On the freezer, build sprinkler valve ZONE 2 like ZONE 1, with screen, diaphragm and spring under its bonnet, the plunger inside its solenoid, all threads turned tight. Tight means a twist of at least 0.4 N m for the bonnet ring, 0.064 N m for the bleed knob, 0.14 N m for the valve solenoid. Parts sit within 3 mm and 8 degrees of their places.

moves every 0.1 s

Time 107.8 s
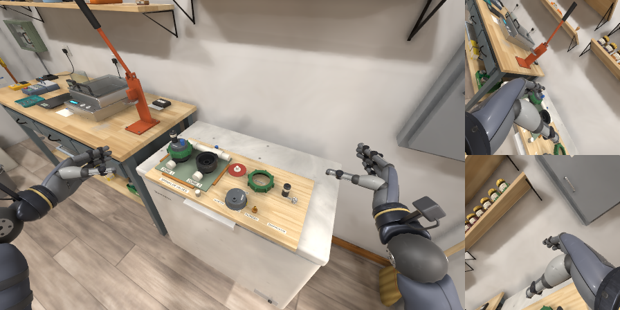C541 R571580340449510585583478552096t515488623i521606624m504606625r487607622l472604602e588630223 L417584346581511558559488420096t515512623i521394624m504394625r487393622l472396602e408631241

hold
B503500505
B509500519
B517501537
R498501504 L498502502 B524501553
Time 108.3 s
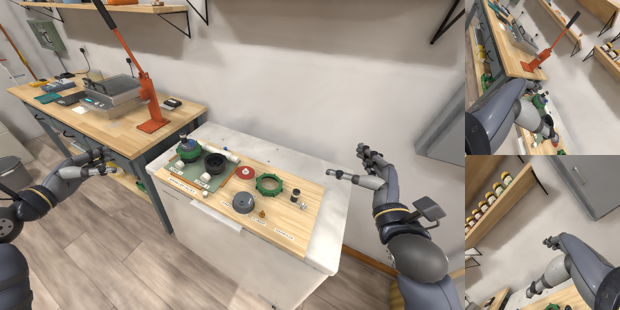C541 R571580340449510585583478552096t515488623i521606624m504606625r487607622l472604602e588630221 L416584346581510558559488420096t515512623i521394624m504394625r487393622l472396602e408631242

B528502561
B530502563
B528502558
B523501548
B516501534
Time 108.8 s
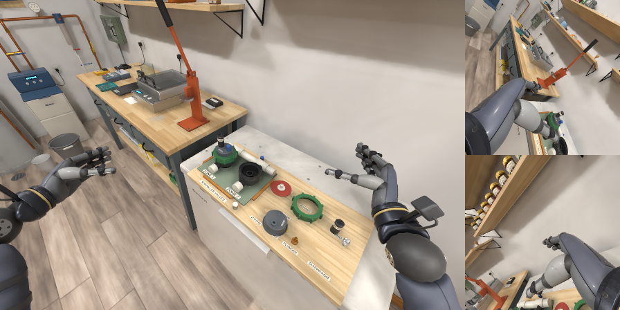C541 R570580340449510585582478552096t515488623i521606624m504606625r487607622l472604602e588631221 L416584345581511558559487420096t515512623i521394624m504394625r487393622l472396602e409631240

R501499497 L501498498 B508500516
R502499496 L502498499 B502500498
B500500484
R501499498 B501500472
R501500501 B502500460
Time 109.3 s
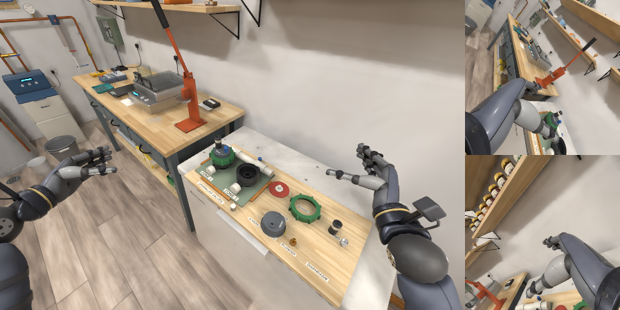C541 R571580340449510585583478552096t515488623i521606624m504606625r487607622l472604602e588630225 L417584346581510558559488420096t515512623i521394624m504394625r487393622l472396602e408631240

L501501502 B502500449
R501501500 B503500440
B503500433
L501499500 B504500428
R501500500 L501500501 B504500424
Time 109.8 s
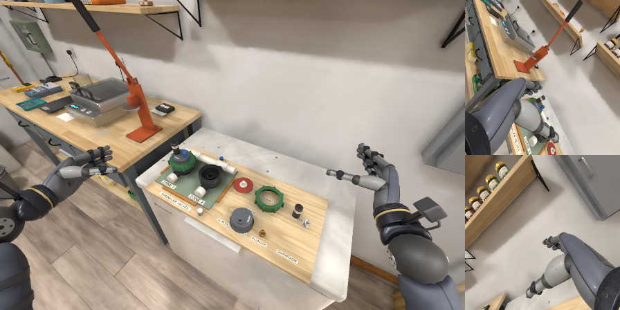C541 R571580339449510585582478552096t515488623i521606624m504606625r487607622l472604602e588630225 L417584346581510558559488420096t515512623i521394624m504394625r487393622l472396602e408631238

B504500423
B504500423
R500499499 B504500426
B503500431
B503500438
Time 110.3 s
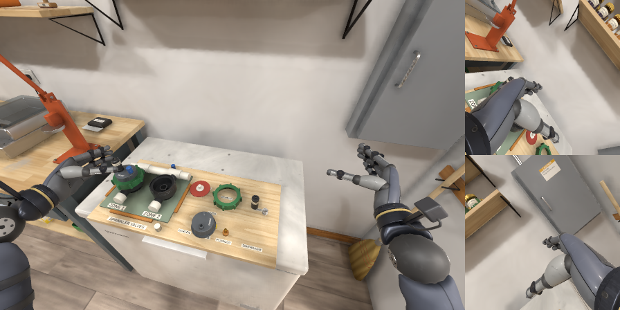C541 R571580339449510585582478552096t515488623i521606624m504606625r487607622l472604602e589630225 L417584346581511558559488420096t515512623i521394624m504394625r487393622l472396602e408631239

L499500499 B503500447
R499500500 B502500457
L499500499 B502500468
R499500500 B501500481
L499500499
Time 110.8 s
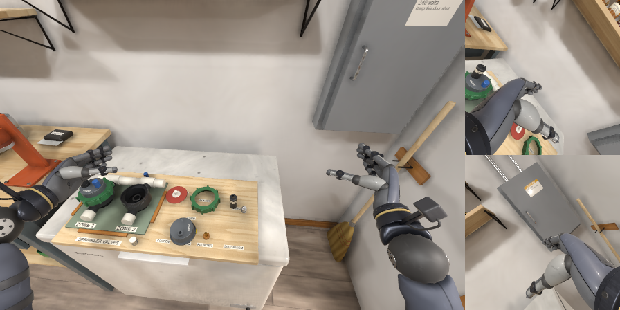C541 R571580339449510585582478552096t515488623i521606624m504606625r487607622l472604602e588630223 L417584346581511558559488420096t515512623i521394624m504394625r487393622l472396602e408631241

R498500501 L498500499
hold
hold
hold
hold
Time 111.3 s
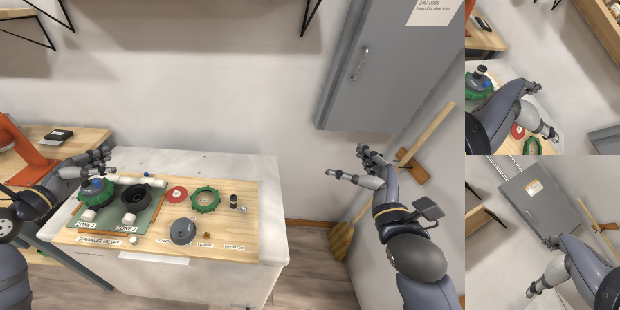C541 R571580340449510585582478552096t515488623i521606624m504606625r487607622l472604602e588631223 L417584346581511558559488420096t515512623i521394624m504394625r487393622l472396602e408631241

hold
L500500500
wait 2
L500504495498500503500
L500511489496499507500
L499521483491499513500
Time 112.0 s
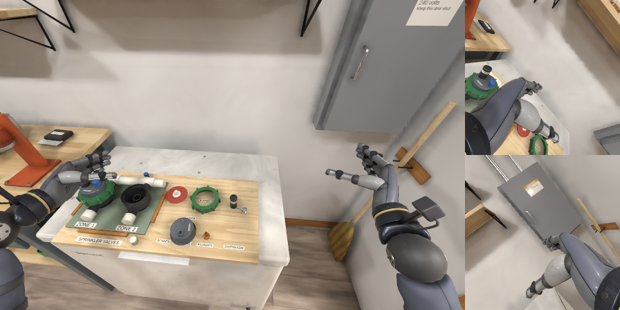C541 R571580340449510585582478552096t515488623i521606624m504606625r487607622l472604602e588631223 L416588343579519558560488421096t515512623i521394624m504394625r487393622l472396602e408631238

L500531480486499520500
L501537479482498527500
L502540480478498531500
L503540482476498532500
L503539484475498531500
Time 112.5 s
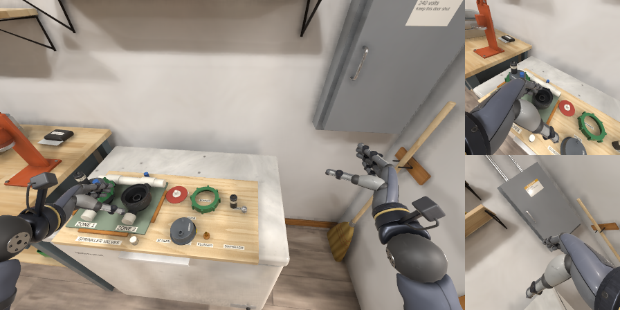C541 R571580340449510585582478552096t515488623i521606624m504606625r487607622l472604602e588631223 L416611332552574542568494427096t515512623i521394624m504394625r487393622l472396602e396623229

L501529489481498524500
L499513495491499512500
hold
hold
hold
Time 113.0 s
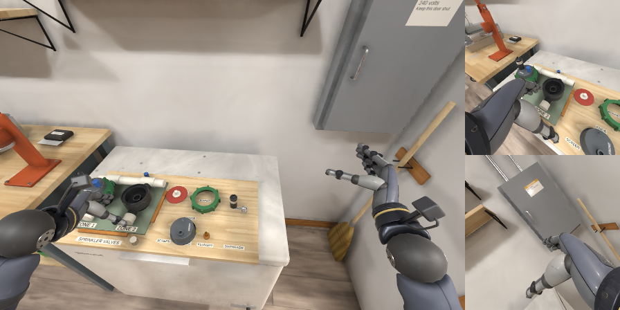C541 R571580340449510585583478552096t515488623i521606624m504606625r487607622l472604602e588631223 L416617329538587532570496428096t515512623i521394624m504394625r487393622l472396602e390619232

hold
L500506498497504503500
L500513495495508506500
L500521493492512512500
L500526493489517517500
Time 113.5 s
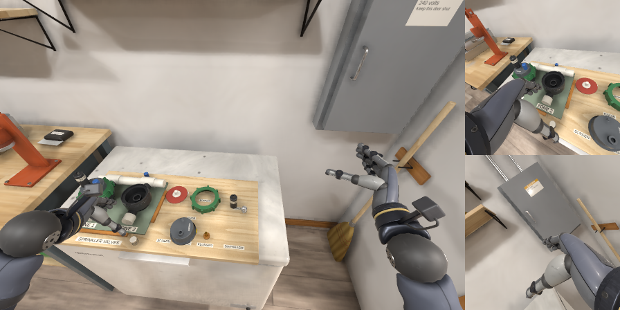C541 R571580340449510585582478552096t515488623i521606624m504606625r487607622l472604602e588631223 L415624326530594519559497420096t515512623i521394624m504394625r487393622l472396602e387616231

L501526494489519518500
L502525494491518518500
L502524494493515516500
L503522495495512513500
L503518497497508509500
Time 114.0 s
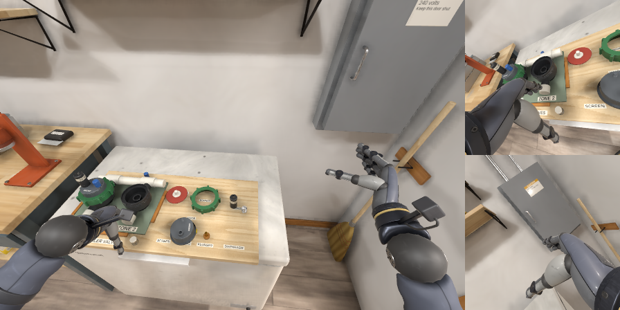C541 R571580340449510585583478552096t515488623i521606624m504606625r487607622l472604602e588631223 L415636323506600501536499407096t515512623i521394624m504394625r487393622l472396602e379607233

L503514498499505506500
L502507499
hold
L500500500
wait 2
Lr500502500
Li501500500m501500500r500520501l501508504
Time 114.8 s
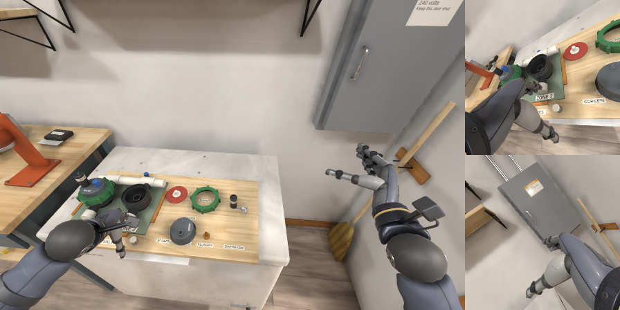C541 R571580340449510585582478552096t515488623i521606624m504606625r487607622l472604602e588631223 L416640322500600500532500405096t515512623i521394624m504394625r487394622l472396602e378607233

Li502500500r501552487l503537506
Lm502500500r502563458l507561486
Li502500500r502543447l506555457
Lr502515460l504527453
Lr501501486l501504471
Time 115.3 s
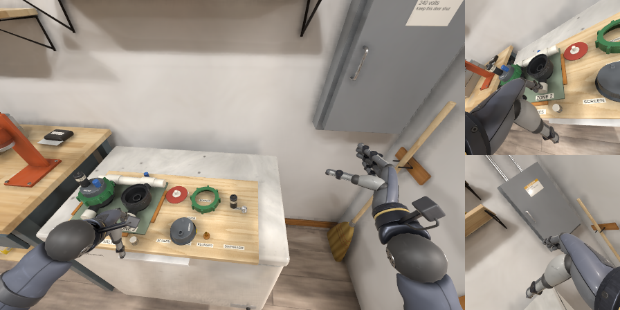C541 R571580340449510585582478552096t515488623i521606624m504606625r487607622l472604602e588631223 L416640322500600500532500405096t515512623i524395624m506394625r490460572l479462570e378607233

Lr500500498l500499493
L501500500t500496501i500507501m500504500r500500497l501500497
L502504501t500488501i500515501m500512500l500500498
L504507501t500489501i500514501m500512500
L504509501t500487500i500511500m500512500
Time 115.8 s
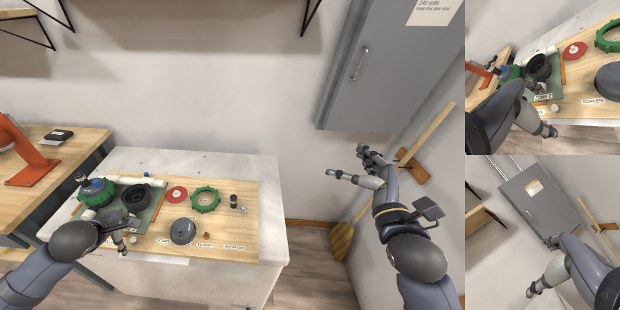C541 R571580340449510585583478552096t515488623i521606624m504606625r487607622l472604602e588631223 L417641322500600500532500405081t515502624i524408626m506404625r490460567l479461560e379608233

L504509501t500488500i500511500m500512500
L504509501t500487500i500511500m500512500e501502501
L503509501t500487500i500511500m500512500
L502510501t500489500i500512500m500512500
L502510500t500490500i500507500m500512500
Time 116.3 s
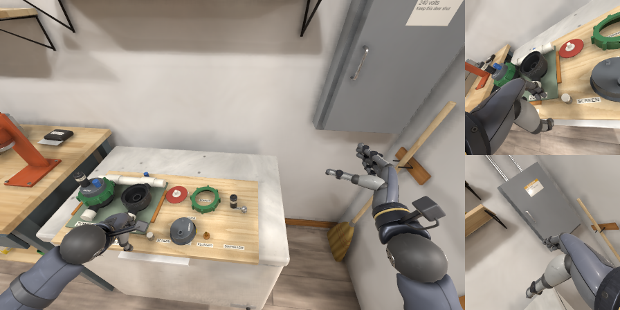C541 R571580340449510585583478552096t515488623i521606624m504606625r487607622l472604602e588631223 L418646323500600500532500405046t515484624i524424626m506422625r490460566l479461560e380610233

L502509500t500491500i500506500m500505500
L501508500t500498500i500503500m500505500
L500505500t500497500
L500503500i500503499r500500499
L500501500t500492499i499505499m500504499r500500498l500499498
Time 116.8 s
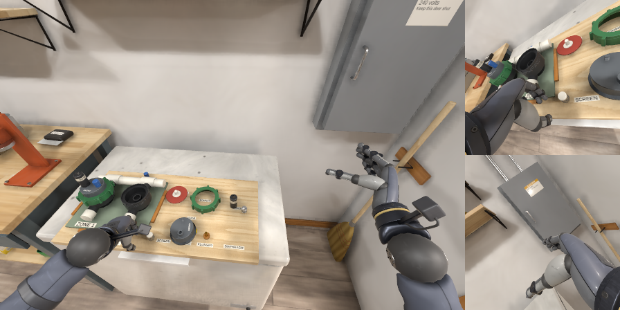C541 R571580340449510585582478552096t515488623i521606624m504606625r487607622l472604602e588631223 L419650323500600500532500405032t515477624i524431626m506430625r490460566l479461560e382611232

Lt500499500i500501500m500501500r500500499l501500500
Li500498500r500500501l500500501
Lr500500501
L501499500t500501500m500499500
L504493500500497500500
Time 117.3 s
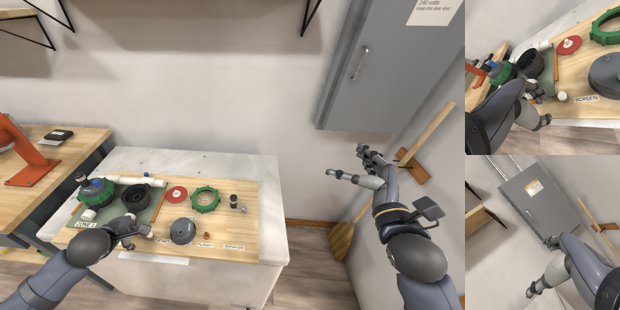C541 R571580340449510585582478552096t515488623i521606624m504606625r487607622l472604602e588631223 L419650323500600500532500405029t515476624i524431625m506431625r490460566l478461560e382611232

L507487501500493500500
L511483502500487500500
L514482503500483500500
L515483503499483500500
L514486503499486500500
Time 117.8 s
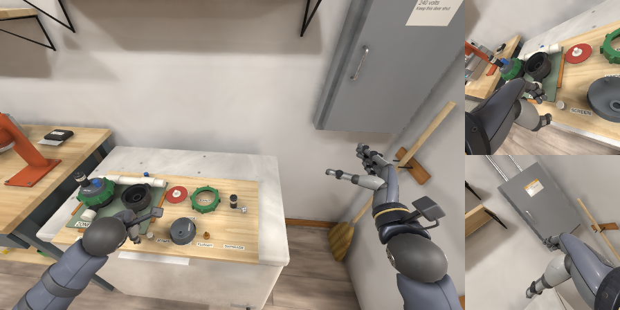C541 R571580340449510585583478552096t515488623i521606624m504606625r487607622l472604602e588631223 L425641324501600500554500416030t515475624i524431625m506431625r490460566l478461560e391621243

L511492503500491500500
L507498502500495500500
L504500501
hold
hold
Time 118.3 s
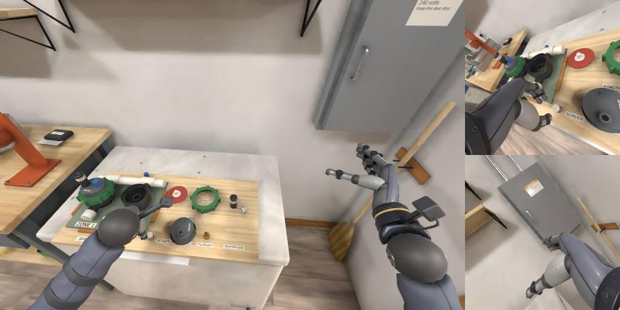C541 R571580340449510585583478552096t515488623i521606624m504606625r487607622l472604602e588631223 L429639325501600500561500421030t515475624i524431625m506431625r490460566l478461560e396624249

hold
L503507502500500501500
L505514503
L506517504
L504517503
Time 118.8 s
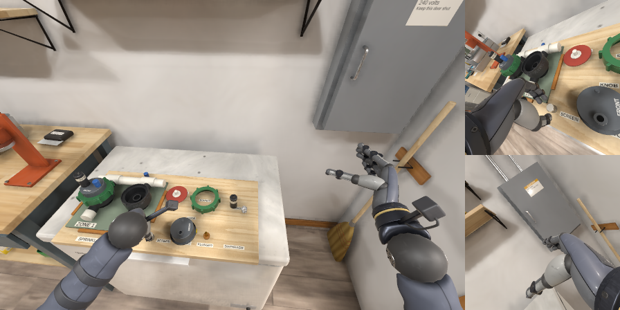C541 R571580340449510585583478552096t515488623i521606624m504606625r487607622l472604602e588631223 L431645326500600500561500421030t515475624i524431625m506431625r490460566l478461560e398626248

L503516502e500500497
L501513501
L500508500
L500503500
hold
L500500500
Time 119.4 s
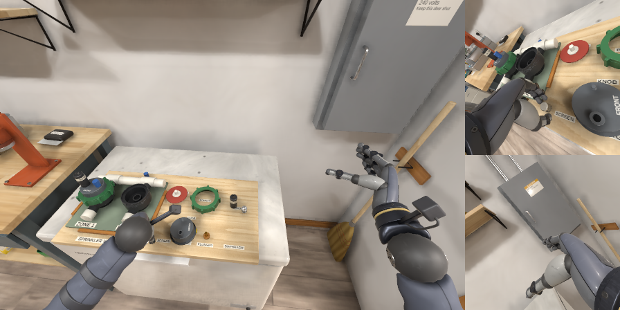C541 R571580340449510585582478552096t515488623i521606624m504606625r487607622l472604602e588631223 L431650327500600500561500421030t515475624i524431625m506431625r490460566l478461560e398626247

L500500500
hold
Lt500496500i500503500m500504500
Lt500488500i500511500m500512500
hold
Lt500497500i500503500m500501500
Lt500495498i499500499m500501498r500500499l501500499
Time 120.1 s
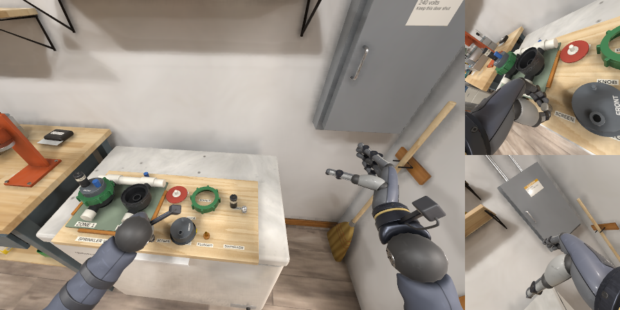C541 R571580340449510585583478552096t515488623i521606624m504606625r487607622l472604602e588631223 L431650327500600500561500421014t515468625i524439626m506439626r490460566l478461560e398626247

Lt501489496i499502498m500504497r500500497l501500497
L499498500500499500500i499504498m500506497
L499490501t500493498i500504499m500505498r500500497l501500497
L497480504500498500500r500500497l501500497
L492472513500495500500r500500497
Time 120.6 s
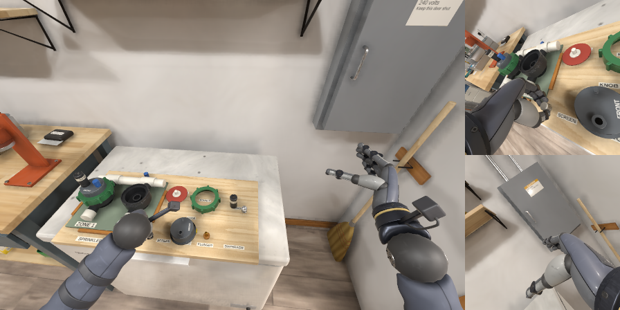C541 R571580340449510585583478552096t515488623i521606624m504606625r487607622l472604602e588631223 L430645328500600500563500422013t515466624i524438625m506438625r490460562l479461556e398626249

L487468521499493500500r500500497l500500498
L487474521499493500500r500500497l500500498
L490484516500494500500
L492489513500495500500r500499498l500499498
L493488513500496500500e495491519
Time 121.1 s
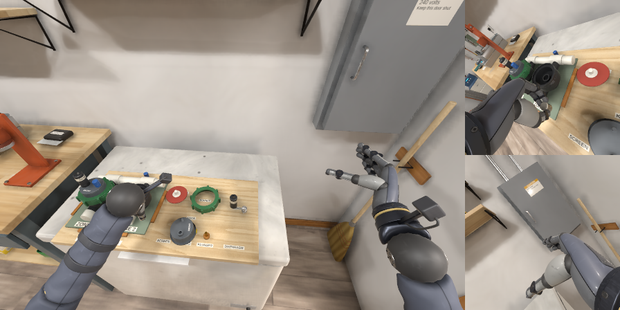C541 R571580340449510585583478552096t515488623i521606624m504606625r487607622l472604602e588631223 L425634336500600500571500429013t515466624i524438625m506439625r491461559l479461553e401625263

L494488515501496500500e464465526
L491490514500495501500r499499499l500499499e453453527
L484489517500493500500t500491497i499504499e467460525
L479484529500489499500m500506498l500499499e483468529
L476485538500487499500t501490497i499505499r500499499l500499499e494474530
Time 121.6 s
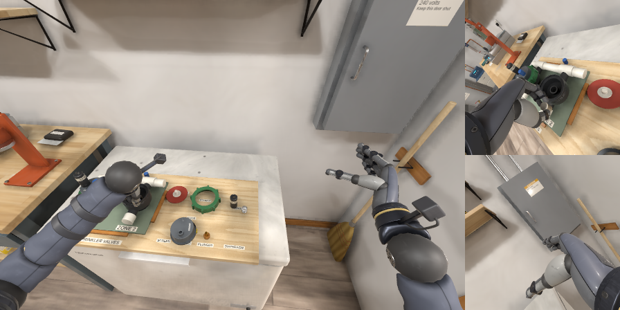C541 R571580340449510585583478552096t515488623i521606624m504606625r487607622l472604602e589631223 L420628345500600500578500437013t515466624i524438625m506439625r490459557l478459552e386607278

L477496538500489500500e502486522
L481510530500492500500t501489497r500498499
L489521516500495500500
L496524505i499505498
L500520500
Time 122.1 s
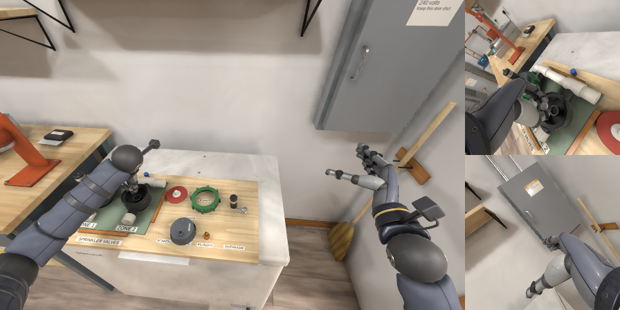C541 R571580340449510585583478552096t515488623i521606624m504606625r487607622l472604602e588631223 L410633360501600499587499451013t515466624i524438625m506439625r490457556l478458551e388605283

L500513500
L500507500t500491497
Lt500493498i499503499m500504498
hold
L501500499
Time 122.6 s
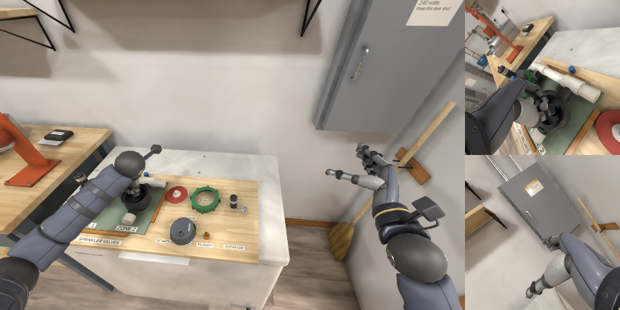C541 R571580340449510585582478552096t515488623i521606624m504606625r487607622l472604602e588631223 L410636360500600499587499451013t515466624i523438625m506439625r490457556l478458551e388606282

hold
L500500500
L500501500
L500504499
L501508499501500501500
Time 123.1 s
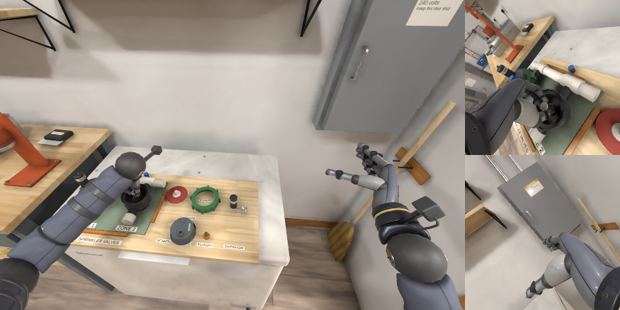C541 R571580340449510585582478552096t515488623i521606624m504606625r487607622l472604602e588631223 L410638360500600500587500451013t515467624i523438625m507439625r490457556l478458551e388607282

L500509499
L500509499500500500500
L500508500
L500506500
L500503500
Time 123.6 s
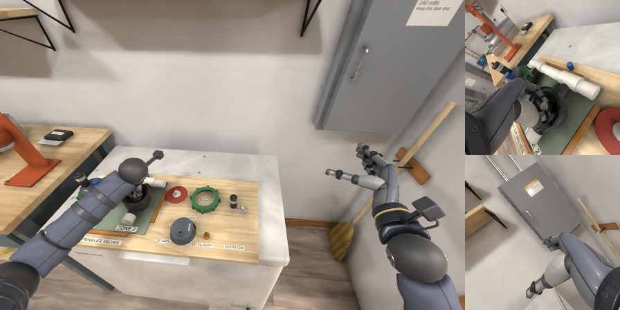C541 R571580340449510585582478552096t515488623i521606624m504606625r487607622l472604602e588631223 L410642360500600500587500451013t515467624i523438625m507439625r490457556l478458551e389608280

hold
hold
Lt500496499i500502500m500502500
Lt500499500i500501500m500501500
Lt500501500i500499500m500499500
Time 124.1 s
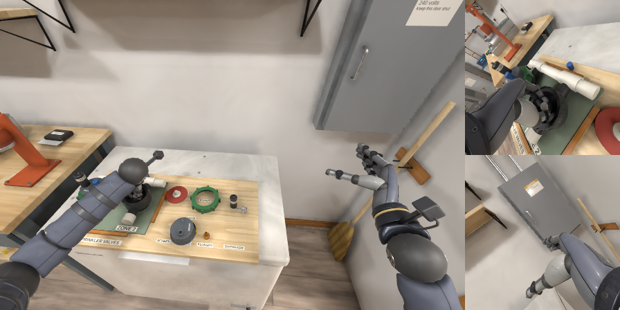C541 R571580340449510585583478552096t515488623i521606624m504606625r487607622l472604602e588631223 L410642360500600500587500451014t515467624i524438625m507438625r490457556l478458551e389608281

Lt500502500i500497500m500497500
Lt500503500i500496500m500496500
Lm500497500
Li500500499m500497500
Li500501500m500497500
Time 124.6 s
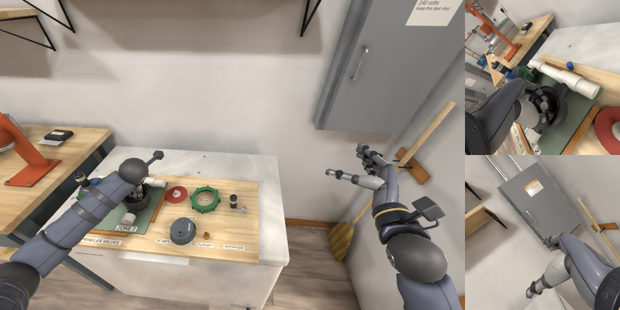C541 R571580340449510585583478552096t515488623i521606624m504606625r487607622l472604602e588631223 L410642360500600500587500451020t515470624i524435624m506436624r490457556l478458551e389608281

L499497500m500497500
L499488500
L501477500502498499500i500501500m500497501
L506466499508495496500t500502500i500499500m500499501r500501504l500501503e497494504
L516466497515491493500
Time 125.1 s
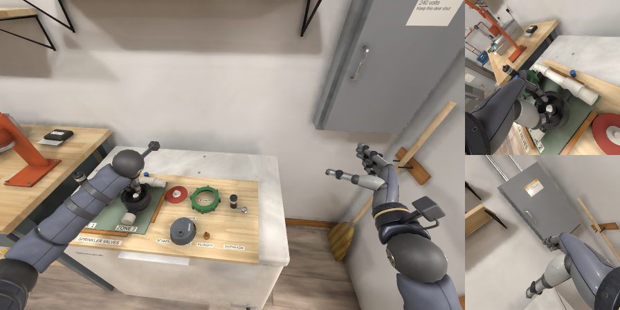C541 R571580340449510585583478552096t515488623i521606624m504606625r487607622l472604602e588631223 L412630360503600508590501455023t515471624i524435625m507433625r490458558l478459552e388606282

L531481495523486490500t500502500m500501500r500502507l501502506
L542501494528482489500l500501503
L542514494530482491500t500501500i500499500r500499503l500500503
L538521495529483493500r500500502l500500502e527530480
L534523496526485495500r500500502
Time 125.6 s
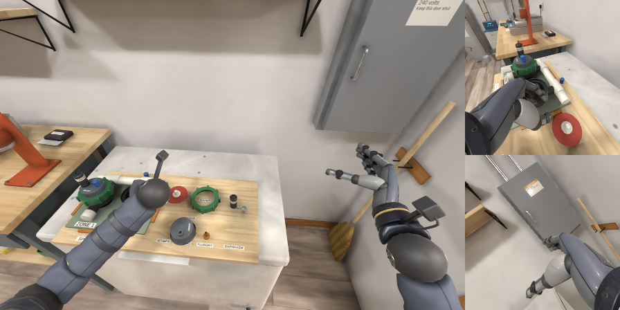C541 R571580340449510585583478552096t515488623i521606624m504606625r487607622l472604602e588631223 L430632359509584554598500482024t515473624i524433625m506433625r490458564l478460557e399620274

L529523498522488497500r500501502
L525522500517490499500l501500501
L519519501512493499500
L513514503507496499500
L506510503503498500500l500501501
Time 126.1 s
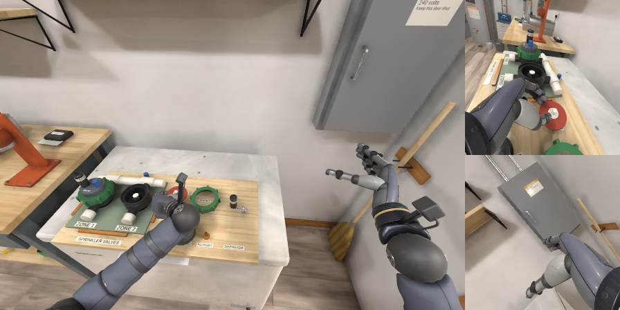C541 R571580340449510585583478552096t515488623i521606624m504606625r487607622l472604602e588631223 L442642360501565576600500499025t515473624i524433625m506433625r490459566l479460559e411629269

L502505502
hold
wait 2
Lt500503501i500496502m500502499
Lt500513502i498484503m499513489
Lt500527502i497474502m499521472
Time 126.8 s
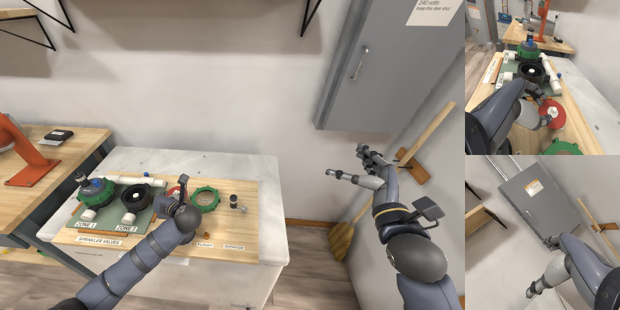C541 R571580340449510585583478552096t515488623i521606624m504606625r487607622l472604602e588631223 L443643361501564577600500499029t515477625i523427627m506438622r490459566l479461559e412629269

Lt501531499i494470498m499519459
Lt500527497i494477496m501510466
Li495487496m501502478
Li497495498
Lm500500495
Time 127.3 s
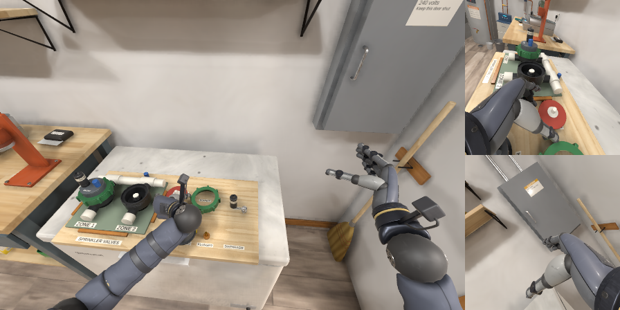C541 R571580340449510585583478552096t515488623i521606624m504606625r487607622l472604602e588631223 L443643361501564577600500499071t515512623i516396624m506456576r490459566l479461559e412629269

Lt500499501i499502501
L500502503t500490501i499511501
L499505507t500488501i500512501
L499506509501500500500t500486501i500512500e500498505
L499507509i500511500
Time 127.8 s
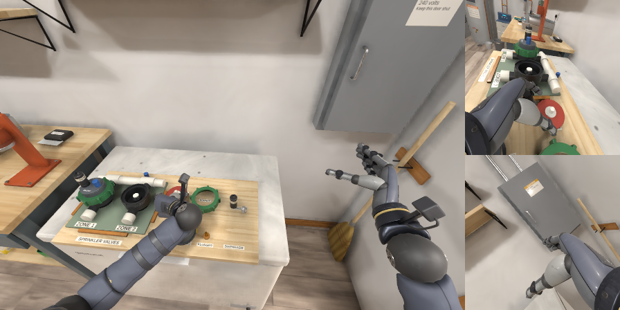C541 R571580340449510585583478552096t515488623i521606624m504606625r487607622l472604602e588631223 L443645363501564577600500499053t515501625i515409625m506457574r490459566l479461559e413629270

L499507508t500496499i500512500
L500507508t500498498i500512500
L500506508t500492499i500511500
L500506508t500490500i500512500
L500506508t500489500i500505500
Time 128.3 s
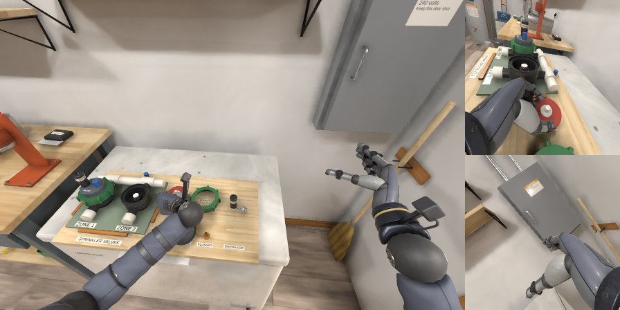C541 R571580340449510585583478552096t515488623i521606624m504606625r487607622l472604602e588631223 L443649368501564577600500499031t515488624i515428626m506457574r490459566l479461559e414629272

L500506507t500489500i500506500
L500504505t500490500
L500502503t500498500i500502500
Lt501497499i501507498m500500499l500500499
Lt500496500i500501500m500499500l501500500
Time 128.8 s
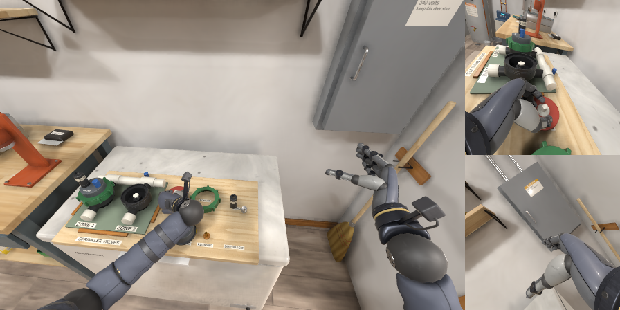C541 R571580340449510585583478552096t515488623i521606624m504606625r487607622l472604602e588631223 L443651370501564577600500499020t515479624i515432625m506457574r490459566l478461559e415629273

hold
Lt500499500m500500501l500500501
Lt500496499i500506499m500500499l500500499
Lt500495500i500506500m500500501l500499500
L500500499t500489500i500508500l501500500
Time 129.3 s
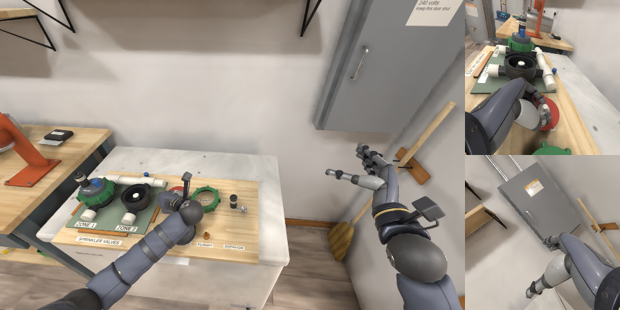C541 R571580340449510585583478552096t515488623i521606624m504606625r487607622l472604602e588631223 L443651370501564577600500499012t515473624i516437625m506456574r490459566l479461559e415629273

Lt500490500i500504500m500500501l500500501
Lt500497500i501505500
Lt500499500
Lt500496499i501507498m500500499l500500499
Lt501488496i501511495m500500497r500500497l501500497
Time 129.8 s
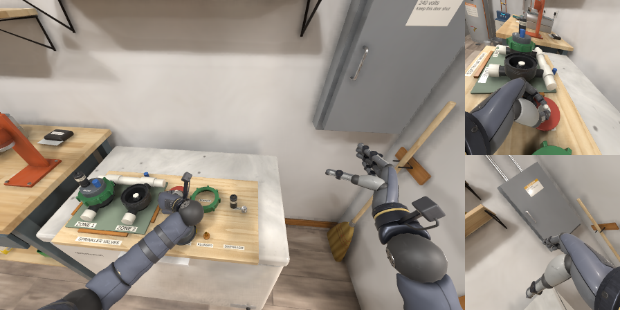C541 R571580340449510585583478552096t515488623i521606624m504606625r487607622l472604602e588631223 L443651370501564577600500499002t515467624i516442625m506456574r490459566l478461559e415629273

Lt502483494i503515494
L500493500i503514494m500500497r500500497
L500484499500499500500i503515495m500500497r500500497l501500497
L496473499500497500500i501516494m500500497e497496508
L492466497500495500500m500500497r500500497e496494510
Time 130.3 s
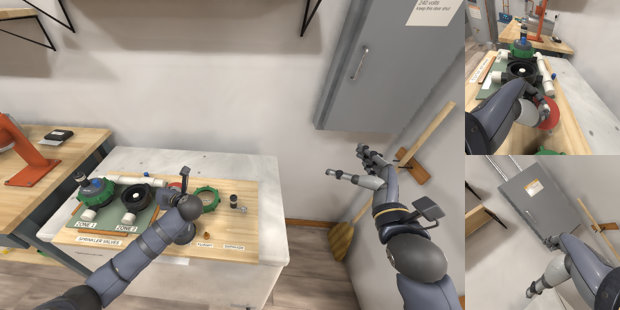C541 R571580340449510585583478552096t515488623i521606624m504606625r487607622l472604602e588631223 L441642369498564577600500502000t515465624i517442625m506456569r490460561l479461555e415628275

L481462494500493500500m500500497r500500497l500500498e497497505
L470463490500490500500e503504495
L461473487500489500500t503485495m500500497r500499497l500499498e509509485
L459484486500490500500e513512479
L460494487500491500500e510511479
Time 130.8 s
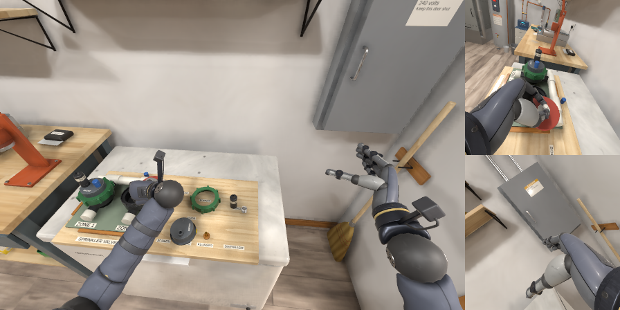C541 R571580340449510585582478552096t515488623i521606624m504606625r487607622l472604602e588630223 L423628363486564575598499519001t515465624i516443625m506456565r490459557l479460552e417630271

L464500488501492501500i503515494m500500497r499499499l500499499e500506483
L471505491501494501500
L477507493500496500500
L485509495t503485495m500499499r500498499l500499499
L494509497
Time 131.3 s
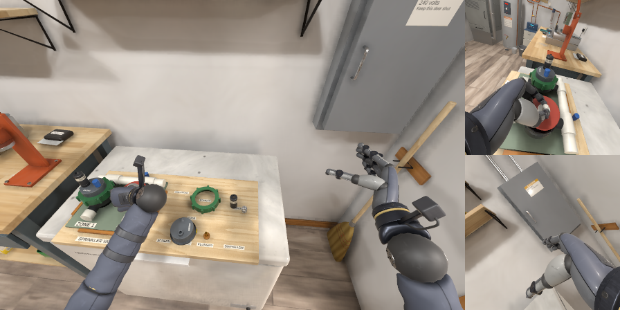C541 R571580340449510585582478552096t515488623i521606624m504606625r487607622l472604602e588631223 L410631359480564574596499526001t515465624i517443625m506455563r490457556l478459551e415632263

L499507499
L500504500
hold
hold
L500502500500499498500
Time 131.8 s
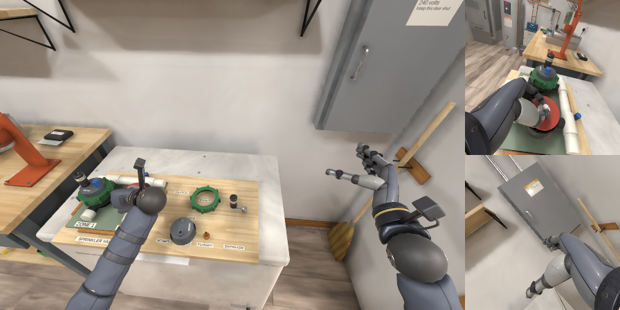C541 R571580340449510585582478552096t515488623i521606624m504606625r487607622l472604602e588631223 L410633359480564574596499527001t515465624i517443625m506455562r490457556l478458551e415632262

L500505500500499497500
L499507500500500497500
L499507500
L500506500t504485495
L500505499
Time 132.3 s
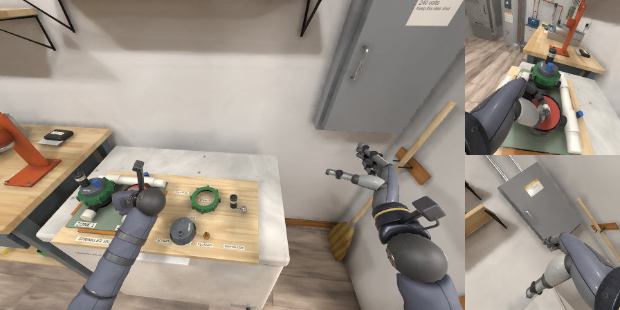C541 R571580340449510585582478552096t515488623i521606624m504606625r487607622l472604602e588631223 L410636359482565574596496527001t515465624i517443625m506455562r490457556l478458551e416633261

L500503499
L500501500
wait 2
Lt502492498i501508498
Lt499500500i500500501
Lt500501500i500499500
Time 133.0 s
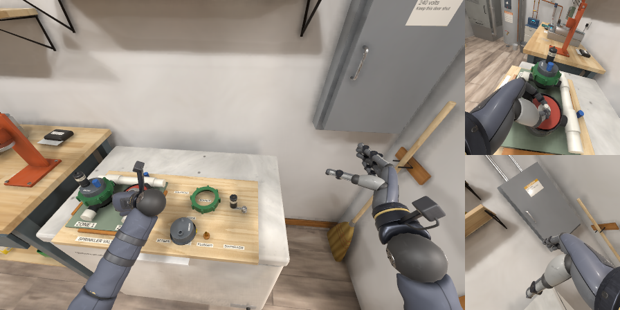C541 R571580340449510585583478552096t515488623i521606624m504606625r487607622l472604602e588631223 L410636359482565574596496527002t516466624i517442626m506455562r490457556l478458551e416633261

Lt500503500i500497499
Lt500504500i499497499
Lt500508500i499491500m500500502r500501502l500501501
Lt500511500i499488500m500501506r500504504l501502505
Li499488500m500502508r500501505l500501504
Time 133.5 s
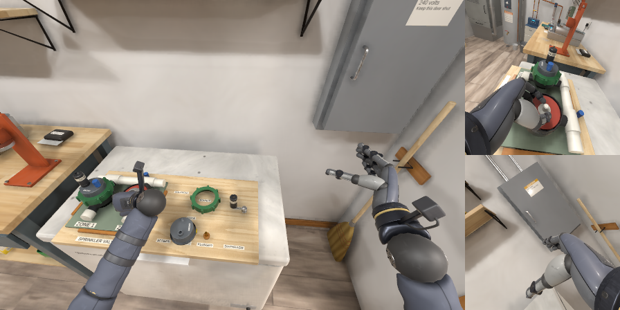C541 R571580340449510585583478552096t515488623i521606624m504606625r487607622l472604602e588631223 L410637359482565574596496527015t516474624i516433625m506455565r490458558l478459552e416633261

Lt499505500i499494500m500502508r500501503l501502504
Lm500500506r500499504l500501504
L500495500l501501504
L501486500r500499503e496497506
L510480498500501500500m500500501r500500502
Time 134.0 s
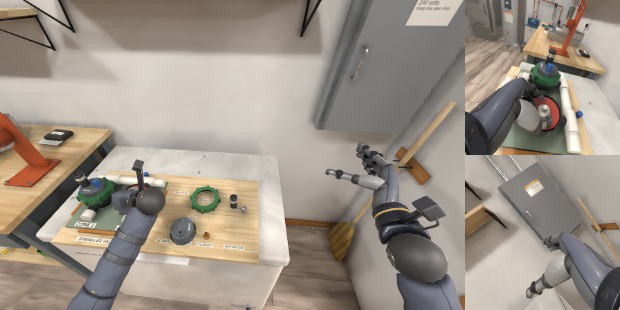C541 R571580340449510585582478552096t515488623i521606624m504606625r487607622l472604602e588630223 L410635359482565574596496527022t515479624i515427625m506456573r490459563l479461558e415632262

L525482494501502501500l500500501
L540489491501503501500r500501501e533510498
L552496489501505501500r500501501e543513492
L558501488502506501500e536510491
L559505487502507501500e527506491
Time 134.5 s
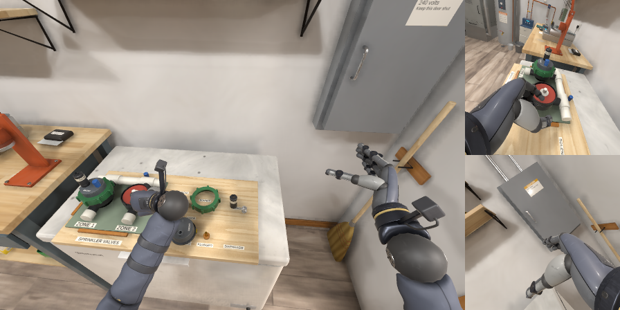C541 R571580340449510585583478552096t515488623i521606624m504606625r487607622l472604602e588631223 L432629354486563577598497520022t515479624i515427625m506457574r490460565l479461559e429636260

L557507488502508501500r500500501e523504491
L557509488502508501500e522503491
L558510488502508501500e522502492
L559511488502509501500e522502492
L558512488503509501500e522501493
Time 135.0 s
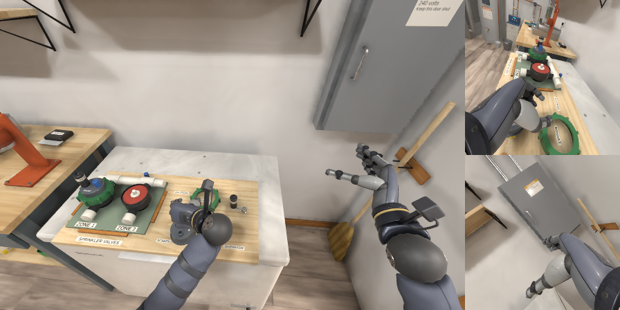C541 R571581340449510585583478552096t515488623i521606624m504606625r487607622l472604602e588631223 L464634347497560580600499505022t515479624i515427625m506457574r490460566l479461560e442638256

L557512489503508500500e521500496
L555512489502508500500e516498507
L553512490501507500500e511497517
L547512492501506500500e509495523
L542511494501505500500e509494524
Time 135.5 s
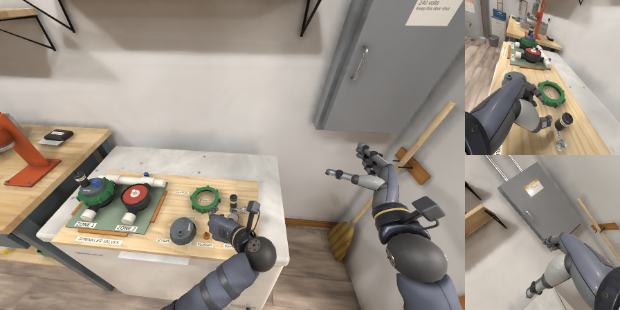C541 R571580340449510585583478552096t515488623i521606624m504606625r487607622l472604602e588631223 L494640342507556582600500492022t515479624i515427625m506457574r490460566l479461560e451636261

L535510496501504500500e510493522
L528509497e511494518
L521508499e509494514
L513507502499501500500e505496511
L506505503e501497509
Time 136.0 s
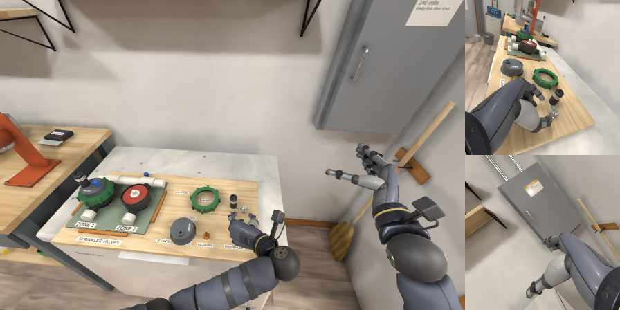C541 R571580340449510585583478552096t515488623i521606624m504606625r487607622l472604602e588631223 L508645341510555583599500488022t515479624i515427625m506457574r490460566l479461560e456633270

L503503502500501500500e498498508
Le498498505
hold
hold
hold
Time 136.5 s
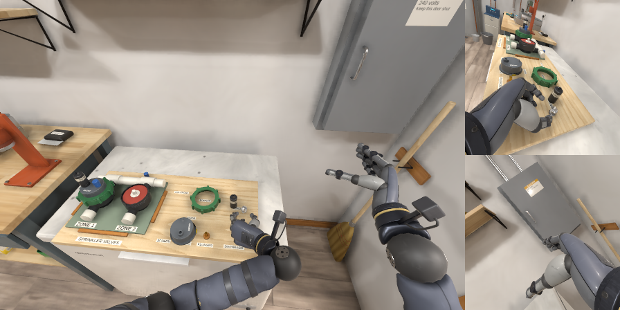C541 R571580340449510585583478552096t515488623i521606624m504606625r487607622l472604602e588631223 L509646341510555583599500487022t515479624i515427625m506457574r490460566l479461560e456633272

L500504507e498497509
L501509514e497494517
L501511518e498492519
L501511517e499492518
L501509514e499493515
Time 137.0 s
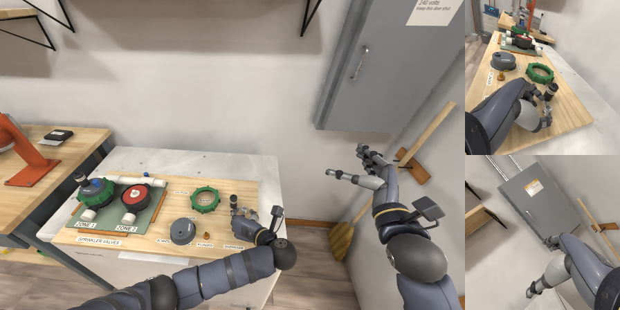C541 R571580340449510585583478552096t515488623i521606624m504606625r487607622l472604602e588630223 L509650348510555583599500488022t515479624i515427625m506457574r490460566l479461560e455629280

L501507511e500494511
L501505507e500495508
Le499497507
hold
L500501501
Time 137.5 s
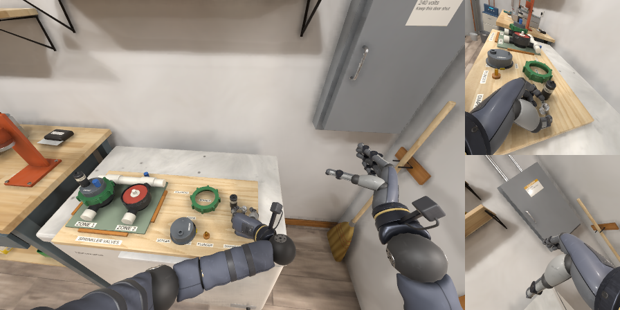C541 R571580340449510585583478552096t515488623i521606624m504606625r487607622l472604602e588631223 L510652351510556582599500488022t515479624i515427625m506457574r490460566l479461559e456627285

L500501501
hold
Lt500496500i500504500
Lt500488500i500511500
L500502501i500512500e498497504
Lt500495500i500506500
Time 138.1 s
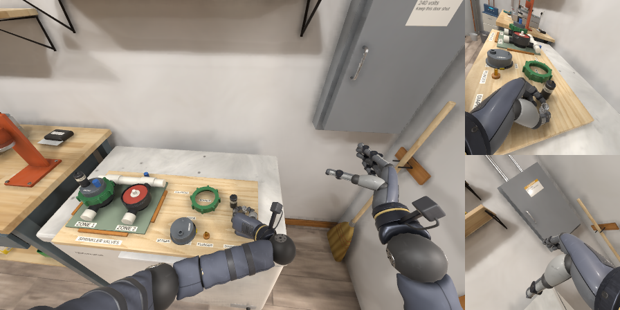C541 R571580340449510585582478552096t515488623i521606624m504606625r487607622l472604602e588631223 L510652351510556582599500487008t515470624i515436626m506457574r490460566l479461559e455627285

Lt500496499i500505499m500500499r500500499l500500499
Lt501492497i501508497m500500497r500500497l500500498
L500500501t501490497i501510497l501500497
L500492501m500500497r500500497e497497507
L499481500t501490497i502510497m500500497r500500497l501499497e496495510
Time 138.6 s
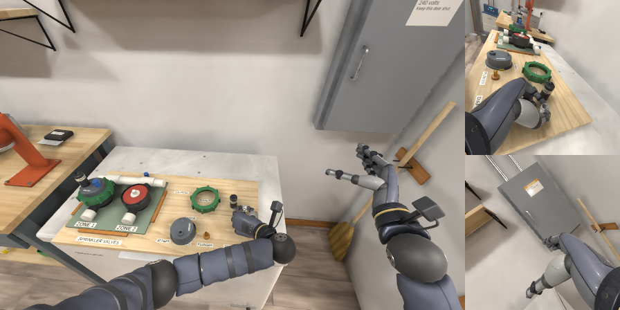C541 R571580340449510585583478552096t515488623i521606624m504606625r487607622l472604602e588630223 L510649351510556582599500487007t515469624i515438625m507456571r490460563l480461556e455626287

L496468500500499499500t500491498i501508498m500500497r500500497e498497504
L492458500500497499500t500495499i500504499m500500497r500500497l500500498e504505489
L482452501501496500500t500496499i500503499m500500497r500500497l500500498e506512478
L470451502501495501500t501495499i501505499m500500497r499499498e503513477
L458457503500494500500t501494498i501506498m500499498l500499499e496510482
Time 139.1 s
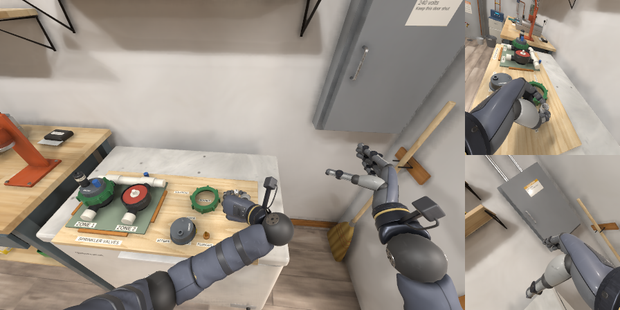C541 R571580340449510585582478552096t515488623i521606624m504606625r487607622l472604602e588631223 L500626352506556583600500493007t515469624i515437625m507456566r490459559l479460553e455629282

L449466504500493500500t501493498i501508498m500499498r500499499l500499499e489508486
L444476505501492501500t500491498i501509498m500499498r500499498e487509483
L441483504501492501500t500490497i501509497l500499499e488510479
L440490504501492501500i502510497m500500498l500499499e484509482
L439495504501492501500t501489497i502511497r500499499e475506490
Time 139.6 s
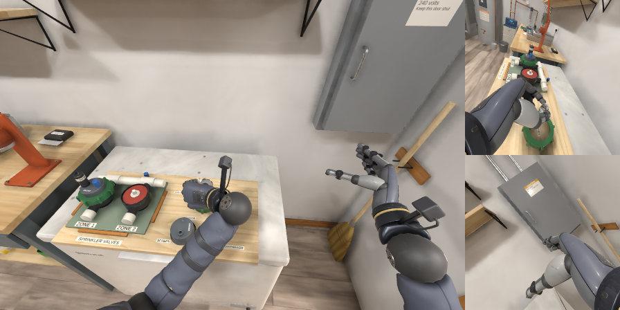C541 R571580340449510585582478552096t515488623i521606624m504606625r487607622l472604602e588631223 L472616355496556583600500505007t515469624i515438625m507455564r490458557l479459552e448633273

L438499505500492500500e468503494
L438503505500492500500t501491498i501509498r500499499l500500499e467501494
L439506504500492500500t501494499i501505498e467501491
L441508503500493500500t501496499m500500501r499500500l500500501e468500489
L444510504500494501500t501495499m500500502r500500502e477501485
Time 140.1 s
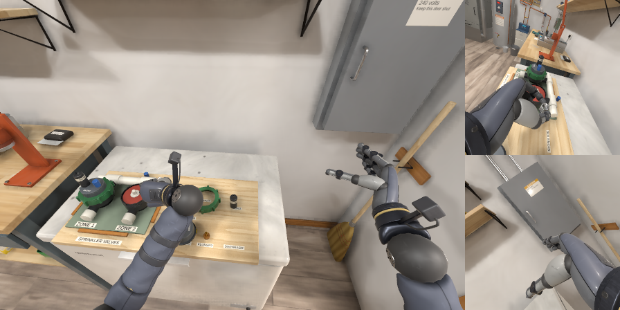C541 R571580340449510585582478552096t515488623i521606624m504606625r487607622l472604602e588631223 L435619357484556581598500520008t515469624i516438625m507455563r490458556l478458551e431634268

L447512504500494501500i500505499m500501503l501501502e486502482
L453512503500495500500t500493498i500506499e487501485
L460512503500497500500t501492498i501507498m499500500e484499489
L467512502500498500500t501491498i501509498m500499499r500500499l500499499e484499491
L475512501500498500500t501495499i501505499e488499492
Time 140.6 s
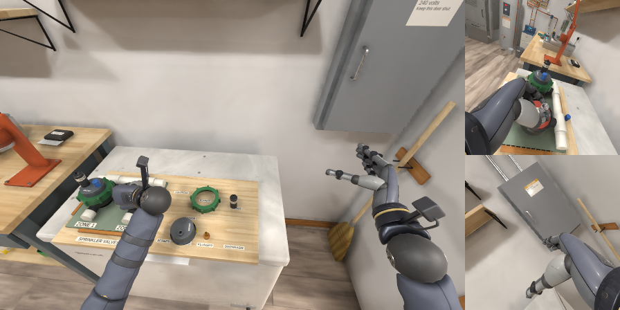C541 R571580340449510585582478552096t515488623i521606624m504606625r487607622l472604602e588630223 L413625359479556580597500526007t515469624i516438625m507455564r490458558l479459552e422634261

L485511501t500495499m500500501l500499500e493499494
L494510500r500500501l500501501e497500495
L498507500m500501502
Lr500501501
L500501500
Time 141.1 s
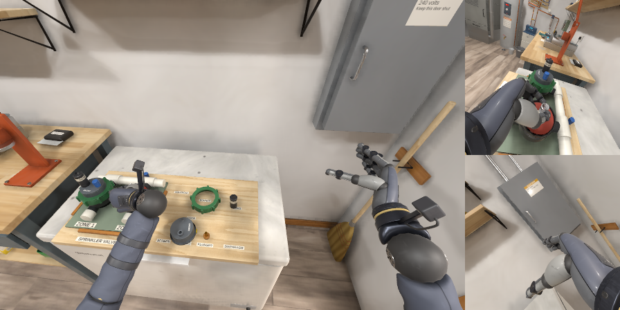C541 R571580340449510585583478552096t515488623i521606624m504606625r487607622l472604602e588631223 L410629360478556580596500527007t515469624i516437626m507456566r490458559l478459553e420634259

hold
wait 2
L500503500
L500507500
L500510500
L500511499
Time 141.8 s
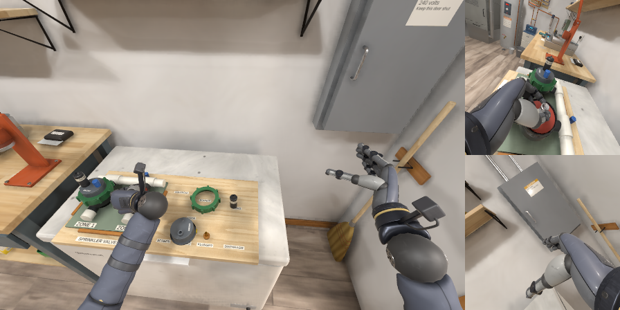C541 R571580340449510585583478552096t515488623i521606624m504606625r487607622l472604602e588631223 L410631360478556580596500527007t515469624i516437626m507456566r490459559l478460553e420635258

L500510499
L500507500
L500504500
hold
hold
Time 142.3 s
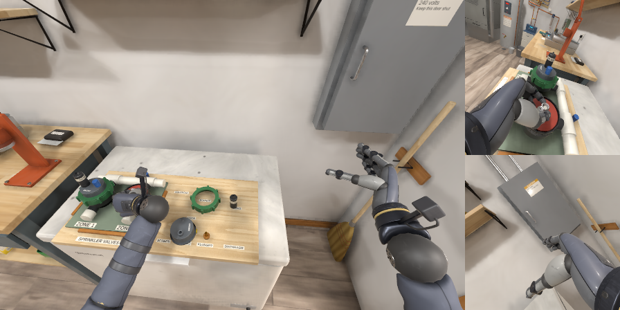C541 R571580340449510585583478552096t515488623i521606624m504606625r487607622l472604602e588631223 L410635359478556580596500527007t515469624i516437626m507456566r490459559l478460553e421635256

hold
Lt500498499i500503499
Lt501500500i500501500
Lt500502500i500498500
Lt500503500i500497500
Lt500504500i500496500
Lt500507500i500492500m500500502r500500502l500500502
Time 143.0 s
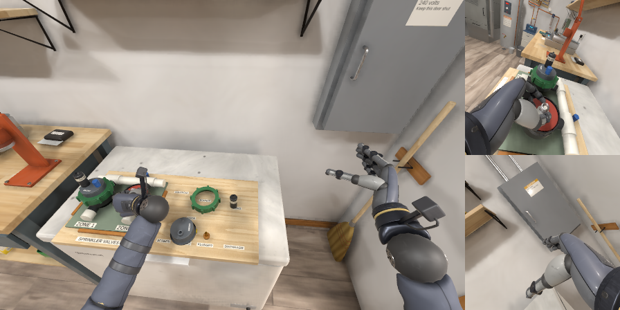C541 R571580340449510585583478552096t515488623i521606624m504606625r487607622l472604602e588631223 L410635359478556580596500527013t515473624i516434626m507456566r490459559l478460553e421635256

Lm500501503r500501504l501502503
Li499496500m500500506r500501504l501502503
Lr500501505l501501503
Lm499499504r500500502
L500495500r500500502l500500502
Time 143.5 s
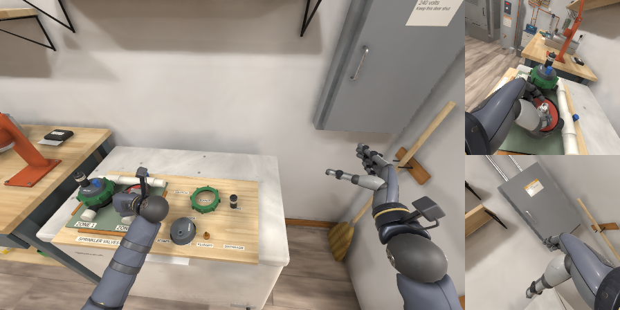C541 R571580340449510585583478552096t515488623i521606624m504606625r487607622l472604602e588631223 L410635359478556580596500527021t515478624i515428626m506456573r490460564l479461558e421635256

L501486500r500500502
L509482495496505499500m500500501l500500502e495498504
L521485487490512498500e492498498
L530489481485519498500e491498495
L534492480481525499500e489497498
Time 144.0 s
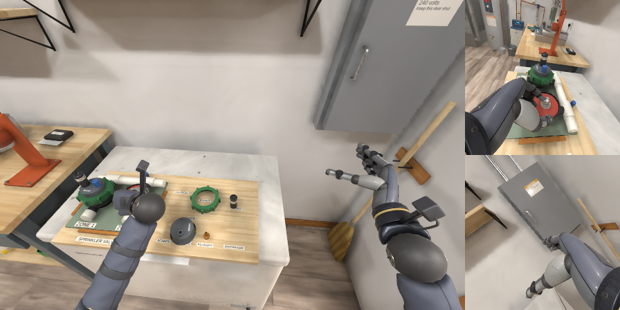C541 R571580340449510585582478552096t515488623i521606624m504606625r487607622l472604602e588630223 L420628353495569572600501506021t515478624i515428626m506456574r490460566l479461560e418634256

L534494481478528500500e487495504
L533496483476529502500e487493511
L533498484476530505500e488492516
L533500485478530508500e490492520
L532502485480528509500e496494520
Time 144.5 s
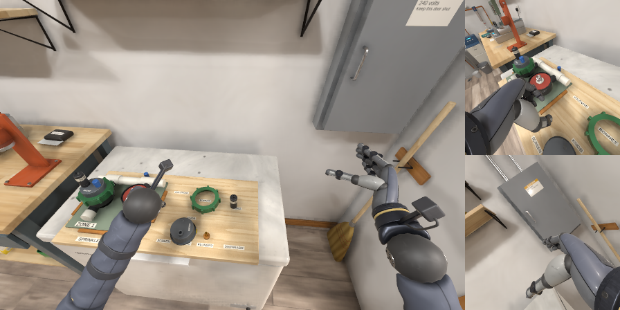C541 R571581340449510585583478552096t515488623i521606624m504606625r487607622l472604602e588631223 L439628342516593533588501453021t515478624i515428626m506456574r490460566l479461560e412631262

L529503486483525509500e523506510
L528504487485522509500e555518497
L528507487487520510500e560517490
L528510487490518511500e543510489
L523513488492515509500e519505491
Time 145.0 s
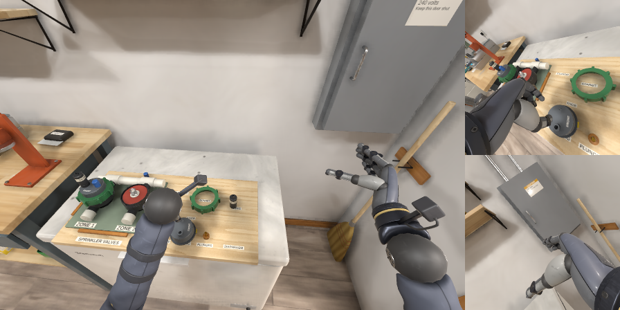C541 R570581340449510585583478552096t515488623i521606624m504606625r487607622l472604602e588631223 L453632334505600505564500423021t515478624i515428626m506456574r490460566l479461560e432636262

L516515491494511506500
L508515496497507504500
L503512499499504502500
L501506499499501501500
hold
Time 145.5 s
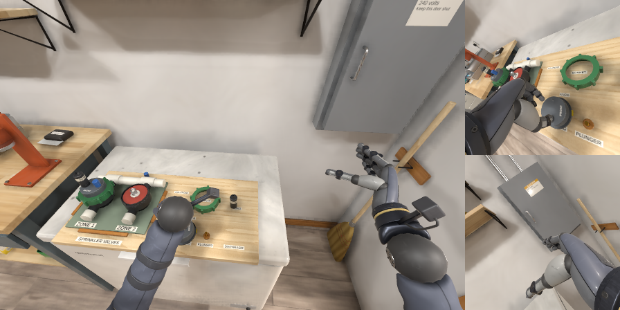C541 R571580340449510585583478552096t515488623i521606624m504606625r487607622l472604602e588631223 L457637332500600500557500418021t515478624i515428626m506456574r490460566l479461560e433637259

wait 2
Li500499500
Lt499505501i501493501m500500506
Lt499517502i502484502m499495525
Lt500527500i505474500m498471545
Lt500527498i506474497m499448543
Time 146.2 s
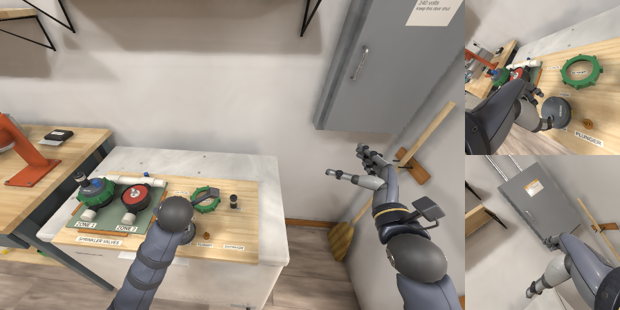C541 R571580340449510585583478552096t515488623i521606624m504606625r487607622l472604602e588631223 L457637332500600500557500418047t515493626i517411628m505451600r490460566l479461560e433637259

Lt501519497i506483497m499448525
Lt500510498i504492498m503466506
Lm502482500
hold
hold
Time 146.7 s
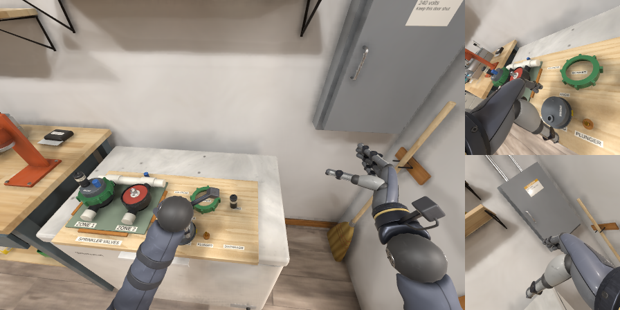C541 R571580340449510585583478552096t515488623i521606624m504606625r487607622l472604602e588631223 L457637332500600500557500418096t515512623i523394624m506395625r490460566l479461560e433637259

hold
L500509500t500493501i500505501m500505500
L500518500
L499522500t500494501i500506501m500505500
L499521500t500497501i500502500m500501500
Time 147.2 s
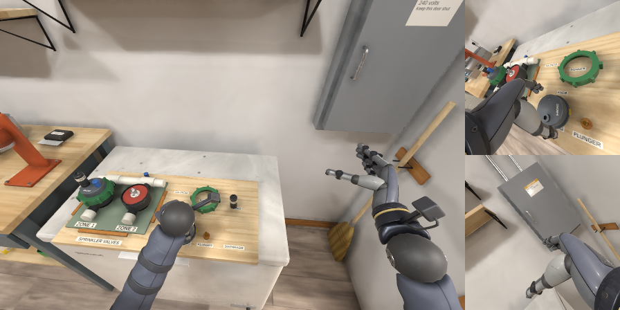C541 R571580340449510585583478552096t515488623i521606624m504606625r487607622l472604602e588631223 L457642332500600500557500418092t515506624i523399625m506398625r490460566l479461560e432637255

L500519500t500493502i500504501m500503501r500500498l500500499
L500515500t500499500i500501500m500503500r499500500l500499500
L500509500t500501500m500502500
Lr500500501l500500501
L500501499
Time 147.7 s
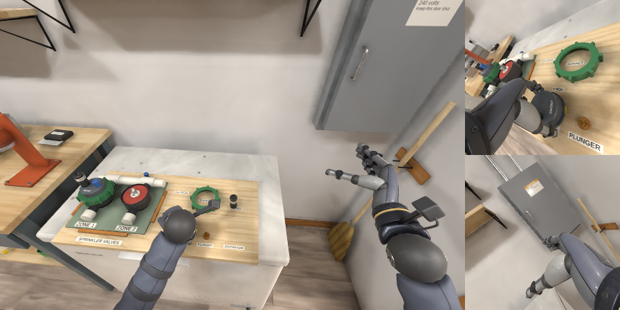C541 R571580340449510585583478552096t515488623i521606624m504606625r487607622l472604602e588631223 L457650332500600500557500418087t515504625i523402626m506402625r490460566l478460560e431638251

hold
L500500500
hold
Lt500498500i500504500m500504500
Lt500490500i500511500m500512500
L500500499i500511500m500512500
Lt500492499i500504500m500505500
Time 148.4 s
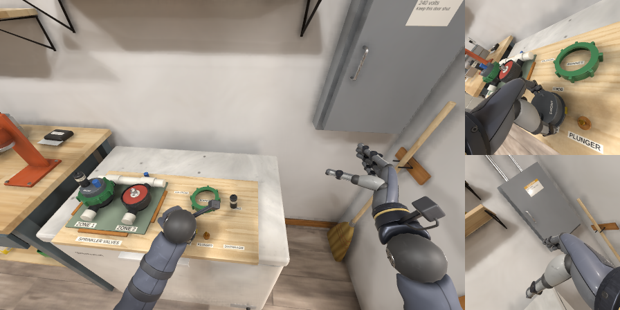C541 R571580340449510585583478552096t515488623i521606624m504606625r487607622l472604602e588631223 L457650332500600500557500418072t515498625i523411626m506411625r490460566l478461560e431638250

Lt500503500i500499500
Lt500491500i500504500m500505499r500500498l501500498
Lt501480500i500511500m500511499r500500497l501500497
Lt501471498i499514500m500515498
L500498500501501500500r500500497l501500497
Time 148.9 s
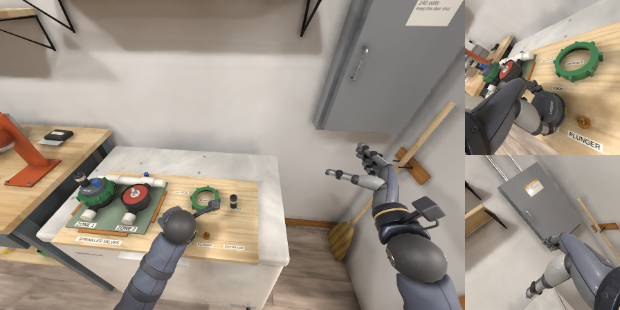C541 R571580340449510585583478552096t515488623i521606624m504606625r487607622l472604602e588631223 L457650332500600500557500418069t515496625i524412626m506412625r490460564l479461557e431638250

L498490501501503500500t501471497i499515499m500516497r500500497
L495480503500507500500l501500498
L485472509500515500500r500500497l500500498
L475469515499525500500m500516498l500500498e462490519
L468470519499534500500
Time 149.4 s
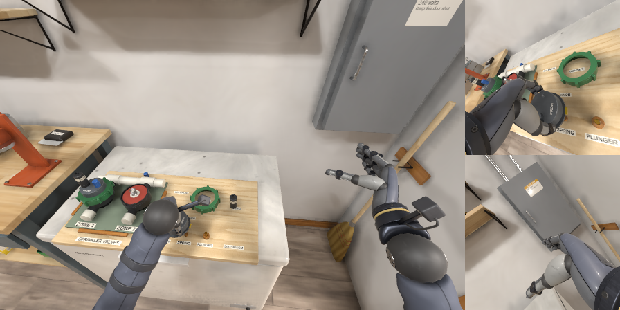C541 R571580340449510585583478552096t515488623i521606624m504606625r487607622l472604602e588631223 L450640335500600500537500407068t515496625i524413625m506413625r491460560l479461554e422635256

L464473521500539500500r500499497l500499498
L464476521500541499500
L466479520500542499500
L466482520500541499500
L465483521500541499500t501470497r499499499l500499499e465470517
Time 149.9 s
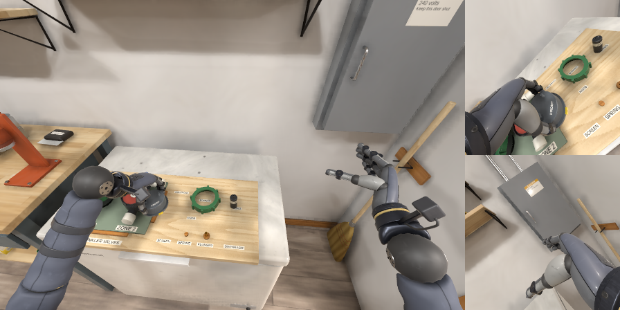C541 R571580340449510585582478552096t515488623i521606624m504606625r487607622l472604602e588631223 L434628345499600499470499405068t515496625i524413625m506413625r491459557l479460552e395621264

L463485522501540499500e474471523
L462488523501538499500e481472527
L463493523500533500500
L466499521500527500500r500498499l500499500
L476511514501518500500
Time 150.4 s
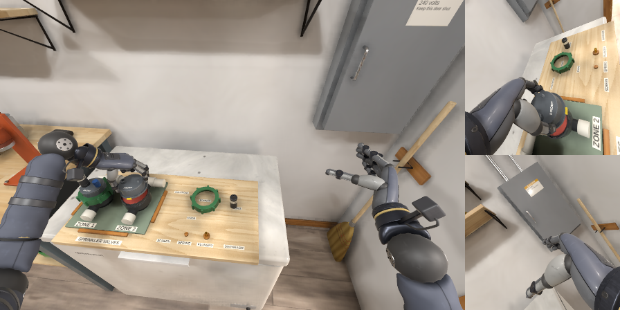C541 R571580340449510585582478552096t515488623i521606624m504606625r487607622l472604602e588631223 L414622358500600499417499445068t515496625i524413625m506413625r490458556l478459551e386606278

L487520507501510500500
L495520502
L499514500500501501500
L501508499
L501504500
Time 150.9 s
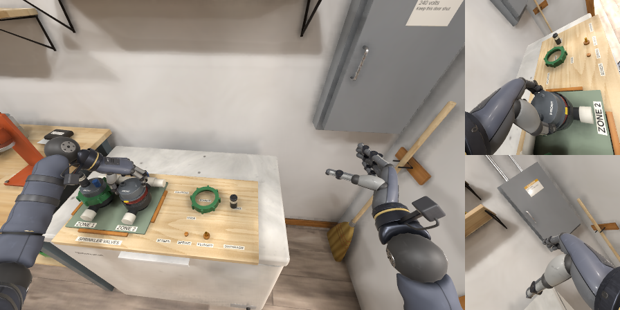C541 R571580340449510585582478552096t515488623i521606624m504606625r487607622l472604602e588631223 L409630361500600500410500457068t515496625i524413625m506413625r490457556l478458551e387607279

hold
hold
hold
L501502499500499500500
L502505499500498500500
L502507500
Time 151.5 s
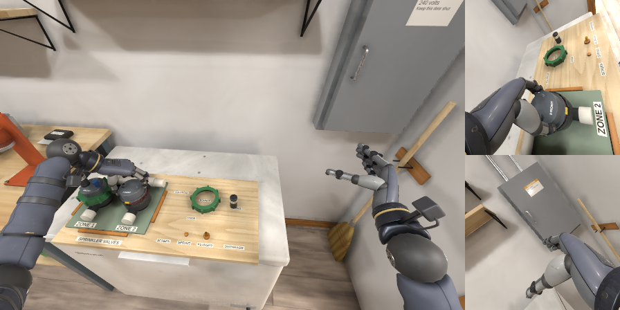C541 R571580340449510585582478552096t515488623i521606624m504606625r487607622l472604602e588631223 L410632361499600500410499456068t515496625i524413625m506413625r490457556l478458551e387607278

L501506500
L500503500
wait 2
Lt501485500i499507500m500508499
Lt500501500i500501500m500501500
Lt500501500i500498500m500499500
Lt500502500i500497500m500497500
Lt500502500i500496500m500496500
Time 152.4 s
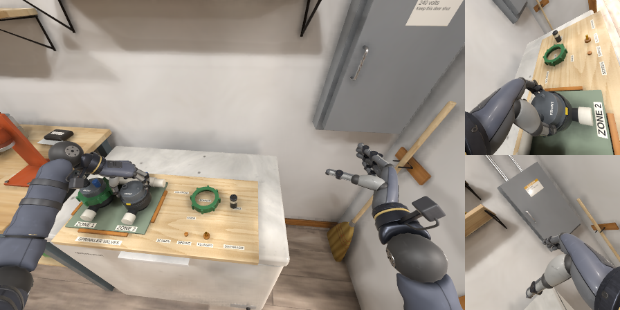C541 R571580340449510585583478552096t515488623i521606624m504606625r487607622l472604602e588631223 L410634361500600500411500455072t515499624i524412625m506412625r490457556l478458551e387608278

Lt500506500i500492500m500491500r500501502l500501501
Lr500504503l501502505
Lt500502500i500495500m500495500r500501505l500501503
Lr500501503l501502505
Lr500499505l500501504
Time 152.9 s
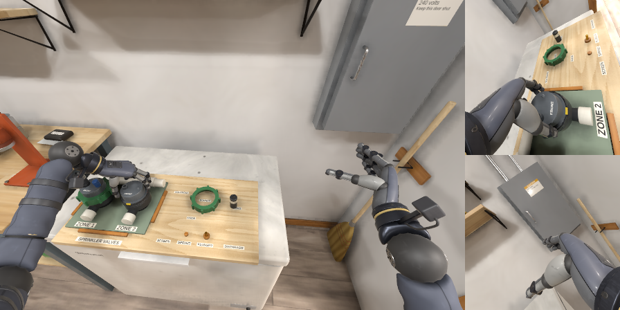C541 R571580340449510585583478552096t515488623i521606624m504606625r487607622l472604602e588631223 L410634361499600500411499455086t515504625i524403626m506403625r490459560l478460555e387608278

L500495500l501501504
L500487500r500499503
L506479500500497500500r500500502
L516476501500492500500
L530481502500484500500
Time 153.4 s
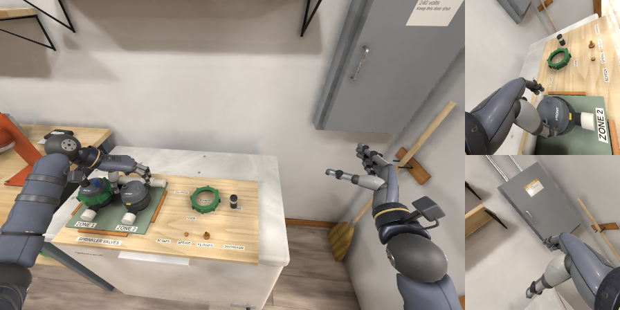C541 R571580340449510585582478552096t515488623i521606624m504606625r487607622l472604602e588631223 L413626361499600500413499450086t515503625i524403626m506403625r490459565l479461559e387607279

L546493502500475500500r500501501
L555504502500468500500e524525496
L555509503500464499500e531528499
L552511503500463499500e536526502
L550513503500462500500e542524505
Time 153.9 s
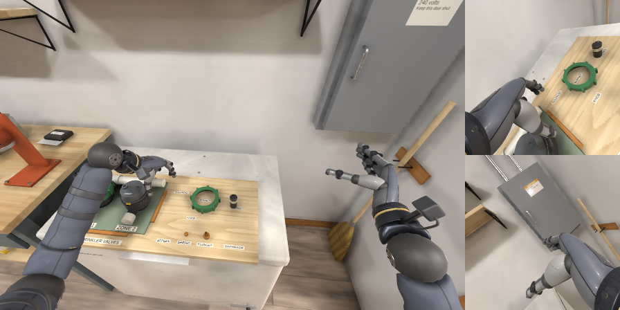C541 R571580340449510585583478552096t515488623i521606624m504606625r487607622l472604602e588630223 L437627362500600499449499414086t515503625i524403626m506403625r490460566l479461559e400618279

L548514503501463500500
L546514504501466500500
L542514503500470500500
L538515503500475500500
L532514502501481501500
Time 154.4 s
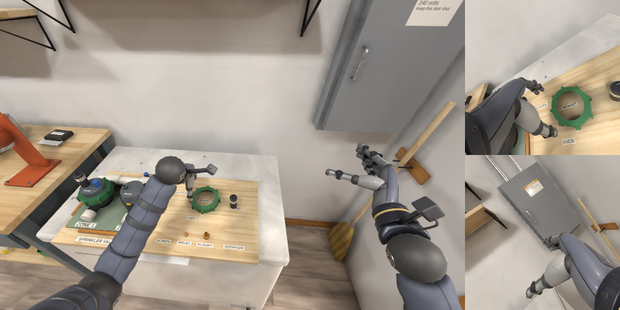C541 R571581340449510585583478552096t515488623i521606624m504606625r487607622l472604602e588631223 L464635363501600500512499401086t515503625i524403626m506403625r490460566l479461559e425627282

L526513501501486501500e524503505
L518512501500491500500e511500505
L510511501500495500500e502498503
L504508501500498500500e499498501
L501504500e498500500
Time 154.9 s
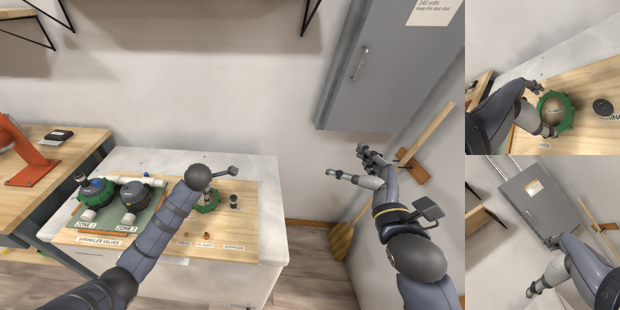C541 R571581340449510585583478552096t515488623i521606624m504606625r487607622l472604602e588631223 L473641364500600500528500404086t515503625i524403626m506403625r490460566l479461559e432628284

hold
hold
L500500500
Lt500502500i499498499
Lt500509498i499489496m500494498r500500506l500500502
Lt500521492i498481491m499483493r498493527l500500517
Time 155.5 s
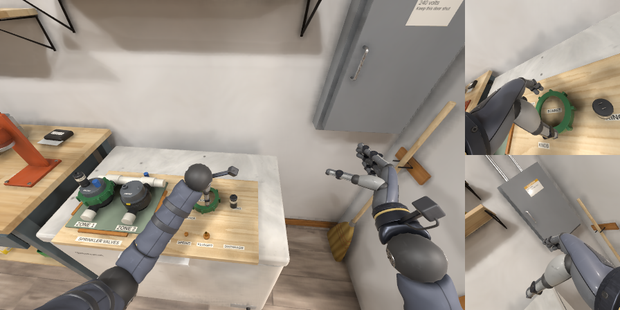C541 R571580340449510585583478552096t515488623i521606624m504606625r487607622l472604602e588631223 L473641364500600500528500404096t515509624i523396623m506399624r490460569l479461561e432628284

Lt501527485i498474485m498478490r496456548l497481540
Lt501524484i498481488m498478488r496417534l492439539
Lt498514489i499486490m498482489r499424514l490419511
Lt499506494r499450491l490435486
Lr501482491l498469479
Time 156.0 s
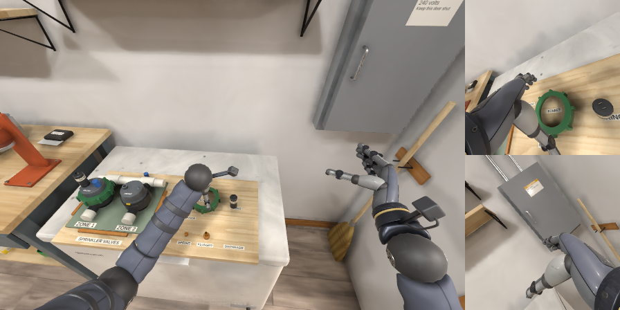C541 R571580340449510585582478552096t515488623i521606624m504606625r487607622l472604602e588631223 L473641364500600500528500404096t515536607i521372608m504371610r487378610l469385594e432628284

Lr500491495
L500504500t500493506i500508507m500509507r500507507l504505505
L499511500500499500500t500488510i500512510m500512510r500511509l502505505
L499516500t500490508i500507506m500506505r500506504l501501501
L499518500t500497502i500501500m500500499r500504502l500501501
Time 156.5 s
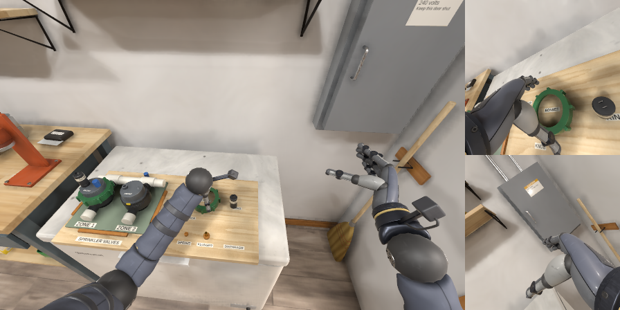C541 R571580340449510585583478552096t515488623i521606624m504606625r487607622l472604602e588631223 L472646364500600500528500404096t515526615i521380615m504379616r488379612l472383593e431628283

L499517499t500503498i500503502m500502502r500502502l500501501
L500515499t500501499
L500511500t500499500m500504503
L500506500t500496502i500501501
L500502500t500498501i500502501m500502501
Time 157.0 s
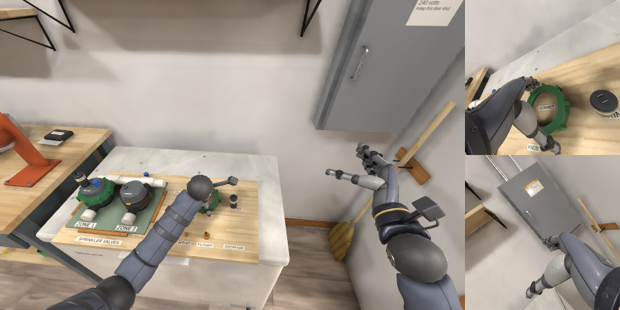C541 R571580340449510585583478552096t515488623i521606624m504606625r487607622l472604602e588631223 L472652364500600500528500404096t515526615i521383617m504382618r488382615l472385594e431630280

Lt500494503i500504502m500502501
Lt500499500i500501500m501500500
Lt500500501i500498499m500499500
hold
Lt500494504i500508505m500509505r500509505l500508506
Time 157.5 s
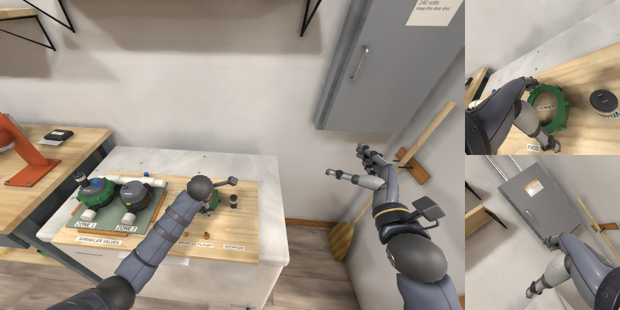C541 R571580340449510585583478552096t515488623i521606624m504606625r487607622l472604602e588631223 L472652364500600500528500404096t515524617i521383617m504382619r488382615l472385595e431630280

Lt500488506i500512507m500513506r500513507l500511508
Lt500488506i500512507m500513506r500512506l500511507
Li500506503m500505503l500504503
Lt500501500i500501500m500503501r500505500l500502501
L500501499t500492503i500505502m500502500r499500500l500504502
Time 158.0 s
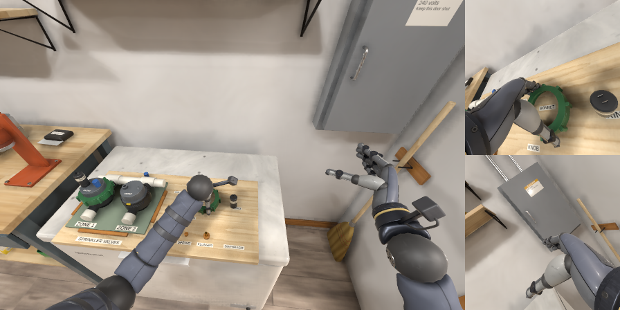C541 R571580340449510585583478552096t515488623i521606624m504606625r487607622l472604602e588631223 L472652364500600500528500404096t515518621i521391623m504395626r488395622l472396602e431630280

Lt500479505i499510503m500505500r500501500
Lt500466506i499515504m500508500r500503501
L499497500499499500500t501465505i499516504
L498488500499497500500t500469505i500517505m500509501r501507502
L491477500500492500500t500475504i500515504
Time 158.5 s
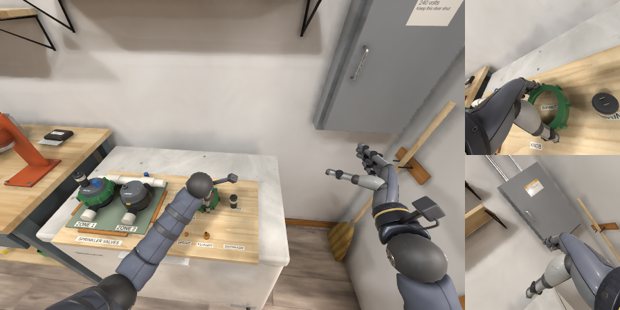C541 R571580340449510585583478552096t515488623i521606624m504606625r487607622l472604602e588631223 L472649363500600499532499405096t516512623i521392623m504397625r487394621l472400604e432629281

L481469499501485500500t499478504i499515504m501509501r501507502
L470465498500477500500t499478504i499513504m501507501r501505501
L461463498500469500500e504491517
L459466499500466500500t498478504r501504501e510491517
L462472500500467500500t498479504e539498507
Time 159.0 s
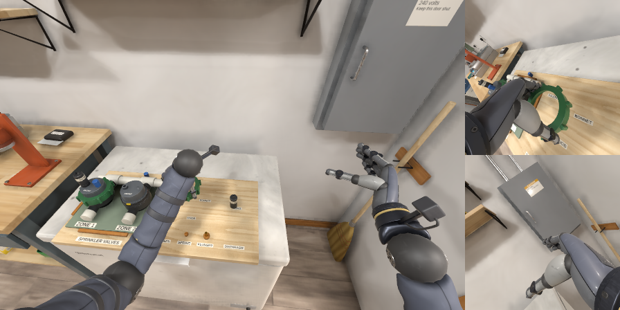C541 R571580340449510585582478552096t515488623i521606624m504606625r487607622l472604602e588631223 L456632363501600501569500428096t515514622i522393624m504397626r487395622l472400604e435626287

L466478499500469501500t499480504i499512503m500506500e562499502
L465480496499467501500i499511503e563491506
L460479496499463501500t500480504m500505500e552481515
L455480497499461501500t500481504i499509503m501503500r500502501e539474523
L451482497499461501500t500482504i499508503e526471528
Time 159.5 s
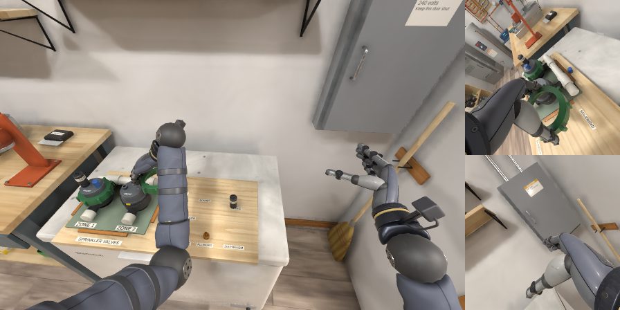C541 R571581340449510585583478552096t515488623i521606624m504606625r487607622l472604602e588631223 L432620362501600500600499492096t515514622i522393624m504398626r487395622l472400604e462620293

L449486497499463501500t500484504e511471529
L450491497499467501500r501502500e497474528
L458504498499473501500t500485504e488484519
L468518498500480501500e485496509
L481525499500488501500e486506499
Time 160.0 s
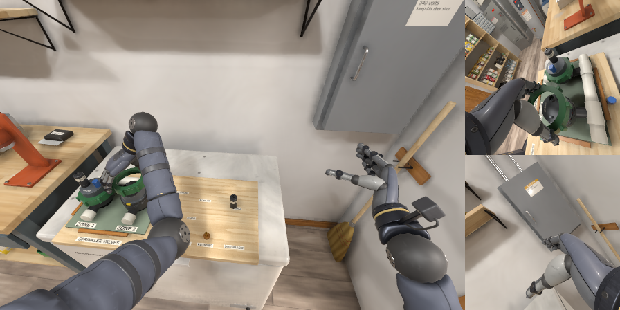C541 R571581340449510585582478552096t515488623i521606624m504606625r487607622l472604602e588630223 L410622361501600500591499541096t515515622i522393624m504398626r487395622l472400604e461609304

L493526500500495501500t500481505i498509503r500503501e489511494
L499521500t501471505i498514504m500507501r500504501e492511492
L501515500t501468505i498515504m500508501r500505501e494508493
L500508500t501467505i499516504m501509500l501501501
L499504500t500469505r501505501
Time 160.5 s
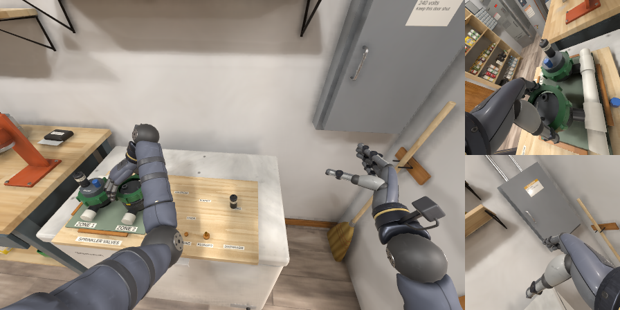C541 R571580340449510585582478552096t515488623i521606624m504606625r487607622l472604602e588631223 L409630361500600500590500543096t516513623i521393624m504397626r487395622l472400605e457614302

Lt499472504
Lt498474505i499514504m501509501
L501499499t498475505
Lt498476505i499513504r501505501
Lt499469505i499516504m501510501
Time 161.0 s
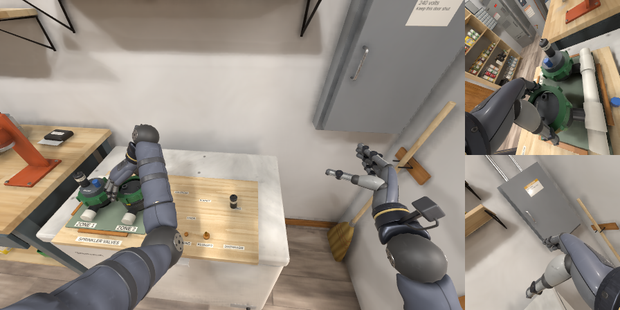C541 R571581340449510585583478552096t515488623i521606624m504606625r487607622l472604602e588631223 L409631361500600500590500543096t515515622i521393624m504398626r487395622l472401605e457614301

L500502499501500500500t500468505
L501504498503500500500m501509500e497506494
L501506498e495508493
L500507499e495506495
L501509500e496504497
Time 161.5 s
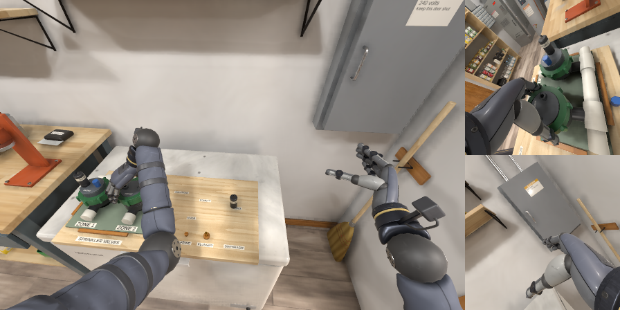C541 R571580340449510585583478552096t515488623i521606624m504606625r487607622l472604602e588631223 L410633360500600502590499543096t514515622i522394624m504399626r487396622l472401605e456616299

L501508500e496504497
L501507500e496503497
L501507500e497503497
L501504500
hold
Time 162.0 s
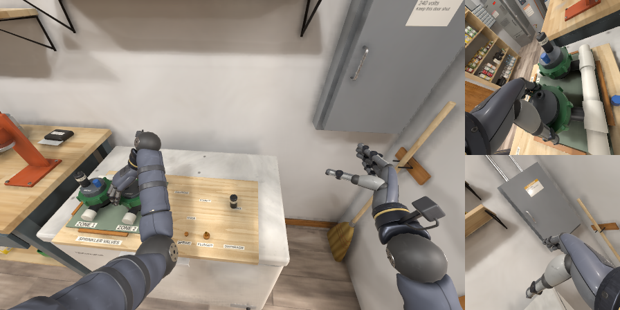C541 R571580340449510585582478552096t515488623i521606624m504606625r487607622l472604602e588631223 L410636360499600503590500543096t515514622i522393624m504399626r487396622l472401605e454618298

hold
hold
L501502500500506499500e495505495
L501502500500513499500e487511489
L500502500500522499500e483516483
L500503500500530499500
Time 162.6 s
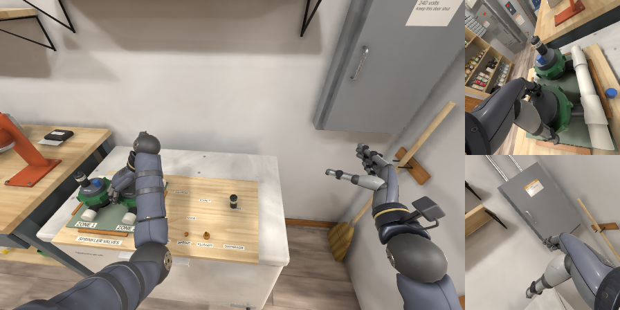C541 R571580340449510585582478552096t515488623i521606624m504606625r487607622l472604602e588631223 L409636360499600503595500532096t515514622i522393624m504399626r487396622l472401605e449622294

L500503501500540499500e478520471
L500503501499547499500
L500503500499550500500e470518467
L500503501500551500500e456513467
L500503501500552499500e450507469
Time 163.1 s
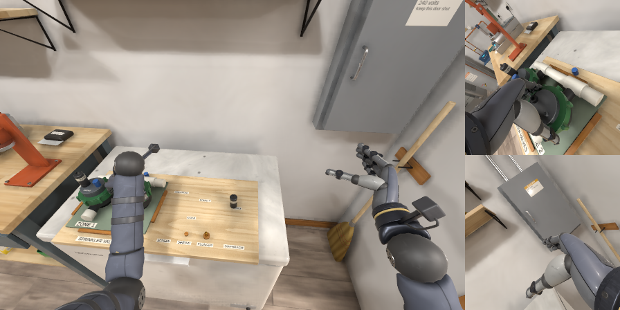C541 R571580340449510585582478552096t515488623i521606624m504606625r487607622l472604602e588631223 L409636361501600502585500447096t515514622i521394624m504399626r487396622l473401605e433631278

L500503500499552499500
L500503500499551500500
L501503500500551500500
L501503500500551499500
L500503500499551499500
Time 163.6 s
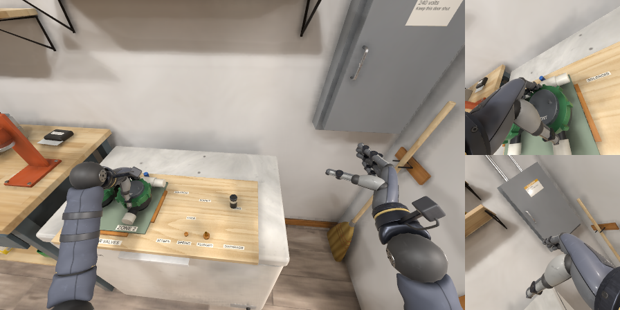C541 R571580340449510585582478552096t515488623i521606624m504606625r487607622l472604602e588631223 L409636361502600500507500400096t515514622i521393624m504399626r487396622l473401605e411629269

L500503500499551500500
L500503500500551500500
L500503500500551500500e478478519
L500503500499551500500
L500503500499551500500
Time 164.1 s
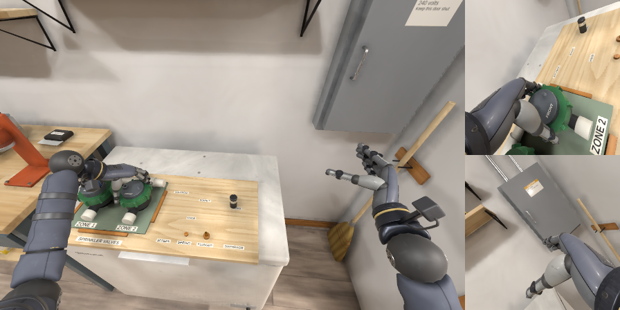C541 R571580340449510585583478552096t515488623i521606624m504606625r487607622l472604602e588631223 L410636361501600498423500436096t515514622i521394624m504399626r487396622l473401605e397617277

L500503500500551500500
L501502500500551500500e488465533
L501502500500549500500e486458532
L499503500500542500500e490461527
L499502500500533500500e496469522
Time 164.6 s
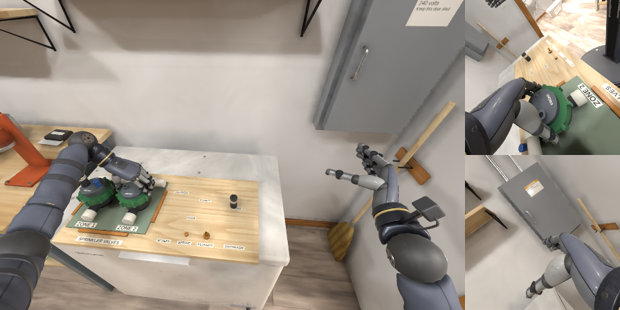C541 R571580340449510585583478552096t515488623i521606624m504606625r487607622l472604602e588631223 L410636361500600498402500518096t515515622i521394624m504399626r487397622l473401605e391598294

L499502500500522501500
L498502500500512500500e501490508
L498502500501505500500
Lt498468505i498515504m500508501r502504501
hold
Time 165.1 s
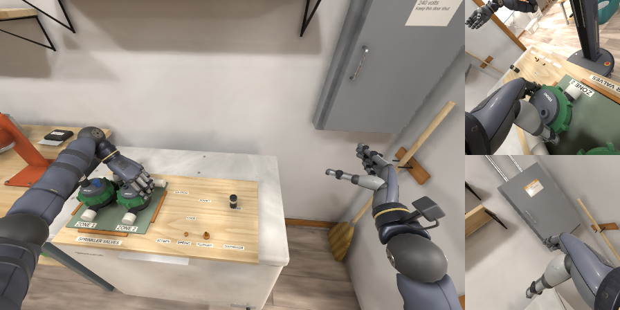C541 R571580340449510585583478552096t515488623i521606624m504606625r487607622l472604602e588631223 L410636361499600498408500539096t515515622i521394624m504399626r487397622l473401605e391593298

hold
Lt499476505i499511503m501506500r501503500
L499503501t500492502i500503501m500502500r500501500e497496500
L499503501500499501500t500501500i500499500m500499500r500499500l500499500e496495499
L498502501500498501500t500502499i500498499m500498500r500497500l500498499e496497498
L498502501500497500500t500504498i500496498m500497500r500496499l500497498e497499497
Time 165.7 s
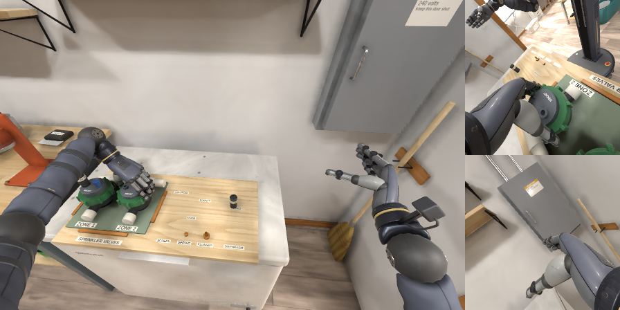C541 R571580340449510585583478552096t515488623i521606624m504606625r487607622l472604602e588631223 L410637361499600498408500538096t515516621i521393624m504398626r487395622l473402605e389591298

L499502501500496500500t500504497i500494497m500496499r500496498l500496498
L499502501500493501500t500508495i499487491m500487493r500489494l500487491
L499501501501489501500t499507495i499486490r501492495
L499500501501481500500t500504497r501492495l500490493
L499500500500473500500t500502499i500498498m500494497r500495496
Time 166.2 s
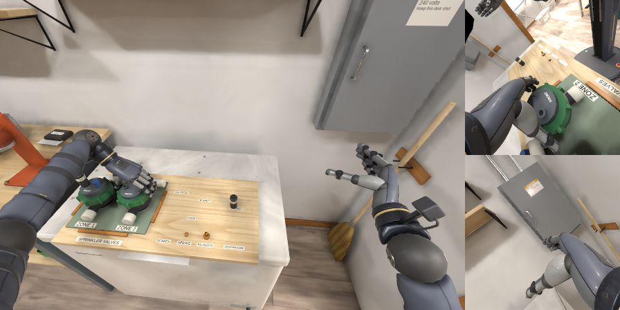C541 R571580340449510585582478552096t515488623i521606624m504606625r487607622l472604602e588631223 L410637361499600498403500525096t514525616i521380615m504385620r487385617l473391599e386593293

L500500499500462500500i500502502
L500500499501454500500t500500499r500498499l499496496
L499500499501450500500l499496496e477504454
L499499499501449500500
L500500499501450500500e483497463
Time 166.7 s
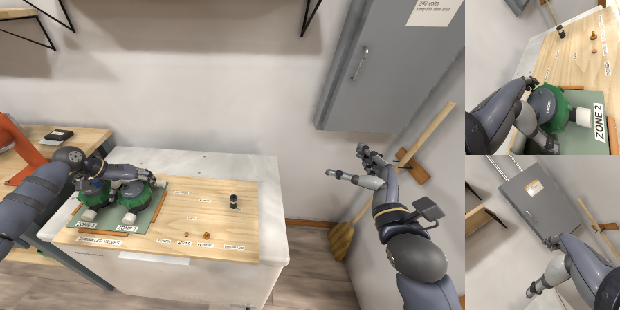C541 R571580340449510585582478552096t515488623i521606624m504606625r487607622l472604602e588631223 L410638361500600498420499441096t515525615i521381616m504381618r488380614l473387596e375595273

L502500499501452500500e497513471
L502500500501452500500e514533479
L501501500501450501500e521535488
L500501500500449501500
L500501500500449501500
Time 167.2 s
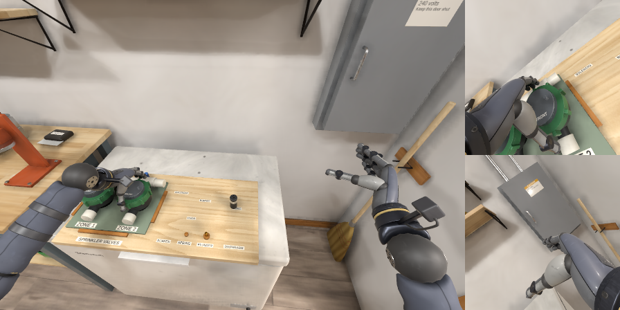C541 R571581340449510585582478552096t515488623i521606624m504606625r487607622l472604602e588631223 L410638361501600500498500400096t515525615i521381616m504381618r488380614l473387596e380607263

L500501501500449501500
L500501501499449500500
L501500501499449500500l499497497
L501500500499450501500
L501500500498456501500
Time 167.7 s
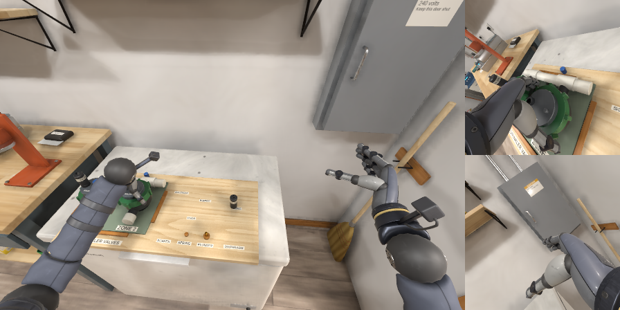C541 R571581340449510585583478552096t515488623i521606624m504606625r487607622l472604602e588631223 L409638361501600501580500440096t515525615i521381616m504381618r488380614l473387596e399619276

L502500500498465500500
L502500500499480500500
hold
hold
L500501499499500500500
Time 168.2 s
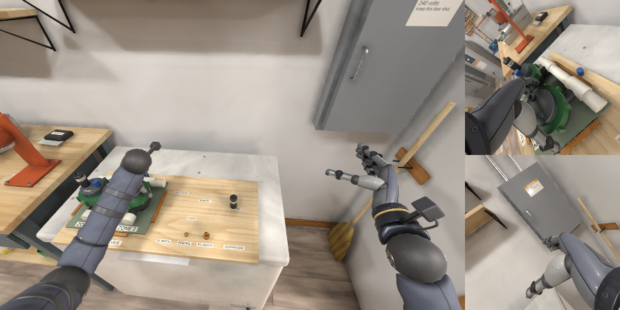C541 R571581340449510585583478552096t515488623i521606624m504606625r487607622l472604602e588631223 L410638361500600501595500469096t515525615i521381616m504381618r488380614l473387596e407621283

Lt500499502i500505503m500504503r500504503l499505504
Lt500490507i500513508m500513508r500512507l499512508
L500500500500501500500t500489507i500513508m500513507r500513507
L500500500500502500500t500490505i500513506m500514504r500513505l500506504
L500500499500502500500t500491504i500503501m500506501r500504502
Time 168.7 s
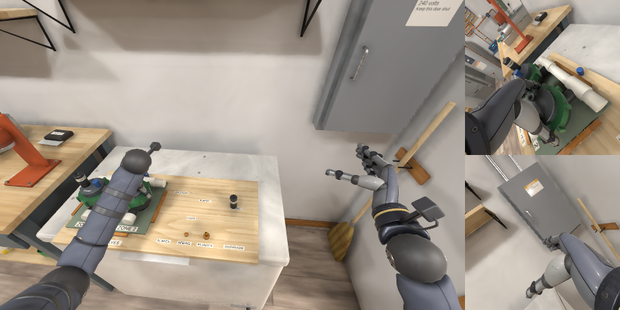C541 R571581340449510585583478552096t515488623i521606624m504606625r487607622l472604602e588631223 L410638361500600500595500468096t515517621i521391623m504393625r488392621l472400605e407621282

L501500499500503500500t500497501m500505500r500502501
L501500500500504500500t500487504i500506503m500501501r500502501
L501501500500506500500t499476505i500513504m500504501r500504501
L500501500500510500500t499466506i500518505m500507501r501505501
L500502500499518500500t499469505
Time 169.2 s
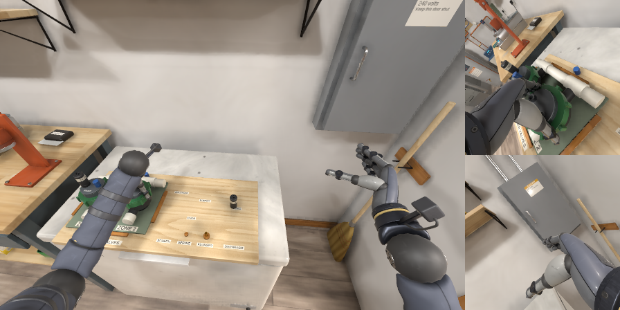C541 R571581340449510585582478552096t515488623i521606624m504606625r487607622l472604602e588631223 L410637361500600501591500459096t516514622i521391623m503396626r487394622l472399604e405620281

L500503500499527500500t498475505i500516505m501505501r501504501e476495482
L500503500499539500500t497474504m501505500l500501500
L500503500499549500500t497473504i499516504r501504501
L500503499499553499500t498476504i499513503m500504500
L500503499499554499500
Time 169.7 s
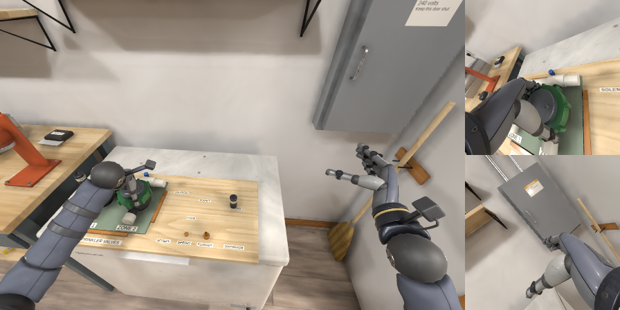C541 R571580340449510585582478552096t515488623i521606624m504606625r487607622l472604602e588631223 L410637361499600500539500408096t515513623i521393624m504396625r487393621l472400604e388614268

L500502500500554499500t498476504i499513504m500507501
L500502500500554499500t498476504i500513504r502506502
L500502501500552499500i500514504m501507501
L500502501499550499500t499478504m501506501r502505501e486474513
L499502501499550500500i499513503
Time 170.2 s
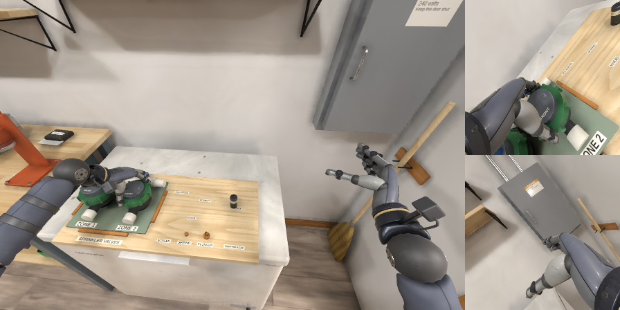C541 R571580340449510585582478552096t515488623i521606624m504606625r487607622l472604602e588631223 L410637361500600500454500411096t514513622i521393624m504397626r487393622l472400604e375599266

L499502501500551500500i499512503
L500502501500552500500t498477504
L500502501499553500500t497475504i499512503r501505501
L500502501499554500500t497474504i499513503m500507500
L501502501500554500500r501506501
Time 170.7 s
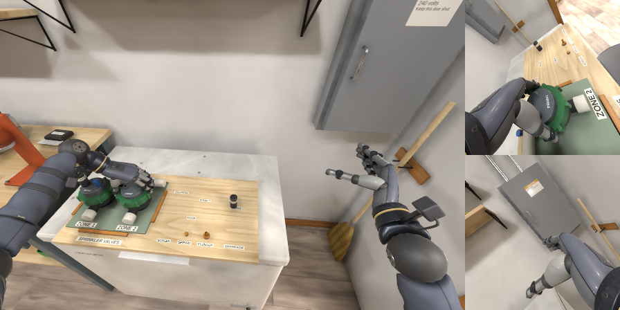C541 R571580340449510585583478552096t515488623i521606624m504606625r487607622l472604602e588631223 L410638361500600500400500495096t515513623i521394624m504396626r488393621l472400604e383596286

L501502501500554500500
L501502501499554501500i499512504e525476543
L501502501499549501500e518470535
L501501501500539500500e513474525
L501502501500527500500t497477504i499513504m500505501e510483516
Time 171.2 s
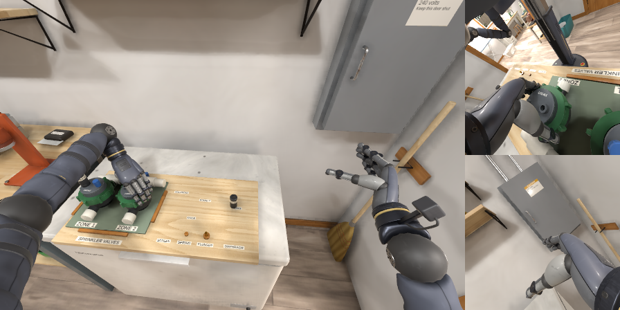C541 R571580340449510585583478552096t515488623i521606624m504606625r487607622l472604602e588631223 L410638361501600500434501575096t516513622i521392623m504397625r488394621l472400604e393584305

L501502501500516501500t497480504i499512504m500504501
L501502500500508501500t496481504r501505501
Lt496482503i499511503
L501502501t497480504i499511503m500503500
hold
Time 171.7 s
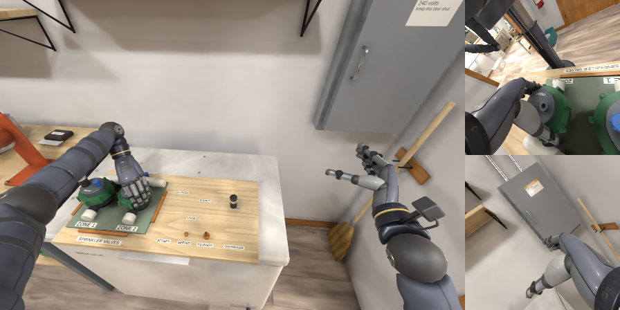C541 R571580340449510585583478552096t515488623i521606624m504606625r487607622l472604602e588631223 L410638360500600499446501584096t514515622i521392623m504398626r488395621l472400604e395582308

Lt498486504i499508503m500501500r501503501l501501501
Lt499493502i500504501r501501500l500499500e498497500
L501502502501499500500t500499500i500499500m500499500r500499500l500500499
L500502502501498500500t499500500i500497499m500498500r500498500l500498499
Lt500502500i499495498m500497500r500497499l500499499e497495499
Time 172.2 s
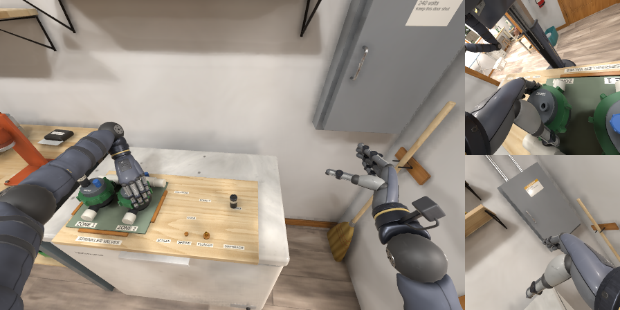C541 R571580340449510585582478552096t515488623i521606624m504606625r487607622l472604602e588631223 L410638361501600499445501583096t514517621i522390623m504396626r488393621l472400605e395581308

L501502501501498501500t500503499i499494497m500496499r500496498l499494496
L501501501501496501500t500506497i499492495m500491495r500492496l499489492
L500500500500494500500t500513492i500487490m499483489r500491494l499484489
L500500500500492500500t502510493i500487489m499484489r500492495
L500500500500485500500t501503497i500491492m499492495r500495496
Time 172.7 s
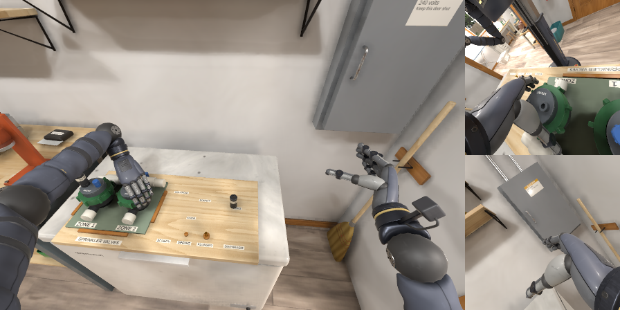C541 R571580340449510585583478552096t515488623i521606624m504606625r487607622l472604602e588631223 L410638361500600500436500577096t516529614i521376613m504378615r488382615l471384593e393581306

L500500500500476500500t499498500i500503501m500500501l501500500
L499500500500466500500t499497501
L499500499501457500500i500506504l500501500
L499500499501452500500m500501500
L500499500500450500500l500499499
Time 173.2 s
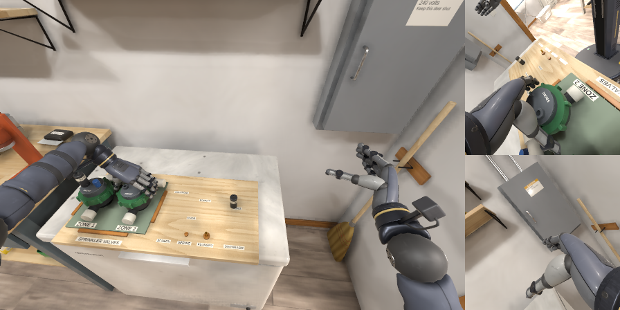C541 R571580340449510585582478552096t515488623i521606624m504606625r487607622l472604602e589631223 L410638361499600500401499514096t515526615i521381616m504380617r488381613l471385593e381583293

L500499500500450499500l500500501
L500500500501450499500
L500500500501452500500l500500501
L500499499501456500500e481477471
L501500499501459500500
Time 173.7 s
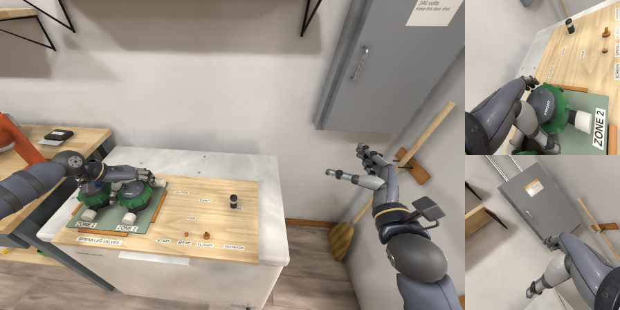C541 R571580340449510585582478552096t515488623i521606624m504606625r487607622l472604602e588631223 L410638361499600500426499432096t515526615i521381616m504380617r488381613l472385594e368576274

L501500500500463499500
L501500500500466499500
L500500500500466500500
L500500500500465500500
L500500500500464500500
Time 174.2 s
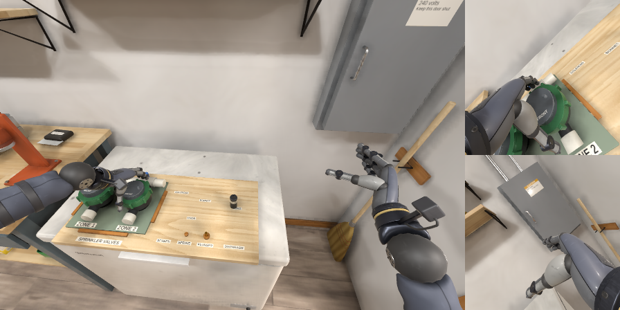C541 R571580340449510585583478552096t515488623i521606624m504606625r487607622l472604602e588631223 L410638360500600499482499402096t515526615i521381616m504380617r488381613l472385595e365572269

L501500501500461500500
L500500501500456500500e509516515
L500500501500452500500
L500499501500450501500
L500500500500449501500
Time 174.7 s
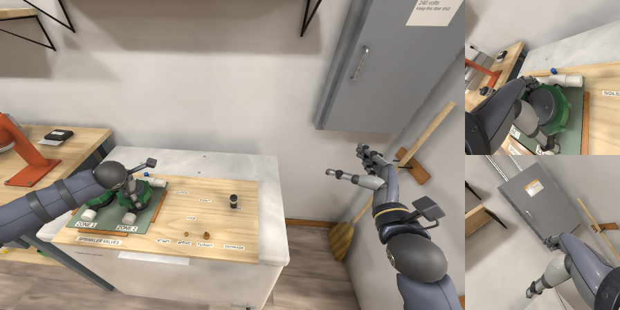C541 R571580340449510585583478552096t515488623i521606624m504606625r487607622l472604602e588631223 L410638361501600500563500422096t515526615i521381616m504380617r488381613l472385595e371582278

L500500500500450500500
L500500500499454500500
L500501500499461501500e528517527
L501501499499472501500
L501500499499487500500
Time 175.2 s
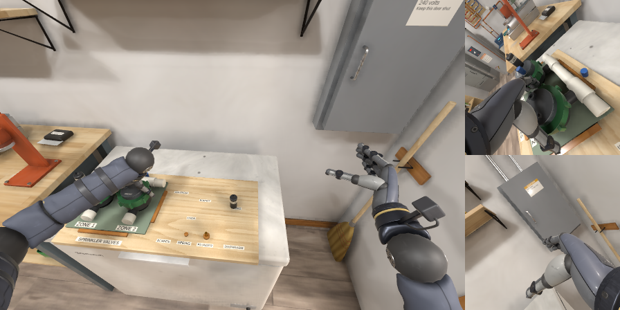C541 R571580340449510585583478552096t515488623i521606624m504606625r487607622l472604602e588631223 L410638361500600501598500480096t515526615i521381616m504380617r488381613l472385595e385593291

hold
hold
hold
Lt500495503i500507505m500507505r500507505l500507505
L500500500500501500500t500488507i500511507m500512507r500511507l500511508
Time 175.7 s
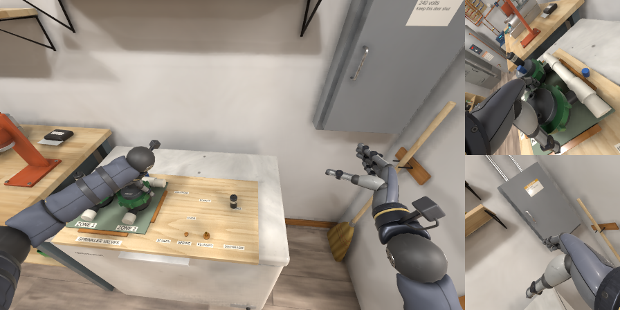C541 R571580340449510585583478552096t515488623i521606624m504606625r487607622l472604602e588631223 L410638361500600500598500480096t515525616i521382617m504382618r488382614l472387596e386594292

L500500500500502500500i500512507m500512507r500511507l500511508
L500500500500502500500t500492504i500512505m500512504r500512504l500506504
L500500500500503500500t500493503i500505503m500504502r500505502
L500501500500504500500t500498501i500499500m500503501r500499500
L501501500500506500500t499492502i500501500m500502500r500502501
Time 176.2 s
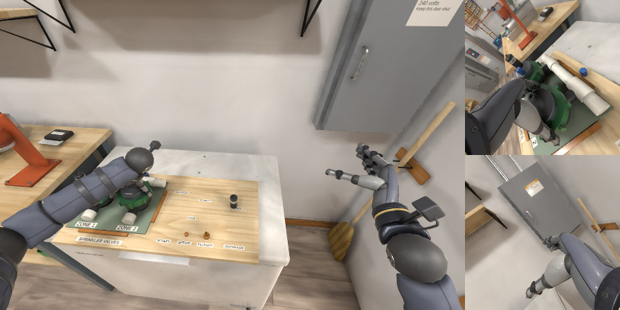C541 R571580340449510585582478552096t515488623i521606624m504606625r487607622l472604602e588631223 L410638361500600501597500475096t515516622i521390623m504395625r487392621l472400604e385593291

L500501500499510500500t499481505i500510503m500506501r500501500
L500501500499519500500t500470505i500516504m500509501r501504501
L500501500500528500500t500469504i500516504m500510501
L499502500500540500500m501511501
L499502500500549500500r501505501
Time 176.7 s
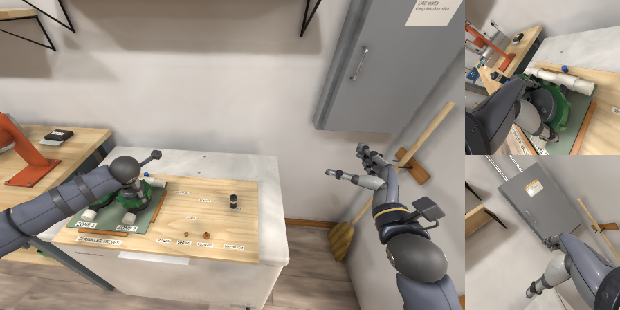C541 R571580340449510585582478552096t515488623i521606624m504606625r487607622l472604602e588631223 L410638361500600500571500430096t516512623i521394623m504396625r487392621l472400605e376588284

L499502500500553499500t499472504e471466468
L499502500500553499500t499473504i500514504
L500502500500550499500
L500502500500547500500t498474504i500513503m500510500r501507502e489475486
L500502500500542500500r501504501e493477494
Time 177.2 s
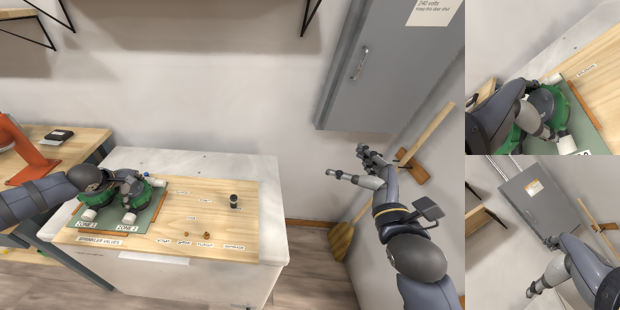C541 R571580340449510585582478552096t515488623i521606624m504606625r487607622l472604602e588631223 L410638361500600500495500400096t515512623i521393623m504396625r487393621l472400605e365572271

L500502500500536499500t498475504r501507502
L500502500499533499500m501509501
L499502501500532500500i499511503
L499502501500533500500
L500502501499535500500
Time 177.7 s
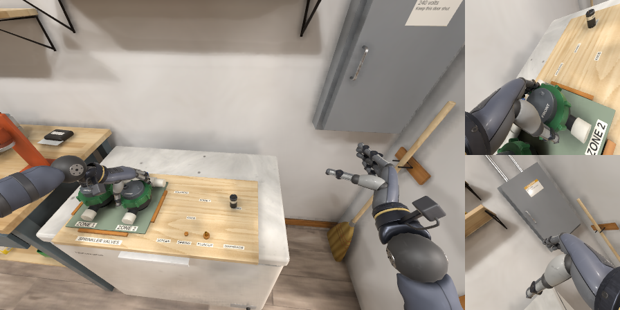C541 R571580340449510585583478552096t515488623i521606624m504606625r487607622l472604602e588631224 L410638361500600500432500426096t515513623i521394623m504396625r487393621l472400605e365570272

L500502501499538500500
L500502501500544500500
L500502501500551500500
L500502501499554500500e528515543
L501502501499554500500
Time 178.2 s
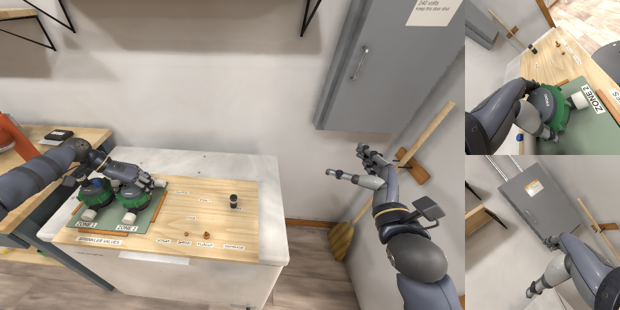C541 R571580340449510585583478552096t515488623i521606624m504606625r487607622l472604602e588631223 L410638361500600501400500505096t516512623i521394623m504396625r487393621l472400605e374578287

L501502500499554500500
L501502500499551500500
L501501500499543501500
L501501500499532501500t497476504r502506501
L501501500499520501500
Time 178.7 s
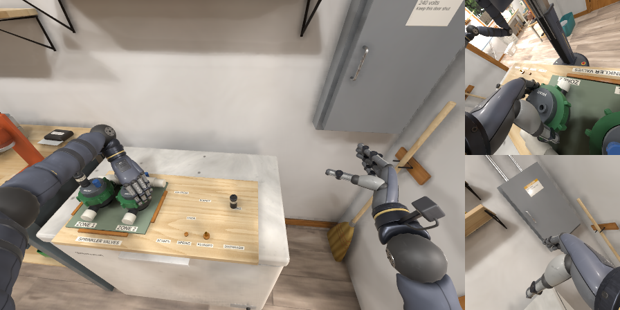C541 R571581340449510585583478552096t515488623i521606624m504606625r487607622l472604602e588631223 L409638361501600501428500570096t516513623i521394623m504396625r487393621l472400605e390579304

L501501500499511501500
hold
L501501500500502500500
hold
hold
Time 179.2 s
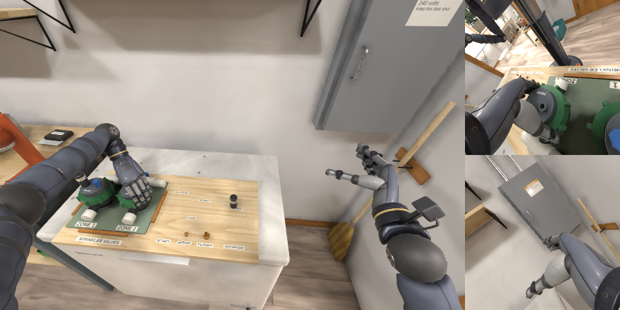C541 R571580340449510585583478552096t515488623i521606624m504606625r487607622l472604602e588631223 L410638361500600500436500577096t515513623i521394624m504396625r488393621l472400605e392579306

L501501500500499500500t498484503i500507502m500506500r501504501
Lt499496501i500502501m500501500r500501500
L501501500500499500500t500501500i500499499m500499500r500499500
L501501500500498500500t500502499i500498498m500497500r500497499l500498499
L501501500500497501500t501502499i499497498m500496499r500496499l500497498
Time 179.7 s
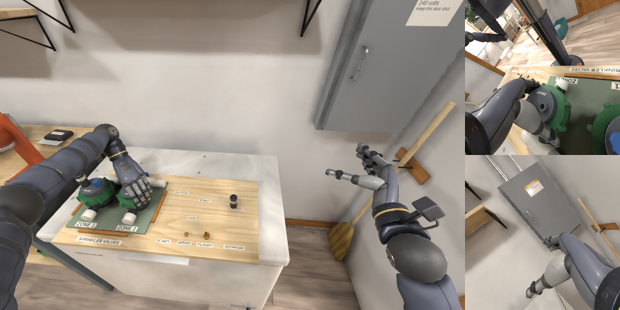C541 R571580340449510585582478552096t515488623i521606624m504606625r487607622l472604602e588631223 L410638361501600500434500575096t515517621i522393623m504395625r488392621l472400604e392579306

L500500500499496501500t501502499i499494497m500495498r500495497l500494497
L500500500499493500500t500510494i500485491m500486492r500489493l500487491
L500500500500489499500t501512491i500488492m500486491r500493495e492498494
L500500500500482500500t500509494i500494496r500494496
L499500499500473500500t497502498i500501501m500497498l499495496
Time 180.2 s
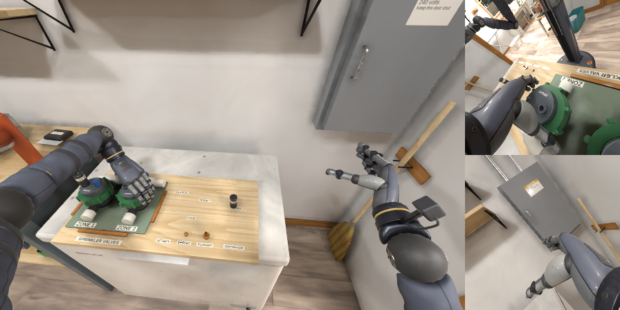C541 R571580340449510585582478552096t515488623i521606624m504606625r487607622l472604602e588630223 L410638361500600500421500562096t516529613i521379614m504379616r488381614l472386595e388579303

L500500499500462500500t499499501m500501501
L499500499501454500500t500498501
L499499500501450500500t501498501e467493458
L500499500500449499500
L501499499500449499500
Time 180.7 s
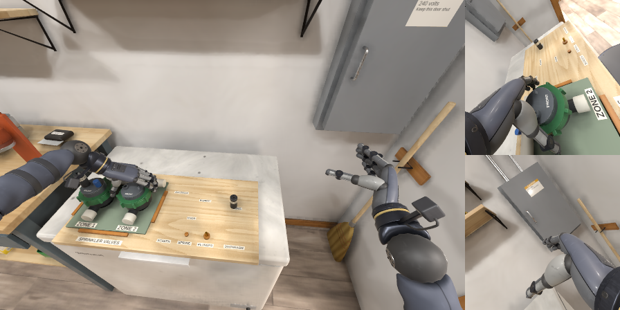C541 R571581340449510585582478552096t515488623i521606624m504606625r487607622l472604602e588631223 L410639361500600499403500474096t515526615i521381616m504380617r488380614l472384593e373578285

L500500499501451500500
L500499500501457500500
L501500500501462500500
L501500500500465500500
L501500500500466499500
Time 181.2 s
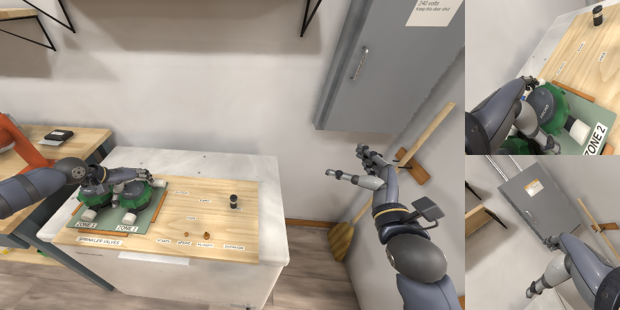C541 R571581340449510585582478552096t515488623i521606624m504606625r487607622l472604602e588631223 L410639361499600499442499418096t515526615i521381616m504380617r488380614l472384593e365570271

L500500500500467500500
L500500500500467500500
L500500500500465500500
L500500501501462500500
L500499501501459500500
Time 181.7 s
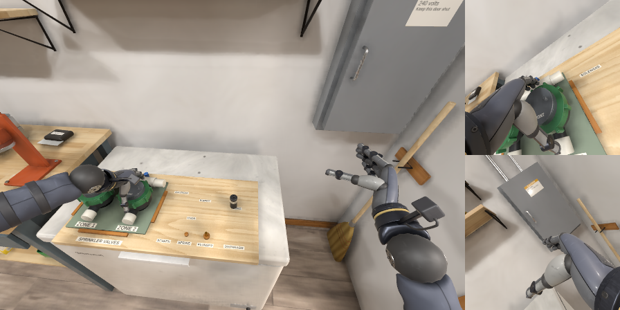C541 R571581340449510585583478552096t515488623i521606624m504606625r487607622l472604602e588631223 L410639361500600500510500401096t515526615i521381616m504380617r488380614l472384593e365571271

L500499501500454500500
L500500501500450500500
L500500501500449501500e523525533
L500500501499449501500
L500500501499450500500
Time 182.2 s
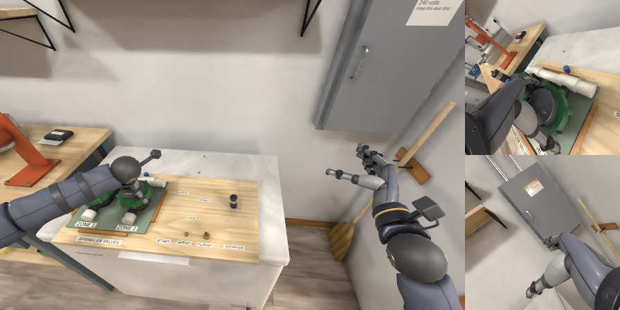C541 R571580340449510585583478552096t515488623i521606624m504606625r487607622l472604602e588631223 L410638361500600501585500448096t515526615i521381616m504380617r488380614l472384593e376584285

L501500499499454500500
L501500499499461500500
L501501499499472500500
L500501500499487500500
L500500500
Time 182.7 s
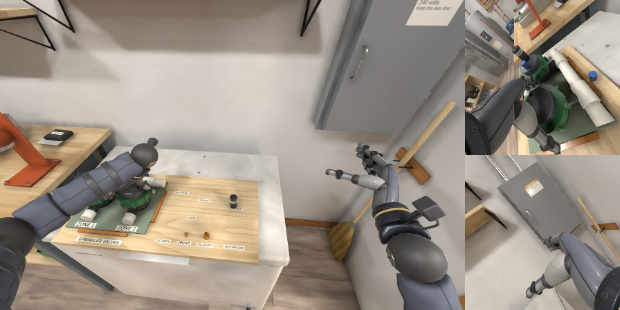C541 R571580340449510585583478552096t515488623i521606624m504606625r487607622l472604602e588631223 L410638361500600500600500496096t515526615i521381616m504380617r488380614l472384593e387591295

hold
hold
Lt500495503i500507505m500508505r500508505l500508506
L500500500500501500500t500488507i500511507m500512507r500512508l500512509
L500500500500502500500i500512507m500512507r500512507
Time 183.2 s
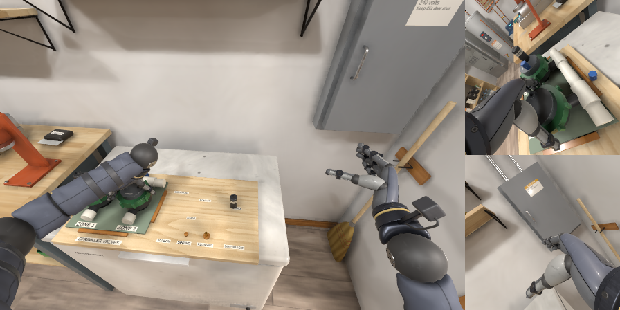C541 R571580340449510585583478552096t515488623i521606624m504606625r487607622l472604602e588631223 L410638361500600500600500495096t515519620i521389621m504389623r488389619l471393600e387591295

L500500500500502500500i500512505m500512504r500512504l501508506
L500500500500502500500t500493503i500501501m500505502r500506501l501503502
L500500500500504500500t500498501m500504501r500499500l500502501
L501500500500507500500t500492503i500503501m500501500r500501501l500502501
L501501500500511500500t499481505i500512504m500504501r500503501
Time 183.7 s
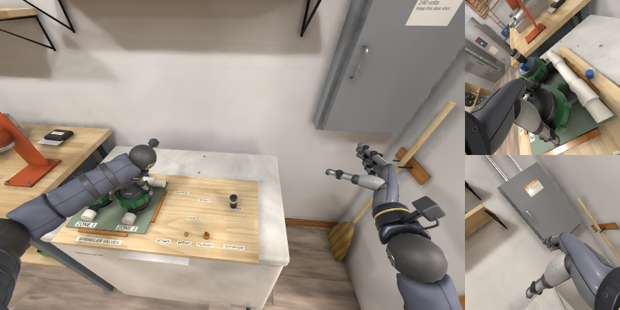C541 R571580340449510585583478552096t515488623i521606624m504606625r487607622l472604602e588631223 L410638361500600500599500487096t516515622i521391623m504396625r487393621l472399604e386591294

L500501500500519500500t499470505i500518504m500508500e487490491
L499501500500528500500t499468505i500517505m500510501r501505501
L499501500500539500500i500517504r501506502
L499501500500548500500i500515504r501507502
L499502500500553500500t499471504r501506502
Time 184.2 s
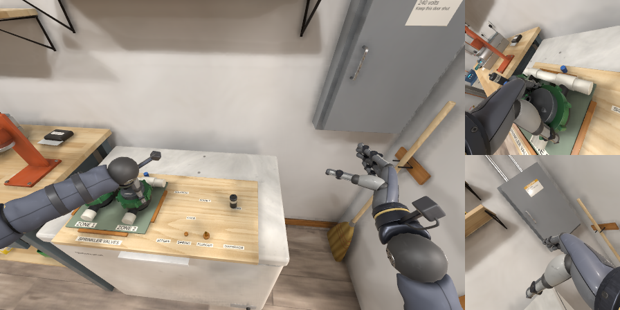C541 R571580340449510585582478552096t515488623i521606624m504606625r487607622l472604602e588631223 L410638361500600500569500428096t515513623i521394624m504396626r487394622l472400604e374583284

L499502500500553500500r501505501
L499502500500552500500
L499502500499551500500t498472504i499514503e485471479
L499502500499545500500
L499502500500538499500
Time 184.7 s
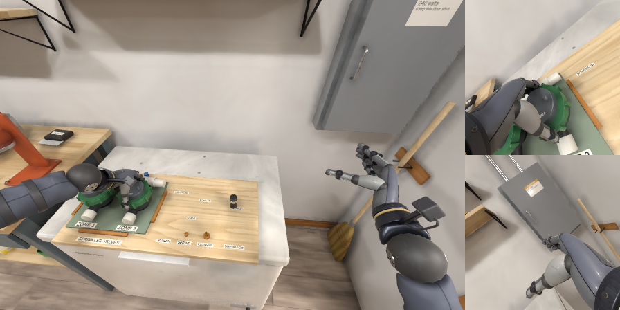C541 R571580340449510585582478552096t515488623i521606624m504606625r487607622l472604602e588631223 L410638361499600499493499400096t516513623i521394624m504396626r487393622l472400604e365570271

L499502500500534499500
L499502501500533499500
L499502501500532500500
L499502501500532500500t497472504i500514504r502506502
L499502501499535500500
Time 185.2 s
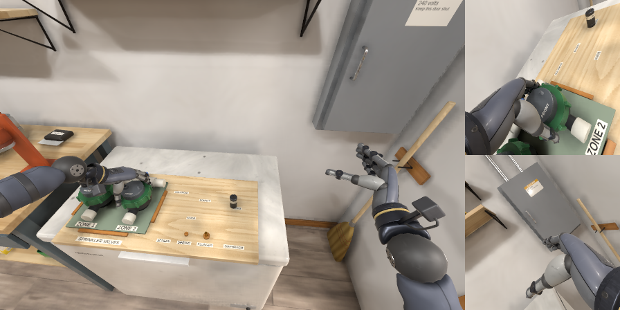C541 R571580340449510585583478552096t515488623i521606624m504606625r487607622l472604602e588631223 L409638361499600500432500427096t516512623i521394623m504396626r487393622l472400604e365569272

L499502501499540500500
L500502501500544499500
L500502501500548499500t496473504r501506501
L500502501499552500500
L500502501499554501500t496474504m501509501e532509546
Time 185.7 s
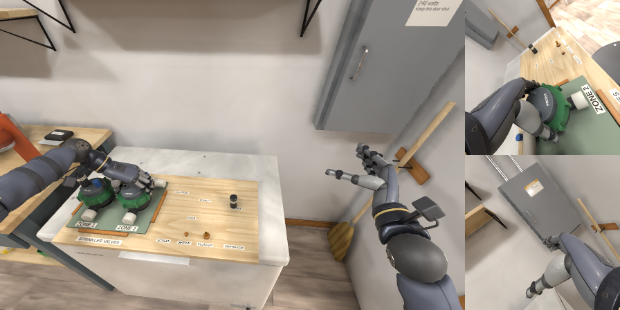C541 R571580340449510585583478552096t515488623i521606624m504606625r487607622l472604602e588631223 L410639361500600501400500505096t515513623i521393624m504396626r488393622l472400604e374578287

L500502501499552500500
L500502501499544500500i499514504
L501501501499534501500e525497528
L501501501500522501500
L500501501500513500500
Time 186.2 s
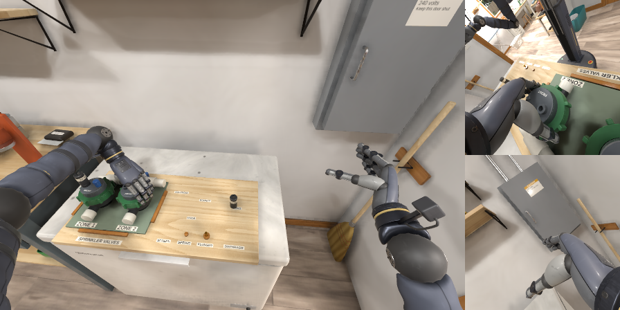C541 R571580340449510585583478552096t515488623i521606624m504606625r487607622l472604602e588631223 L410639361501600501422500563096t515513623i522393623m505396626r488393622l472400604e388578303

hold
Lt497475504i499515504m500509500
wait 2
Lt498488503i499507502m500504500r501503501
L501501501500499500500t500499500i500499500m500500501r500499500
Lt500501500i500498499m500498500r500498499l500498499
L500501501500498500500t500502499i500498498m500497499r500497498l500497498
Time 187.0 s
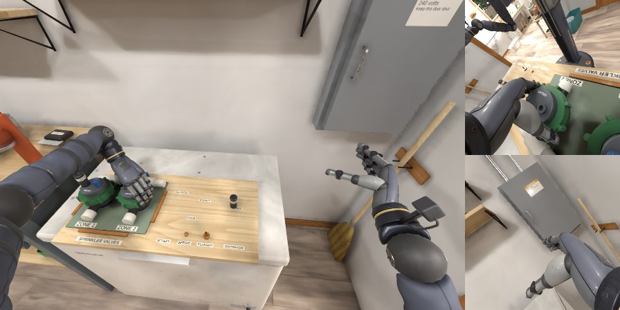C541 R571580340449510585582478552096t515488623i521606624m504606625r487607622l472604602e588631223 L410639361501600500423500564096t515514622i522389622m505395626r488392621l472399604e389578304

L500501500500497501500t500503499i500498498m500496498r500496498l500496497
L500501500500496501500t500506497i499498497m500492495r500493496l500493496
L500501501500493500500t500512493i498486489m500488493r500490493l500488491
L500501501500489500500t500509494i498486488r500492495l500490492
L500500500500481500500t500505496i500492494l500493494
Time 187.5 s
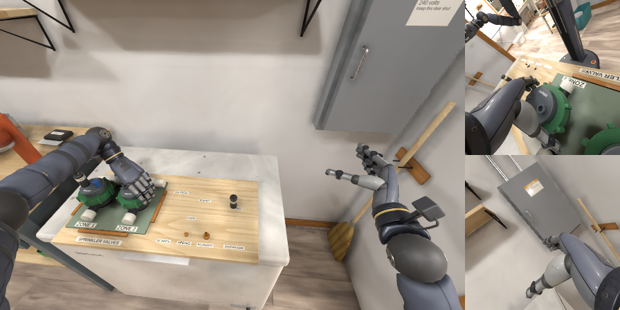C541 R571580340449510585582478552096t515488623i521606624m504606625r487607622l472604602e588631223 L410639361500600500417500555096t515526616i521379614m505383619r488381614l472387596e387578301

L500499499500472500500t500500499i500502502l500497498
L499500499500462500500
L499500499500454500500e469493462
L500500499500451500500
L500499499500451500500
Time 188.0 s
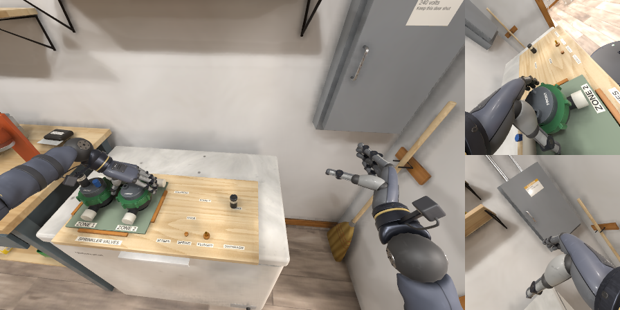C541 R571580340449510585582478552096t515488623i521606624m504606625r487607622l472604602e589630223 L410639361499600499401499486096t515526615i521381616m505381618r488380614l472384594e373576285

L501499499501453499500
L501499500501455499500l500499499
L501500500500460500500
L501500500500465500500
L501500500500468500500
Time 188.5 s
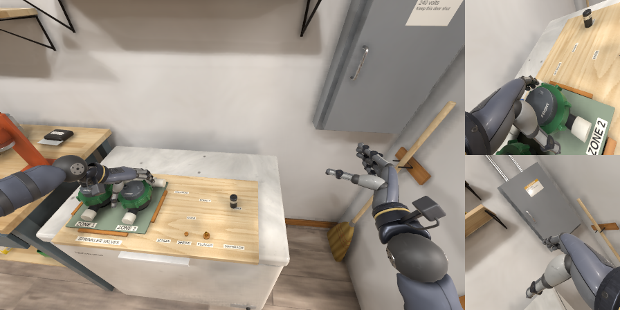C541 R571580340449510585582478552096t515488623i521606624m504606625r487607622l472604602e588631223 L410639361500600499440499420096t515525615i521381616m505381618r488380614l472384593e365569272

L500500500500468500500
L501500500500468500500
L500500500500468500500
L500500500501465500500
L500500501501458500500
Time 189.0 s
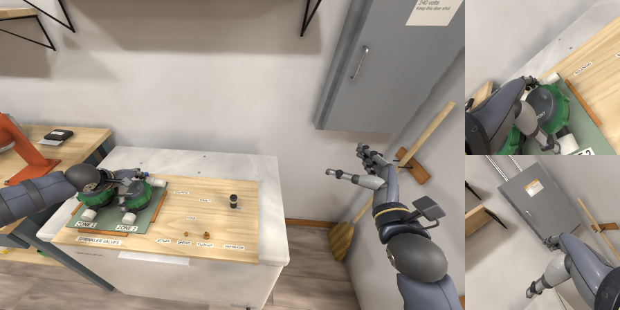C541 R571580340449510585583478552096t515488623i521606624m504606625r487607622l472604602e588631223 L410639360500600499496499400096t515525615i521381616m505381618r488380614l472384594e365570271

L500500501500453500500
L500500501500451500500
L500500501500450500500e521522531
L500500501499449501500
L500500500499449501500
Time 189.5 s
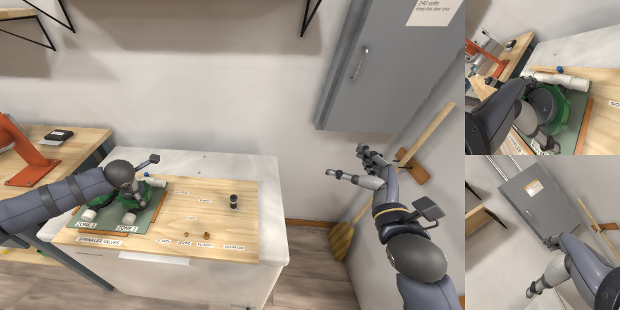C541 R571581340449510585583478552096t515488623i521606624m504606625r487607622l472604602e588631223 L410639361501600501576500435096t515525615i521381616m505381618r488380614l472384594e374581285

L500500500499450500500
L500501499499453500500e530517529
L501501499499460500500
L501500500499471500500e516497520
L500500499499486500500
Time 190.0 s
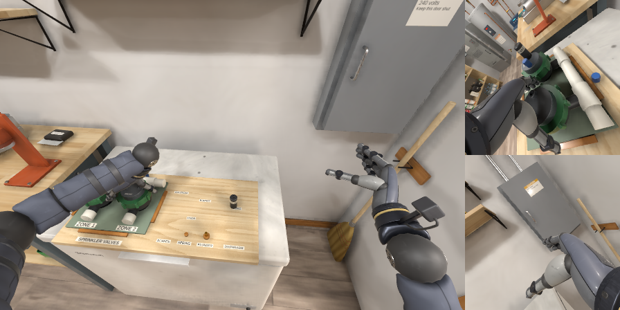C541 R571581340449510585583478552096t515488623i521606624m504606625r487607622l472604602e588631223 L410639361501600501600499507096t515525615i521381616m505381618r488380614l472384594e388588298

hold
hold
hold
Lt500496503i500507505m499507505r500509505l500506505e499496502
L500500500500501500500t500488507i500512507m499512507r500514508l500511509
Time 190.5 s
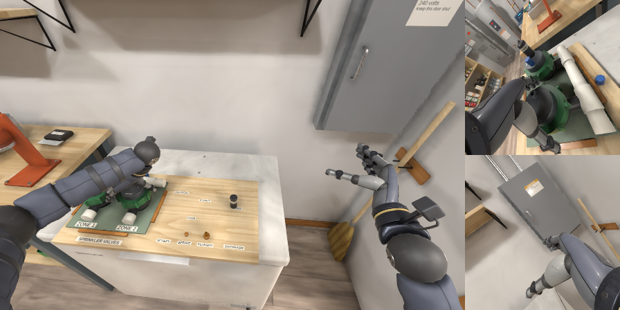C541 R571580340449510585583478552096t515488623i521606624m504606625r487607622l472604602e588631223 L410639361500600500599500510096t515525616i521382617m504382619r488381615l472385595e388586299

L500499501500502500500i500513508m500513507r500513507l500511508e498493501
L500500500i500512505m500512503r500511503l500508505e498493501
L500500500500503500500t500493503i500502501m500505501r500505501
L501501500500504500500t500498501i501500500m500501500r500501500
L501501500500507500500t499487504i500504502m500501501r500503501l500502501
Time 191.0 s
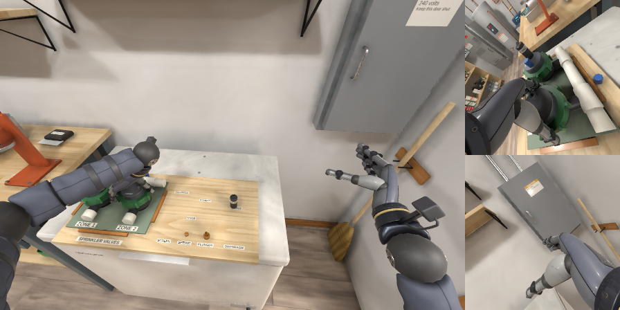C541 R571580340449510585582478552096t515488623i521606624m504606625r487607622l472604602e588631223 L410639361500600500600500505096t516516622i521392623m504396625r487394621l472398603e387584299

L501501500500511500500t499476505i500512504m500506501r501504501
L500501500500519500500t499468505i500518505m501509501r501506502
L500501500500528500500
L499502500499539500500t499470504i499519505m501510501r501507502l500501501
L499502500499549500500t499472504i499517504r501506502
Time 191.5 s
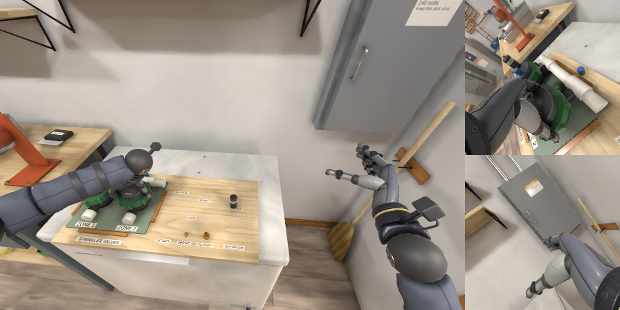C541 R571580340449510585582478552096t515488623i521606624m504606625r487607622l472604602e588631223 L410639361500600500593500463096t515512623i521393624m504396626r487393621l472399604e379580292

L500502499500554500500t499472504i499516504
L500502499500555500500t499473504m501508500
L500502499500554500500i500514504r501505501
L500502499500553500500
L500502499500547499500t498474504r502505501
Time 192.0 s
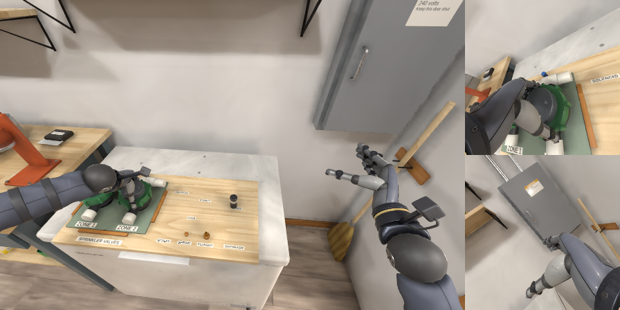C541 R571580340449510585582478552096t515488623i521606624m504606625r487607622l472604602e588631223 L410639361499600500520500402096t515512623i521392623m504396625r487393622l472400605e366570275

L499502500500540499500t498476504
L499502500500536500500t498478504
L499502500500533500500t498479504i499515504
L499502500500531500500i499514504m500508501
L499502500500531500500m500507501r501505501
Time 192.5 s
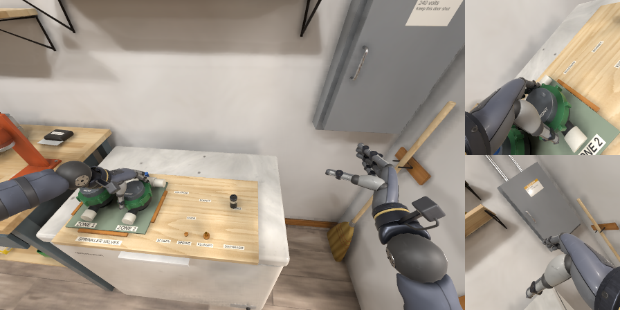C541 R571580340449510585582478552096t515488623i521606624m504606625r487607622l472604602e588631223 L410639360500600500456500410096t515513622i521393624m504396625r488393622l472400605e365567271

L499502500500532500500
L499502500499535500500
L499502500500537500500
L499502500500542500500
L499502501499548500500
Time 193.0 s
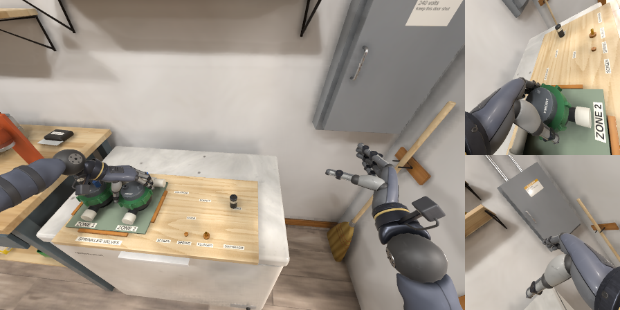C541 R571580340449510585583478552096t515488623i521606624m504606625r487607622l472604602e588631223 L410639361500600500410500457096t515513623i521393624m504396625r487393621l472400605e368572279

L499502501499548500500e524514538
L500502501500542500500
L500502500500534500500
L500502500500527500500
L499502499499522500500t493477504i500514504r502504501
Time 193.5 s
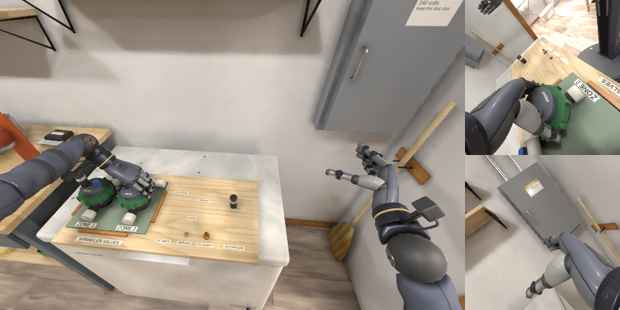C541 R571581340449510585583478552096t515488623i521606624m504606625r487607622l472604602e588631223 L410639361501600501402500520096t519513623i520393623m503397626r487394622l472400605e379577294

L499502499499520500500t490477504m502507501
L500502499500518500500
L500502499500516500500t488478503
L499502498499513501500
Lt490477503i502516504m503506500
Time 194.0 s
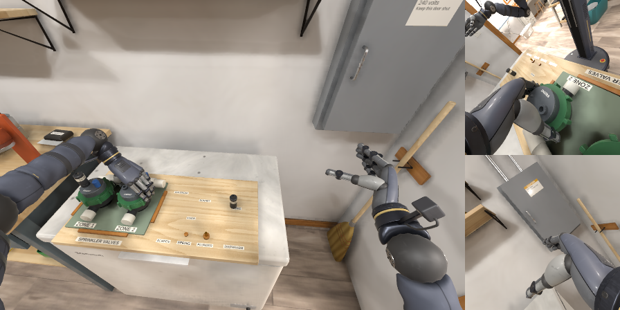C541 R571581340449510585583478552096t515488623i521606624m504606625r487607622l472604602e588631223 L410639361500600501412500548096t518512623i518392623m502398626r487396622l472400605e385577300

Lt488478503i504516505
Lt487479502
Lt486480502i504515504
Lt493490502i502508503m502503500r501501500
L498502498t501500500i500501500m499500500r500499500
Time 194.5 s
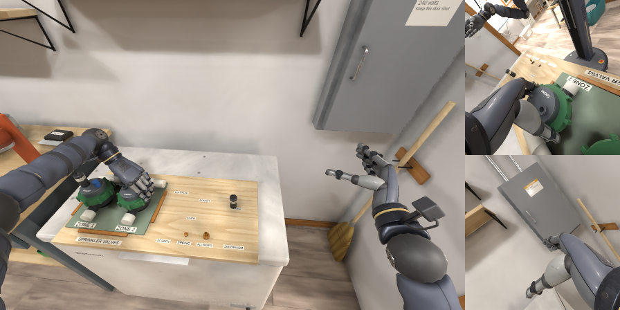C541 R571581340449510585583478552096t515488623i521606624m504606625r487607622l472604602e588631223 L410639361501600500412500548096t518513623i518392623m503398626r487396622l472400605e385577300

Lt501501500i500497498m499498500r500498500l500499499
Lt500501500i501494497m500497500r500497499l500498499
Lt499502500i501496498m500495499r500496498l500496498
Lt499505497i502493495m501492496r500492495l500491495
Lt497513492i504486490m501488493r500488492l499485489
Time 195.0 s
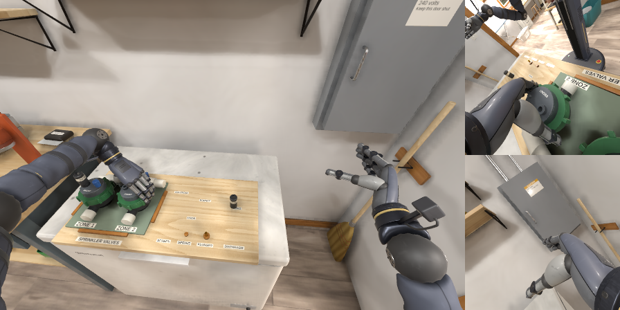C541 R571580340449510585583478552096t515488623i521606624m504606625r487607622l472604602e588631223 L409639361500600500414500551096t518518621i517386620m503391623r487389619l472395602e385578301

L500500500500501500500t498510493i505486488m501488493r501491495
Lt499505496i504490491r501493496
Lt499500499i501501500l500496497
L500494500i500506505l500497497
L500485500i500506506l500497497e496491499
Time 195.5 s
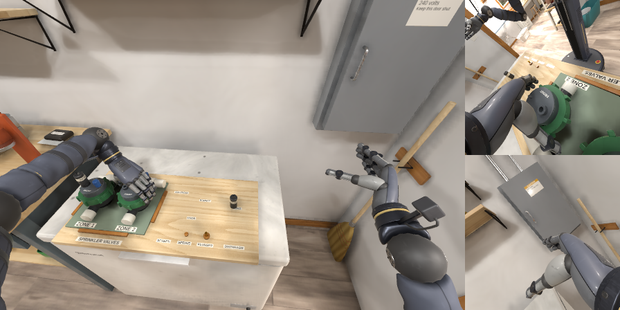C541 R571580340449510585582478552096t515488623i521606624m504606625r487607622l472604602e588631223 L410637361500600500414500551096t516526615i521379614m503381618r488380614l472385594e385577301

L499477501500493500500e491488495
L498473502500482500500m501500500e485489488
L497473505500471500500e481491480
L495475508500463500500e479490477
L494479511500460499500e480490476
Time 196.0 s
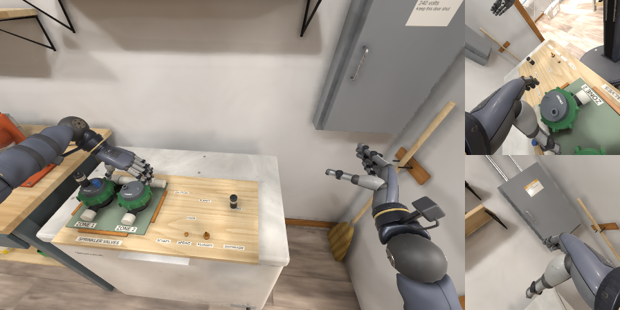C541 R571580340449510585582478552096t515488623i521606624m504606625r487607622l472604602e588631223 L408624364500600500400500507096t516526615i521381616m504380618r488380614l472384593e377571293

L494484513500459499500e482491476
L494488514500459500500e484490476
L494491515500459500500
L494494516500459500500
L494499517500459500500
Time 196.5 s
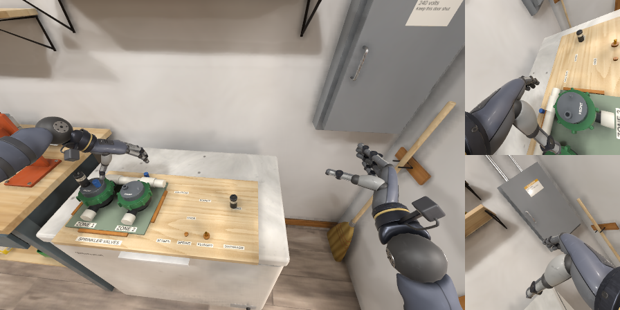C541 R571580340449510585582478552096t515488623i521606624m504606625r487607622l472604602e588631223 L405619372500600499424500436096t516526615i521381616m504380618r488380614l472384593e369567283

L495502517500459500500
L496504516501459500500
L498506515501459500500
L498508515500459500500
L498510515500459500500
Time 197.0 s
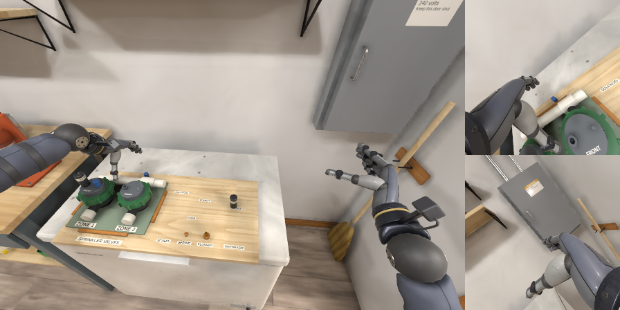C541 R571580340449510585582478552096t515488623i521606624m504606625r487607622l472604602e588631223 L403621380501600500482500402096t516526615i521381616m504380618r488380614l472384593e369566282

L499512514500459501500
L499514513500458501500e515508524
L500516513500458501500e520509529
L500516513500459501500
L500517511499461500500
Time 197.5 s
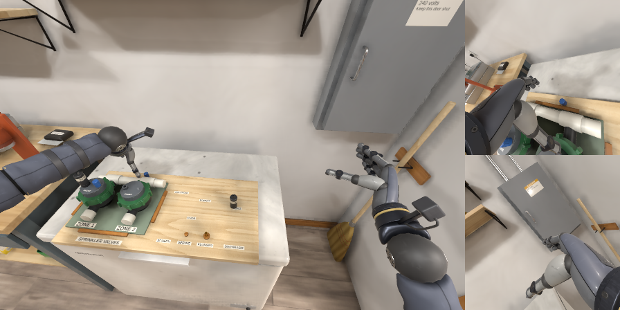C541 R571580340449510585583478552096t515488623i521606624m504606625r487607622l472604602e588631223 L403629387501600501561500421096t516526615i521381616m504380618r488380614l472384593e378571294

L501518510499464500500
L502518509499468501500
L502516507500473501500
L501515506500477501500
L501514506500483500500
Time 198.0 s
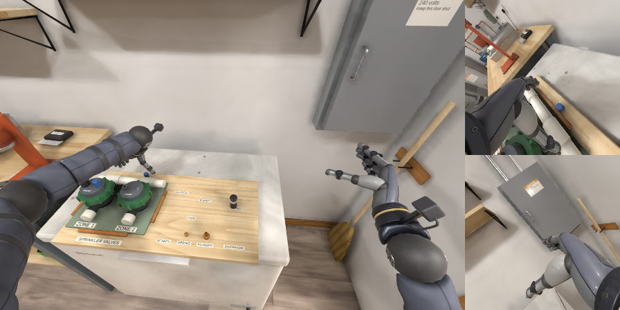C541 R571581340449510585583478552096t515488623i521606624m504606625r487607622l472604602e588631223 L403637391500600500591500459096t516526615i521381616m504380618r488380614l472384593e393578307

L502512505500489500500
L501508503500494501500
hold
hold
hold
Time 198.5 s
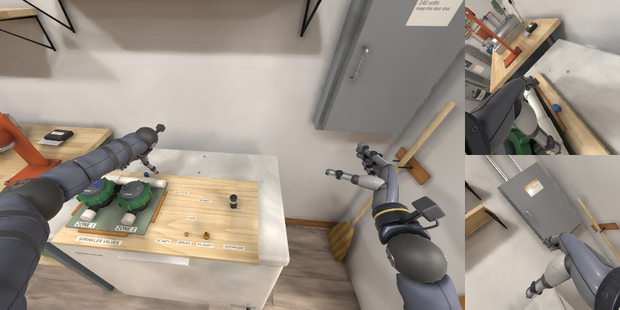C541 R571580340449510585583478552096t515488623i521606624m504606625r487607622l472604602e588631223 L404641393500600500595500469096t516526615i521381616m504380618r488380614l472384593e398580310

Lt500499501i500501501
Lt500497502i501504503m500502501r499509503l500501502
Lt502493505i502508506m501506504r499543503l501519511
Lt501490506i502511506m502510506r501573478l504558508
Lt500489505i501510505m502511506r503566453l507574480
Lt499493503m501508504l505553458
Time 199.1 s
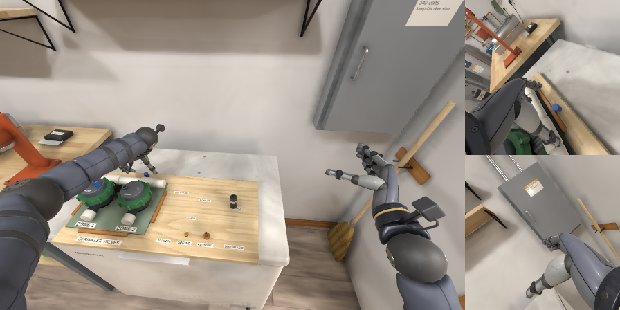C541 R571580340449510585582478552096t515488623i521606624m504606625r487607622l472604602e588631223 L404641393500600500595500469096t516516621i523393624m506390623r489452595l476440601e398580310

Lt499496502r501508476l503521462
Lr501501491
Lr500500495l501500494
Lt500498500i501501500m500501500r500500496l501500496
L500502501t500491501i501509500m500510500
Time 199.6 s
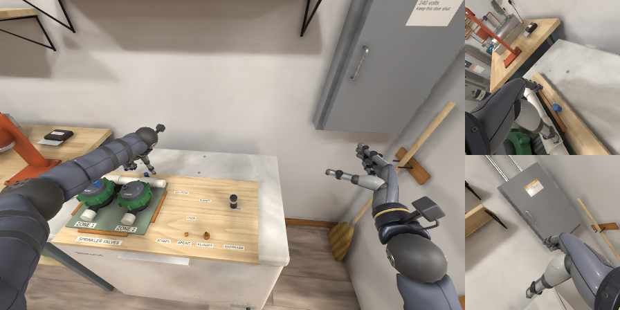C541 R571580340449510585582478552096t515488623i521606624m504606625r487607622l472604602e588631223 L404641393500600500595500469096t515512623i523397625m506394625r490460567l479461561e398580310

L501506503t500486501i500511500m500513500
L502509504499499499500t500486501i500509499m500512500l500500499
L502509504t500491501i500510499m500512500e508500505
L502509504i500512500m500512500
L501509503t500498498i500513500m500512500
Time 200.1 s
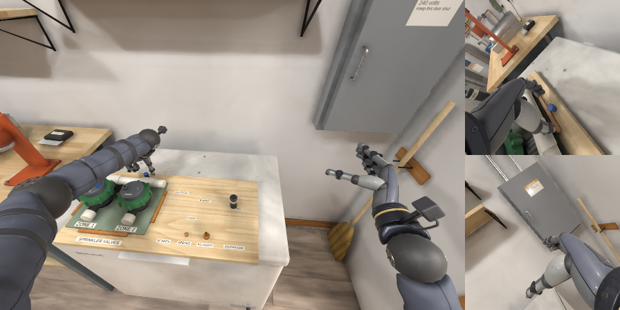C541 R571580340449510585583478552096t515488623i521606624m504606625r487607622l472604602e588631223 L405645395501600499595499470067t515496625i524414625m506413625r490460566l479461560e402581312

L500509502t500492499i500513500m500512500
L501509502t500490500i500512500m500512500
L500509501t500489500i500505500m500511500
L500509501t500489500i500504500m500505500
L500507501t500489500i500503500m500503500
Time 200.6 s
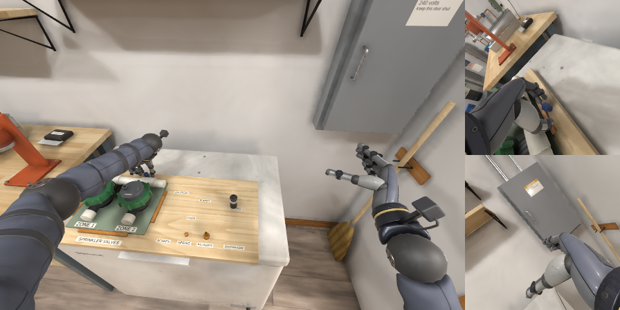C541 R571581340449510585583478552096t515488623i521606624m504606625r487607622l472604602e588631223 L405650396501600499595499470040t515484624i524428625m506430625r490460566l479461560e404583313

Lt500499500i500502500
L500501500t500496499i500505499m500505499r500500498l500500499
Lt500499500i500499500m500501500r500500499l501500500
Lt500493499i500502500m500502499l500500499
Lt500497501i500499501m500498501r500500501l500500501
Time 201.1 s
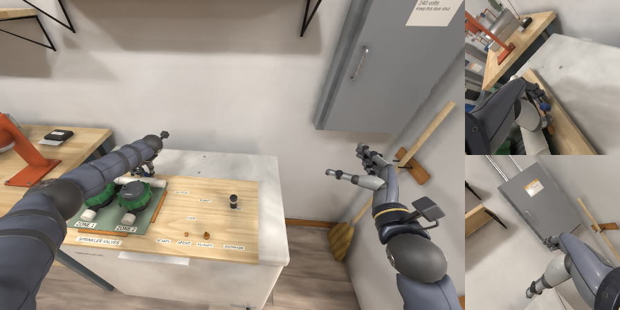C541 R571580340449510585583478552096t515488623i521606624m504606625r487607622l472604602e588631223 L405651396501600500595499470030t515477624i524431625m506433625r490460565l479461559e405584313

Lt500496500i500502500m500502500l500500501
Li500503500m500503500
L500500499t500490500i500511500m500511500
Lt500495499i500502500m500501500l500500499
Lt501487496i499505498m500504498r500500498l500500498
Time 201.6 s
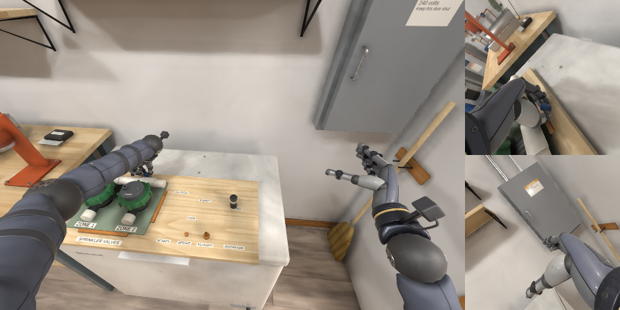C541 R571580340449510585583478552096t515488623i521606624m504606625r487607622l472604602e588631223 L405651396501600500595499470014t516468624i524439626m506439625r490460566l479461560e405584313

Lt499496500i500505500m500504500r500499500l501500500
Lt499504501i500502501m500504501l500500501
Lt500499500i500501500m500501500r500500501l500500501
Lt502488496i499502498m500502498r500500497l500500498
Lt502482494i499505497m500503497
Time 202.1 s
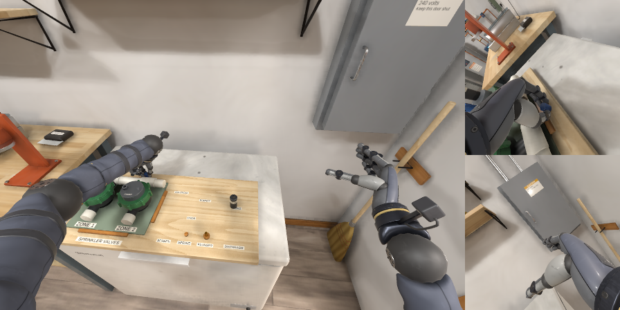C541 R571580340449510585582478552096t515488623i521606624m504606625r487607622l472604602e588631223 L405651396501600500595499470012t515467624i524440625m506440625r490460565l478461559e405584313

Lt501489496i499504498m500503498l501499497
L500493499t501489497i499508498m500507498r500500497l501499497
L500483498500498500500t501489497
L502471492500494500500t501488496m499508497r500500497l500500498
L506462483500489500500t501486496r500500497l500500498
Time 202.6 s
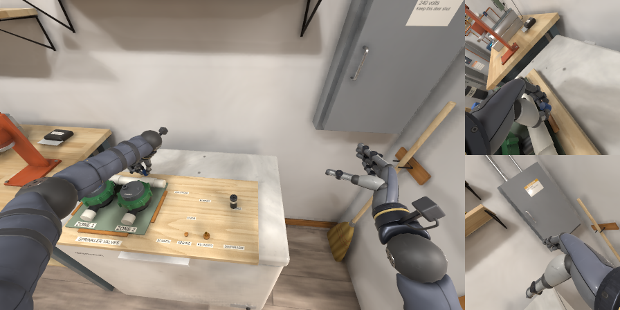C541 R571581340449510585582478552096t515488623i521606624m504606625r487607622l472604602e588631223 L405645394501600500596499474010t516465624i524440625m506440625r490459561l479460555e402581312

L509456473500483500500t502484495i498508498l500500498e485484496
L511452465500477500500t502482494i498509497m500508497r500499497l500499498e487484497
L512456462499476500500t502481493i498510496m500509496l500499498e489488496
L513464465499478500500t502482493l500499498e490480498
L512471467499480500500r500499499e490459502
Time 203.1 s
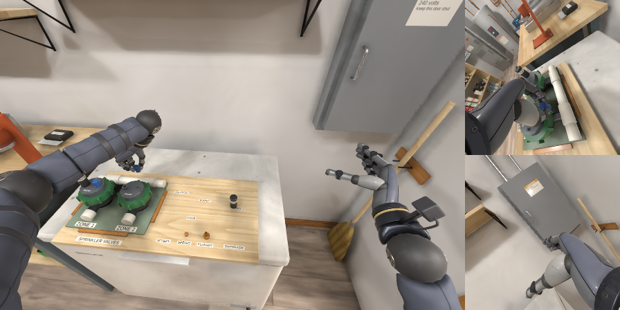C541 R571580340449510585583478552096t515488623i521606624m504606625r487607622l472604602e588631223 L411622377501600501599499511009t516465624i523440625m506440625r490459557l478459552e395573311

L512477466499482499500l500499499e489450500
L511483463499483499500e489457496
L509498468499487500500r499499499e493475497
L506513478499491500500e497490499
L503519489498494499500e500498501
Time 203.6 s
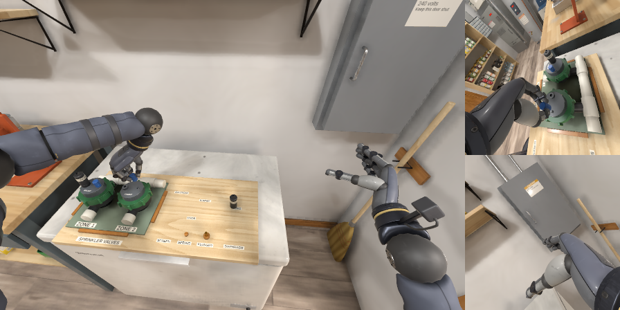C541 R571581340449510585583478552096t515488623i521606624m504606625r487607622l472604602e588631223 L416618361500600501593499536009t516464624i523440625m506440625r490457556l478458551e391556310

L501516497499497499500e501500502
Re500501500 L500509500e502497502
L501503499e502494501
L501500499
hold
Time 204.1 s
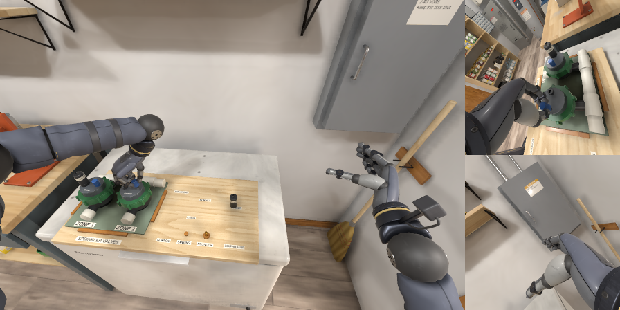C541 R571580340449510585583478552096t515488623i521606624m504606625r487607622l472604602e589630224 L416621360501600500592499539009t516464624i523440625m506440625r490457556l478458551e391553310

hold
hold
L499504500
L500507500
L500508500
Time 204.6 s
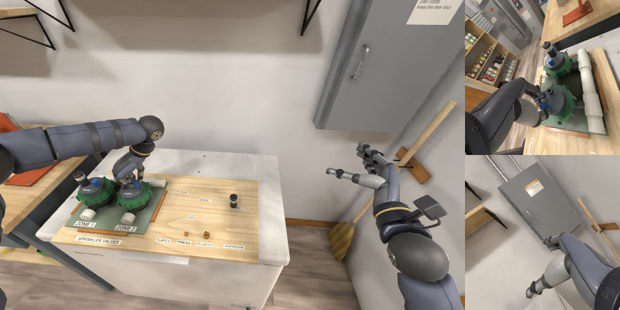C541 R571580340449510585582478552096t515488623i521606624m504606625r487607622l472604602e589630224 L416623360501600500592499539009t516464624i523440625m506440625r490457556l478458551e392554310

L500507500
hold
hold
Lt501481493i499509498
hold
hold
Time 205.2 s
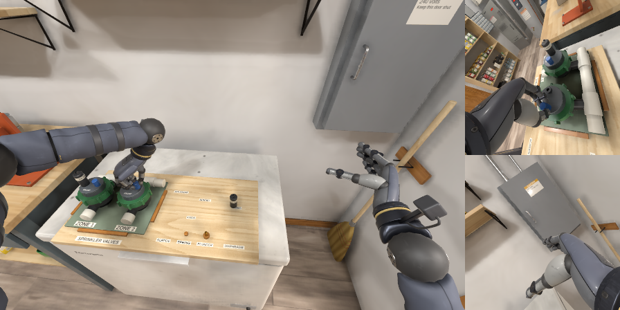C541 R571580340449510585583478552096t515488623i521606624m504606625r487607622l472604602e589630224 L416625360501600500592499539009t516465624i524440626m506440625r490457556l478458551e392555310

L500500500500505500500
L500500500500512500500
L500500499500522500500
L500500499500530500500
L500500500500540500500e480492482
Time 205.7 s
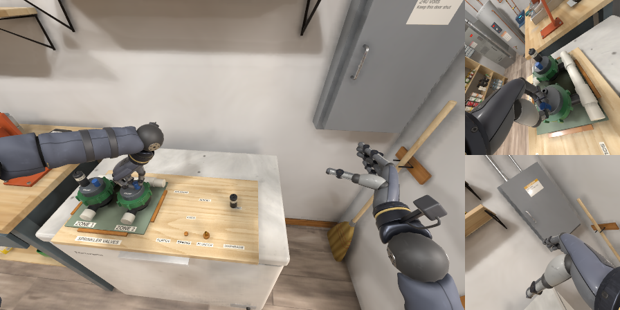C541 R571580340449510585582478552096t515488623i521606624m504606625r487607622l472604602e589630224 L416625360501600500600499509009t516465624i524440626m506440625r490457556l478458551e388554307

L499500500500548500500
L499501499500551500500
L499501499500551499500e470497464
L499500500500551499500
L500500500500552500500
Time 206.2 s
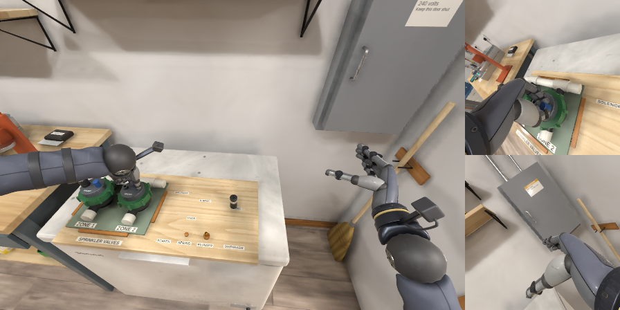C541 R571581340449510585582478552096t515488623i521606624m504606625r487607622l472604602e588631223 L416626360500600499567499426009t516465624i524441626m506440625r490457556l478458551e374553291

L499501499500552500500
L499501499500551499500
L499500500500545499500
L499501500500539499500
Re500501500 L499501501500536499500e496497490
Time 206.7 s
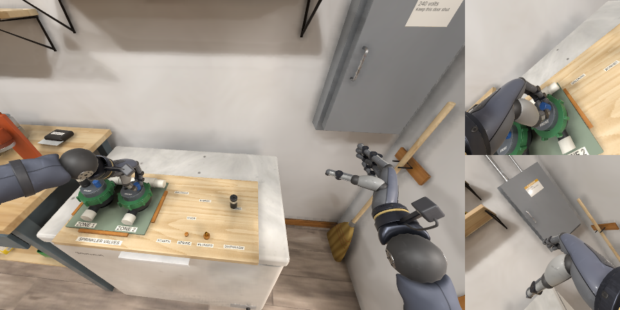C541 R571581340449510585582478552096t515488623i521606624m504606625r487607622l472604602e588631223 L416626359500600499485499401009t516465624i524441626m506441625r490457556l478458551e365555274

L499501501500533500500
L499500501500532500500t502480492
L499501501500532500500
L500501501500533500500
L500501501500534500500
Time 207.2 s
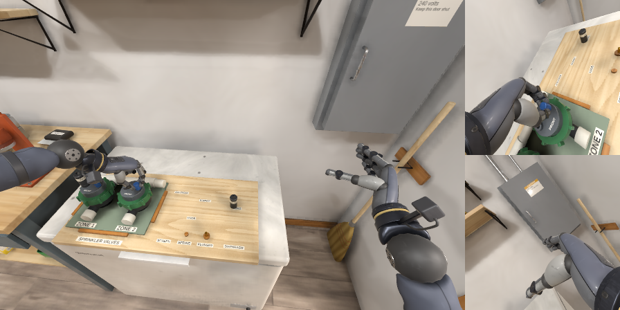C541 R571580340449510585582478552096t515488623i521606624m504606625r487607622l472604602e588631223 L415626360499600500427499431009t516465624i524440626m506441624r490457556l478458551e365554275

L500501501500535500500
L500501501500541500500
L500501501500548500500
L501501501500552500500
L501500501499553500500e528501544
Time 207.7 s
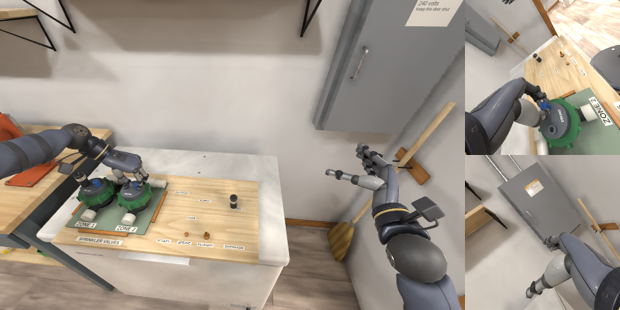C541 R571581340449510585583478552096t515488623i521606624m504606625r487607622l472604602e588631223 L415626360500600501400500507009t517464624i524440626m506441624r490457556l478458551e373557289

L501500501499553501500
L501500501500553501500
L501501500500553501500
L501501500499552501500e535498531
L501500500499545502500
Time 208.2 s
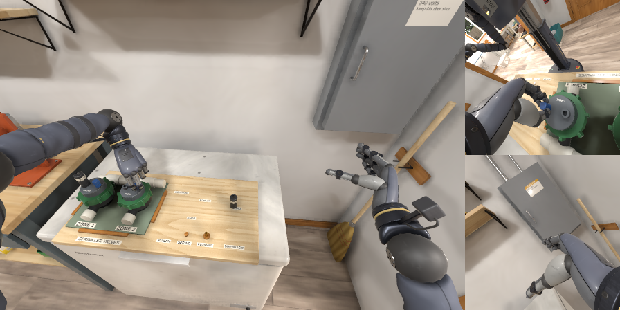C541 R571580340449510585583478552096t515488623i521606624m504606625r487607622l472604602e588631223 L416626360501600501441500581009t517464624i524440626m506441624r490457556l478458551e390557309

L501500500499537502500
L500500500499525501500
L500500500500514501500
L500500500500506501500t499481492i498510496
L500500500
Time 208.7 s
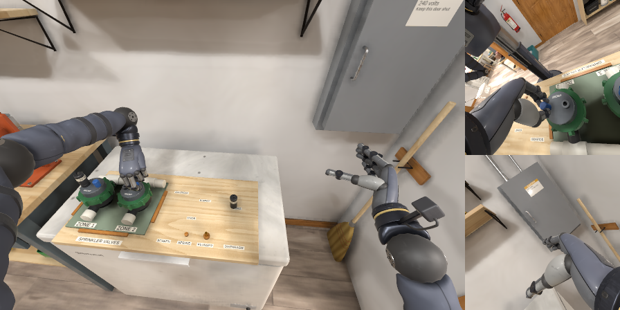C541 R571581340449510585583478552096t515488623i521606624m504606625r487607622l472604602e588631223 L416626360501600500478500597009t517464623i524440626m506441624r490457556l478458551e396557313

hold
hold
Lt499488496i498506498m500505498
L500500500500497501500t500498500i500501500m500501500
L500500500500489501500t500501500i500499500m500499500
L499500500500479500500t500502500i500498500m500497500
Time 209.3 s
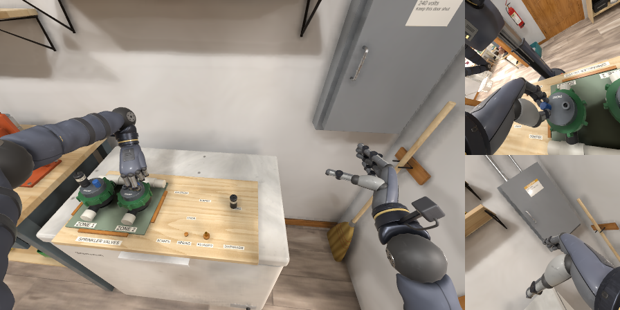C541 R571581340449510585583478552096t515488623i521606624m504606625r487607622l472604602e588631223 L416626360500600500467500594012t517466624i524438626m506439625r490457556l478458551e395557313

L499500500500465500500t500503500i500496500m500496500e482500485
L499500499500453500500t500506500i500493500m500494500r500501501l500501501
L499500499501447500500t499506500m500495500r500501502l500500503e465498469
L499499499501445499500t499505500i499497499r500502506l500501504
L499498499500445499500r500501504l501502506
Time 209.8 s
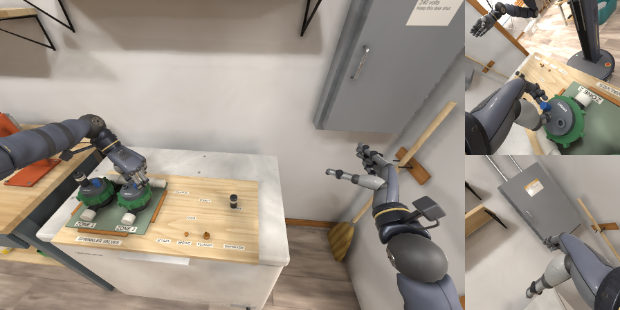C541 R571580340449510585582478552096t515488623i521606624m504606625r487607622l472604602e588631223 L415625360499600500405499532026t516473624i524432625m506433625r490459560l478459554e381557300

Re500499500 L500499498500445499500r501502504e467495456
L500500498500445500500t499501500r501502503l501501502
L500499498501447500500r500501503l500500502
L501499499501454500500l500500502
L501499499501462499500
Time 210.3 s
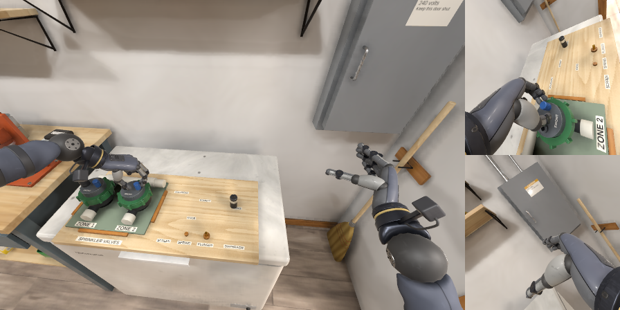C541 R571580340449510585582478552096t515488623i521606624m504606625r487607622l472604602e589631223 L415626360499600499418499443027t515474624i523432625m506433625r490461564l478460559e367555279

Re499500500 L501500500501466499500r500499501e493495483
L501501499500467500500i500500501r500499501
L502499499500468500500r500499501
L501499499500468500500r500500501
L500500500500468500500r500500501
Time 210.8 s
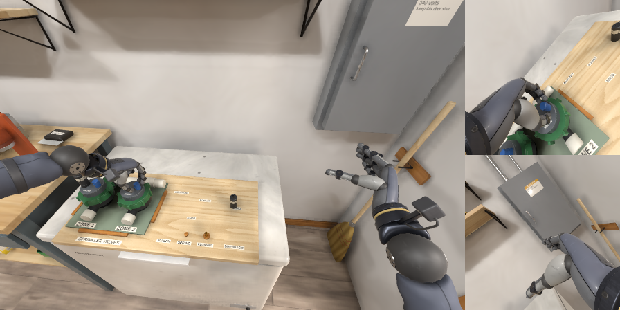C541 R571580340449510585583478552096t515488623i521606624m504606625r487607622l472604602e588631223 L416626359500600499465499406027t515474624i523432626m506433625r490460566l478460559e364554273

L500500500500466500500
L501500501500464500500
L501499502500460500500
L501499501500453500500
L501500501500448500500
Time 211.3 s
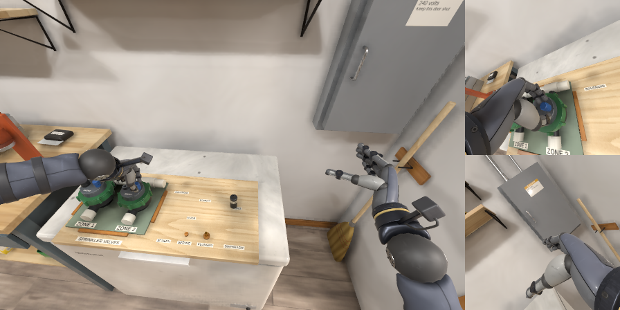C541 R571580340449510585583478552096t515488623i521606624m504606625r487607622l472604602e588631223 L416625359501600499530499404027t515474624i523432626m506433625r490460566l478460559e368554281

L501500501500446501500e526496545
L501500501500445501500
L500500501499445501500
L500501501499445500500e532503538
Re500499499 L500500500499445500500
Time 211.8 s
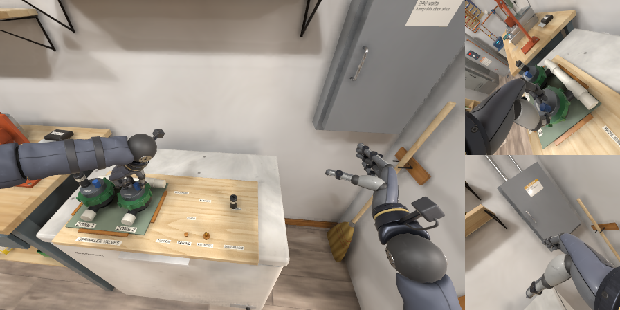C541 R571581340449510585583478552096t515488623i521606624m504606625r487607622l472604602e588631223 L416626360501600501599500484027t515474624i523432626m506433625r490460566l478460559e382555302

L500500500499448500500e527507526
L501501500499458500500
L501499501499471500500e514500513
L500500500499486500500
hold
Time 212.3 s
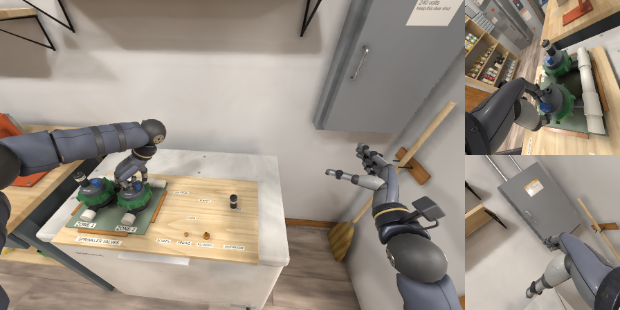C541 R571580340449510585583478552096t515488623i521606624m504606625r487607622l472604602e588631223 L416625360500600499592500539027t515474624i523432626m506433625r490460566l478460559e392556310

hold
hold
Lt500495501i500508500m500506501
Lt500489501i500512500m500511501
Li500507499m500510500
Lt500494499i500505499
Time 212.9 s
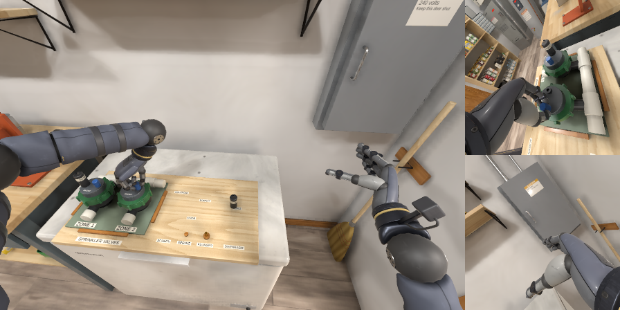C541 R571580340449510585582478552096t515488623i521606624m504606625r487607622l472604602e588631223 L416625360500600499592500539012t515467625i524440626m506440627r490460566l478460559e392556311

Lt500496498i500504499m500503498
Lt501490496i499507498m500505497r500500498l501500498
Lt501484494i498509497m500508496r500500497
Lt502479492i498511496m499511495l501499497
L501499500501503500500t502479492r500500497
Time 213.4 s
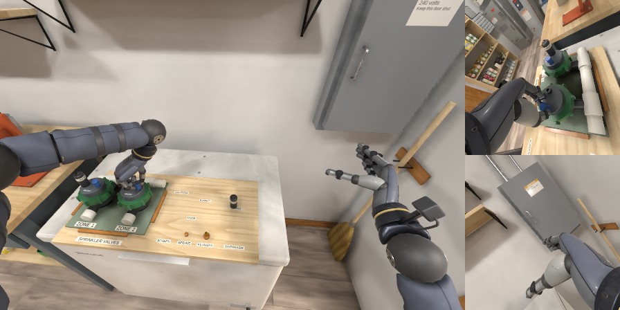C541 R571580340449510585582478552096t515488623i521606624m504606625r487607622l472604602e588631223 L416626360500600499592500539009t515466624i524442625m506440626r490460564l479460557e392556310

L500499499501511500500t501484495i498509497m500509496r500500497l501500498
L500499499500521500500t501486495i498508497l500500498
L500499499500532500500m500508496r500500497l500500498e487493489
L500500499500540500500l500500498
L500500499500546500500
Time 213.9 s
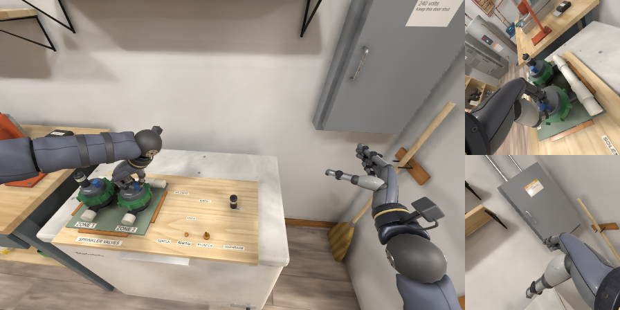C541 R571581340449510585582478552096t515488623i521606624m504606625r487607622l472604602e588631223 L416626360500600500599500485009t515466624i524443625m506441625r490460559l479460554e386554305

L500499499500549500500i498507498m500508497r500499498l500499498e474493472
L500499499500550499500t501483494i498508497m500509496r500499498l500499498
L500499499500550499500t502481493i498509497m500510496
L499500499500551500500t502479492i498510496m500511495r500499499l500499498
L499500499501551500500e477501459
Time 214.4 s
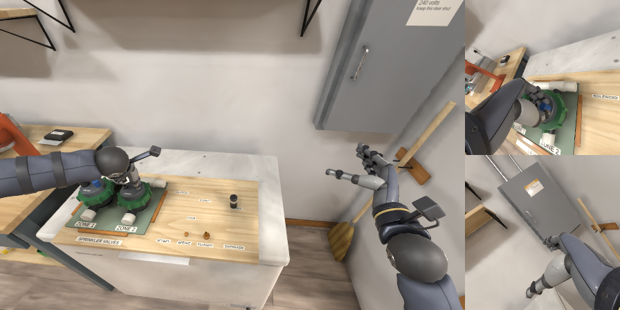C541 R571580340449510585582478552096t515488623i521606624m504606625r487607622l472604602e588631223 L416626359500600499554499416009t516466624i524443625m506441625r490459557l478459552e371553287

L499500499501549500500r499499499
L499500500500546499500r499499499
L499500500499540499500
L499500500500535499500
L499500501500533499500
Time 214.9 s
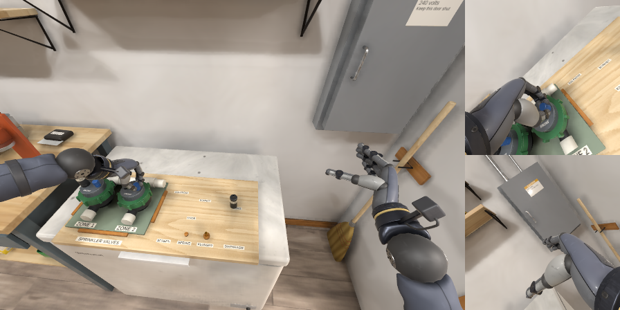C541 R571580340449510585582478552096t515488623i521606624m504606625r487607622l472604602e588631223 L416626359500600499471500404009t516466624i524443625m506441625r490458556l478458550e365554273

L498500501500531500500
L498500501500530500500
L499500501500531500500
L499500501500533500500
L499500501500536500500
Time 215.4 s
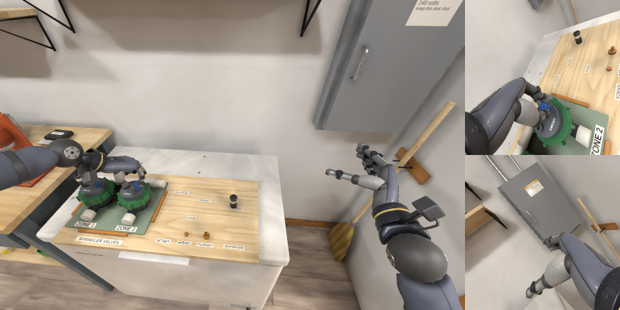C541 R571580340449510585583478552096t515488623i521606624m504606625r487607622l472604602e588631223 L415626359500600500422500437009t516465624i524442625m507441625r490458556l478458550e365555276

L499500501500539500500
L499500502500544500500
L500500502499549500500t499480492r500499500
L500500502499551500500
L500499501499552500500
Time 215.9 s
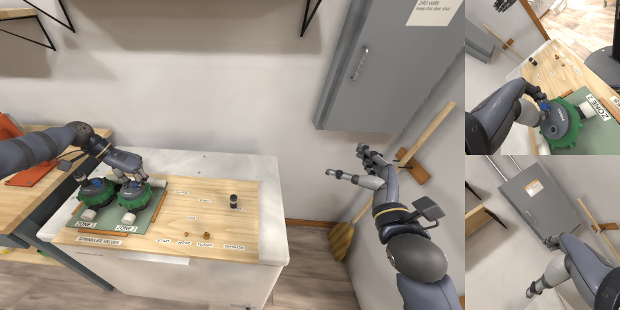C541 R571580340449510585583478552096t515488623i521606624m504606625r487607622l472604602e588631223 L415626360500600501402500517009t516465624i524442625m507441625r490457556l478458550e374558292

L501499501500552500500e533503541
L501500501500551500500
L501499501499551501500
L501499500499550502500e533499530
L502499500499542501500
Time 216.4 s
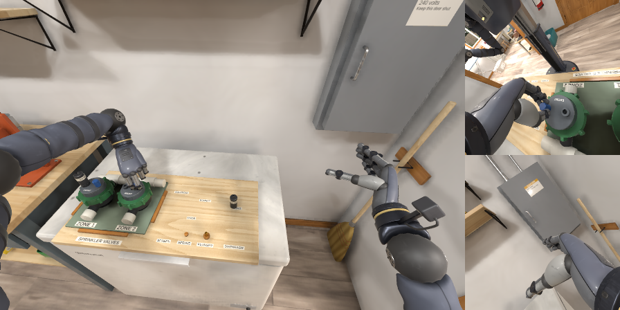C541 R571580340449510585583478552096t515488623i521606624m504606625r487607622l472604602e588631223 L416626360501600501447500585009t516465624i524442625m507441626r490457556l478458550e391559310

L501499500499532501500
L501499499499521501500
L501499499500512501500
L501499500500505501500t499483494i498509497m499509495
Lt499487496i499507498m499508497
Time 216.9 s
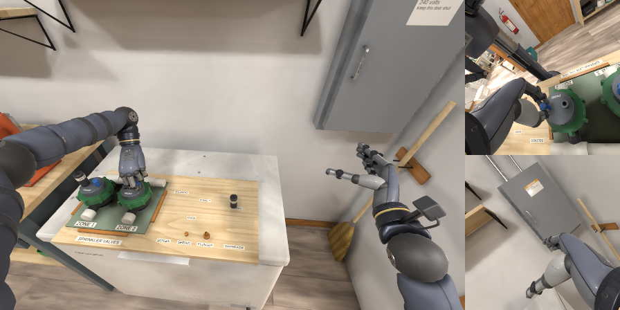C541 R571580340449510585582478552096t515488623i521606624m504606625r487607622l472604602e589631223 L416626360501600500480500598009t516465624i524442625m506441625r490457556l478458550e396558313

hold
Lt499484495i498508497m500509496
Lt499486495i498507497m500508496
Li498506498
Lt499494498i499503499m500504498
L500499500500499500500t500501500i501500500m499500500
L500499500500493500500t500502500i500499500m500499500
L500499500500483500500t500503500i500497500m500497500e494499496
L500500499500471500500t500503500i500496500m500496500
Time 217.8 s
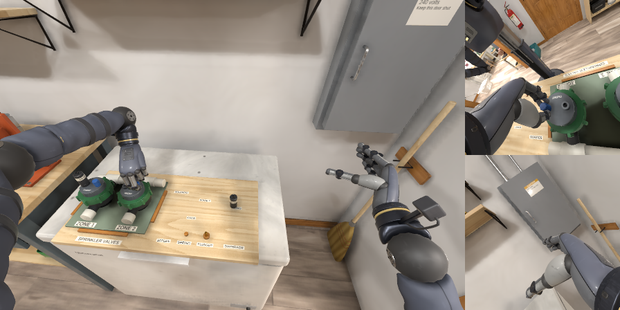C541 R571580340449510585582478552096t515488623i521606624m504606625r487607622l472604602e588631223 L416625360500600500468500595014t516468624i525440626m506439626r490457556l478458550e395558312

L499500499500459500500t500507500i500491500m500493500r500501502l500501502
L499501499500452500500t500505500i499491500r500503504l500501503e471499475
L498500499500450500500i499495500r500502506l501502506
L499499498500450500500r500501503l501501503
L500499498500450499500r500500502
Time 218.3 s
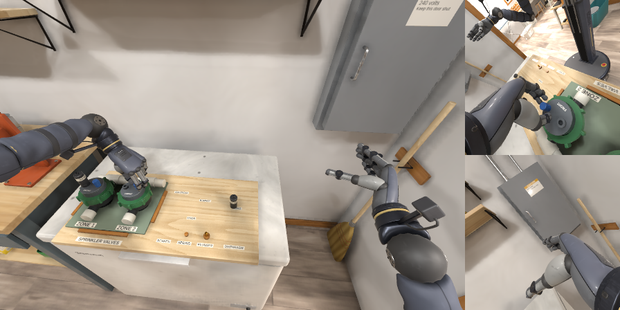C541 R571581340449510585582478552096t515488623i521606624m504606625r487607622l472604602e588631223 L415626360499600500408499538027t515474624i524431626m506432626r490460562l478460555e380558299

L500500498501450499500i500501500r500500502l501501503e469495460
L499500499501450500500l501502503
L500500499500452500500r500500502
L501500498500456500500r500500502l500500502
L501500498501460500500r500500502
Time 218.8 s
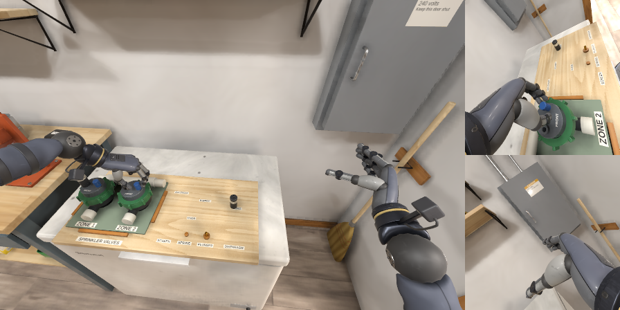C541 R571581340449510585582478552096t515488623i521606624m504606625r487607622l472604602e588631223 L415626360499600499412499452027t515474624i524432626m506432626r490460564l479462558e367557280

L501499499501464500500
L501500499500467499500r500500501
L501500500500469499500
L500500500500468500500
L501500500500468500500
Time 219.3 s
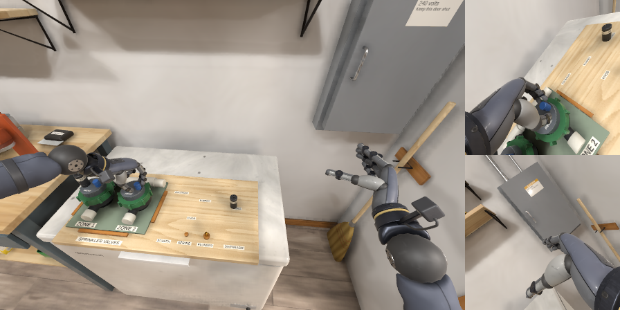C541 R571581340449510585582478552096t515488623i521606624m504606625r487607622l472604602e588631223 L416626359500600500457500410027t515474624i524432626m506432626r490460566l479461559e364556272

L501500500500467500500
L501500500500463500500
L500499501500459500500e506498519
L500500502500455500500
L501499502500452501500e517497536
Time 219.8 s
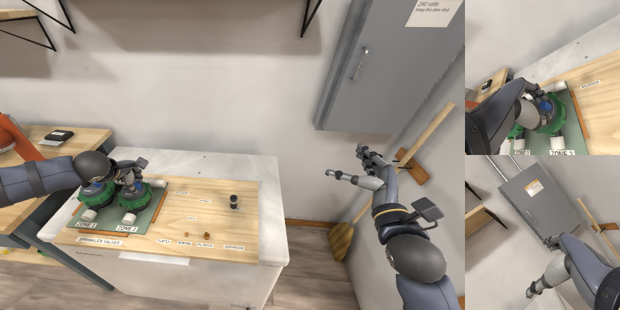C541 R571581340449510585582478552096t515488623i521606624m504606625r487607622l472604602e588631223 L416626359501600500526500403027t515474624i524432626m506432626r490460566l479461559e367556279

Re501502502 L501500501500450501500
L501500501500449500500e526499542
Re502502502 L501501500499449500500
L501500501499449500500e530502539
L500501500498450500500
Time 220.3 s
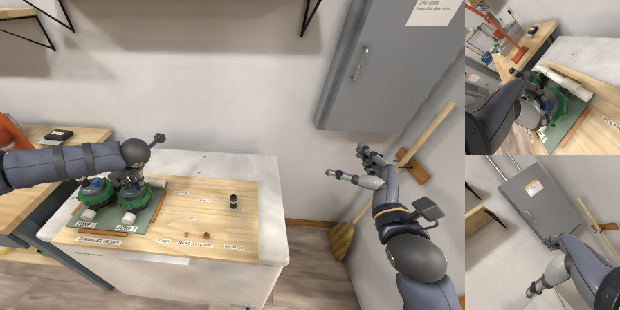C541 R571580340449510585583478552096t515488623i521606624m504606625r487607622l472604602e588631223 L416626360501600501593500464027t515474624i524432626m506432626r490460566l479461559e380556300

L500499501499450500500
L500501500499454500500e524505523
Re500500500 L500501500499462500500e520499518
L500499500499474500500e514495512
L501499499500488500500
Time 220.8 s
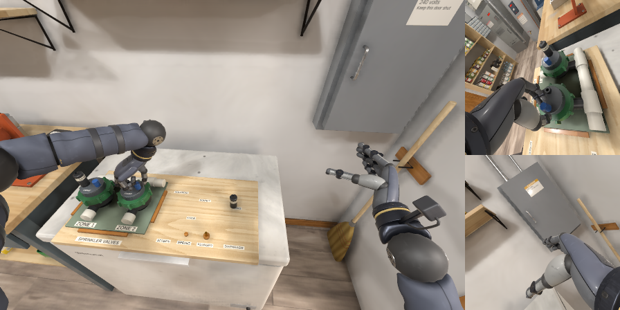C541 R571580340449510585583478552096t515488623i521606624m504606625r487607622l472604602e588631223 L416626360500600500593500537027t515474624i524432626m506432626r490460566l479461559e392557310

L500500499
hold
hold
Lt500492500i500509500m500509500
Lt500498499i500502499m500502499
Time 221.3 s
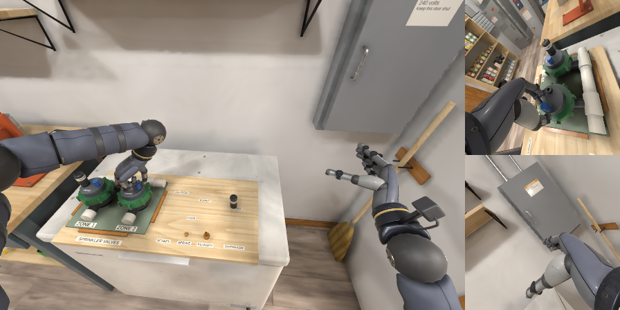C541 R571580340449510585583478552096t515488623i521606624m504606625r487607622l472604602e588631223 L416626360500600500592500539024t516473624i524434626m506433626r490460566l479461559e392557310

Lt500491498i499505499m500505498r500500499l500500499
Lt499497500i500506500m500506500r500500501l500500501
Lt499495501i500503501m500504501r500500501l500500501
Lt500505501i500499500m500504500
Lt501498499i499504499m500501499r500500499l500500499
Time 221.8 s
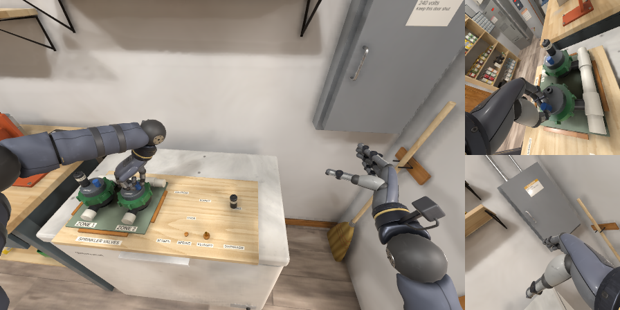C541 R571580340449510585582478552096t515488623i521606624m504606625r487607622l472604602e588631223 L416626360500600500592500539014t515469624i524438626m506441625r490460567l478461560e392557310

Lt501489496i499508497m500505497r500500497l501500497
Lt502482494i498511497m500508496
Lt501488496i499508497m500506497r500500497l501499497
L500499500500505500500t501488497r500500497l501500497
L500499500500513500500r500500497
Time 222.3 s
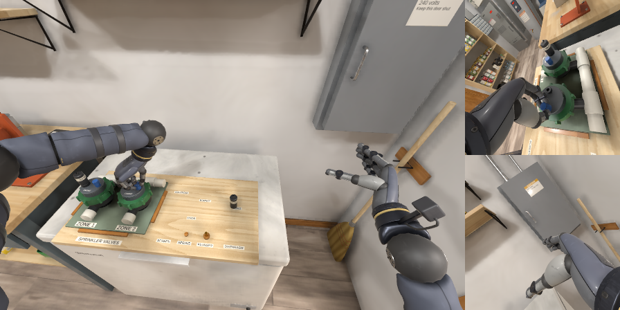C541 R571580340449510585582478552096t515488623i521606624m504606625r487607622l472604602e588631223 L416626360500600500594500534010t515466624i524441625m506442624r490460562l479461556e392557310

L500500500500524500500i498508498m500505498r500500497l500500498
L500500499500534500500t501488496r500500497l500500498
L500500499500542500500e479491481
Re500500500 L500500499500547500500r500499497l500499498
L500500499500549500500t501486495i498510496m500507497
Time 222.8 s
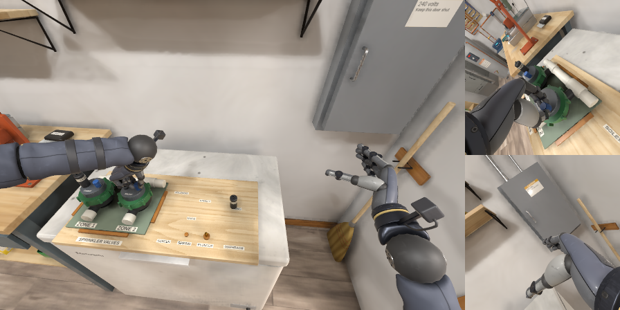C541 R571581340449510585582478552096t515488623i521606624m504606625r487607622l472604602e588630223 L416626360500600500593500463010t515466624i524440626m506442625r490460558l479460553e383554302

L500500499500550500500t502484495i498511496e471497465
L500500499500550500500t502482493i498512495m499509496r500499499l500499499
L500500499500550499500m499508496
L500500499500550499500i498511496r500499499l500499499
L500500499500549500500r499499499
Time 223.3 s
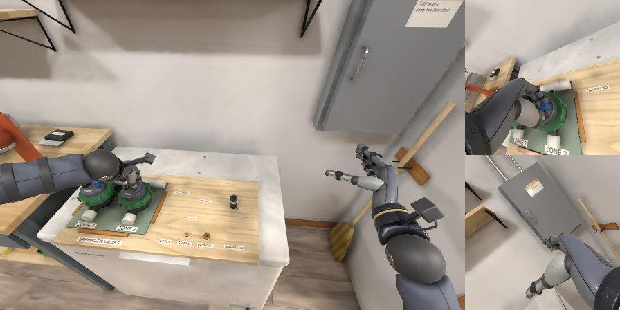C541 R571581340449510585582478552096t515488623i521606624m504606625r487607622l472604602e588631223 L416627359500600499534499406009t516466623i524441625m506442624r490458557l478459551e369555282

L500500500501546500500
L500500500500540499500
L500500500500535499500
L500500500500533499500
L500500500500533500500
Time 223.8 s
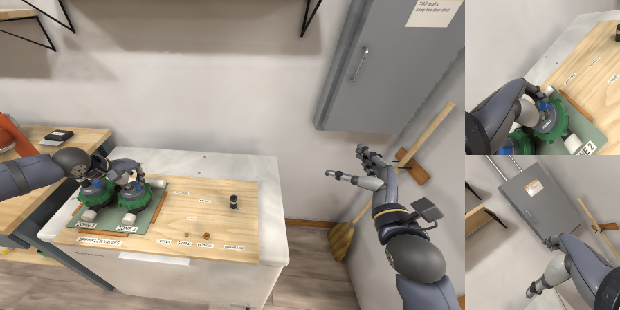C541 R571581340449510585582478552096t515488623i521606624m504606625r487607622l472604602e588631223 L416627359500600499457500410009t516465623i524441625m506442624r490458556l478458551e365556273

Re500501500 L499500500500532500500e502497506
L499500500500533500500
L500500500500534500500t501485495m500506497r500499499
L500500500500536500500t501488496i499510497m500505498
L500500501500540500500i499509497
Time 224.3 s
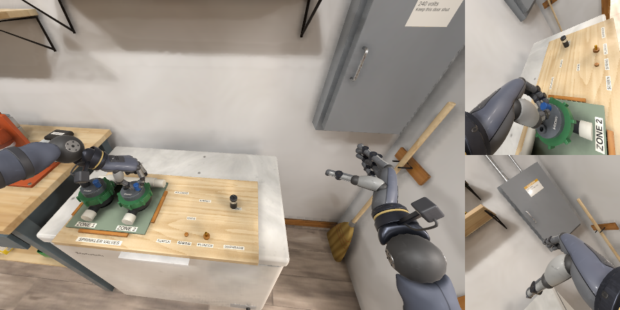C541 R571581340449510585583478552096t515488623i521606624m504606625r487607622l472604602e588631223 L415626360500600499412499453009t516466623i524441626m506442624r490457556l478458551e367555279

L500500501500545500500t500489497
L500500501501549499500t501488496
L500500501500551499500t501485495i498510496m500506497e526503540
L501500500500551500500t501483494i497511496m500507497
L501499501500551501500t502482494
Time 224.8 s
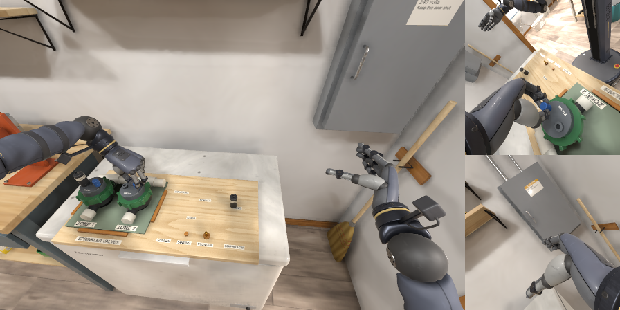C541 R571580340449510585583478552096t515488623i521606624m504606625r487607622l472604602e588631223 L416625360501600500409501541009t515466624i524441625m506442624r490457556l478458551e379557298

L501500500500551501500e535500537
L500500500500551501500
L500500500500547501500
L500500500500539501500
L500500500500529501500
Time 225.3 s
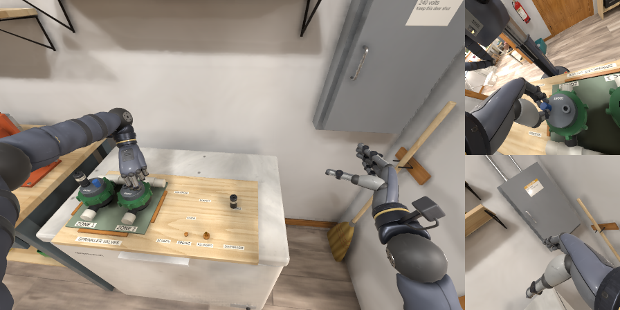C541 R571580340449510585583478552096t515488623i521606624m504606625r487607622l472604602e588631223 L416626360501600500468501595009t516466624i524441626m506442624r490457556l478458551e394558312

L499500500500518501500t501485495m500506498e509495507
L499500500500509500500t500489496i499509497m500504498
hold
L500500500
hold
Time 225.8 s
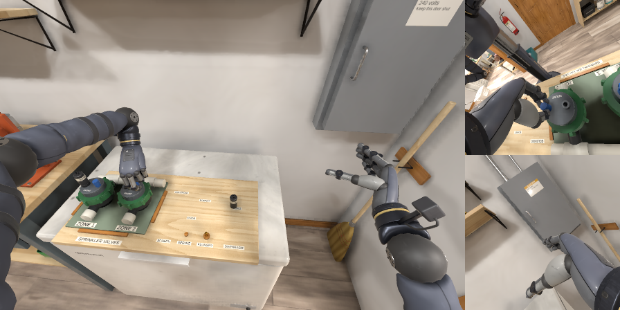C541 R571580340449510585583478552096t515488623i521606624m504606625r487607622l472604602e588631223 L416626360501600499480501598010t515466624i524441625m506442624r490457556l478458551e397557314

hold
L500500500500499501500t501494498i499505498m500502499
L500500500500497500500t500499500i500501500m500501500
L499500500501489500500t500501500i500499500m500499500
L499500500501479500500t500502500i500497500m500497500
L499500500500466500500t500503500i500496500m500496500
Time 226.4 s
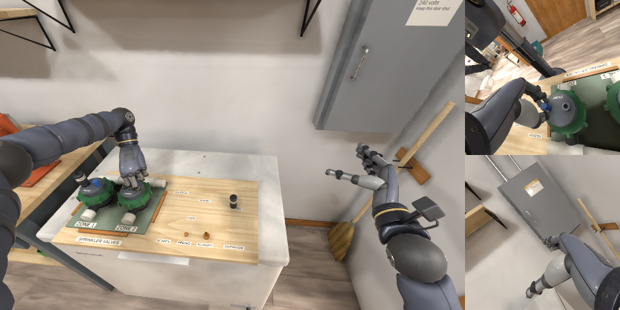C541 R571581340449510585583478552096t515488623i521606624m504606625r487607622l472604602e588631223 L416626360500600500464500593013t515468624i525439626m506440625r490457556l478458551e394558312

L499500499500456500500t500506500i500492500m500493500r500501502l500501501e475501480
L499500499500451500500i499494500m500494500r500502504l500501504
L499499499500450500500m500495500l500501503
L500499499500450499500r500501506l501501505e466496463
L500499498501450499500
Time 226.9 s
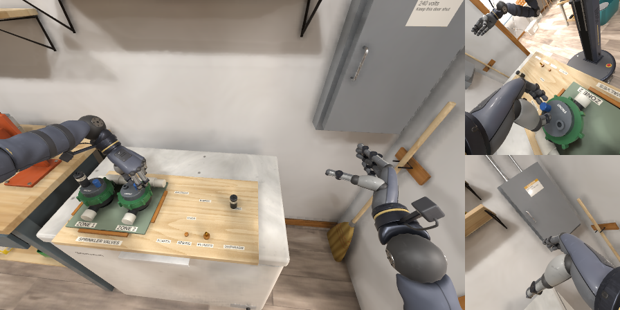C541 R571581340449510585582478552096t515488623i521606624m504606625r487607622l472604602e588631223 L415626360499600499408499540026t515474624i524432626m506433625r490459559l478460554e379558298

L500500498501450500500r500500504l500500503
L500499499501450500500l500500502e474495460
L501499499501454499500r500500502
L501499499501458499500r500500502
L501501499500461500500l501500501
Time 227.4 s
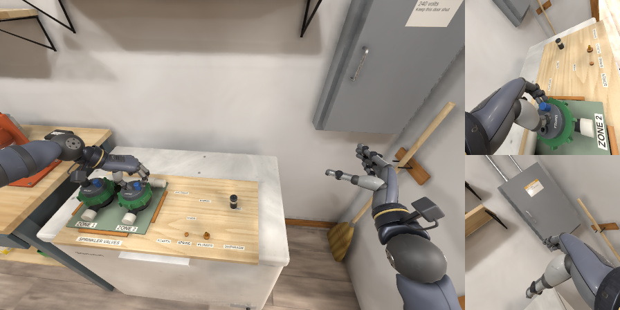C541 R571581340449510585582478552096t515488623i521606624m504606625r487607622l472604602e588631223 L415626360500600500415500447027t515474624i524432626m506432625r490459565l478460558e367556279

L501500500500465500500
L501499500500468500500
L501500499500469500500l500501501
L501500499500469500500
L501500500500468500500
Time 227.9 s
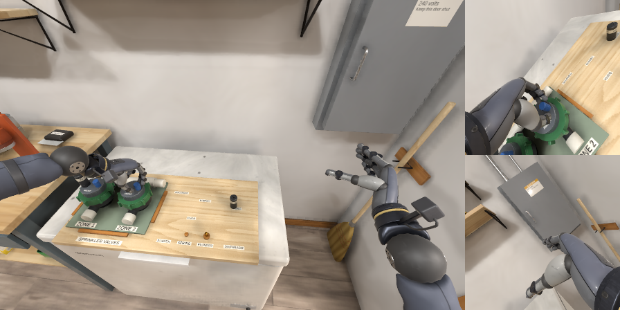C541 R571581340449510585582478552096t515488623i521606624m504606625r487607622l472604602e588631223 L416626359500600499460499408027t515474624i524432626m506432625r490459566l478461560e364555273

L501500501500467500500
L501500501500463500500
Re500501500 L500499501500460500500e508497520
L500499501501456500500
L501499501500452501500
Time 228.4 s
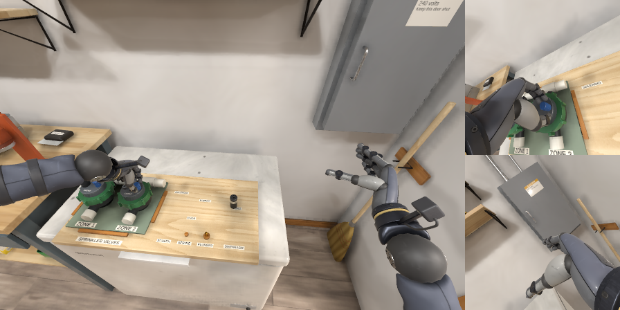C541 R571581340449510585583478552096t515488623i521606624m504606625r487607622l472604602e588631223 L416626359501600500529500404027t515474624i524432626m506432625r490459566l478461560e368555280

L501500501500450500500e523498541
L501501501500449500500
L500501501499449501500e529500540
L500501500499449500500
L501500501499449500500e529504533
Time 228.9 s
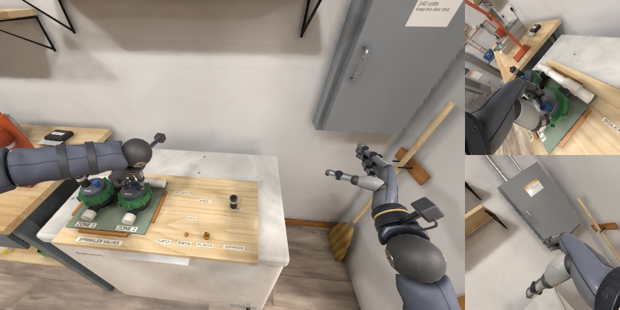C541 R571581340449510585583478552096t515488623i521606624m504606625r487607622l472604602e588631223 L416626360501600501594500467027t515474624i524432626m506432625r490459566l478461560e381555300

L501500500499450500500
L501500500499456500500
L500500500499464500500e518502516
L500500500499477500500
L500499500500491500500
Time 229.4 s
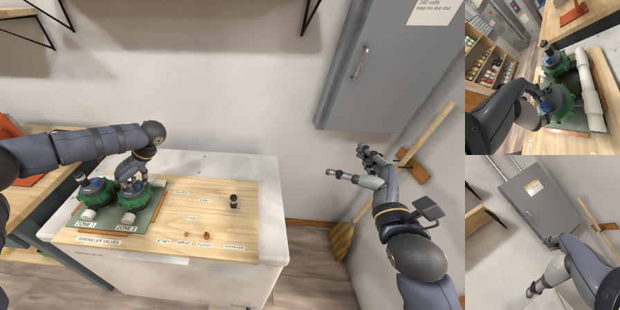C541 R571580340449510585583478552096t515488623i521606624m504606625r487607622l472604602e588631223 L416626360500600500593500536027t515474624i524432626m506432625r490459566l478461560e392557310

hold
hold
Li500502500m500501501
Lt500491501i500511500m500509501
Lt500490501i500511500m500511501
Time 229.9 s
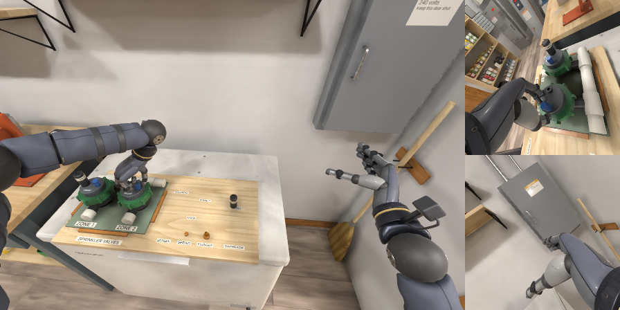C541 R571580340449510585582478552096t515488623i521606624m504606625r487607622l472604602e588631223 L416626360500600500592500539026t515474624i524433626m506433625r490459566l478461560e392557310

Lt500490500i500506499m500506499
Li500500499m500504499
Lt501493497i499506498m500504498l501500499
Lt502486495i498511497m500508497r500500497l501500498
Lt502482493i498513496m500510495l501500497
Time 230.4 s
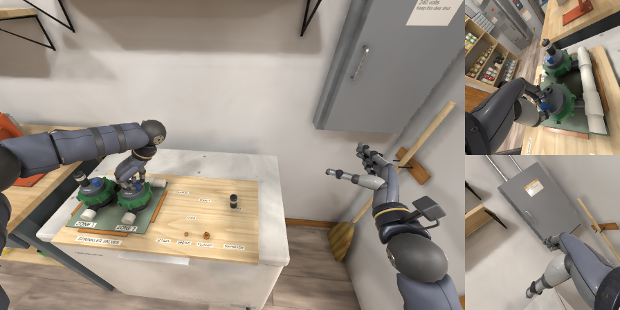C541 R571580340449510585582478552096t515488623i521606624m504606625r487607622l472604602e588631223 L416626360500600500592500539010t515466624i524440626m506442625r490459565l479461559e392557310

Lt502485495i498511497m500507497r500500497
L500499500500506500500t502485495r500500497l501499497
L500499500500515500500r500500497
L500500500500526500500l501499498
L500500500500536500500r500500497l500500498e485492487
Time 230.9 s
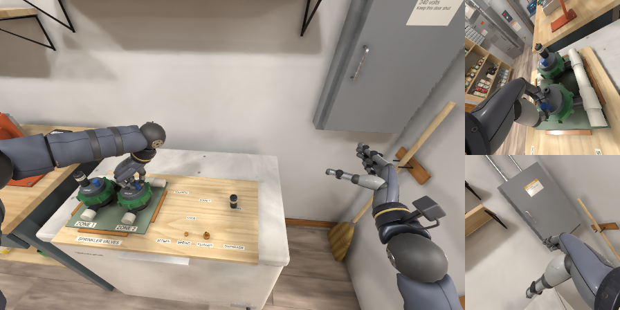C541 R571580340449510585582478552096t515488623i521606624m504606625r487607622l472604602e588631223 L416626360500600500598500518009t515466624i524441626m507442625r490459561l479460555e389556308

L500499500500543500500
L500500499500548499500t502486495i498509496m499506497r500499497l500500498
L500500499500550499500e471494468
Re501501501 L501500499500551500500r500499498l500499498
L501499499501551500500t502482494i498511496m500507497r500499498
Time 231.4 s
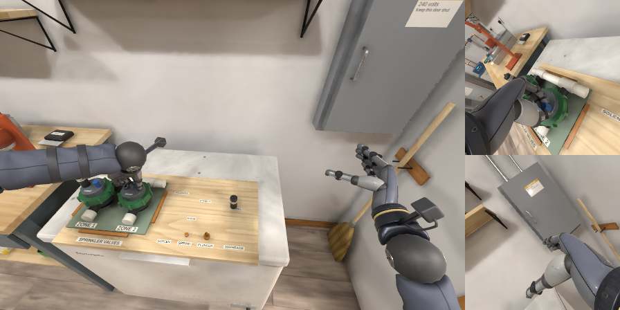C541 R571581340449510585582478552096t515488623i521606624m504606625r487607622l472604602e588631223 L416627360500600499576500435009t515466624i524441625m506442625r490459557l479460552e376553294

L500499499500551499500t502484495i498510497m500506498l500499499e475501459
L500499499500550499500t502482494i497512497m500507497r499499499l500499499
L500500499501548500500t503480493i497513496m500509496r499499499
L500500499501544500500t503479492i497514495m500510495
L500500500500538499500t503480492m500509495
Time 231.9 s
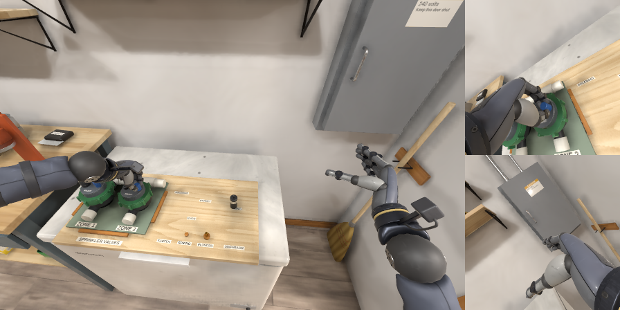C541 R571581340449510585582478552096t515488623i521606624m504606625r487607622l472604602e588631223 L416627359499600500497500400009t515465624i525441626m506442625r490457556l478459551e366555275

L501500500499534499500t503481493i497512495m499508496
L501500500499533500500t503482493
L500500500500532500500
L500499500501531500500t503480492i497513495
L500499500500532500500t503478492m500508496
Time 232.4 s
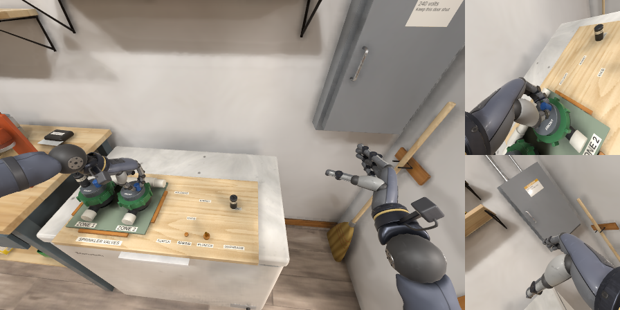C541 R571581340449510585582478552096t515488623i521606624m504606625r487607622l472604602e588631223 L416627360500600500440500420009t515466624i524441626m506443625r490457556l478459551e365555274

L499500500500535500500
L500500500500537499500
L500499500500541500500
L500500501500546500500t503481493m500507497e517502534
L500500501500550500500t502485495i498511496m500505498r500499500
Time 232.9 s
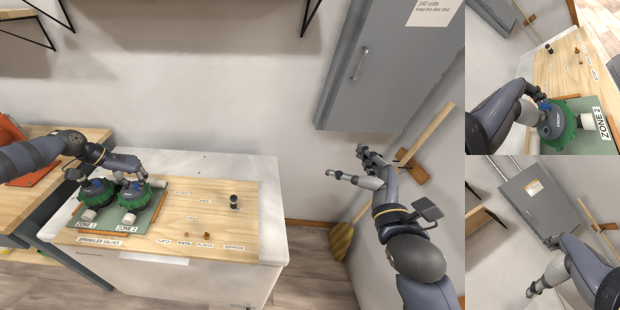C541 R571581340449510585583478552096t515488623i521606624m504606625r487607622l472604602e588631223 L415627360500600500402500480009t515465624i524441626m506442625r490457556l478459551e371557286

L500499501500552500500
L501500500500552500500t502484494m500506497e531504540
L501500500500551500500t503482494i497512496m500507497
L500499500500548500500t503480492i497513495m499508496e533499534
L500500500500541501500t503478492i497514495
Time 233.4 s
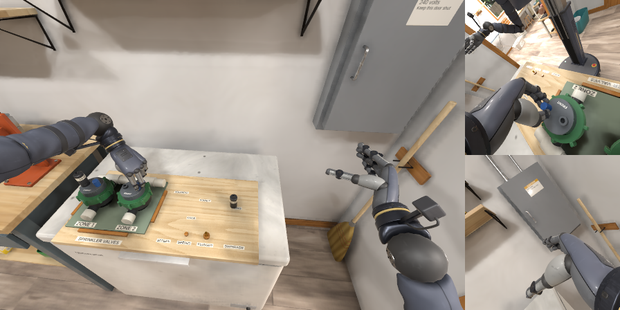C541 R571580340449510585583478552096t515488623i521606624m504606625r487607622l472604602e588631223 L416626360501600500426501567009t517466624i524440626m506443625r490457556l478459551e387558306

L500500500500533501500t501479492
L499499500500526501500i497515494
L499499500500522501500
L499500500500519500500t498479492i497516494m501506498
L499499500500516500500
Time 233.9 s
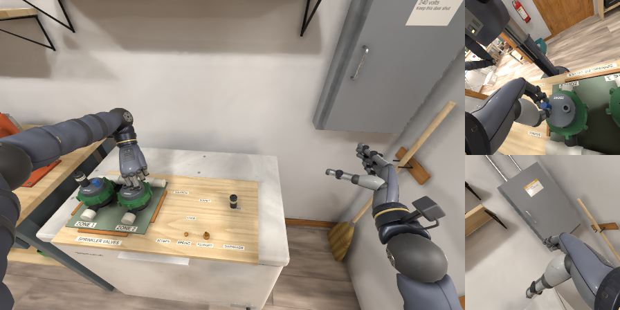C541 R571580340449510585583478552096t515488623i521606624m504606625r487607622l472604602e588631223 L416626360501600499466501594008t519465624i524440626m505444624r490457556l478459551e395558313

L499499500501513500500
L499500500501510501500t496481492m500505497e504495504
Lt495482493i497515494m500504498
hold
L498500500500500500500t495483494
hold
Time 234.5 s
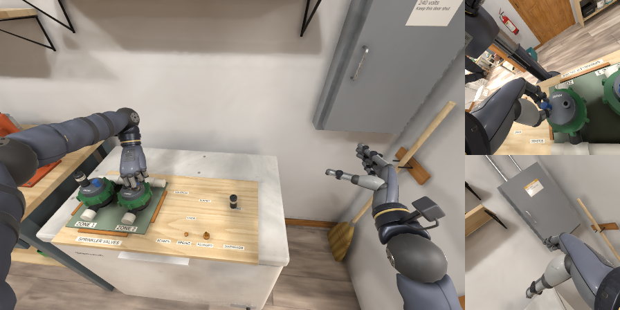C541 R571581340449510585583478552096t515488623i521606624m504606625r487607622l472604602e588631223 L416626360501600500480501598008t518465624i525440626m506444625r490457556l478459551e397557314

hold
L498499500500507500500t494483493m500503498
L498500500500514500500
L498500500501517501500
L499499500501516501500t493482493i497516494
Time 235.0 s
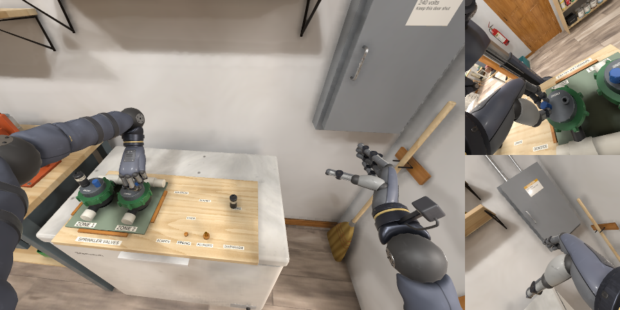C541 R571581340449510585583478552096t515488623i521606624m504606625r487607622l472604602e588631223 L416626360500600500499500600007t519464624i525439626m506445624r490457556l478459551e398557315

L498499500500511500500t493481493i496517494m500504499
hold
Lt491481492
Lt491482492m501503498
Lt495488495i498511496m501502499
L499500500501499501500t497496499i500504499m500501500
L498500500501497501500t500501500i500499500m500499500
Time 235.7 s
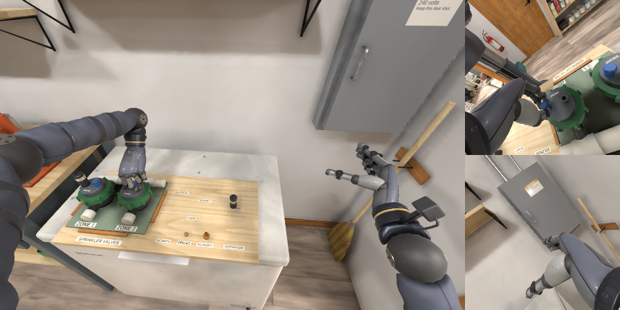C541 R571580340449510585583478552096t515488623i521606624m504606625r487607622l472604602e588631223 L416626360500600499506501600008t519464624i524438626m505445625r490457556l478459551e399557315

L498500500501489500500t500502500i500498500m500498500
L498500500500479500500t500503500i499497500m500496500
L498500499500467500500t500504500i499496500m500495500e489503493
L498500499500457500500t498508500i499494499m500488500r500502504l500501504
L498500499500453500500t497506500i500496499m501489500r500501503l500501503e476502481
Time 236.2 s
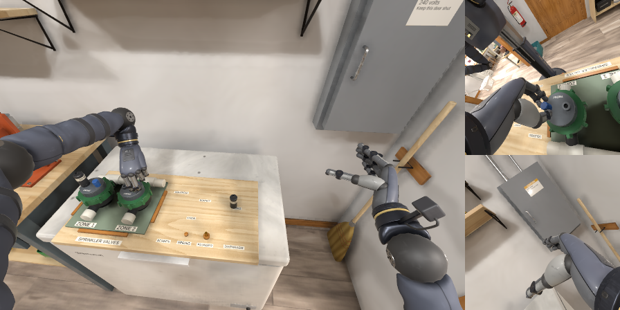C541 R571580340449510585583478552096t515488623i521606624m504606625r487607622l472604602e588631223 L416626360500600500469500595016t519469624i524434627m505440625r490457556l478459551e394558312

L499500499500452500500t497504500i500499499m501493500r500502507l501502506
L500500499501452500500t497502500r500501504l500500503e468496472
L500500499501452500500r500500504l500500503
L500499499500452499500r500500502l500500502
L500499499500452499500r500500502
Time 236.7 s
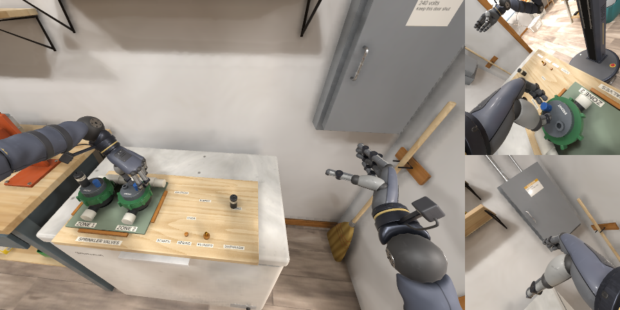C541 R571581340449510585582478552096t515488623i521606624m504606625r487607622l472604602e588631223 L415626360499600500407499536028t515474624i524432625m506432625r490459563l478460557e378558297

L500500498501452500500r500500502e472495461
L500499499501453500500r500500502l501500501
L501499499501455499500r500501501l501500501
L501500499501457499500r500501501
L501500499500461500500
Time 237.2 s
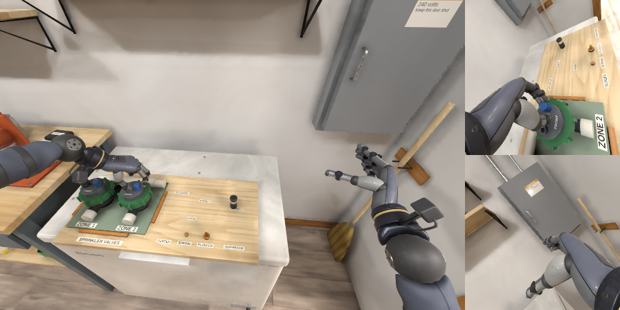C541 R571581340449510585582478552096t515488623i521606624m504606625r487607622l472604602e588631223 L415627360500600500416499446028t515474624i523432625m506432625r490460566l479460559e367556279

L501499499500465500500
L501499499500468500500
L501500499500469500500
L501500500500469500500
L500500501501478500500
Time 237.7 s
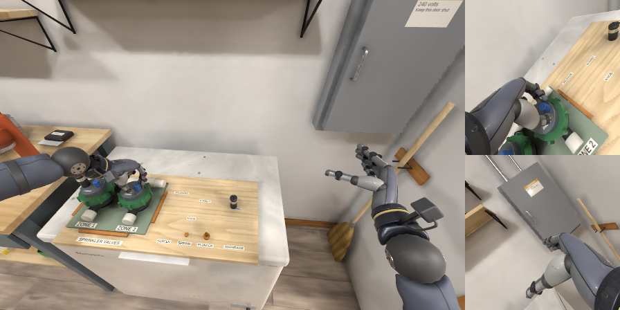C541 R571581340449510585582478552096t515488623i521606624m504606625r487607622l472604602e588631223 L416627359500600499462499408028t515474624i523432625m506432625r490460566l479460559e365556273

hold
L500500500500498500500
hold
hold
Lt500499500i500502500m500501500
Lt500490500i500510500m500509500
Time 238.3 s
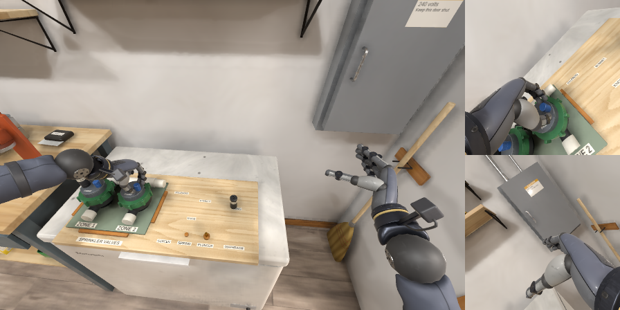C541 R571581340449510585582478552096t515488623i521606624m504606625r487607622l472604602e588631223 L416627359500600500470500405027t515474624i523432625m506432625r490460566l479460559e364556273

Lt500489500i500511500m500511500
Lt500499500i500501500m501500500
Lt501493498i499503499m500502499r500500499
Lt501485495i499507497m500506497r500500497l500500498
Lt502477492i498512496m499512496
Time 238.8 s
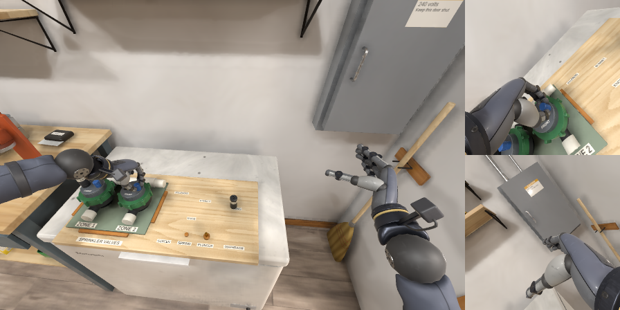C541 R571581340449510585582478552096t515488623i521606624m504606625r487607622l472604602e588631223 L416627359500600500470500405011t515465624i523440625m506438625r490460565l479460559e364556273

Lr500500497l501500497
Lr500500497
L500500500500506500500l501499498
Re500501500 L500500500500515500500r500500497l500500498e500496501
L499500500500523500500l500500498
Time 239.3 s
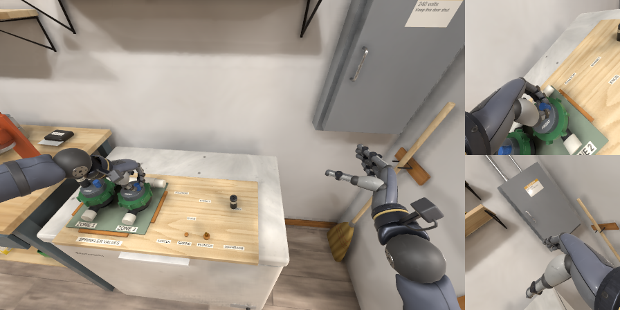C541 R571581340449510585582478552096t515488623i521606624m504606625r487607622l472604602e588631223 L416627359500600500460500408009t516464624i523441625m506440625r490460561l479460555e364555273

L499500500500528500500r500499497l500500498
L499500501500527500500t499486495i499508497m500507497r500499497l500499498
Lt497485494i499509497l500499498
L500500500500500500500t495483493i499510496r500499498l500499498
L500500500500493500500t495481492i498511496m500507497
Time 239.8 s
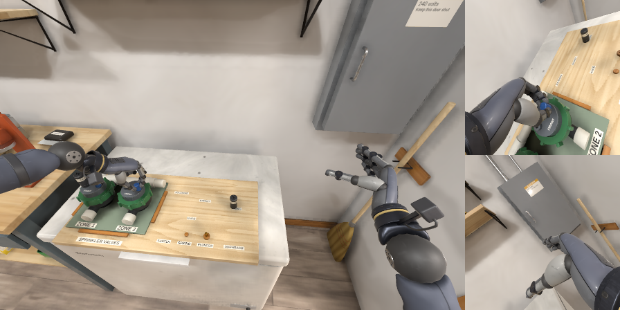C541 R571581340449510585583478552096t515488623i521606624m504606625r487607622l472604602e588631223 L416627360500600500434500425008t520464624i524441625m505441624r490459557l478459552e365555275

L500500500500492500500t494481492i498511496r500499499l500499499
L500500500500494500500r499498499
Lm500508496
hold
hold
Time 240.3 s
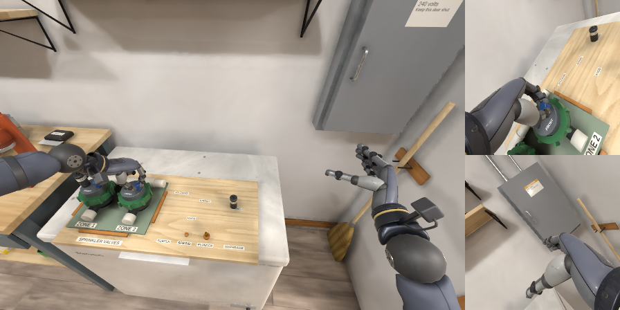C541 R571581340449510585583478552096t515488623i521606624m504606625r487607622l472604602e588631223 L416627359500600500441500419008t518464623i523441625m505440625r490457556l478458551e365555274

L499500501500508500500
L499500501500516500500t494482492
L499500501500519500500
L500500501500518500500
L500500500500512500500t492482493
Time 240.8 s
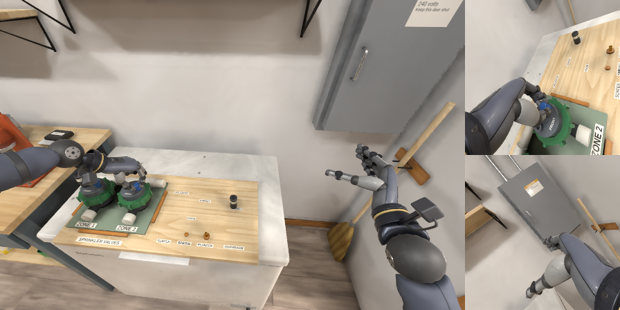C541 R571581340449510585583478552096t515488623i521606624m504606625r487607622l472604602e588631223 L415627360500600500423500436008t519464623i523441625m505441624r490457556l478458551e366555277

hold
Lt490482493m501507497
hold
Lt495487495i499508497m501506497
Lt497495498i500503499m500502499
Lt500501500i500499500m499499500
Lt499502500i499498500m499498500
Lt499503500i499497500m500497500
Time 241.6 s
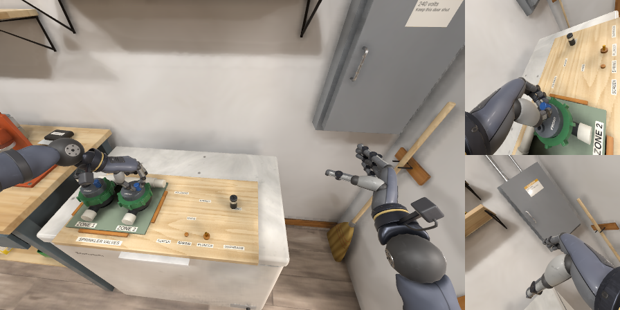C541 R571581340449510585582478552096t515488623i521606624m504606625r487607622l472604602e588631223 L415627360500600500421500439011t521465624i524439625m505440624r490457556l478458551e366556277

Lt499504500i500496500m500496500
Lt497507500i500494500m501493500r500502504l501502504
Lt496506501m501495501r500501504l500501503
Lt496505501r500502507l501502506
Lr500500504l500501503
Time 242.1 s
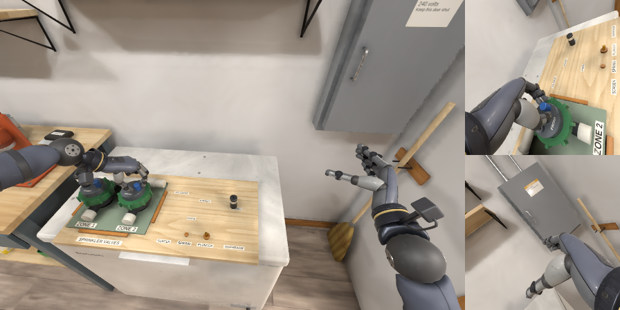C541 R571581340449510585582478552096t515488623i521606624m504606625r487607622l472604602e588631223 L415627359500600500421500439025t517473624i523432625m506433625r490459560l478460554e366556277

L500498500r500500504l500500503
L501490500r500500502l500500502
L505482498501501500500r500500502
L521487491502504500500
L538497483503509501500r500500501l501500501
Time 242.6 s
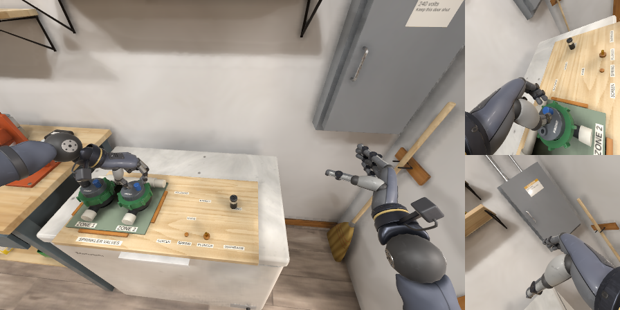C541 R571581340449510585582478552096t515488623i521606624m504606625r487607622l472604602e588631223 L419622358500600501419501441027t516474625i523432625m506433625r490459565l478460558e366555276

L551506478505514502500r500501501
L557510475507517502500
Re500501500 L558514474508520501500r500501501l500501501e508500517
L558515474508521500500
L555515474508521500500
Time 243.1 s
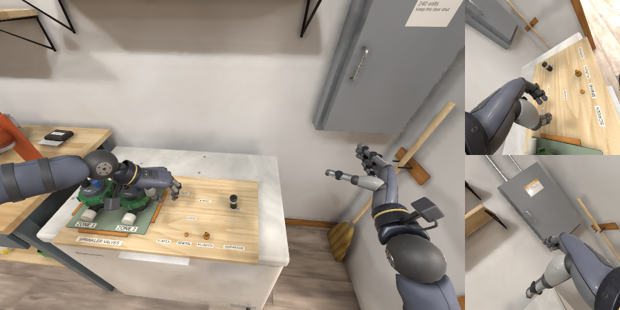C541 R571581340449510585583478552096t515488623i521606624m504606625r487607622l472604602e588631223 L448627345499599514405504471027t516474625i523432625m506433625r490460566l478461560e369555283

L552516475508519499500
L545515478507516499500e515504525
L539514481505513499500e517505524
L532512484503509499500e515507520
L525512486502506499500e513507516
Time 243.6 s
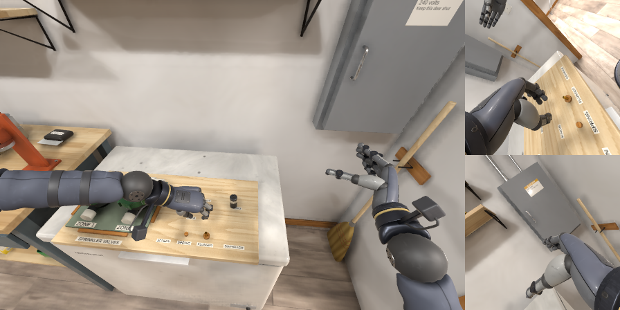C541 R571580340449510585583478552096t515488623i521606624m504606625r487607622l472604602e588631223 L472634334506597524400506498027t516474625i523432625m506433625r490460566l478461560e377558296

L516511490502504499500
L509509493
L504506496500501499500
hold
L500500500500500500500
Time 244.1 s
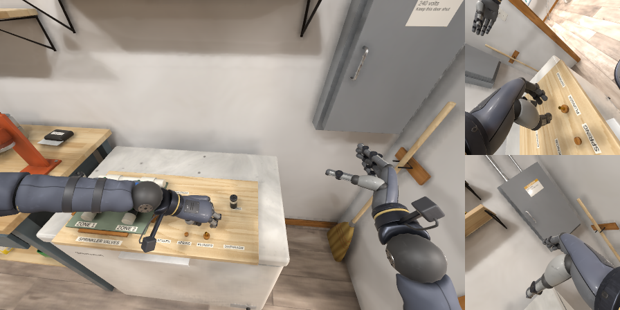C541 R571581340449510585583478552096t515488623i521606624m504606625r487607622l472604602e588631223 L477639331508596525400508503027t516474625i523432625m506433625r490460566l478461560e380561299

hold
hold
hold
Lt499504501i500494502m500503498
Lt499515502i498482503m499516486
Lt499528501i496471501m499521469
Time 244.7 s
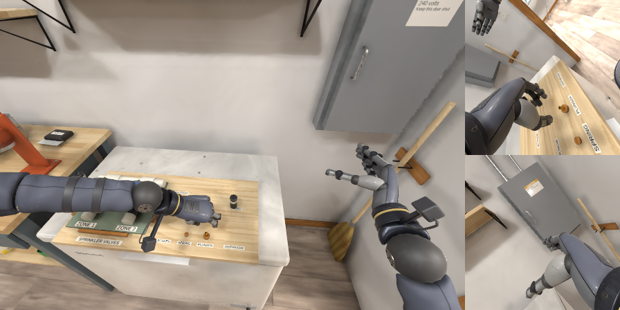C541 R571581340449510585583478552096t515488623i521606624m504606625r487607622l472604602e588631223 L477639331508596526400507503032t515479626i523425627m505438621r490460566l478461560e380561299

Lt500532498i493471497m500519459
Lt500524496i494480495m501508465
Lm501503483
Lm501501494
Lm500500497
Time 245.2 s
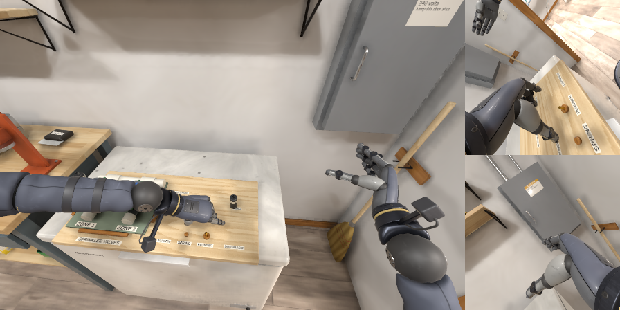C541 R571581340449510585583478552096t515488623i521606624m504606625r487607622l472604602e588631223 L477639331508596526400507503069t515512623i516398625m506457577r490460566l478461560e380561299

Li499496499
hold
hold
hold
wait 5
L500504498t500489502i500512502
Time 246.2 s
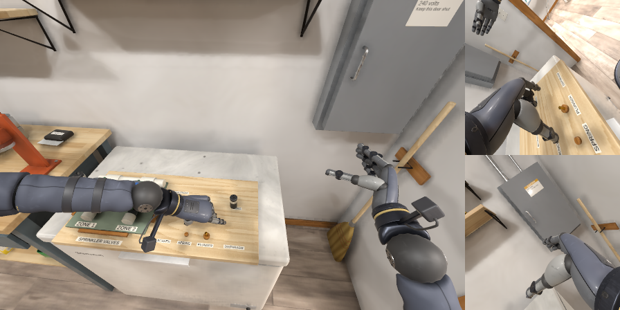C541 R571581340449510585583478552096t515488623i521606624m504606625r487607622l472604602e588631223 L477639331508596526400507503072t515512623i515394624m506456575r490460566l478461560e380561299

L499509496t500483502i500517502
L499511496i500515501
L499510497t500490500i500511500
L500510496t500492500i500511500
L500510497t500490500i500511500
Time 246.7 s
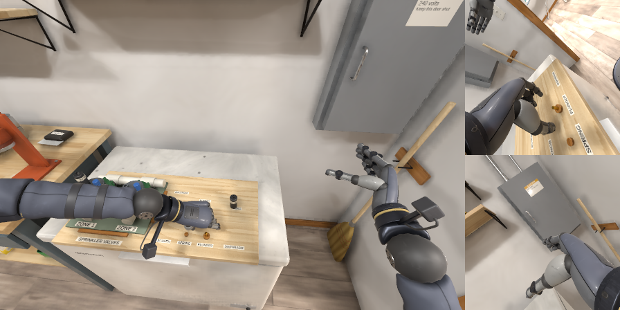C541 R571581340449510585582478552096t515488623i521606624m504606625r487607622l472604602e588631223 L477644329508596526400507503042t515493625i515416626m506456575r490460566l478461560e380564299

L500511497t500490500i500511500
L500511498t500492500i500512500
L500510498500500501500t500492500i500511500
L500509499t500491500i500506500
L500506499
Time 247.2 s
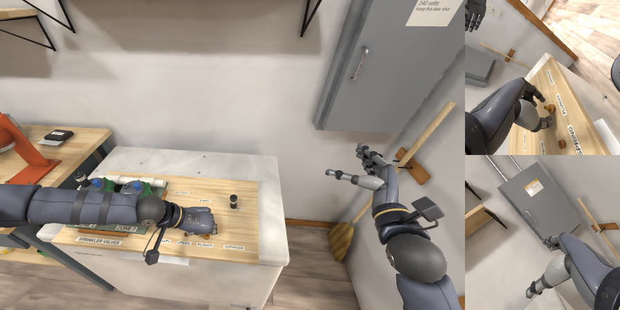C541 R571581340449510585582478552096t515488623i521606624m504606625r487607622l472604602e588631223 L477650328507596526400507503020t515480625i515432626m506457575r490460566l478461560e381568299

L500503500t501496499i501507499m500500499r500500499l501500499
Lt501496499i500502499m501500500r500499500l501500500
Lt500495499i500505499
Lt500490498i500507498m500500498r500499498l500499498
Lt500499500i499500500m499500500r500501500l500499500
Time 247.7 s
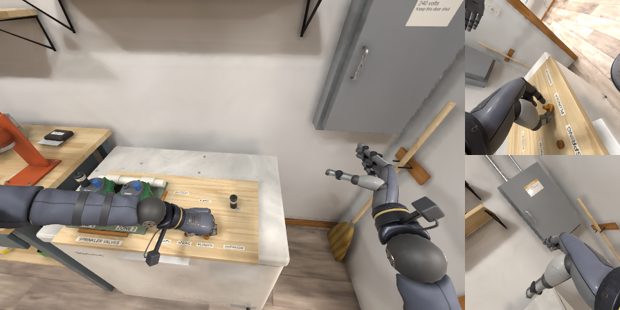C541 R571581340449510585582478552096t515488623i521606624m504606625r487607622l472604602e588631223 L477650328507596526400507503009t515471624i516438624m507457574r490459566l479461559e381568299

Lt500500501i500499501r500500501
L500499500t500499501i500500501m500500501l500500501
hold
Lt500495500i500504500
Lt500495500i500504500
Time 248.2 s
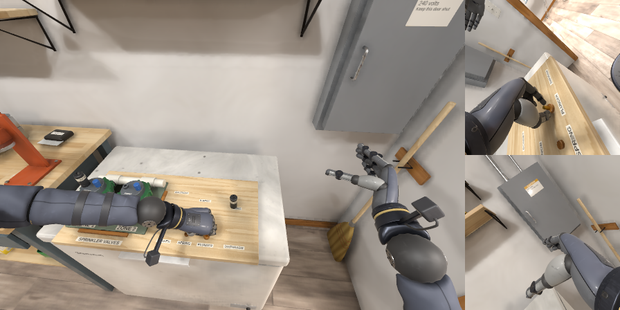C541 R571581340449510585583478552096t515488623i521606624m504606625r487607622l472604602e588631223 L477650328507596526400507503005t515468624i516439625m506457574r490459566l478461559e381568299

Lt500495500i500504500
Lt500496499i500503499r500500499
Lt500498500i500501500
Lt500496499i501504499
Lt501491497i502510497m500500497r500500497l501500498
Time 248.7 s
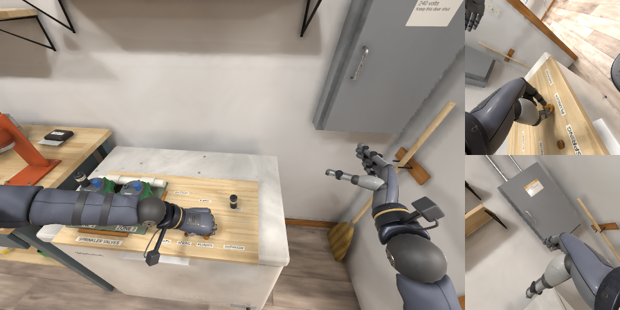C541 R571581340449510585583478552096t515488623i521606624m504606625r487607622l472604602e588631223 L477650328507596526400507503000t515464624i516442625m506457574r490459566l478461559e381568299

L499498500t501487495i502514495
L498491500i502512495m500500497r500500497l501500497
L496482502500499500500m500500497r500500497
L485476507500496500500t501487496i502512495m500500497l501500498
L472473512500493500500m500500497r500500497l500500498
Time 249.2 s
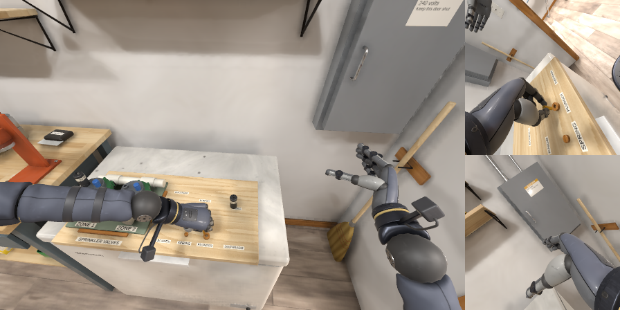C541 R571581340449510585583478552096t515488623i521606624m504606625r487607622l472604602e588631223 L475645328507596526400507501000t515463624i517444625m506456570r490460562l479460556e378564297

L461471517500489500500t502487496m500500497l500500498
L455470520500486500500
L453470521500483500500m500500497r500499497l500499498
L452471522500481500500
L451473523500480500500i502512496m500500497l500499498
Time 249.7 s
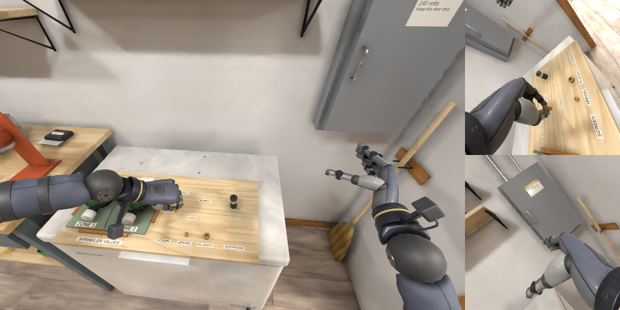C541 R571581340449510585582478552096t515488623i521606624m504606625r487607622l472604602e588631223 L450628340500596527404507473000t515463624i516444625m506456565r490459558l478460553e366557278

L450474523500479500500
L449475523500479500500m500499498r500499499l500499499
L449478523500480501500
L451482523500482501500t502490496i502510496l500499499
L454487522500484500500t502491497i501509497r499499499
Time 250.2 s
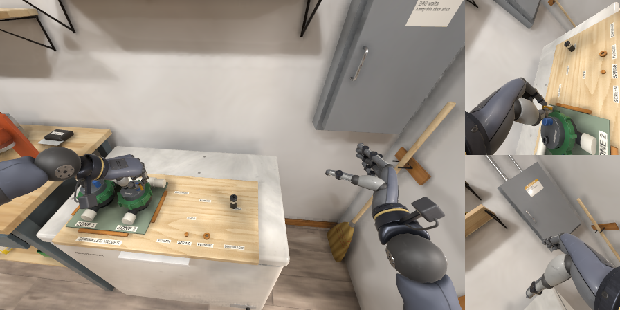C541 R571581340449510585582478552096t515488623i521606624m504606625r487607622l472604602e588631223 L422615353490596525421507440000t515462624i516444625m507455563r490458557l478458551e362556264

L458494519500488500500t502492497i501508497
L463501516500491501500t502490497i501508497
L473509512500493501500i502509497
L483516508500495500500t502489497i502510497r500499500
L492516504500497500500t502489496i502510496
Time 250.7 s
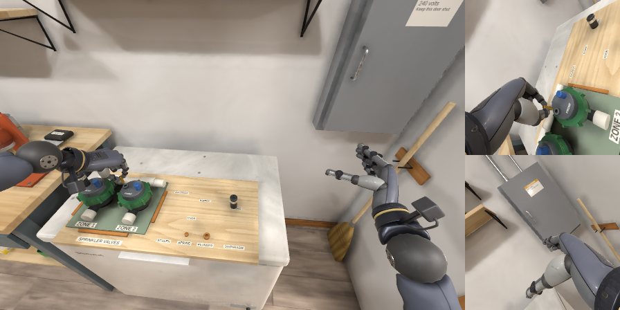C541 R571581340449510585582478552096t515488623i521606624m504606625r487607622l472604602e588631223 L406616360486597522431507428000t515463624i516444625m507455563r490457556l478458551e362557263

L498513501
L501508500t502491497i501509497
hold
L500501500t501488496i501512496
hold
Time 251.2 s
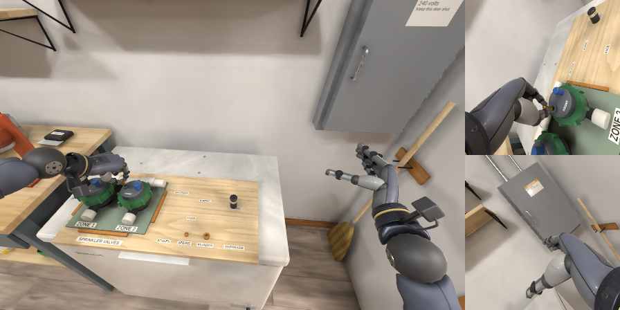C541 R571581340449510585583478552096t515488623i521606624m504606625r487607622l472604602e588631223 L404621361486596522433507426000t516463624i516444625m507455563r490457556l478458551e362557264

Lt502489497i502511496
Lt502490497i502510496
Lt502491498i502508497
L500502500t501493498i501507498
L500505500501500499500i500506498
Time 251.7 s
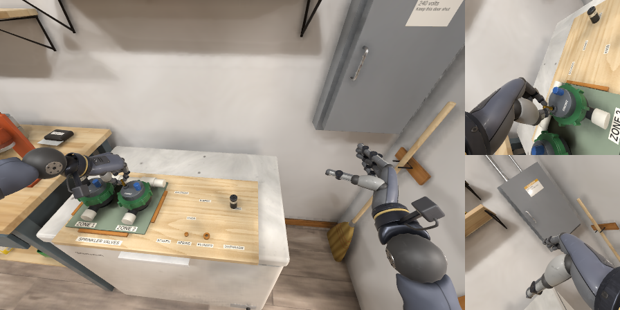C541 R571581340449510585583478552096t515488623i521606624m504606625r487607622l472604602e588631223 L404621361486596522433507426000t516463624i517444625m507455563r490457556l478458551e362557264

L499506500t501494498m500500501l501500501
L499505500t501495498i500505498m500500502r500501501l501501501
L500503500t501497499i501503499m500501503r500501502l501501502
Lm500501503r500501503l501501502
Lt501493498i501507498
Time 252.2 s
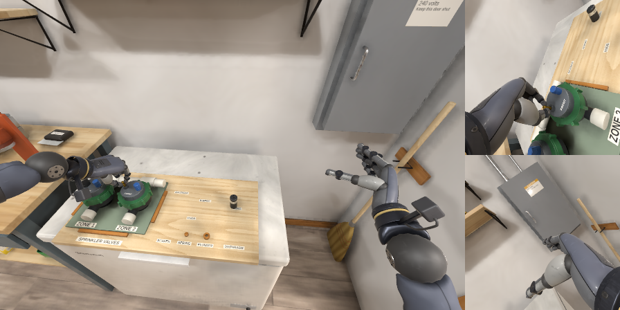C541 R571581340449510585583478552096t515488623i521606624m504606625r487607622l472604602e588631223 L404624361487596523433508427000t516463624i516443625m507456566r490458558l479459553e362557264

Lt501491497i501509497m500499500r500500499
Lt501490497m500499498l500499499
L500501500t501491497r500499498l500499498
L500502500m500500498r500499498
L500503500t501492498m500500498l500500499
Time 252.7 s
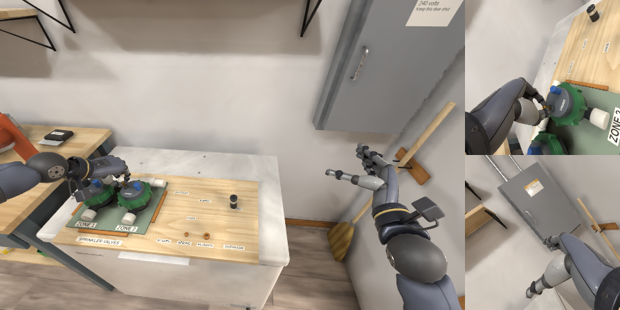C541 R571581340449510585582478552096t515488623i521606624m504606625r487607622l472604602e588631223 L404624361487596523433508426000t516463624i516444625m507455564r490457557l478458552e362557264

L500503500
hold
Lt500493498i501507498
Lt501494498i501505498m500500501
Lt501495499m500500502r500501501l501500501
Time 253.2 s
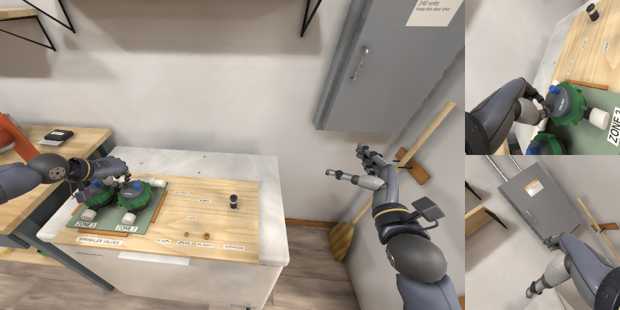C541 R571581340449510585582478552096t515488623i521606624m504606625r487607622l472604602e588631223 L404625361487596523433508426000t516463624i516444625m507455563r490457556l478458551e362557264

Lt500497499i500503499
Lt500499500i500501500m500500499r500500501l500500501
Lt500501500i500499500r500499499l500500499
Lt500502500i500498500
Lt500503500i500497500l500500499
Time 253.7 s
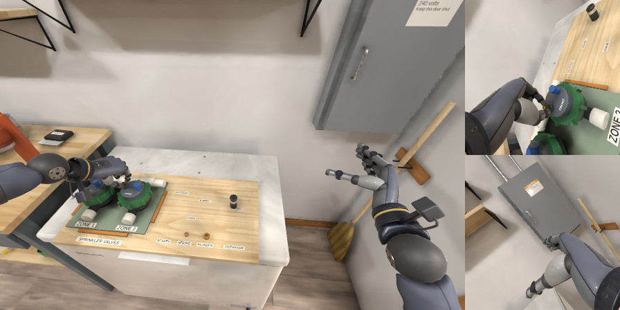C541 R571581340449510585582478552096t515488623i521606624m504606625r487607622l472604602e588631223 L404625361487596523433508427001t516464625i516443625m507455563r490457557l478458552e362557264

Lt500504500i499496500
Lt500507500i499493500m500500502r500501502l500500503
Lm500501507r500502506l500501503
Lm500501505r500501505l501502506
Lm500503505r500501503l501501503
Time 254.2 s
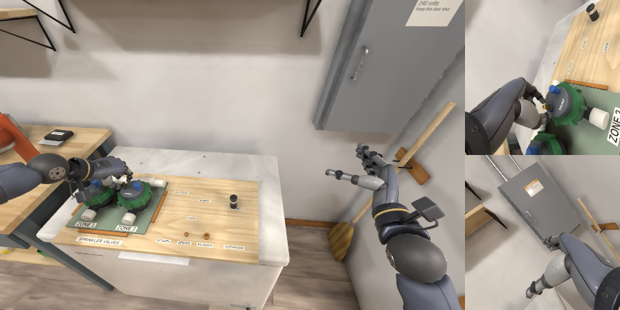C541 R571581340449510585582478552096t515488623i521606624m504606625r487607622l472604602e588631223 L404625361487596523433508426011t516472625i515435625m507456568r490459561l478460555e362557264

L500498500m500502504r500500502l500500503
L501490500r500500502l500500502
L505482500500499500500r500500502
L520481499499496499500m499499501r500500502
L537485499498493499500m499499501r500500502l501500501
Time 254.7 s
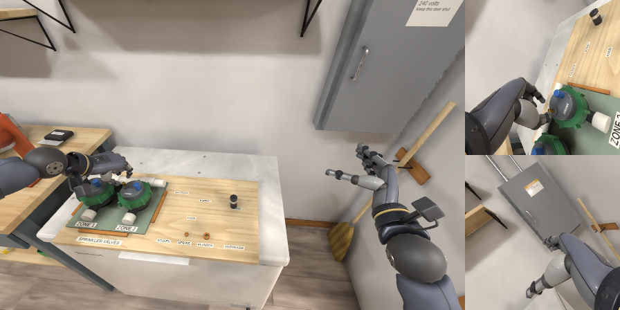C541 R571581340449510585582478552096t515488623i521606624m504606625r487607622l472604602e588631223 L408619361487597522435508425011t516472625i515434625m507458572r490459564l478460558e362557264

L552492500497490498500
L561499500496487498500m500499501r500501501
L563504500496485497500m500499501r500501501l500501501e517498548
L563505500496483496500m500499501
L562507499496481495500m500499501
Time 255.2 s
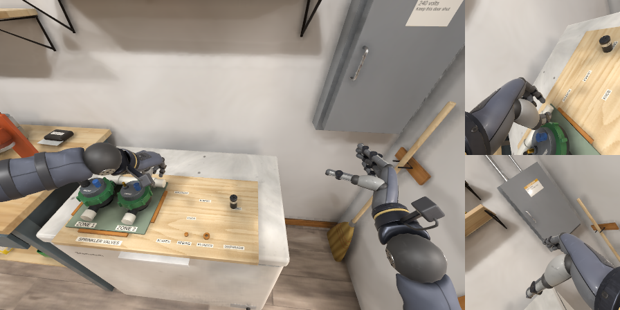C541 R571581340449510585583478552096t515488623i521606624m504606625r487607622l472604602e588631223 L439619360487598512455505411012t516472625i515434625m506457573r490460566l479461560e370556285

L562509499496481494500
L562511499497481494500e543508552
L562511499497482494500
L559511499497483495500
L555512498498485495500
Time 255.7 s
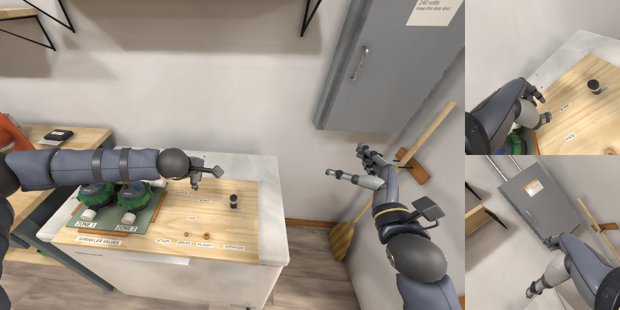C541 R571580340449510585583478552096t515488623i521606624m504606625r487607622l472604602e588631223 L472624359494600502488501401012t516472625i515434625m506456574r490460566l479461560e394562312

L549512498499488496500e546513527
L542511499499491497500e542508521
L534510499499494498500
L527510499500496498500
L519509500500497499500
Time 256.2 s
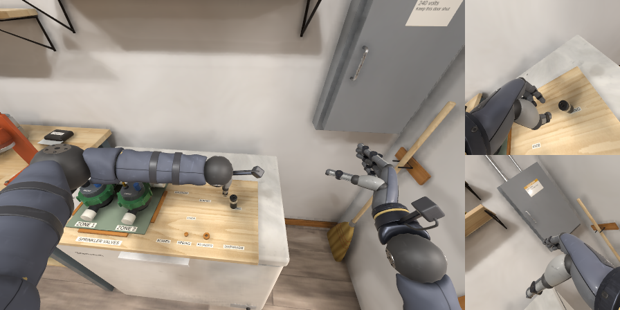C541 R571581340449510585583478552096t515488623i521606624m504606625r487607622l472604602e588631223 L492630358499600500503500400012t516472625i515434625m506456574r490460566l479461560e415568322

L512508500500498499500
L506505500
hold
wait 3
Lt499500500
Lt499504501i500494502m500500505
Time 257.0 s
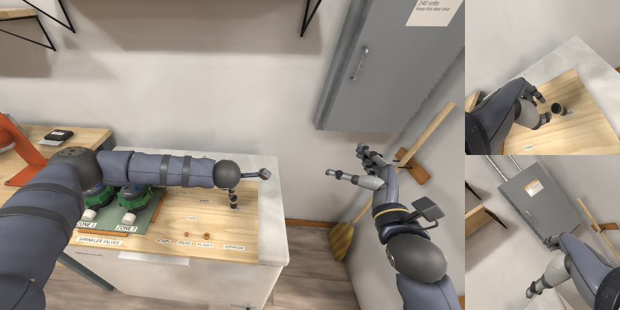C541 R571581340449510585583478552096t515488623i521606624m504606625r487607622l472604602e588631223 L497633358500600500505500400012t516472625i515434625m506456574r490460566l479461560e419570323

Lt499516502i501483502m499495523
Lt500530501i504470501m498472544
Lt501533498i506468497m498449544
Lt501525496i506477496m500450527
Li505490497m502463508
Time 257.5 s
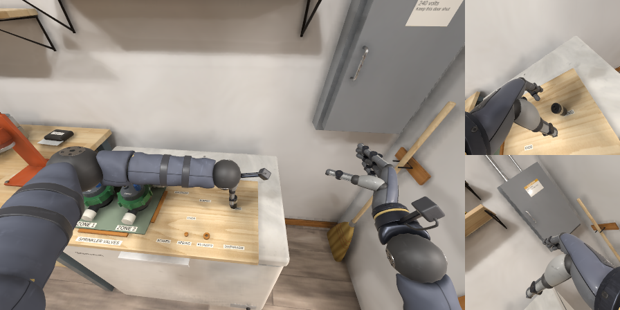C541 R571581340449510585583478552096t515488623i521606624m504606625r487607622l472604602e588631223 L497633358500600500505500400077t515503625i520402626m504421623r490460566l479461560e419570323

Lm502481500
hold
Lm501496500
hold
hold
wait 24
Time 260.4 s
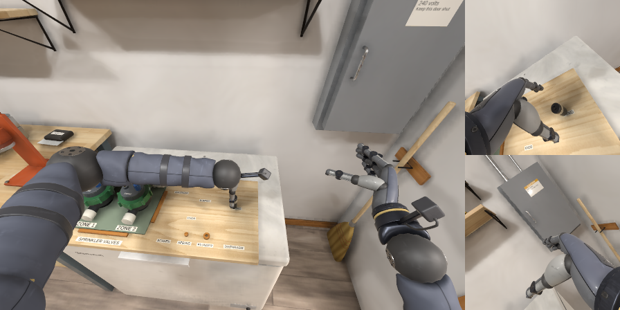C541 R571581340449510585583478552096t515488623i521606624m504606625r487607622l472604602e588631223 L497633358500600500505500400096t515512623i523398626m507393625r490460566l479461560e419570323

L502505500t500492502i501501500m500504500
L504511500t500483502i501509500m500512500
L505515499500500501500
L504515500t499488500i500506499m500511500
L503514500t499491500i500507499m500512500
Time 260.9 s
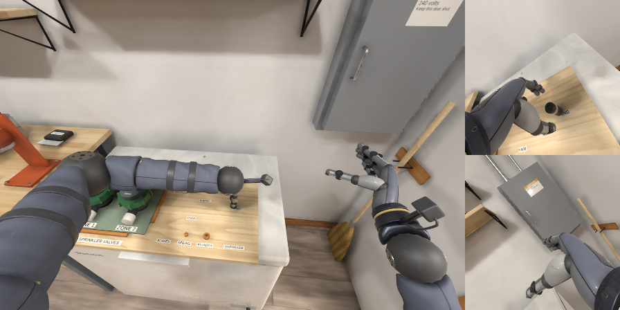C541 R571581340449510585583478552096t515488623i521606624m504606625r487607622l472604602e588631223 L499639358499600500505500400072t515494625i524408626m506407625r490460566l479461560e421573323

L503514499t500489500i500510500m500512500
L502513500t500489500i500510500m500512500
L501511500t500491500i500511500m500512500e503503500
L500507500t500502500i500500499m500501500
L500503500t500496499i500503499m500503499r500500499l500500499
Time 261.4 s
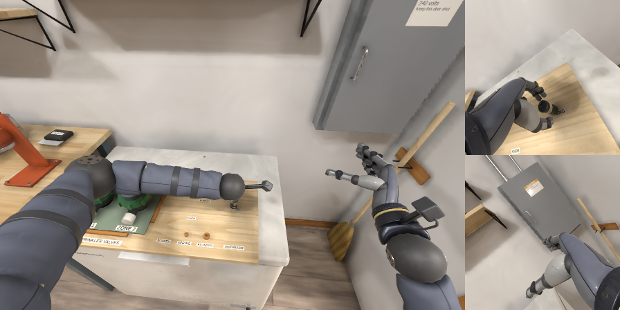C541 R571581340449510585583478552096t515488623i521606624m504606625r487607622l472604602e588631223 L500644358500600500505500400048t515484625i524420625m506421626r490460566l479461560e423576322

Lt500501500i500502500m500501500r499500500l500499500
Lt500495499i500505500m500505499r500500499l500500499
Lt500498500i500502500m500503500r500500501l500500501
Lt500497500i500501500m500501500l501500500
Li500503500m500502500
L500499500t500490500i500511500m500511500
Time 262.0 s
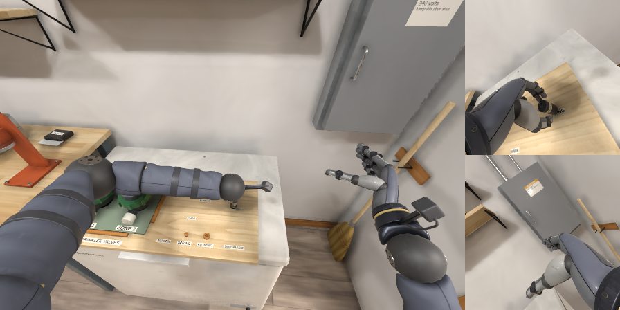C541 R571581340449510585583478552096t515488623i521606624m504606625r487607622l472604602e588631223 L500645358500600500505500400040t515480624i524424625m506425625r490460566l479461560e423576322

Lt500489500i500512500m500512500
Lt500489500i500512500m500512500
Lt500496498i499501499m500501499r500500499
Lt501486495i499503498m499504497r500500497l500500498
Lt503476491i498508497m499508495
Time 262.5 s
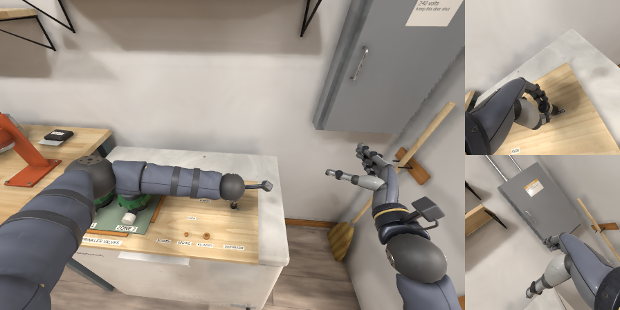C541 R571581340449510585583478552096t515488623i521606624m504606625r487607622l472604602e588631223 L500644358500600500505500400022t515471624i524434625m506434625r490460565l479461559e423576322

Lt503476491i499511497m499511495r500500497l500500497
L500498500t501484495i499510498m500510497r500500497
L498490500500498500500t501485496r500500497l501500498
L493481500500496500500m500509497r500500497l501499498
L481475500500491500500t501484495r500500497l501499498
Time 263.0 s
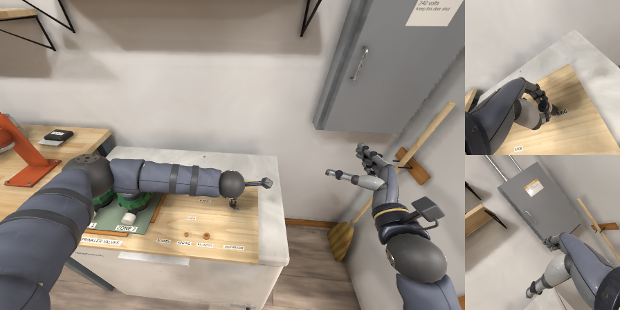C541 R571581340449510585583478552096t515488623i521606624m504606625r487607622l472604602e588631223 L499642358500600500507500400020t515470624i524435625m506435625r490460561l479461556e422574322

L469472501500485500500t501482494l500500498e480486497
L456471502500477500500t501479493i498510497m500510496r500499497l500500498e476485495
L449471502500470500500t502476491i498511496m500511495l500500498e477486494
L445473501500465500500t502475491i498512496m500512495l500499498e476490492
L444475501500462500500r499499499e479491492
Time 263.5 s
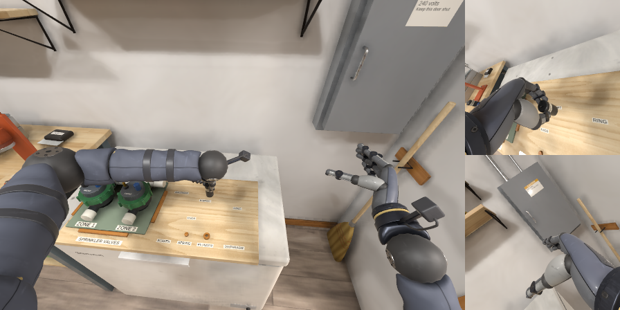C541 R571581340449510585582478552096t515488623i521606624m504606625r487607622l472604602e588631223 L475626359500600500551500414020t515470624i523435625m506435625r491459557l479460552e410568320

L445477502499461501500r499499499e484478495
L445479502499460501500e486465496
Re500500500 L445480502499460501500r500498499l500499499e486459494
L445481501499460501500e487460492
L443481502500460501500e487460489
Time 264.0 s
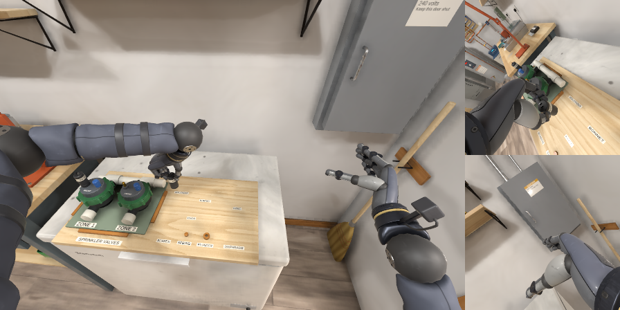C541 R571581340449510585582478552096t515488623i521606624m504606625r487607622l472604602e588631223 L449616360500600499593500464020t515470624i523435625m506435625r490458556l478459551e401551316

L442483502500461501500e489463488
L443485502500464500500e486475486
L446487502500469500500e484488486
L451491501499475500500
L458495501499481501500
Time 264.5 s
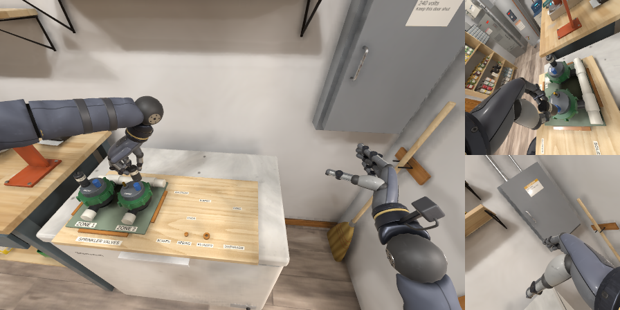C541 R571581340449510585582478552096t515488623i521606624m504606625r487607622l472604602e588631223 L419608361501600500596499528020t515470624i523435625m506435625r490457556l478458551e393540309

L466501501500486501500
L474506501500490501500
L485509500500495500500
L494509500500498500500
L499506500
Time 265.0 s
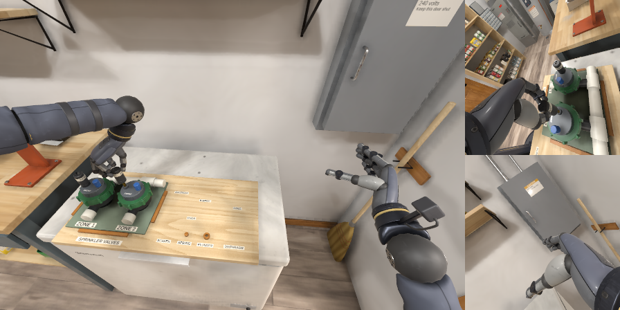C541 R571581340449510585582478552096t515488623i521606624m504606625r487607622l472604602e588631223 L405610361501600499588500547020t515470624i523435625m506435625r490457556l478458551e389543307

L500503500
L501501500
hold
hold
hold
L500502500501500501500
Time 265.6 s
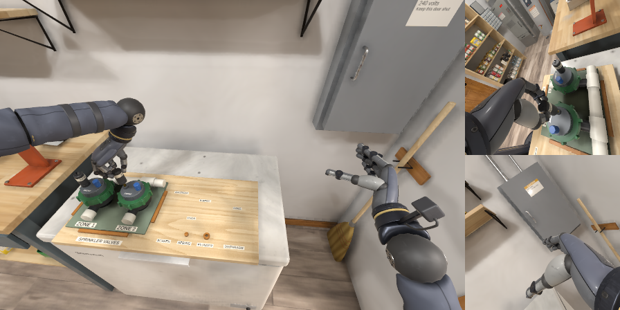C541 R571581340449510585582478552096t515488623i521606624m504606625r487607622l472604602e588631223 L405611361500600499588500547020t515470624i523435625m506435625r490457556l478458551e389544307

L500506500
L501509500
L501509500
L500509500
L500508500
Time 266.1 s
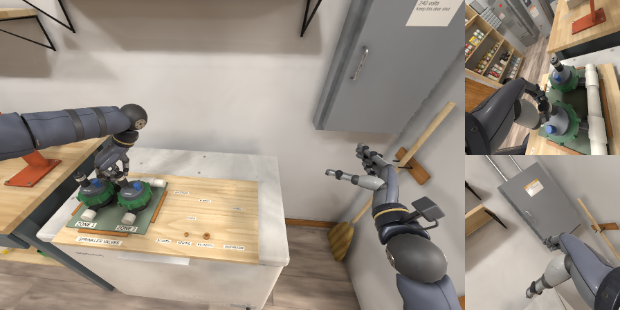C541 R571581340449510585583478552096t515488623i521606624m504606625r487607622l472604602e588631223 L405615362499600500588501547020t515470624i523435625m506435625r490457556l478458551e390546307

L500507500
L500506500
Lt501476491
hold
hold
hold
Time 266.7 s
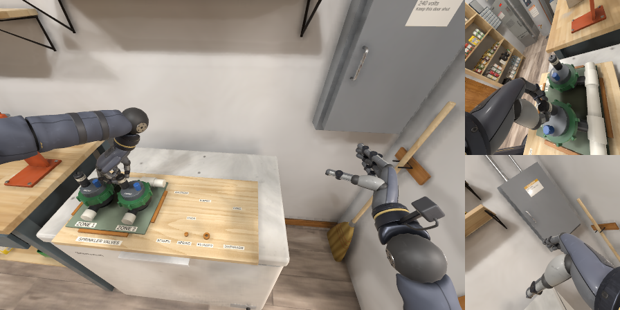C541 R571581340449510585583478552096t515488623i521606624m504606625r487607622l472604602e588631223 L404618362499600500588501547020t515470624i523435625m506435625r490457556l478458551e390547308

L500501499500506500500e498497498
L500501499500513500500
L500501499500521500500
L500501499500530500500
L499501499500540500500e480493479
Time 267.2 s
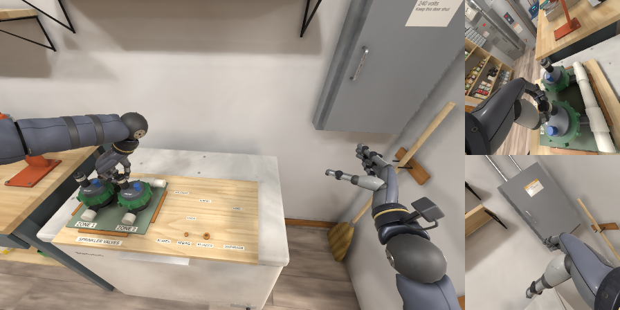C541 R571581340449510585583478552096t515488623i521606624m504606625r487607622l472604602e588631223 L405618362499600500598501519020t515470624i523435625m506435625r490457556l478458551e386546304

L499501499500548500500
L500501499500552500500e469506464
L499501499500552500500
L499501499500552499500
L499501499500552499500
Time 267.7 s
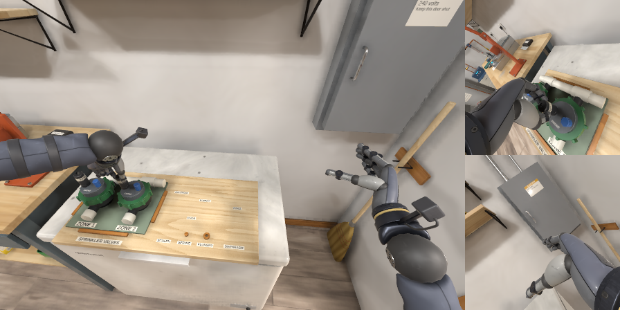C541 R571581340449510585582478552096t515488623i521606624m504606625r487607622l472604602e588631223 L405618361500600500573500432020t515470624i523435625m506435625r490457556l478458551e371548286

L499501499500551500500
L499501499501550500500
L499501500501545499500
L499501500500539499500
L499501500500536500500
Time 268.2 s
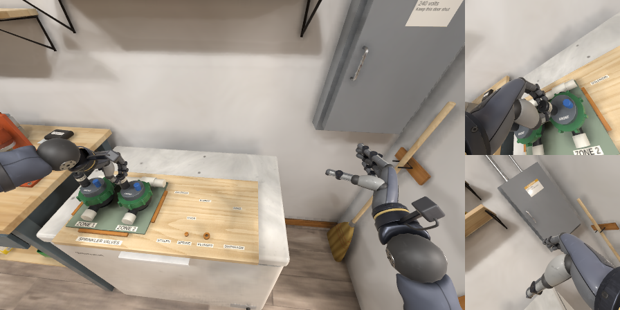C541 R571581340449510585582478552096t515488623i521606624m504606625r487607622l472604602e588631223 L404618361500600501503501400020t515470624i523435625m506435625r490457556l478458551e363553269

L499501500500535500500
L499501500500534500500
L499501500500534500500
L499501501500535500500
L499501501500537500500
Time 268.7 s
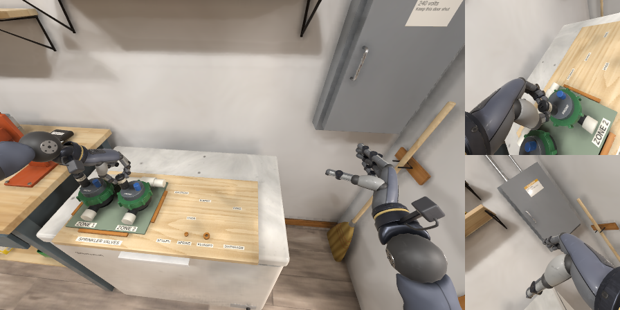C541 R571581340449510585583478552096t515488623i521606624m504606625r487607622l472604602e588631223 L404618361500600500437500422020t515470624i523435625m506435625r490457556l478458551e363554270

L499501501500541500500e508504525
L499501501500546500500
L500501501500550500500
L500501501499552500500
L500501501499553500500
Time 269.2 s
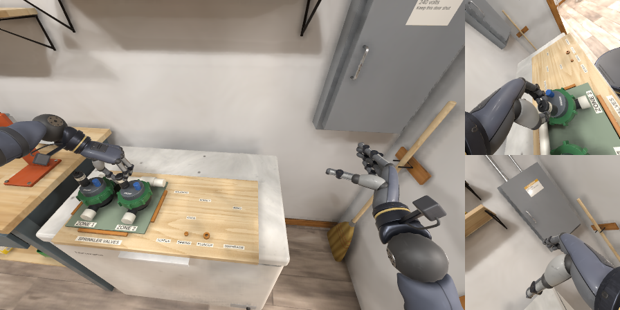C541 R571580340449510585583478552096t515488623i521606624m504606625r487607622l472604602e588631224 L404618362501600500400501496020t515470624i523435625m506435625r490457556l478458551e372555288

L501501501500553501500e535501547
L501501501500553501500
L501501500499553501500e537499539
L501501500499550501500
L501501500499542502500e526497520
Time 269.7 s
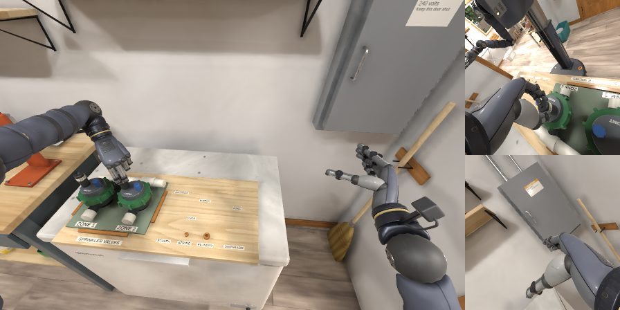C541 R571581340449510585583478552096t515488623i521606624m504606625r487607622l472604602e588631223 L404619362501600500433501574020t515470624i523435625m506435625r490457556l478458551e390556309

L500501500500532501500
L500500500500520501500
L500501500499510501500
L500501500499504501500
L500500500500502501500
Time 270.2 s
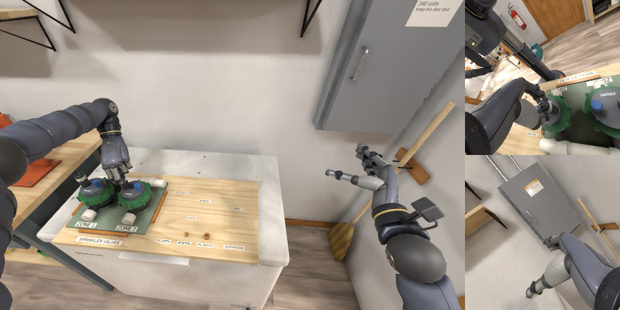C541 R571581340449510585583478552096t515488623i521606624m504606625r487607622l472604602e588631223 L404619362501600499469501595020t515470624i523435625m506435625r490457556l478458551e395556312

hold
hold
L500501500500499501500t500484495i499508498m500508497
L500501500500497500500t500496499i500502499m500502499
L500501500500489500500t500501500i500499500m500499500
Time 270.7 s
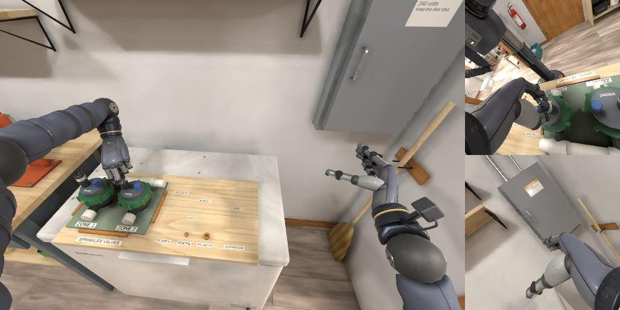C541 R571581340449510585583478552096t515488623i521606624m504606625r487607622l472604602e588631223 L404619362500600499468501595021t515470624i524435625m506435625r490457556l478458551e394556312

L500501500500479500500t500502500i500497500m500498500e491500494
L499501500500464500500t500503500i500496500m500497500
L499500499500452500500t501506500i500495500m500495500r500501501l500500501
Re500501500 L498500498500447500500t501506500i500495500r500502504l500502504e465498467
L498499498501446500500i500498500r500501503l501503504
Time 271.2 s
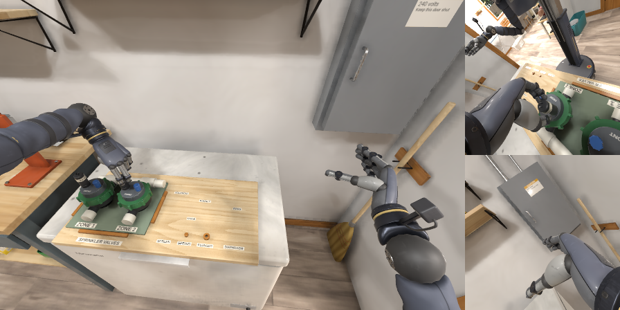C541 R571581340449510585582478552096t515488623i521606624m504606625r487607622l472604602e588631222 L404620362500600499420500560031t515476624i524430625m506430625r490457556l478458551e383556302

L499499499501445500500r500501506l500501504
L500498499501445499500m500499500l500500502
Re500501500 L500498499501445499500r500500502l500500502e471496451
L501499499501447500500r500500502
L501499499501453500500i500499500r500500502l501500502
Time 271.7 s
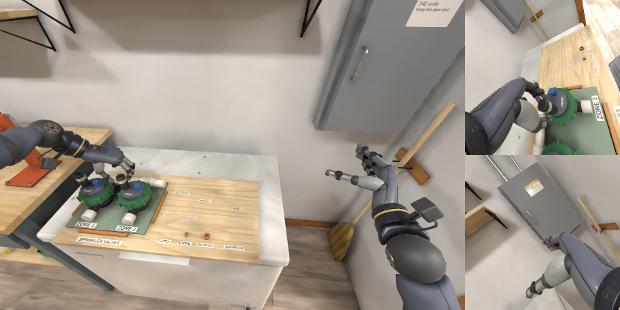C541 R571581340449510585582478552096t515488623i521606624m504606625r487607622l472604602e588631223 L404619361500600499410499456036t515479624i524428625m506428625r490459563l478461556e367554279

L501499499501459500500
L501500499500462500500r500500502l500500502
L501500500500463500500l500500502
L501499500500464500500r500501501
L501499499500465500500r500501501
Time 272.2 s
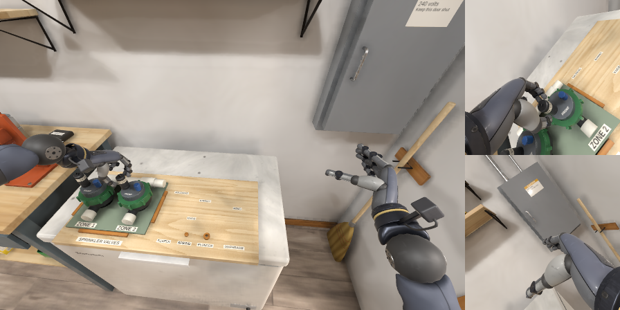C541 R571581340449510585582478552096t515488623i521606624m504606625r487607622l472604602e588631223 L404619361500600499461499408036t515479624i524427625m506428625r490459566l478461559e363555268

L501500500500464500500
L500500501501463500500
L500499501501461500500
L501499501500455500500
L501500501500450500500
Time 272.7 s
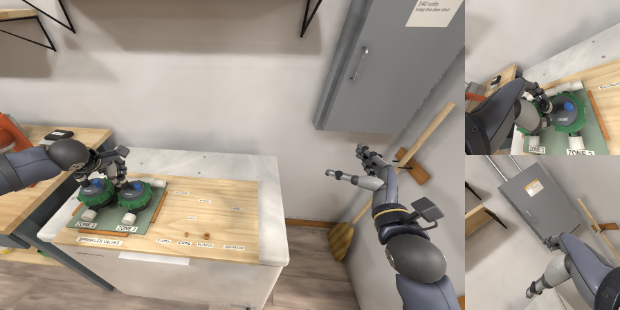C541 R571581340449510585583478552096t515488623i521606624m504606625r487607622l472604602e588631223 L404619361500600500532500405036t515479624i524427625m506428625r490460566l478460559e365555273

L501500502500447500500e519492542
L501500502500446501500
L501499501499446501500e528492546
Re500499499 L501501500499445500500
L500499501499445500500
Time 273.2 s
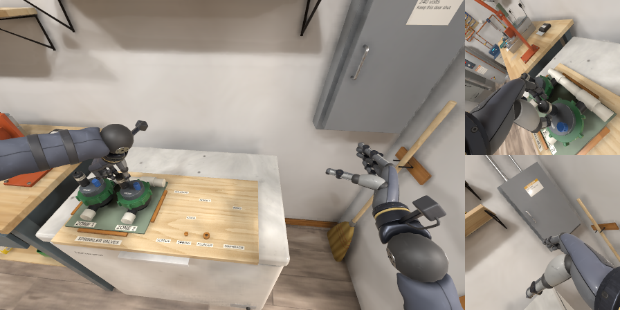C541 R571580340449510585583478552096t515488623i521606624m504606625r487607622l472604602e588630223 L405618361500600501594500465036t515479624i524427625m506428625r490460566l478460559e377550296

L500500500499447500500
L500501500499455500500
L500500500499466500500e516501515
L500500500500482500500
L500499500500494500500
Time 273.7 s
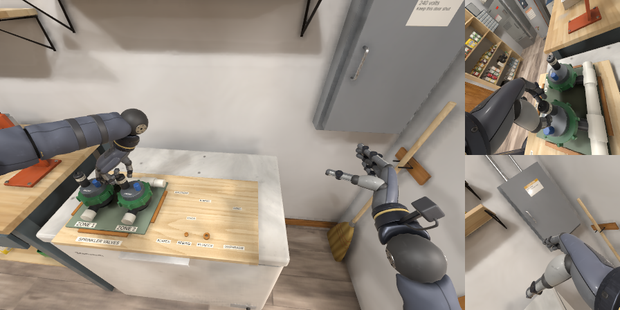C541 R571581340449510585583478552096t515488623i521606624m504606625r487607622l472604602e588631223 L404618361500600500590500544036t515479624i524427625m506428625r490460566l478460559e388553306

hold
hold
Lt500497500i500503500m500503500
Lt500489500i500510500m500511500
Li500510500m500511500
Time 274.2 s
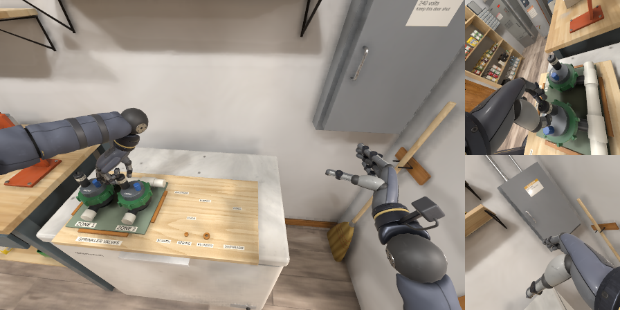C541 R571581340449510585583478552096t515488623i521606624m504606625r487607622l472604602e588631223 L405618362500600500589500545029t515475624i524431625m506431625r490460566l478460559e388553307

Lt500499500i500502500m500501500
Lt501494498i499500499m500502498r500500499l500500499
Lt502483494i499505498m500506496r500500497l500500498
Lt503474491i498511497m499512495l501500497
Lt502477492r500500497
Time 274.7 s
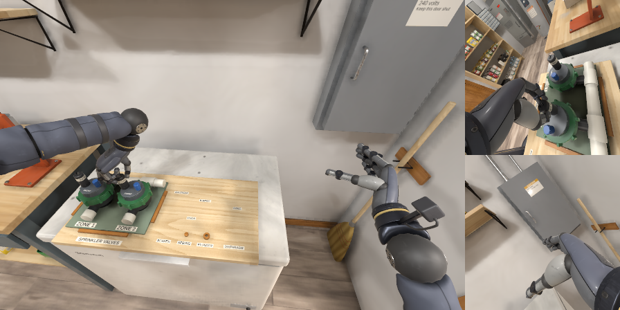C541 R571581340449510585583478552096t515488623i521606624m504606625r487607622l472604602e588631223 L405618362500600500589500545021t516470623i524434625m506434624r490460564l478460558e388553307

L500500500500502500500t502477492i498513496m499513495r500500497l501499498
L500500500500509500500t502477491i498514496m500513495r500500497l501500498
L500500499500518500500t502476491r500500497l500500498
L500500499500529500500r500500497l500500498e487493487
L500500499500538500500
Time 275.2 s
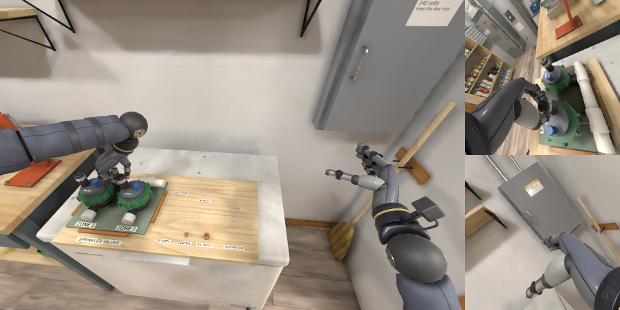C541 R571581340449510585582478552096t515488623i521606624m504606625r487607622l472604602e588631223 L405619362500600500596500527020t516470623i523435625m506435624r490460560l479460555e385551304

L500500499500544500500t501476491i499513496r500499497l500499498
L500500499500548500500
L499500499500549499500e473498463
L499500499500549499500r499499499l500499498
L500500499500550500500
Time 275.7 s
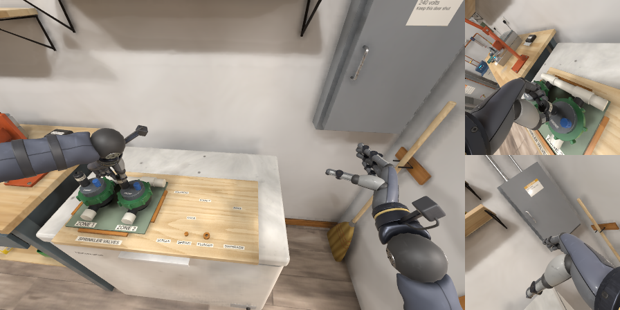C541 R571580340449510585582478552096t515488623i521606624m504606625r487607622l472604602e588631223 L404618361500600500578500438020t516470624i524435625m506435624r490459557l478459552e371550287

L500500499500550500500
L499500499500549500500r500498499
L499500499500547500500
L500500500500543499500
L500500500500538499500
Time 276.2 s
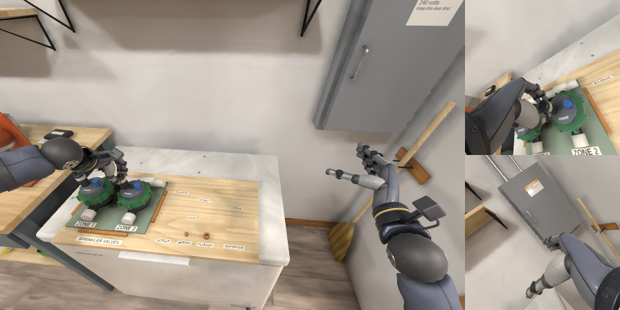C541 R571580340449510585582478552096t515488623i521606624m504606625r487607622l472604602e588631223 L404618361500600499501499400020t516470624i524435625m506435624r490457556l478458551e363554269

L499501500500536500500e499499494
L499501500500535500500
L500500500500534500500
L500500500500535500500
L500500501500537500500
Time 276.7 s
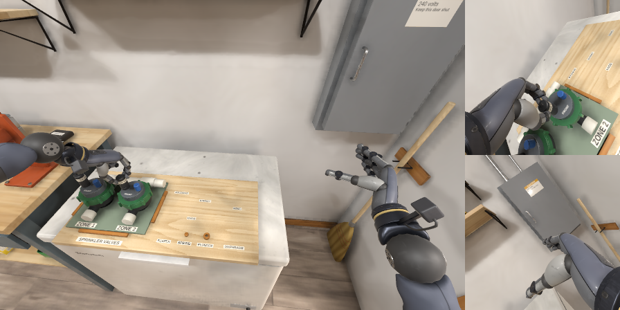C541 R571581340449510585582478552096t515488623i521606624m504606625r487607622l472604602e588631223 L404619361500600500441499420020t516470624i524435625m506435624r490457556l478458551e363555270

L500500501500539500500
L500500500500542500500
L500500500500546500500t500476491m500512496
L500500501500549500500
L501500501500550500500e525502544
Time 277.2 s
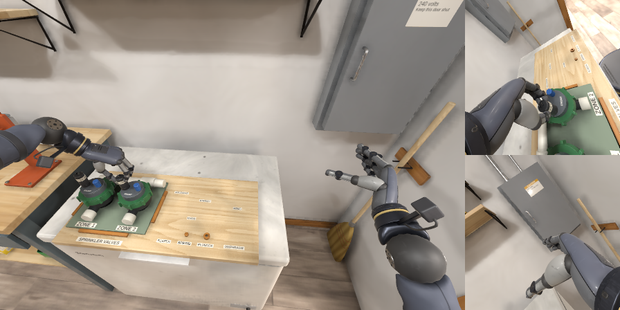C541 R571581340449510585583478552096t515488623i521606624m504606625r487607622l472604602e588631223 L404619361500600500402500478020t515470624i524435625m506435625r490457556l478458551e371556286

L501500501500551500500
L500500501500551500500e532500543
L500500500500550500500
Re502500501 L500500500500550501500e534496534
L500500500500545502500
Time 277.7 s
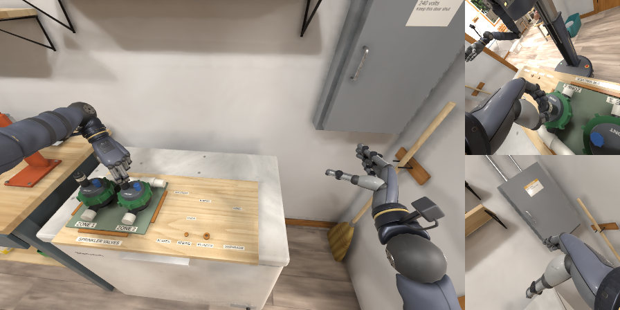C541 R571581340449510585583478552096t515488623i521606624m504606625r487607622l472604602e588631223 L404619362501600500431501572020t515470624i524435625m506435625r490457556l478458551e387556306

L500500500500537502500
L500500500500526501500
L500500500500516501500
L499500500500508501500
hold
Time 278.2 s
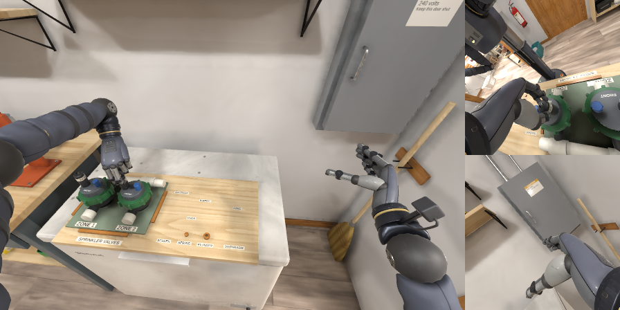C541 R571581340449510585583478552096t515488623i521606624m504606625r487607622l472604602e588631223 L404619362500600500467500594020t515470624i524435625m506435625r490457556l478458551e394555312

hold
hold
L500500500500499500500t501483494i498509497m500509496
L500500500500497500500t500495499i499503499m500503499
L500500500500489500500t500501500i500499500m500499500
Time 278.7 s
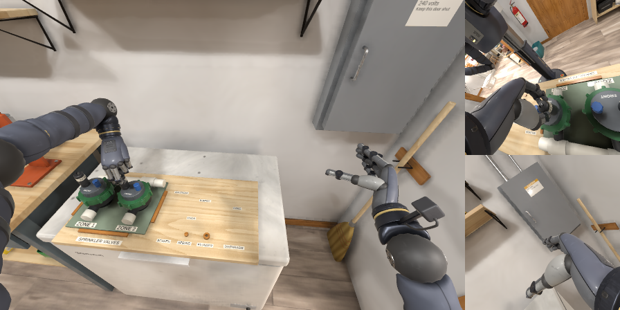C541 R571581340449510585583478552096t515488623i521606624m504606625r487607622l472604602e588631223 L404619362500600500464500593021t514471624i524435625m506434625r490457556l478458551e394555312

Re500500500 L500500500501479500500t500502500i500498500m500498500e491499493
L499500499501465500500t500503500i500496500m500497500
L499500499500453500500t501504500i500496500m500496500
Re500500500 L499500499500447500500t501506500i500494500m500495500r500501502l500501501e466499467
L499499499500446500500i500497500r500502506l500502505
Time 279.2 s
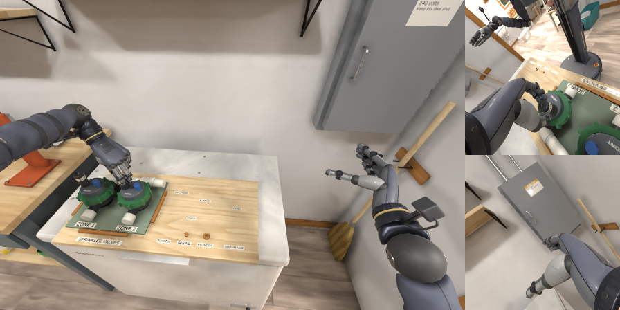C541 R571581340449510585582478552096t515488623i521606624m504606625r487607622l472604602e588631223 L404619362499600500414499551031t515476624i524429625m506430625r490457556l478458551e383555302

L499499498501445499500r500502505l500502504
L500499499501445499500r500503505l501501506e467497451
Re499501500 L500499499501446500500r500502503
L501499499501447500500r500501503l501500504
L501500499501453499500l500500502
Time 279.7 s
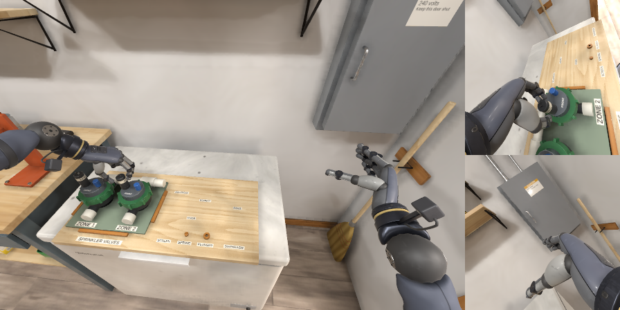C541 R571581340449510585582478552096t515488623i521606624m504606625r487607622l472604602e588631223 L404619361499600499416499446036t515479624i524428625m506428625r490461564l479461558e367555278

L501499499501459499500r500500502
L501500499500462500500r500499501
L501500500500464500500r500499501
L501500500500465500500r500499501
L501500500500465500500e500498497
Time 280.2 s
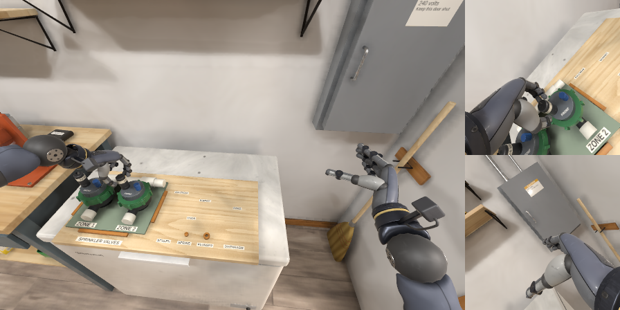C541 R571581340449510585582478552096t515488623i521606624m504606625r487607622l472604602e588631223 L404619361500600499468499405036t515479624i524428625m506428625r490460566l478461559e363555268

L501500500500464500500
L501499501501463500500
L500500501501461500500
L500500501500455500500
L501500501500448500500
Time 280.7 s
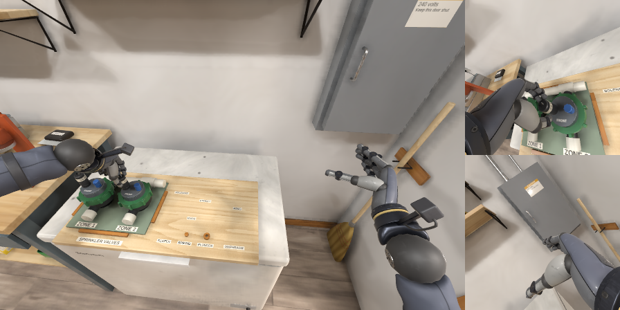C541 R571581340449510585583478552096t515488623i521606624m504606625r487607622l472604602e588631223 L404619361500600500542500409036t515479624i524428625m506428625r490460566l478461559e365555274

L501500501500446500500e521492544
L501499502500446501500
L500499501499445501500e529493547
L501500500499445500500
L500500500499445500500e529500536
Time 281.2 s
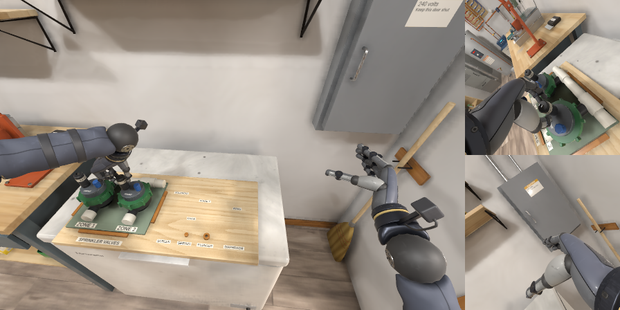C541 R571581340449510585583478552096t515488623i521606624m504606625r487607622l472604602e588631223 L404619361500600501599500488036t515479624i524428625m506428625r490460566l478461559e378552296

Re501502501 L500501500499448500500
L501499501499457500500
L501500501499468500500
L499501499500483500500e509501509
hold
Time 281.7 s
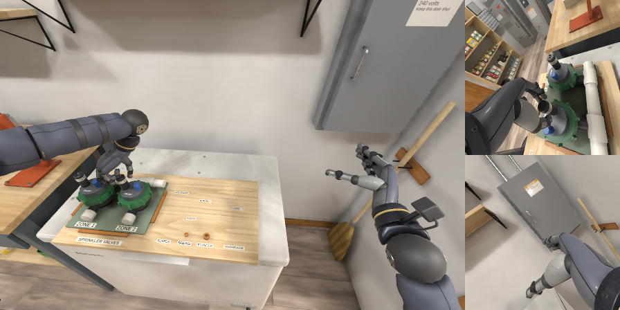C541 R571581340449510585583478552096t515488623i521606624m504606625r487607622l472604602e588631223 L404619361500600500589500545036t515479624i524428625m506428625r490460566l478461559e388553307

hold
L501500500500500500500
hold
hold
Lt500497500i500504500m500505500
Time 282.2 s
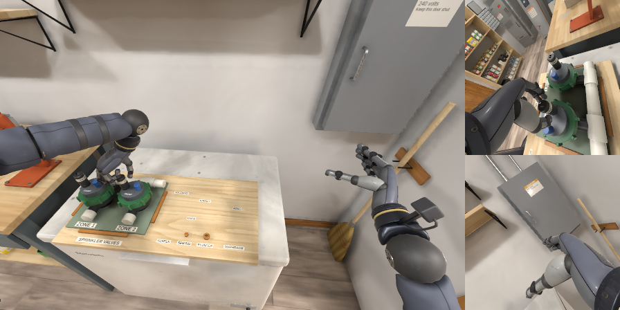C541 R571581340449510585583478552096t515488623i521606624m504606625r487607622l472604602e588631223 L405619362500600500589500545036t515479624i524428625m506428625r490460566l478461559e388553307

Lt500490500i500511500m500512500
hold
Lt500491501i500504500m500505500
Lt501497499i499501499m500502498
Lt502486495i498506497m500507496r500500497l501500498
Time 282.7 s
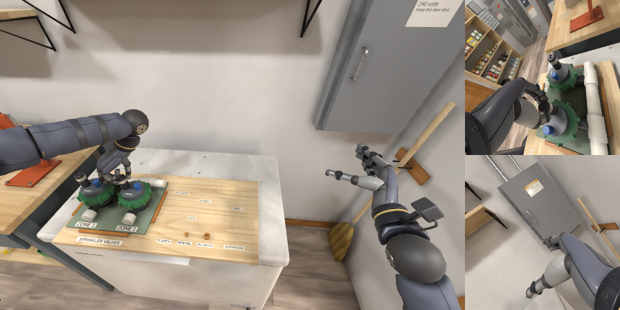C541 R571581340449510585582478552096t515488623i521606624m504606625r487607622l472604602e588631223 L405619362500600500589500545023t515472625i524434625m506435626r490460566l478461559e388553307

L500500500t503477491i498512496m499512494
Lt503476491i498513496m499513494r500500497l501500497
L500499500500502500500t503475491i498514496m499514494r500500497
L500499500500509500500r500500497l500500498
L500499500500519500500m500514495r500500497l500500498
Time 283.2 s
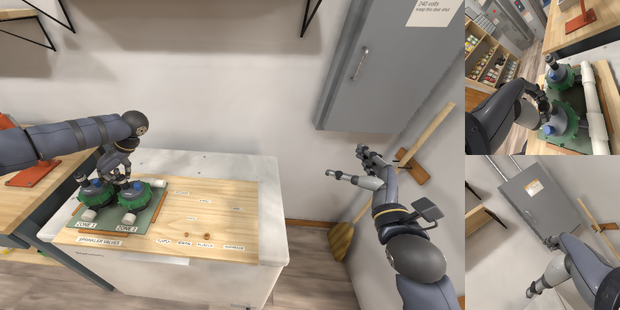C541 R571581340449510585582478552096t515488623i521606624m504606625r487607622l472604602e588631223 L405619362500600500593500536020t516470624i524435625m506436625r490460561l479460555e387553306

L500499500500530500500t502476491i498514496r500500497l500500498
L500499500500539500500e482494481
L500500499500545499500r500499497l500499498
L500500499500548499500t500483495i498509497m500509496l500499498
L500500499500549500500e473499463
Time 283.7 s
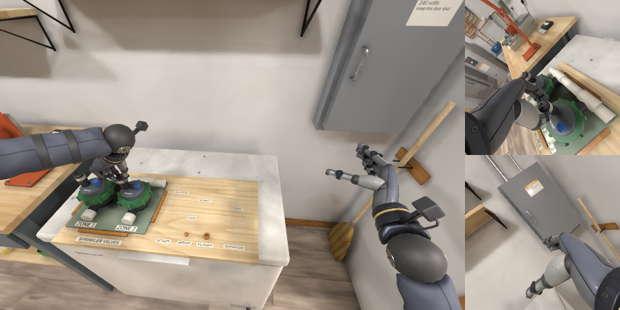C541 R571580340449510585582478552096t515488623i521606624m504606625r487607622l472604602e588631223 L404619361500600500592500460020t516471624i524435625m506437625r490459557l479459552e377551295

L500500499500550500500r499499499l500499499
L501500499500550500500t500481494i499510497l500499499
L500500499500549500500t501478493i498511497m499511496r499499499
L500500499500548499500t501476491i498513496m499512495r500498499e484505462
L500500499500547499500t502475491m499513495
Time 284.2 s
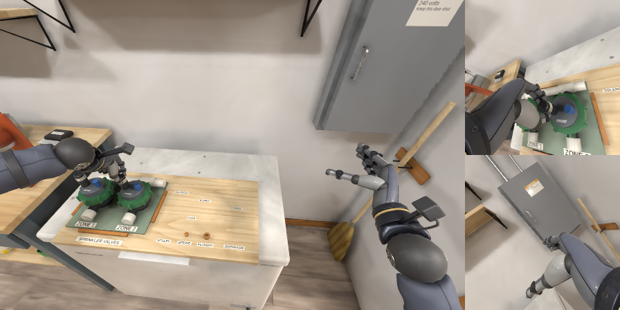C541 R571581340449510585582478552096t515488623i521606624m504606625r487607622l472604602e588631223 L404619361500600499524500403020t515471624i524435625m506436625r490458556l478458551e365554274

L500500500500543500500i498514496
L500500499500538500500m500513494
L500500499500536499500t501476491i498513496
L500500500500535499500t501477492m500512495
L499500500500534500500t501475490m500513494
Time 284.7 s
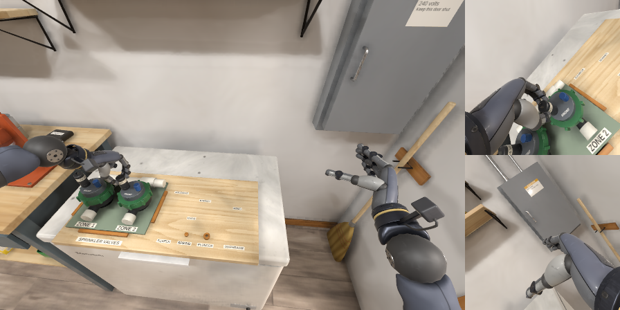C541 R571581340449510585582478552096t515488623i521606624m504606625r487607622l472604602e588631223 L404619361500600500462500408020t515471624i524436625m506437625r490457556l478458551e363555267

L499500500500535500500
L500500500500537500500t500481494i499511497m500510496
L500500500500538500500t500484495i499509497m500509497
L500500500500542500500
L500500500500547500500
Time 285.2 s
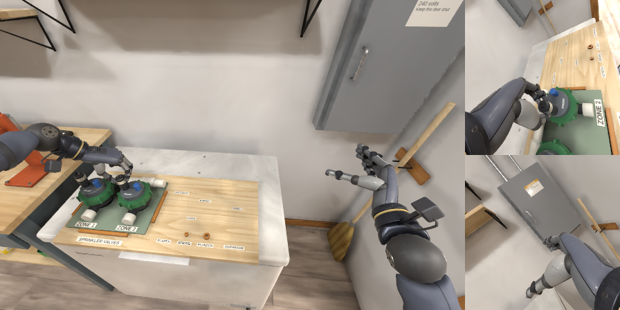C541 R571581340449510585583478552096t515488623i521606624m504606625r487607622l472604602e588631223 L404619361500600500408500462020t515471624i524435625m506437626r490457556l478458551e366555278

L500500501500550500500t500482494m500509496
L500500501500550500500t500483494e525502545
L501500500500550500500t500481494i498510497m500510496
L500500501500551501500t500478492i498512496m500511495e533500542
L500500501500551501500t501475491i498513496m500512495e535498539
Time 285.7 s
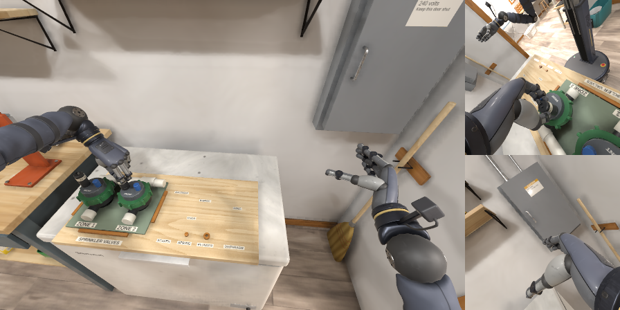C541 R571581340449510585583478552096t515488623i521606624m504606625r487607622l472604602e588631223 L404619362501600500415501552020t515471624i524436625m506437625r490457556l478458551e381556300

L500500501500550501500
L500499500500544501500e527497525
L499499500500536501500
L499499500500525501500t501476491
L499500500500514501500t500483495i498509498m500509497
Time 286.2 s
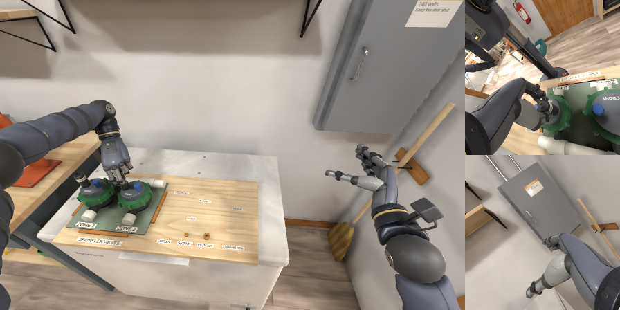C541 R571581340449510585582478552096t515488623i521606624m504606625r487607622l472604602e588631222 L404620362501600500464501593020t515471624i524436625m506437625r490457556l478458551e393556311

L499499500500507501500
Li498509497m500509496
hold
hold
L500500500501499500500
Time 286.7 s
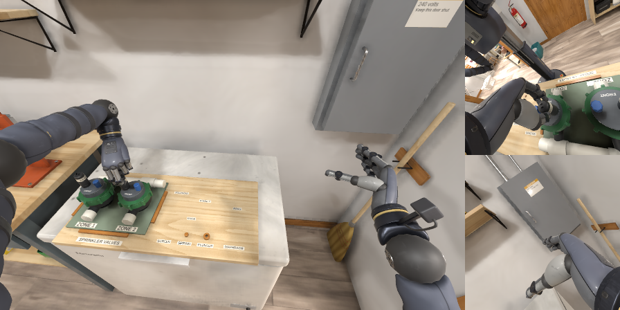C541 R571581340449510585583478552096t515488623i521606624m504606625r487607622l472604602e588631222 L404620362500600500467500594020t514471624i524436625m506437625r490457556l478458551e394556312

L500500500501497500500t500492498i499504499m500504499
L499499500500489500500t500501500i500499500m500499500
Re500501500 L499500500500479500500t500502500i500498500m500498500e492499494
L499500500500465500500t501503500i500497500m500497500
L499500499500453500500t501504500i500496500m500497500
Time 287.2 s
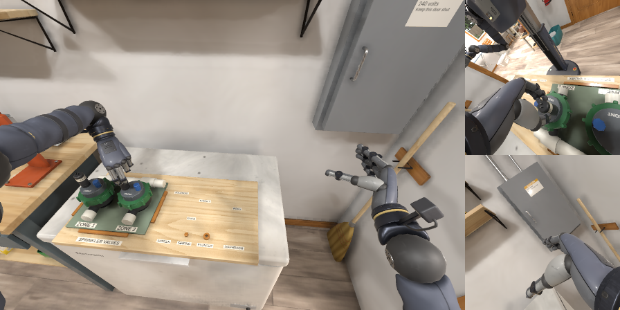C541 R571581340449510585583478552096t515488623i521606624m504606625r487607622l472604602e587631222 L404620362500600500432500574026t514474624i524433625m506433626r490457556l478458551e390556308

L499500499500447500500t501505500i500494500m500493499r500501502l500501501e465499466
Re501502501 L499500499500446500500r500502506l501502505
L500499498500446499500m500496500r500501504l500501504e465497454
L501499498501445499500r500503504l500501503
L501499499501445500500r500502504l500500502
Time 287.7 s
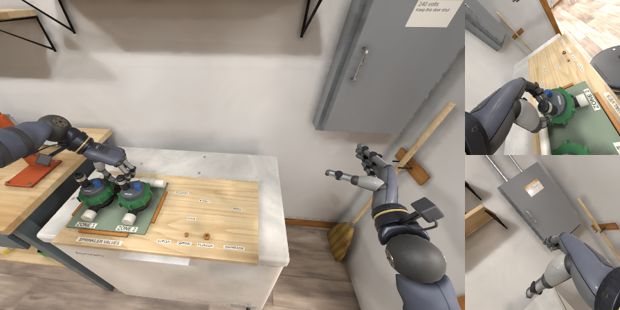C541 R571581340449510585582478552096t515488623i521606624m504606625r487607622l472604602e588631223 L404620361499600499402499482036t515478624i524427625m506427625r490460561l478460555e372555287

L501500499501447500500m500501500
L501500499501453500500l501500502
L501500499501459500500r500500502
L501500499501463500500l500500502
L501500499500464499500r500499501l500500502
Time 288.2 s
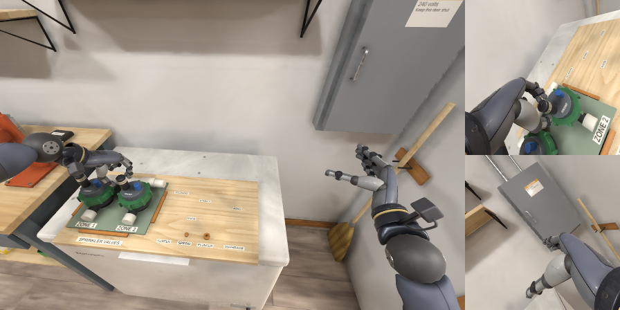C541 R571581340449510585582478552096t515488623i521606624m504606625r487607622l472604602e588631223 L404620361499600500445499416036t515479624i524427625m506428625r490461565l478460558e363555270

L501499500500465499500r500499501
L501500500500465500500
L501500500500464500500
L501499501500463500500
L501499501500461500500
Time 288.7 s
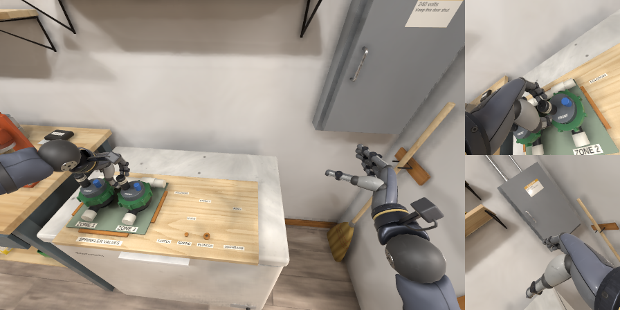C541 R571581340449510585583478552096t515488623i521606624m504606625r487607622l472604602e588631223 L404620361500600499509499400036t515479624i524427625m506428625r490460566l478460559e363556269

L500500501500454500500e510496526
L500500501500448501500
L501500502500446501500e521493545
L501500501500446501500
L500499501500446500500e529492546
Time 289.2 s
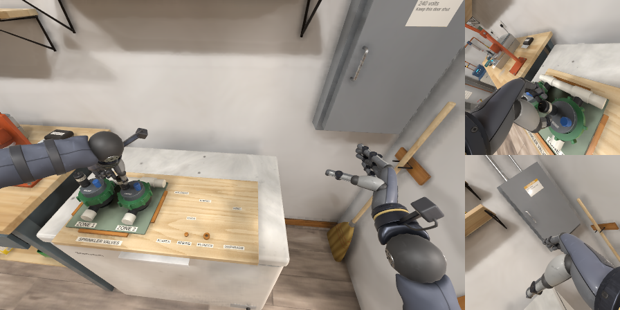C541 R571581340449510585583478552096t515488623i521606624m504606625r487607622l472604602e588631223 L404619361500600501586500449036t515479624i524427625m506428625r490460566l478460559e371553287

L500500500499445500500
L500500501499445500500
L501501500499448500500e528503531
L501501500499457500500
L500499501499468500500e516499515
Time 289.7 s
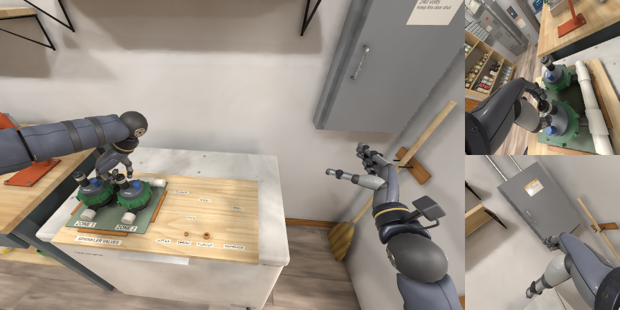C541 R571580340449510585583478552096t515488623i521606624m504606625r487607622l472604602e588631223 L405619361500600500593500536036t515479624i524427625m506428625r490460566l478460559e386552305

L500500500499483500500
hold
L500500499500499500500
hold
hold
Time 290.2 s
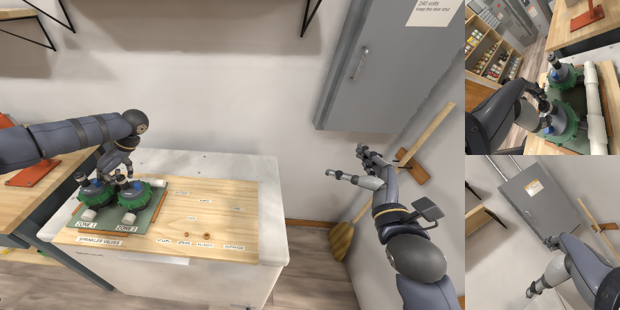C541 R571581340449510585583478552096t515488623i521606624m504606625r487607622l472604602e588631223 L405619362500600500589500546036t515479624i524427625m506428625r490460566l478460559e388552307

L500500500t500496500i500505500m500505500
Lt500489500i500512500m500512500
hold
Lt501497500i499501500m500502499
Lt502487495i498504497m499505496r500500498l501500498
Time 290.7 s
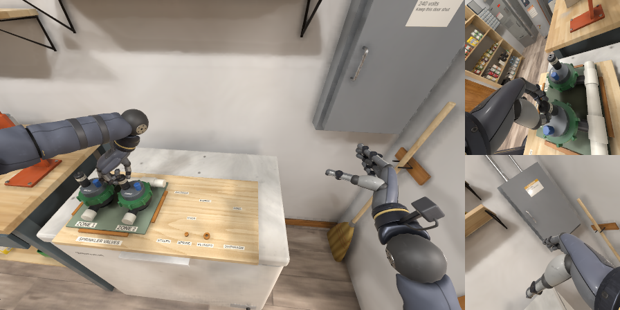C541 R571581340449510585582478552096t515488623i521606624m504606625r487607622l472604602e588631223 L405619362500600500589500546023t515473625i524434626m506435626r490460566l478460559e388552307

Lt503473489i497511495m499511493r500500497
L500500500500502500500t504468486i498516494m499515493l501500497
L500499500500510500500t503471488r500500497
L500499499500519500500t503470487i498518494m500517493r500500497l500500498
L500499499500530500500r500500497l500500498
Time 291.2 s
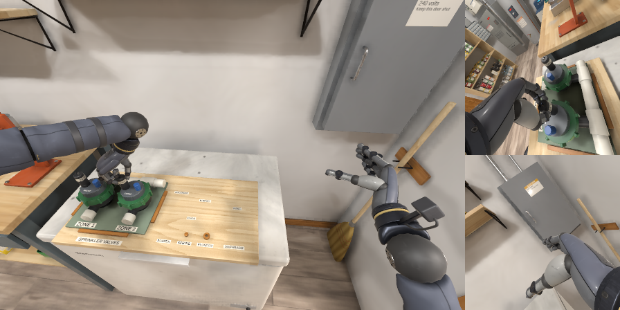C541 R571581340449510585582478552096t515488623i521606624m504606625r487607622l472604602e588631223 L405619362500600500596500527019t516469623i524435625m506436624r490460561l479460556e386552305

L500499499500539500500r500500497l500500498
L500499499501545500500e477494474
L500500499501549500500t503469487m499516493r500499497l500499498
L500500499500550500500
L499500499500550500500
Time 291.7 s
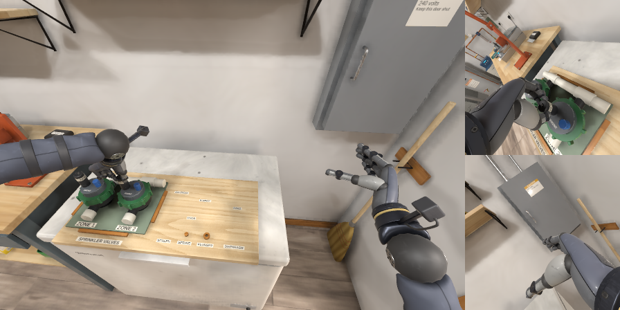C541 R571581340449510585582478552096t515488623i521606624m504606625r487607622l472604602e588631223 L405619361500600500582500443019t515470623i524435625m506436625r490459558l479459553e374551291

L499500499500550500500i497516495r499499499l500499498e476502457
L500499499500550500500
L500499499500548499500
L499500500500546499500t502469487i497517494r500499499
L499500500500542500500
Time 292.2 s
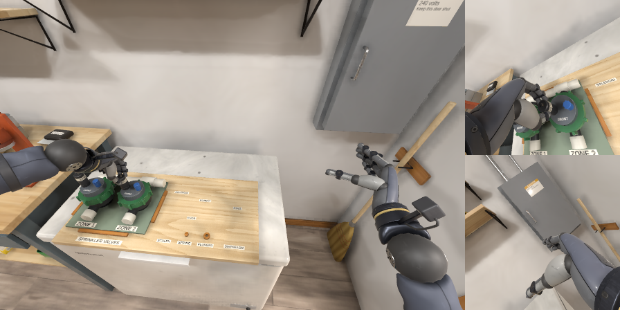C541 R571580340449510585582478552096t515488623i521606624m504606625r487607622l472604602e588631223 L404619361500600500507500400019t515469623i523435625m506435625r490458557l478458551e364554271

L500500500500537500500
L500500500500535499500
L499500500500535500500
L499500500500535500500
L499500500500535500500
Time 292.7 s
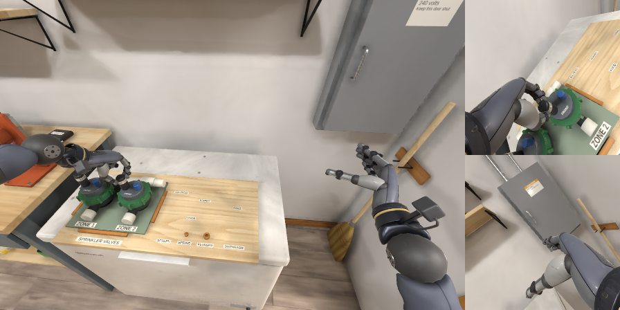C541 R571580340449510585582478552096t515488623i521606624m504606625r487607622l472604602e588631223 L404619361500600500445500417019t515469623i523435625m506435625r490458556l478458551e363555268

L500500500500537500500
L500500500500538500500
L500500501500542500500
L500500501500547500500e517499538
L500500501500550500500
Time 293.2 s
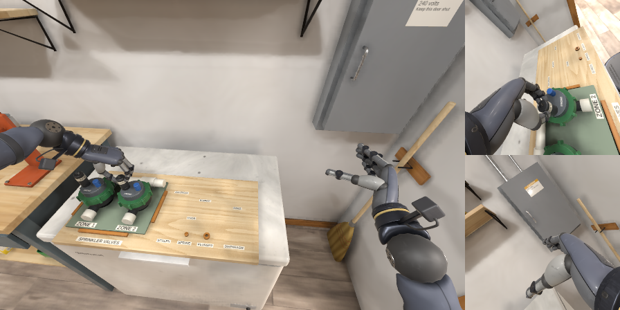C541 R571581340449510585583478552096t515488623i521606624m504606625r487607622l472604602e588631223 L404620361500600500402500479019t515469623i523435625m506435625r490458556l478458551e368555282

L500500501500551500500
L501500501500551501500e532502545
L501500500500551501500
L500499500500547501500
L500499500500540501500e527500528
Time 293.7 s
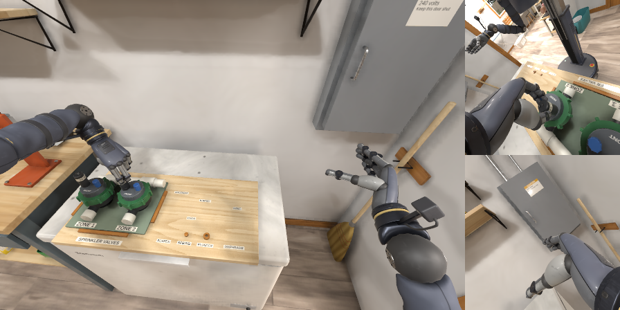C541 R571581340449510585583478552096t515488623i521606624m504606625r487607622l472604602e588631223 L404620362501600500423500564019t517470624i523435625m506436625r490458556l478458551e384556303

L500500500500532501500
L499500499500526501500t498469486r500499499
L499500499499521501500
L499500499499518501500t495469486i499518494m500513494e510497509
L498499499500516501500
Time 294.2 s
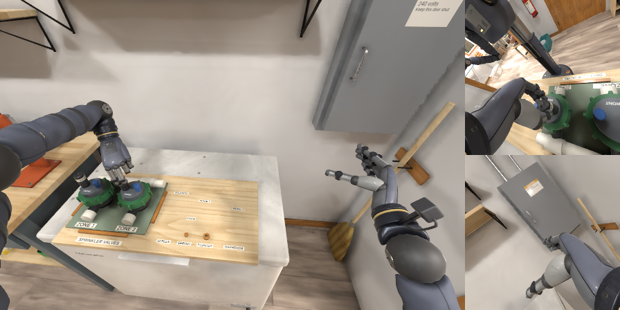C541 R571581340449510585583478552096t515488623i521606624m504606625r487607622l472604602e587631222 L404620362501600500456500590019t520469623i524434625m505437625r490457556l478458551e392556310

L498499499500515501500t493469486
L498499499500510500500
L498499499500505501500t491470486
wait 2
Lt489470486
Lt495485495i499509497m501506497
Lt501500500i500501500m500501500
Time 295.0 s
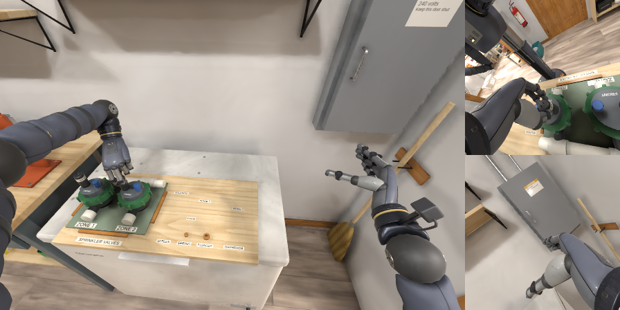C541 R571581340449510585583478552096t515488623i521606624m504606625r487607622l472604602e587631222 L404620362500600500466500594018t521469623i524434625m504438624r490457556l478458551e394556312

Lt500502500i500499500m500498500
Lt499503500i500498500m500497500
Lt499503500i500496500m500496500
Lt498508500i500492500m500491500r500501502l500501501
Lt496516501i500485500m501481500r500503503l501503503
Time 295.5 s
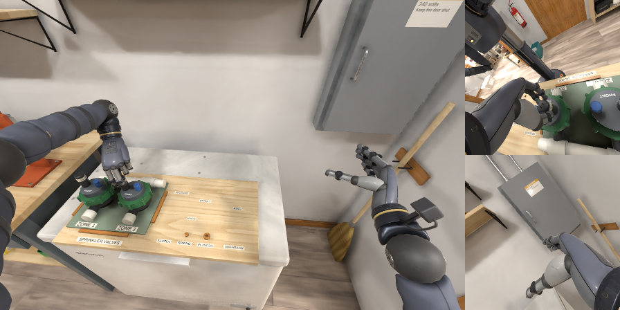C541 R571581340449510585582478552096t515488623i521606624m504606625r487607622l472604602e588631223 L404620362500600500467500594028t521474624i525428625m504433625r490457556l478459551e394556312

Lt495523501i499479500m502475500r500502506l501502505
Lt496527501i499475500m502474500r500501504
Lt498525499i499478499m501476500r500500503l500500502
Lt499517498i500486498r500500502l500499503
Lt499508498r500500502
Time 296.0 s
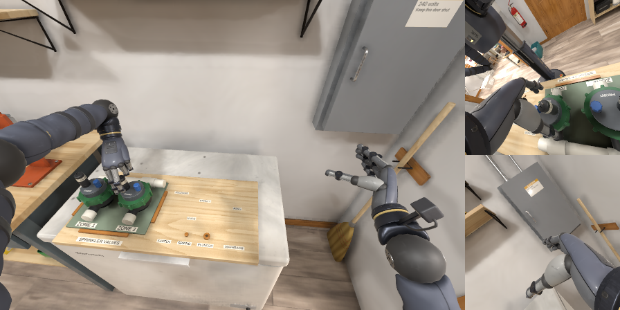C541 R571581340449510585582478552096t515488623i521606624m504606625r487607622l472604602e588631223 L404620362500600500467500594096t516510624i524396625m506396625r490460562l478461556e394556312

Lr500500502l500500503
Lr500500502
Lr500500502
Lr500500502
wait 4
L500495500
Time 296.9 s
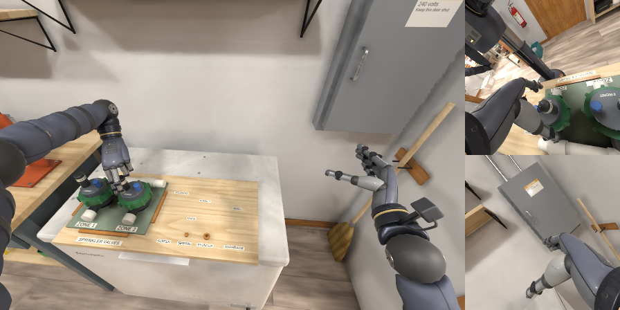C541 R571581340449510585583478552096t515488623i521606624m504606625r487607622l472604602e588631223 L404620362500600500467500594096t515512623i524394624m506394625r490460566l478461559e394556312

L500486500
L500477498504497498500
L500472496512491496500e470482474
L500472492520486495500e456482456
L501475488525482495500e451490443
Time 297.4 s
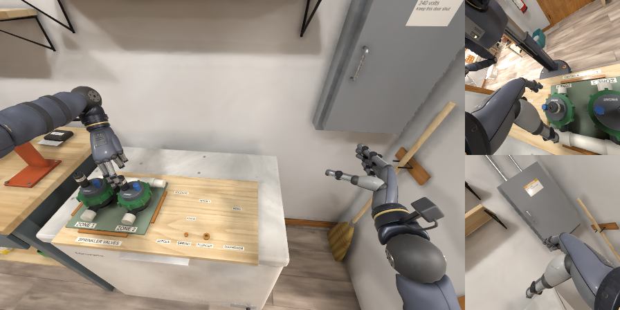C541 R571581340449510585582478552096t515488623i521606624m504606625r487607622l472604602e588631222 L404610361503599512459490591096t515512623i524394624m506394625r490460566l478461559e382549301

L502478485528480496500e454498437
L505482484529480498500
L507487483527481501500
L508490483523484503500
L508493484519486504500
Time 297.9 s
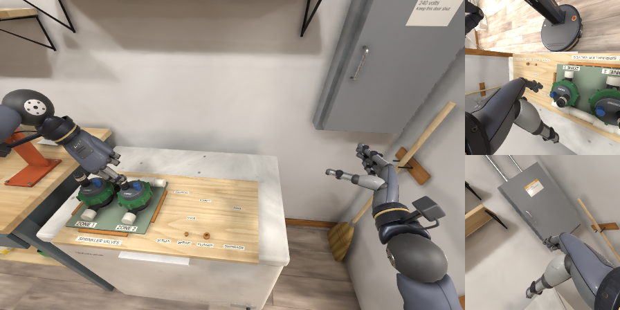C541 R571580340449510585582478552096t515488623i521606624m504606625r487607622l472604602e588631223 L406599355492581558432453556096t515512623i524394624m506394625r490460566l478461559e364551270

L508497484515489504500
L507499484511492504500
L506500486507495503500
L504501490504497501500
hold
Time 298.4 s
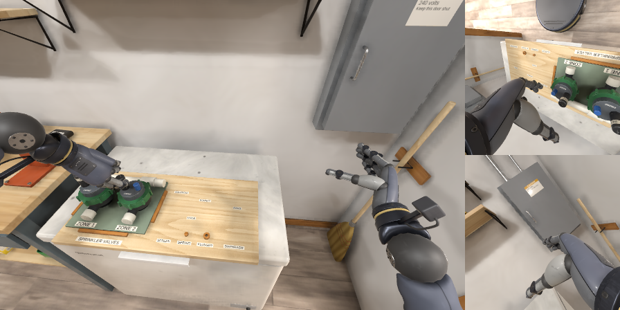C541 R571580340449510585582478552096t515488623i521606624m504606625r487607622l472604602e588631223 L409597347476564573428438531096t515512623i524394624m506394625r490460566l478461559e361555259

hold
hold
hold
hold
hold
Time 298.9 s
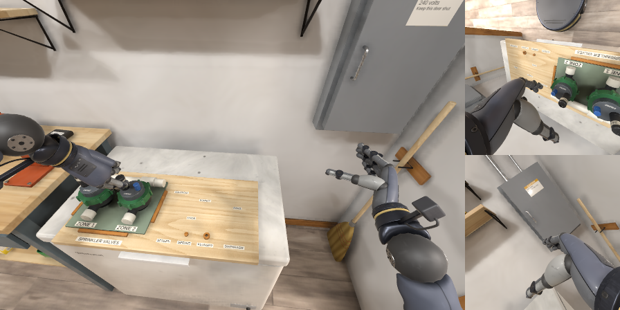C541 R571580340449510585582478552096t515488623i521606624m504606625r487607622l472604602e588631223 L409597347476564573428438531096t515512623i524394624m506394625r490460566l478461559e361556258

hold
hold
hold
hold
hold
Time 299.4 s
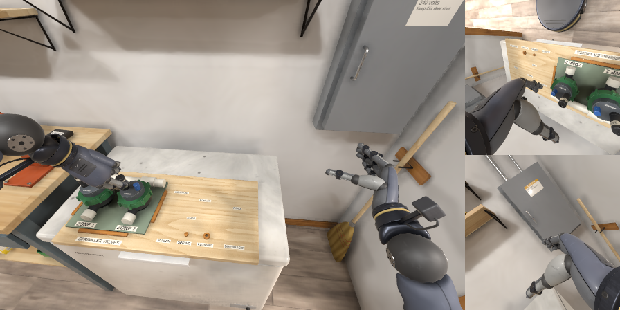C541 R571580340449510585583478552096t515488623i521606624m504606625r487607622l472604602e588631223 L409597347476564573428438531096t515512623i524394624m506394625r490460566l478461559e361556258

hold
hold
hold
hold
hold
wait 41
done
